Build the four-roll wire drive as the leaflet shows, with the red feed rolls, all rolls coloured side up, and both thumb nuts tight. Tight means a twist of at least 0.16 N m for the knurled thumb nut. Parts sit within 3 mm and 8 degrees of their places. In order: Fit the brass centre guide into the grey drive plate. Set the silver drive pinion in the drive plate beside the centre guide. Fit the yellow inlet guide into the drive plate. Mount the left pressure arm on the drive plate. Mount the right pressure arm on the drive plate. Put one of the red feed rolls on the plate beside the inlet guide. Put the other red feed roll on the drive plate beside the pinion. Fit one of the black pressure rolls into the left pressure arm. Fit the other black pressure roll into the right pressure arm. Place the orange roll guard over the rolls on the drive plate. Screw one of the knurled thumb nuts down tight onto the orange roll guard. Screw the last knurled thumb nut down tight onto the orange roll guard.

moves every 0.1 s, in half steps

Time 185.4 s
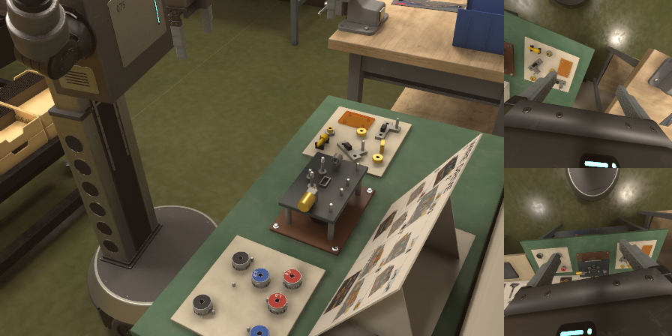C540 R460624507500600500538500593110e406537470 L546646589500600500538500593110e506567637

hold
B500500497
B500500489
B500500477
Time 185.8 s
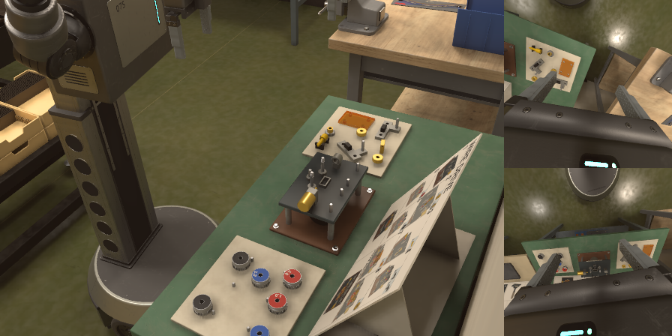C540 R459624506500600500540500592110e405537470 L546646587500600500540500592110e507567636

B500500466
L498498494 B500500456
R497500497 B500500446
R497500497 L499500496 B500500438
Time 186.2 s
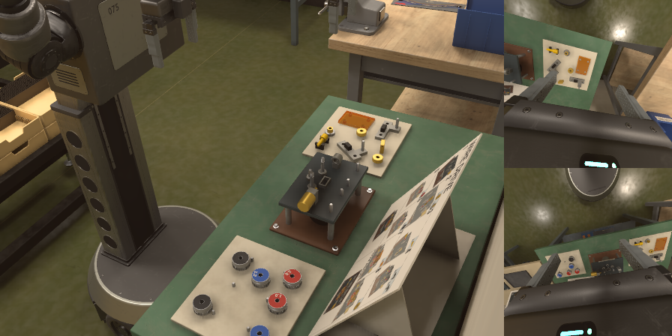C540 R449624497500600500552500586110e392537468 L546646564500600500552500585110e514567621

B500500431
B500500426
B500500423
B500500419
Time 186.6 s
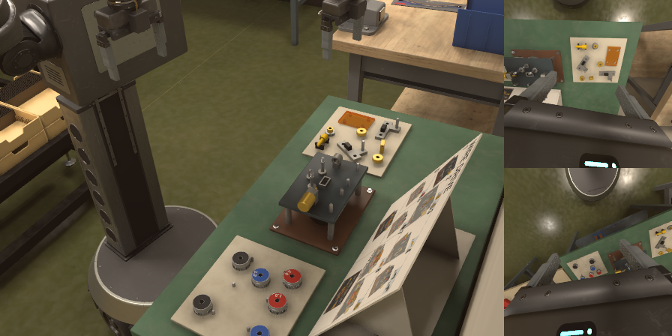C540 R433624487500600500567500574110e369537470 L542646534500600500567500574110e521567592

L498498499 B500500420
B500500419
B500500423
B500500428
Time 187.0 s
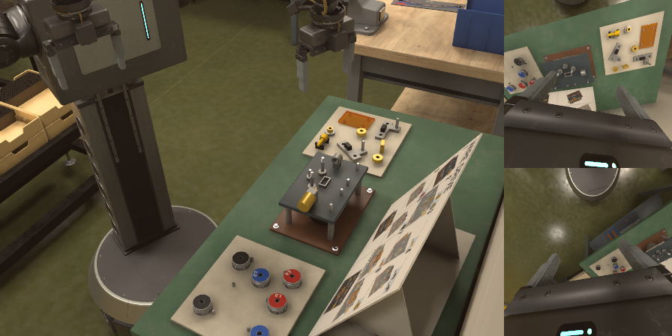C540 R411624478500600500583500556110e346537477 L528646499500600500583500556110e522567560

B500500434
L501500502 B500500441
L502500502 B500500450
B500500459
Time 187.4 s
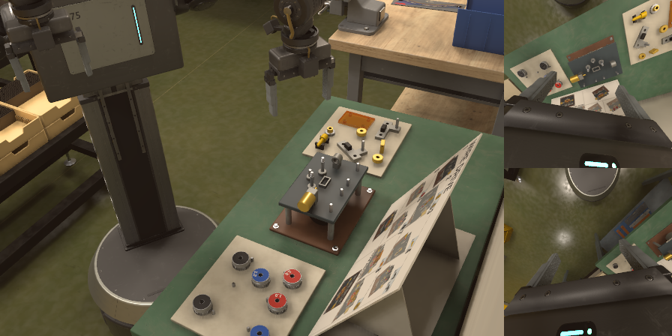C540 R393624476500600500592500539110e329537486 L511646473500600500592500539110e518567537

L504500502 B500500469
B500500481
hold
R504500502 L504500504 B504500506
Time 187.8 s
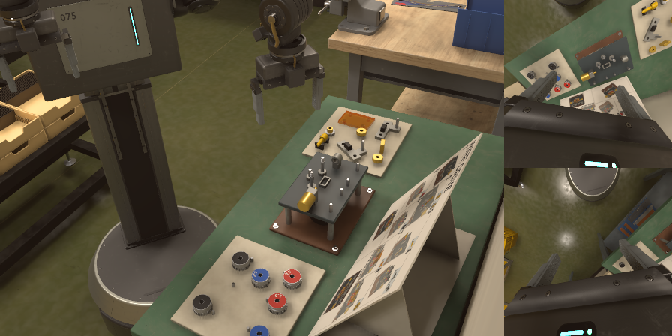C540 R388624476500600500594500535110e324537490 L507646468500600500594500535110e516567529

B511500519
R504500498 B519501533
R506502495 L504504496 B526501546
B531502555
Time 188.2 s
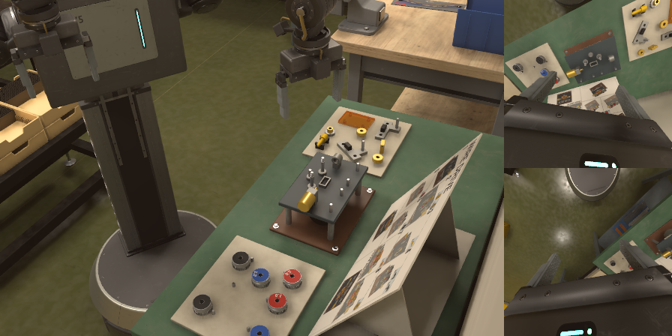C540 R402624468500600500589500545110e334537478 L521645473500600500589500545110e522567534

B537502565
L504500503 B540503570
B543503575
B544503576
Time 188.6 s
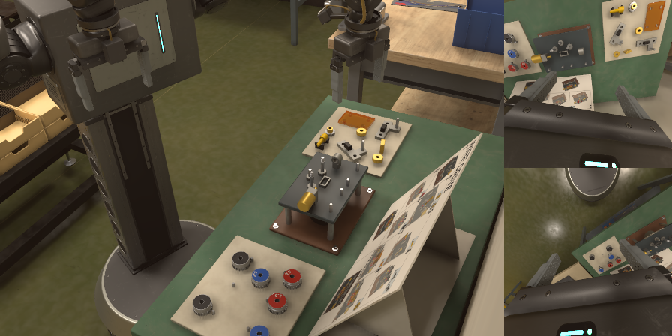C540 R432624458500600500578500563110e363537454 L547645489500600500578500563110e534567548

L502502501 B544503574
B541503572
B538502566
B534502558
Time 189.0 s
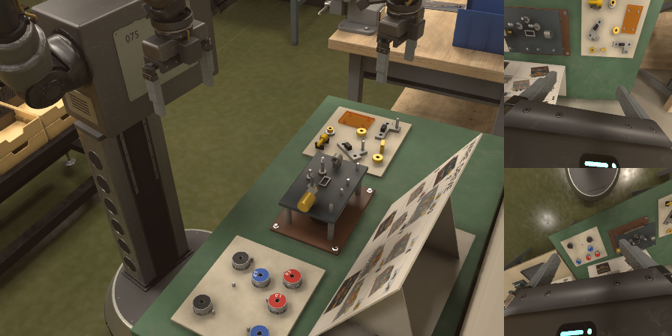C540 R463624454500600500564500577110e396537436 L569646507500600500564500577110e544567564

B528502548
L497498498 B520501536
B513501522
R493498499
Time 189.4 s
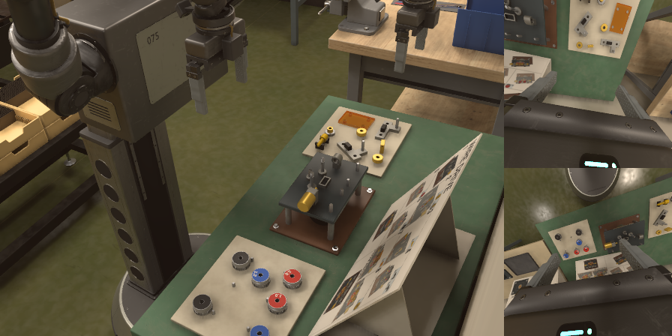C540 R477625455500600500556500583110e415537429 L577646517500600500556500583110e548567572

L494496498
hold
hold
hold
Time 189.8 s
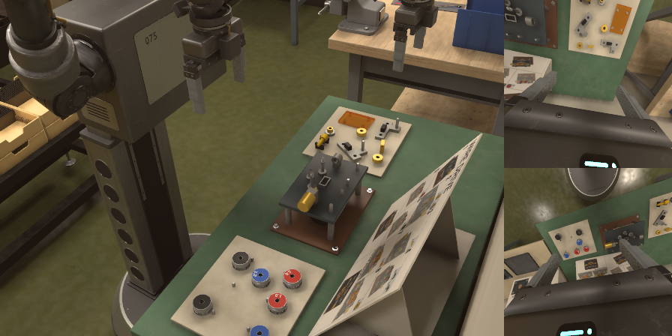C540 R476624454500600500556500583110e416537429 L577646517500600500556500583110e548567572

hold
R504504493500510500500e507510485 L499502502500510500500 B500500500
R504510485500524500500e516518471 L497502503500522500500
R508518471500542500500 L497504503500538500500
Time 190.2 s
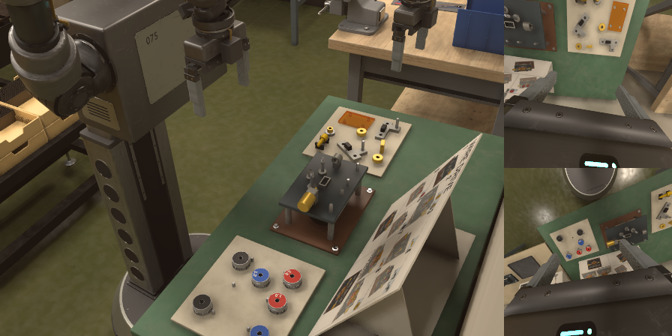C540 R477626453500600500565500576110e417539426 L577646518500600500564500577110e548567572

R515524463500556500500 L499508504500552500500
R520530454500570500500e526532459 L499512507500566500500
R521534450500576500500e528540450 L498514512500574500500
R522536445500582500500 L497514510500578500500
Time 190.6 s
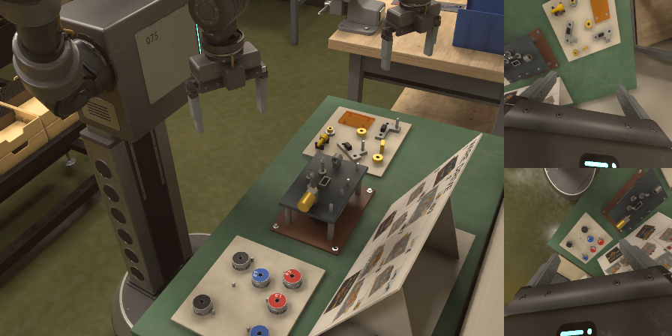C540 R481632443500600500593500536110e422545418 L576649519500600500592500539110e548567574

R520536444500584500500 L495514509500580500500
R522536445500584500500 L496512507500580500500e505506509
R522536445498584499500 L497514510500580500500e505506509
R522536445497582500500 L498514512500580500500e505506509
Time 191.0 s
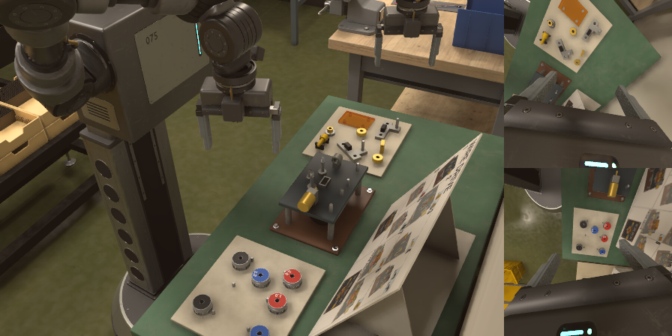C540 R485639432500600500597500477110e426552411 L576652521500600500599500483110e548567576

R522536445500582500500 L498514512500580500500e507510511
R522536445500584500500 L497514510500580500500
R522534445498584499500 L498514509500580500500
R522534445498582499500 L498512509500580500500e507512511
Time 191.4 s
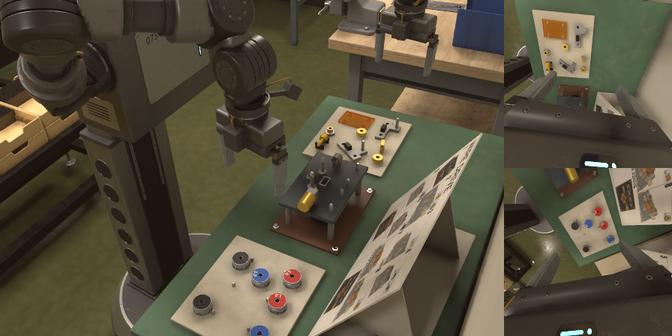C540 R490647420500600500567500426110e430559405 L575655523500600500573500432110e549568578

R520536447500582500500 L497512510500578500500
R522536445500584500500e518532481 L497514510500580500500
R522536445500584500500 L497514510500582500500e507510511
R522536445498582499500 L497514510500580500500e510514513
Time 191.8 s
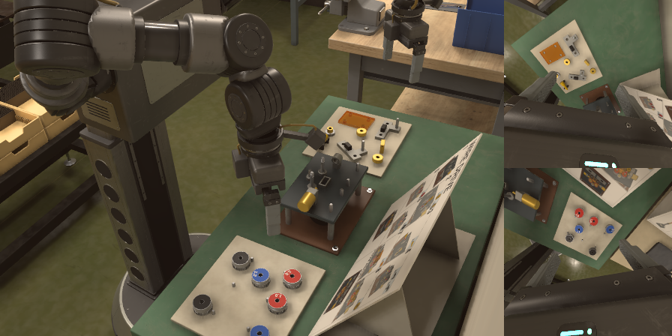C540 R494654409500600501514501401110e434566401 L575657525500600500525500403110e550570580

R520536447498580499500 L497514510500578500500
R518530453499572502500 L498514509500578500500
R516526459499562502500 L497514510500578500500e507514511
R513520472498546499500 L496510507500570500500
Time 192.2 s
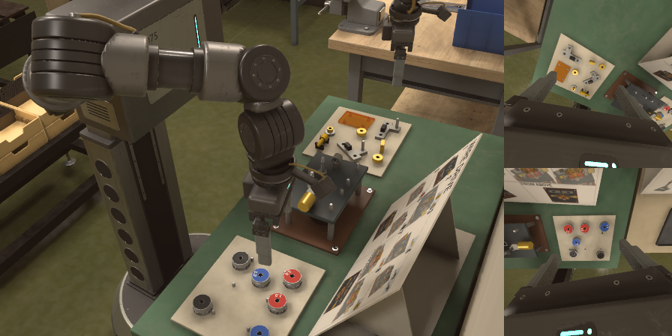C540 R498660400500600500466500406110e438573398 L574660527500600500470500405110e552572582

R508512481498530499500 L498510509500558500500
R504504493500516500500 L498506506500544500500
R500500497 L497504503500528500500
L499502502500514500500
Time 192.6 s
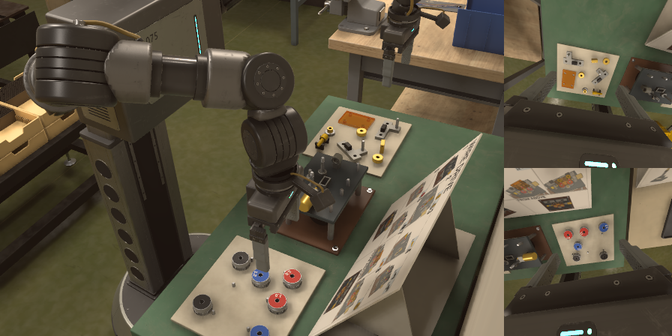C540 R499661398500600500456500410110e439575397 L574662528500600500445500417110e552573583

R500500500
hold
hold
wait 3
L497512497500494500460
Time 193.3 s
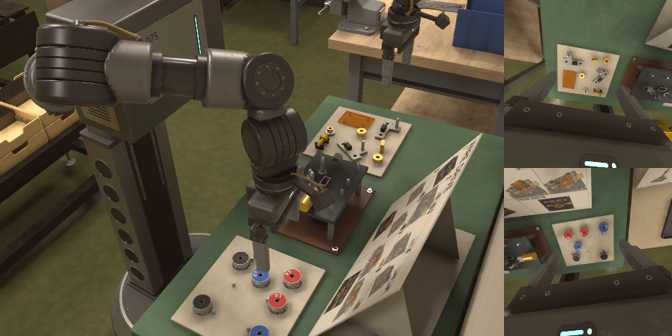C540 R499661398500600500456500410110e439575397 L574662528500600500444500417110e552573583

L494526495498490499460
L492550491499486502460e523542498
L490568490500482500460e529556493
L487590487500478500460
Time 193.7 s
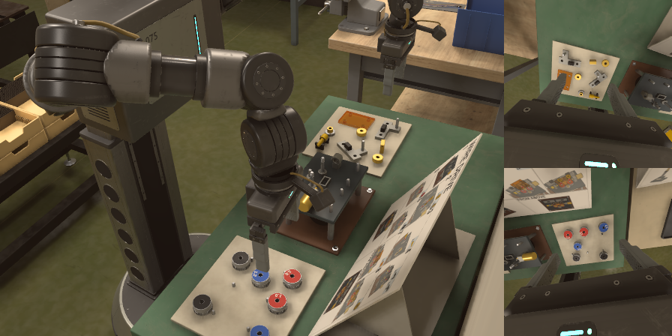C540 R499661398500600500456500410110e438575397 L572671527500600500452500412070e556580582

L487602484498478499470
L487604487500480500500e530580483
L489598488500484500500e525578482
L492584494498486499500
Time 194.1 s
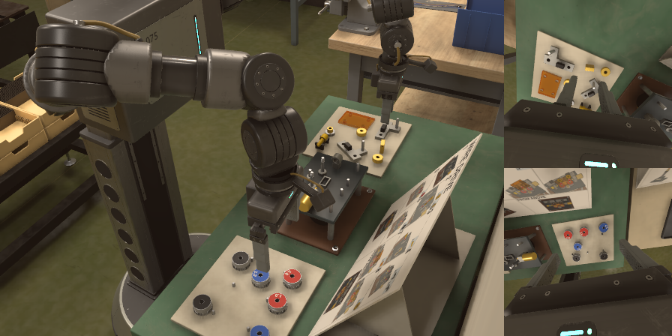C540 R499661398500600500456500410110e438575397 L570692524500600500465500406040e562596578

L497564495498490499500
L497546497
L498530499
hold
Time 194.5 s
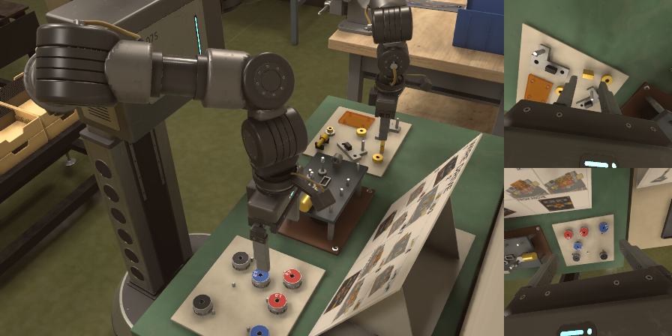C540 R499661398500600500456500410110e438575397 L569702523500600500470500405040e563603576

L499506502
L500500500
hold
hold
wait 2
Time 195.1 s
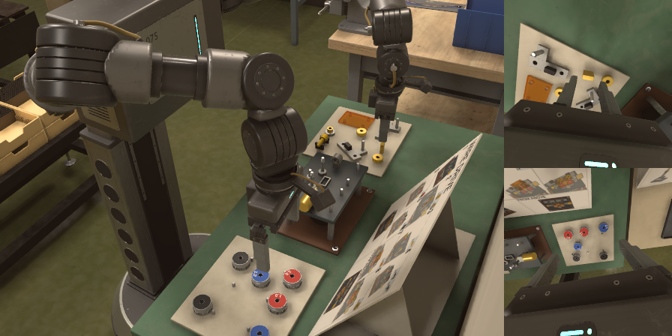C540 R499661398500600500456500410110e438575397 L569703523500600500470500405040e563603576

L498510499500498500500
L498522499500496500500
L500532500500496500500
L500532500
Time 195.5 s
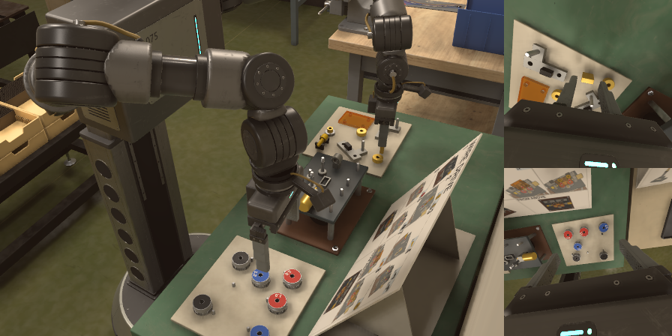C540 R499661398500600500456500410110e438575397 L569708523500600500472500404040e564606575

L500528500
L500522500
L500514500
hold
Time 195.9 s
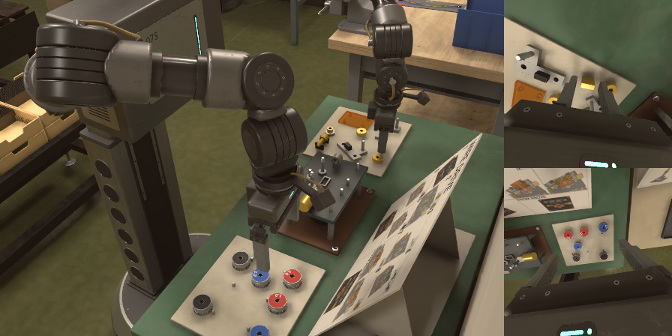C540 R499661398500600500456500410110e438575397 L569712523500600500472500404040e564609575

hold
L500500500500500500460
hold
hold
hold
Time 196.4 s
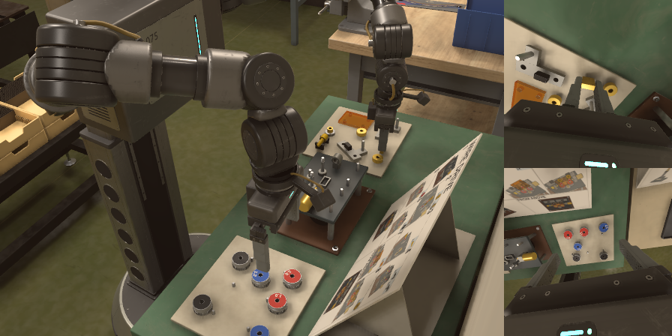C540 R499661398500600500456500410110e438575397 L569712523500600500472500404023e564610575

hold
hold
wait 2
L497482500
L497464497
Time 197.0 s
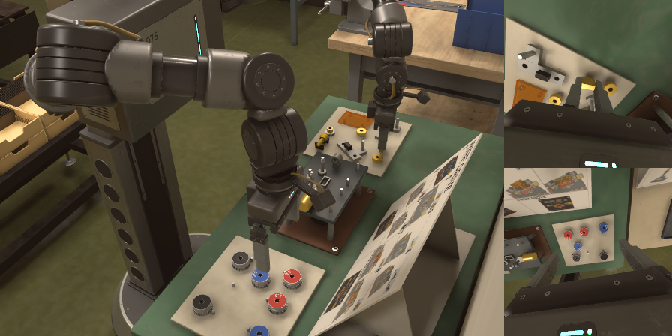C540 R499661398500600500456500410110e438575397 L569710523500600500472500404023e564609575

L486444483500502500500
L471432466502506501500
L452426445502510501500e487446456
L439426429500510500500e481444438
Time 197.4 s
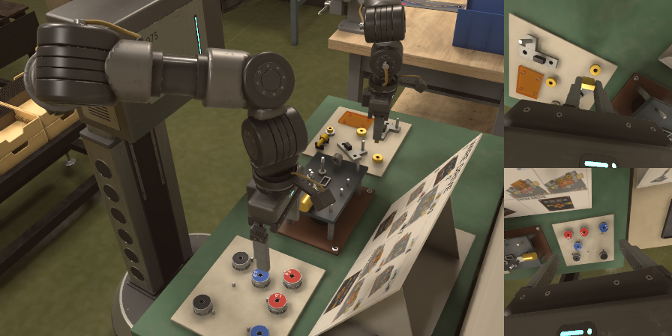C540 R499661398500600500456500410110e439575397 L562696515500600500467500406023e563600571

L429432416500510500500
L424438412500510500500
L423444411502510501500
L423450411500510500500
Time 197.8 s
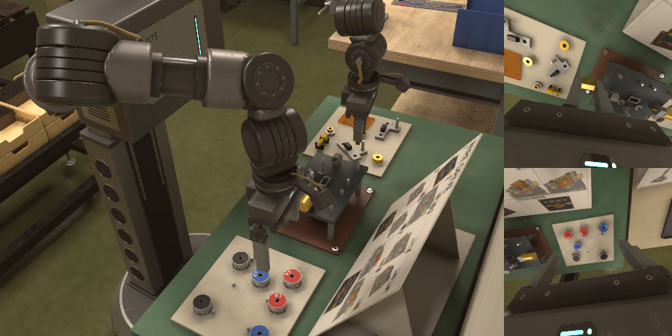C540 R499661398500600500456500410110e438575397 L547684497500600500461500408023e557591555

L423460408500510500500e458470409
L421470407499512502500e452474407
L423488411499512502500e452492407
L433508421500510500500
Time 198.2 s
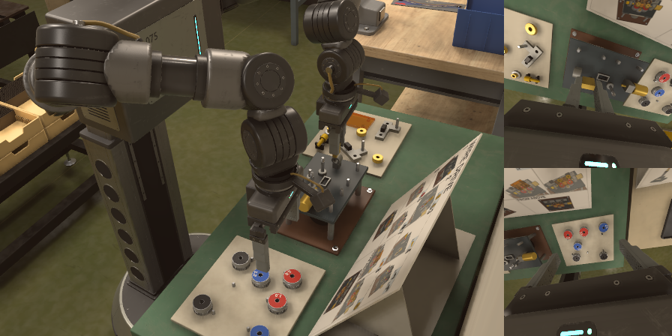C540 R499661398500600500456500410110e439575397 L531679478500600500453500411023e548587536

L452528445500508500500
L474538468499506502500
L490538490499504502500
L498530499
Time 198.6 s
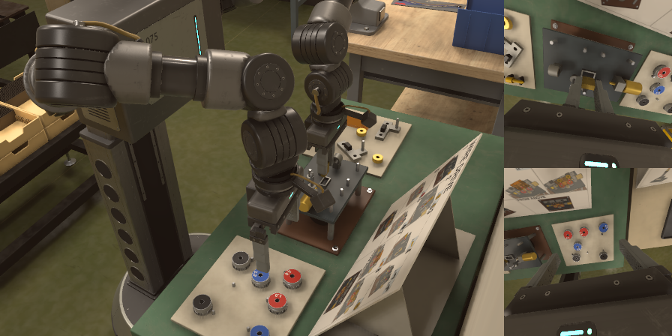C540 R499661398500600500456500410110e438575397 L526686472499600500450500413023e545592526

L502518501
hold
hold
hold
hold
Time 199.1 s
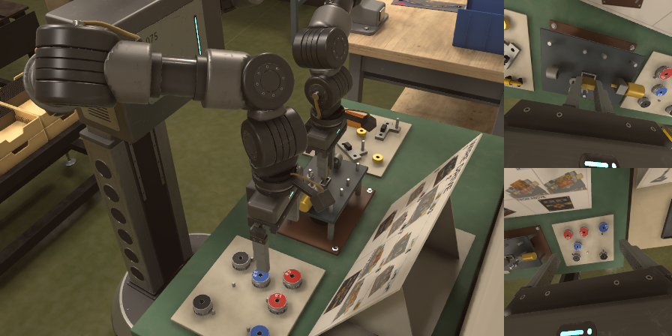C540 R499661398500600500456500410110e438575397 L526688472500600500450500413023e545594525

hold
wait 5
L498502499
L498504499498500499500
L498508499
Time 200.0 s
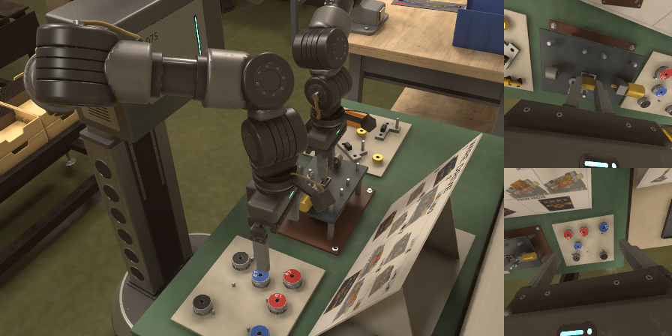C540 R499661398500600500456500410110e438575397 L526688472500600500450500413023e545594525

L500510500
L500510500
L500510500
L500508500
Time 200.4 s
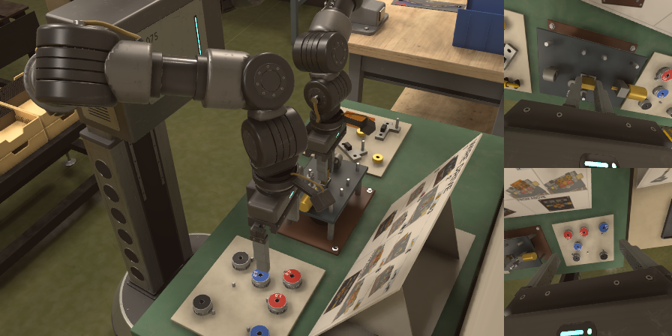C540 R499661398500600500456500410110e438575397 L526690472500600500450500413023e545595525

L499508502
L499508502
L500510500
L500508500
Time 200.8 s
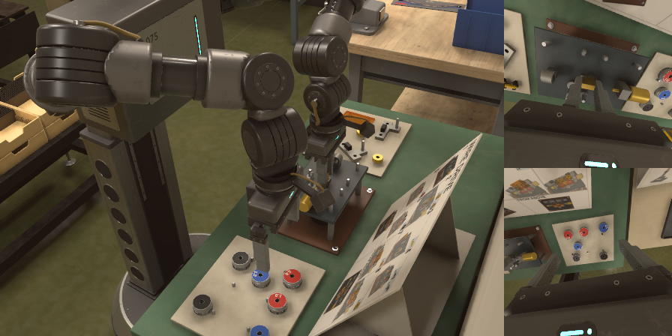C540 R499661398500600500456500410110e438575397 L526692472500600500450500413023e545597524

hold
hold
L500502500500502500510
L500502500500502500504
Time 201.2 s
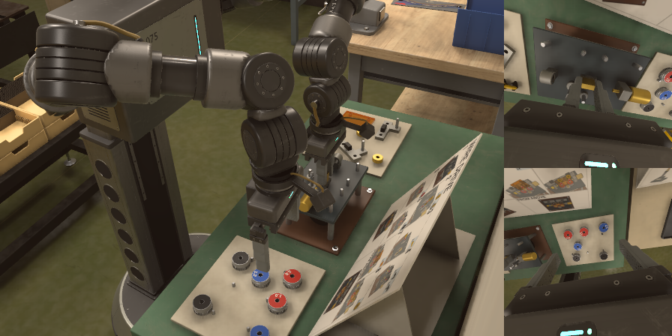C540 R499661398500600500456500410110e438575397 L526693472500600500449500414030e545597524

L500502500500500500500
hold
hold
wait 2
L499482502
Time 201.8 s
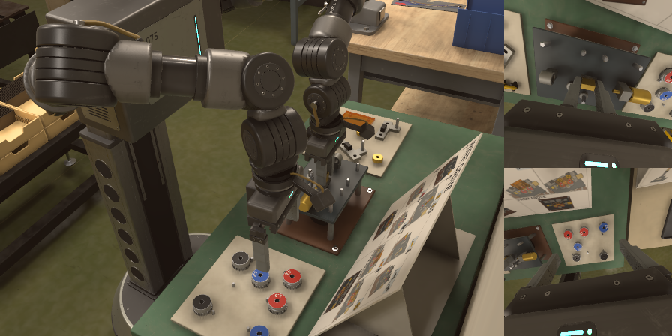C540 R499661398500600500456500410110e438575397 L526693472500600500450500414027e545597524

L499464504500500500505
L503442518500498500500
L507432539
L513446578500496500500e524450574
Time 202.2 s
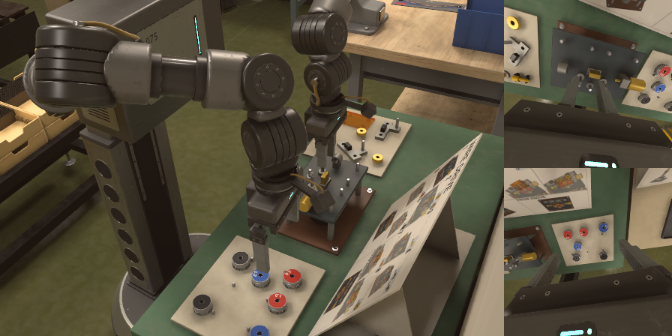C540 R499661398500600500456500410110e438575397 L527681477500600499451500413032e546590530

L517474612500494500500
L522498631502494501500
L522514631502494501500
L522526631502494501500
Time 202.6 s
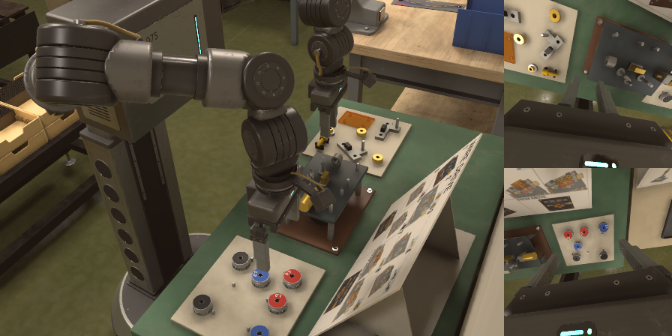C540 R499661398500600500456500410110e438575397 L531681503501600499455500411032e555587551

L520534630502494501500
L520540627502494501500e527528612
L518546626502494501500
L517552618500494500500
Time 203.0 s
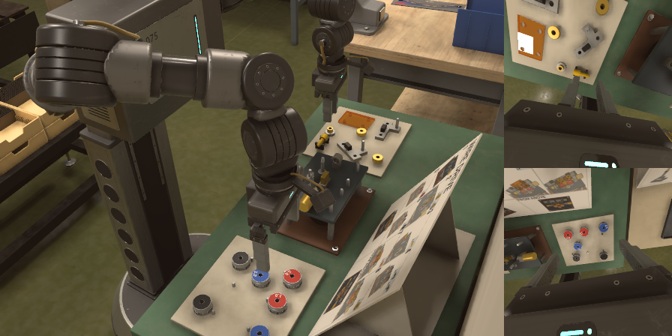C540 R499661398500600500456500410110e438575397 L535690529500600500459500409032e561593575

L516558606500496500500
L511558584503496500500
L507556560503496500500
L504546529
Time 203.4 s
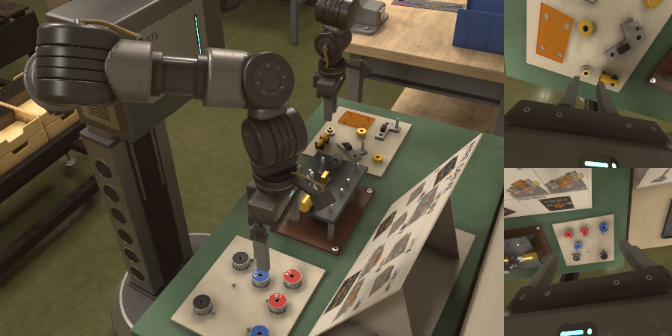C540 R499661398500600500456500410110e438575397 L537701545500600500461500408032e562604592

L504534511
L502518501
hold
hold
hold
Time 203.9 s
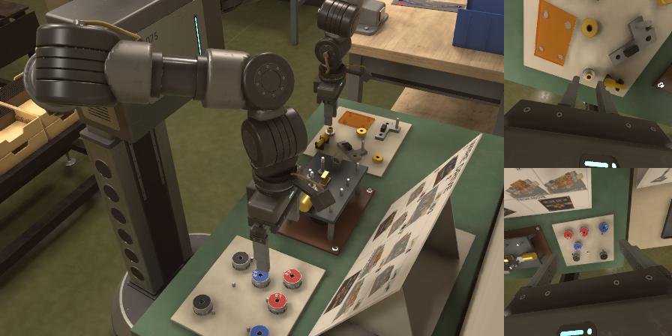C540 R499661398500600500456500410110e438575397 L538705545500600500461500408032e563608593

hold
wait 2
L500502500500492500500e500494497
L500506500500484500500
L500510497500474500500
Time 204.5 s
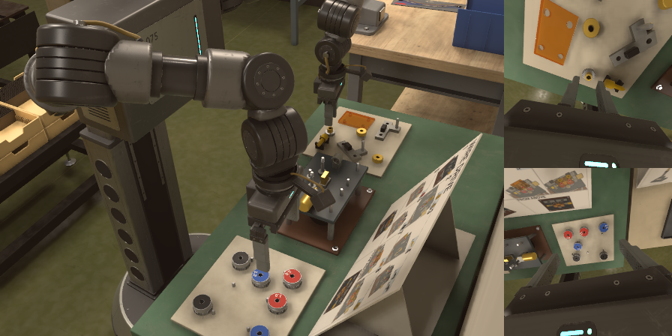C540 R499661398500600500456500410110e438575397 L538705545500600500466500406032e563608592

L498514499500466500500
L500514500498462499500
L500516500498462499500
L500518500500472500500
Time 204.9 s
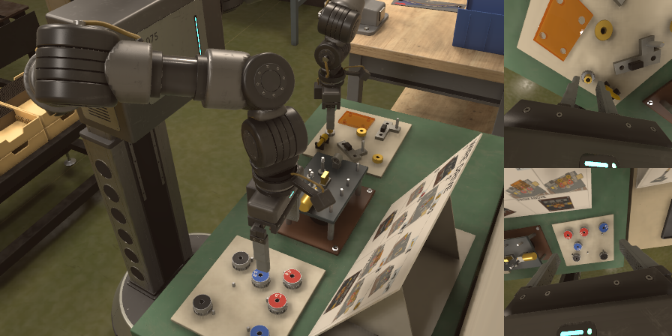C540 R499661398500600500456500410110e438575397 L538708545501600500491500400032e563610592

L498520499500484500500
L500522497
L500522500500498500500
L500516500
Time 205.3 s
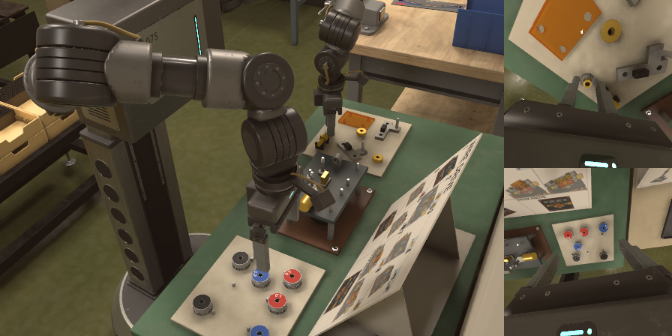C540 R499661398500600500456500410110e438575397 L538712545500600500498500400032e564614591

hold
hold
L499498502500500500468
hold
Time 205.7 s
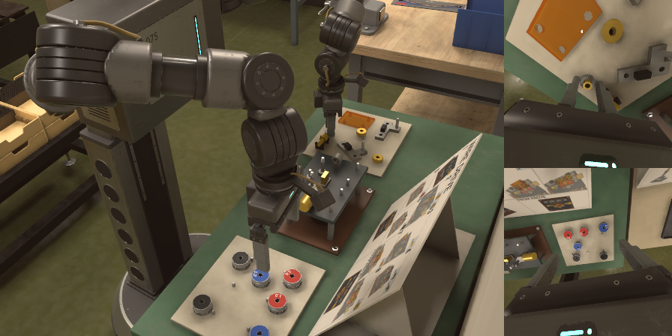C540 R499661398500600500456500410110e438575397 L538714545500600500498500400032e564615591

hold
hold
hold
hold
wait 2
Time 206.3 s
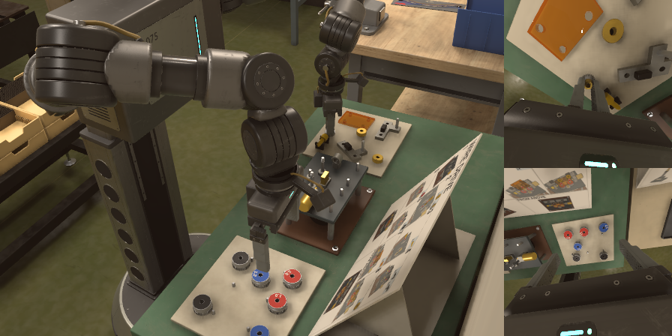C540 R499661398500600500456500410110e438575397 L538713545500600500499500400013e564615591

L501484498
L499464494500502500500
L493444476500508500500e498450477
L486434455500514500500e498440452
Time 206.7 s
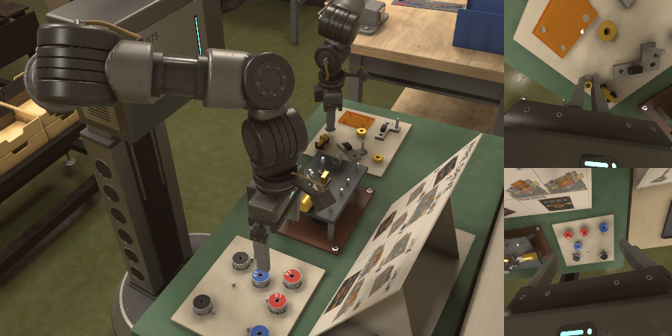C540 R499661398500600500456500410110e439575397 L537707543500600500496500400013e564609590

L477428424500520500500e497436422
L472430402500522500500e490438399
L469436392502522501500e483440388
L469440387500522500500e476446390
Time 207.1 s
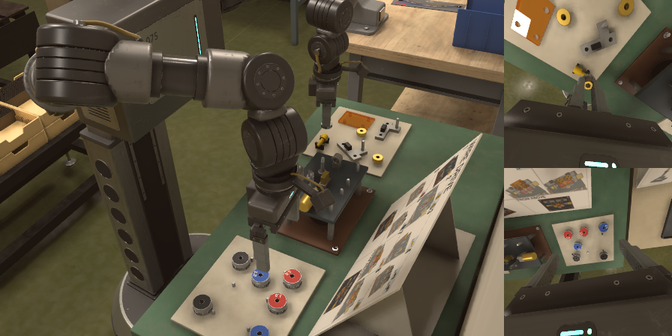C540 R499661398500600500456500410110e439575397 L532693525500600500482500402013e562596570

L466446384499522502500e468454391
L464452383499522502500
L465456381500522500500
L465462378500522500500
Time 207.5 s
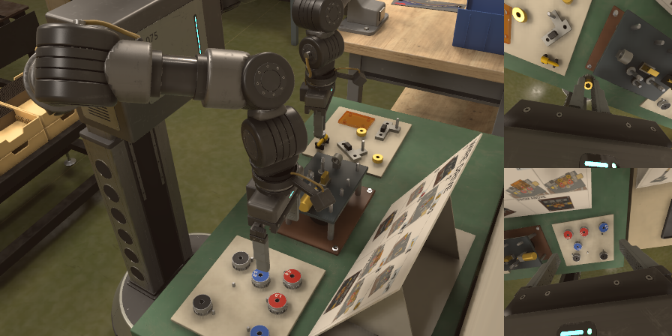C540 R499661398500600500456500410110e439575397 L525683501500600500466500406013e554588548

L467472382500522500500
L470486395497522500500e452492414
L475504420497520500500
L485520449497516500500
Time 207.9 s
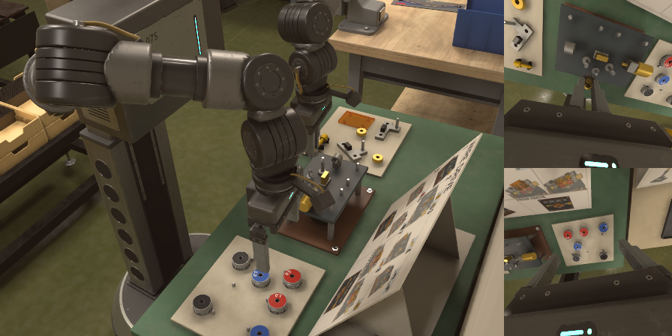C540 R499662398500600500456500410110e439575397 L519680479500600500452500412013e545586530

L493530476498510499500
L499528492
L500516500500500500500
hold
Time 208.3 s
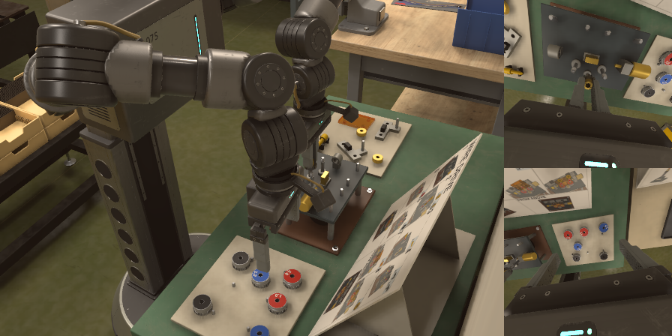C540 R499661398500600500456500410110e439575397 L518685476500600500449500414013e544590526

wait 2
L502500501
hold
L500500500
hold
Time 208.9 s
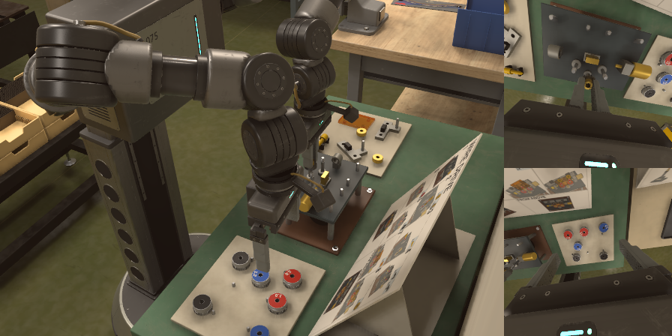C540 R499661398500600500456500410110e438575397 L518685476500600500449500414013e544590526

hold
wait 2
L500502500
L500506503
L500510503
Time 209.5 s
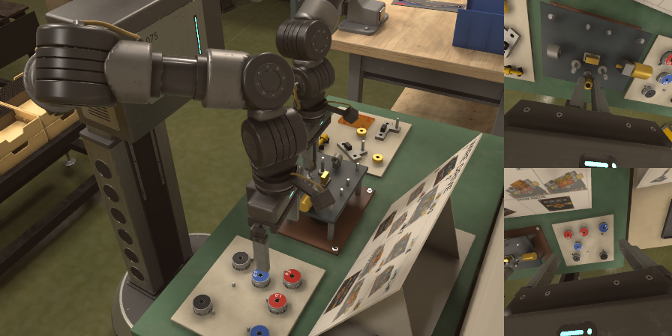C540 R499661398500600500456500410110e439575397 L518686477500600500449500414013e544590526

L500512503
L500512500
L500512500
L500510500
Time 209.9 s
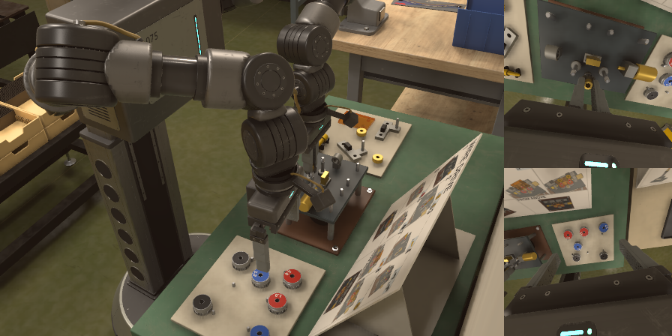C540 R499661398500600500456500410110e438575397 L518688477500600500449500414013e545592526

L500510500
L500512500
L500512500
L500512500
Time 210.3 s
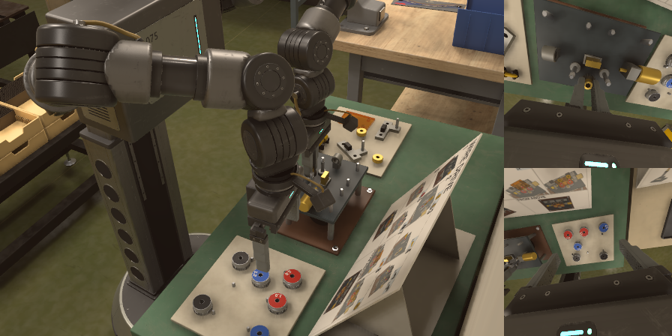C540 R499661398500600500456500410110e438575397 L518691476500600500449500414013e545594525

L500512500
L500508500
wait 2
L500502500500500500510
L500502500500500500504
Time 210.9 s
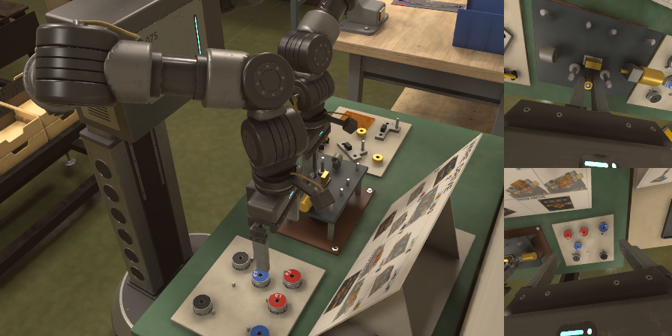C540 R499661398500600500456500410110e439575397 L518692476500600500449500414013e545595525

hold
hold
hold
L499500502
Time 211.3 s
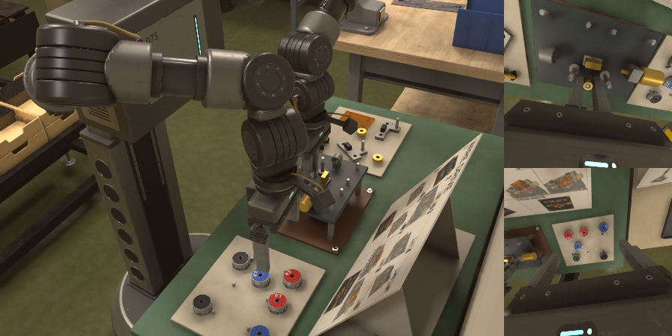C540 R499661398500600500456500410110e439575397 L518692476500600500449500414017e545595525

hold
hold
hold
L500482500
L500466503500504500517
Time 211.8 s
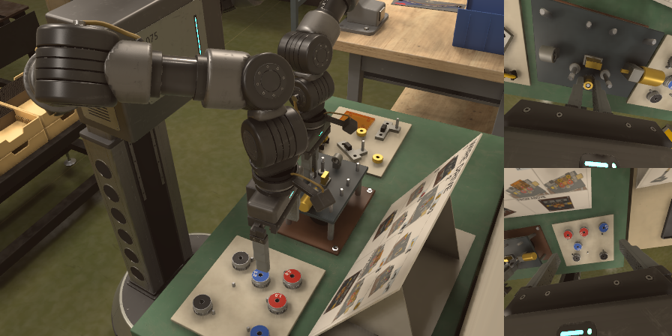C540 R499661398500600500456500410110e438575397 L518691477500600500449500414017e545595525

L503452513500518500500
L506452528500534500500
L514464553500552500500e515460551
L519482578500564500500e525468567
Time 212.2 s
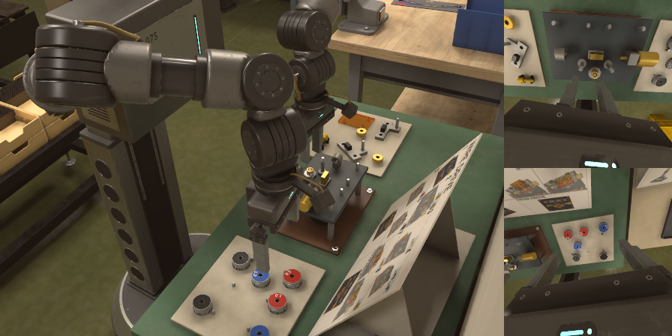C540 R499661398500600500456500410110e439575397 L519682482500600500431500428034e546587531

L524500594500570500500e533482579
L524512600499570502500e535494583
L525522606502570501500
L525526606502572501500
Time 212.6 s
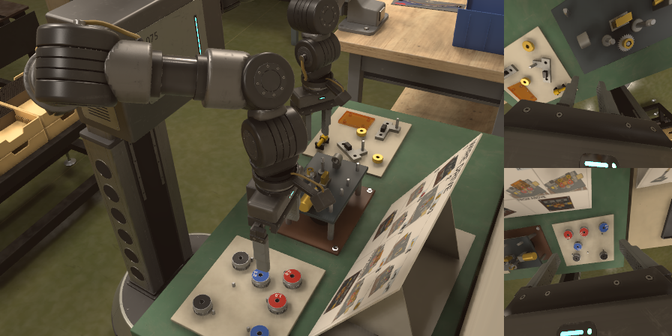C540 R499661398500600500456500410110e438575397 L524684502500600499405500469034e553585548

L525534606502572501500
L524540603500570500500
L523548599500570500500
L520552583500566500500
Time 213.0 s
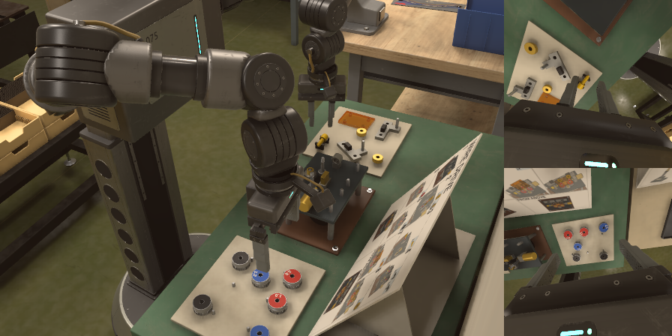C540 R499661398500600500456500410110e438575397 L529692523499600499402500519034e560592567

L515552564501558498500e516544550
L511548540501544498500e511536527
L505540519500526500500
L501530506500512500500
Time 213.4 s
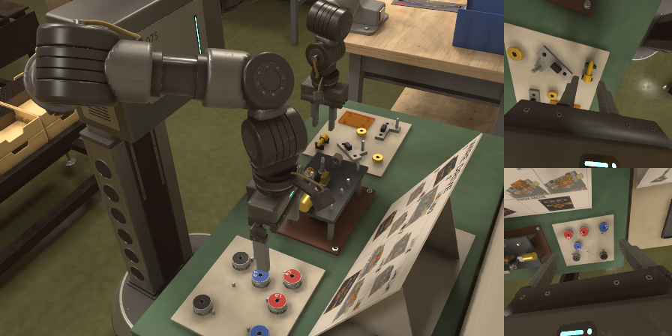C540 R499661398500600500456500410110e438575397 L532702533500600500413500550034e563601575

L499518502
hold
hold
hold
hold
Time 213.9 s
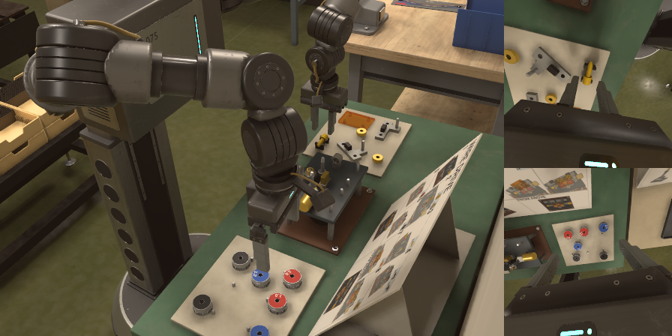C540 R499661398500600500456500410110e439575397 L531704533500600500414500551034e563603574

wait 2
L501512498
L500522497
L498530499
L498530499
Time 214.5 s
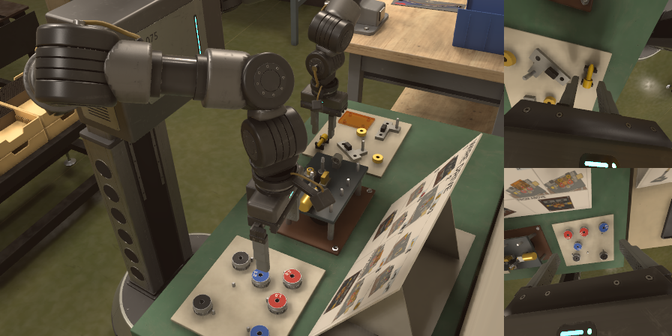C540 R499661398500600500456500410110e438575397 L531708533500600500414500551034e564606573

L498530499
L500524500
L500514500
hold
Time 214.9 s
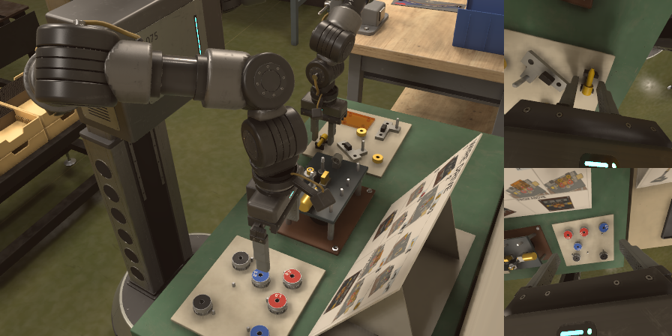C540 R499661398500600500456500410110e439575397 L531713532500600500414500551034e564611572

hold
L500498500500500500466
hold
hold
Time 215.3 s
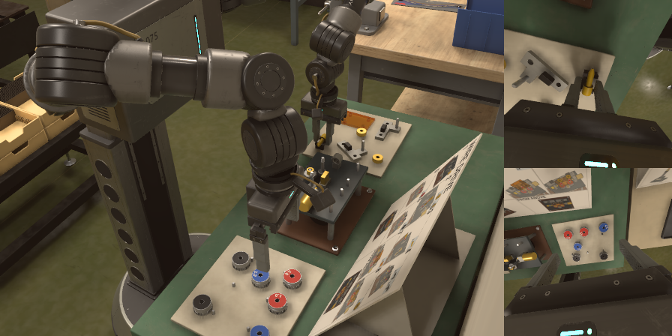C540 R499661398500600500456500410110e439575397 L531713532500600500414500551018e564610572

hold
L500500500
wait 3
L500486500
L500468497
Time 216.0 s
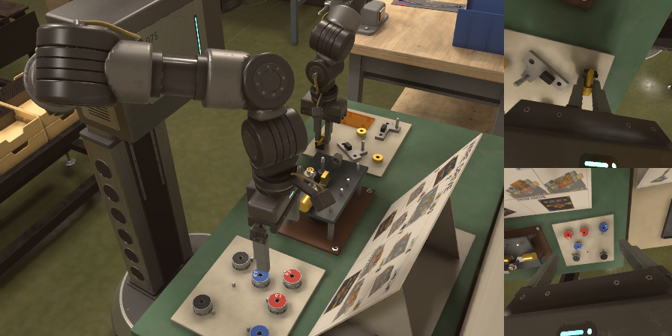C540 R499661398500600500456500410110e439575397 L531711532500600500414500551016e564610572

L503446487
L507430469e486434486
L514422445501500498500
L519420423
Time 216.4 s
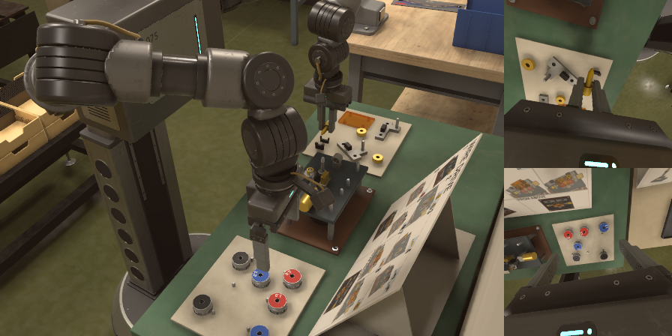C540 R499661398500600500456500410110e439575397 L533697524500600500414500551016e562598570

L523428405
L526438399
L526456399
L524476408
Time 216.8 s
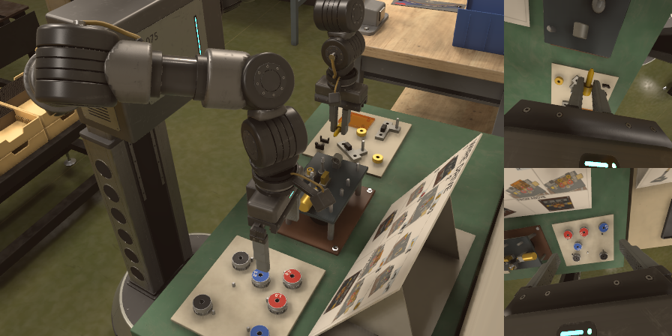C540 R499661398500600500456500410110e438575397 L539685504500600501414500551016e557589557

L518504434
L512524460
L506534484e501518480
L503528497
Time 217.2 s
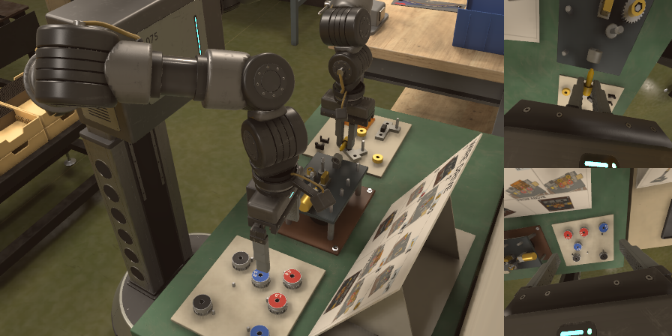C540 R499661398500600500456500410110e438575397 L541690497500600501414500551016e556592549

L500516500
hold
hold
hold
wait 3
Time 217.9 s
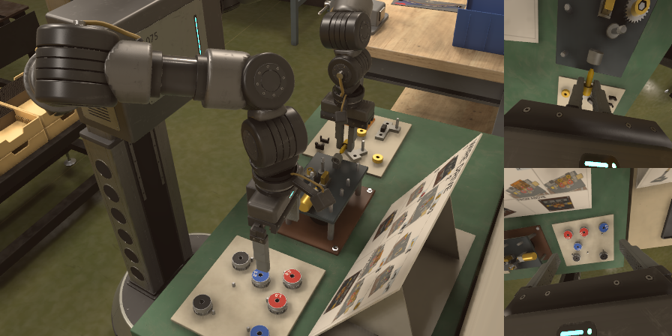C540 R499661398500600500456500410110e438575397 L541691497500600500414500551016e556593548

L498500499500498500500
L498502496
L495504493
L495504491
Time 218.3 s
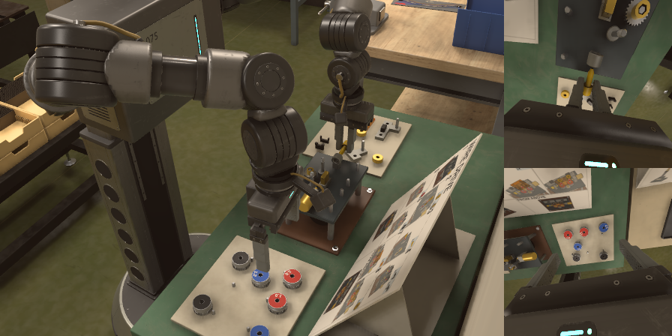C540 R499661398500600500456500410110e438575397 L540692496500600500413500550016e556593548

L493502489499500502500
L493500489
L492500491
L495500491
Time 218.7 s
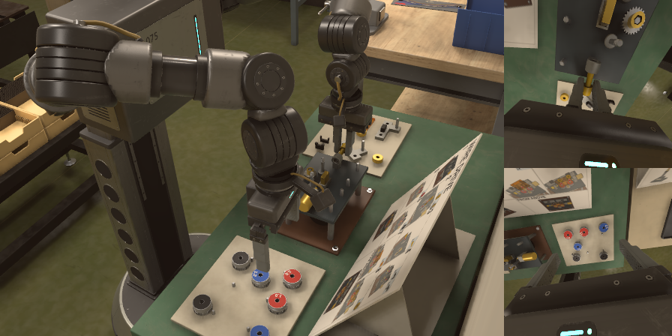C540 R499661398500600500456500410110e438575397 L539692494500600500413500550016e555594546

L495500491
L495500491
L493500489
L493500489
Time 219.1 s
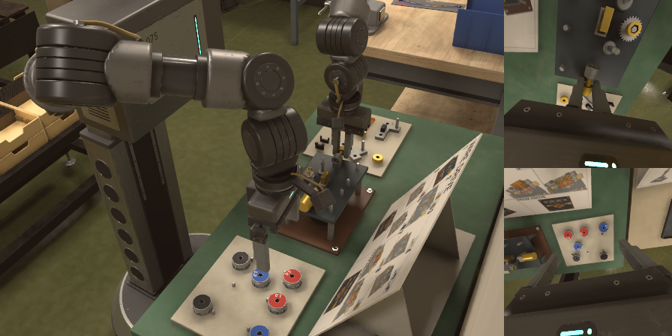C540 R499661398500600500456500410110e438575397 L538692491500600500413500550016e555594544

L495500493
L497500497
hold
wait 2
L500500500500500500510
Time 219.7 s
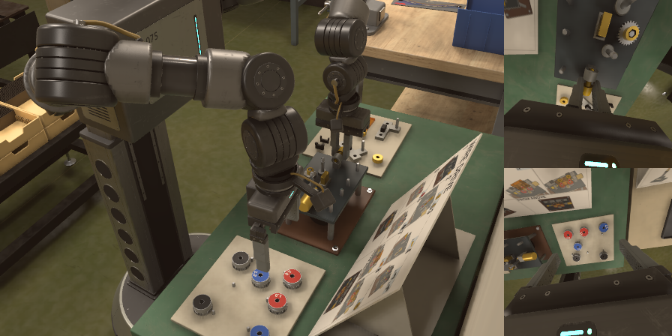C540 R499661398500600500456500410110e438575397 L537692491500600500413500550016e554594543

L500500500500500500509
hold
hold
L505500509
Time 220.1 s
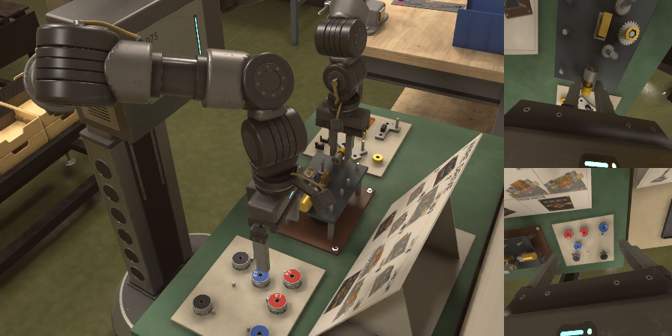C540 R499661398500600500456500410110e438575397 L537692491500600500413500550025e554594543

L512500523
L519498534
L521498535
L517500527
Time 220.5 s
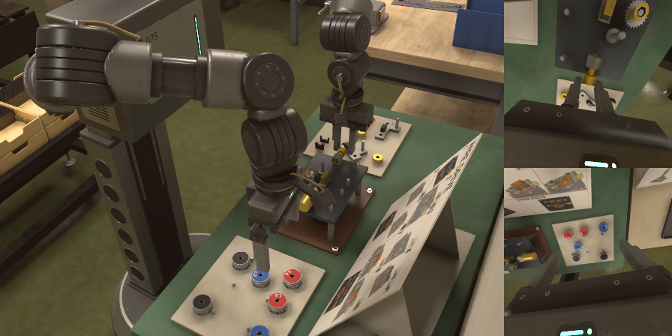C540 R499661398500600500456500410110e438575397 L540692496500600500413500550025e557594549

hold
L500500503
hold
L500498500501500498482
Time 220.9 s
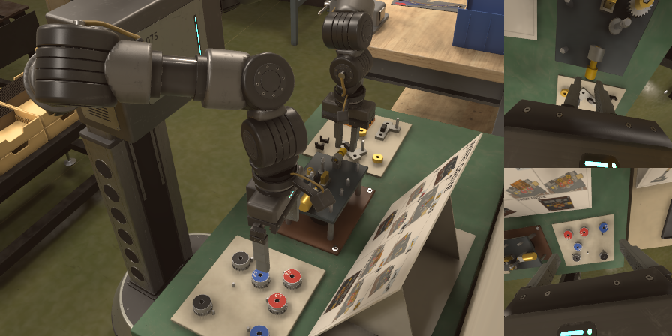C540 R499661398500600500456500410110e438575397 L541692498500600500413500550025e557594550

hold
L500500500500500500500
hold
L500500500
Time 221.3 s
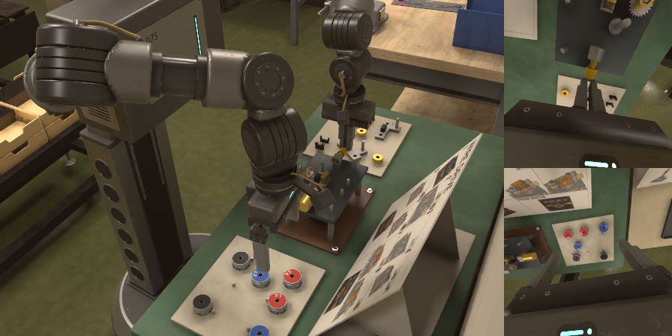C540 R499661398500600500456500410110e438575397 L541692498500600500413500550005e557594550

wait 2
L498500499
L497500495
L495500491
L493500489
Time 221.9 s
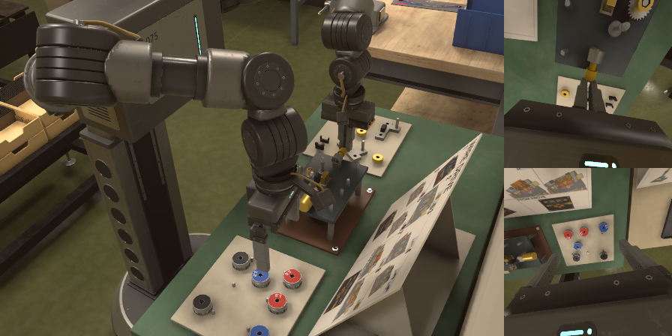C540 R499661398500600500456500410110e438575397 L541692497500600500413500550005e557594549

L493500489
L492500488
L491500485
L488502483
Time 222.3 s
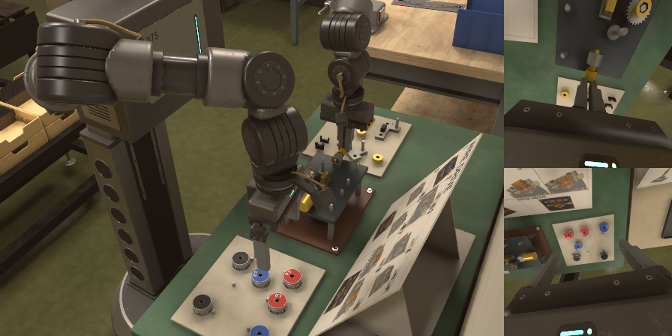C540 R499661398500600500456500410110e439575397 L540692496500600500413500550005e556594547

L500500500500500500500
hold
hold
hold
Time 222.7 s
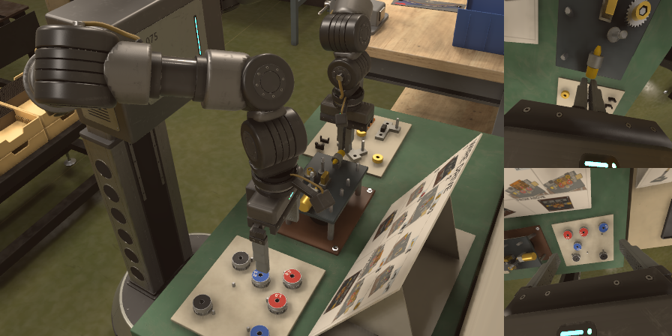C540 R499662398500600500456500410110e438575397 L540692496500600501413500550005e556594547

hold
R500500500
L498502499
L498502499
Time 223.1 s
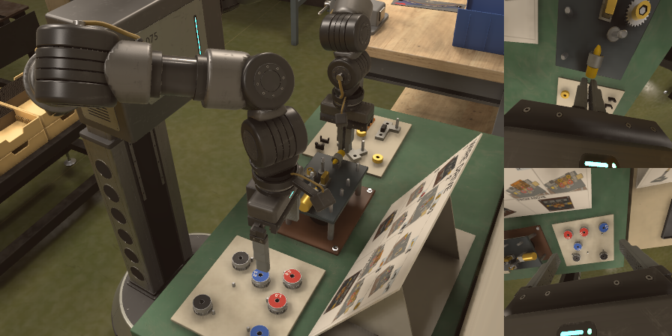C540 R499661398500600500456500410110e439575397 L540692496500600500413500550005e556594548

L495502496499500502500
R498500499 L495500493
R498500499 L495500491
L495500491
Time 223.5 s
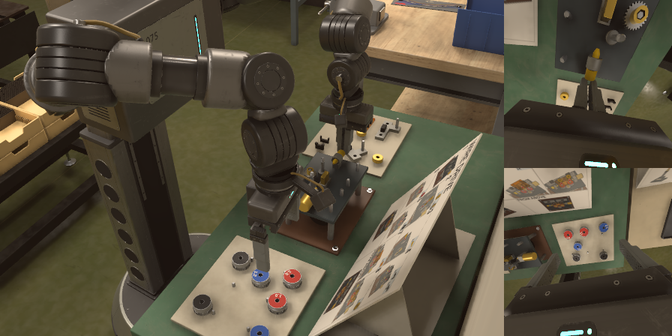C540 R499661398500600500456500410110e438575397 L539692495500600500413500550005e556594547

L495500493
hold
hold
hold
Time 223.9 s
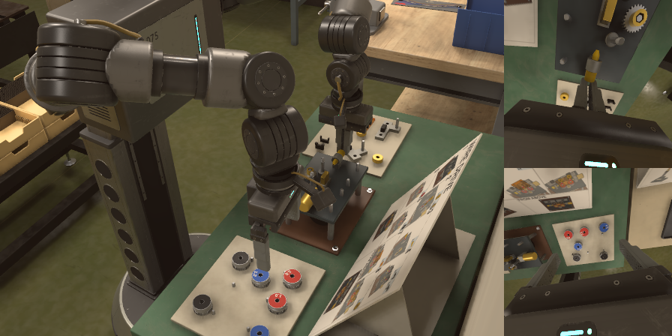C540 R499661398500600500456500410110e439575397 L539692494500600500413500550005e556594546

L500488503
L505472509498500499523
L517454527
L529450544500500500500
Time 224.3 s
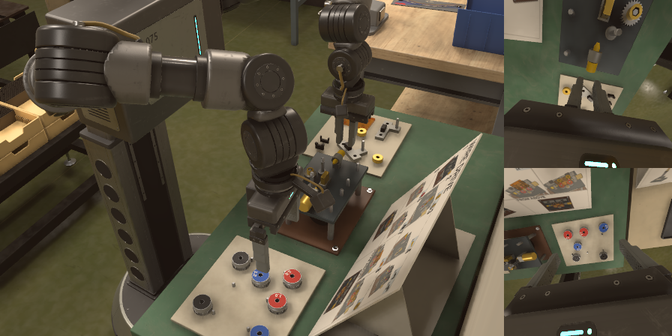C540 R499661398500600500456500410110e438575397 L541686497501600500413501550026e556591550

L548462568
L564484589
R502500501 L573506601e518504608
L573518601500498500500e513512604
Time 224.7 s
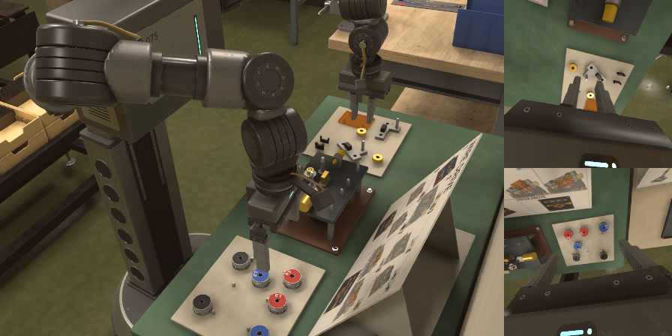C540 R499661398500600500456500410110e438575397 L554684515500600499413500550028e559589569

L572528598e510522596
R498500499 L569536595e507530589
L565546592e505536579
L558552581e505548569
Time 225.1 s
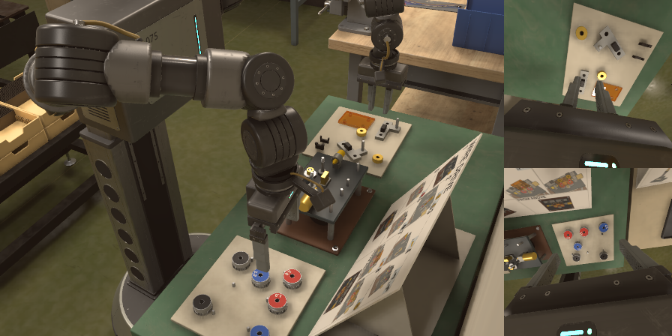C540 R499661398500600500456500410110e438575397 L568692535500600499413500549028e561594588

L543554561e507556552
L530552540
L515544520
L505532507
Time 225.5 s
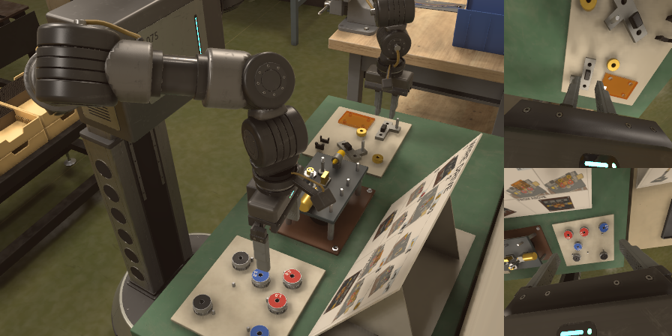C540 R499661398500600500456500410110e438575397 L574701542500600499413500549028e562604595

L500516500500498500500
hold
hold
hold
hold
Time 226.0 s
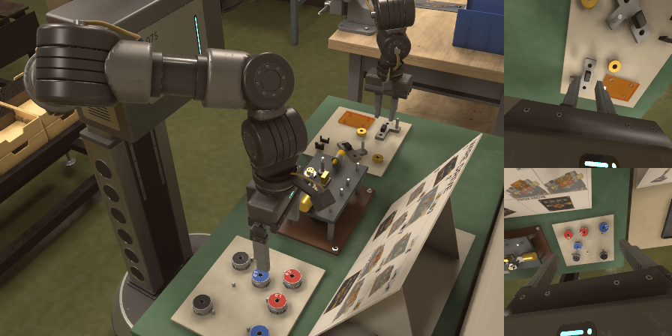C540 R499661398500600500456500410110e439575397 L573703542500600500412500548028e562605595

hold
hold
L500512500
L502526501
L503536503501500498500e505530497
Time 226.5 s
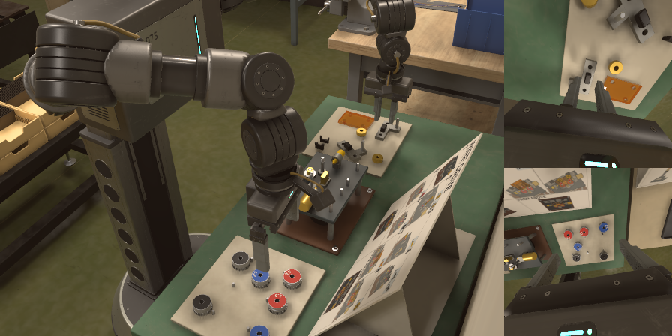C540 R499661398500600500456500410110e439575397 L574706542500600500412500548028e562606595

L503536503e505536497
L500534503e503530503
L499528502e503522497
hold
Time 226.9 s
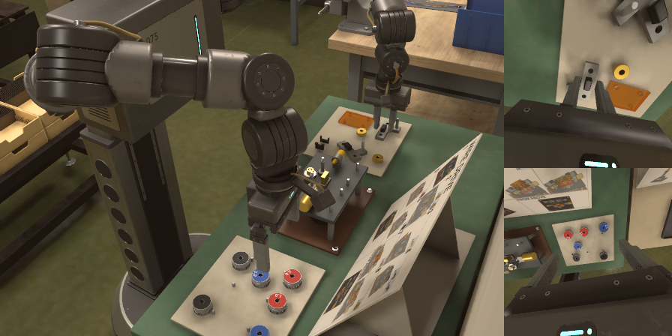C540 R499661398500600500456500410110e438575397 L574713542500600500412500548028e563613594

hold
hold
L500500500500500500472
hold
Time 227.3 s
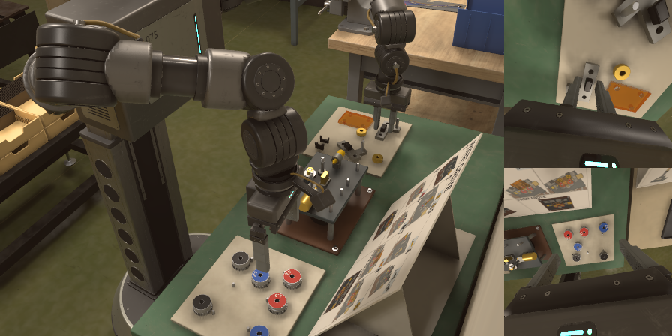C540 R499661398500600500456500410110e439575397 L574713542501600500412500548027e563613594

hold
hold
hold
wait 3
L500484500
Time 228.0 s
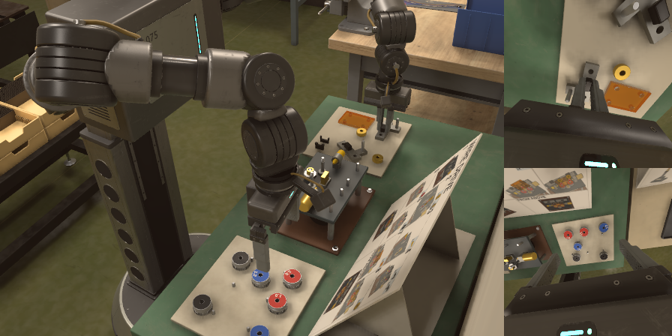C540 R499661398500600500456500410110e439575397 L574713542500600500412500548011e563613594

L498468499500496500500
L496458492500478500500
L490460484500458500500
L486458470500440500500
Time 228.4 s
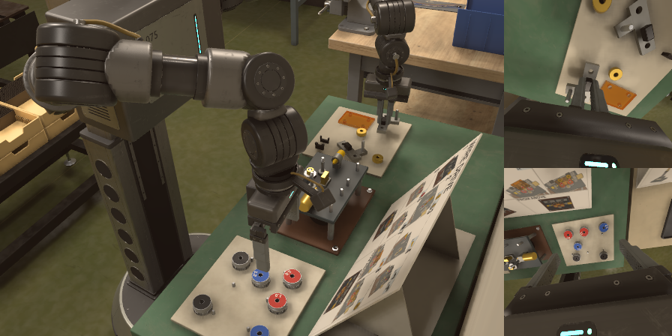C540 R499661398500600500456500410110e439575397 L573705540501600500404501530011e563609594

L480458461502432501500
L478460451500430500500
L475462446500428500500e501476457
L473464444500428500500e498462449
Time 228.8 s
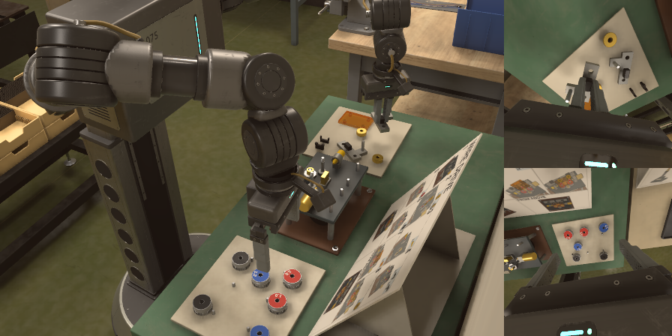C540 R499662398500600500456500410110e439575397 L568697530500600500402500480011e563606588

L473462442500426500500e496460445
L471464440500428500500
L470468439500428500500e496474445
L470472439500428500500e493472442
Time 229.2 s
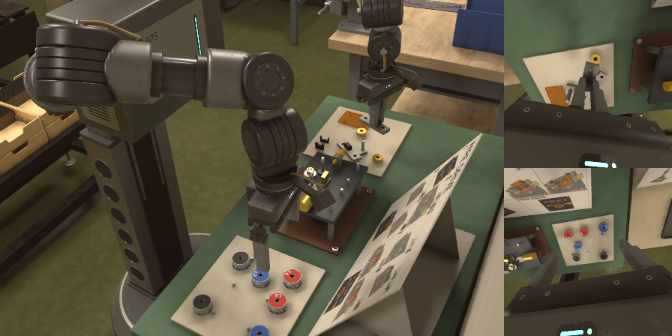C540 R499661398500600500456500410110e439575397 L562690518500600500425500434011e563599576

L470472439500428500500e490472440
L470474439500428500500e489478441
L471474437500428500500e484472440
L471476437500428500500e484478440
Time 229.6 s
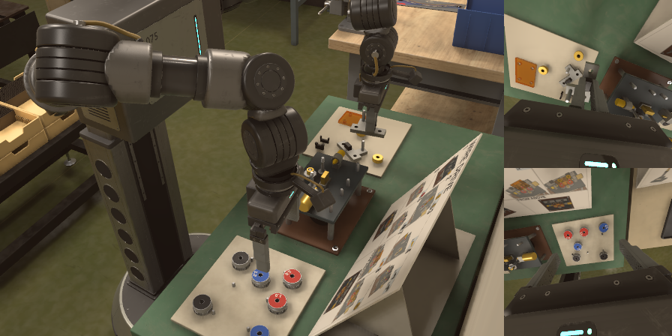C540 R499661398500600500456500410110e439575397 L556685505500600500467500406011e560594564

L470478439500428500500e484486443
L471480440500428500500e485492446
L471482440500426500500e479482441
L473484442500428500500e477482443
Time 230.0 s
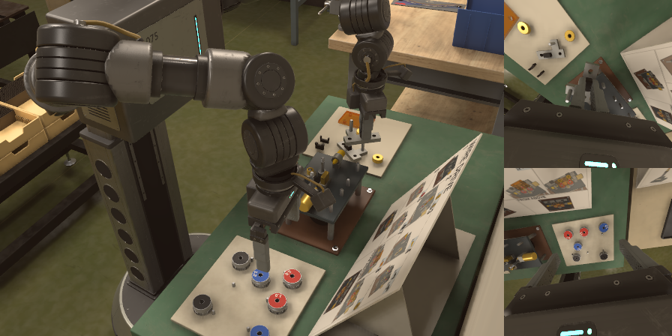C540 R499661398500600500456500410110e439575397 L550681493500600500518500402011e556591551

L472488443498428499500e479494447
L473494444498428499500e478496448
L475496448500428500500e475492448
L479502457500432500500e481500456
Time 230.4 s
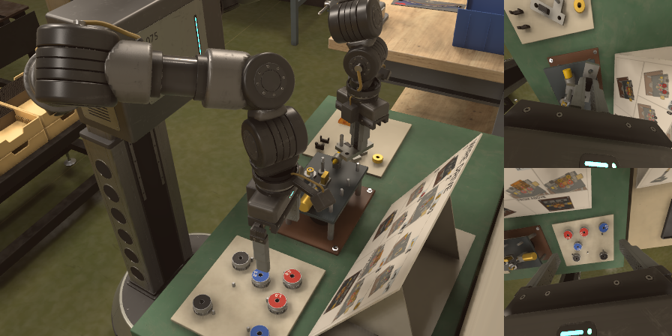C540 R499661398500600500456500410110e438575397 L545679482500600500564500423011e552589540

L484510466500436500500e489516466
L489514478500448500500
L495516488499462502500
L497522495499480502500
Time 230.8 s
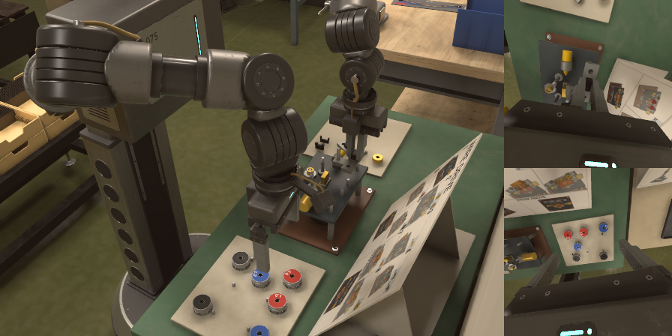C540 R499661398500600500456500410110e439575397 L543683477500600500586500448011e550593535

L500524500
L499516502
hold
hold
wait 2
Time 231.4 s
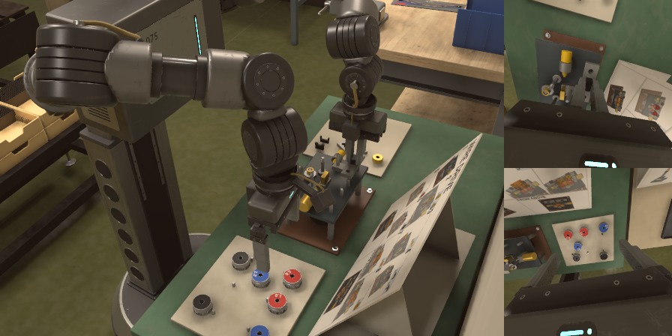C540 R499661398500600500456500410110e438575397 L543686477500600500586500449011e551595535

hold
L500500500501498498500
hold
L500500500500500500500
hold
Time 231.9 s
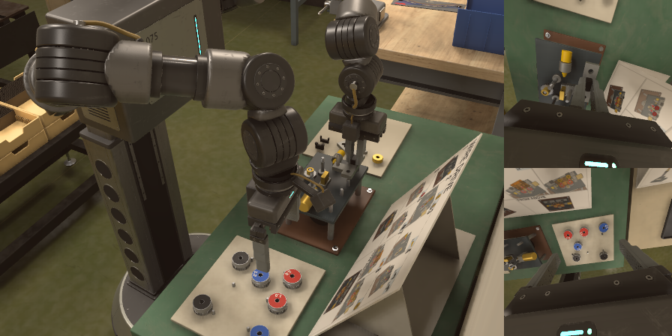C540 R499661398500600500456500410110e439575397 L543686477500600501586500450011e551595534

hold
hold
L500500500
L502504501498500499500
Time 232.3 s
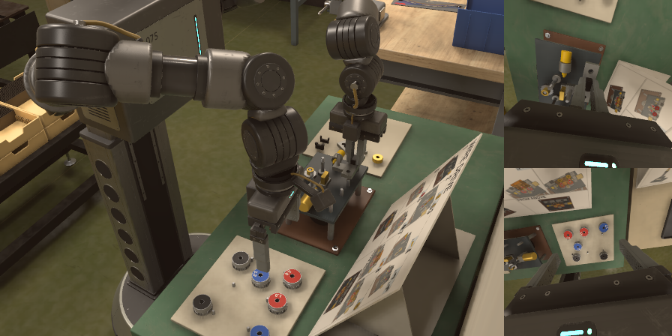C540 R499661398500600500456500410110e439575397 L543686477500600500586500449011e551595534

L502508501
L502512501
L500512500
L500512500
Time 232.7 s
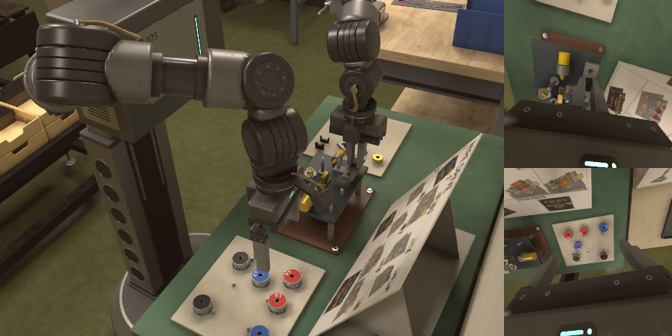C540 R499661398500600500456500410110e439575397 L543688477500600500586500449011e551597534

L498510499
L500510500
L500510500
L500510500
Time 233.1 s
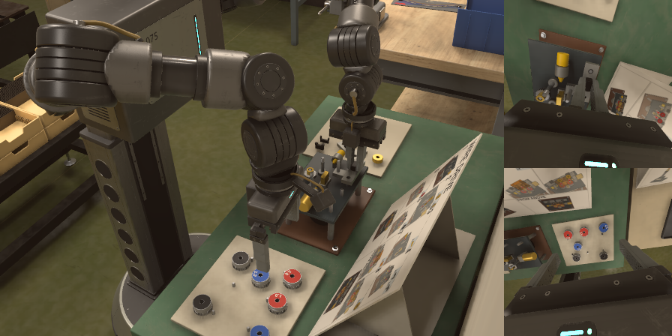C540 R499661398500600500456500410110e438575397 L543691477500600500586500449011e552599534

L500512500
L500512500
L500510500
L500510500
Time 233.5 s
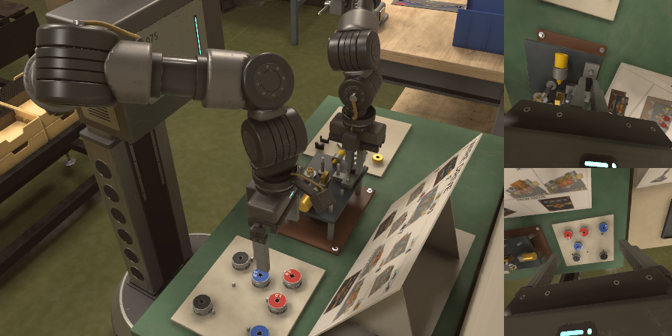C540 R499661398500600500456500410110e438575397 L543693477500600500586500449011e552600534

L502508501
hold
L500502500
hold
hold
L500500500500500500500
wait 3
L500500500500500500510
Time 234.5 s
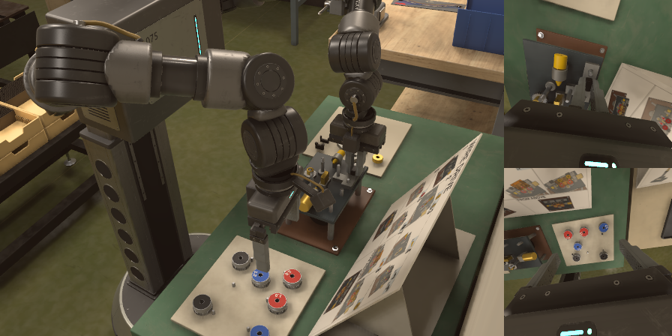C540 R499661398500600500456500410110e439575397 L543694477500600500586500449011e552601534

L500500500500500500504
hold
hold
hold
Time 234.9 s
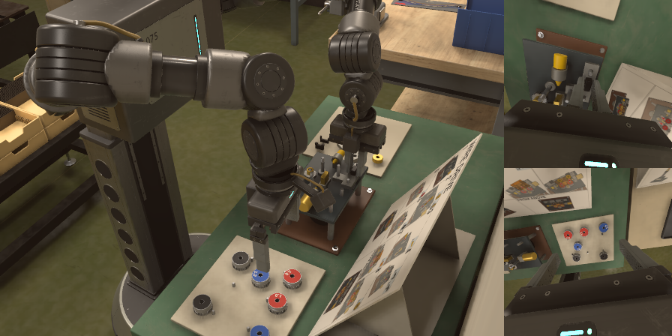C540 R499661398500600500456500410110e439575397 L543694477500600500586500449015e552601534

hold
hold
L500484500
L500470503500502500513
L499458507500514500500
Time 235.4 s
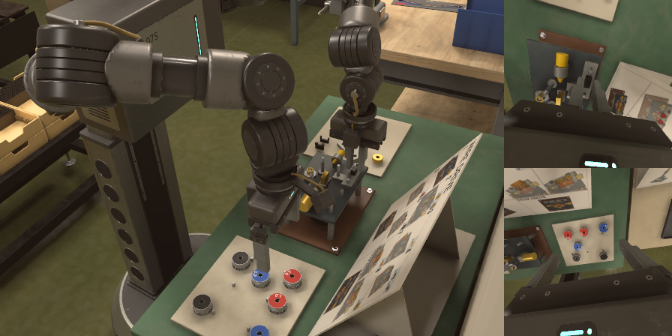C540 R499661398500600500456500410110e439575397 L543690478500600500586500448023e552599534

L500456513500530500500
L501462524500546500500
L504474537500560500500
L505486548500566500500
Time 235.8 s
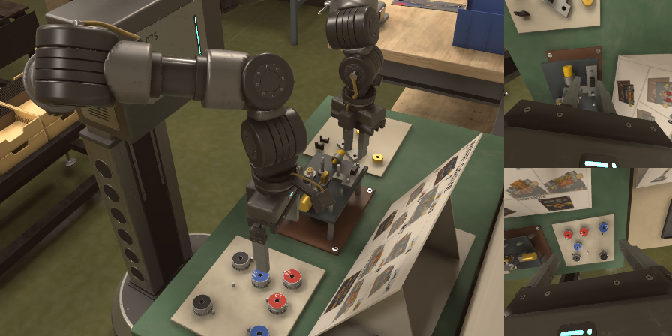C540 R499661398500600500456500410110e439575397 L544683482500600500567500426028e553593539

L505494553500568500500e510476544
L504502558500568500500
L503504559500566500500
L505508561500566500500
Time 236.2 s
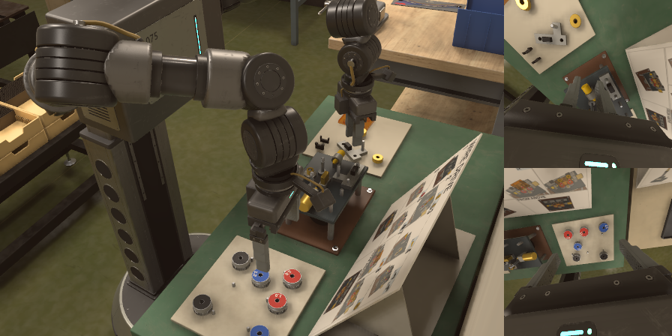C540 R499661398500600500456500410110e439575397 L545683495500600499519499402028e555589549

L505512561500568500500
L505516561500568500500
L505520561500568500500e509498546
L505522561500568500500
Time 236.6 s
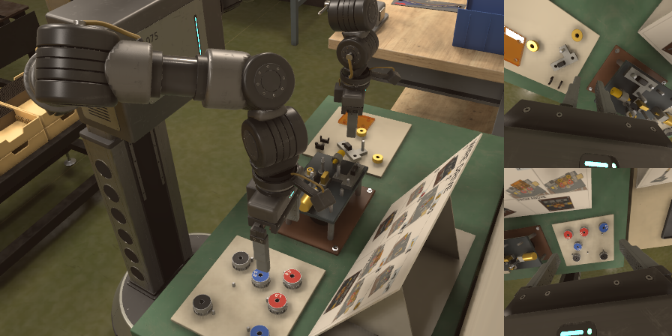C540 R499661398500600500456500410110e439575397 L546687507500600499471499404028e558589560

L506524559501568498500
L504526558500568500500
L504530555502568501500
L503536549502566501500
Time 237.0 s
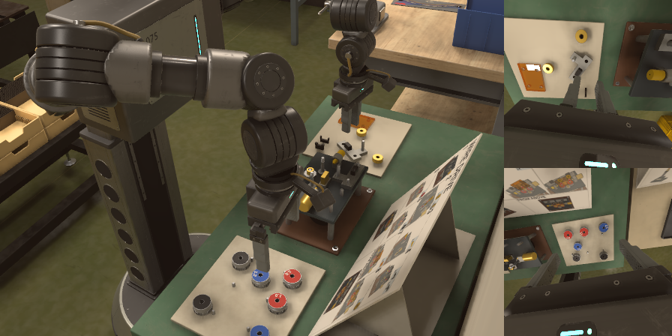C540 R499661398500600500456500410110e438575397 L547693519499600500430499429028e560591569

L503538544500562500500
L502536530500552500500e513538526
L502532517500540500500e512538517
L501530508500524500500
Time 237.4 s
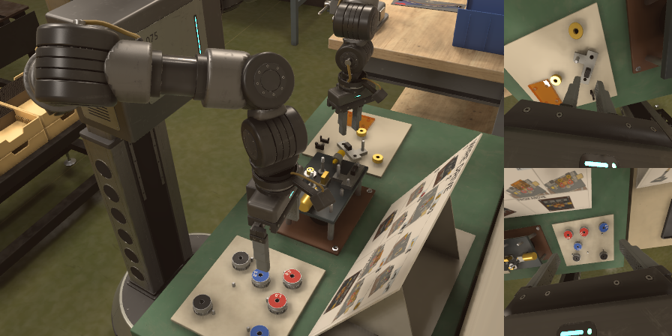C540 R499661398500600500456500410110e438575397 L547700524499600500410499457028e562598575

L502526504
L499516502500502500500
hold
L500500500
hold
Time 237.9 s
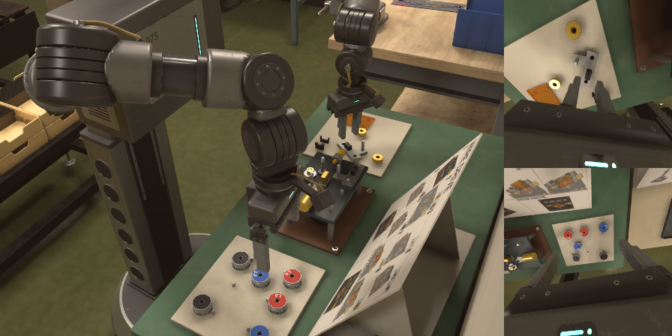C540 R499661398500600500456500410110e439575397 L547703525499600500409499459028e563601575

hold
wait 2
L498512499
L498526499500500497500
L498536499
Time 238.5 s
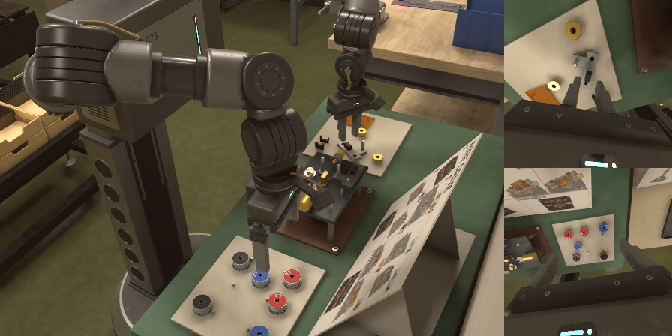C540 R499661398500600500456500410110e439575397 L547705525500600500409500459028e563603574

L501536498
L501534498
L500526500
L497516500
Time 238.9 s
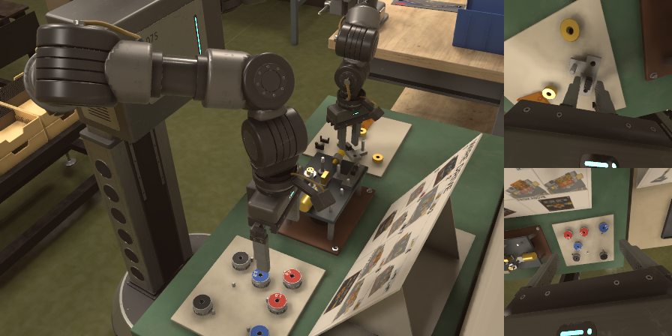C540 R499661398500600500456500410110e439575397 L547712524500600500409500458028e564608572

hold
L500500500
L500498500500500500472
hold
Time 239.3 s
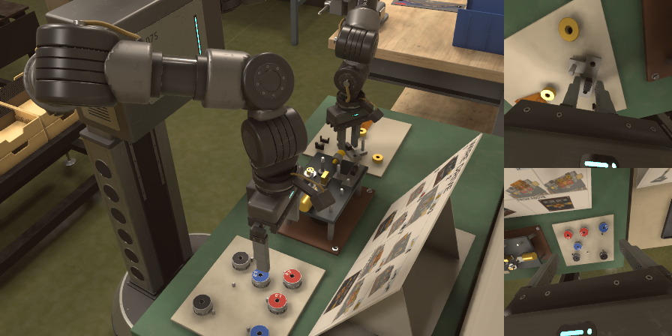C540 R499661398500600500456500410110e439575397 L547713524500600500409500459028e564609572

L500500500
hold
hold
hold
R500506503500492500460 L500484500
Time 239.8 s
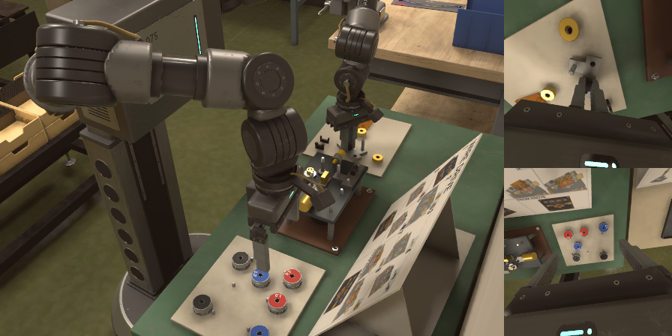C540 R499661398500600500456500410110e439575397 L547713524500600500409500459011e564609572

R499516504500482500460 L498464499500498500500
R497540510500468500460 L498438490500484500500e492452501
R493564515500458500460e507538482 L495420481500468500500e487438494
R491592521500450500460e513558475 L490410461500452500500
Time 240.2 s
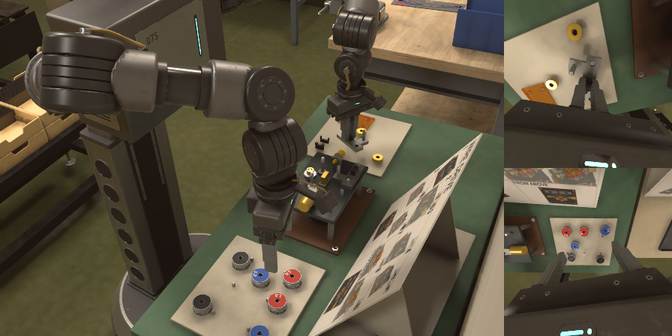C540 R499667400500600500471500404084e440579395 L547704523500600499412500452011e563600572

R492610522500444500500e516568474 L486408442502438501500
R492616522500446500500e516578474 L481420425502432501500
R493612518501452498500e516578480 L479436418500432500500
R495594512500462497500e516564487 L479450413500430500500
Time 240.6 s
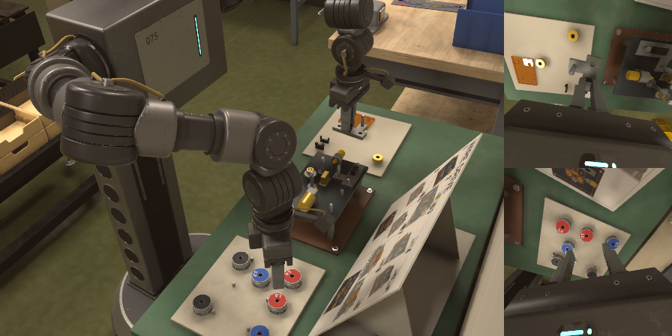C540 R497692404499600500513500401052e444594391 L543685509500600500446500416011e558589562

R496572507498474499500 L479460413500430500500
R498550506500486500500 L477466409500430500500
R500534503500494500500 L477474411500432500500
R500518500 L477480409500430500500
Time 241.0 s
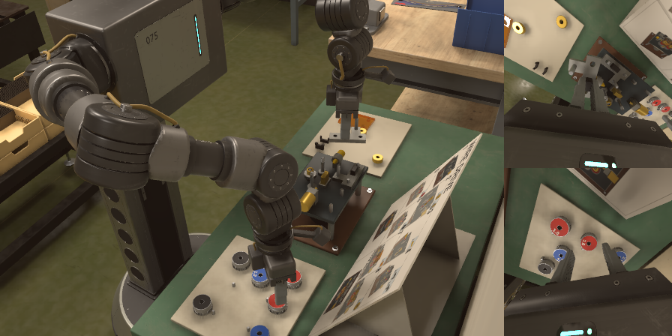C540 R497704406500600500525500403052e447602390 L539678490500600500492500400011e553587546

L476486406500430500500e463502418
L477492409498432499500e453492418
L479496413498432499500e452496422
L479502415498430499500
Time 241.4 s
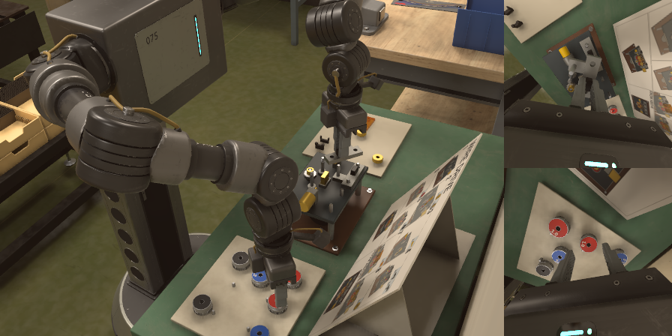C540 R497705405500600500525500403052e447603390 L534676471500600500540500409011e544587529

L479508421500430500500
L482518431500434500500e458520437
L486522445498442499500e464516450
L491524464498454499500e478520467
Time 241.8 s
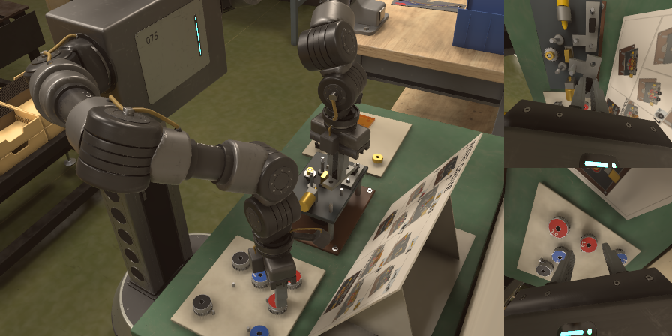C540 R497705405500600500525500403052e447602390 L530680457500600501577501437011e536591516

L495524481498468499500
L499526494500482500500
L501524498
L502516501
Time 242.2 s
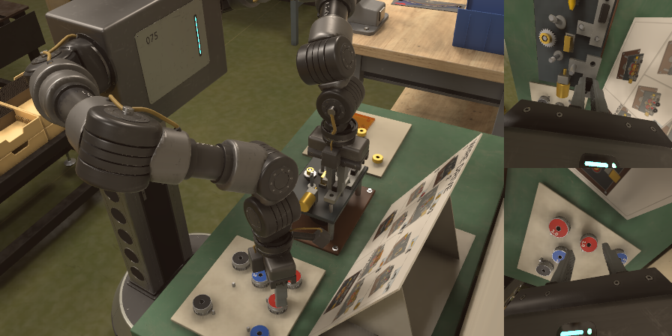C540 R497704406500600500525500403052e447602390 L530685454500600500586501450011e535596513

L500506500
hold
hold
hold
hold
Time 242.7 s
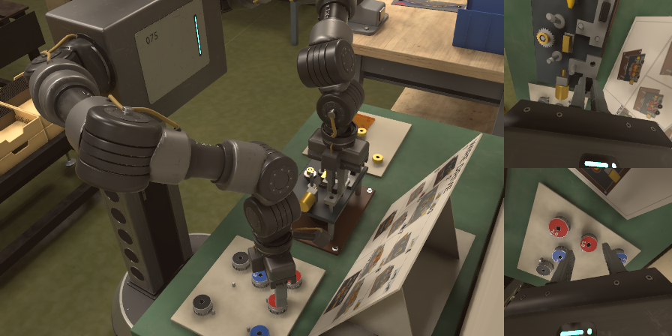C540 R497705405500600500525500403052e447602390 L530686454500600500586500449011e535596512

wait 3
L499502502
L499506502498500499500
L499508502
L499510502
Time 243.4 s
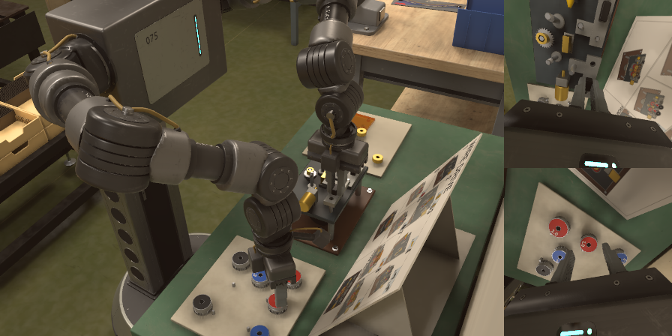C540 R497705405500600500525500403052e447603390 L530687454500600500586500449011e536597513

L499512502
L500512500
L500510500
L500510500
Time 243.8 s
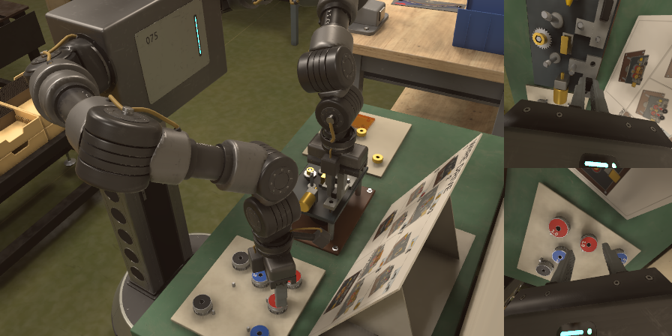C540 R497705405500600500525500403052e447602390 L530689454500600500586500449011e536599512

L500510500
L500510500
L500510500
L499510502
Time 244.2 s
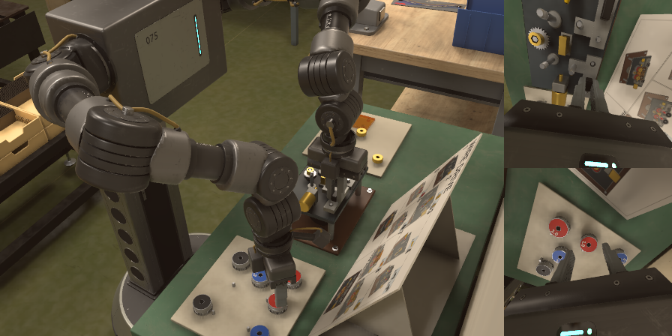C540 R497704406500600500525500403052e447602390 L530691454500600500586500449011e536600512

L499510502
L500510500
L500508500
L500504500
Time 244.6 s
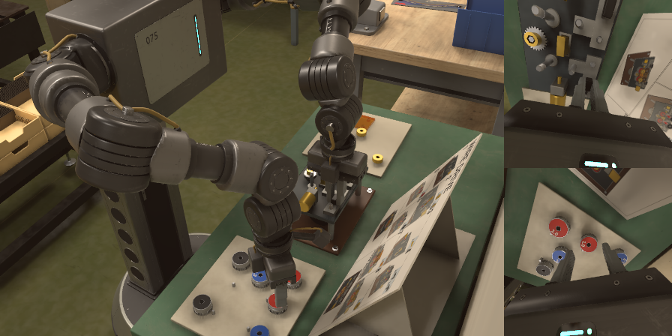C540 R497704406500600500525500403052e447602390 L530694454500600500586500449011e536602512

hold
hold
L500502500498498499510
L500502500498498499504
hold
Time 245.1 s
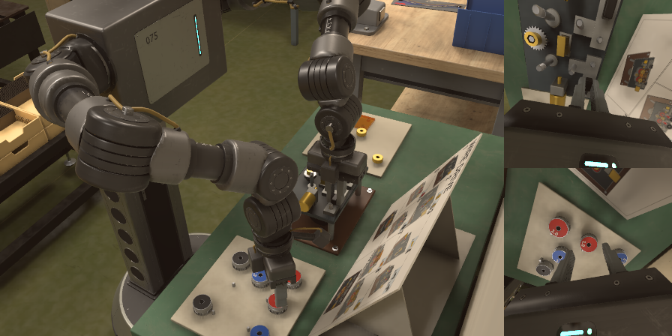C540 R497704406500600500525500403052e447603390 L530694454501600500587499450018e536602512

hold
hold
hold
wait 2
R500512500 L500484500
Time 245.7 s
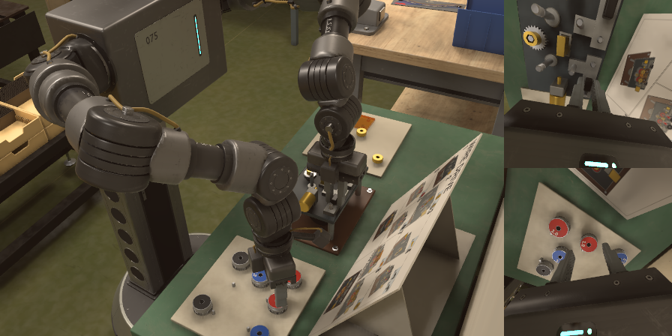C540 R497704406500600500525500403052e447602390 L530694454501600499587499450015e536602512

R500524497 L500468503500504503540
R500530497 L504454514500514503540
R500530500 L510450532502528501540
R502528501 L522454565500544500535e528444557
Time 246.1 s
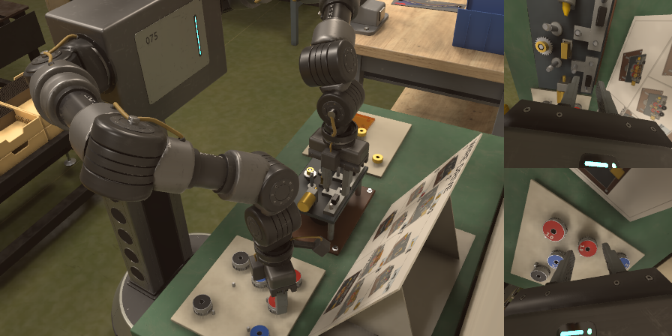C540 R497710405500600500525500403052e448606390 L531686457500600500581500442039e538596516

R499522502501500498460 L532466593500556500500e544446582
R500512503500500497460 L540480613502560501500
R502504501498500499460 L541488617502558501500
R500500500500500500464 L542496620502556501500
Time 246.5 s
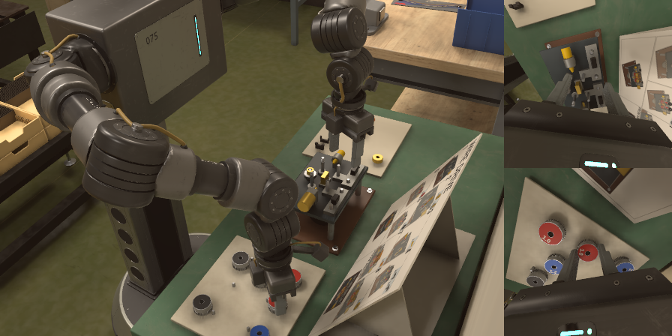C540 R497713405501600500525500403036e448609390 L538681478500600500552500414060e548587534

L542498620500556500500
L542502620500554500500
L540502618502554501500e525486608
L540506618503554500500e519488606
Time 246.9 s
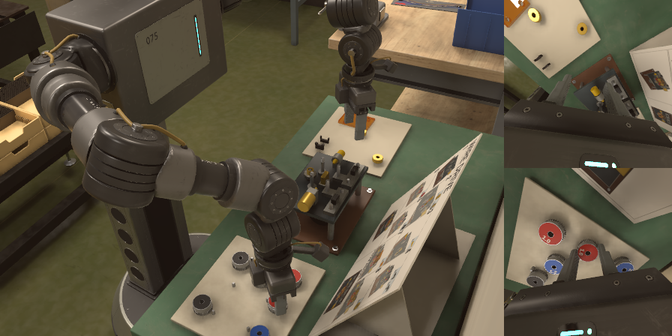C540 R497713405501600500525500403036e448609390 L547681502500600500515500401060e555584557

L541508617501556498500e514494609
L540510615500556500500e516516616
L538512611502558501500e514532615
L532514593500552500500e507528596
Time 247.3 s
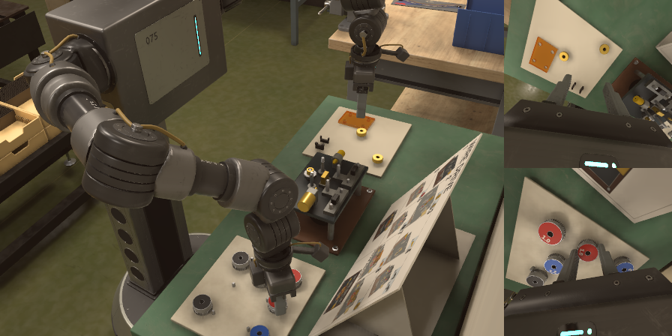C540 R497713405501600500525500403036e448609390 L555683526500600500475500403060e558586581

L524516572501546498500
L516510544501534498500
L508506522503524500500
L502504507
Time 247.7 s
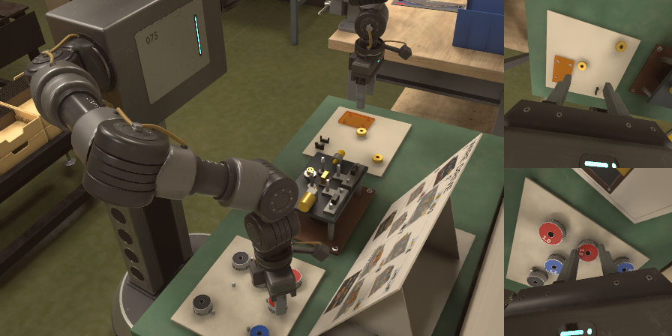C540 R497713405501600500525500403036e448609390 L558685537500600500452500412060e558589592

L502502501500504500500
hold
hold
L498500499
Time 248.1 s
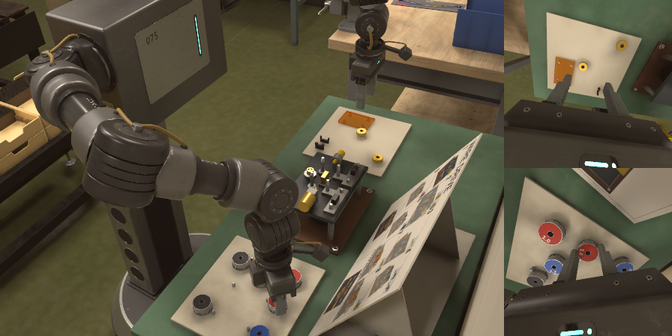C540 R497713405501600500525500403036e448609390 L559685537500600500449500414060e558589592

R500492500
R500476500
R505454509500496500500
R510432526500488500500
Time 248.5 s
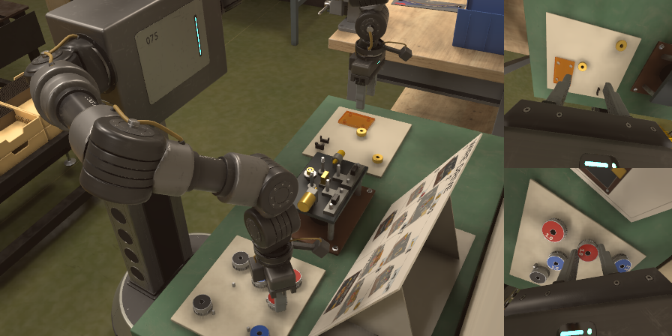C540 R497709406501600500526500403036e447606390 L559685537500600500449500414060e558589592

R518418548499482502500
R527416574499476502500
R536422594500474500500e543440551
R542432604500474500500e550446559
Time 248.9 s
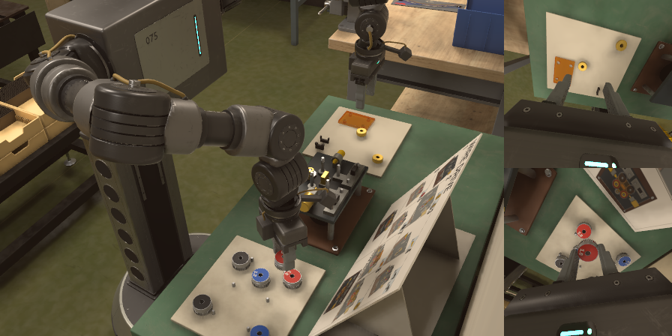C540 R502693419500600500541500409036e452594396 L559685537500600500449500414060e558589592

R542438607500476500500e555456566
R542444610502476501500e554462570
R544448614502474501500e556464577
R544454614500474500500e554466583
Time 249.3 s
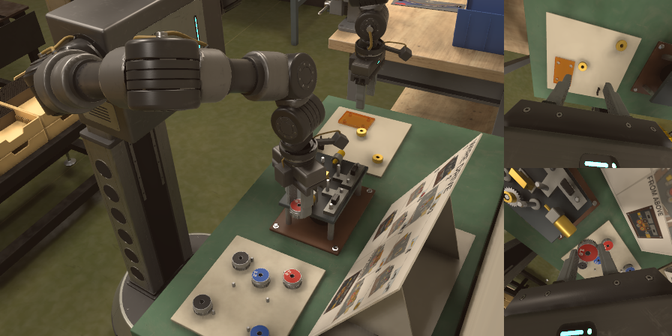C540 R511681442500600500557500418036e464586411 L559685537500600500449500414060e558589592

R546460615500474500500
R544466616500474500500
R544474614500474500500
R542482610501472498500
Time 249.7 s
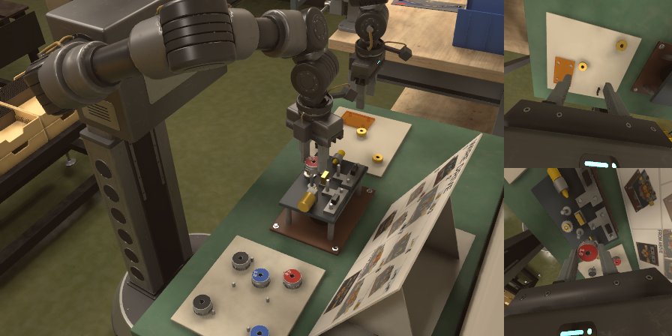C540 R520674466499600499571500430036e474581430 L559685537500600500449500414060e558589592

R533498589501474498500
R523516563500478500500
R513528534500486500500
R505530512
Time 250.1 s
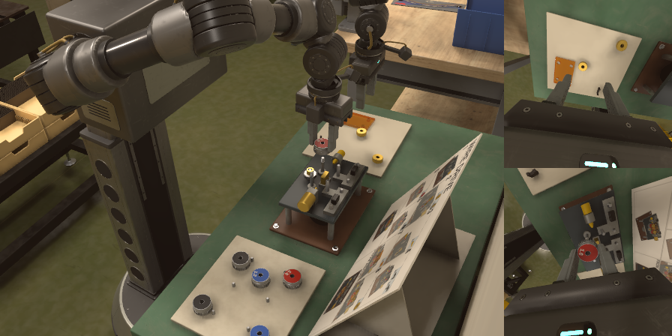C540 R525676480499600499581500441036e481583443 L559685537500600500449500414060e558589592

R502520501501498498500
R498510499
hold
hold
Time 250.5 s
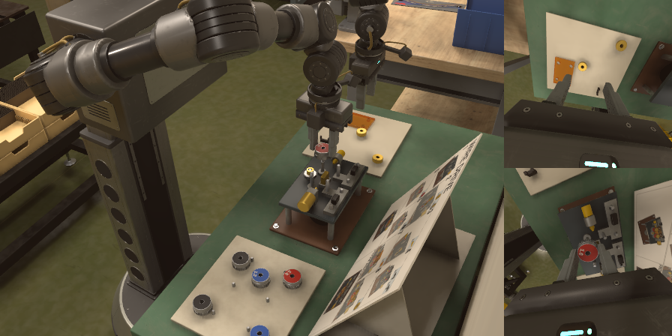C540 R525679480500600500582500442036e481585443 L559685537500600500449500414060e558589592

hold
hold
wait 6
R499500502
R499504504
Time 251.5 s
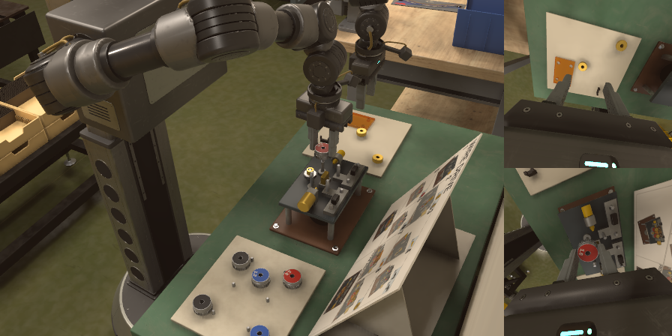C540 R526679480500600500582500442036e481585443 L559685537500600500449500414060e558589592

R501508506
R500510503
R500510500
R498510499
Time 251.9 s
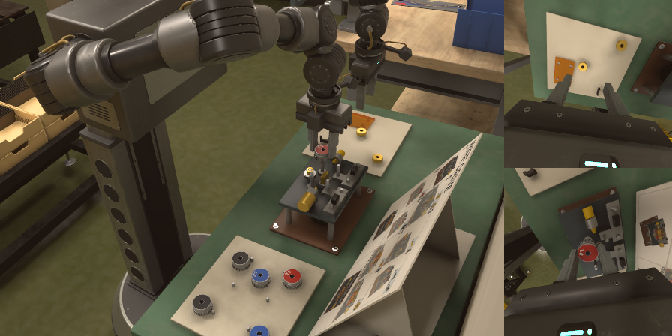C540 R526681481500600500582500442036e482587443 L559685537500600500449500414060e558589592

R498508499
R500510500
R500510500
R500510500
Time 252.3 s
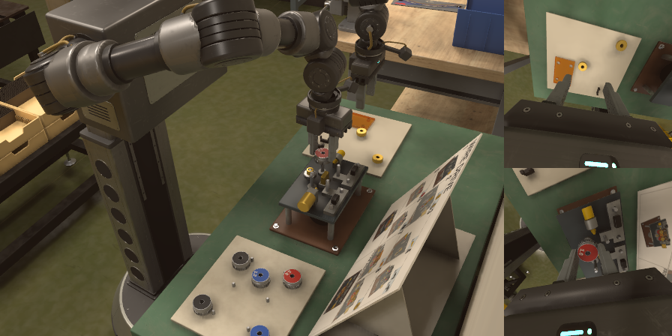C540 R526684481500600500582500442036e483588443 L559685537500600500449500414060e558589592

R500510500
R500510500
R500512500
R500500500
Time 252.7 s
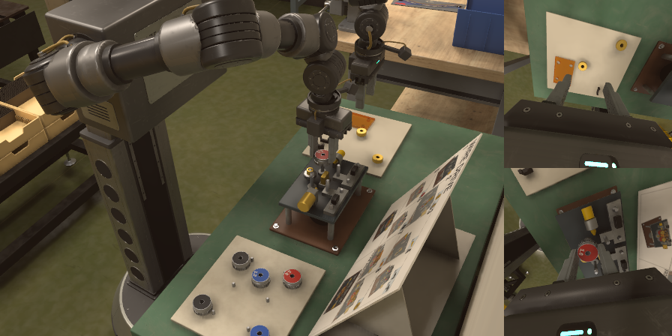C540 R526684481500600500582500442036e483589443 L558685537500600500449500414060e558589592

hold
hold
hold
hold
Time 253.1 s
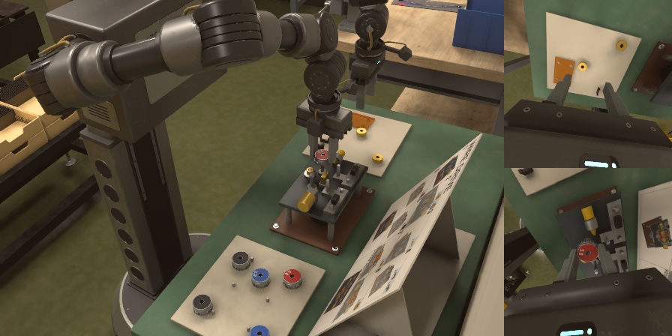C540 R526684481500600500582500442036e483589443 L559685537500600500449500414060e558589592

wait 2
R500502500
R500506500
R500512500
R500516500
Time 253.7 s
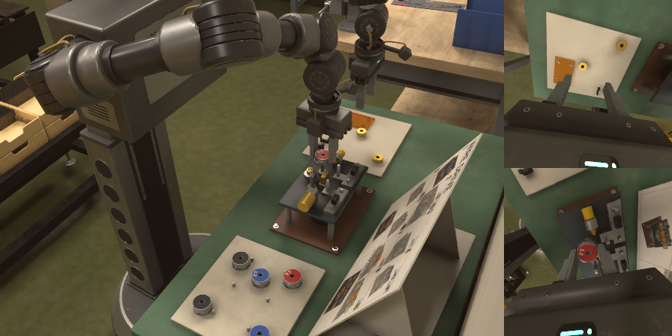C540 R526684481500600500582500442036e483589443 L558685537500600500449500414060e558589592

R500500500
hold
hold
hold
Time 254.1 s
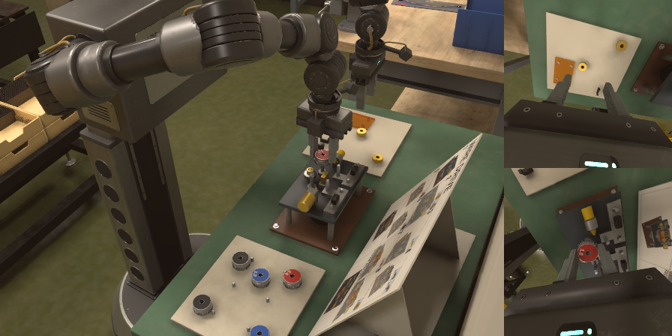C540 R526684481500600500582500442036e483589443 L559686537500600500449500414060e558589592

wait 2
R500498500
hold
R500496500
hold
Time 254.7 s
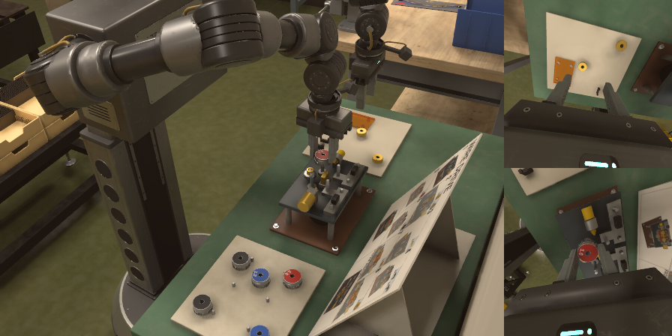C540 R526684481500600500582500442036e483589443 L559685537500600500449500414060e558589592

hold
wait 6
R498500499
R498504499
R497506500
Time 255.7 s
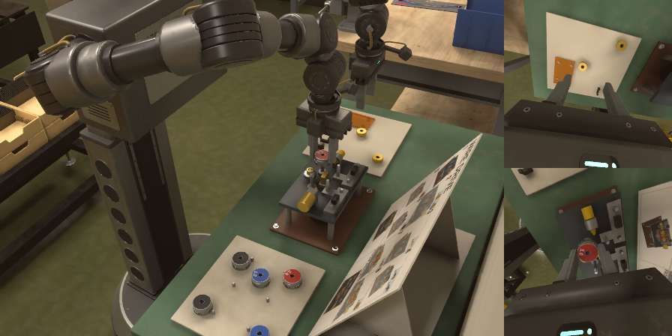C540 R526684481500600500582500442036e483589443 L559685537500600500449500414060e558589592

R499508502
R500510500
R500510500
R500510500
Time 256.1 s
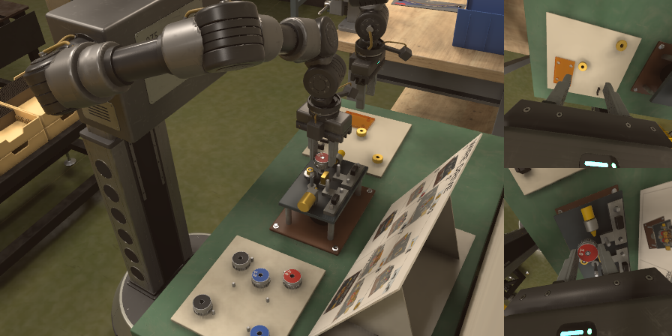C540 R526687481500600500582500442036e483590443 L559685537500600500449500414060e558589592

R500510500
R498510499
R497510500
R499510502
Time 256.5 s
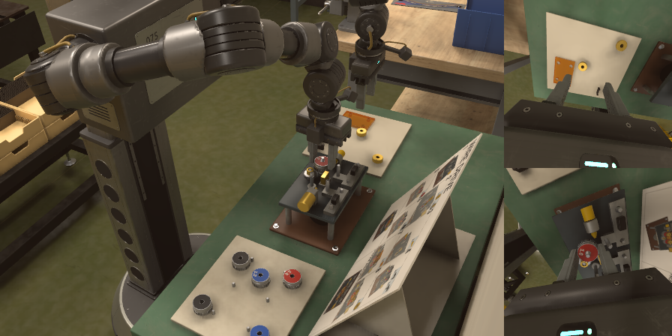C540 R525689481500600500582500442036e484592443 L559685537500600500449500414060e558589592

R500510500
R500510500
R498510499
R498508499
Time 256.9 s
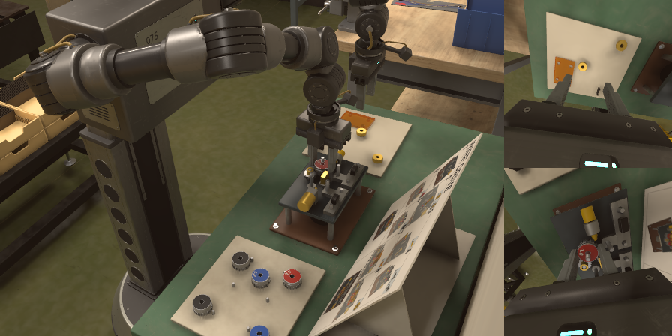C540 R526691481500600500582500442036e484594443 L559685537500600500449500414060e558589592

hold
hold
R500498500
hold
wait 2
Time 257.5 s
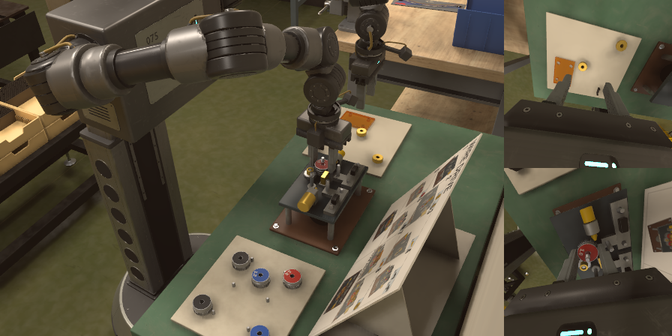C540 R526691481500600500582500442036e485594443 L559685537500600500449500414060e558589592

R498500499500500500510
R498500499500500500504
R500500500
hold
hold
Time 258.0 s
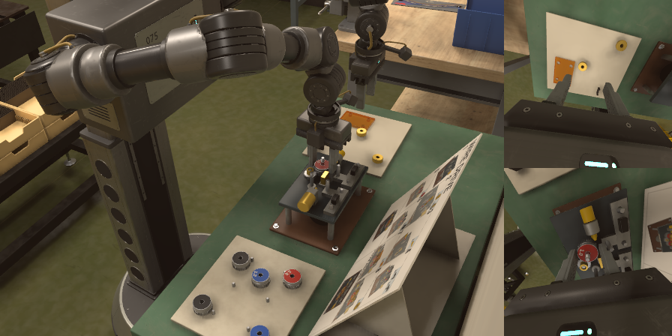C540 R526691481500600500582500442040e485594443 L559685537500600500449500414060e558589592

hold
hold
R498486499
R497470497498498499512
R494452485
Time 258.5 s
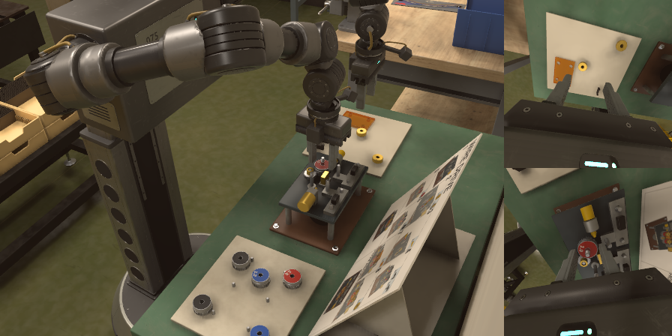C540 R525688480500600499582499443040e484592443 L559685537500600500449500414060e558589592

R488444467
R476456434
R466476402
R460496385
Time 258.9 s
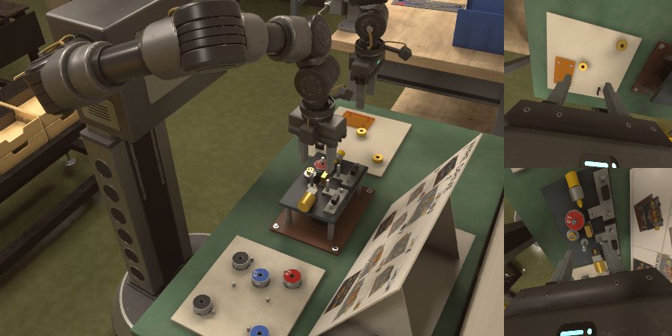C540 R520680465501600499582499443052e477585432 L559685537500600500449500414060e558589592

R459508383
R459518386
R460526387
R461536390e450516428
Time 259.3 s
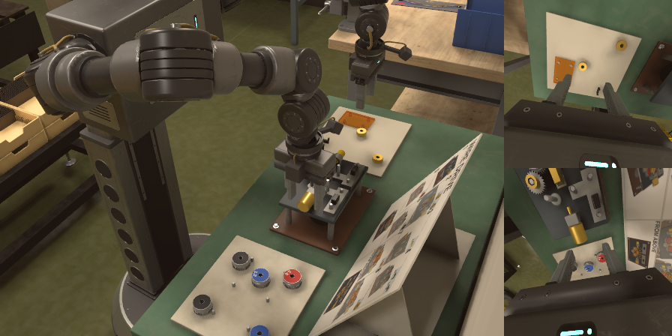C540 R512684442501600499582499443052e466586414 L559685537500600500449500414060e558589592

R463544394e454522436
R465554404e460532444
R470562416e468542451
R480564442e482546465
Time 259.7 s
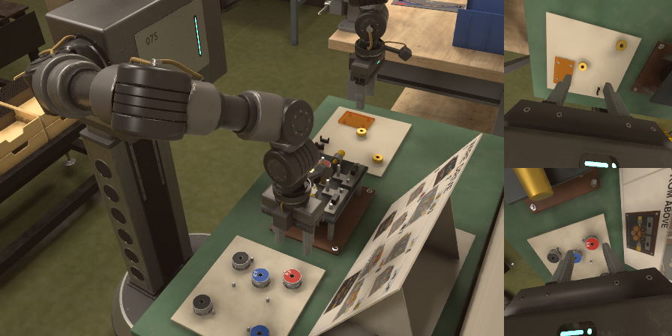C540 R505696423500600500582499443052e458592402 L559685537500600500449500414060e558589592

R488558467e490554471
R495546488e498548483
R498532496
R500516500
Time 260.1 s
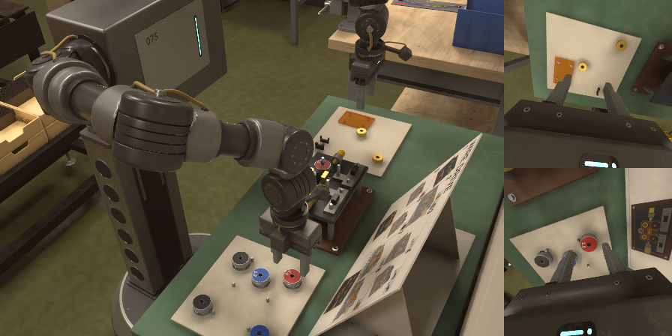C540 R504705420500600499582500443052e457601398 L559685537500600500449500414060e558589592

hold
hold
R499500502
hold
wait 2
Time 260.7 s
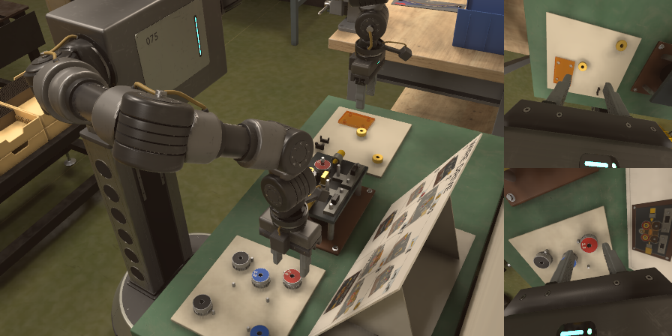C540 R504705420500600499582499443052e457602398 L559685537500600500449500414060e558589592

R501510498
R503522497502500501500
R503530497
R501530498
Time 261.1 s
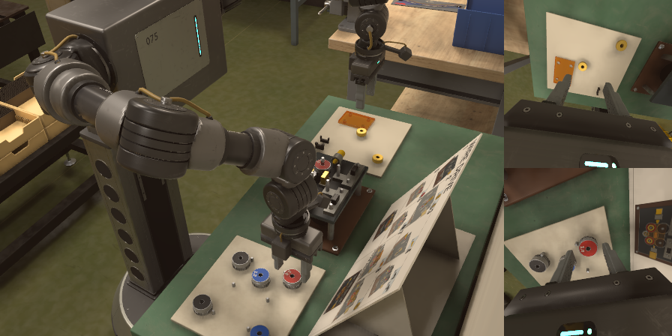C540 R505709420500600500582500443052e458605398 L559685537500600500449500414060e558589592

R500528500
R497522500
R498514499
hold
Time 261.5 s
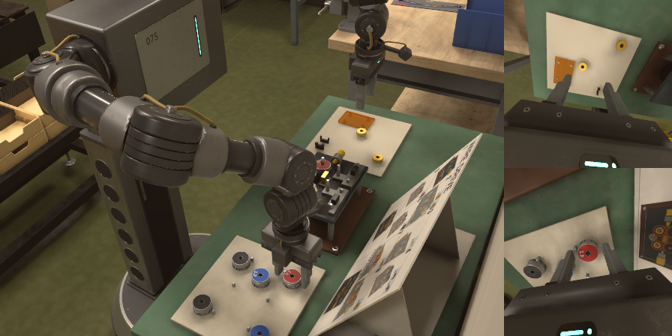C540 R505713420500600500582500443052e459608398 L559685537500600500449500414060e558589592

hold
R500498500500500500460
R499498502500500500460
R499500502500500500460
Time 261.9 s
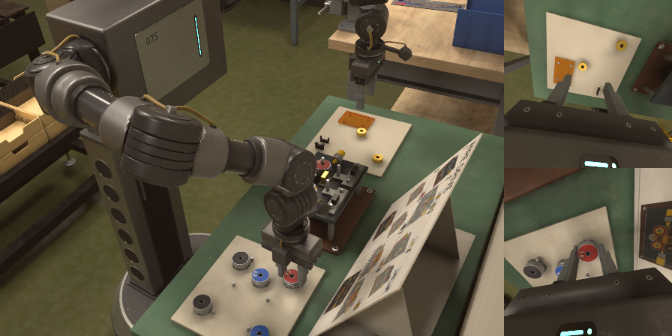C540 R505713420500600500582500443036e459608398 L559685537500600500449500414060e558589592

R500500500500500500464
hold
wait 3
R500484500
R500464503
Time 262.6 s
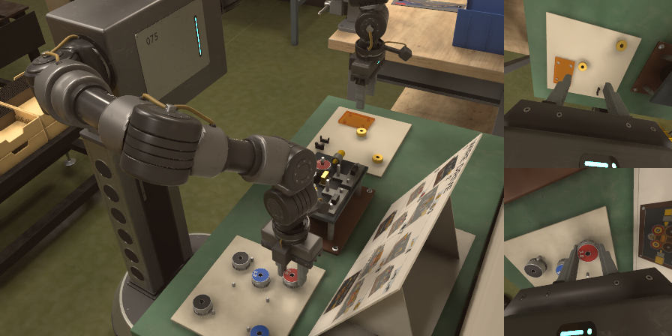C540 R505711420500600500582500443036e459608398 L559685537500600500449500414060e558589592

R503436513
R508416528
R515404554
R522406575
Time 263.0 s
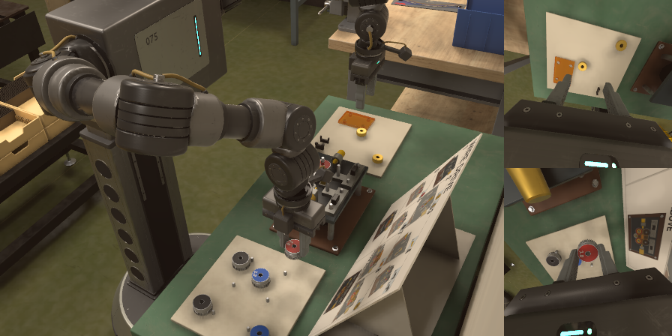C540 R507694427500600500582500443036e458597400 L558685537500600500449500414060e558589592

R526412591500500500500
R528420598
R531428608e540450571
R531438611e542456578
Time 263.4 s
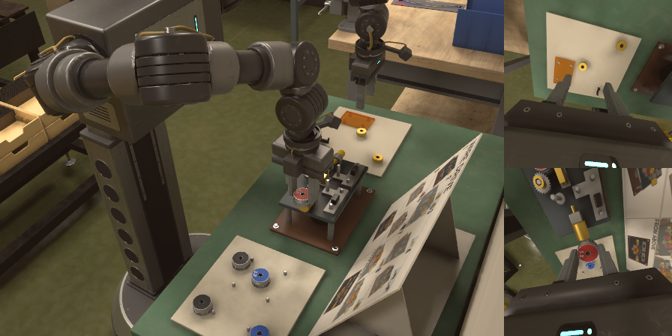C540 R513679448500600500582500443036e465586412 L559685537500600500449500414060e558589592

R532450612e543468580
R528470601e541484573
R522496580
R514518553
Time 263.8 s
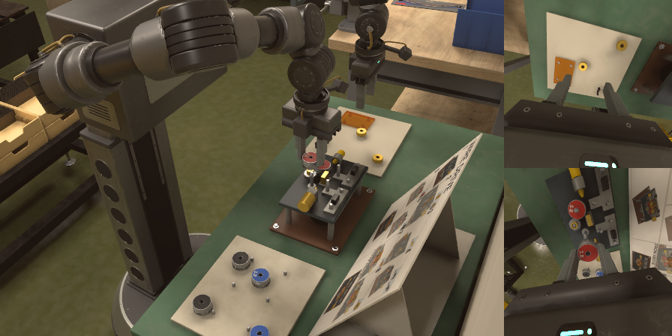C540 R518674467500600500582500443036e474582428 L559685537500600500449500414060e558589592

R505530522
R501528506
R498516499
hold
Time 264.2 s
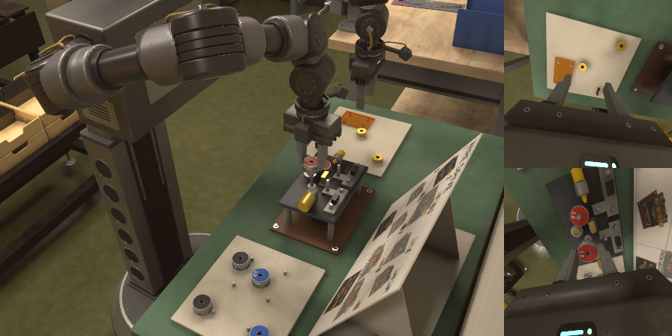C540 R518679469500600500582500443036e476586429 L559685537500600500449500414060e558589592

hold
hold
hold
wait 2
R500500500500502500500
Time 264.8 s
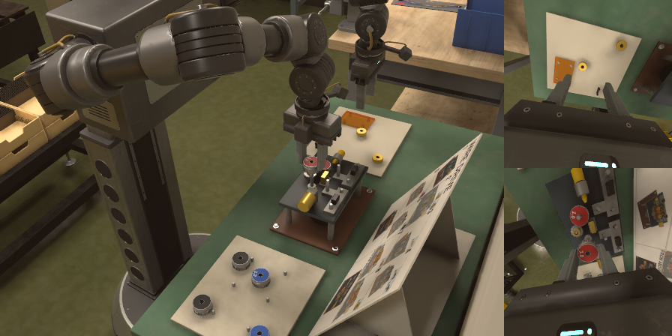C540 R518679469500600500582500443036e476586429 L559685537500600500449500414060e558589592

hold
hold
R500498500
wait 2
R500500500
R500506500500498500500
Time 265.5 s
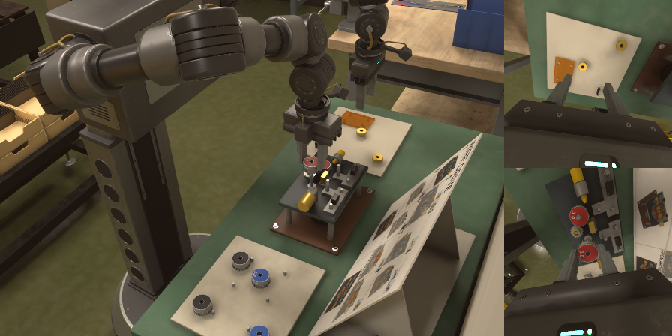C540 R519679469500600500581500442036e476586429 L559685537500600500449500414060e558589592

R500510500
R500512500
R500510500
R500510500
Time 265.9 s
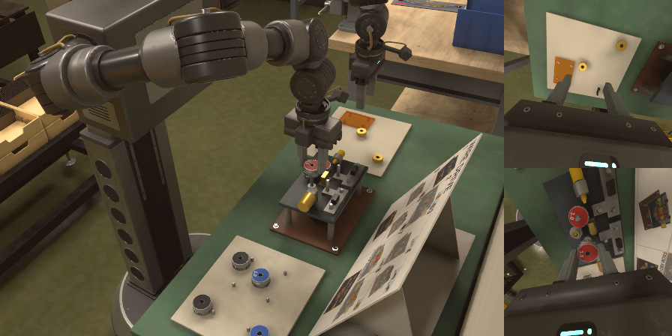C540 R519682469500600500582500443036e477588429 L559685537500600500449500414060e558589592

R500510500
R499512502
R499512502
R500510500
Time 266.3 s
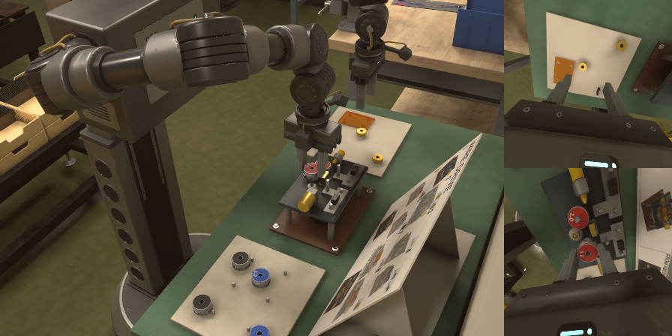C540 R519684469500600500582500443036e478590429 L559685537500600500449500414060e558589592

R500510500
R500514500
R500500500
hold
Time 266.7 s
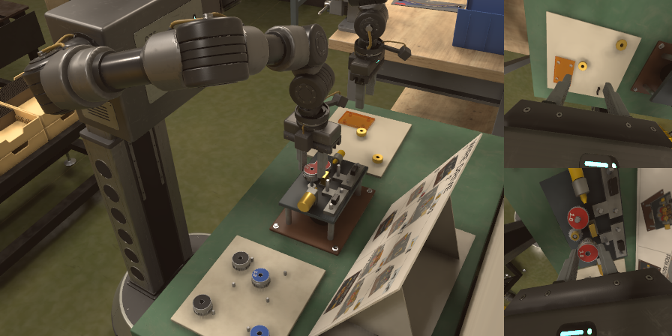C540 R519684469500600500582500443036e478590429 L558685537500600500449500414060e558589592

hold
hold
hold
hold
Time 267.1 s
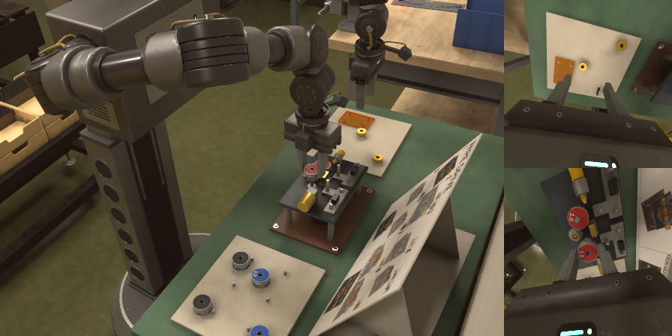C540 R519684469500600500582500443036e478590429 L558685537500600500449500414060e558589592

R500498500
R500496500
hold
hold
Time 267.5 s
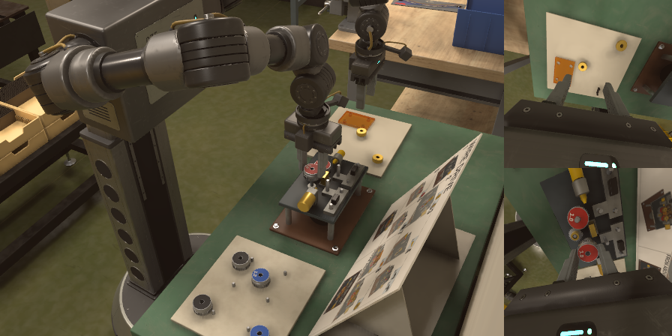C540 R519684469500600500582500443036e478590429 L559685537500600500449500414060e558589592

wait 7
R500500500
R498502499
R498506499
R498510499
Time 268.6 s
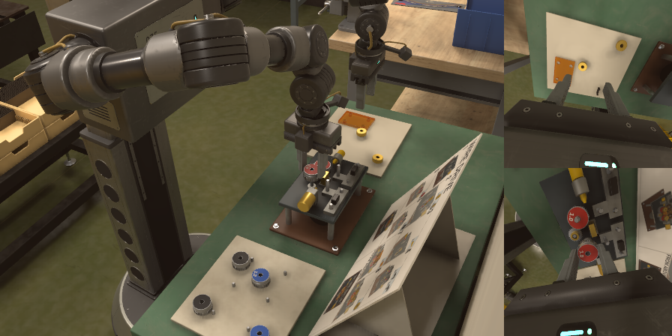C540 R519684469500600500582500443036e478590429 L559685537500600500449500414060e558589592

R500510500
R500510500
R500510500
R500510500
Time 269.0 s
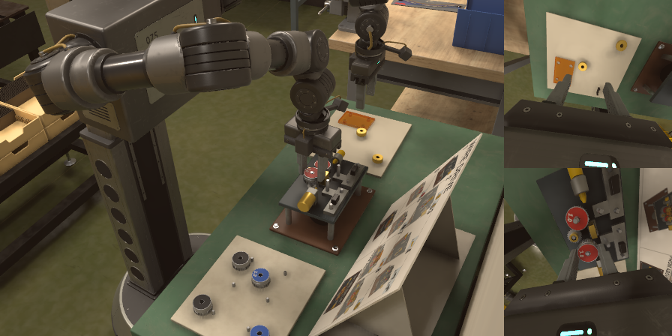C540 R519687469500600500582500443036e478592429 L559685537500600500449500414060e558589592

R500510500
R500508500
R500508500
R500510500498500499500
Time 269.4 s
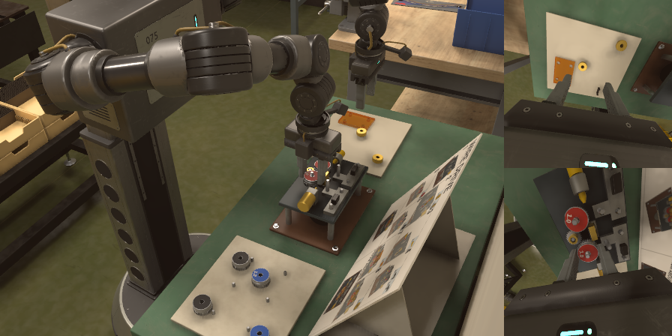C540 R519689469500600500582500443036e479593429 L559685537500600500449500414060e558589592

R500510500
R500510500
R500508500
hold
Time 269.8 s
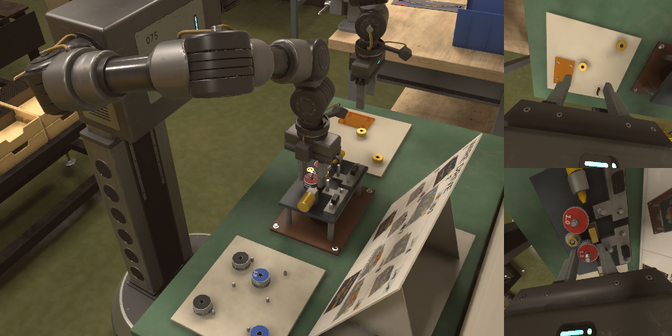C540 R519691469500600500582500443036e480595429 L559685537500600500449500414060e558589592

hold
R500502500500500500510
R500502500500500500504
hold
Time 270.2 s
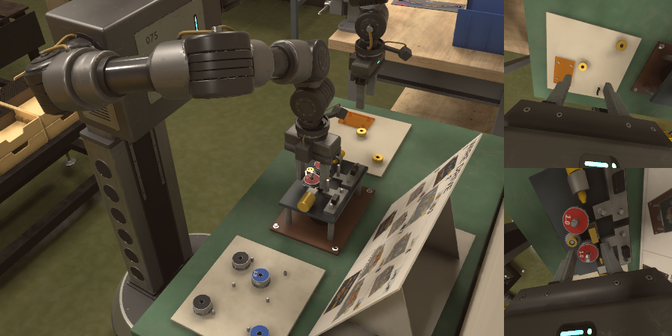C540 R519692469500600500582499443040e480595429 L559685537500600500449500414060e558589592

hold
hold
R498498499
hold
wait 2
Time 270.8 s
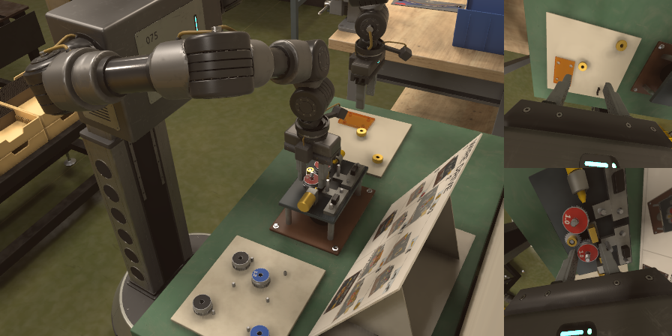C540 R519691469500600500582499443040e480595429 L559685537500600500449500414060e558589592

R500484500
R497468497502502501512
R484452485502510501500
R467448468502518501500
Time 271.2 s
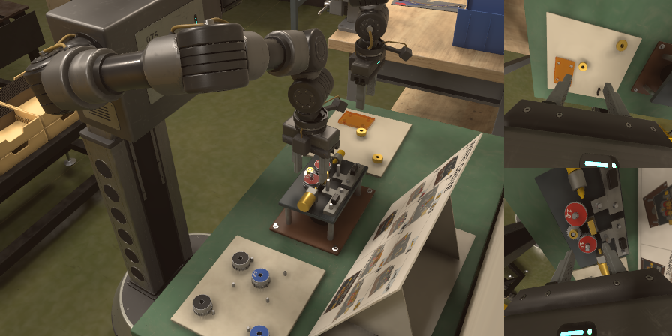C540 R517684467500600500579500439052e477591427 L559685537500600500449500414060e558589592

R443464440500526500500
R422484418500530500500
R413502408500532500500
R411510406500530503500e421502410
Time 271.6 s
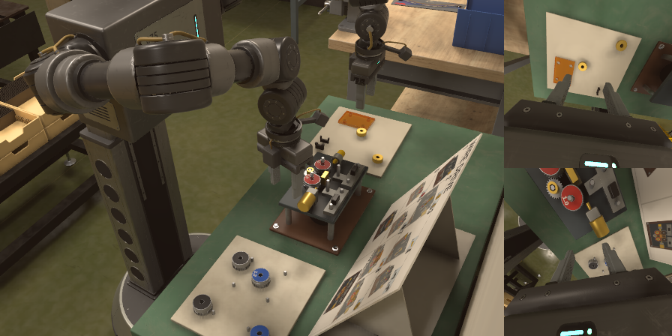C540 R502682450501600500565500424052e465588411 L559685537500600500449500414060e558589592

R411516406500530503500e416506416
R413520411499528502500e414510422
R411526409500528500500e406520423
R413528408500526500500
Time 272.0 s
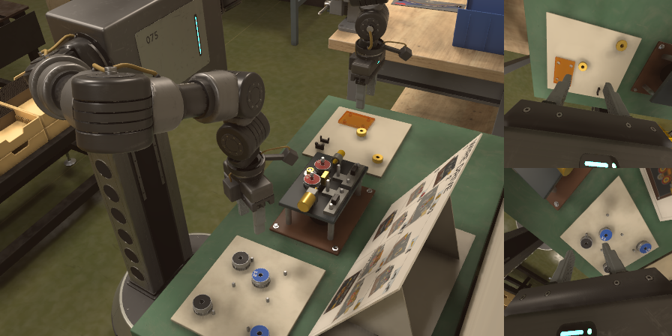C540 R484686432500600500548500412052e447590394 L559685537500600500449500414060e558589592

R414532409500528500500
R413536411499528502500
R419540418499528502500
R427546425499528502500e410536462
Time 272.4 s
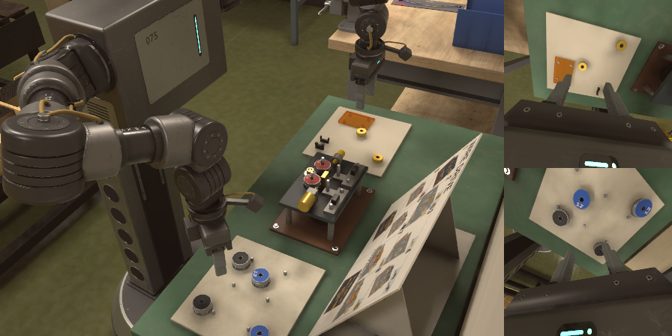C540 R467694414500600500530500405052e425598381 L558685537500600500449500414060e558589592

R443548440500526500500e426534473
R462548458500520500500
R479540478500512500500
R494530492499506502500
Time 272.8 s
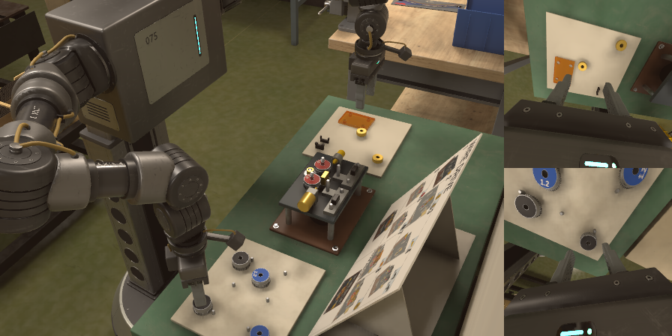C540 R460703406500600501518501402052e414605377 L558685537500600500449500414060e558589592

R500516500
R502506501
hold
hold
hold
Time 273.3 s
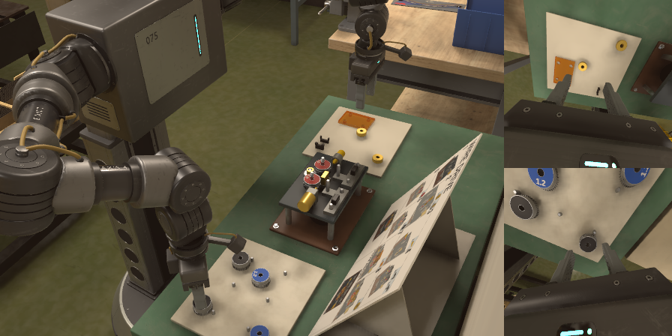C540 R460704406499600500517500402052e415606377 L558685537500600500449500414060e558589592

hold
hold
R500512500
R498524499
R498530499500500497500
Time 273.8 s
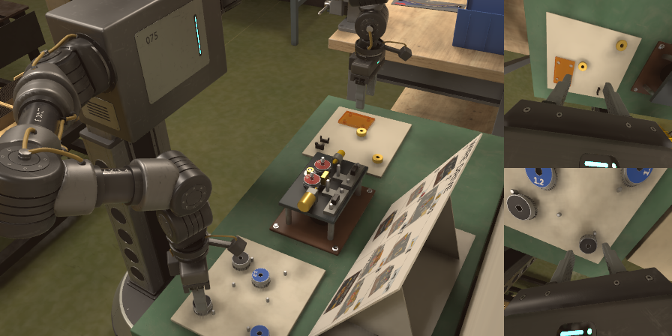C540 R460707406499600500517500402052e415608377 L559685537500600500449500414060e558589592

R500530500
R500528500
R500524500
hold
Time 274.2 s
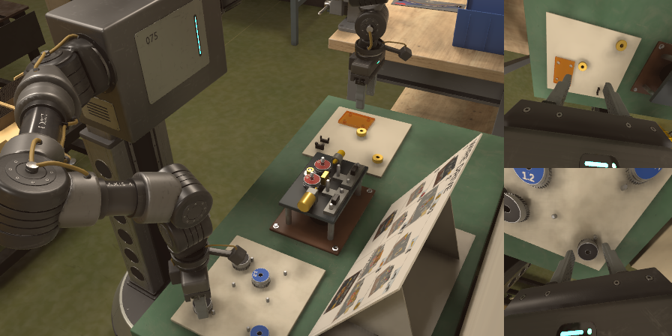C540 R460713406501600500517500402052e416612376 L559685537500600500449500414060e558589592

R499504502
hold
R499500502500500500460
R500500500500500500460
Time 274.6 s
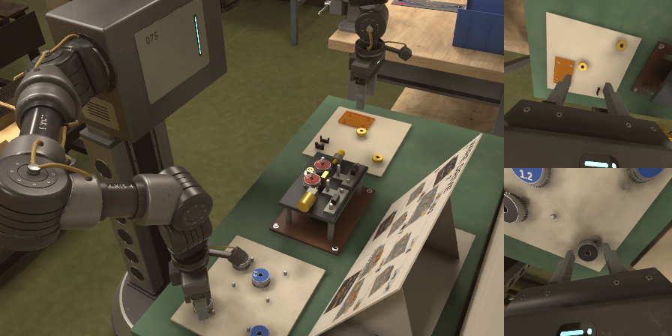C540 R460713406501600500517500402052e416612376 L559685537500600500449500414060e558589592

R500500500500500500460
hold
R500500500500500500464
hold
hold
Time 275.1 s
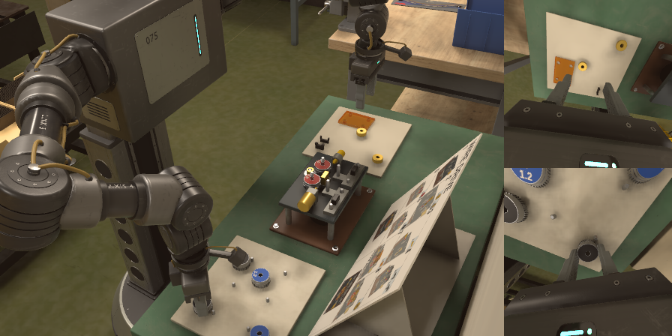C540 R460713406501600500517500402036e416613376 L559685537500600500449500414060e558589592

hold
R500482500
R505464504502502501500
R520446519502510501500
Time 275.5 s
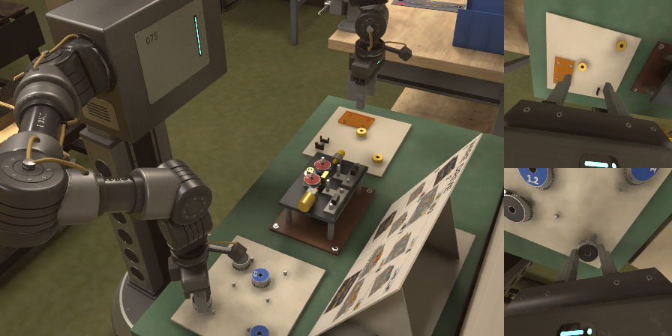C540 R460709406500600501516501401036e416611377 L559685537500600500449500414060e558589592

R542436540500520500500e547452518
R566434562499524502500e581444530
R580438576499526502500e601450541
R588444582500524500500e605454552
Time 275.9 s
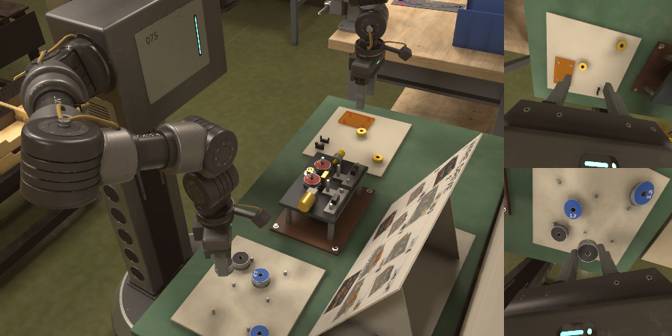C540 R474696419500600500499500400036e430601382 L559685537500600500449500414060e558589592

R591446585500524500500
R591452585500524500500
R594452587500524500500
R593458589500524500500
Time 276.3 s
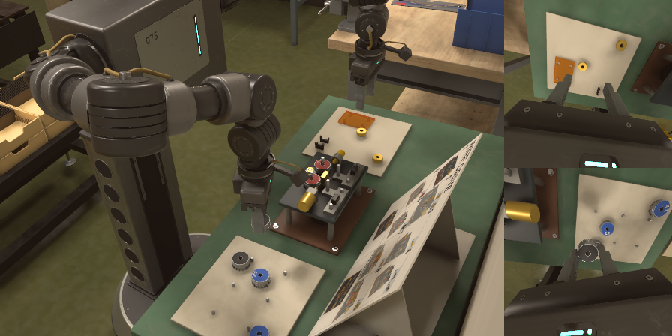C540 R493686437499600500482500402036e451593396 L559685537500600500449500414060e558589592

R593460589501524498500
R592464586501524498500e578480585
R592466586500524500500e575482592
R593470589500524500500e571486600
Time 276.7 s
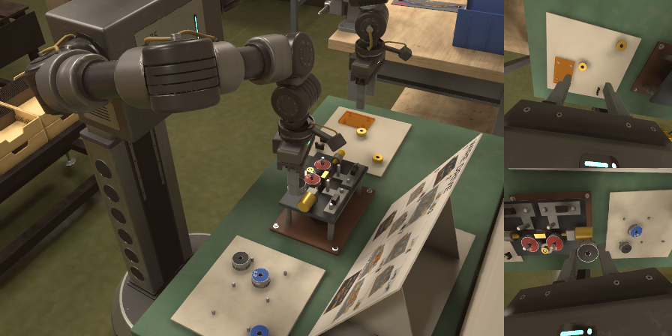C540 R512679455499600500465500406036e468589413 L559685537500600500449500414060e558589592

R594474590501526498500e564478612
R592480586500526497500e557482614
R583488578498526499500
R563504559498522499500
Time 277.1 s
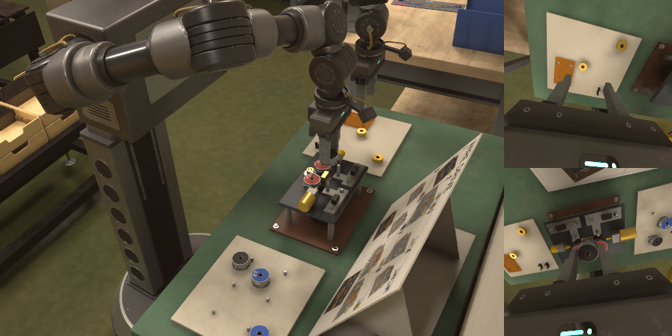C540 R530676472499600500449500414036e480587436 L559685537500600500449500414060e558589592

R544520541501520498500
R523528519501512498500
R507528504
R500516497
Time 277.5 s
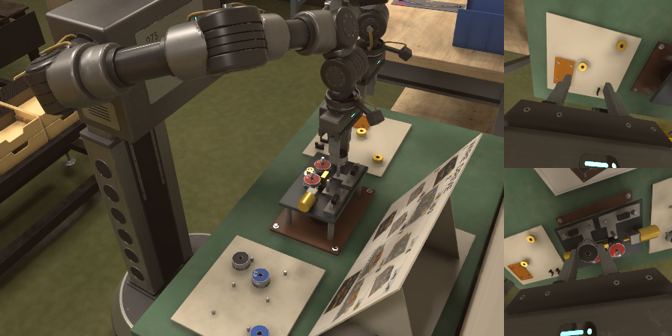C540 R534681476500600501443500418036e484592444 L559685537500600500449500414060e558589592

hold
hold
hold
hold
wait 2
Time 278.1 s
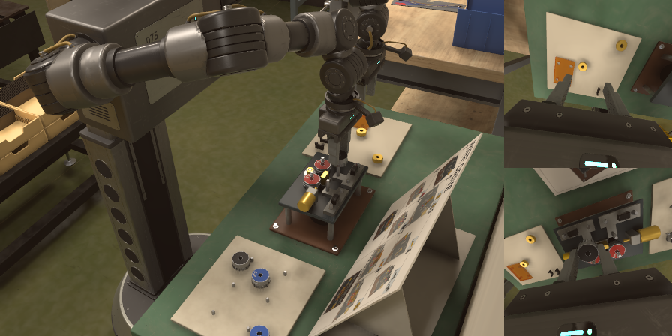C540 R534681476500600501443500418036e484593443 L559685537500600500449500414060e558589592

R498502499
R498506499498502499500
R498510499
R500510500
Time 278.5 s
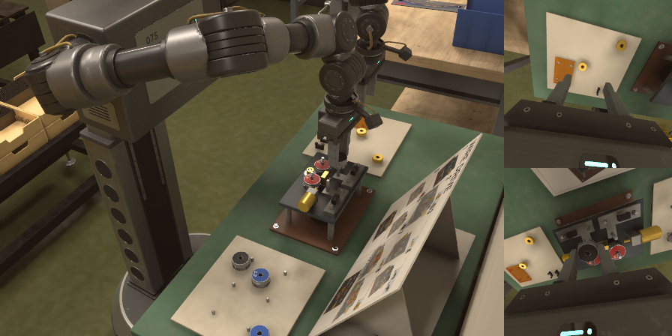C540 R534683476500600500442500418036e485594443 L559685537500600500449500414060e558589592

R500510500
R500510500
R498510499
R497510500
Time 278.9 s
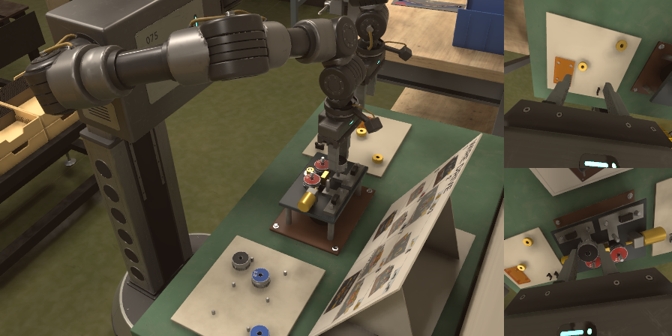C540 R534685476500600500442500418036e485595443 L559685537500600500449500414060e558589592

R497510500
R500510500
R500510500
R500510500
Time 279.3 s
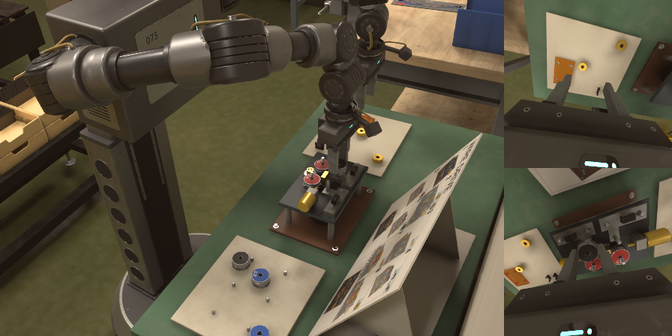C540 R534688476500600500442500418036e485597443 L559685537500600500449500414060e558589592

R500510500
R500508500
R500508500
R497510500
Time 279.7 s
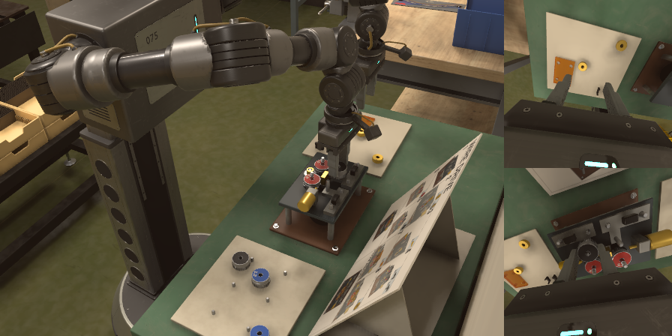C540 R534690476500600500442500418036e486598443 L559685537500600500449500414060e558589592

R497512500
R500510500
R500506500
R500502500
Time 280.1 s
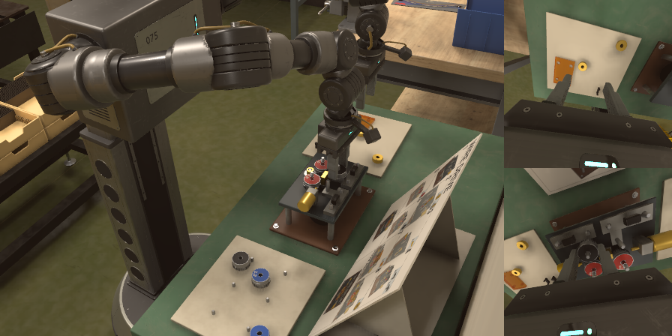C540 R534691476500600500442500418036e486600443 L559685537500600500449500414060e558589592

hold
hold
R500500500
hold
hold
hold
R500498500
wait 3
R500500500500500500510
R500500500500500500504
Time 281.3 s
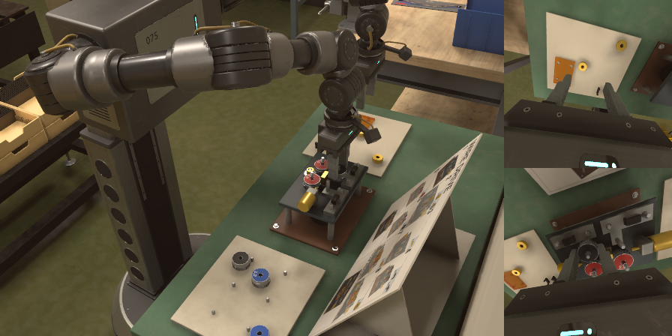C540 R534691476500600500442500418041e486600443 L559685537500600500449500414060e558589592

hold
hold
hold
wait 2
R498486499
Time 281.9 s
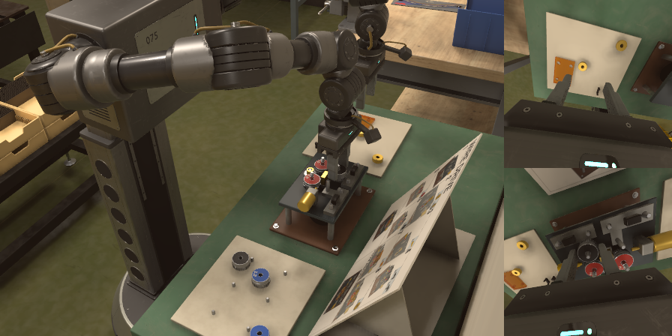C540 R534691476500600500442500418040e486600443 L559685537500600500449500414060e558589592

R497470497499500502512
R482450488499498502500
R462444474500496500500
R435456450
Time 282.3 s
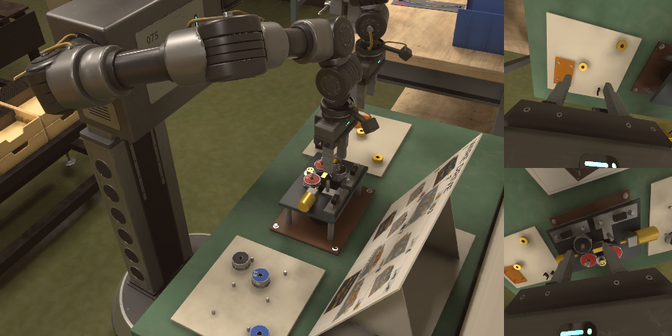C540 R530683474500600499443499418052e483593439 L559686537500600500449500414060e558589592

R411478432500496500500
R397498421
R397510421502496501500e433492399
R396518422500496503500
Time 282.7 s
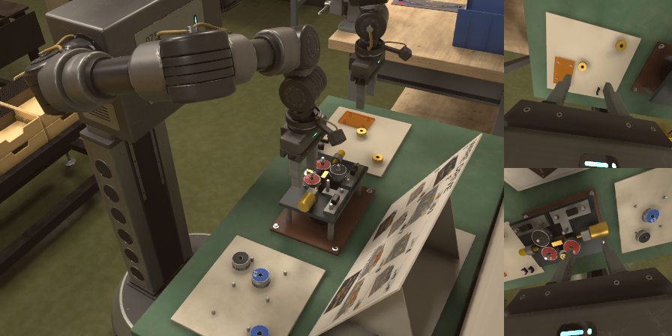C540 R511681459501600500445500416052e471590418 L559685537500600500449500414060e558589592

R396524425499494502500
R399534425
R403542426502496501500
R409552431
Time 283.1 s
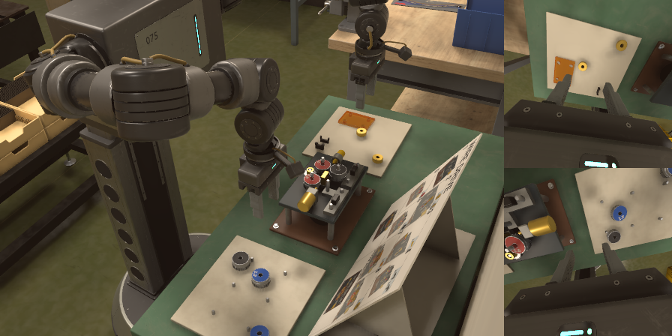C540 R491687443501600499448500415052e456593400 L559685537500600500449500414060e558589592

R420560443500496503500e442540442
R442564457499496502500e464544462
R465562474e480544474
R483550489
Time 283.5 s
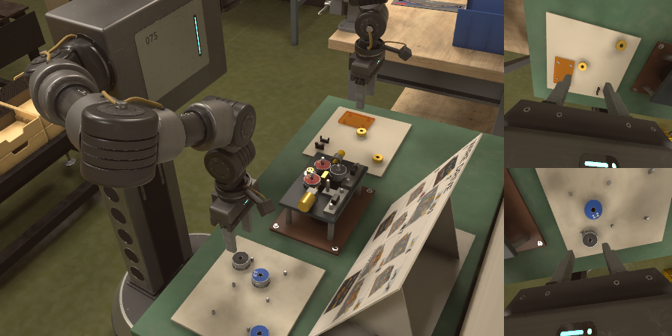C540 R478700434500600500450500413052e447602390 L558685537500600500449500414060e558589592

R494536498
R498518499
hold
hold
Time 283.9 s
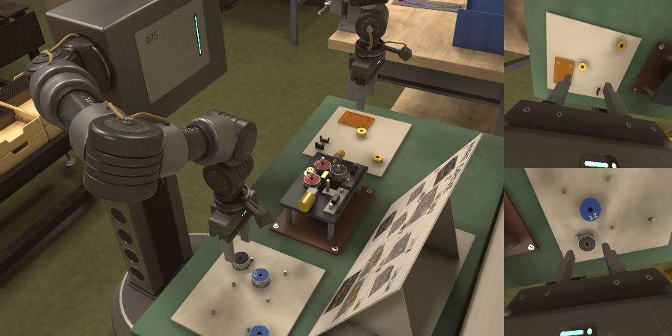C540 R478705433500600499450499413052e447606390 L559685537500600500449500414060e558589592

hold
hold
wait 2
R502510501
R503522500
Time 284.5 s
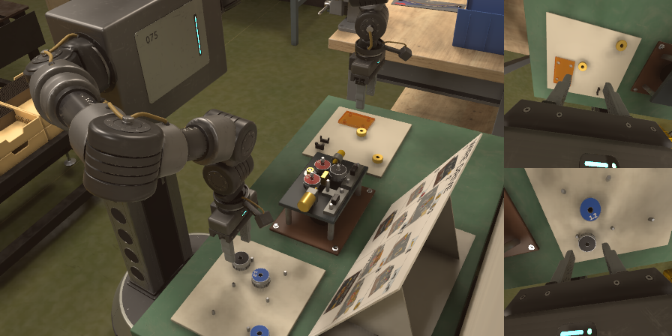C540 R478705433500600499450499413052e448607390 L559685537500600500449500414060e558589592

R503530500
R503530500
R503528500
R500524500
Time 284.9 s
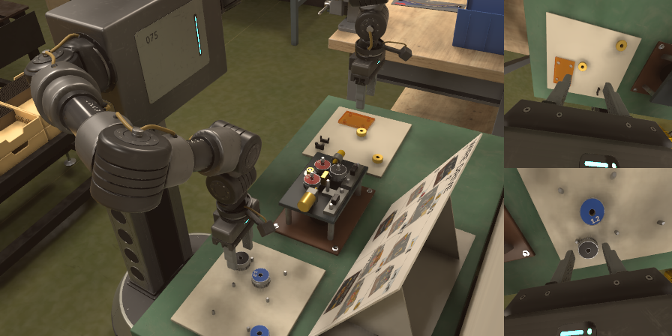C540 R478711433500600499450499413052e449612390 L559685537500600500449500414060e558589592

R500514500
hold
hold
R499500502501500498460
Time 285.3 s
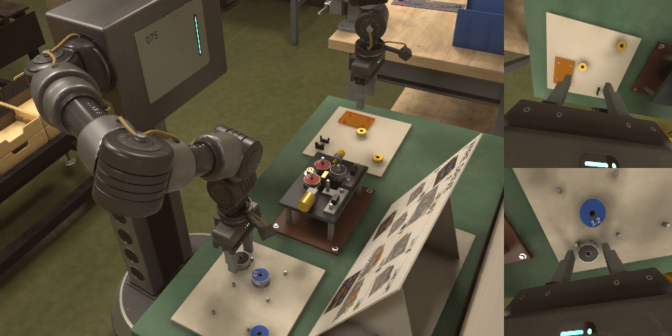C540 R478713433500600499450499413052e449613390 L559685537500600500449500414060e558589592

R499500502501500498460
R498500499500500500460
R498500499500500500460
R500500500500500500464
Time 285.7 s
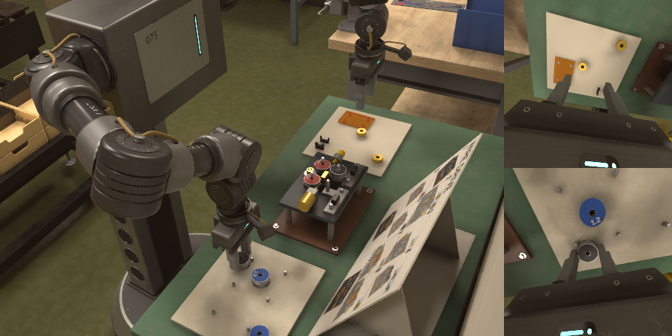C540 R478713433500600500450500413036e449613389 L559685537500600500449500414060e558589592

hold
hold
hold
R500484500 L500504513500500500514
R502466501 L499512530500502500500
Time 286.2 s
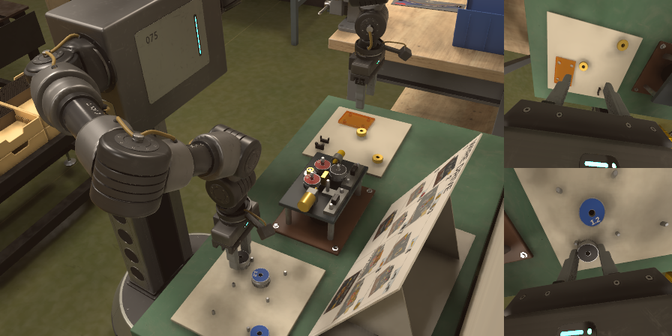C540 R478711433500600500450500413036e448613389 L559686538500600500449501414068e558589593

R509444508500498500500 L497522552e500536557
R521428515 L497532567499504502500e497550570
R541416529499498502500 L498550576
R561412539500496500500e539428547 L499564574500502500500
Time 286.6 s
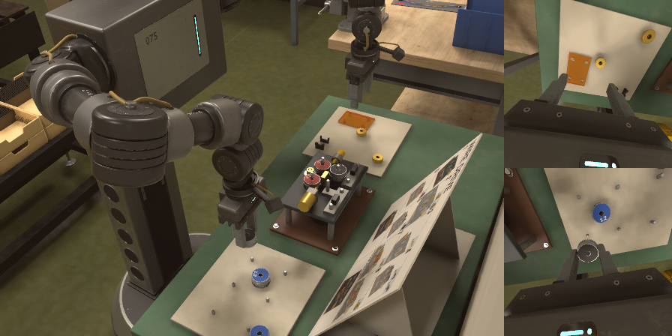C540 R484697437500600500451500413036e450602392 L558694552500600500447500415074e558598605

R576422546502496501500 L500566554500502500500
R585428551500496500500 L500560531e500554528
R588438554500496500500 L500546510e504544511
R591444556500496500500 L499532504
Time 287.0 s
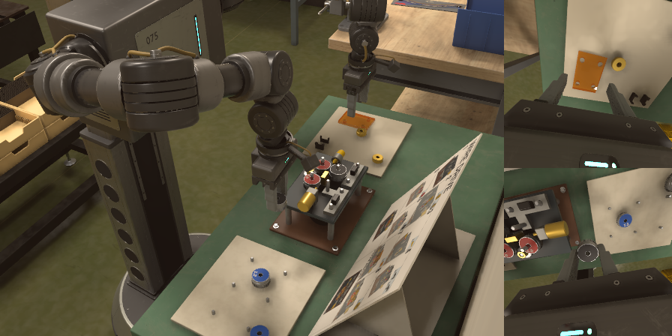C540 R501683448500600500454500411036e461591405 L558705558499600500446500416074e558608612

R594450559500496500500 L500514500
R594458562500496500500
R591472559501496498500
R582488552501496498500 L500500500
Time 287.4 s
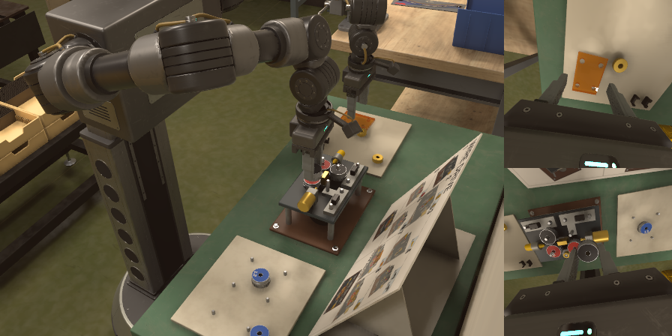C540 R520675460499600500457500410036e473587422 L558707558500600500447500415074e558609612

R559510535500496497500
R535526521
R512530507
R503524500500500500500
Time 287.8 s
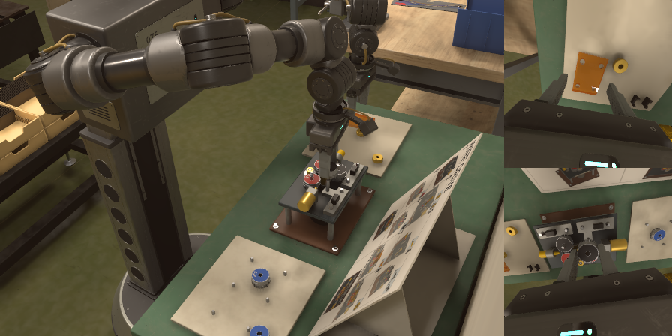C540 R527680464500600500458500409036e479591430 L558707558500600500447500415074e558609612

R498514499
R499506502
L499500502
hold
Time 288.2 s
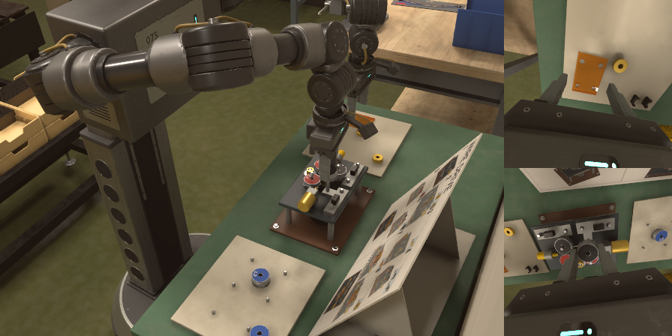C540 R527681464499600500458500409036e479592430 L558707558500600500447500415074e558609612

hold
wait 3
R500502497
R498506496498500499500
R498510496
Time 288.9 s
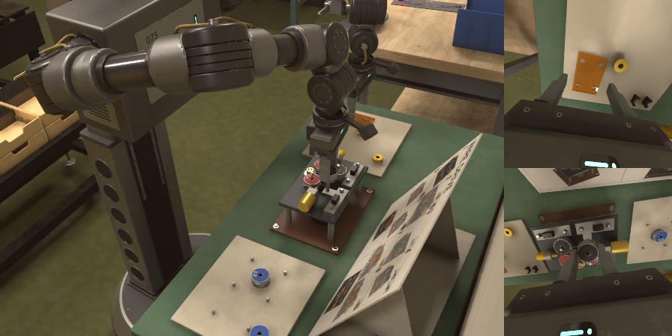C540 R527682464500600500458500409036e479592430 L558707558500600500447500415074e558609612

R498510499
R500510500
R500510500e500502500
R500510500e500502500
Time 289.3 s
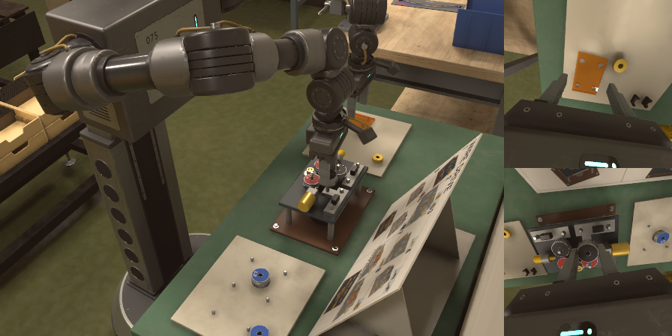C540 R527684464500600500458500409036e480594430 L558707558500600500447500415074e558609612

R498510499e500504497
R498512499e501506498
R498512499e501506498
R498510499500500500500e501506498
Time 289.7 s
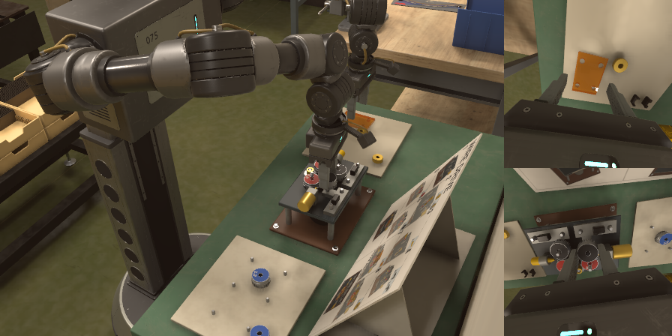C540 R527687464500600500458500409036e480595430 L558707558500600500447500415074e558609612

R498510499
R498510499
R500510500
R500510500
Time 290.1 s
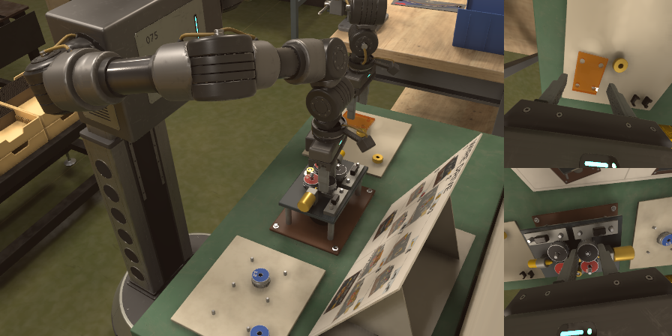C540 R527689464500600500458500409036e480597430 L558707558500600500447500415074e558609612

R500510500
R500510500
R500510500
hold
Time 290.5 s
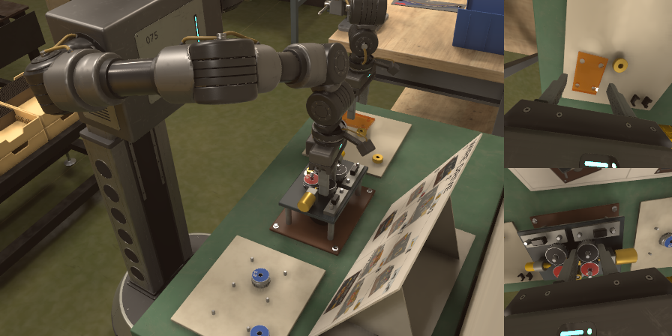C540 R527692464500600500458500409036e481598430 L558707558500600500447500415074e558609612

hold
R498502499500500500510
R498502499500500500504
hold
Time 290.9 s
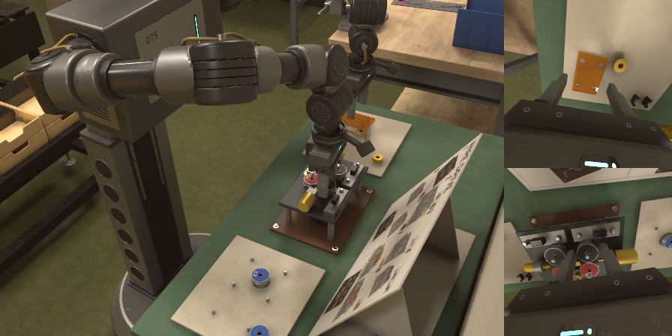C540 R526692464500600500458500409046e481598429 L558707558500600500447500415074e558609612

hold
R500498500
hold
hold
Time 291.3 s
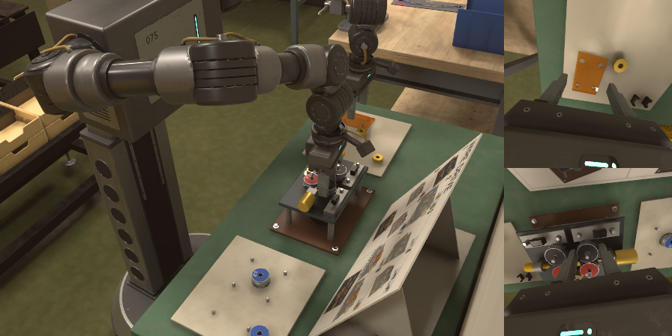C540 R527692464500600500458500409040e481598429 L558707558500600500447500415074e558609612

R500500500
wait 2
R500484500 L500512500
R498468499500500500520 L500524497501502498500
R490452487 L500530497e505528497
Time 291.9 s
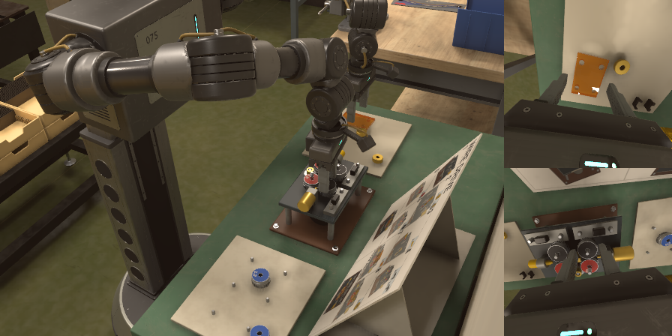C540 R526688463500600500458500409040e480596429 L558710558500600500446500416074e558610611

R474446471500502500500 L500530497498500499500e502534504
R453456441500504500500 L500528500
R434474420500504500500 L500522500500500500460
R422494403502504501500e428486408 L498512499500500500460
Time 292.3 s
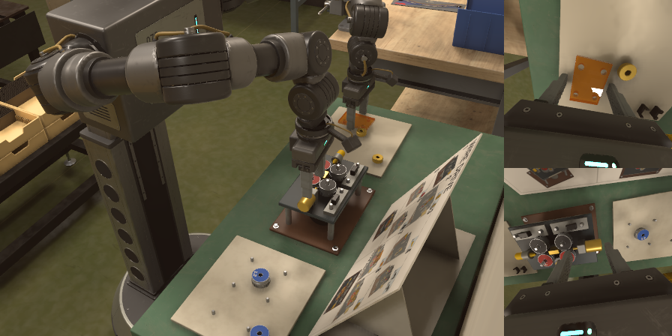C540 R516680451501600499456500410060e471590418 L558715558500600500446500416068e559616611

R422502403502504501500e425490412 L498504499501500498460
R422508403502504501500e419496416 L500500500501500498460
R424512407500504500500 L499500502500500500490
R424514407499504502500 L499502502500500500490
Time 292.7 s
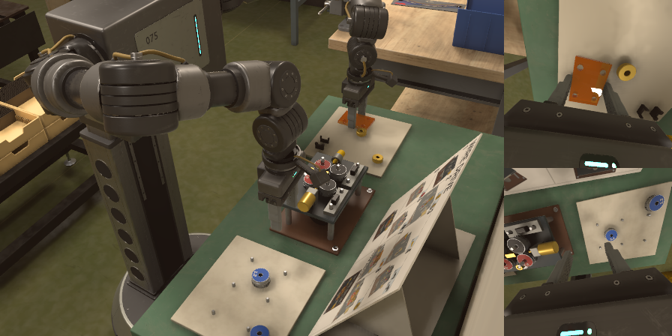C540 R500682431501600500453501412060e455589400 L558715558500600500446500416057e559616610

R425514408499504502500 L500500500500500500490
R432514419500504500500
R446514433500504500500
R463510454
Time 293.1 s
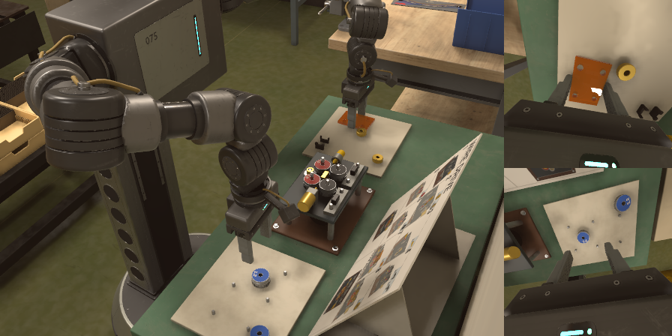C540 R488685415501600500451501413060e439592389 L558715557500600500446500416057e559616610

R476506470499502502500
R487504484
hold
hold
hold
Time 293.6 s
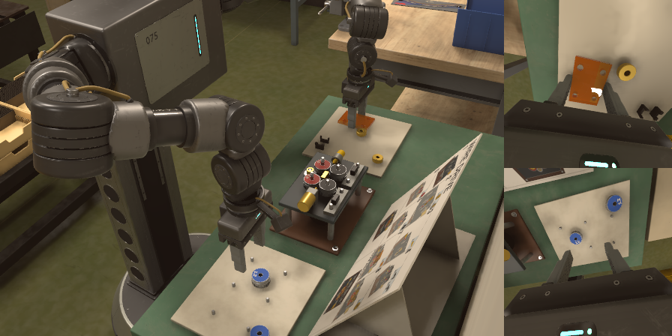C540 R485686412500600500450500413060e435593386 L558715557500600500446500416057e559616610

L500486500
L498468496500504500500
L491448480500518500500
L483438458500534500500
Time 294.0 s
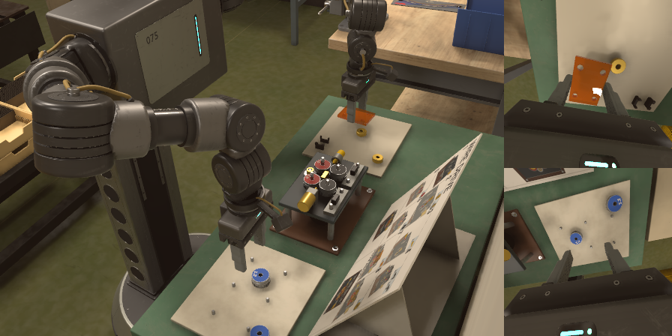C540 R485685412500600500450500413060e435593386 L557708555501600500439500420057e559613610

L473434429500546500500
L467436408500550500500
L461440396502550501500
L459442392502550501500e510446387
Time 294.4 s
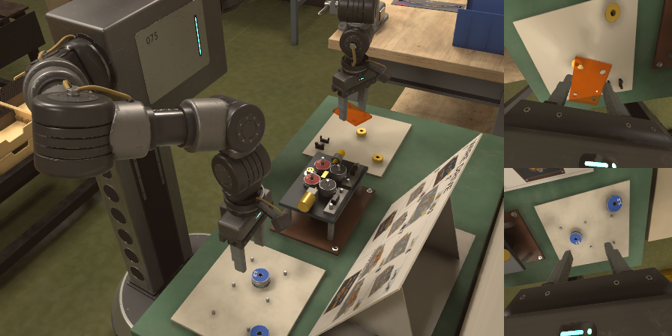C540 R485686412500600500450500413060e435593387 L550695536500600500416500446057e562604594

L458448391499548502500e500446386
L458450390499548502500e493454388
L458454390500548500500e488462389
L458458390500548500500e479466387
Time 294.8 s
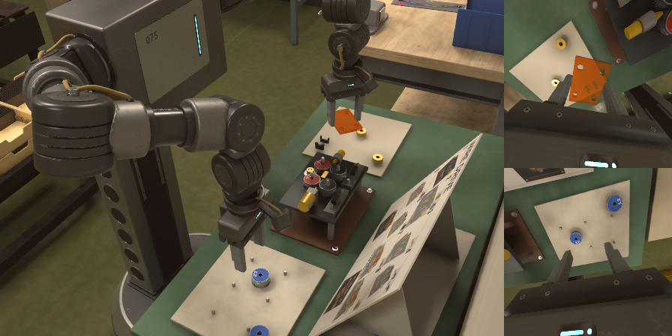C540 R485685412500600500450500413060e435593387 L542686516500600500403500474057e561594570

L458460388500548500500e472466392
L457462385500550500500e465470391
L456466384498552499500e458474393
L458472388497552500500e452478398
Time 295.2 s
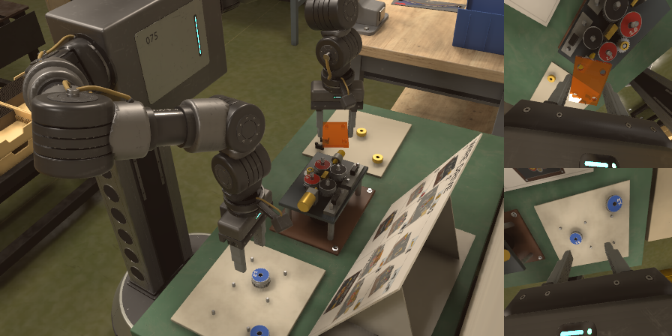C540 R485686412500600500450500413060e435593387 L533678490500600500401500514057e554588547

L460482395499552502500
L465492407500550500500
L475508436498542499500
L485518462497532500500
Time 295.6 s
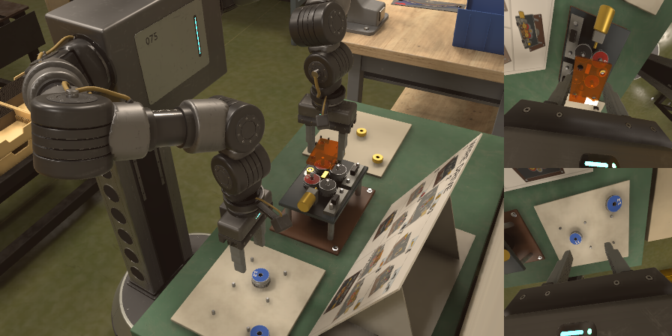C540 R485686412500600500450500413060e435593387 L526677474500600500410500543057e544586529

L496524486499516502500
L501524498
L502516501
L500506500498500499500
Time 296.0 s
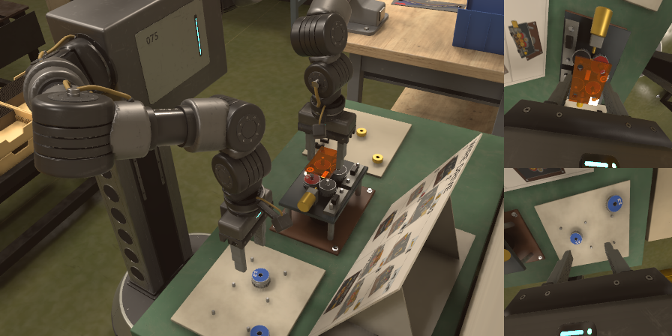C540 R486686412500600500450500413060e435593387 L526681472499600500413500550057e544590527

hold
hold
hold
hold
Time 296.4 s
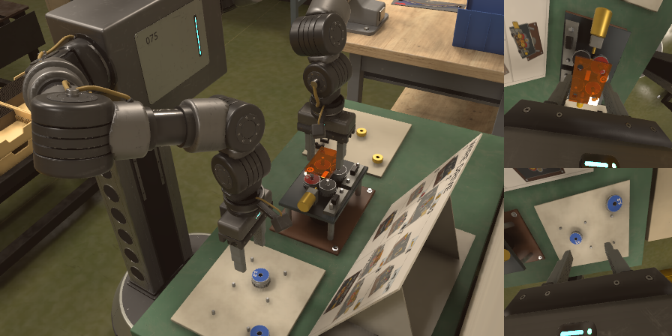C540 R485686412500600500450500413060e435593387 L526681472500600499413500550057e544589527

hold
hold
L500502500
L500506500503502500500
L500508500
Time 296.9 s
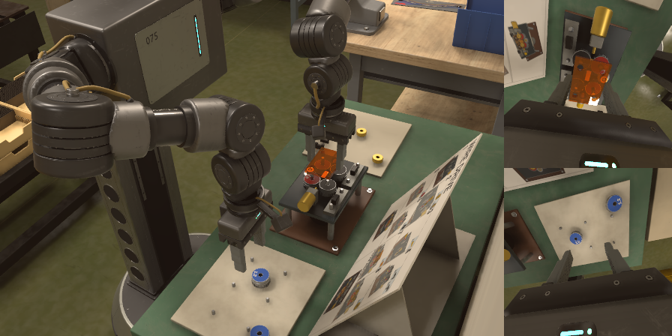C540 R485686412500600500450500413060e435593387 L526682472500600500414500550057e544590526

L498510499
L498510499
L500510500
L502510501
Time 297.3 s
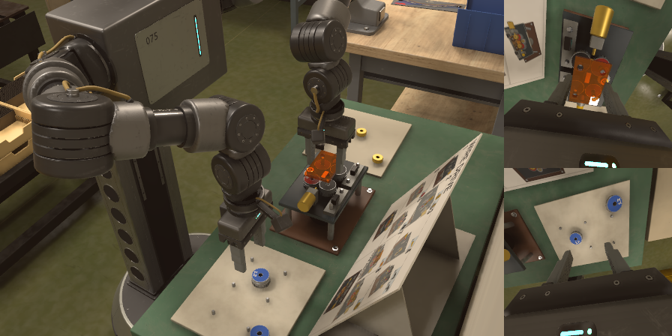C540 R485686412500600500450500413060e435593387 L526684472500600501414500550057e544591525

L502510501
L500510500
L500510500
L500510500
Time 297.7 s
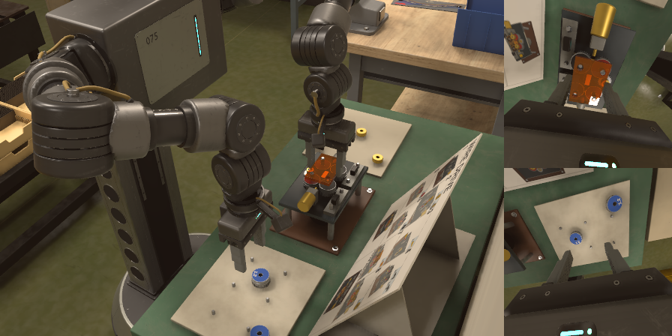C540 R485686412500600500450500413060e435593387 L526687472500600501414500550057e544593525

L500510500
L500510500
L499510502
L499508502
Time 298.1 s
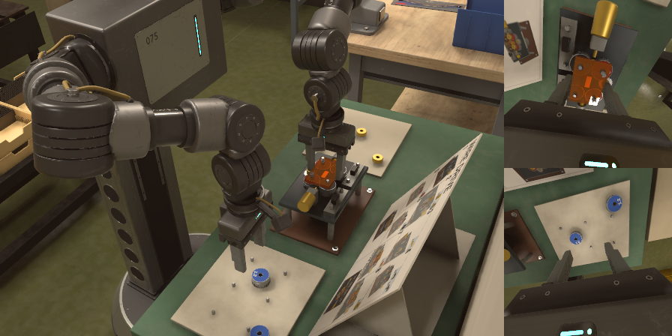C540 R485686412500600500450500413060e435593387 L526689472500600501414500550057e545594525

hold
hold
L500500500
hold
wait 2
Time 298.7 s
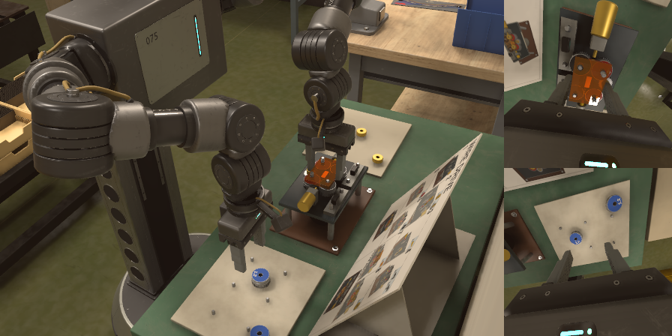C540 R485686412500600500450500413060e435593386 L526689472500600501414500550057e545594525

L500500500500500500510
L500500500500500500504
hold
hold
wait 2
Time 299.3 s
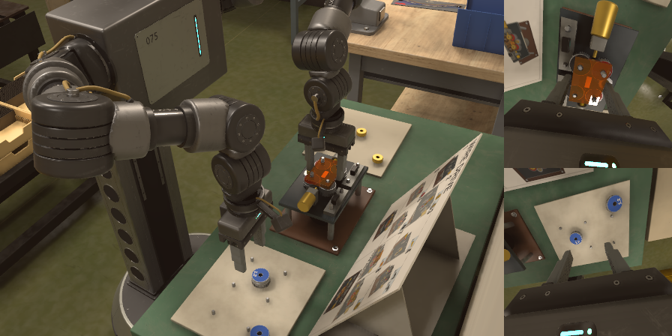C540 R485686412500600500450500413060e435593387 L526689472500600501414500550061e545594525

L500486500
L500470503500498500481
L504458511498486499500
L509456520500472500500
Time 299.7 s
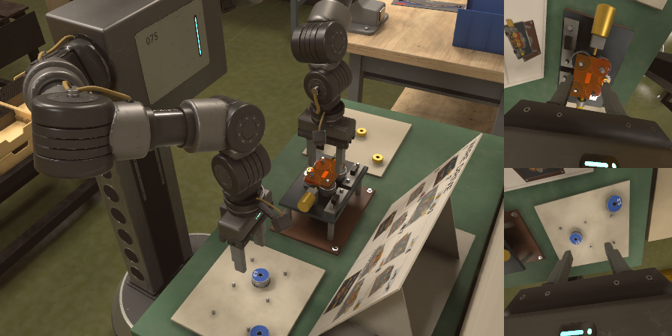C540 R485686412500600500450500413060e435593387 L526684472500600500412500547045e545591527

L520466542500454500500
L532482565500440500500
L541498583500434500500e535484578
L542508591500434500500e532486583
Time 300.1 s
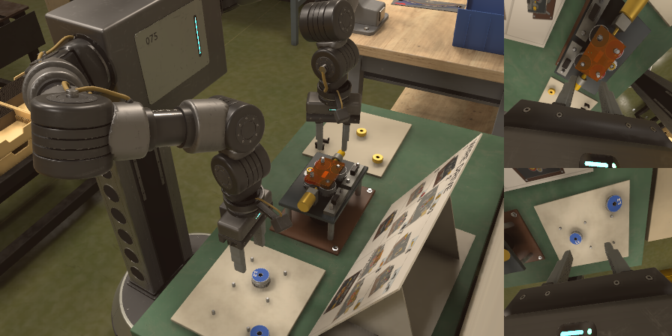C540 R485686412500600500450500413060e435593386 L532679484500600500401500511042e551588539

L544516598500432500500e536500592
L545520599500432500500
L548526602502432501500
L547530601502434501500
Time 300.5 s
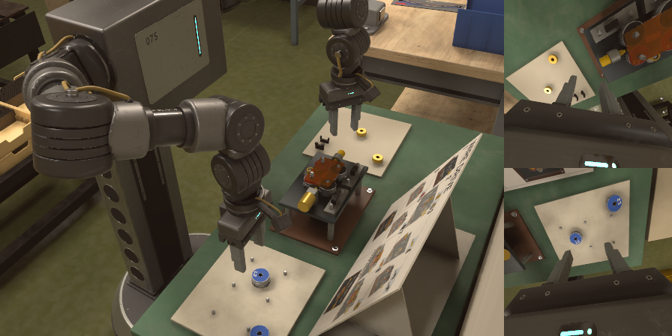C540 R485686412500600500450500413060e435593387 L541683504500600500407500463042e558591558

L547534601500434500500
L545536599500432500500
L545540599500432500500e510530599
L543544592501434498500e506534590
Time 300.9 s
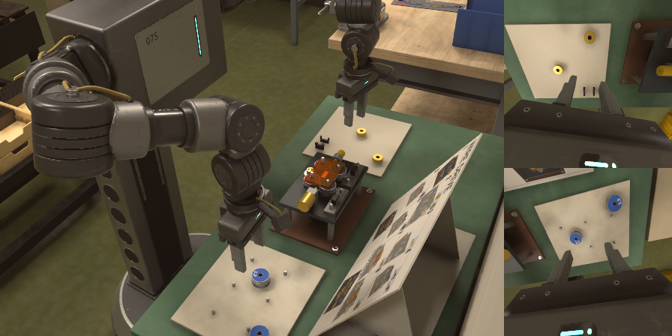C540 R485685412500600500450500413060e435593386 L551691525500600500435500424042e562598580

L538548583501436498500e502536579
L533550571500440500500
L523544550500450500500
L515540533500462500500
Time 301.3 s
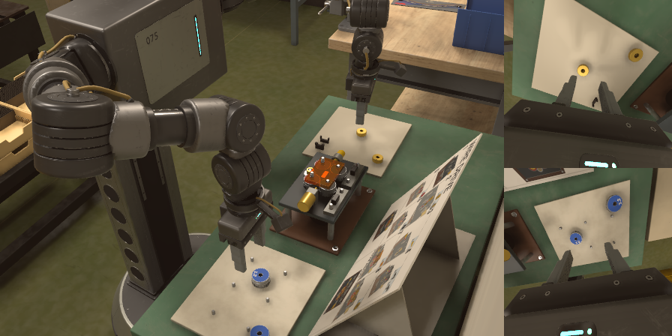C540 R485686412500600500450500413060e435593386 L557700538500600500468500405042e562605594

L507534516501478498500e503532513
L503528505501490498500
L500516500
L498506499500500500500
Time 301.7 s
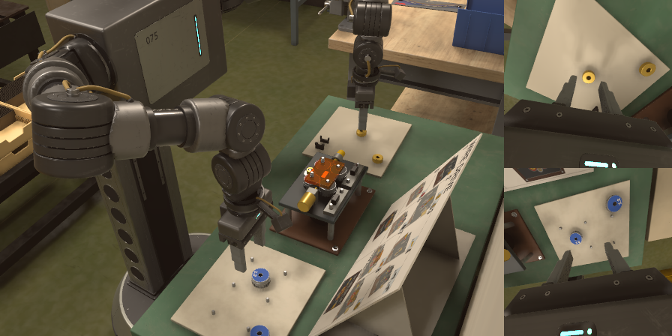C540 R485686412500600500450500413060e435593386 L559706542500600500482500402042e563610596

hold
hold
L500498500
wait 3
L500510500
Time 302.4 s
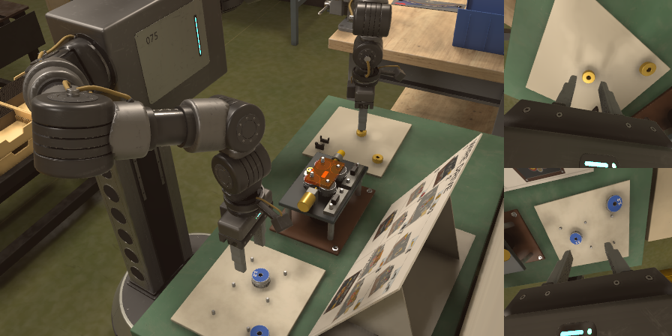C540 R485686412500600500450500413060e435593386 L559706542500600500482500402042e563610596

L500522497
L500530497499500502500
L500532497
L500528500
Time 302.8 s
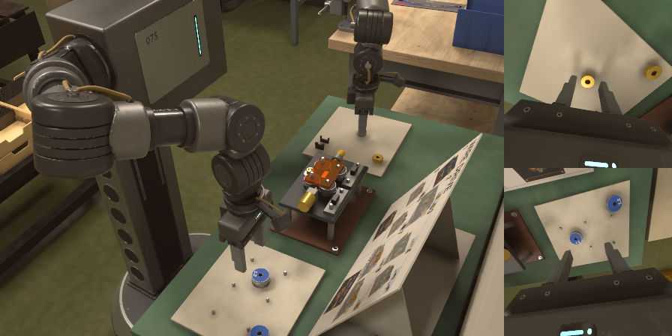C540 R485686412500600500450500413060e435593386 L559712541500600500482500402042e563614595

L499522502
L500512500
hold
hold
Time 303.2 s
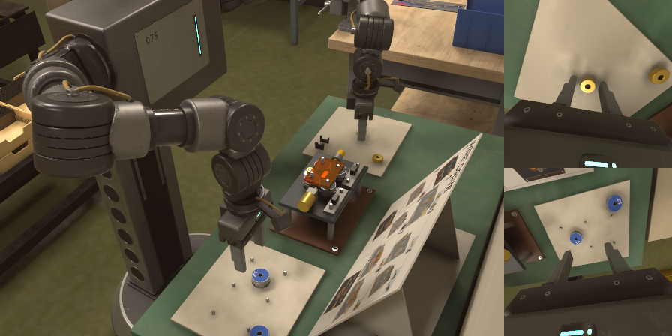C540 R485686412500600500450500413060e435593386 L559715541500600500482500402042e563616594

L499500502500500500460
L499500502500498500460
L500500500500498500460
L500500500500500500462
hold
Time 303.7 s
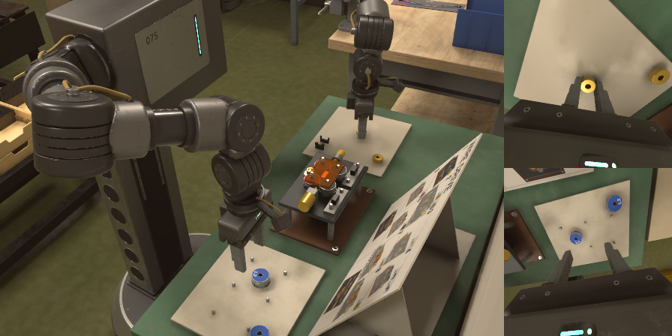C540 R485686412500600500450500413060e435593386 L559715541500600500483500401024e563616594

hold
hold
hold
L500484500
L497466497503496500500
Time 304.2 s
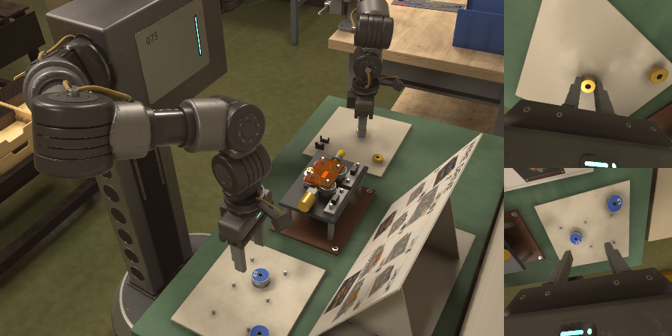C540 R486686412500600500450500413060e435593386 L559713541500600500483500401024e563616595

L491452485501480498500
L483444468500462500500
L469438443500446500500e502456447
L460434423502438501500
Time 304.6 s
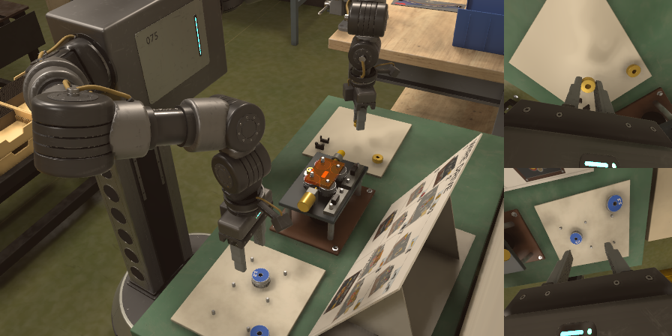C540 R486685412500600500450500413060e435593387 L554701533500600500512500401024e563609590

L450434407502434501500e496438398
L446438402500434500500e490438396
L443444402500436500500e482448392
L443446399500436500500e480460398
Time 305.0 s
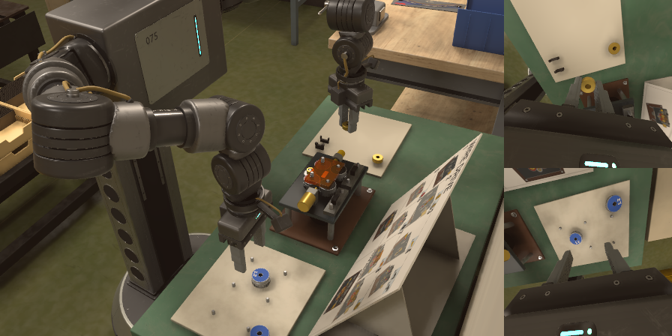C540 R485686412500600500450500413060e435593387 L543689513500600500555500416024e562597569

L442450398500436500500e471458396
L443454396500434500500e460450395
L441458395500432500500e453456397
L441460395500432500500e453474402
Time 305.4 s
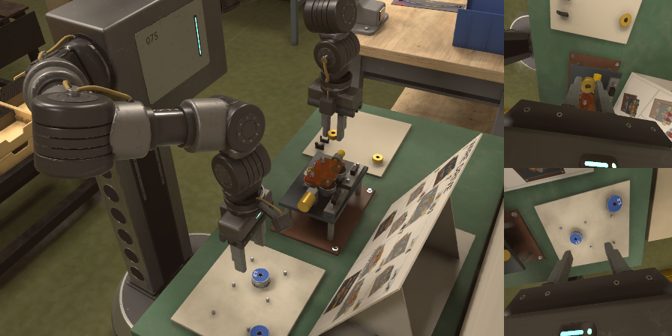C540 R485686412500600500450500413060e435593387 L531680492500600501587500450024e554588547

L442468398497432500500e454488408
L446474404497434500500e447484413
L455486416500436500500e447484423
L464498434500444500500e455496438
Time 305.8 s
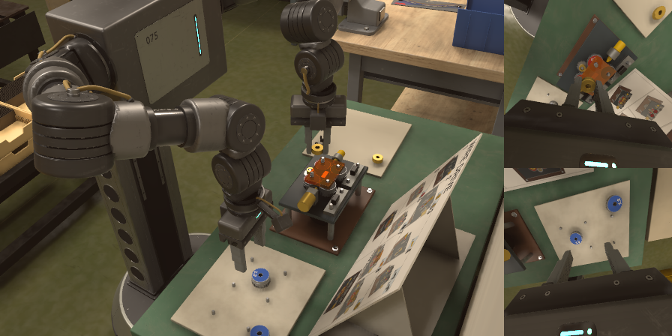C540 R485686412500600500450500413060e435593387 L521675473500600501600500494024e543585528

L476512457500456500500
L486520476497468500500
L496524492497482500500
L500522500
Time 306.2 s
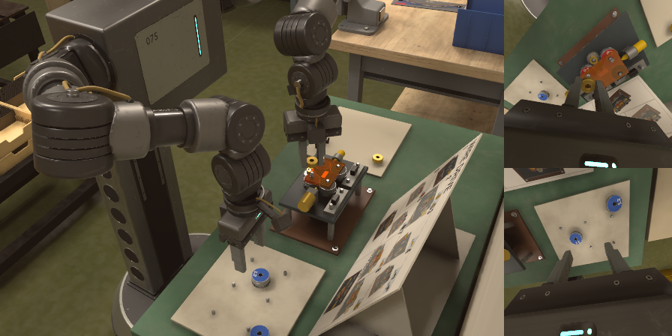C540 R485686412500600500450500413060e435593387 L518679468500600500599500514024e540588522

L500514500
hold
L500500500
hold
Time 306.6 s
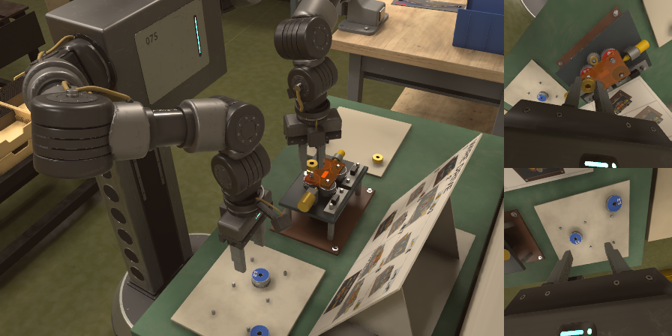C540 R485686412500600500450500413060e435593387 L518681468500600500599500514024e541590522

hold
hold
hold
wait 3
L499502502
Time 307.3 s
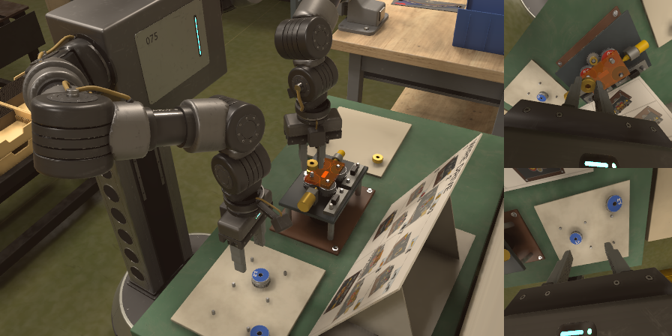C540 R485686412500600500450500413060e435593387 L518681468500600500599500514024e541590522

L500506500501500498500
L500510500
L500512500
L500512500
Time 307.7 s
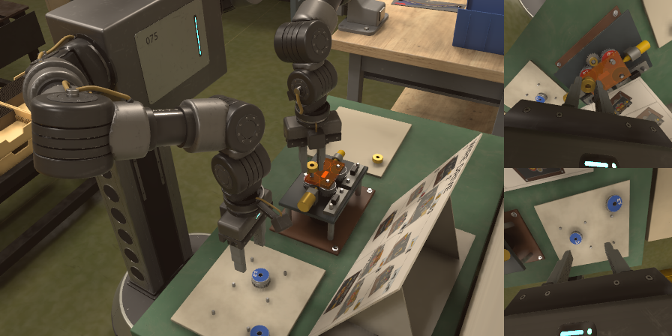C540 R485686412500600500450500413060e435593387 L518683468500600500599500514024e541591521

L500510500
L500510500
L499510502
L499508502
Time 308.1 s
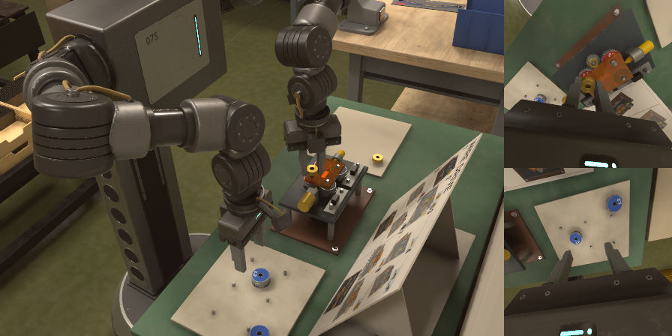C540 R485686412500600500450500413060e435593387 L518685468500600500599500514024e541593520

hold
hold
L500502500500546500500
L500502500500594500500e490480497
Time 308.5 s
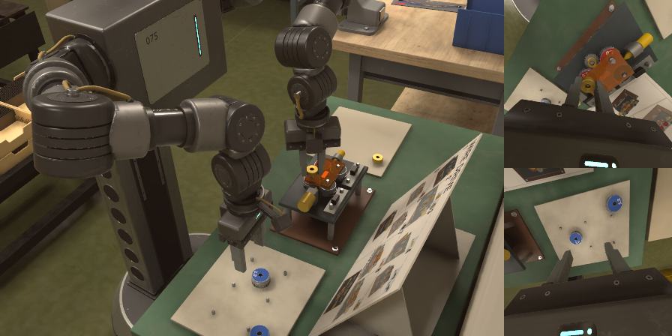C540 R485686412500600500450500413060e435593387 L518685468500600500600500493024e541592521

L500502500500618500500
L500502500500620500500
L500502500500622500500e484476497
L500502500500620500500
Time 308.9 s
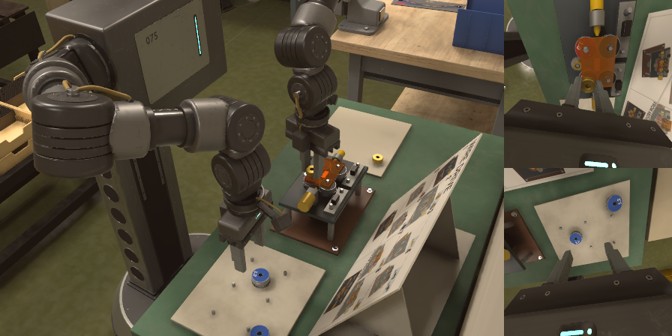C540 R485686412500600500450500413060e435593386 L518685468500600500560500420024e538587520

L500502500500620500500
L501502498500622500500e482476493
L501502498500622500500
L501502498500620500500
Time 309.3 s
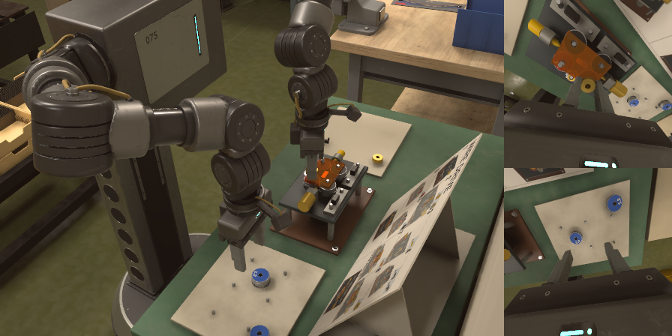C540 R485685412500600500450500413060e435593387 L518685468500600500480500402024e535582519

L501502498500620500500e477476494
L501502498500622500500
L501502498500622500500
L501502498500622500500e493494496
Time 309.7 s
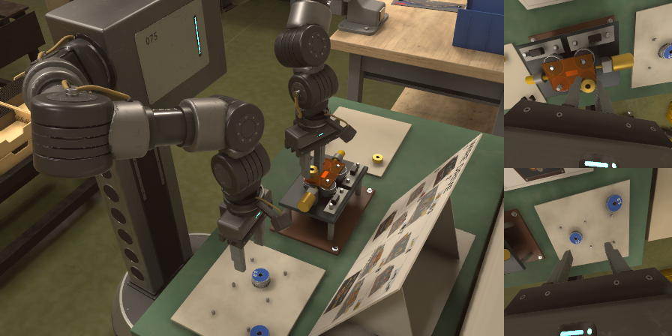C540 R485685412500600500450500413060e435593387 L518685468500600500412499452024e530578518

L500502497500620500500e504506498
L500502497500620500500
L500502497500622500500e501502498
R498500499 L500502497498622499500
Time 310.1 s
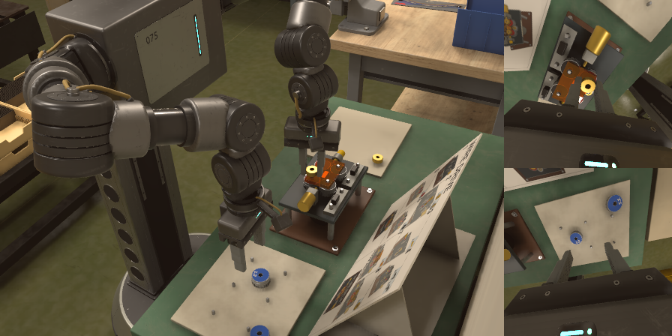C540 R485685412500600500450500413060e435593387 L518685468500600500406500535024e530577518

L500500497500622500500e503504500
L498500499500620500500
L498500499500620500500e503504500
L498500499500614500500
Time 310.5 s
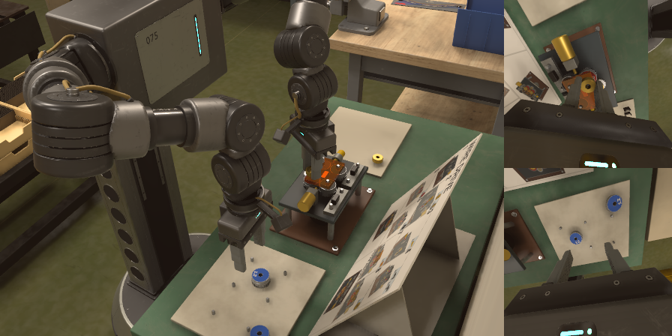C540 R485685412500600500450500413060e435593386 L518685468500600501465500594024e530577518

L498500499499572502500
hold
hold
L498500499500500500500
hold
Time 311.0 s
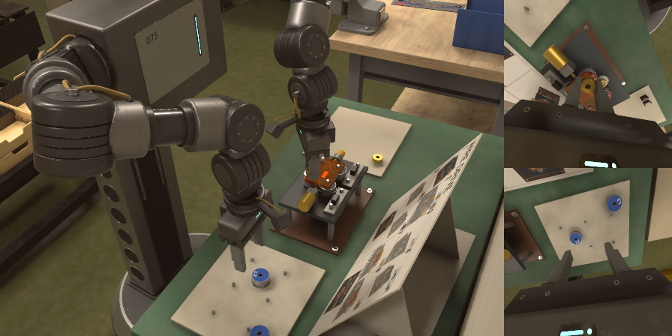C540 R485685412500600500450500413060e435593386 L518685468500600500486500599024e529577517

hold
L500500500
hold
hold
hold
L500500500500500500500
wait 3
L500500500500500500512
hold
hold
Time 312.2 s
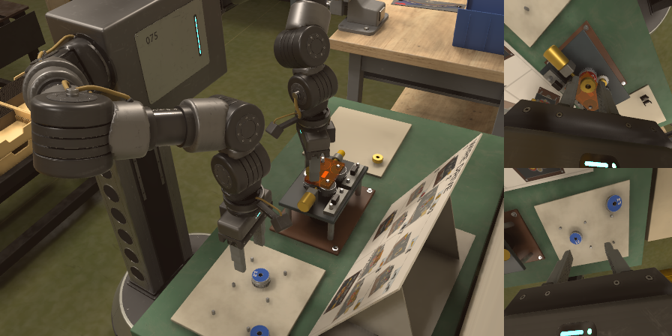C540 R485685412500600500450500413060e435593386 L518685468500600500486500599036e530577518

hold
L500500500500488500500
L500500500500448500500
L498500499500406500500
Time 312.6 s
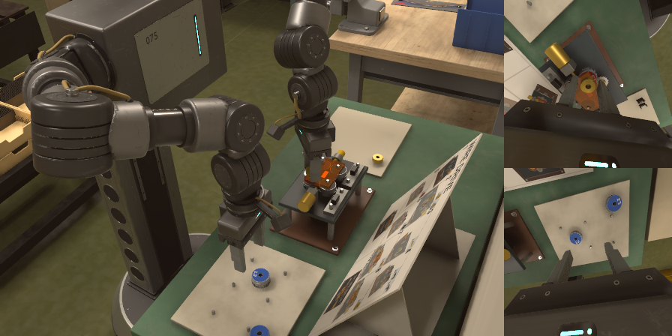C540 R485685412500600500450500413060e435593386 L518685468500600501472499596036e530578518

L500502500500384500500
L500502500498378499500
L500500500498380499500e518520507
L499500502500380500500
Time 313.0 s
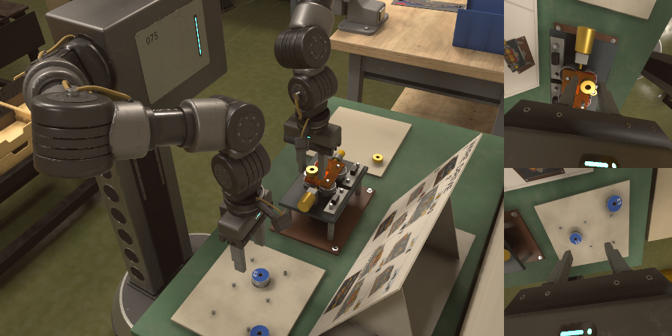C540 R485686412500600500450500413060e435593386 L518686468500600500410500543036e535583519

L500500500500380500500
L500500500500380500500
L500500500500378500500e515520504
L500500500500380500500
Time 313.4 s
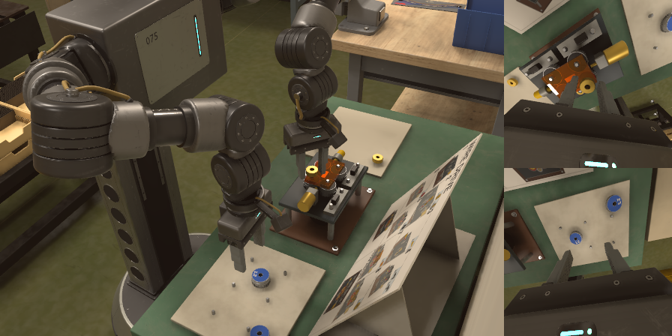C540 R485685412500600500450500413060e435593386 L518686468500600500408500460036e539588520

L499500502500380500500
L499500502500380500500
L502500501500380500500
L502502501500378500500e507522498
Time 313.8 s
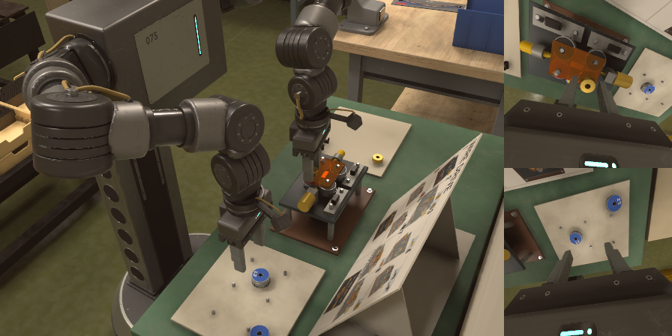C540 R485685412500600500450500413060e435593386 L518685468500600499470499404036e542593521

L500502500501380498500e500506497
L499500502501380498500e497498497
L499498502500380500500e498500499
L500498500500378500500e498496499
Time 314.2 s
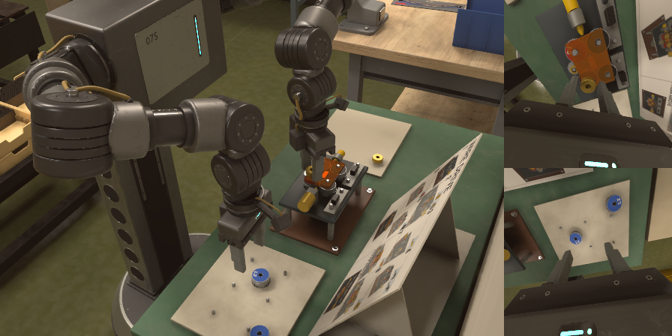C540 R485685412500600500450500413060e435593386 L518686468501600500552500415036e542594521

L500500500500378500500
L500500500500380500500e498498499
L500502500499380502500e500496503
L500500500500388500464
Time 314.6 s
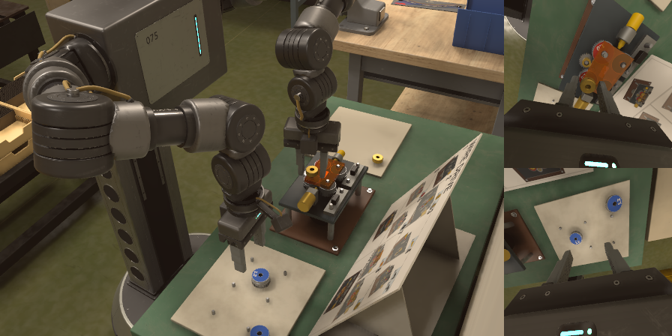C540 R485686412500600500450500413060e435593386 L518686468500600500599500484036e541594520

L499500502500432500500
L499500502500474500500
hold
L499500502500510500500
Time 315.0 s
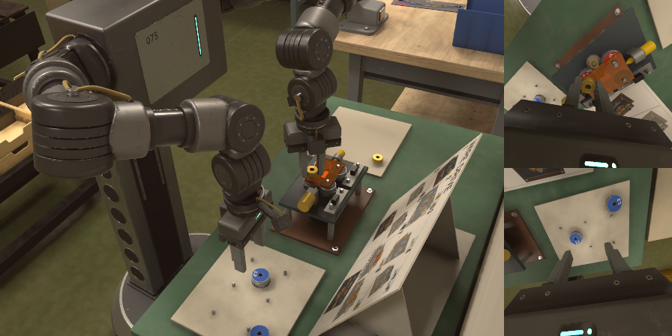C540 R485685412500600500450500413060e435593386 L518686468500600500599500514024e542595520

L499500502500552500500
L499500502500596500500
L499500502500618500500e488474498
L500500500500620500500
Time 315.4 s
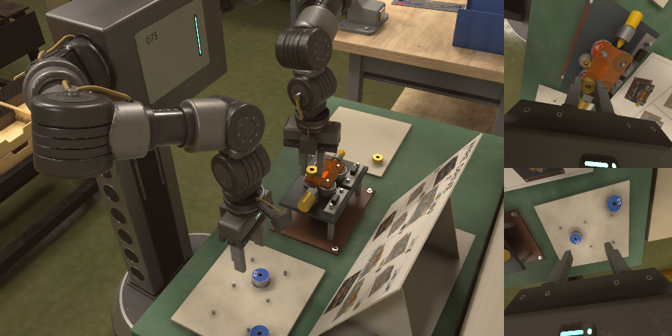C540 R485685412500600500450500413060e435593386 L518686468500600500596500470024e541592520

L500500500500622500500
L500500500500620500500e486474499
L500498500500622500500
L500498500500620500500
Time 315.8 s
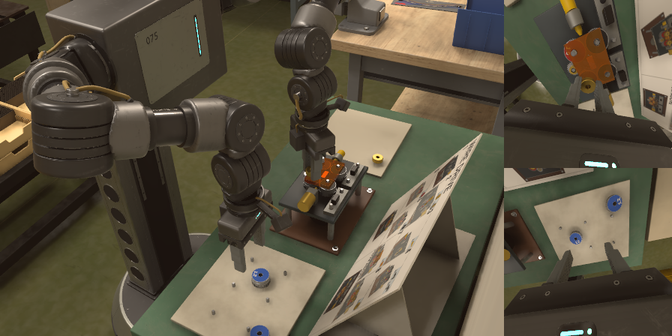C540 R485686412500600500450500413060e435593386 L518686468500600500530500405024e538587520

L500498500500622500500e483472496
L500498500500620500500
L500498500500620500500
L500498500500620500500
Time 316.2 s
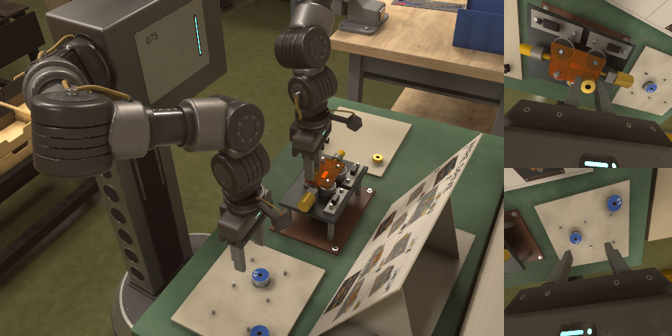C540 R485685412500600500450500413060e435593386 L518686468500600500448500415024e535582519

L500498500500622500500e477474494
L500498500500620500500
L500498500500620500500e484484495
L500498500500620500500e494492498
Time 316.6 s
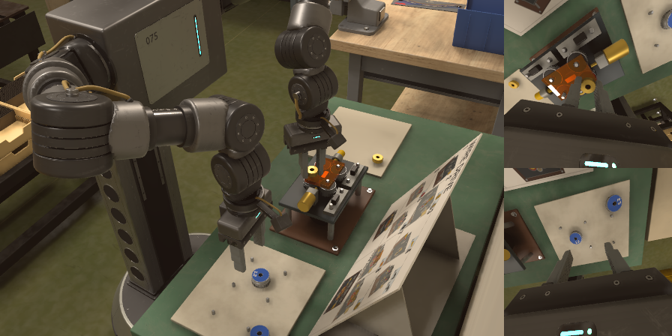C540 R485685412500600500450500413060e435593386 L518686468500600500401500483024e531578518

L500498500500622500500e498498499
L500498500500620500500e498498499
L500498500500620500500e500500500
L500498500500620500500e497498500
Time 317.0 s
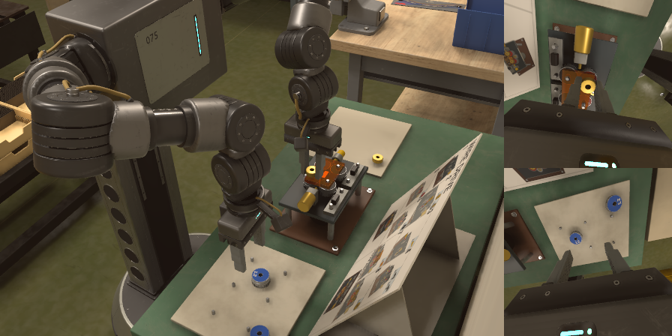C540 R485685412500600500450500413060e435593386 L518686468500600500423500564024e531578518

L500498500500622500500e503502503
L500498500500610500500
L500498500500568500500
L500498500500526500500
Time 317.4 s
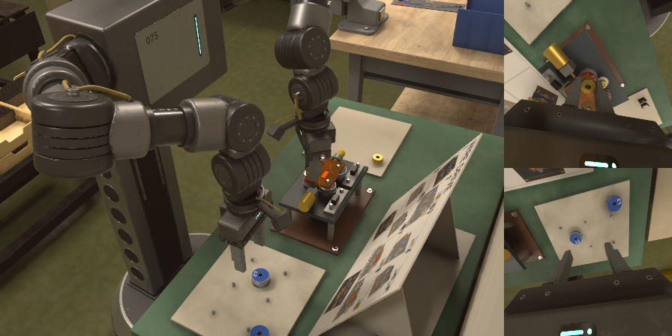C540 R485685412500600500450500413060e435593386 L518686468500600500484500599024e530578517

hold
hold
L500498500500500500512
hold
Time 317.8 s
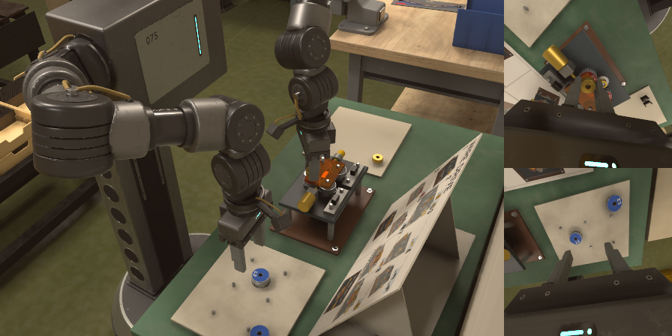C540 R485685412500600500450500413060e435593386 L519686468500600500486500599032e530577517

hold
L499500502
L499500502500488500500
L499500502500448500500
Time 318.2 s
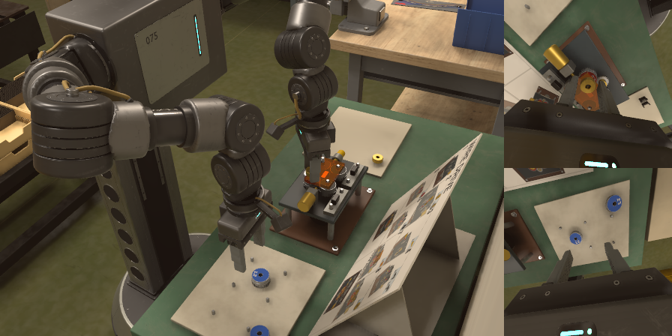C540 R485685412500600500450500413060e435593386 L518686468500600500479500598036e530577518

L500500500500406500500
L500500500500384500500
L502500501500378500500
L502500501500378500500
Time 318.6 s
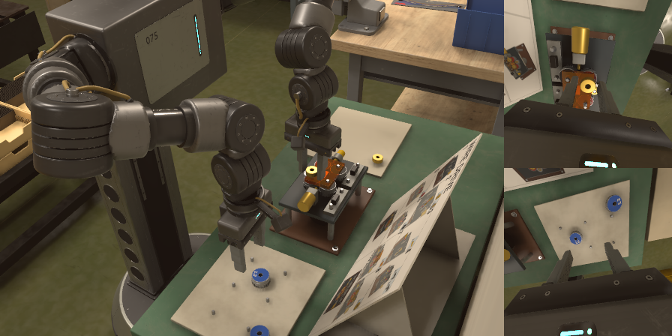C540 R485685412500600500450500413060e435593386 L519686468499600500415499552036e535582519

L500500500500380500500
L500500500501380498500
L500500500501378498500e512520502
L499502502500380500500
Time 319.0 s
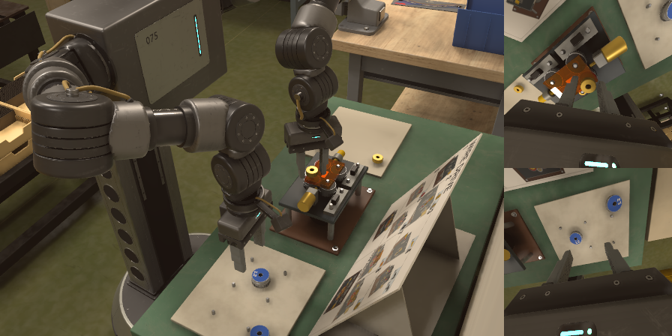C540 R485686412500600500450500413060e435593386 L519686468500600500405500470036e538587520

L497500500500378500500
L499500502500380500500
L500500500501380498500
L500502500501380498500e508520499
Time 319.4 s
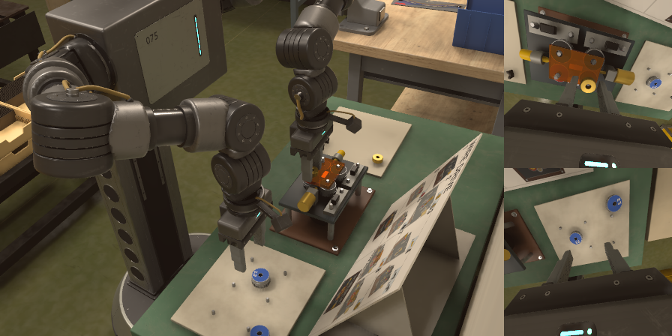C540 R485685412500600500450500413060e435593386 L518686468500600500459500409036e541593521

L500500500500378500500
L500500500500378500500e500500500
L500500500500378500500
L500500500500380500500e494492498
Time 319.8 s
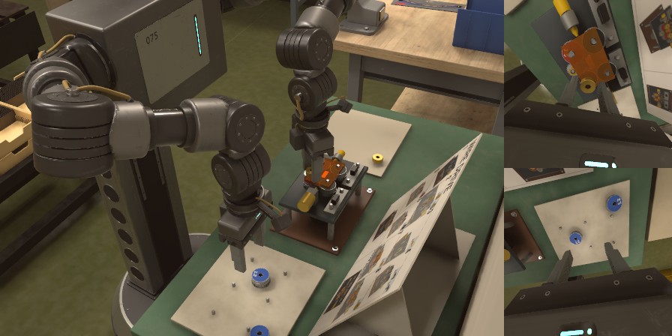C540 R485685412500600500450500413060e435593386 L518686468500600500543500410036e542595521

L500500500500380500500e497498497
L500500500500380500500e498500499
L499500502500378500500e498498499
L500500503500378500500
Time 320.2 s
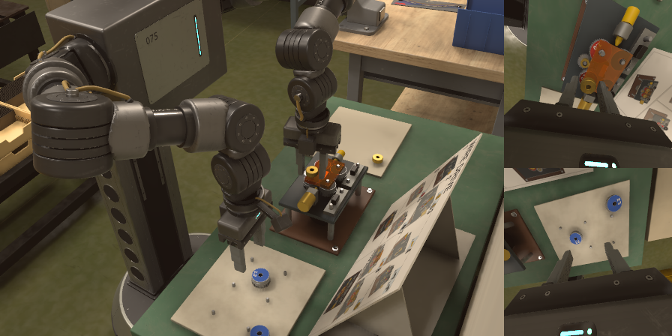C540 R485685412500600500450500413060e435593386 L519686468500600500596500473036e542594521

L500498500500392500464e501504498
L500500500500430500500
hold
hold
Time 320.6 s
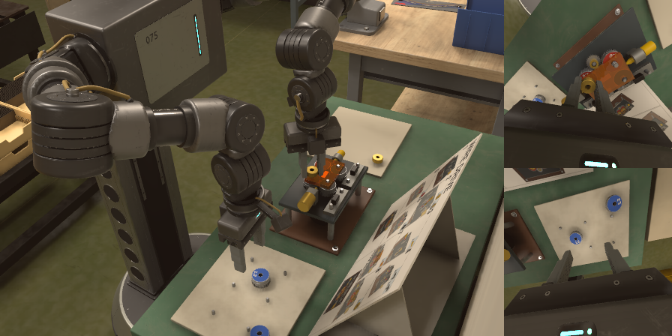C540 R485685412500600500450500413060e435593386 L518686468500600500599500514024e542595520

hold
hold
L500500500500510500500
L500500500500552500500
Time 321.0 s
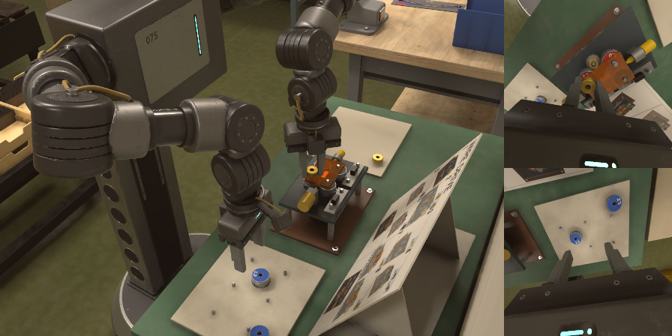C540 R485685412500600500450500413060e435593386 L518686468500600500600500508024e542595520

L500500500500596500500e488476498
L500500500500616500500
L500500500500620500500
L500500500500622500500e487474497
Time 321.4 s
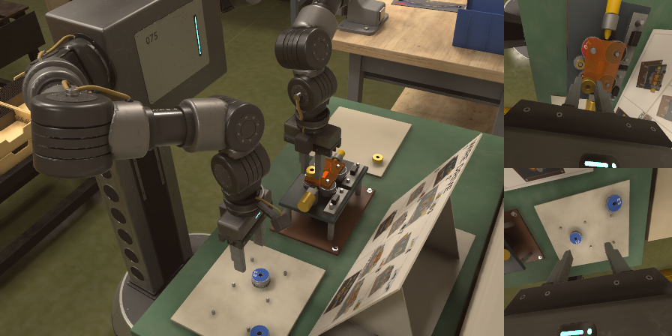C540 R485685412500600500450500413060e435593386 L518686468500600500575500433024e540590520

L500500500500622500500
L500500500500620500500
L500500500500622500500e483474496
L500500500500620500500
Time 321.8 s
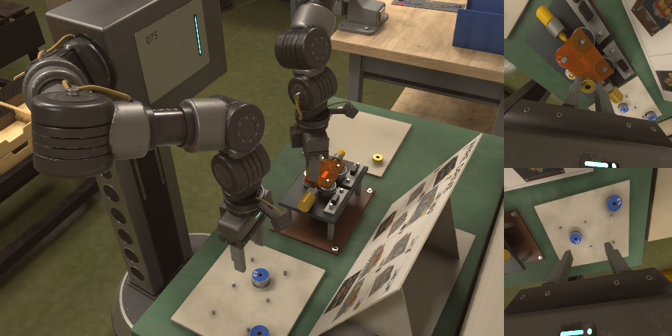C540 R485685412500600500450500413060e435593386 L518686468500600500498500400024e537585520

L500500500500622500500
L500500500500620500500
L499500502500622500500e477474494
L499500502500620500500
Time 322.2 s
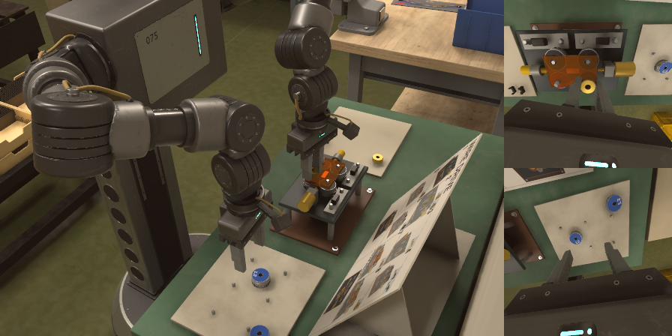C540 R485685412500600500450500413060e435593386 L518686468500600500423500436024e533580519

L499500502500620500500
L499498502500620500500e494494498
L499498502500622500500e498500499
L500498500500622500500e500500500
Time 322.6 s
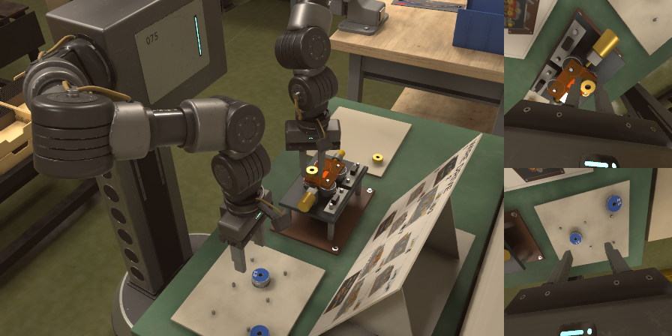C540 R485686412500600500450500413060e435593386 L518686468500600500401500516024e531578518

L500498500500622500500e498498499
L500498500500620500500e500500500
L500498500500620500500e500498500
L500498500500620500500e500498500
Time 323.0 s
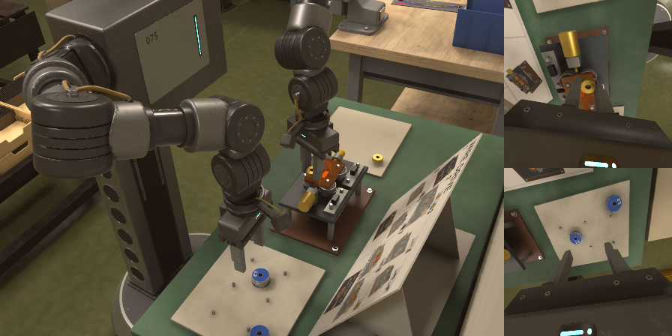C540 R485685412500600500450500413060e435593386 L518686468500600500448500585024e531578518

L500498500500610500500e500500500
L500498500500568500500
hold
hold
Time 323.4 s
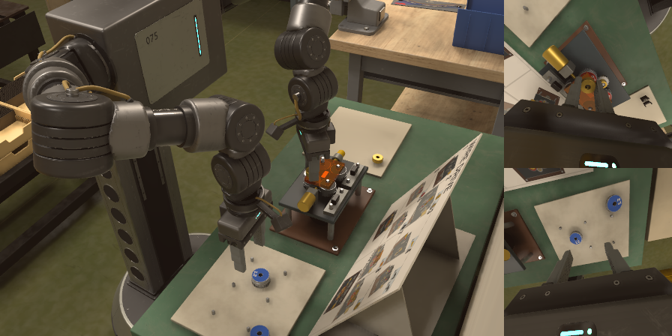C540 R485685412500600500450500413060e435593386 L518686468500600500486500599024e530578518

hold
hold
hold
L500496500
hold
hold
L500496500500500500512
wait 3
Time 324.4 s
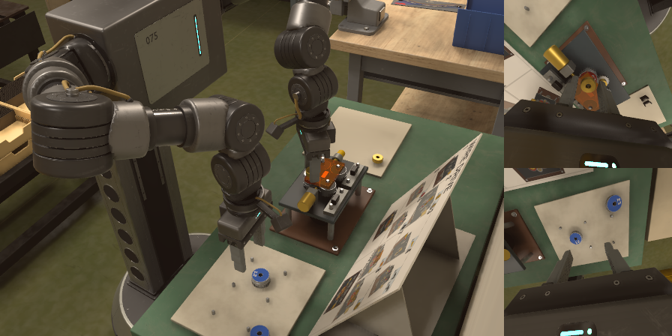C540 R485685412500600500450500413060e435593386 L518686468500600500486500599036e530578518

L499500502500490500500
L499500502500448500500
L499502502500406500500
L500502500500384500500
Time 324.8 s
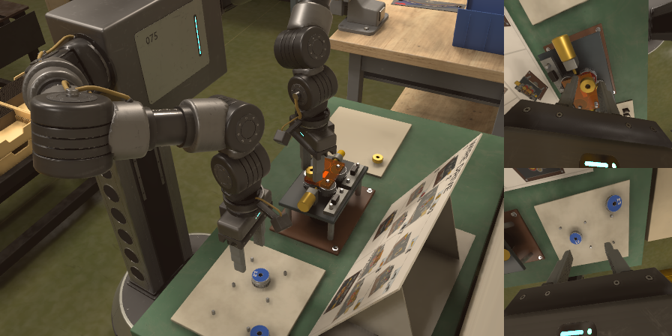C540 R485685412500600500450500413060e435593386 L518686468500600500445500584036e532580518

L500500500500380500500
L500500500500378500500
L500500500500380500500
L500500500500380500500e515520504
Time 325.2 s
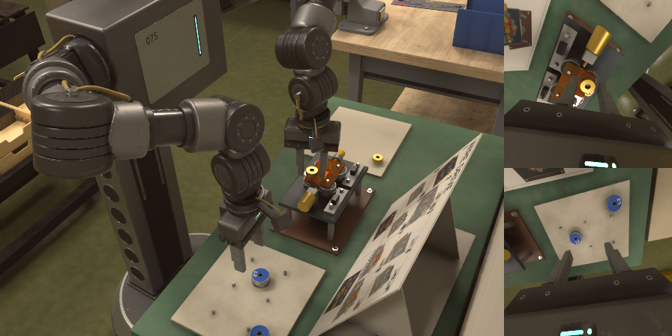C540 R485685412500600500450500413060e435593386 L518686468499600500401499513036e537586520

L500500500500380500500
L499502502501378498500
L499500502501378498500
L500500500500382500500
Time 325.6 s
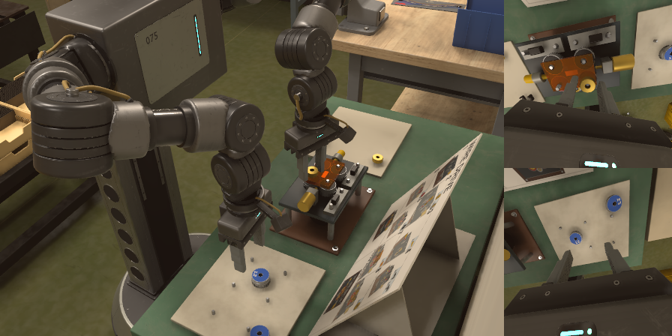C540 R485685412500600500450500413060e435593386 L518686468500600500426500433036e540591520

L500500500500382500500e510520503
L502500501500378500500
L500500500501378498500e503512497
L500500500500380500500e498502496
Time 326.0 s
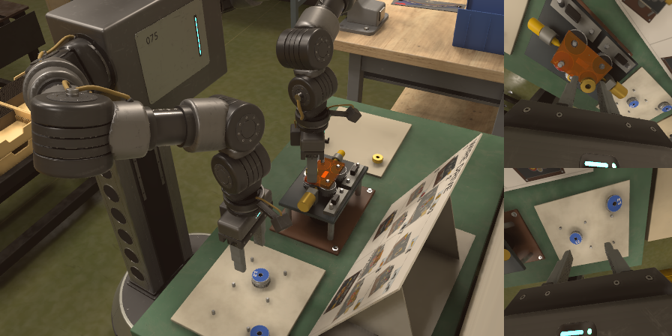C540 R485685412500600500450500413060e435593386 L518686468500600500502500400036e542595521

L500500500500380500500
L499500502500380500500e498498499
L499500502500380500500e497498497
L500500500500378500500e497492500
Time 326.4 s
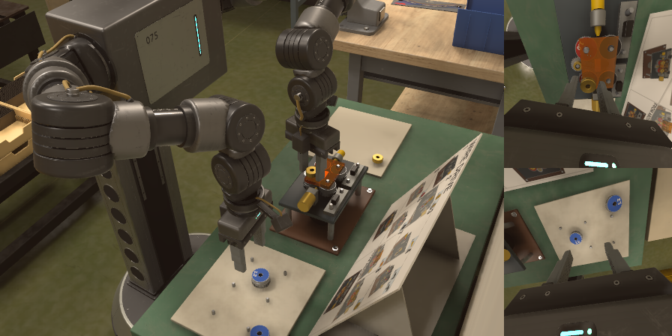C540 R485686412500600500450500413060e435593386 L518686468500600500576500435036e542594520

L500500500500378500500e498498499
L500500500500378500500
L500500500500392500464e498498499
L502500501500432500500
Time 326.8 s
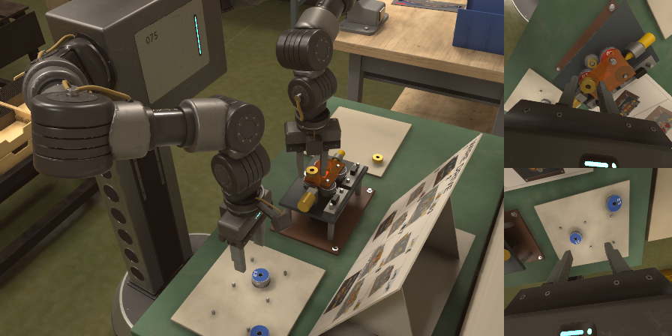C540 R485686412500600500450500413060e435593386 L519686468500600500600500509036e542595520

L499498502500474500500
hold
L500500500
hold
L500500500500512500500
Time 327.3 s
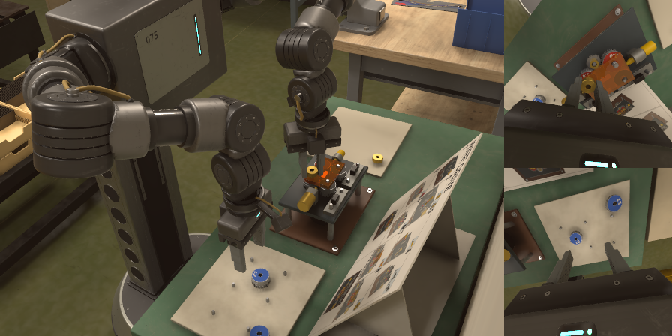C540 R485685412500600500450500413060e435593386 L518686468500600500599500514024e541594520

L500500500500554500500e493484499
L500500500500600500500
L500500500500622500500
L500500500500624500500e484472497
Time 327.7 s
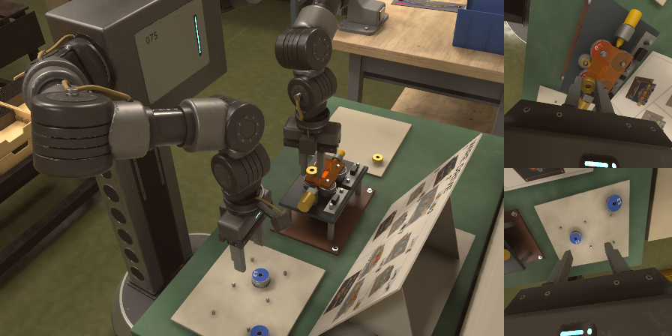C540 R485685412500600500450500413060e435593386 L518686468500600500595500468024e540591520

L500500500500626500500
L500500500500628500500
L500500500500628500500e483474496
L500500500500626500500
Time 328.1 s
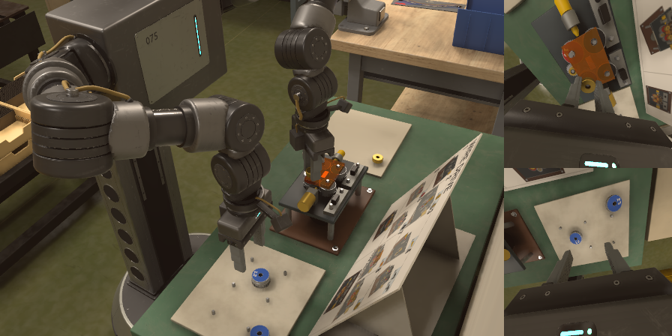C540 R485685412500600500450500413060e435593386 L519686468500600500524500403024e536585520

L500500500500626500500
L500500500500626500500e479474494
L500500500500628500500
L499498502500628500500
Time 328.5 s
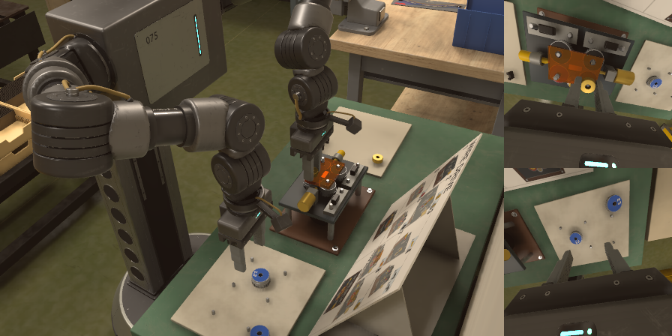C540 R485685412500600500450500413060e435593386 L518686468500600500439500420024e532580518

L499498502500626500500e488488498
L499498502500626500500
L499498502500626500500e500500500
L499498502500628500500
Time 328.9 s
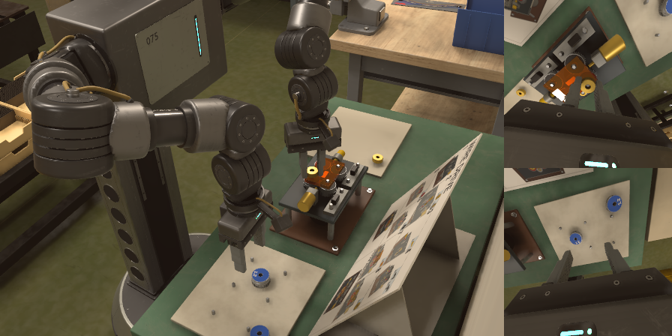C540 R485685412500600500450500413060e435593386 L518686468500600500400500497024e530578518

L500498500500626500500e504504501
L500498500500626500500e503504500
L500498500500626500500e504504501
L500498500500622500500
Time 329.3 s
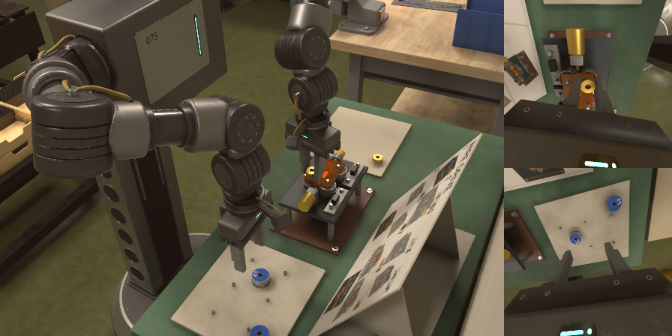C540 R485685412500600500450500413060e435593386 L518686468500600500428500569024e531578518

L500498500500608500500e502500501
L500498500500586500500
L500498500500552500500
hold
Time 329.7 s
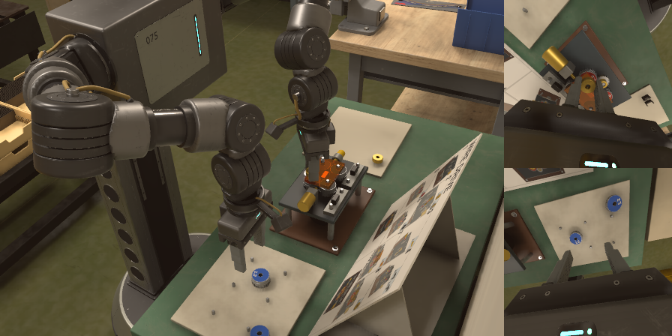C540 R485685412500600500450500413060e435593386 L518686468500600500490500599024e530578518

hold
L500498500500504500512
hold
hold
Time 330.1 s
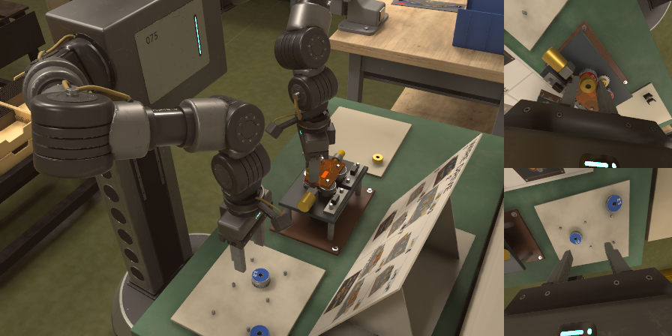C540 R485685412500600500450500413060e435593386 L518686468500600500491500600036e530578518

hold
hold
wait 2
L499500502
hold
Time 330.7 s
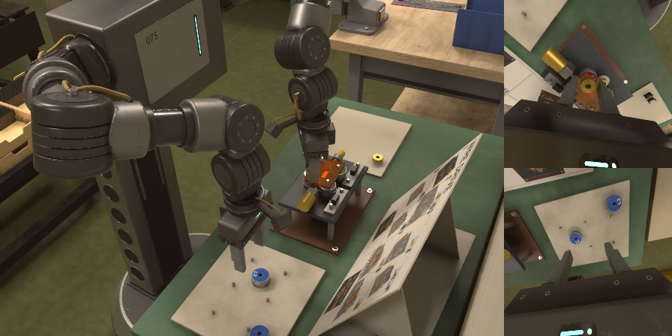C540 R485685412500600500450500413060e435593386 L518686468500600500492500600036e530578518

L499502502
hold
hold
hold
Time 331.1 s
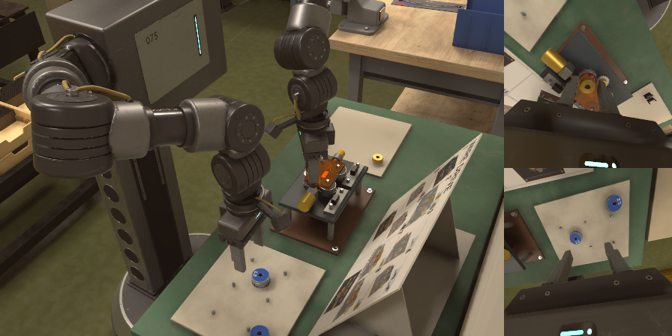C540 R485685412500600500450500413060e435593386 L518686468500600500492500600036e530578517

L500482500
L502464501500496500506
L506454505500482500500
L513458513500464500500
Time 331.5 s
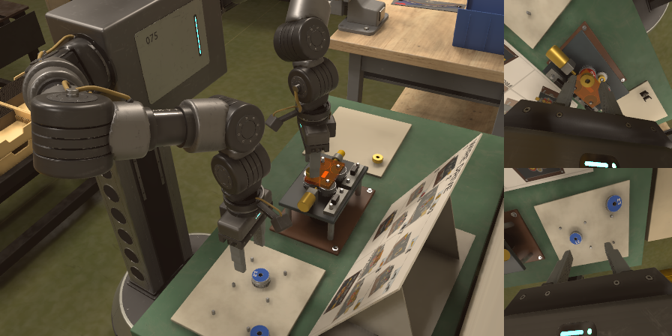C540 R485685412500600500450500413060e435593386 L519682469500600500490500600042e530574520

L525472526500448500500
L538486536500436500500
L547498544500428500500
L550508549500428500500
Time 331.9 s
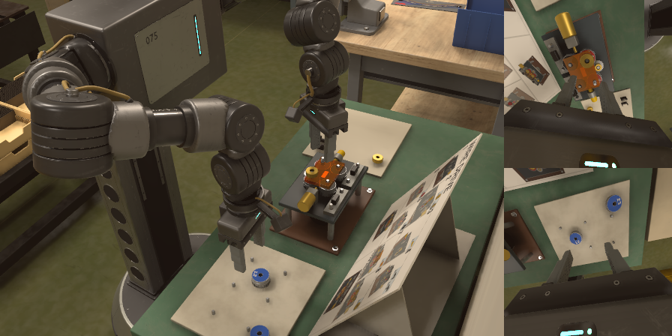C540 R485685412500600500450500413060e435593386 L526677475500600500447500585042e536573528

L553514552500428500500
L555518556500428500500
L558522555500428500500e541520551
L558526555500430500500e536522550
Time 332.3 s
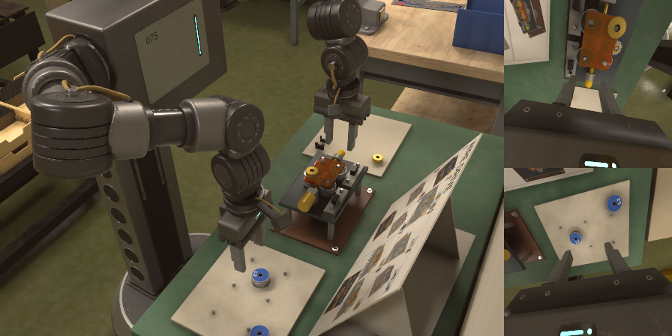C540 R485685412500600500450500413060e435593386 L537680486500600500412500548042e546577539

L558528555500430500500e536526550
L558532555500428500500e544542557
L557534554500428500500e546554558
L557538554501428498500
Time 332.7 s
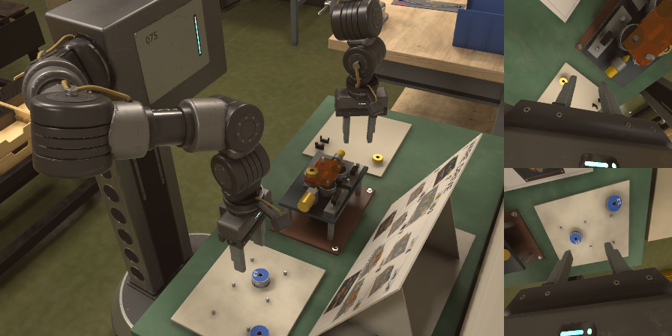C540 R485685412500600500450500413060e435593386 L549687497500600500400500498042e554585551

L555540553501428498500
L552540550500430500500
L547544546500430500500
L542546540500434500500
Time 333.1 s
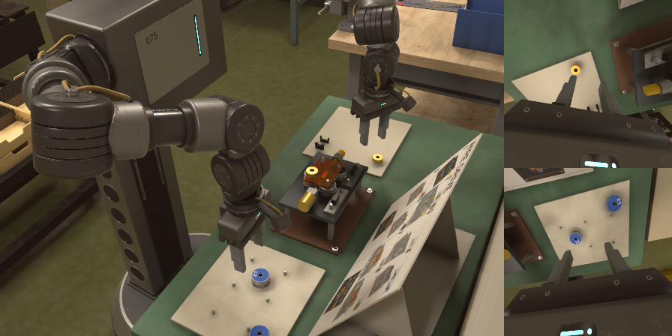C540 R485685412500600500450500413060e435593386 L560695508500600500414500449042e560595561

L531544528501444498500
L519540518501456498500
L506534508500474500500
L502528504500488500500
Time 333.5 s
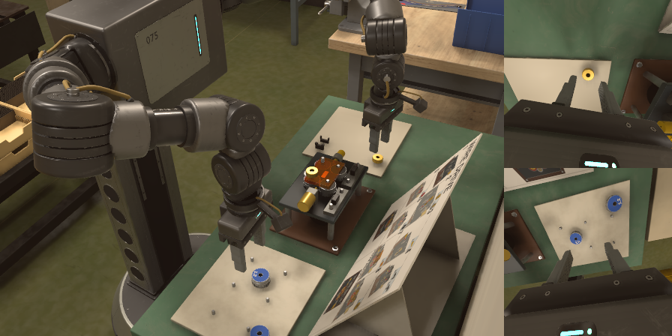C540 R485685412500600500450500413060e435593386 L564704512500600500434500425042e562602564

hold
L500506500
L498500499498500499500
hold
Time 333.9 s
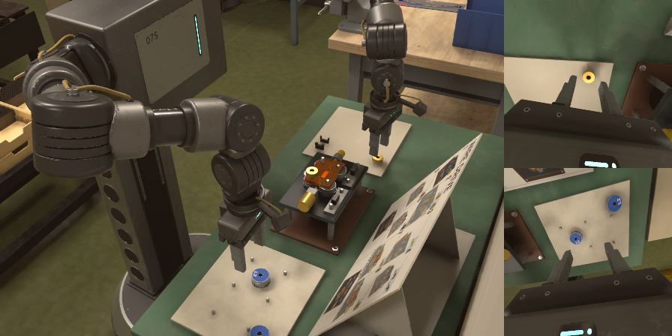C540 R485685412500600500450500413060e435593386 L564706512500600500436500423042e563604564

L500498500500500500500
hold
hold
hold
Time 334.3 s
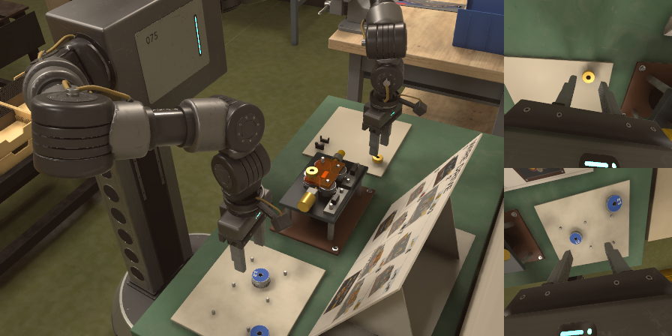C540 R485685412500600500450500413060e435593386 L565706512500600500436500423042e563604564

L500512500
L498524499
L498532499
L500532500e504532498
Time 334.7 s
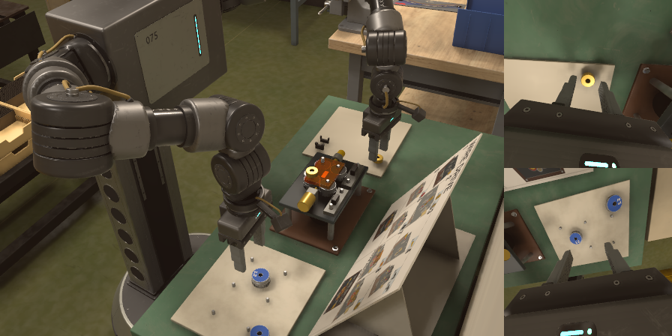C540 R485685412500600500450500413060e435593386 L564711512500600500436500423042e563606563

L500530500e504534501
L500522500
L500512500
hold
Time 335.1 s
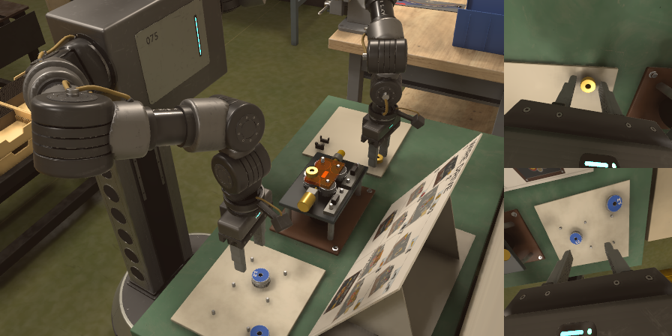C540 R485685412500600500450500413060e435593386 L564715512500600500436500423042e564611563

hold
L500500500500500500460
L500500500500500500460
L500500500500500500463
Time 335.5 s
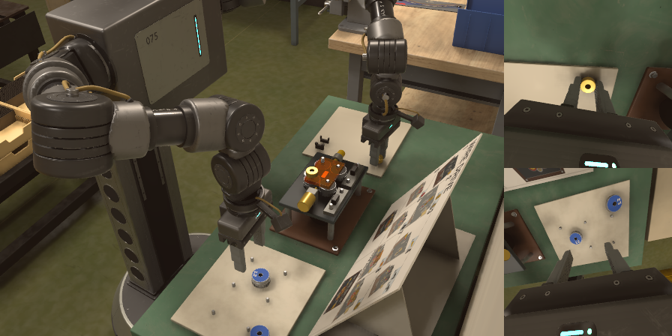C540 R485685412500600500450500413060e435593386 L564715512500600500436500423026e564612563

hold
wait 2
L500484500
L498468499500498500500
L495456496500482500500
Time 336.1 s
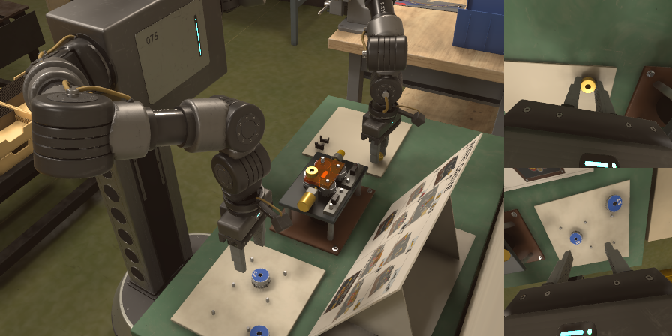C540 R485685412500600500450500413060e435593386 L564712512500600500436500423025e563610564

L488452493500462500500
L477450484500446500500
L471446476500438500500
L464446471500434500500
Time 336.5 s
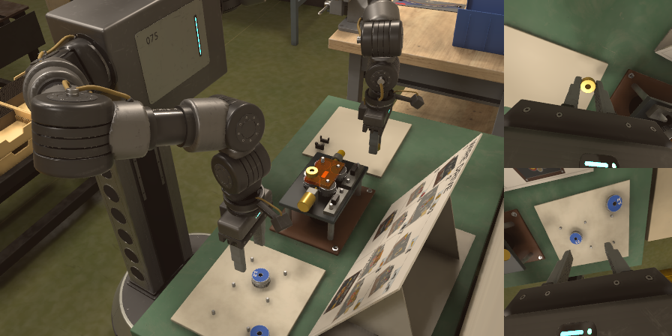C540 R485685412500600500450500413060e435593386 L560702509500600500466500406025e563605564

L460448467500432500500e490472474
L457452465502430501500e490474468
L455452463502432501500e488472467
L455454463500432500500e480458461
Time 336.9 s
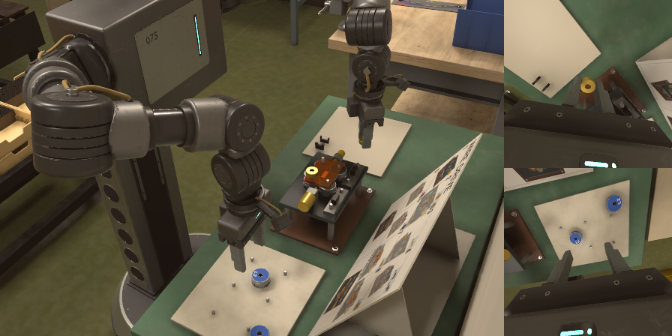C540 R485685412500600500450500413060e435593386 L552692502500600500514500401025e561600558

L454458465500432500500e479458459
L452460464500430500500e479466459
L454462462500432500500e476462460
L455464463500432500500e475464461
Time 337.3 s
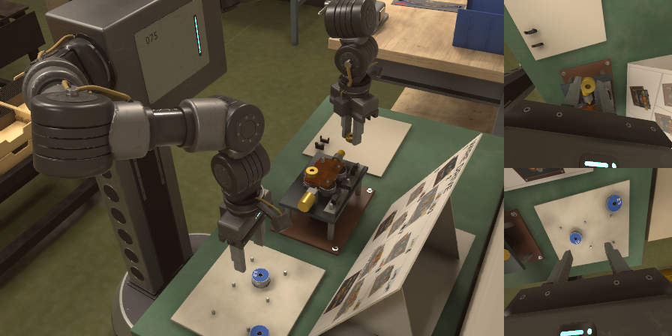C540 R485686412500600500450500413060e435593386 L543683494501600500558500419025e556592550

L455466463500432500500e478474464
L455472466499432502500e478484464
L457476465499432502500e474472463
L458480466500430500500e473478460
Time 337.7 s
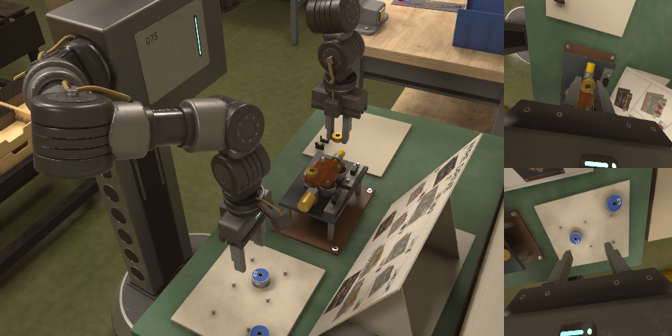C540 R485685412500600500450500413060e435593386 L533677487500600500589500455025e551586542

L461484468500432500500e478490464
L466496475502438501500e487504471
L475504480499444502500e492510475
L485512487499456502500
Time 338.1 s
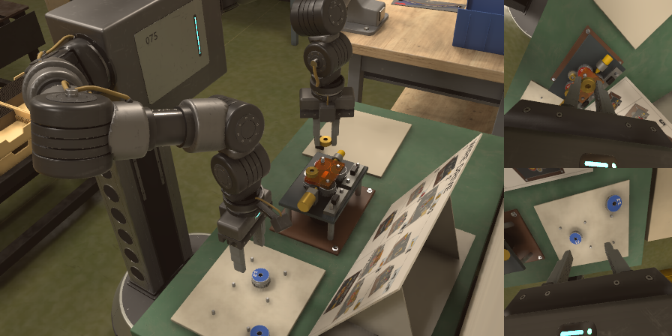C540 R485685412500600500450500413060e435593386 L527676481500600500600500499025e548586535

L492518494500468500500
L497522497500482500500
L498524499
L499516502
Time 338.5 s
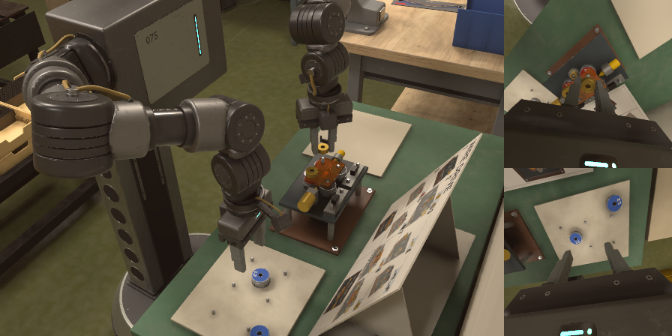C540 R485685412500600500450500413060e435593386 L525680480500600500599500514025e548590533

L499506502
hold
hold
hold
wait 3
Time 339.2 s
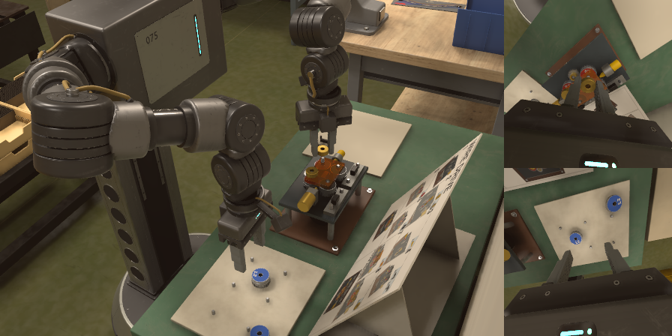C540 R485685412500600500450500413060e435593386 L525681480500600500599500514025e548590533

hold
L500502500
L503506500
L503510500
L502510501
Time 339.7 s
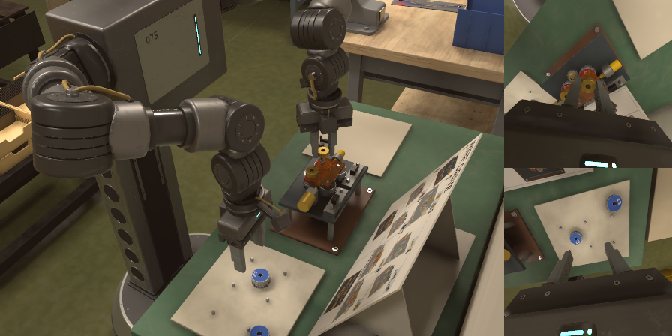C540 R485685412500600500450500413060e435593386 L526683480500600500599500514025e549591533

L499510502
L499510502
L500510500
L500510500
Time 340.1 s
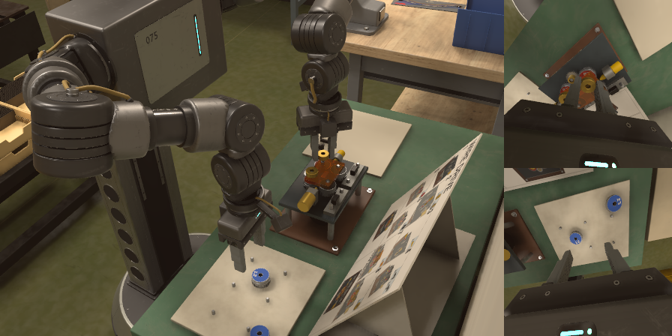C540 R485685412500600500450500413060e435593386 L526685480500600500599500514025e549593532

L500508500
hold
L502502501500498500500
hold
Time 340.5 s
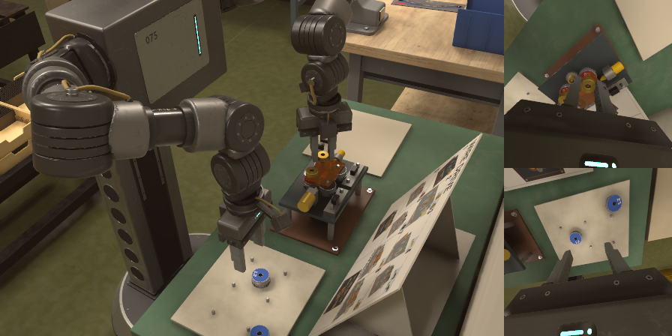C540 R485685412500600500450500413060e435593386 L526685480500600500599500514025e549593532

hold
L502502501500548500500
L502502501500596500500e493482499
L502502501500618500500
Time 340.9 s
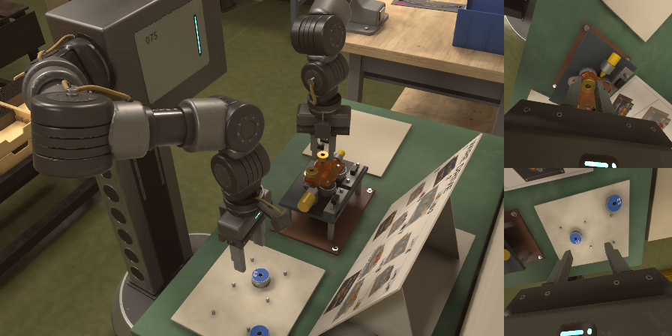C540 R485685412500600500450500413060e435593386 L526685480500600500596500472025e549592532

L503502500500622500500
L503502500500620500500e491480498
L503502500500622500500
L503502500500622500500
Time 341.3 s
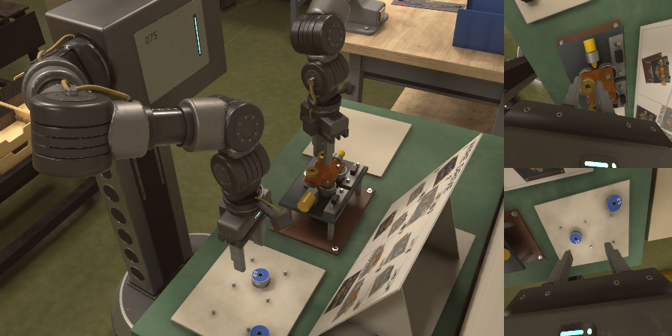C540 R485685412500600500450500413060e435593386 L526685480500600500542500409025e547588531

L503502500500622500500e488480495
L503502500500618500500
L501502498500620500500
L501502498500620500500e484478494
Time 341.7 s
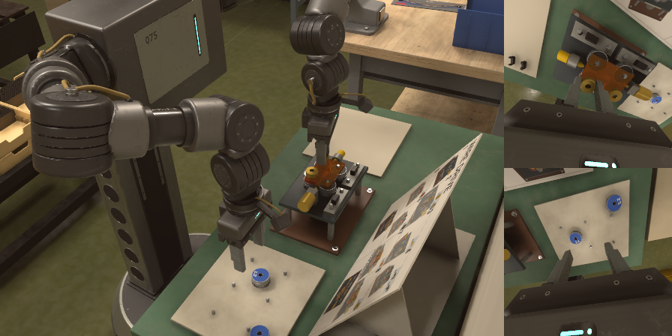C540 R485685412500600500450500413060e435593386 L526685480500600500459500409025e544584531

L501502498500622500500
L501502498500622500500
L501502498500622500500
L501502498500620500500e482478490
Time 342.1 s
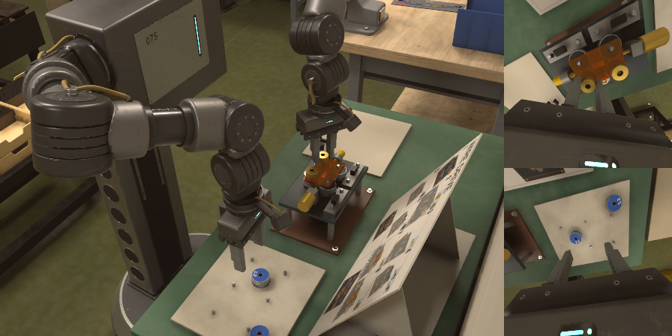C540 R485685412500600500450500413060e435593386 L526685480500600500404500472025e541580529

L501500498500620500500
L501500498500620500500e493492496
L501500498500622500500
L500500500499622502500
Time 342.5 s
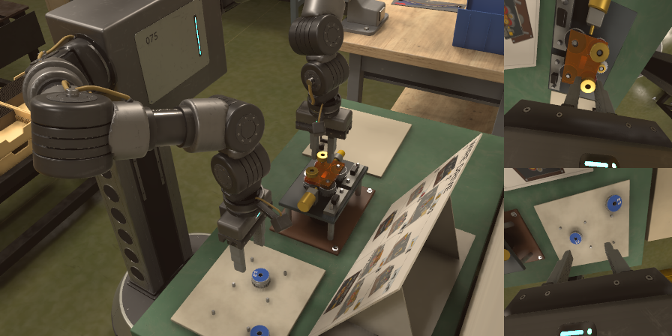C540 R485685412500600500450500413060e435593386 L526685480500600501416500554025e539577528

L500500500499622502500e503504500
L500500500500620500500
L500500500500612500500e500500500
L500500500500572500500
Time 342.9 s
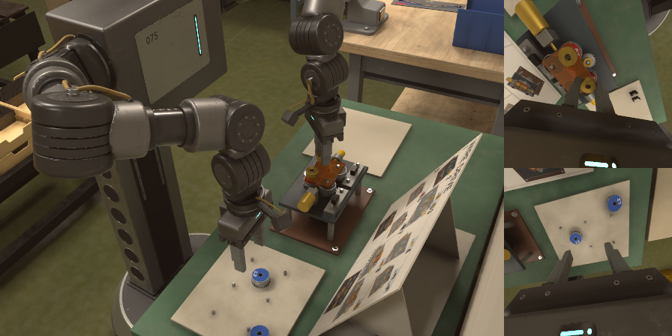C540 R485685412500600500450500413060e435593386 L526685480500600500480500598025e539577528

L500500500500528500500
hold
hold
L500500500500500500511
hold
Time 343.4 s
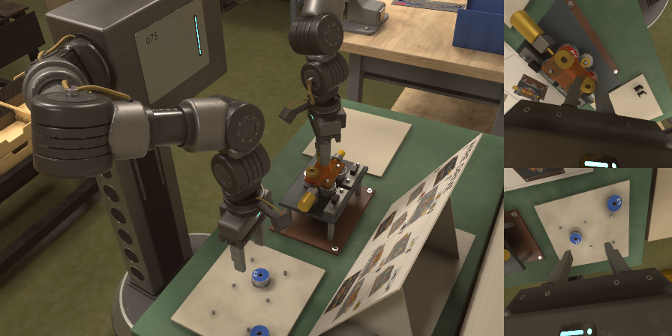C540 R485685412500600500450500413060e435593386 L526685480500600500486500599025e539577528

hold
hold
L500500500500492500500
L500500500500452500500
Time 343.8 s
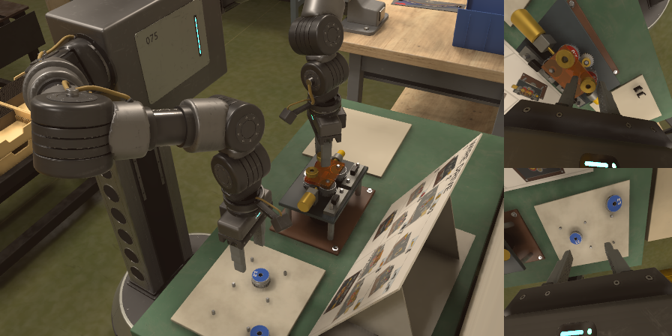C540 R485685412500600500450500413060e435593386 L526685480500600500481500598036e539577528

L500500500500408500500
L500500500500384500500
L502502501500382500500
L500502500500380500500
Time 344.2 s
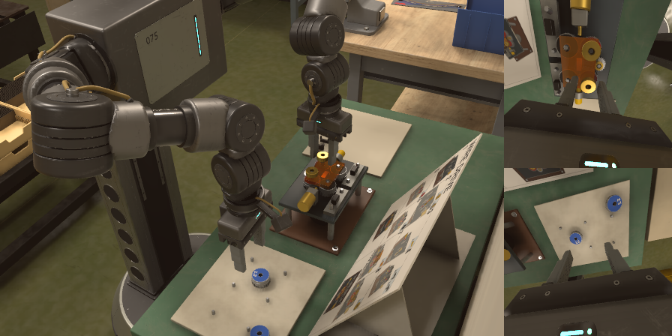C540 R485685412500600500450500413060e435593386 L526686480500600500416500555036e542581530

L500500500500380500500e512518505
L500498500500378500500
L500500500500380500500
L500500500500378500500
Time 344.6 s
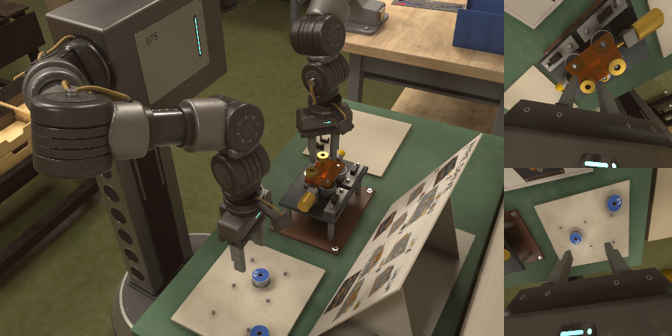C540 R485685412500600500450500413060e435593386 L526686480500600500404500472036e545585531

L500500500500380500500e509516502
L500502500500380500500
L500500500501380498500
L499500502501378498500
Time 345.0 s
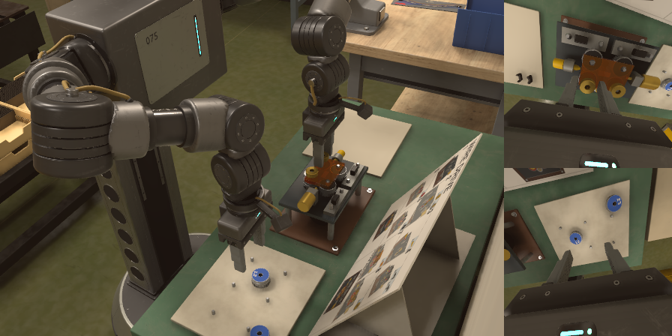C540 R485685412500600500450500413060e435593386 L526686480500600500458500409036e547589532

L499500502500378500500e509518502
L500500500500380500500
L502500501500378500500
L500500500500380500500e506514502
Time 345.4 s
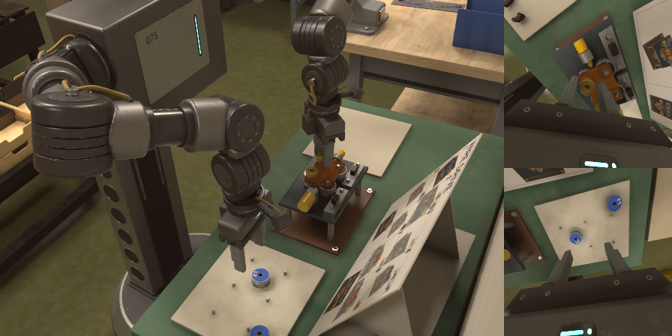C540 R485685412500600500450500413060e435593386 L526686480500600500541500409036e549593532

L500502500500378500500e498496499
L500500500500380500500
L500500500500378500500e502502501
L499500502500378500500e497494500
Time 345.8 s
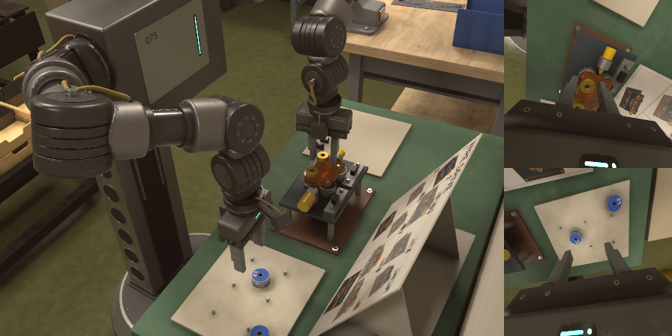C540 R485686412500600500450500413060e435593386 L526686480500600500596500472036e549594532

L500500500500388500464
L500500500500428500500e500498500
L500500500500470500500
hold
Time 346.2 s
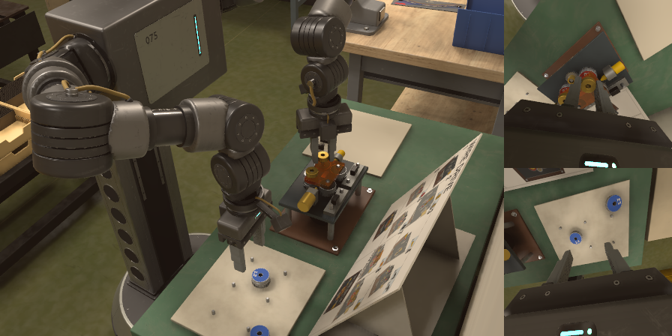C540 R485685412500600500450500413060e435593386 L526686480500600500599500514025e549593532

L502500501500508500500
L502500501500548500500
L502500501500592500500
L502500501500616500500e491480498
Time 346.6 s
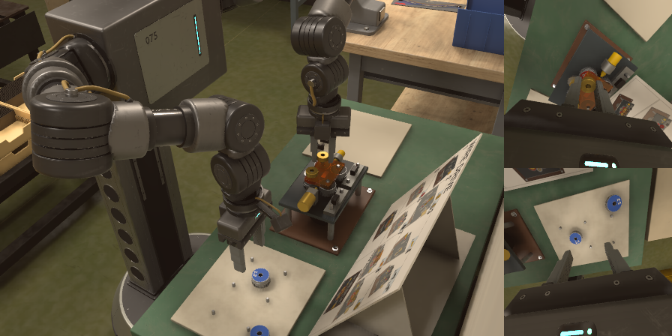C540 R485685412500600500450500413060e435593386 L525686480500600500596500473025e549592532

L502498501500622500500
L503498500500622500500
L503498500500622500500e487478494
L503498500500622500500
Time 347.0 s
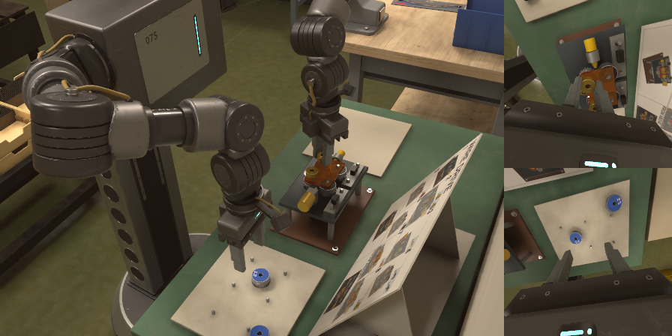C540 R485685412500600500450500413060e435593386 L525686480500600500543500410024e547588531

L503498500498624499500
L503498500498622499500e487476497
L504498498500622500500
L504498498500622500500
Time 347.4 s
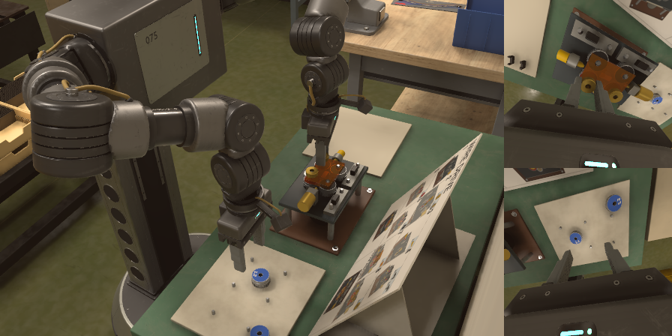C540 R485685412500600500450500413060e435593386 L525686480500600500460500408024e544584530

L504498498498622499500e485478496
L504498498500622500500
L504498498500622500500
L503498497500624500500e482476493
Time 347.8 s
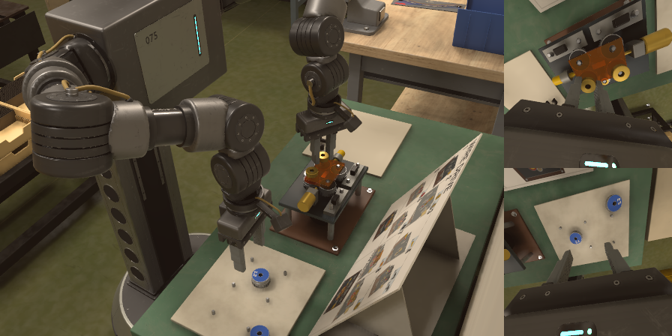C540 R485685412500600500450500413060e435593386 L525686481500600501405500470024e541580529

L503498497500624500500
L503498497499624502500e491488498
L503498497499622502500
L503498497499622502500e496494499
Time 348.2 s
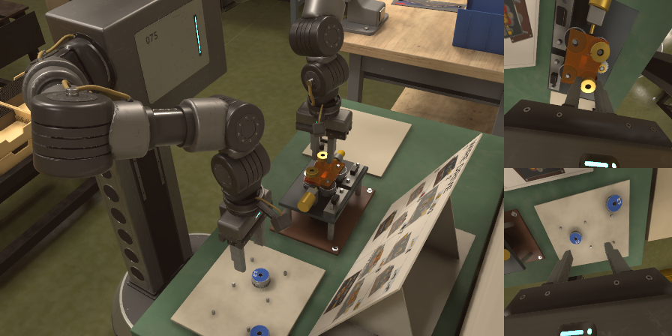C540 R485685412500600500450500413060e435593386 L526686481500600501415500553024e539577528

L501498496499622502500e503504503
L500498497500622500500
L500498497500614500500e499498502
L500498497500576500500
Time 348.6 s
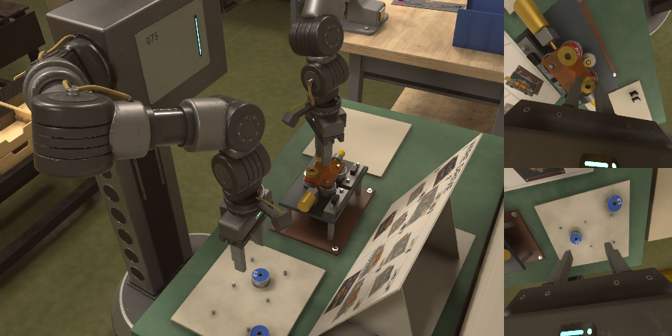C540 R485685412500600500450500413060e435593386 L526686480501600500480500598024e538577528

L500498497500530500500
hold
hold
L500498497500500500512
hold
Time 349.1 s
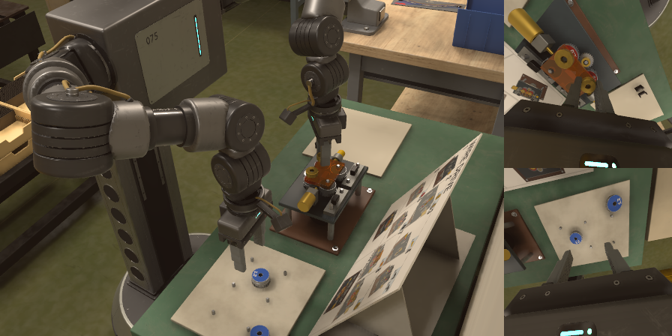C540 R485685412500600500450500413060e435593386 L526686480501600500486500599024e539577528

hold
L499498502
L500498503500492500500
L500500503500452500500
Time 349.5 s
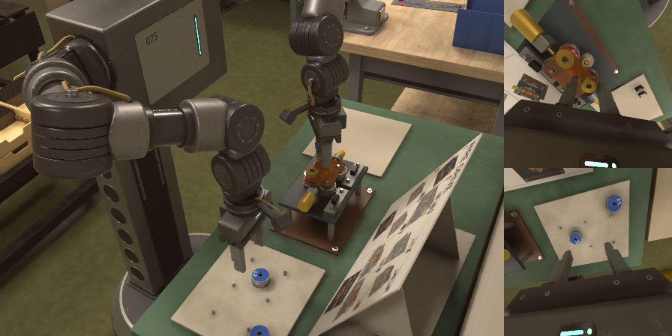C540 R485685412500600500450500413060e435593386 L526686480501600500484500599036e539577528

L500502500500408500500
L500500500500386500500
L500500500500380500500
L500500500500380500500
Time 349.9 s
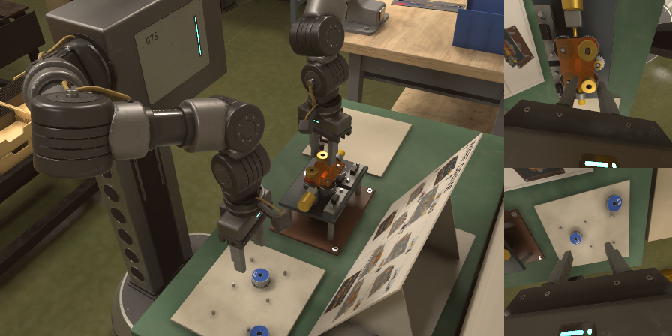C540 R485686412500600500450500413060e435593386 L526686480500600500422500563036e542581529

L500500500500380500500e515516507
L500500500500380500500
L500500500500380500500
L500502500500380500500
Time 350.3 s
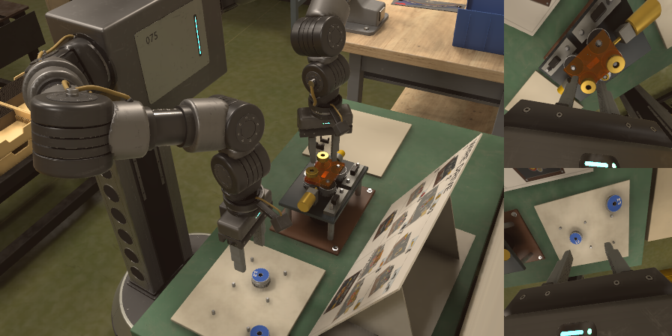C540 R485685412500600500450500413060e435593386 L526686480499600500401500483036e545586531

L500500500500378500500e509518502
L499500502500380500500
L499500502500380500500
L499500502501380498500
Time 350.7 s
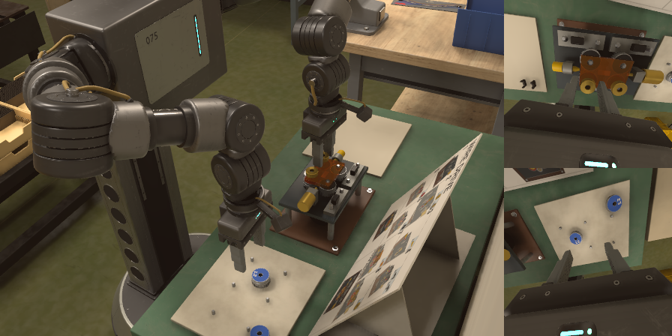C540 R485685412500600500450500413060e435593386 L526686480499600500449499414036e548590532

L500500500501380498500e506516499
L500500500500378500500
L500500500500378500500
L500500500500380500500e504514498
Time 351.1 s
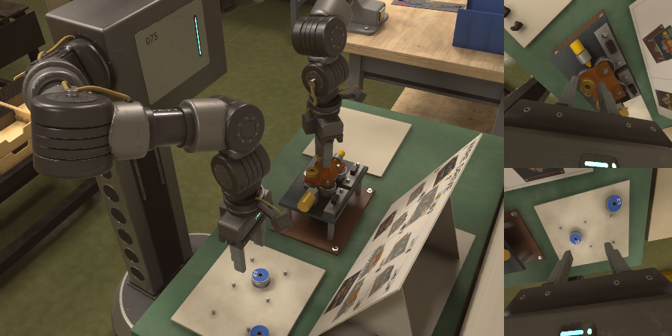C540 R485685412500600500450500413060e435593386 L526686480500600500531500405036e549594532

L500502500500380500500e497494497
L500500500500380500500
L499498502500380500500e503504503
L499500502500380500500e497496497
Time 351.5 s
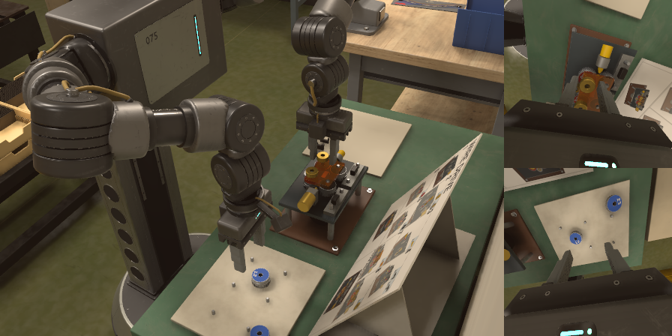C540 R485685412500600500450500413060e435593386 L526686480500600500592500461036e550594532

L500500500500386500464e495492496
L500500500500426500500
hold
hold
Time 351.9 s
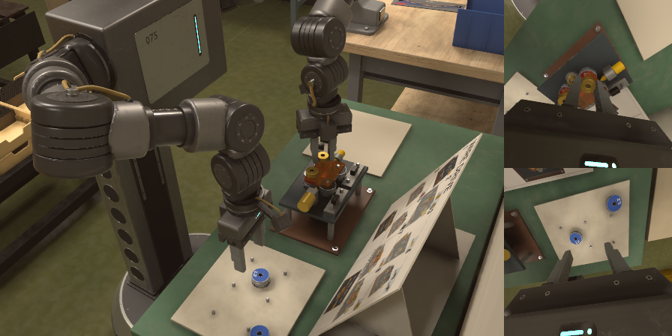C540 R485685412500600500450500413060e435593386 L526686480500600500599500515024e549594532

hold
hold
L502500501500508500500
L502500501500548500500
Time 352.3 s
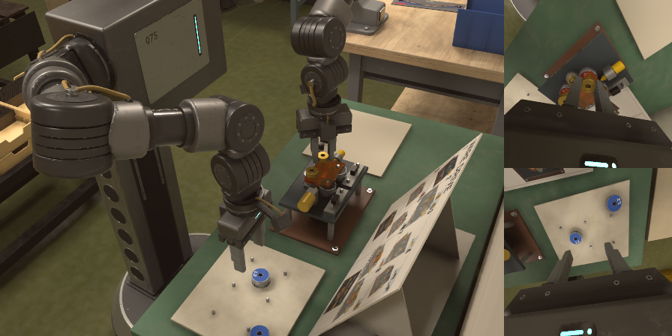C540 R485685412500600500450500413060e435593386 L526686480500600500600500509024e549594532

L502500501500590500500
L502500501500616500500e490478497
L502500501500620500500
L503500500500622500500
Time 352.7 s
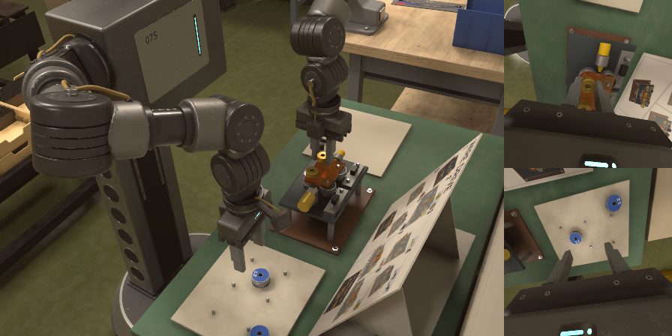C540 R485685412500600500450500413060e435593386 L525686480500600499576500436024e548590532

L503500500500622500500e488480495
L503500500500622500500
L503500500500622500500
L503500500500622500500e485476496
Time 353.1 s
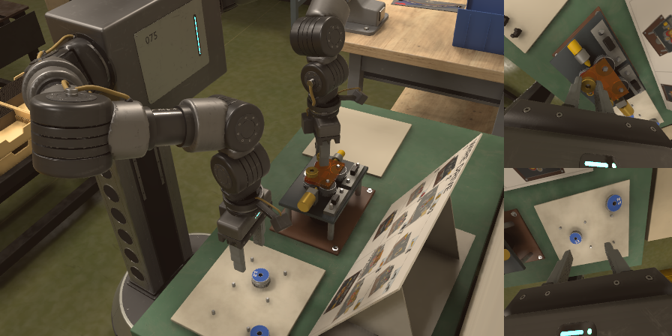C540 R485685412500600500450500413060e435593386 L525686480500600500512500401024e546587531

L504500498500622500500
L504500498500620500500
L504500498500622500500
L504498498500624500500e482476493
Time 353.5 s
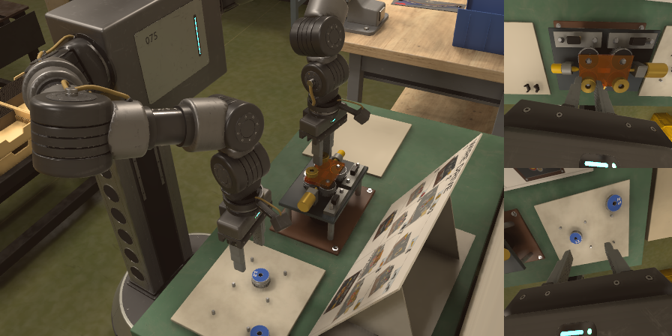C540 R485685412500600500450500413060e435593386 L525686481499600500426500433024e543583530

L504498498500622500500
L503498497498624499500
L503498497498622499500e481476492
L503498497500620500500e489488494
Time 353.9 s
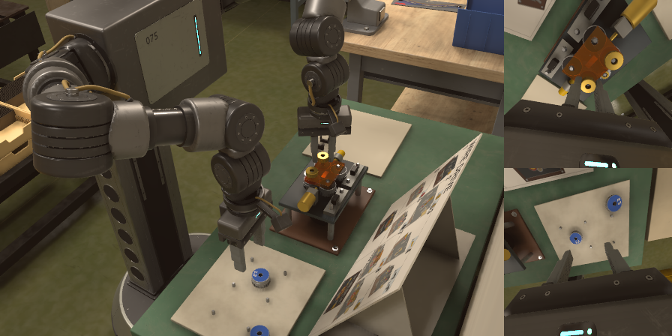C540 R485685412500600500450500413060e435593386 L526686481500600500401500513024e540578529

L503498497500622500500
L503498497500622500500e502500501
L501498496500622500500e504504501
L500498497499624502500
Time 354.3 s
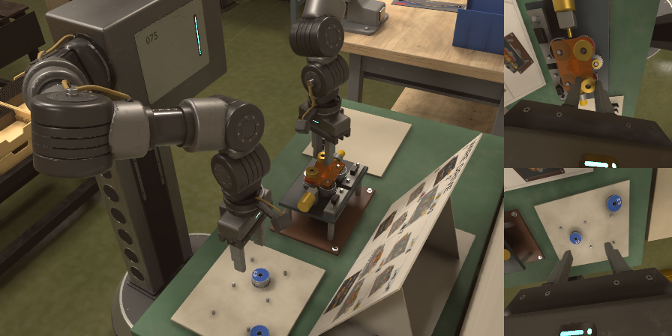C540 R485685412500600500450500413060e435593386 L526686480500600501445500584024e540578528

L500498497499616502500e502500501
L500498497500574500500
L500498497500530500500e506508502
hold
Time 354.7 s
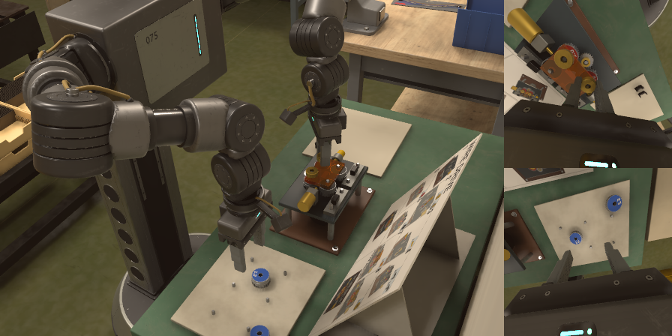C540 R485685412500600500450500413060e435593386 L526686480500600500486500599024e540579528

hold
hold
L500498497500500500512
hold
hold
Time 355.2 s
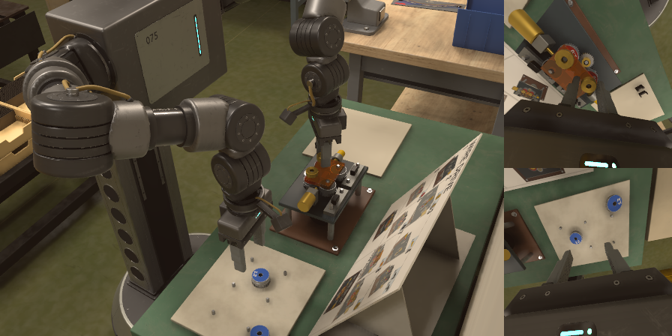C540 R485685412500600500450500413060e435593386 L526686480500600500486500599036e540579528

hold
L499500502500474500500
L500500503500428500500
L500500503500392500500
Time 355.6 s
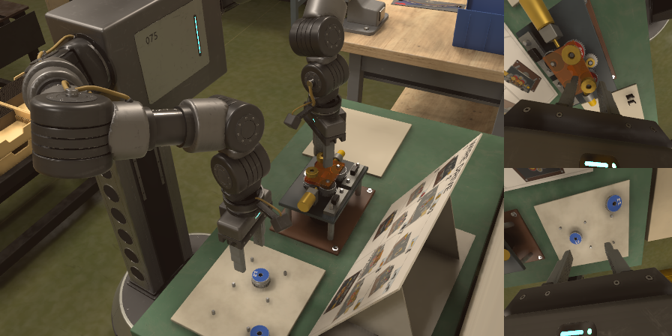C540 R485685412500600500450500413060e435593386 L526686480500600501456500590036e541580529

L500500500500382500500e513516506
L500500500500378500500
L500500500500380500500
L500500500500380500500
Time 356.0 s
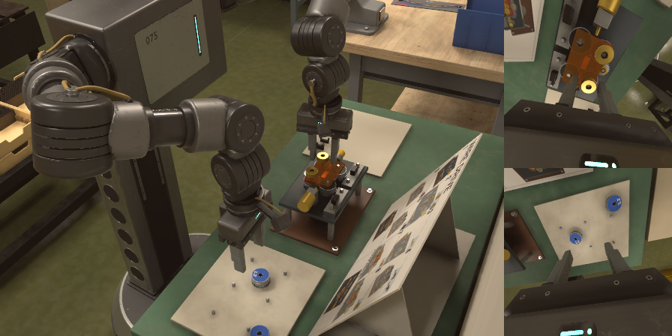C540 R485685412500600500450500413060e435593386 L526686480499600500403499525036e544584530

L500502500500380500500e510518503
L500500500500378500500
L499500502501380498500
L500500500501380498500
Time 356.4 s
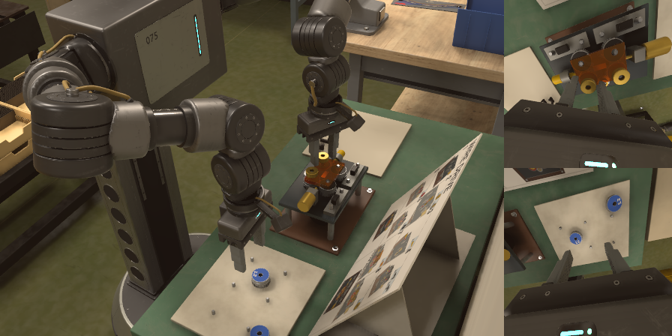C540 R485685412500600500450500413060e435593386 L526686480500600500418500443036e547588531

L500500500500378500500
L500500500500380500500e507516504
L499500502500380500500
L500500500501380498500
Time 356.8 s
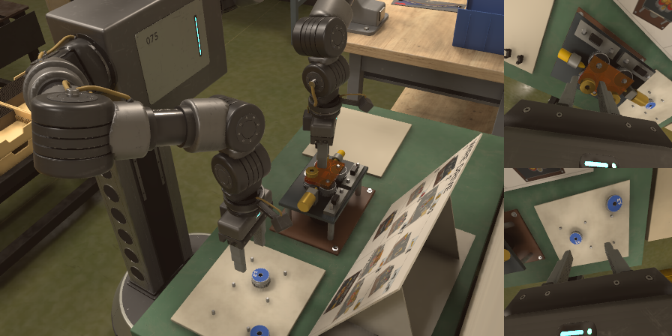C540 R485685412500600500450500413060e435593386 L526686480500600500489500401036e549593532

L500500500500380500500
L500502500500380500500e498496499
L500500500500382500500
L500498500501380498500e500500497
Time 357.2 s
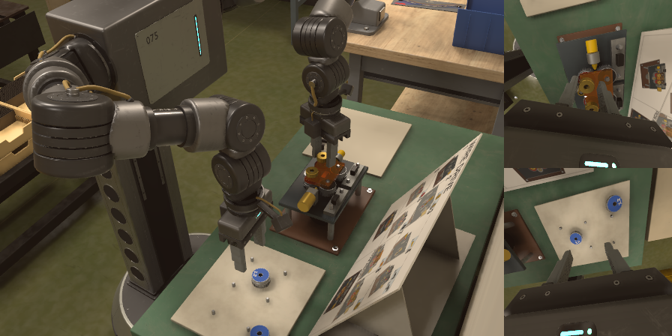C540 R485685412500600500450500413060e435593386 L526686480500600500568500426036e549594532

L499500502500378500500e498500499
L500500500500380500500e496490499
L500500500500380500500
L499500502500404500464
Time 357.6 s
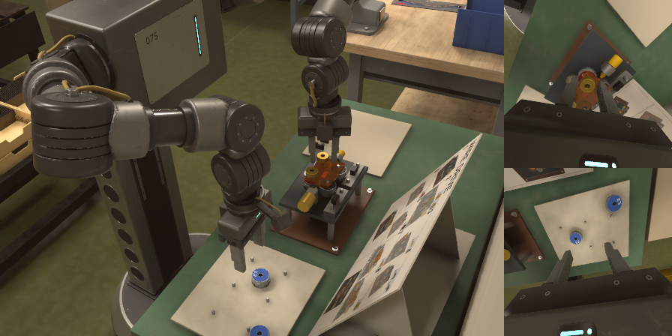C540 R485685412500600500450500413060e435593386 L526686480500600500600500502036e549594532

L499500502500450500500
hold
hold
L502500501500526500500
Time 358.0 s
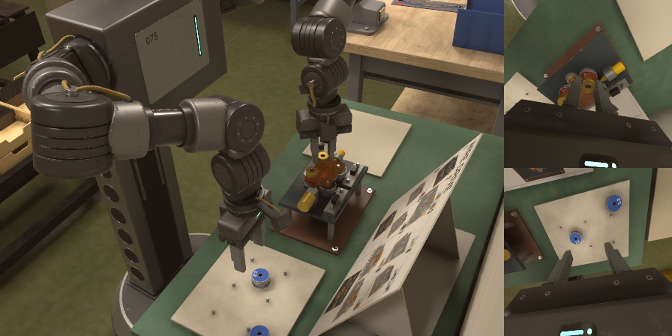C540 R485685412500600500450500413060e435593386 L526686480500600500599500513024e550595532

L502500501500574500500e494486498
L502500501500612500500
L503500500500626500500
L503500500500626500500e490478497
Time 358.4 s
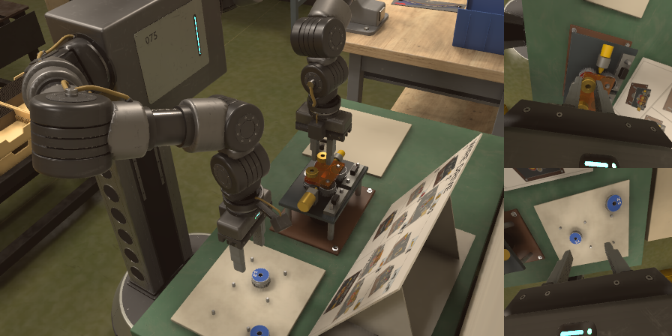C540 R485685412500600500450500413060e435593386 L525686480500600500581500441024e549593532

L503500500500626500500
L503500500500628500500
L503500500500626500500e487474497
L503500500500628500500
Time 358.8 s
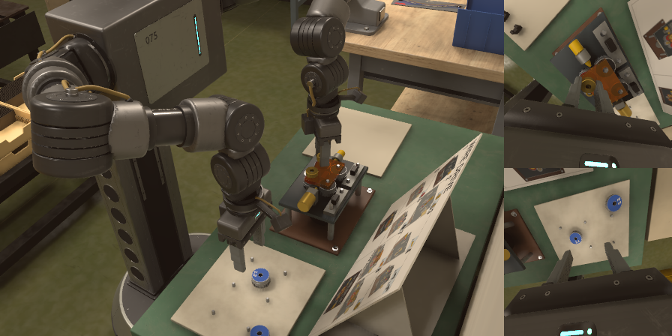C540 R485685412500600500450500413060e435593386 L525686480500600500506500400024e547588531

L503500500500628500500
L504500498500628500500
L504500498500626500500e485478493
L504500498500628500500
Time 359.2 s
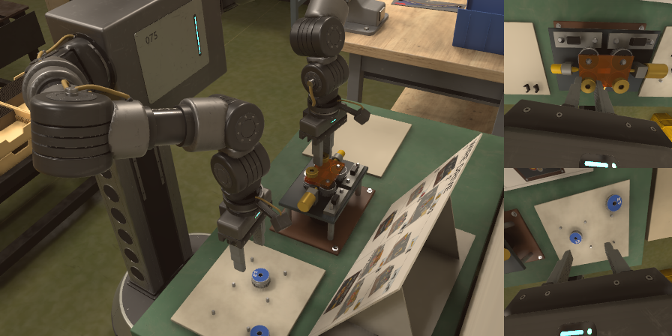C540 R485685412500600500450500413060e435593386 L525686480500600500425500433024e544584530

L503498497500626500500
L503498497500628500500e481476492
L503498497500626500500
L503498497500626500500
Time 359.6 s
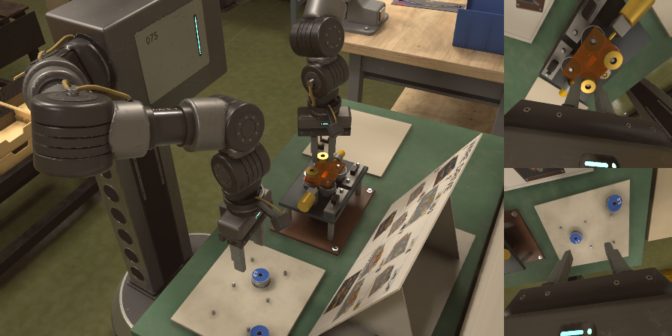C540 R485685412500600500450500413060e435593386 L526687481500600500401500517024e541580529

L503498497500626500500e494492498
L501498498500628500500
L501498498500628500500e494494498
L501498498500620500500e500500500
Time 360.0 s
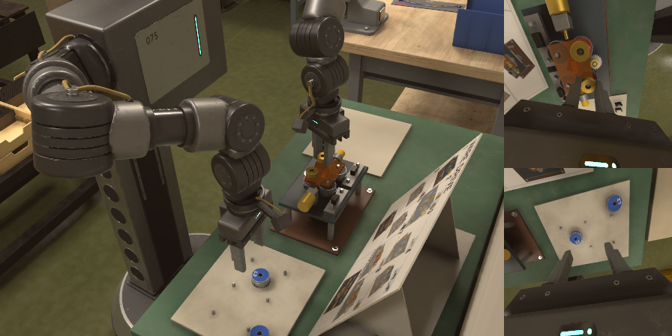C540 R485685412500600500450500413060e435593386 L526687480500600500451500587024e539578528

L501498498500604500500
L501498498500572500500
L501498498500536500500
L501498498500512500500
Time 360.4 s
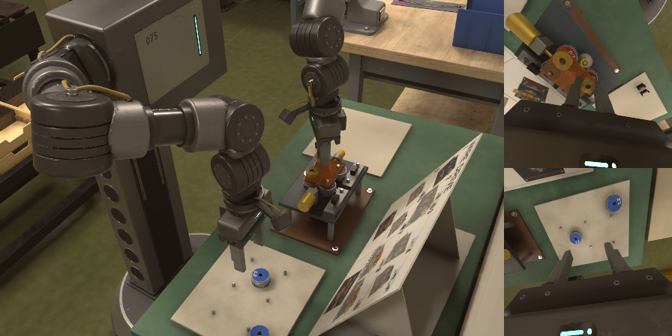C540 R485685412500600500450500413060e435593386 L526687480500600500490500600024e539578528

hold
hold
L501498498500500500512
hold
hold
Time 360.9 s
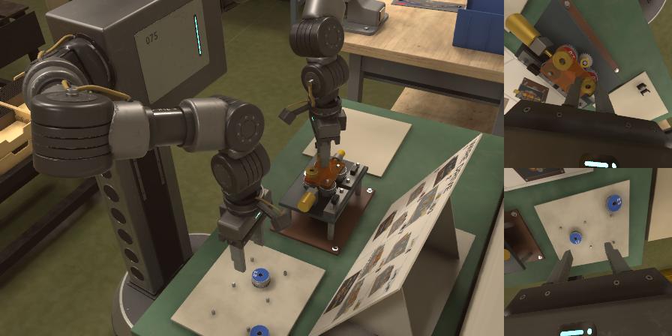C540 R485685412500600500450500413060e435593386 L526686480500600500491500600031e539578528

hold
hold
hold
L499486502
L499468502500500500534
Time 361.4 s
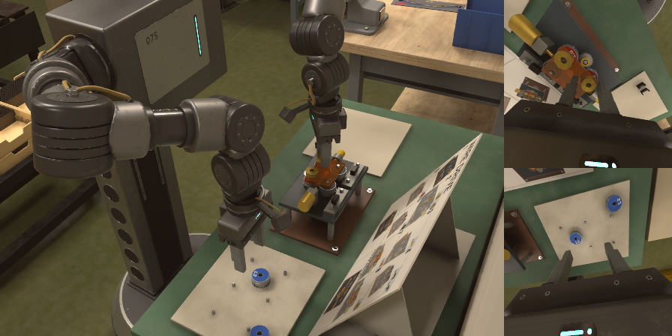C540 R485685412500600500450500413060e435593386 L526686480500600500491500600036e539577528

L504448508500494500500
L513436521500486500500
L532436547500474500500
L549444573500464500500
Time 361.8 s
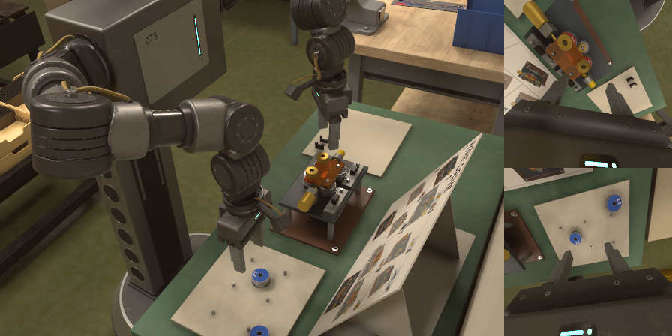C540 R485686412500600500450500413060e435593386 L530672486500600500478500598070e539569537

L559460592500460500500
L561474596499460502500e541498608
L556486587502464501500e538510596
L545492568502468501500
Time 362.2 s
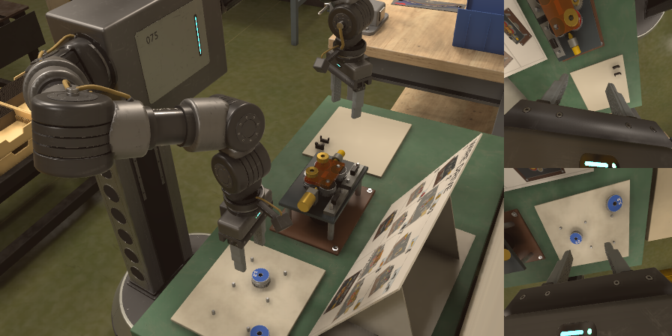C540 R485685412500600500450500413060e435593386 L542667505500600500453500588070e546567558

L530496545503474500500
L517496527501482498500e513510531
L507498514
L502500504500496500500
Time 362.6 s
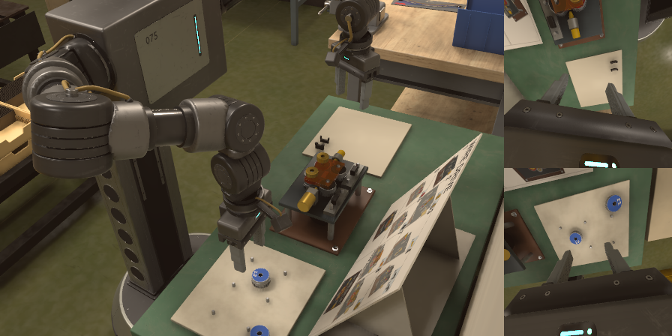C540 R485685412500600500450500413060e435593386 L545667510500600500444500583070e549569566

hold
hold
hold
L500500500
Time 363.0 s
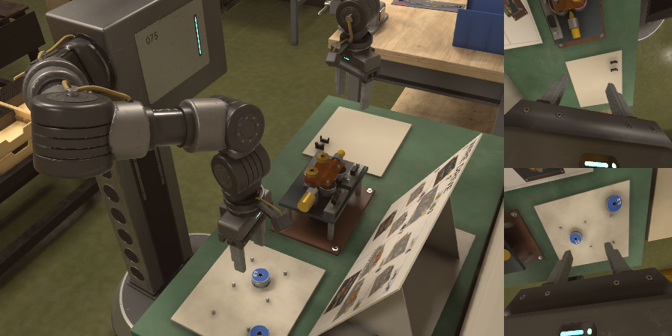C540 R485685412500600500450500413060e435593386 L545667510500600500443500582070e549569566

hold
hold
hold
hold
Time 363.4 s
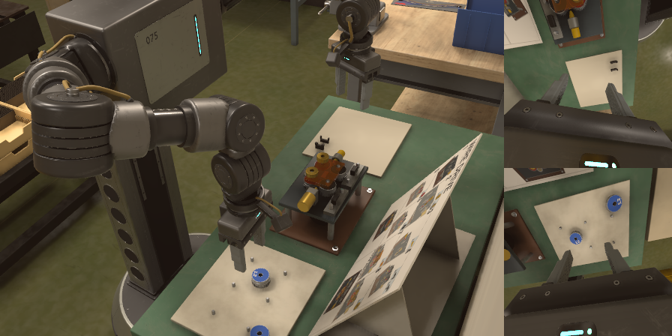C540 R485685412500600500450500413060e435593386 L545667510500600500443500582070e549569566

hold
hold
hold
hold
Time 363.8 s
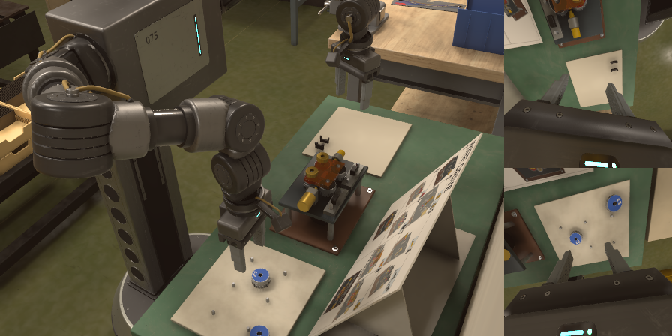C540 R485685412500600500450500413060e435593386 L545667510500600500443500582070e549569566

done
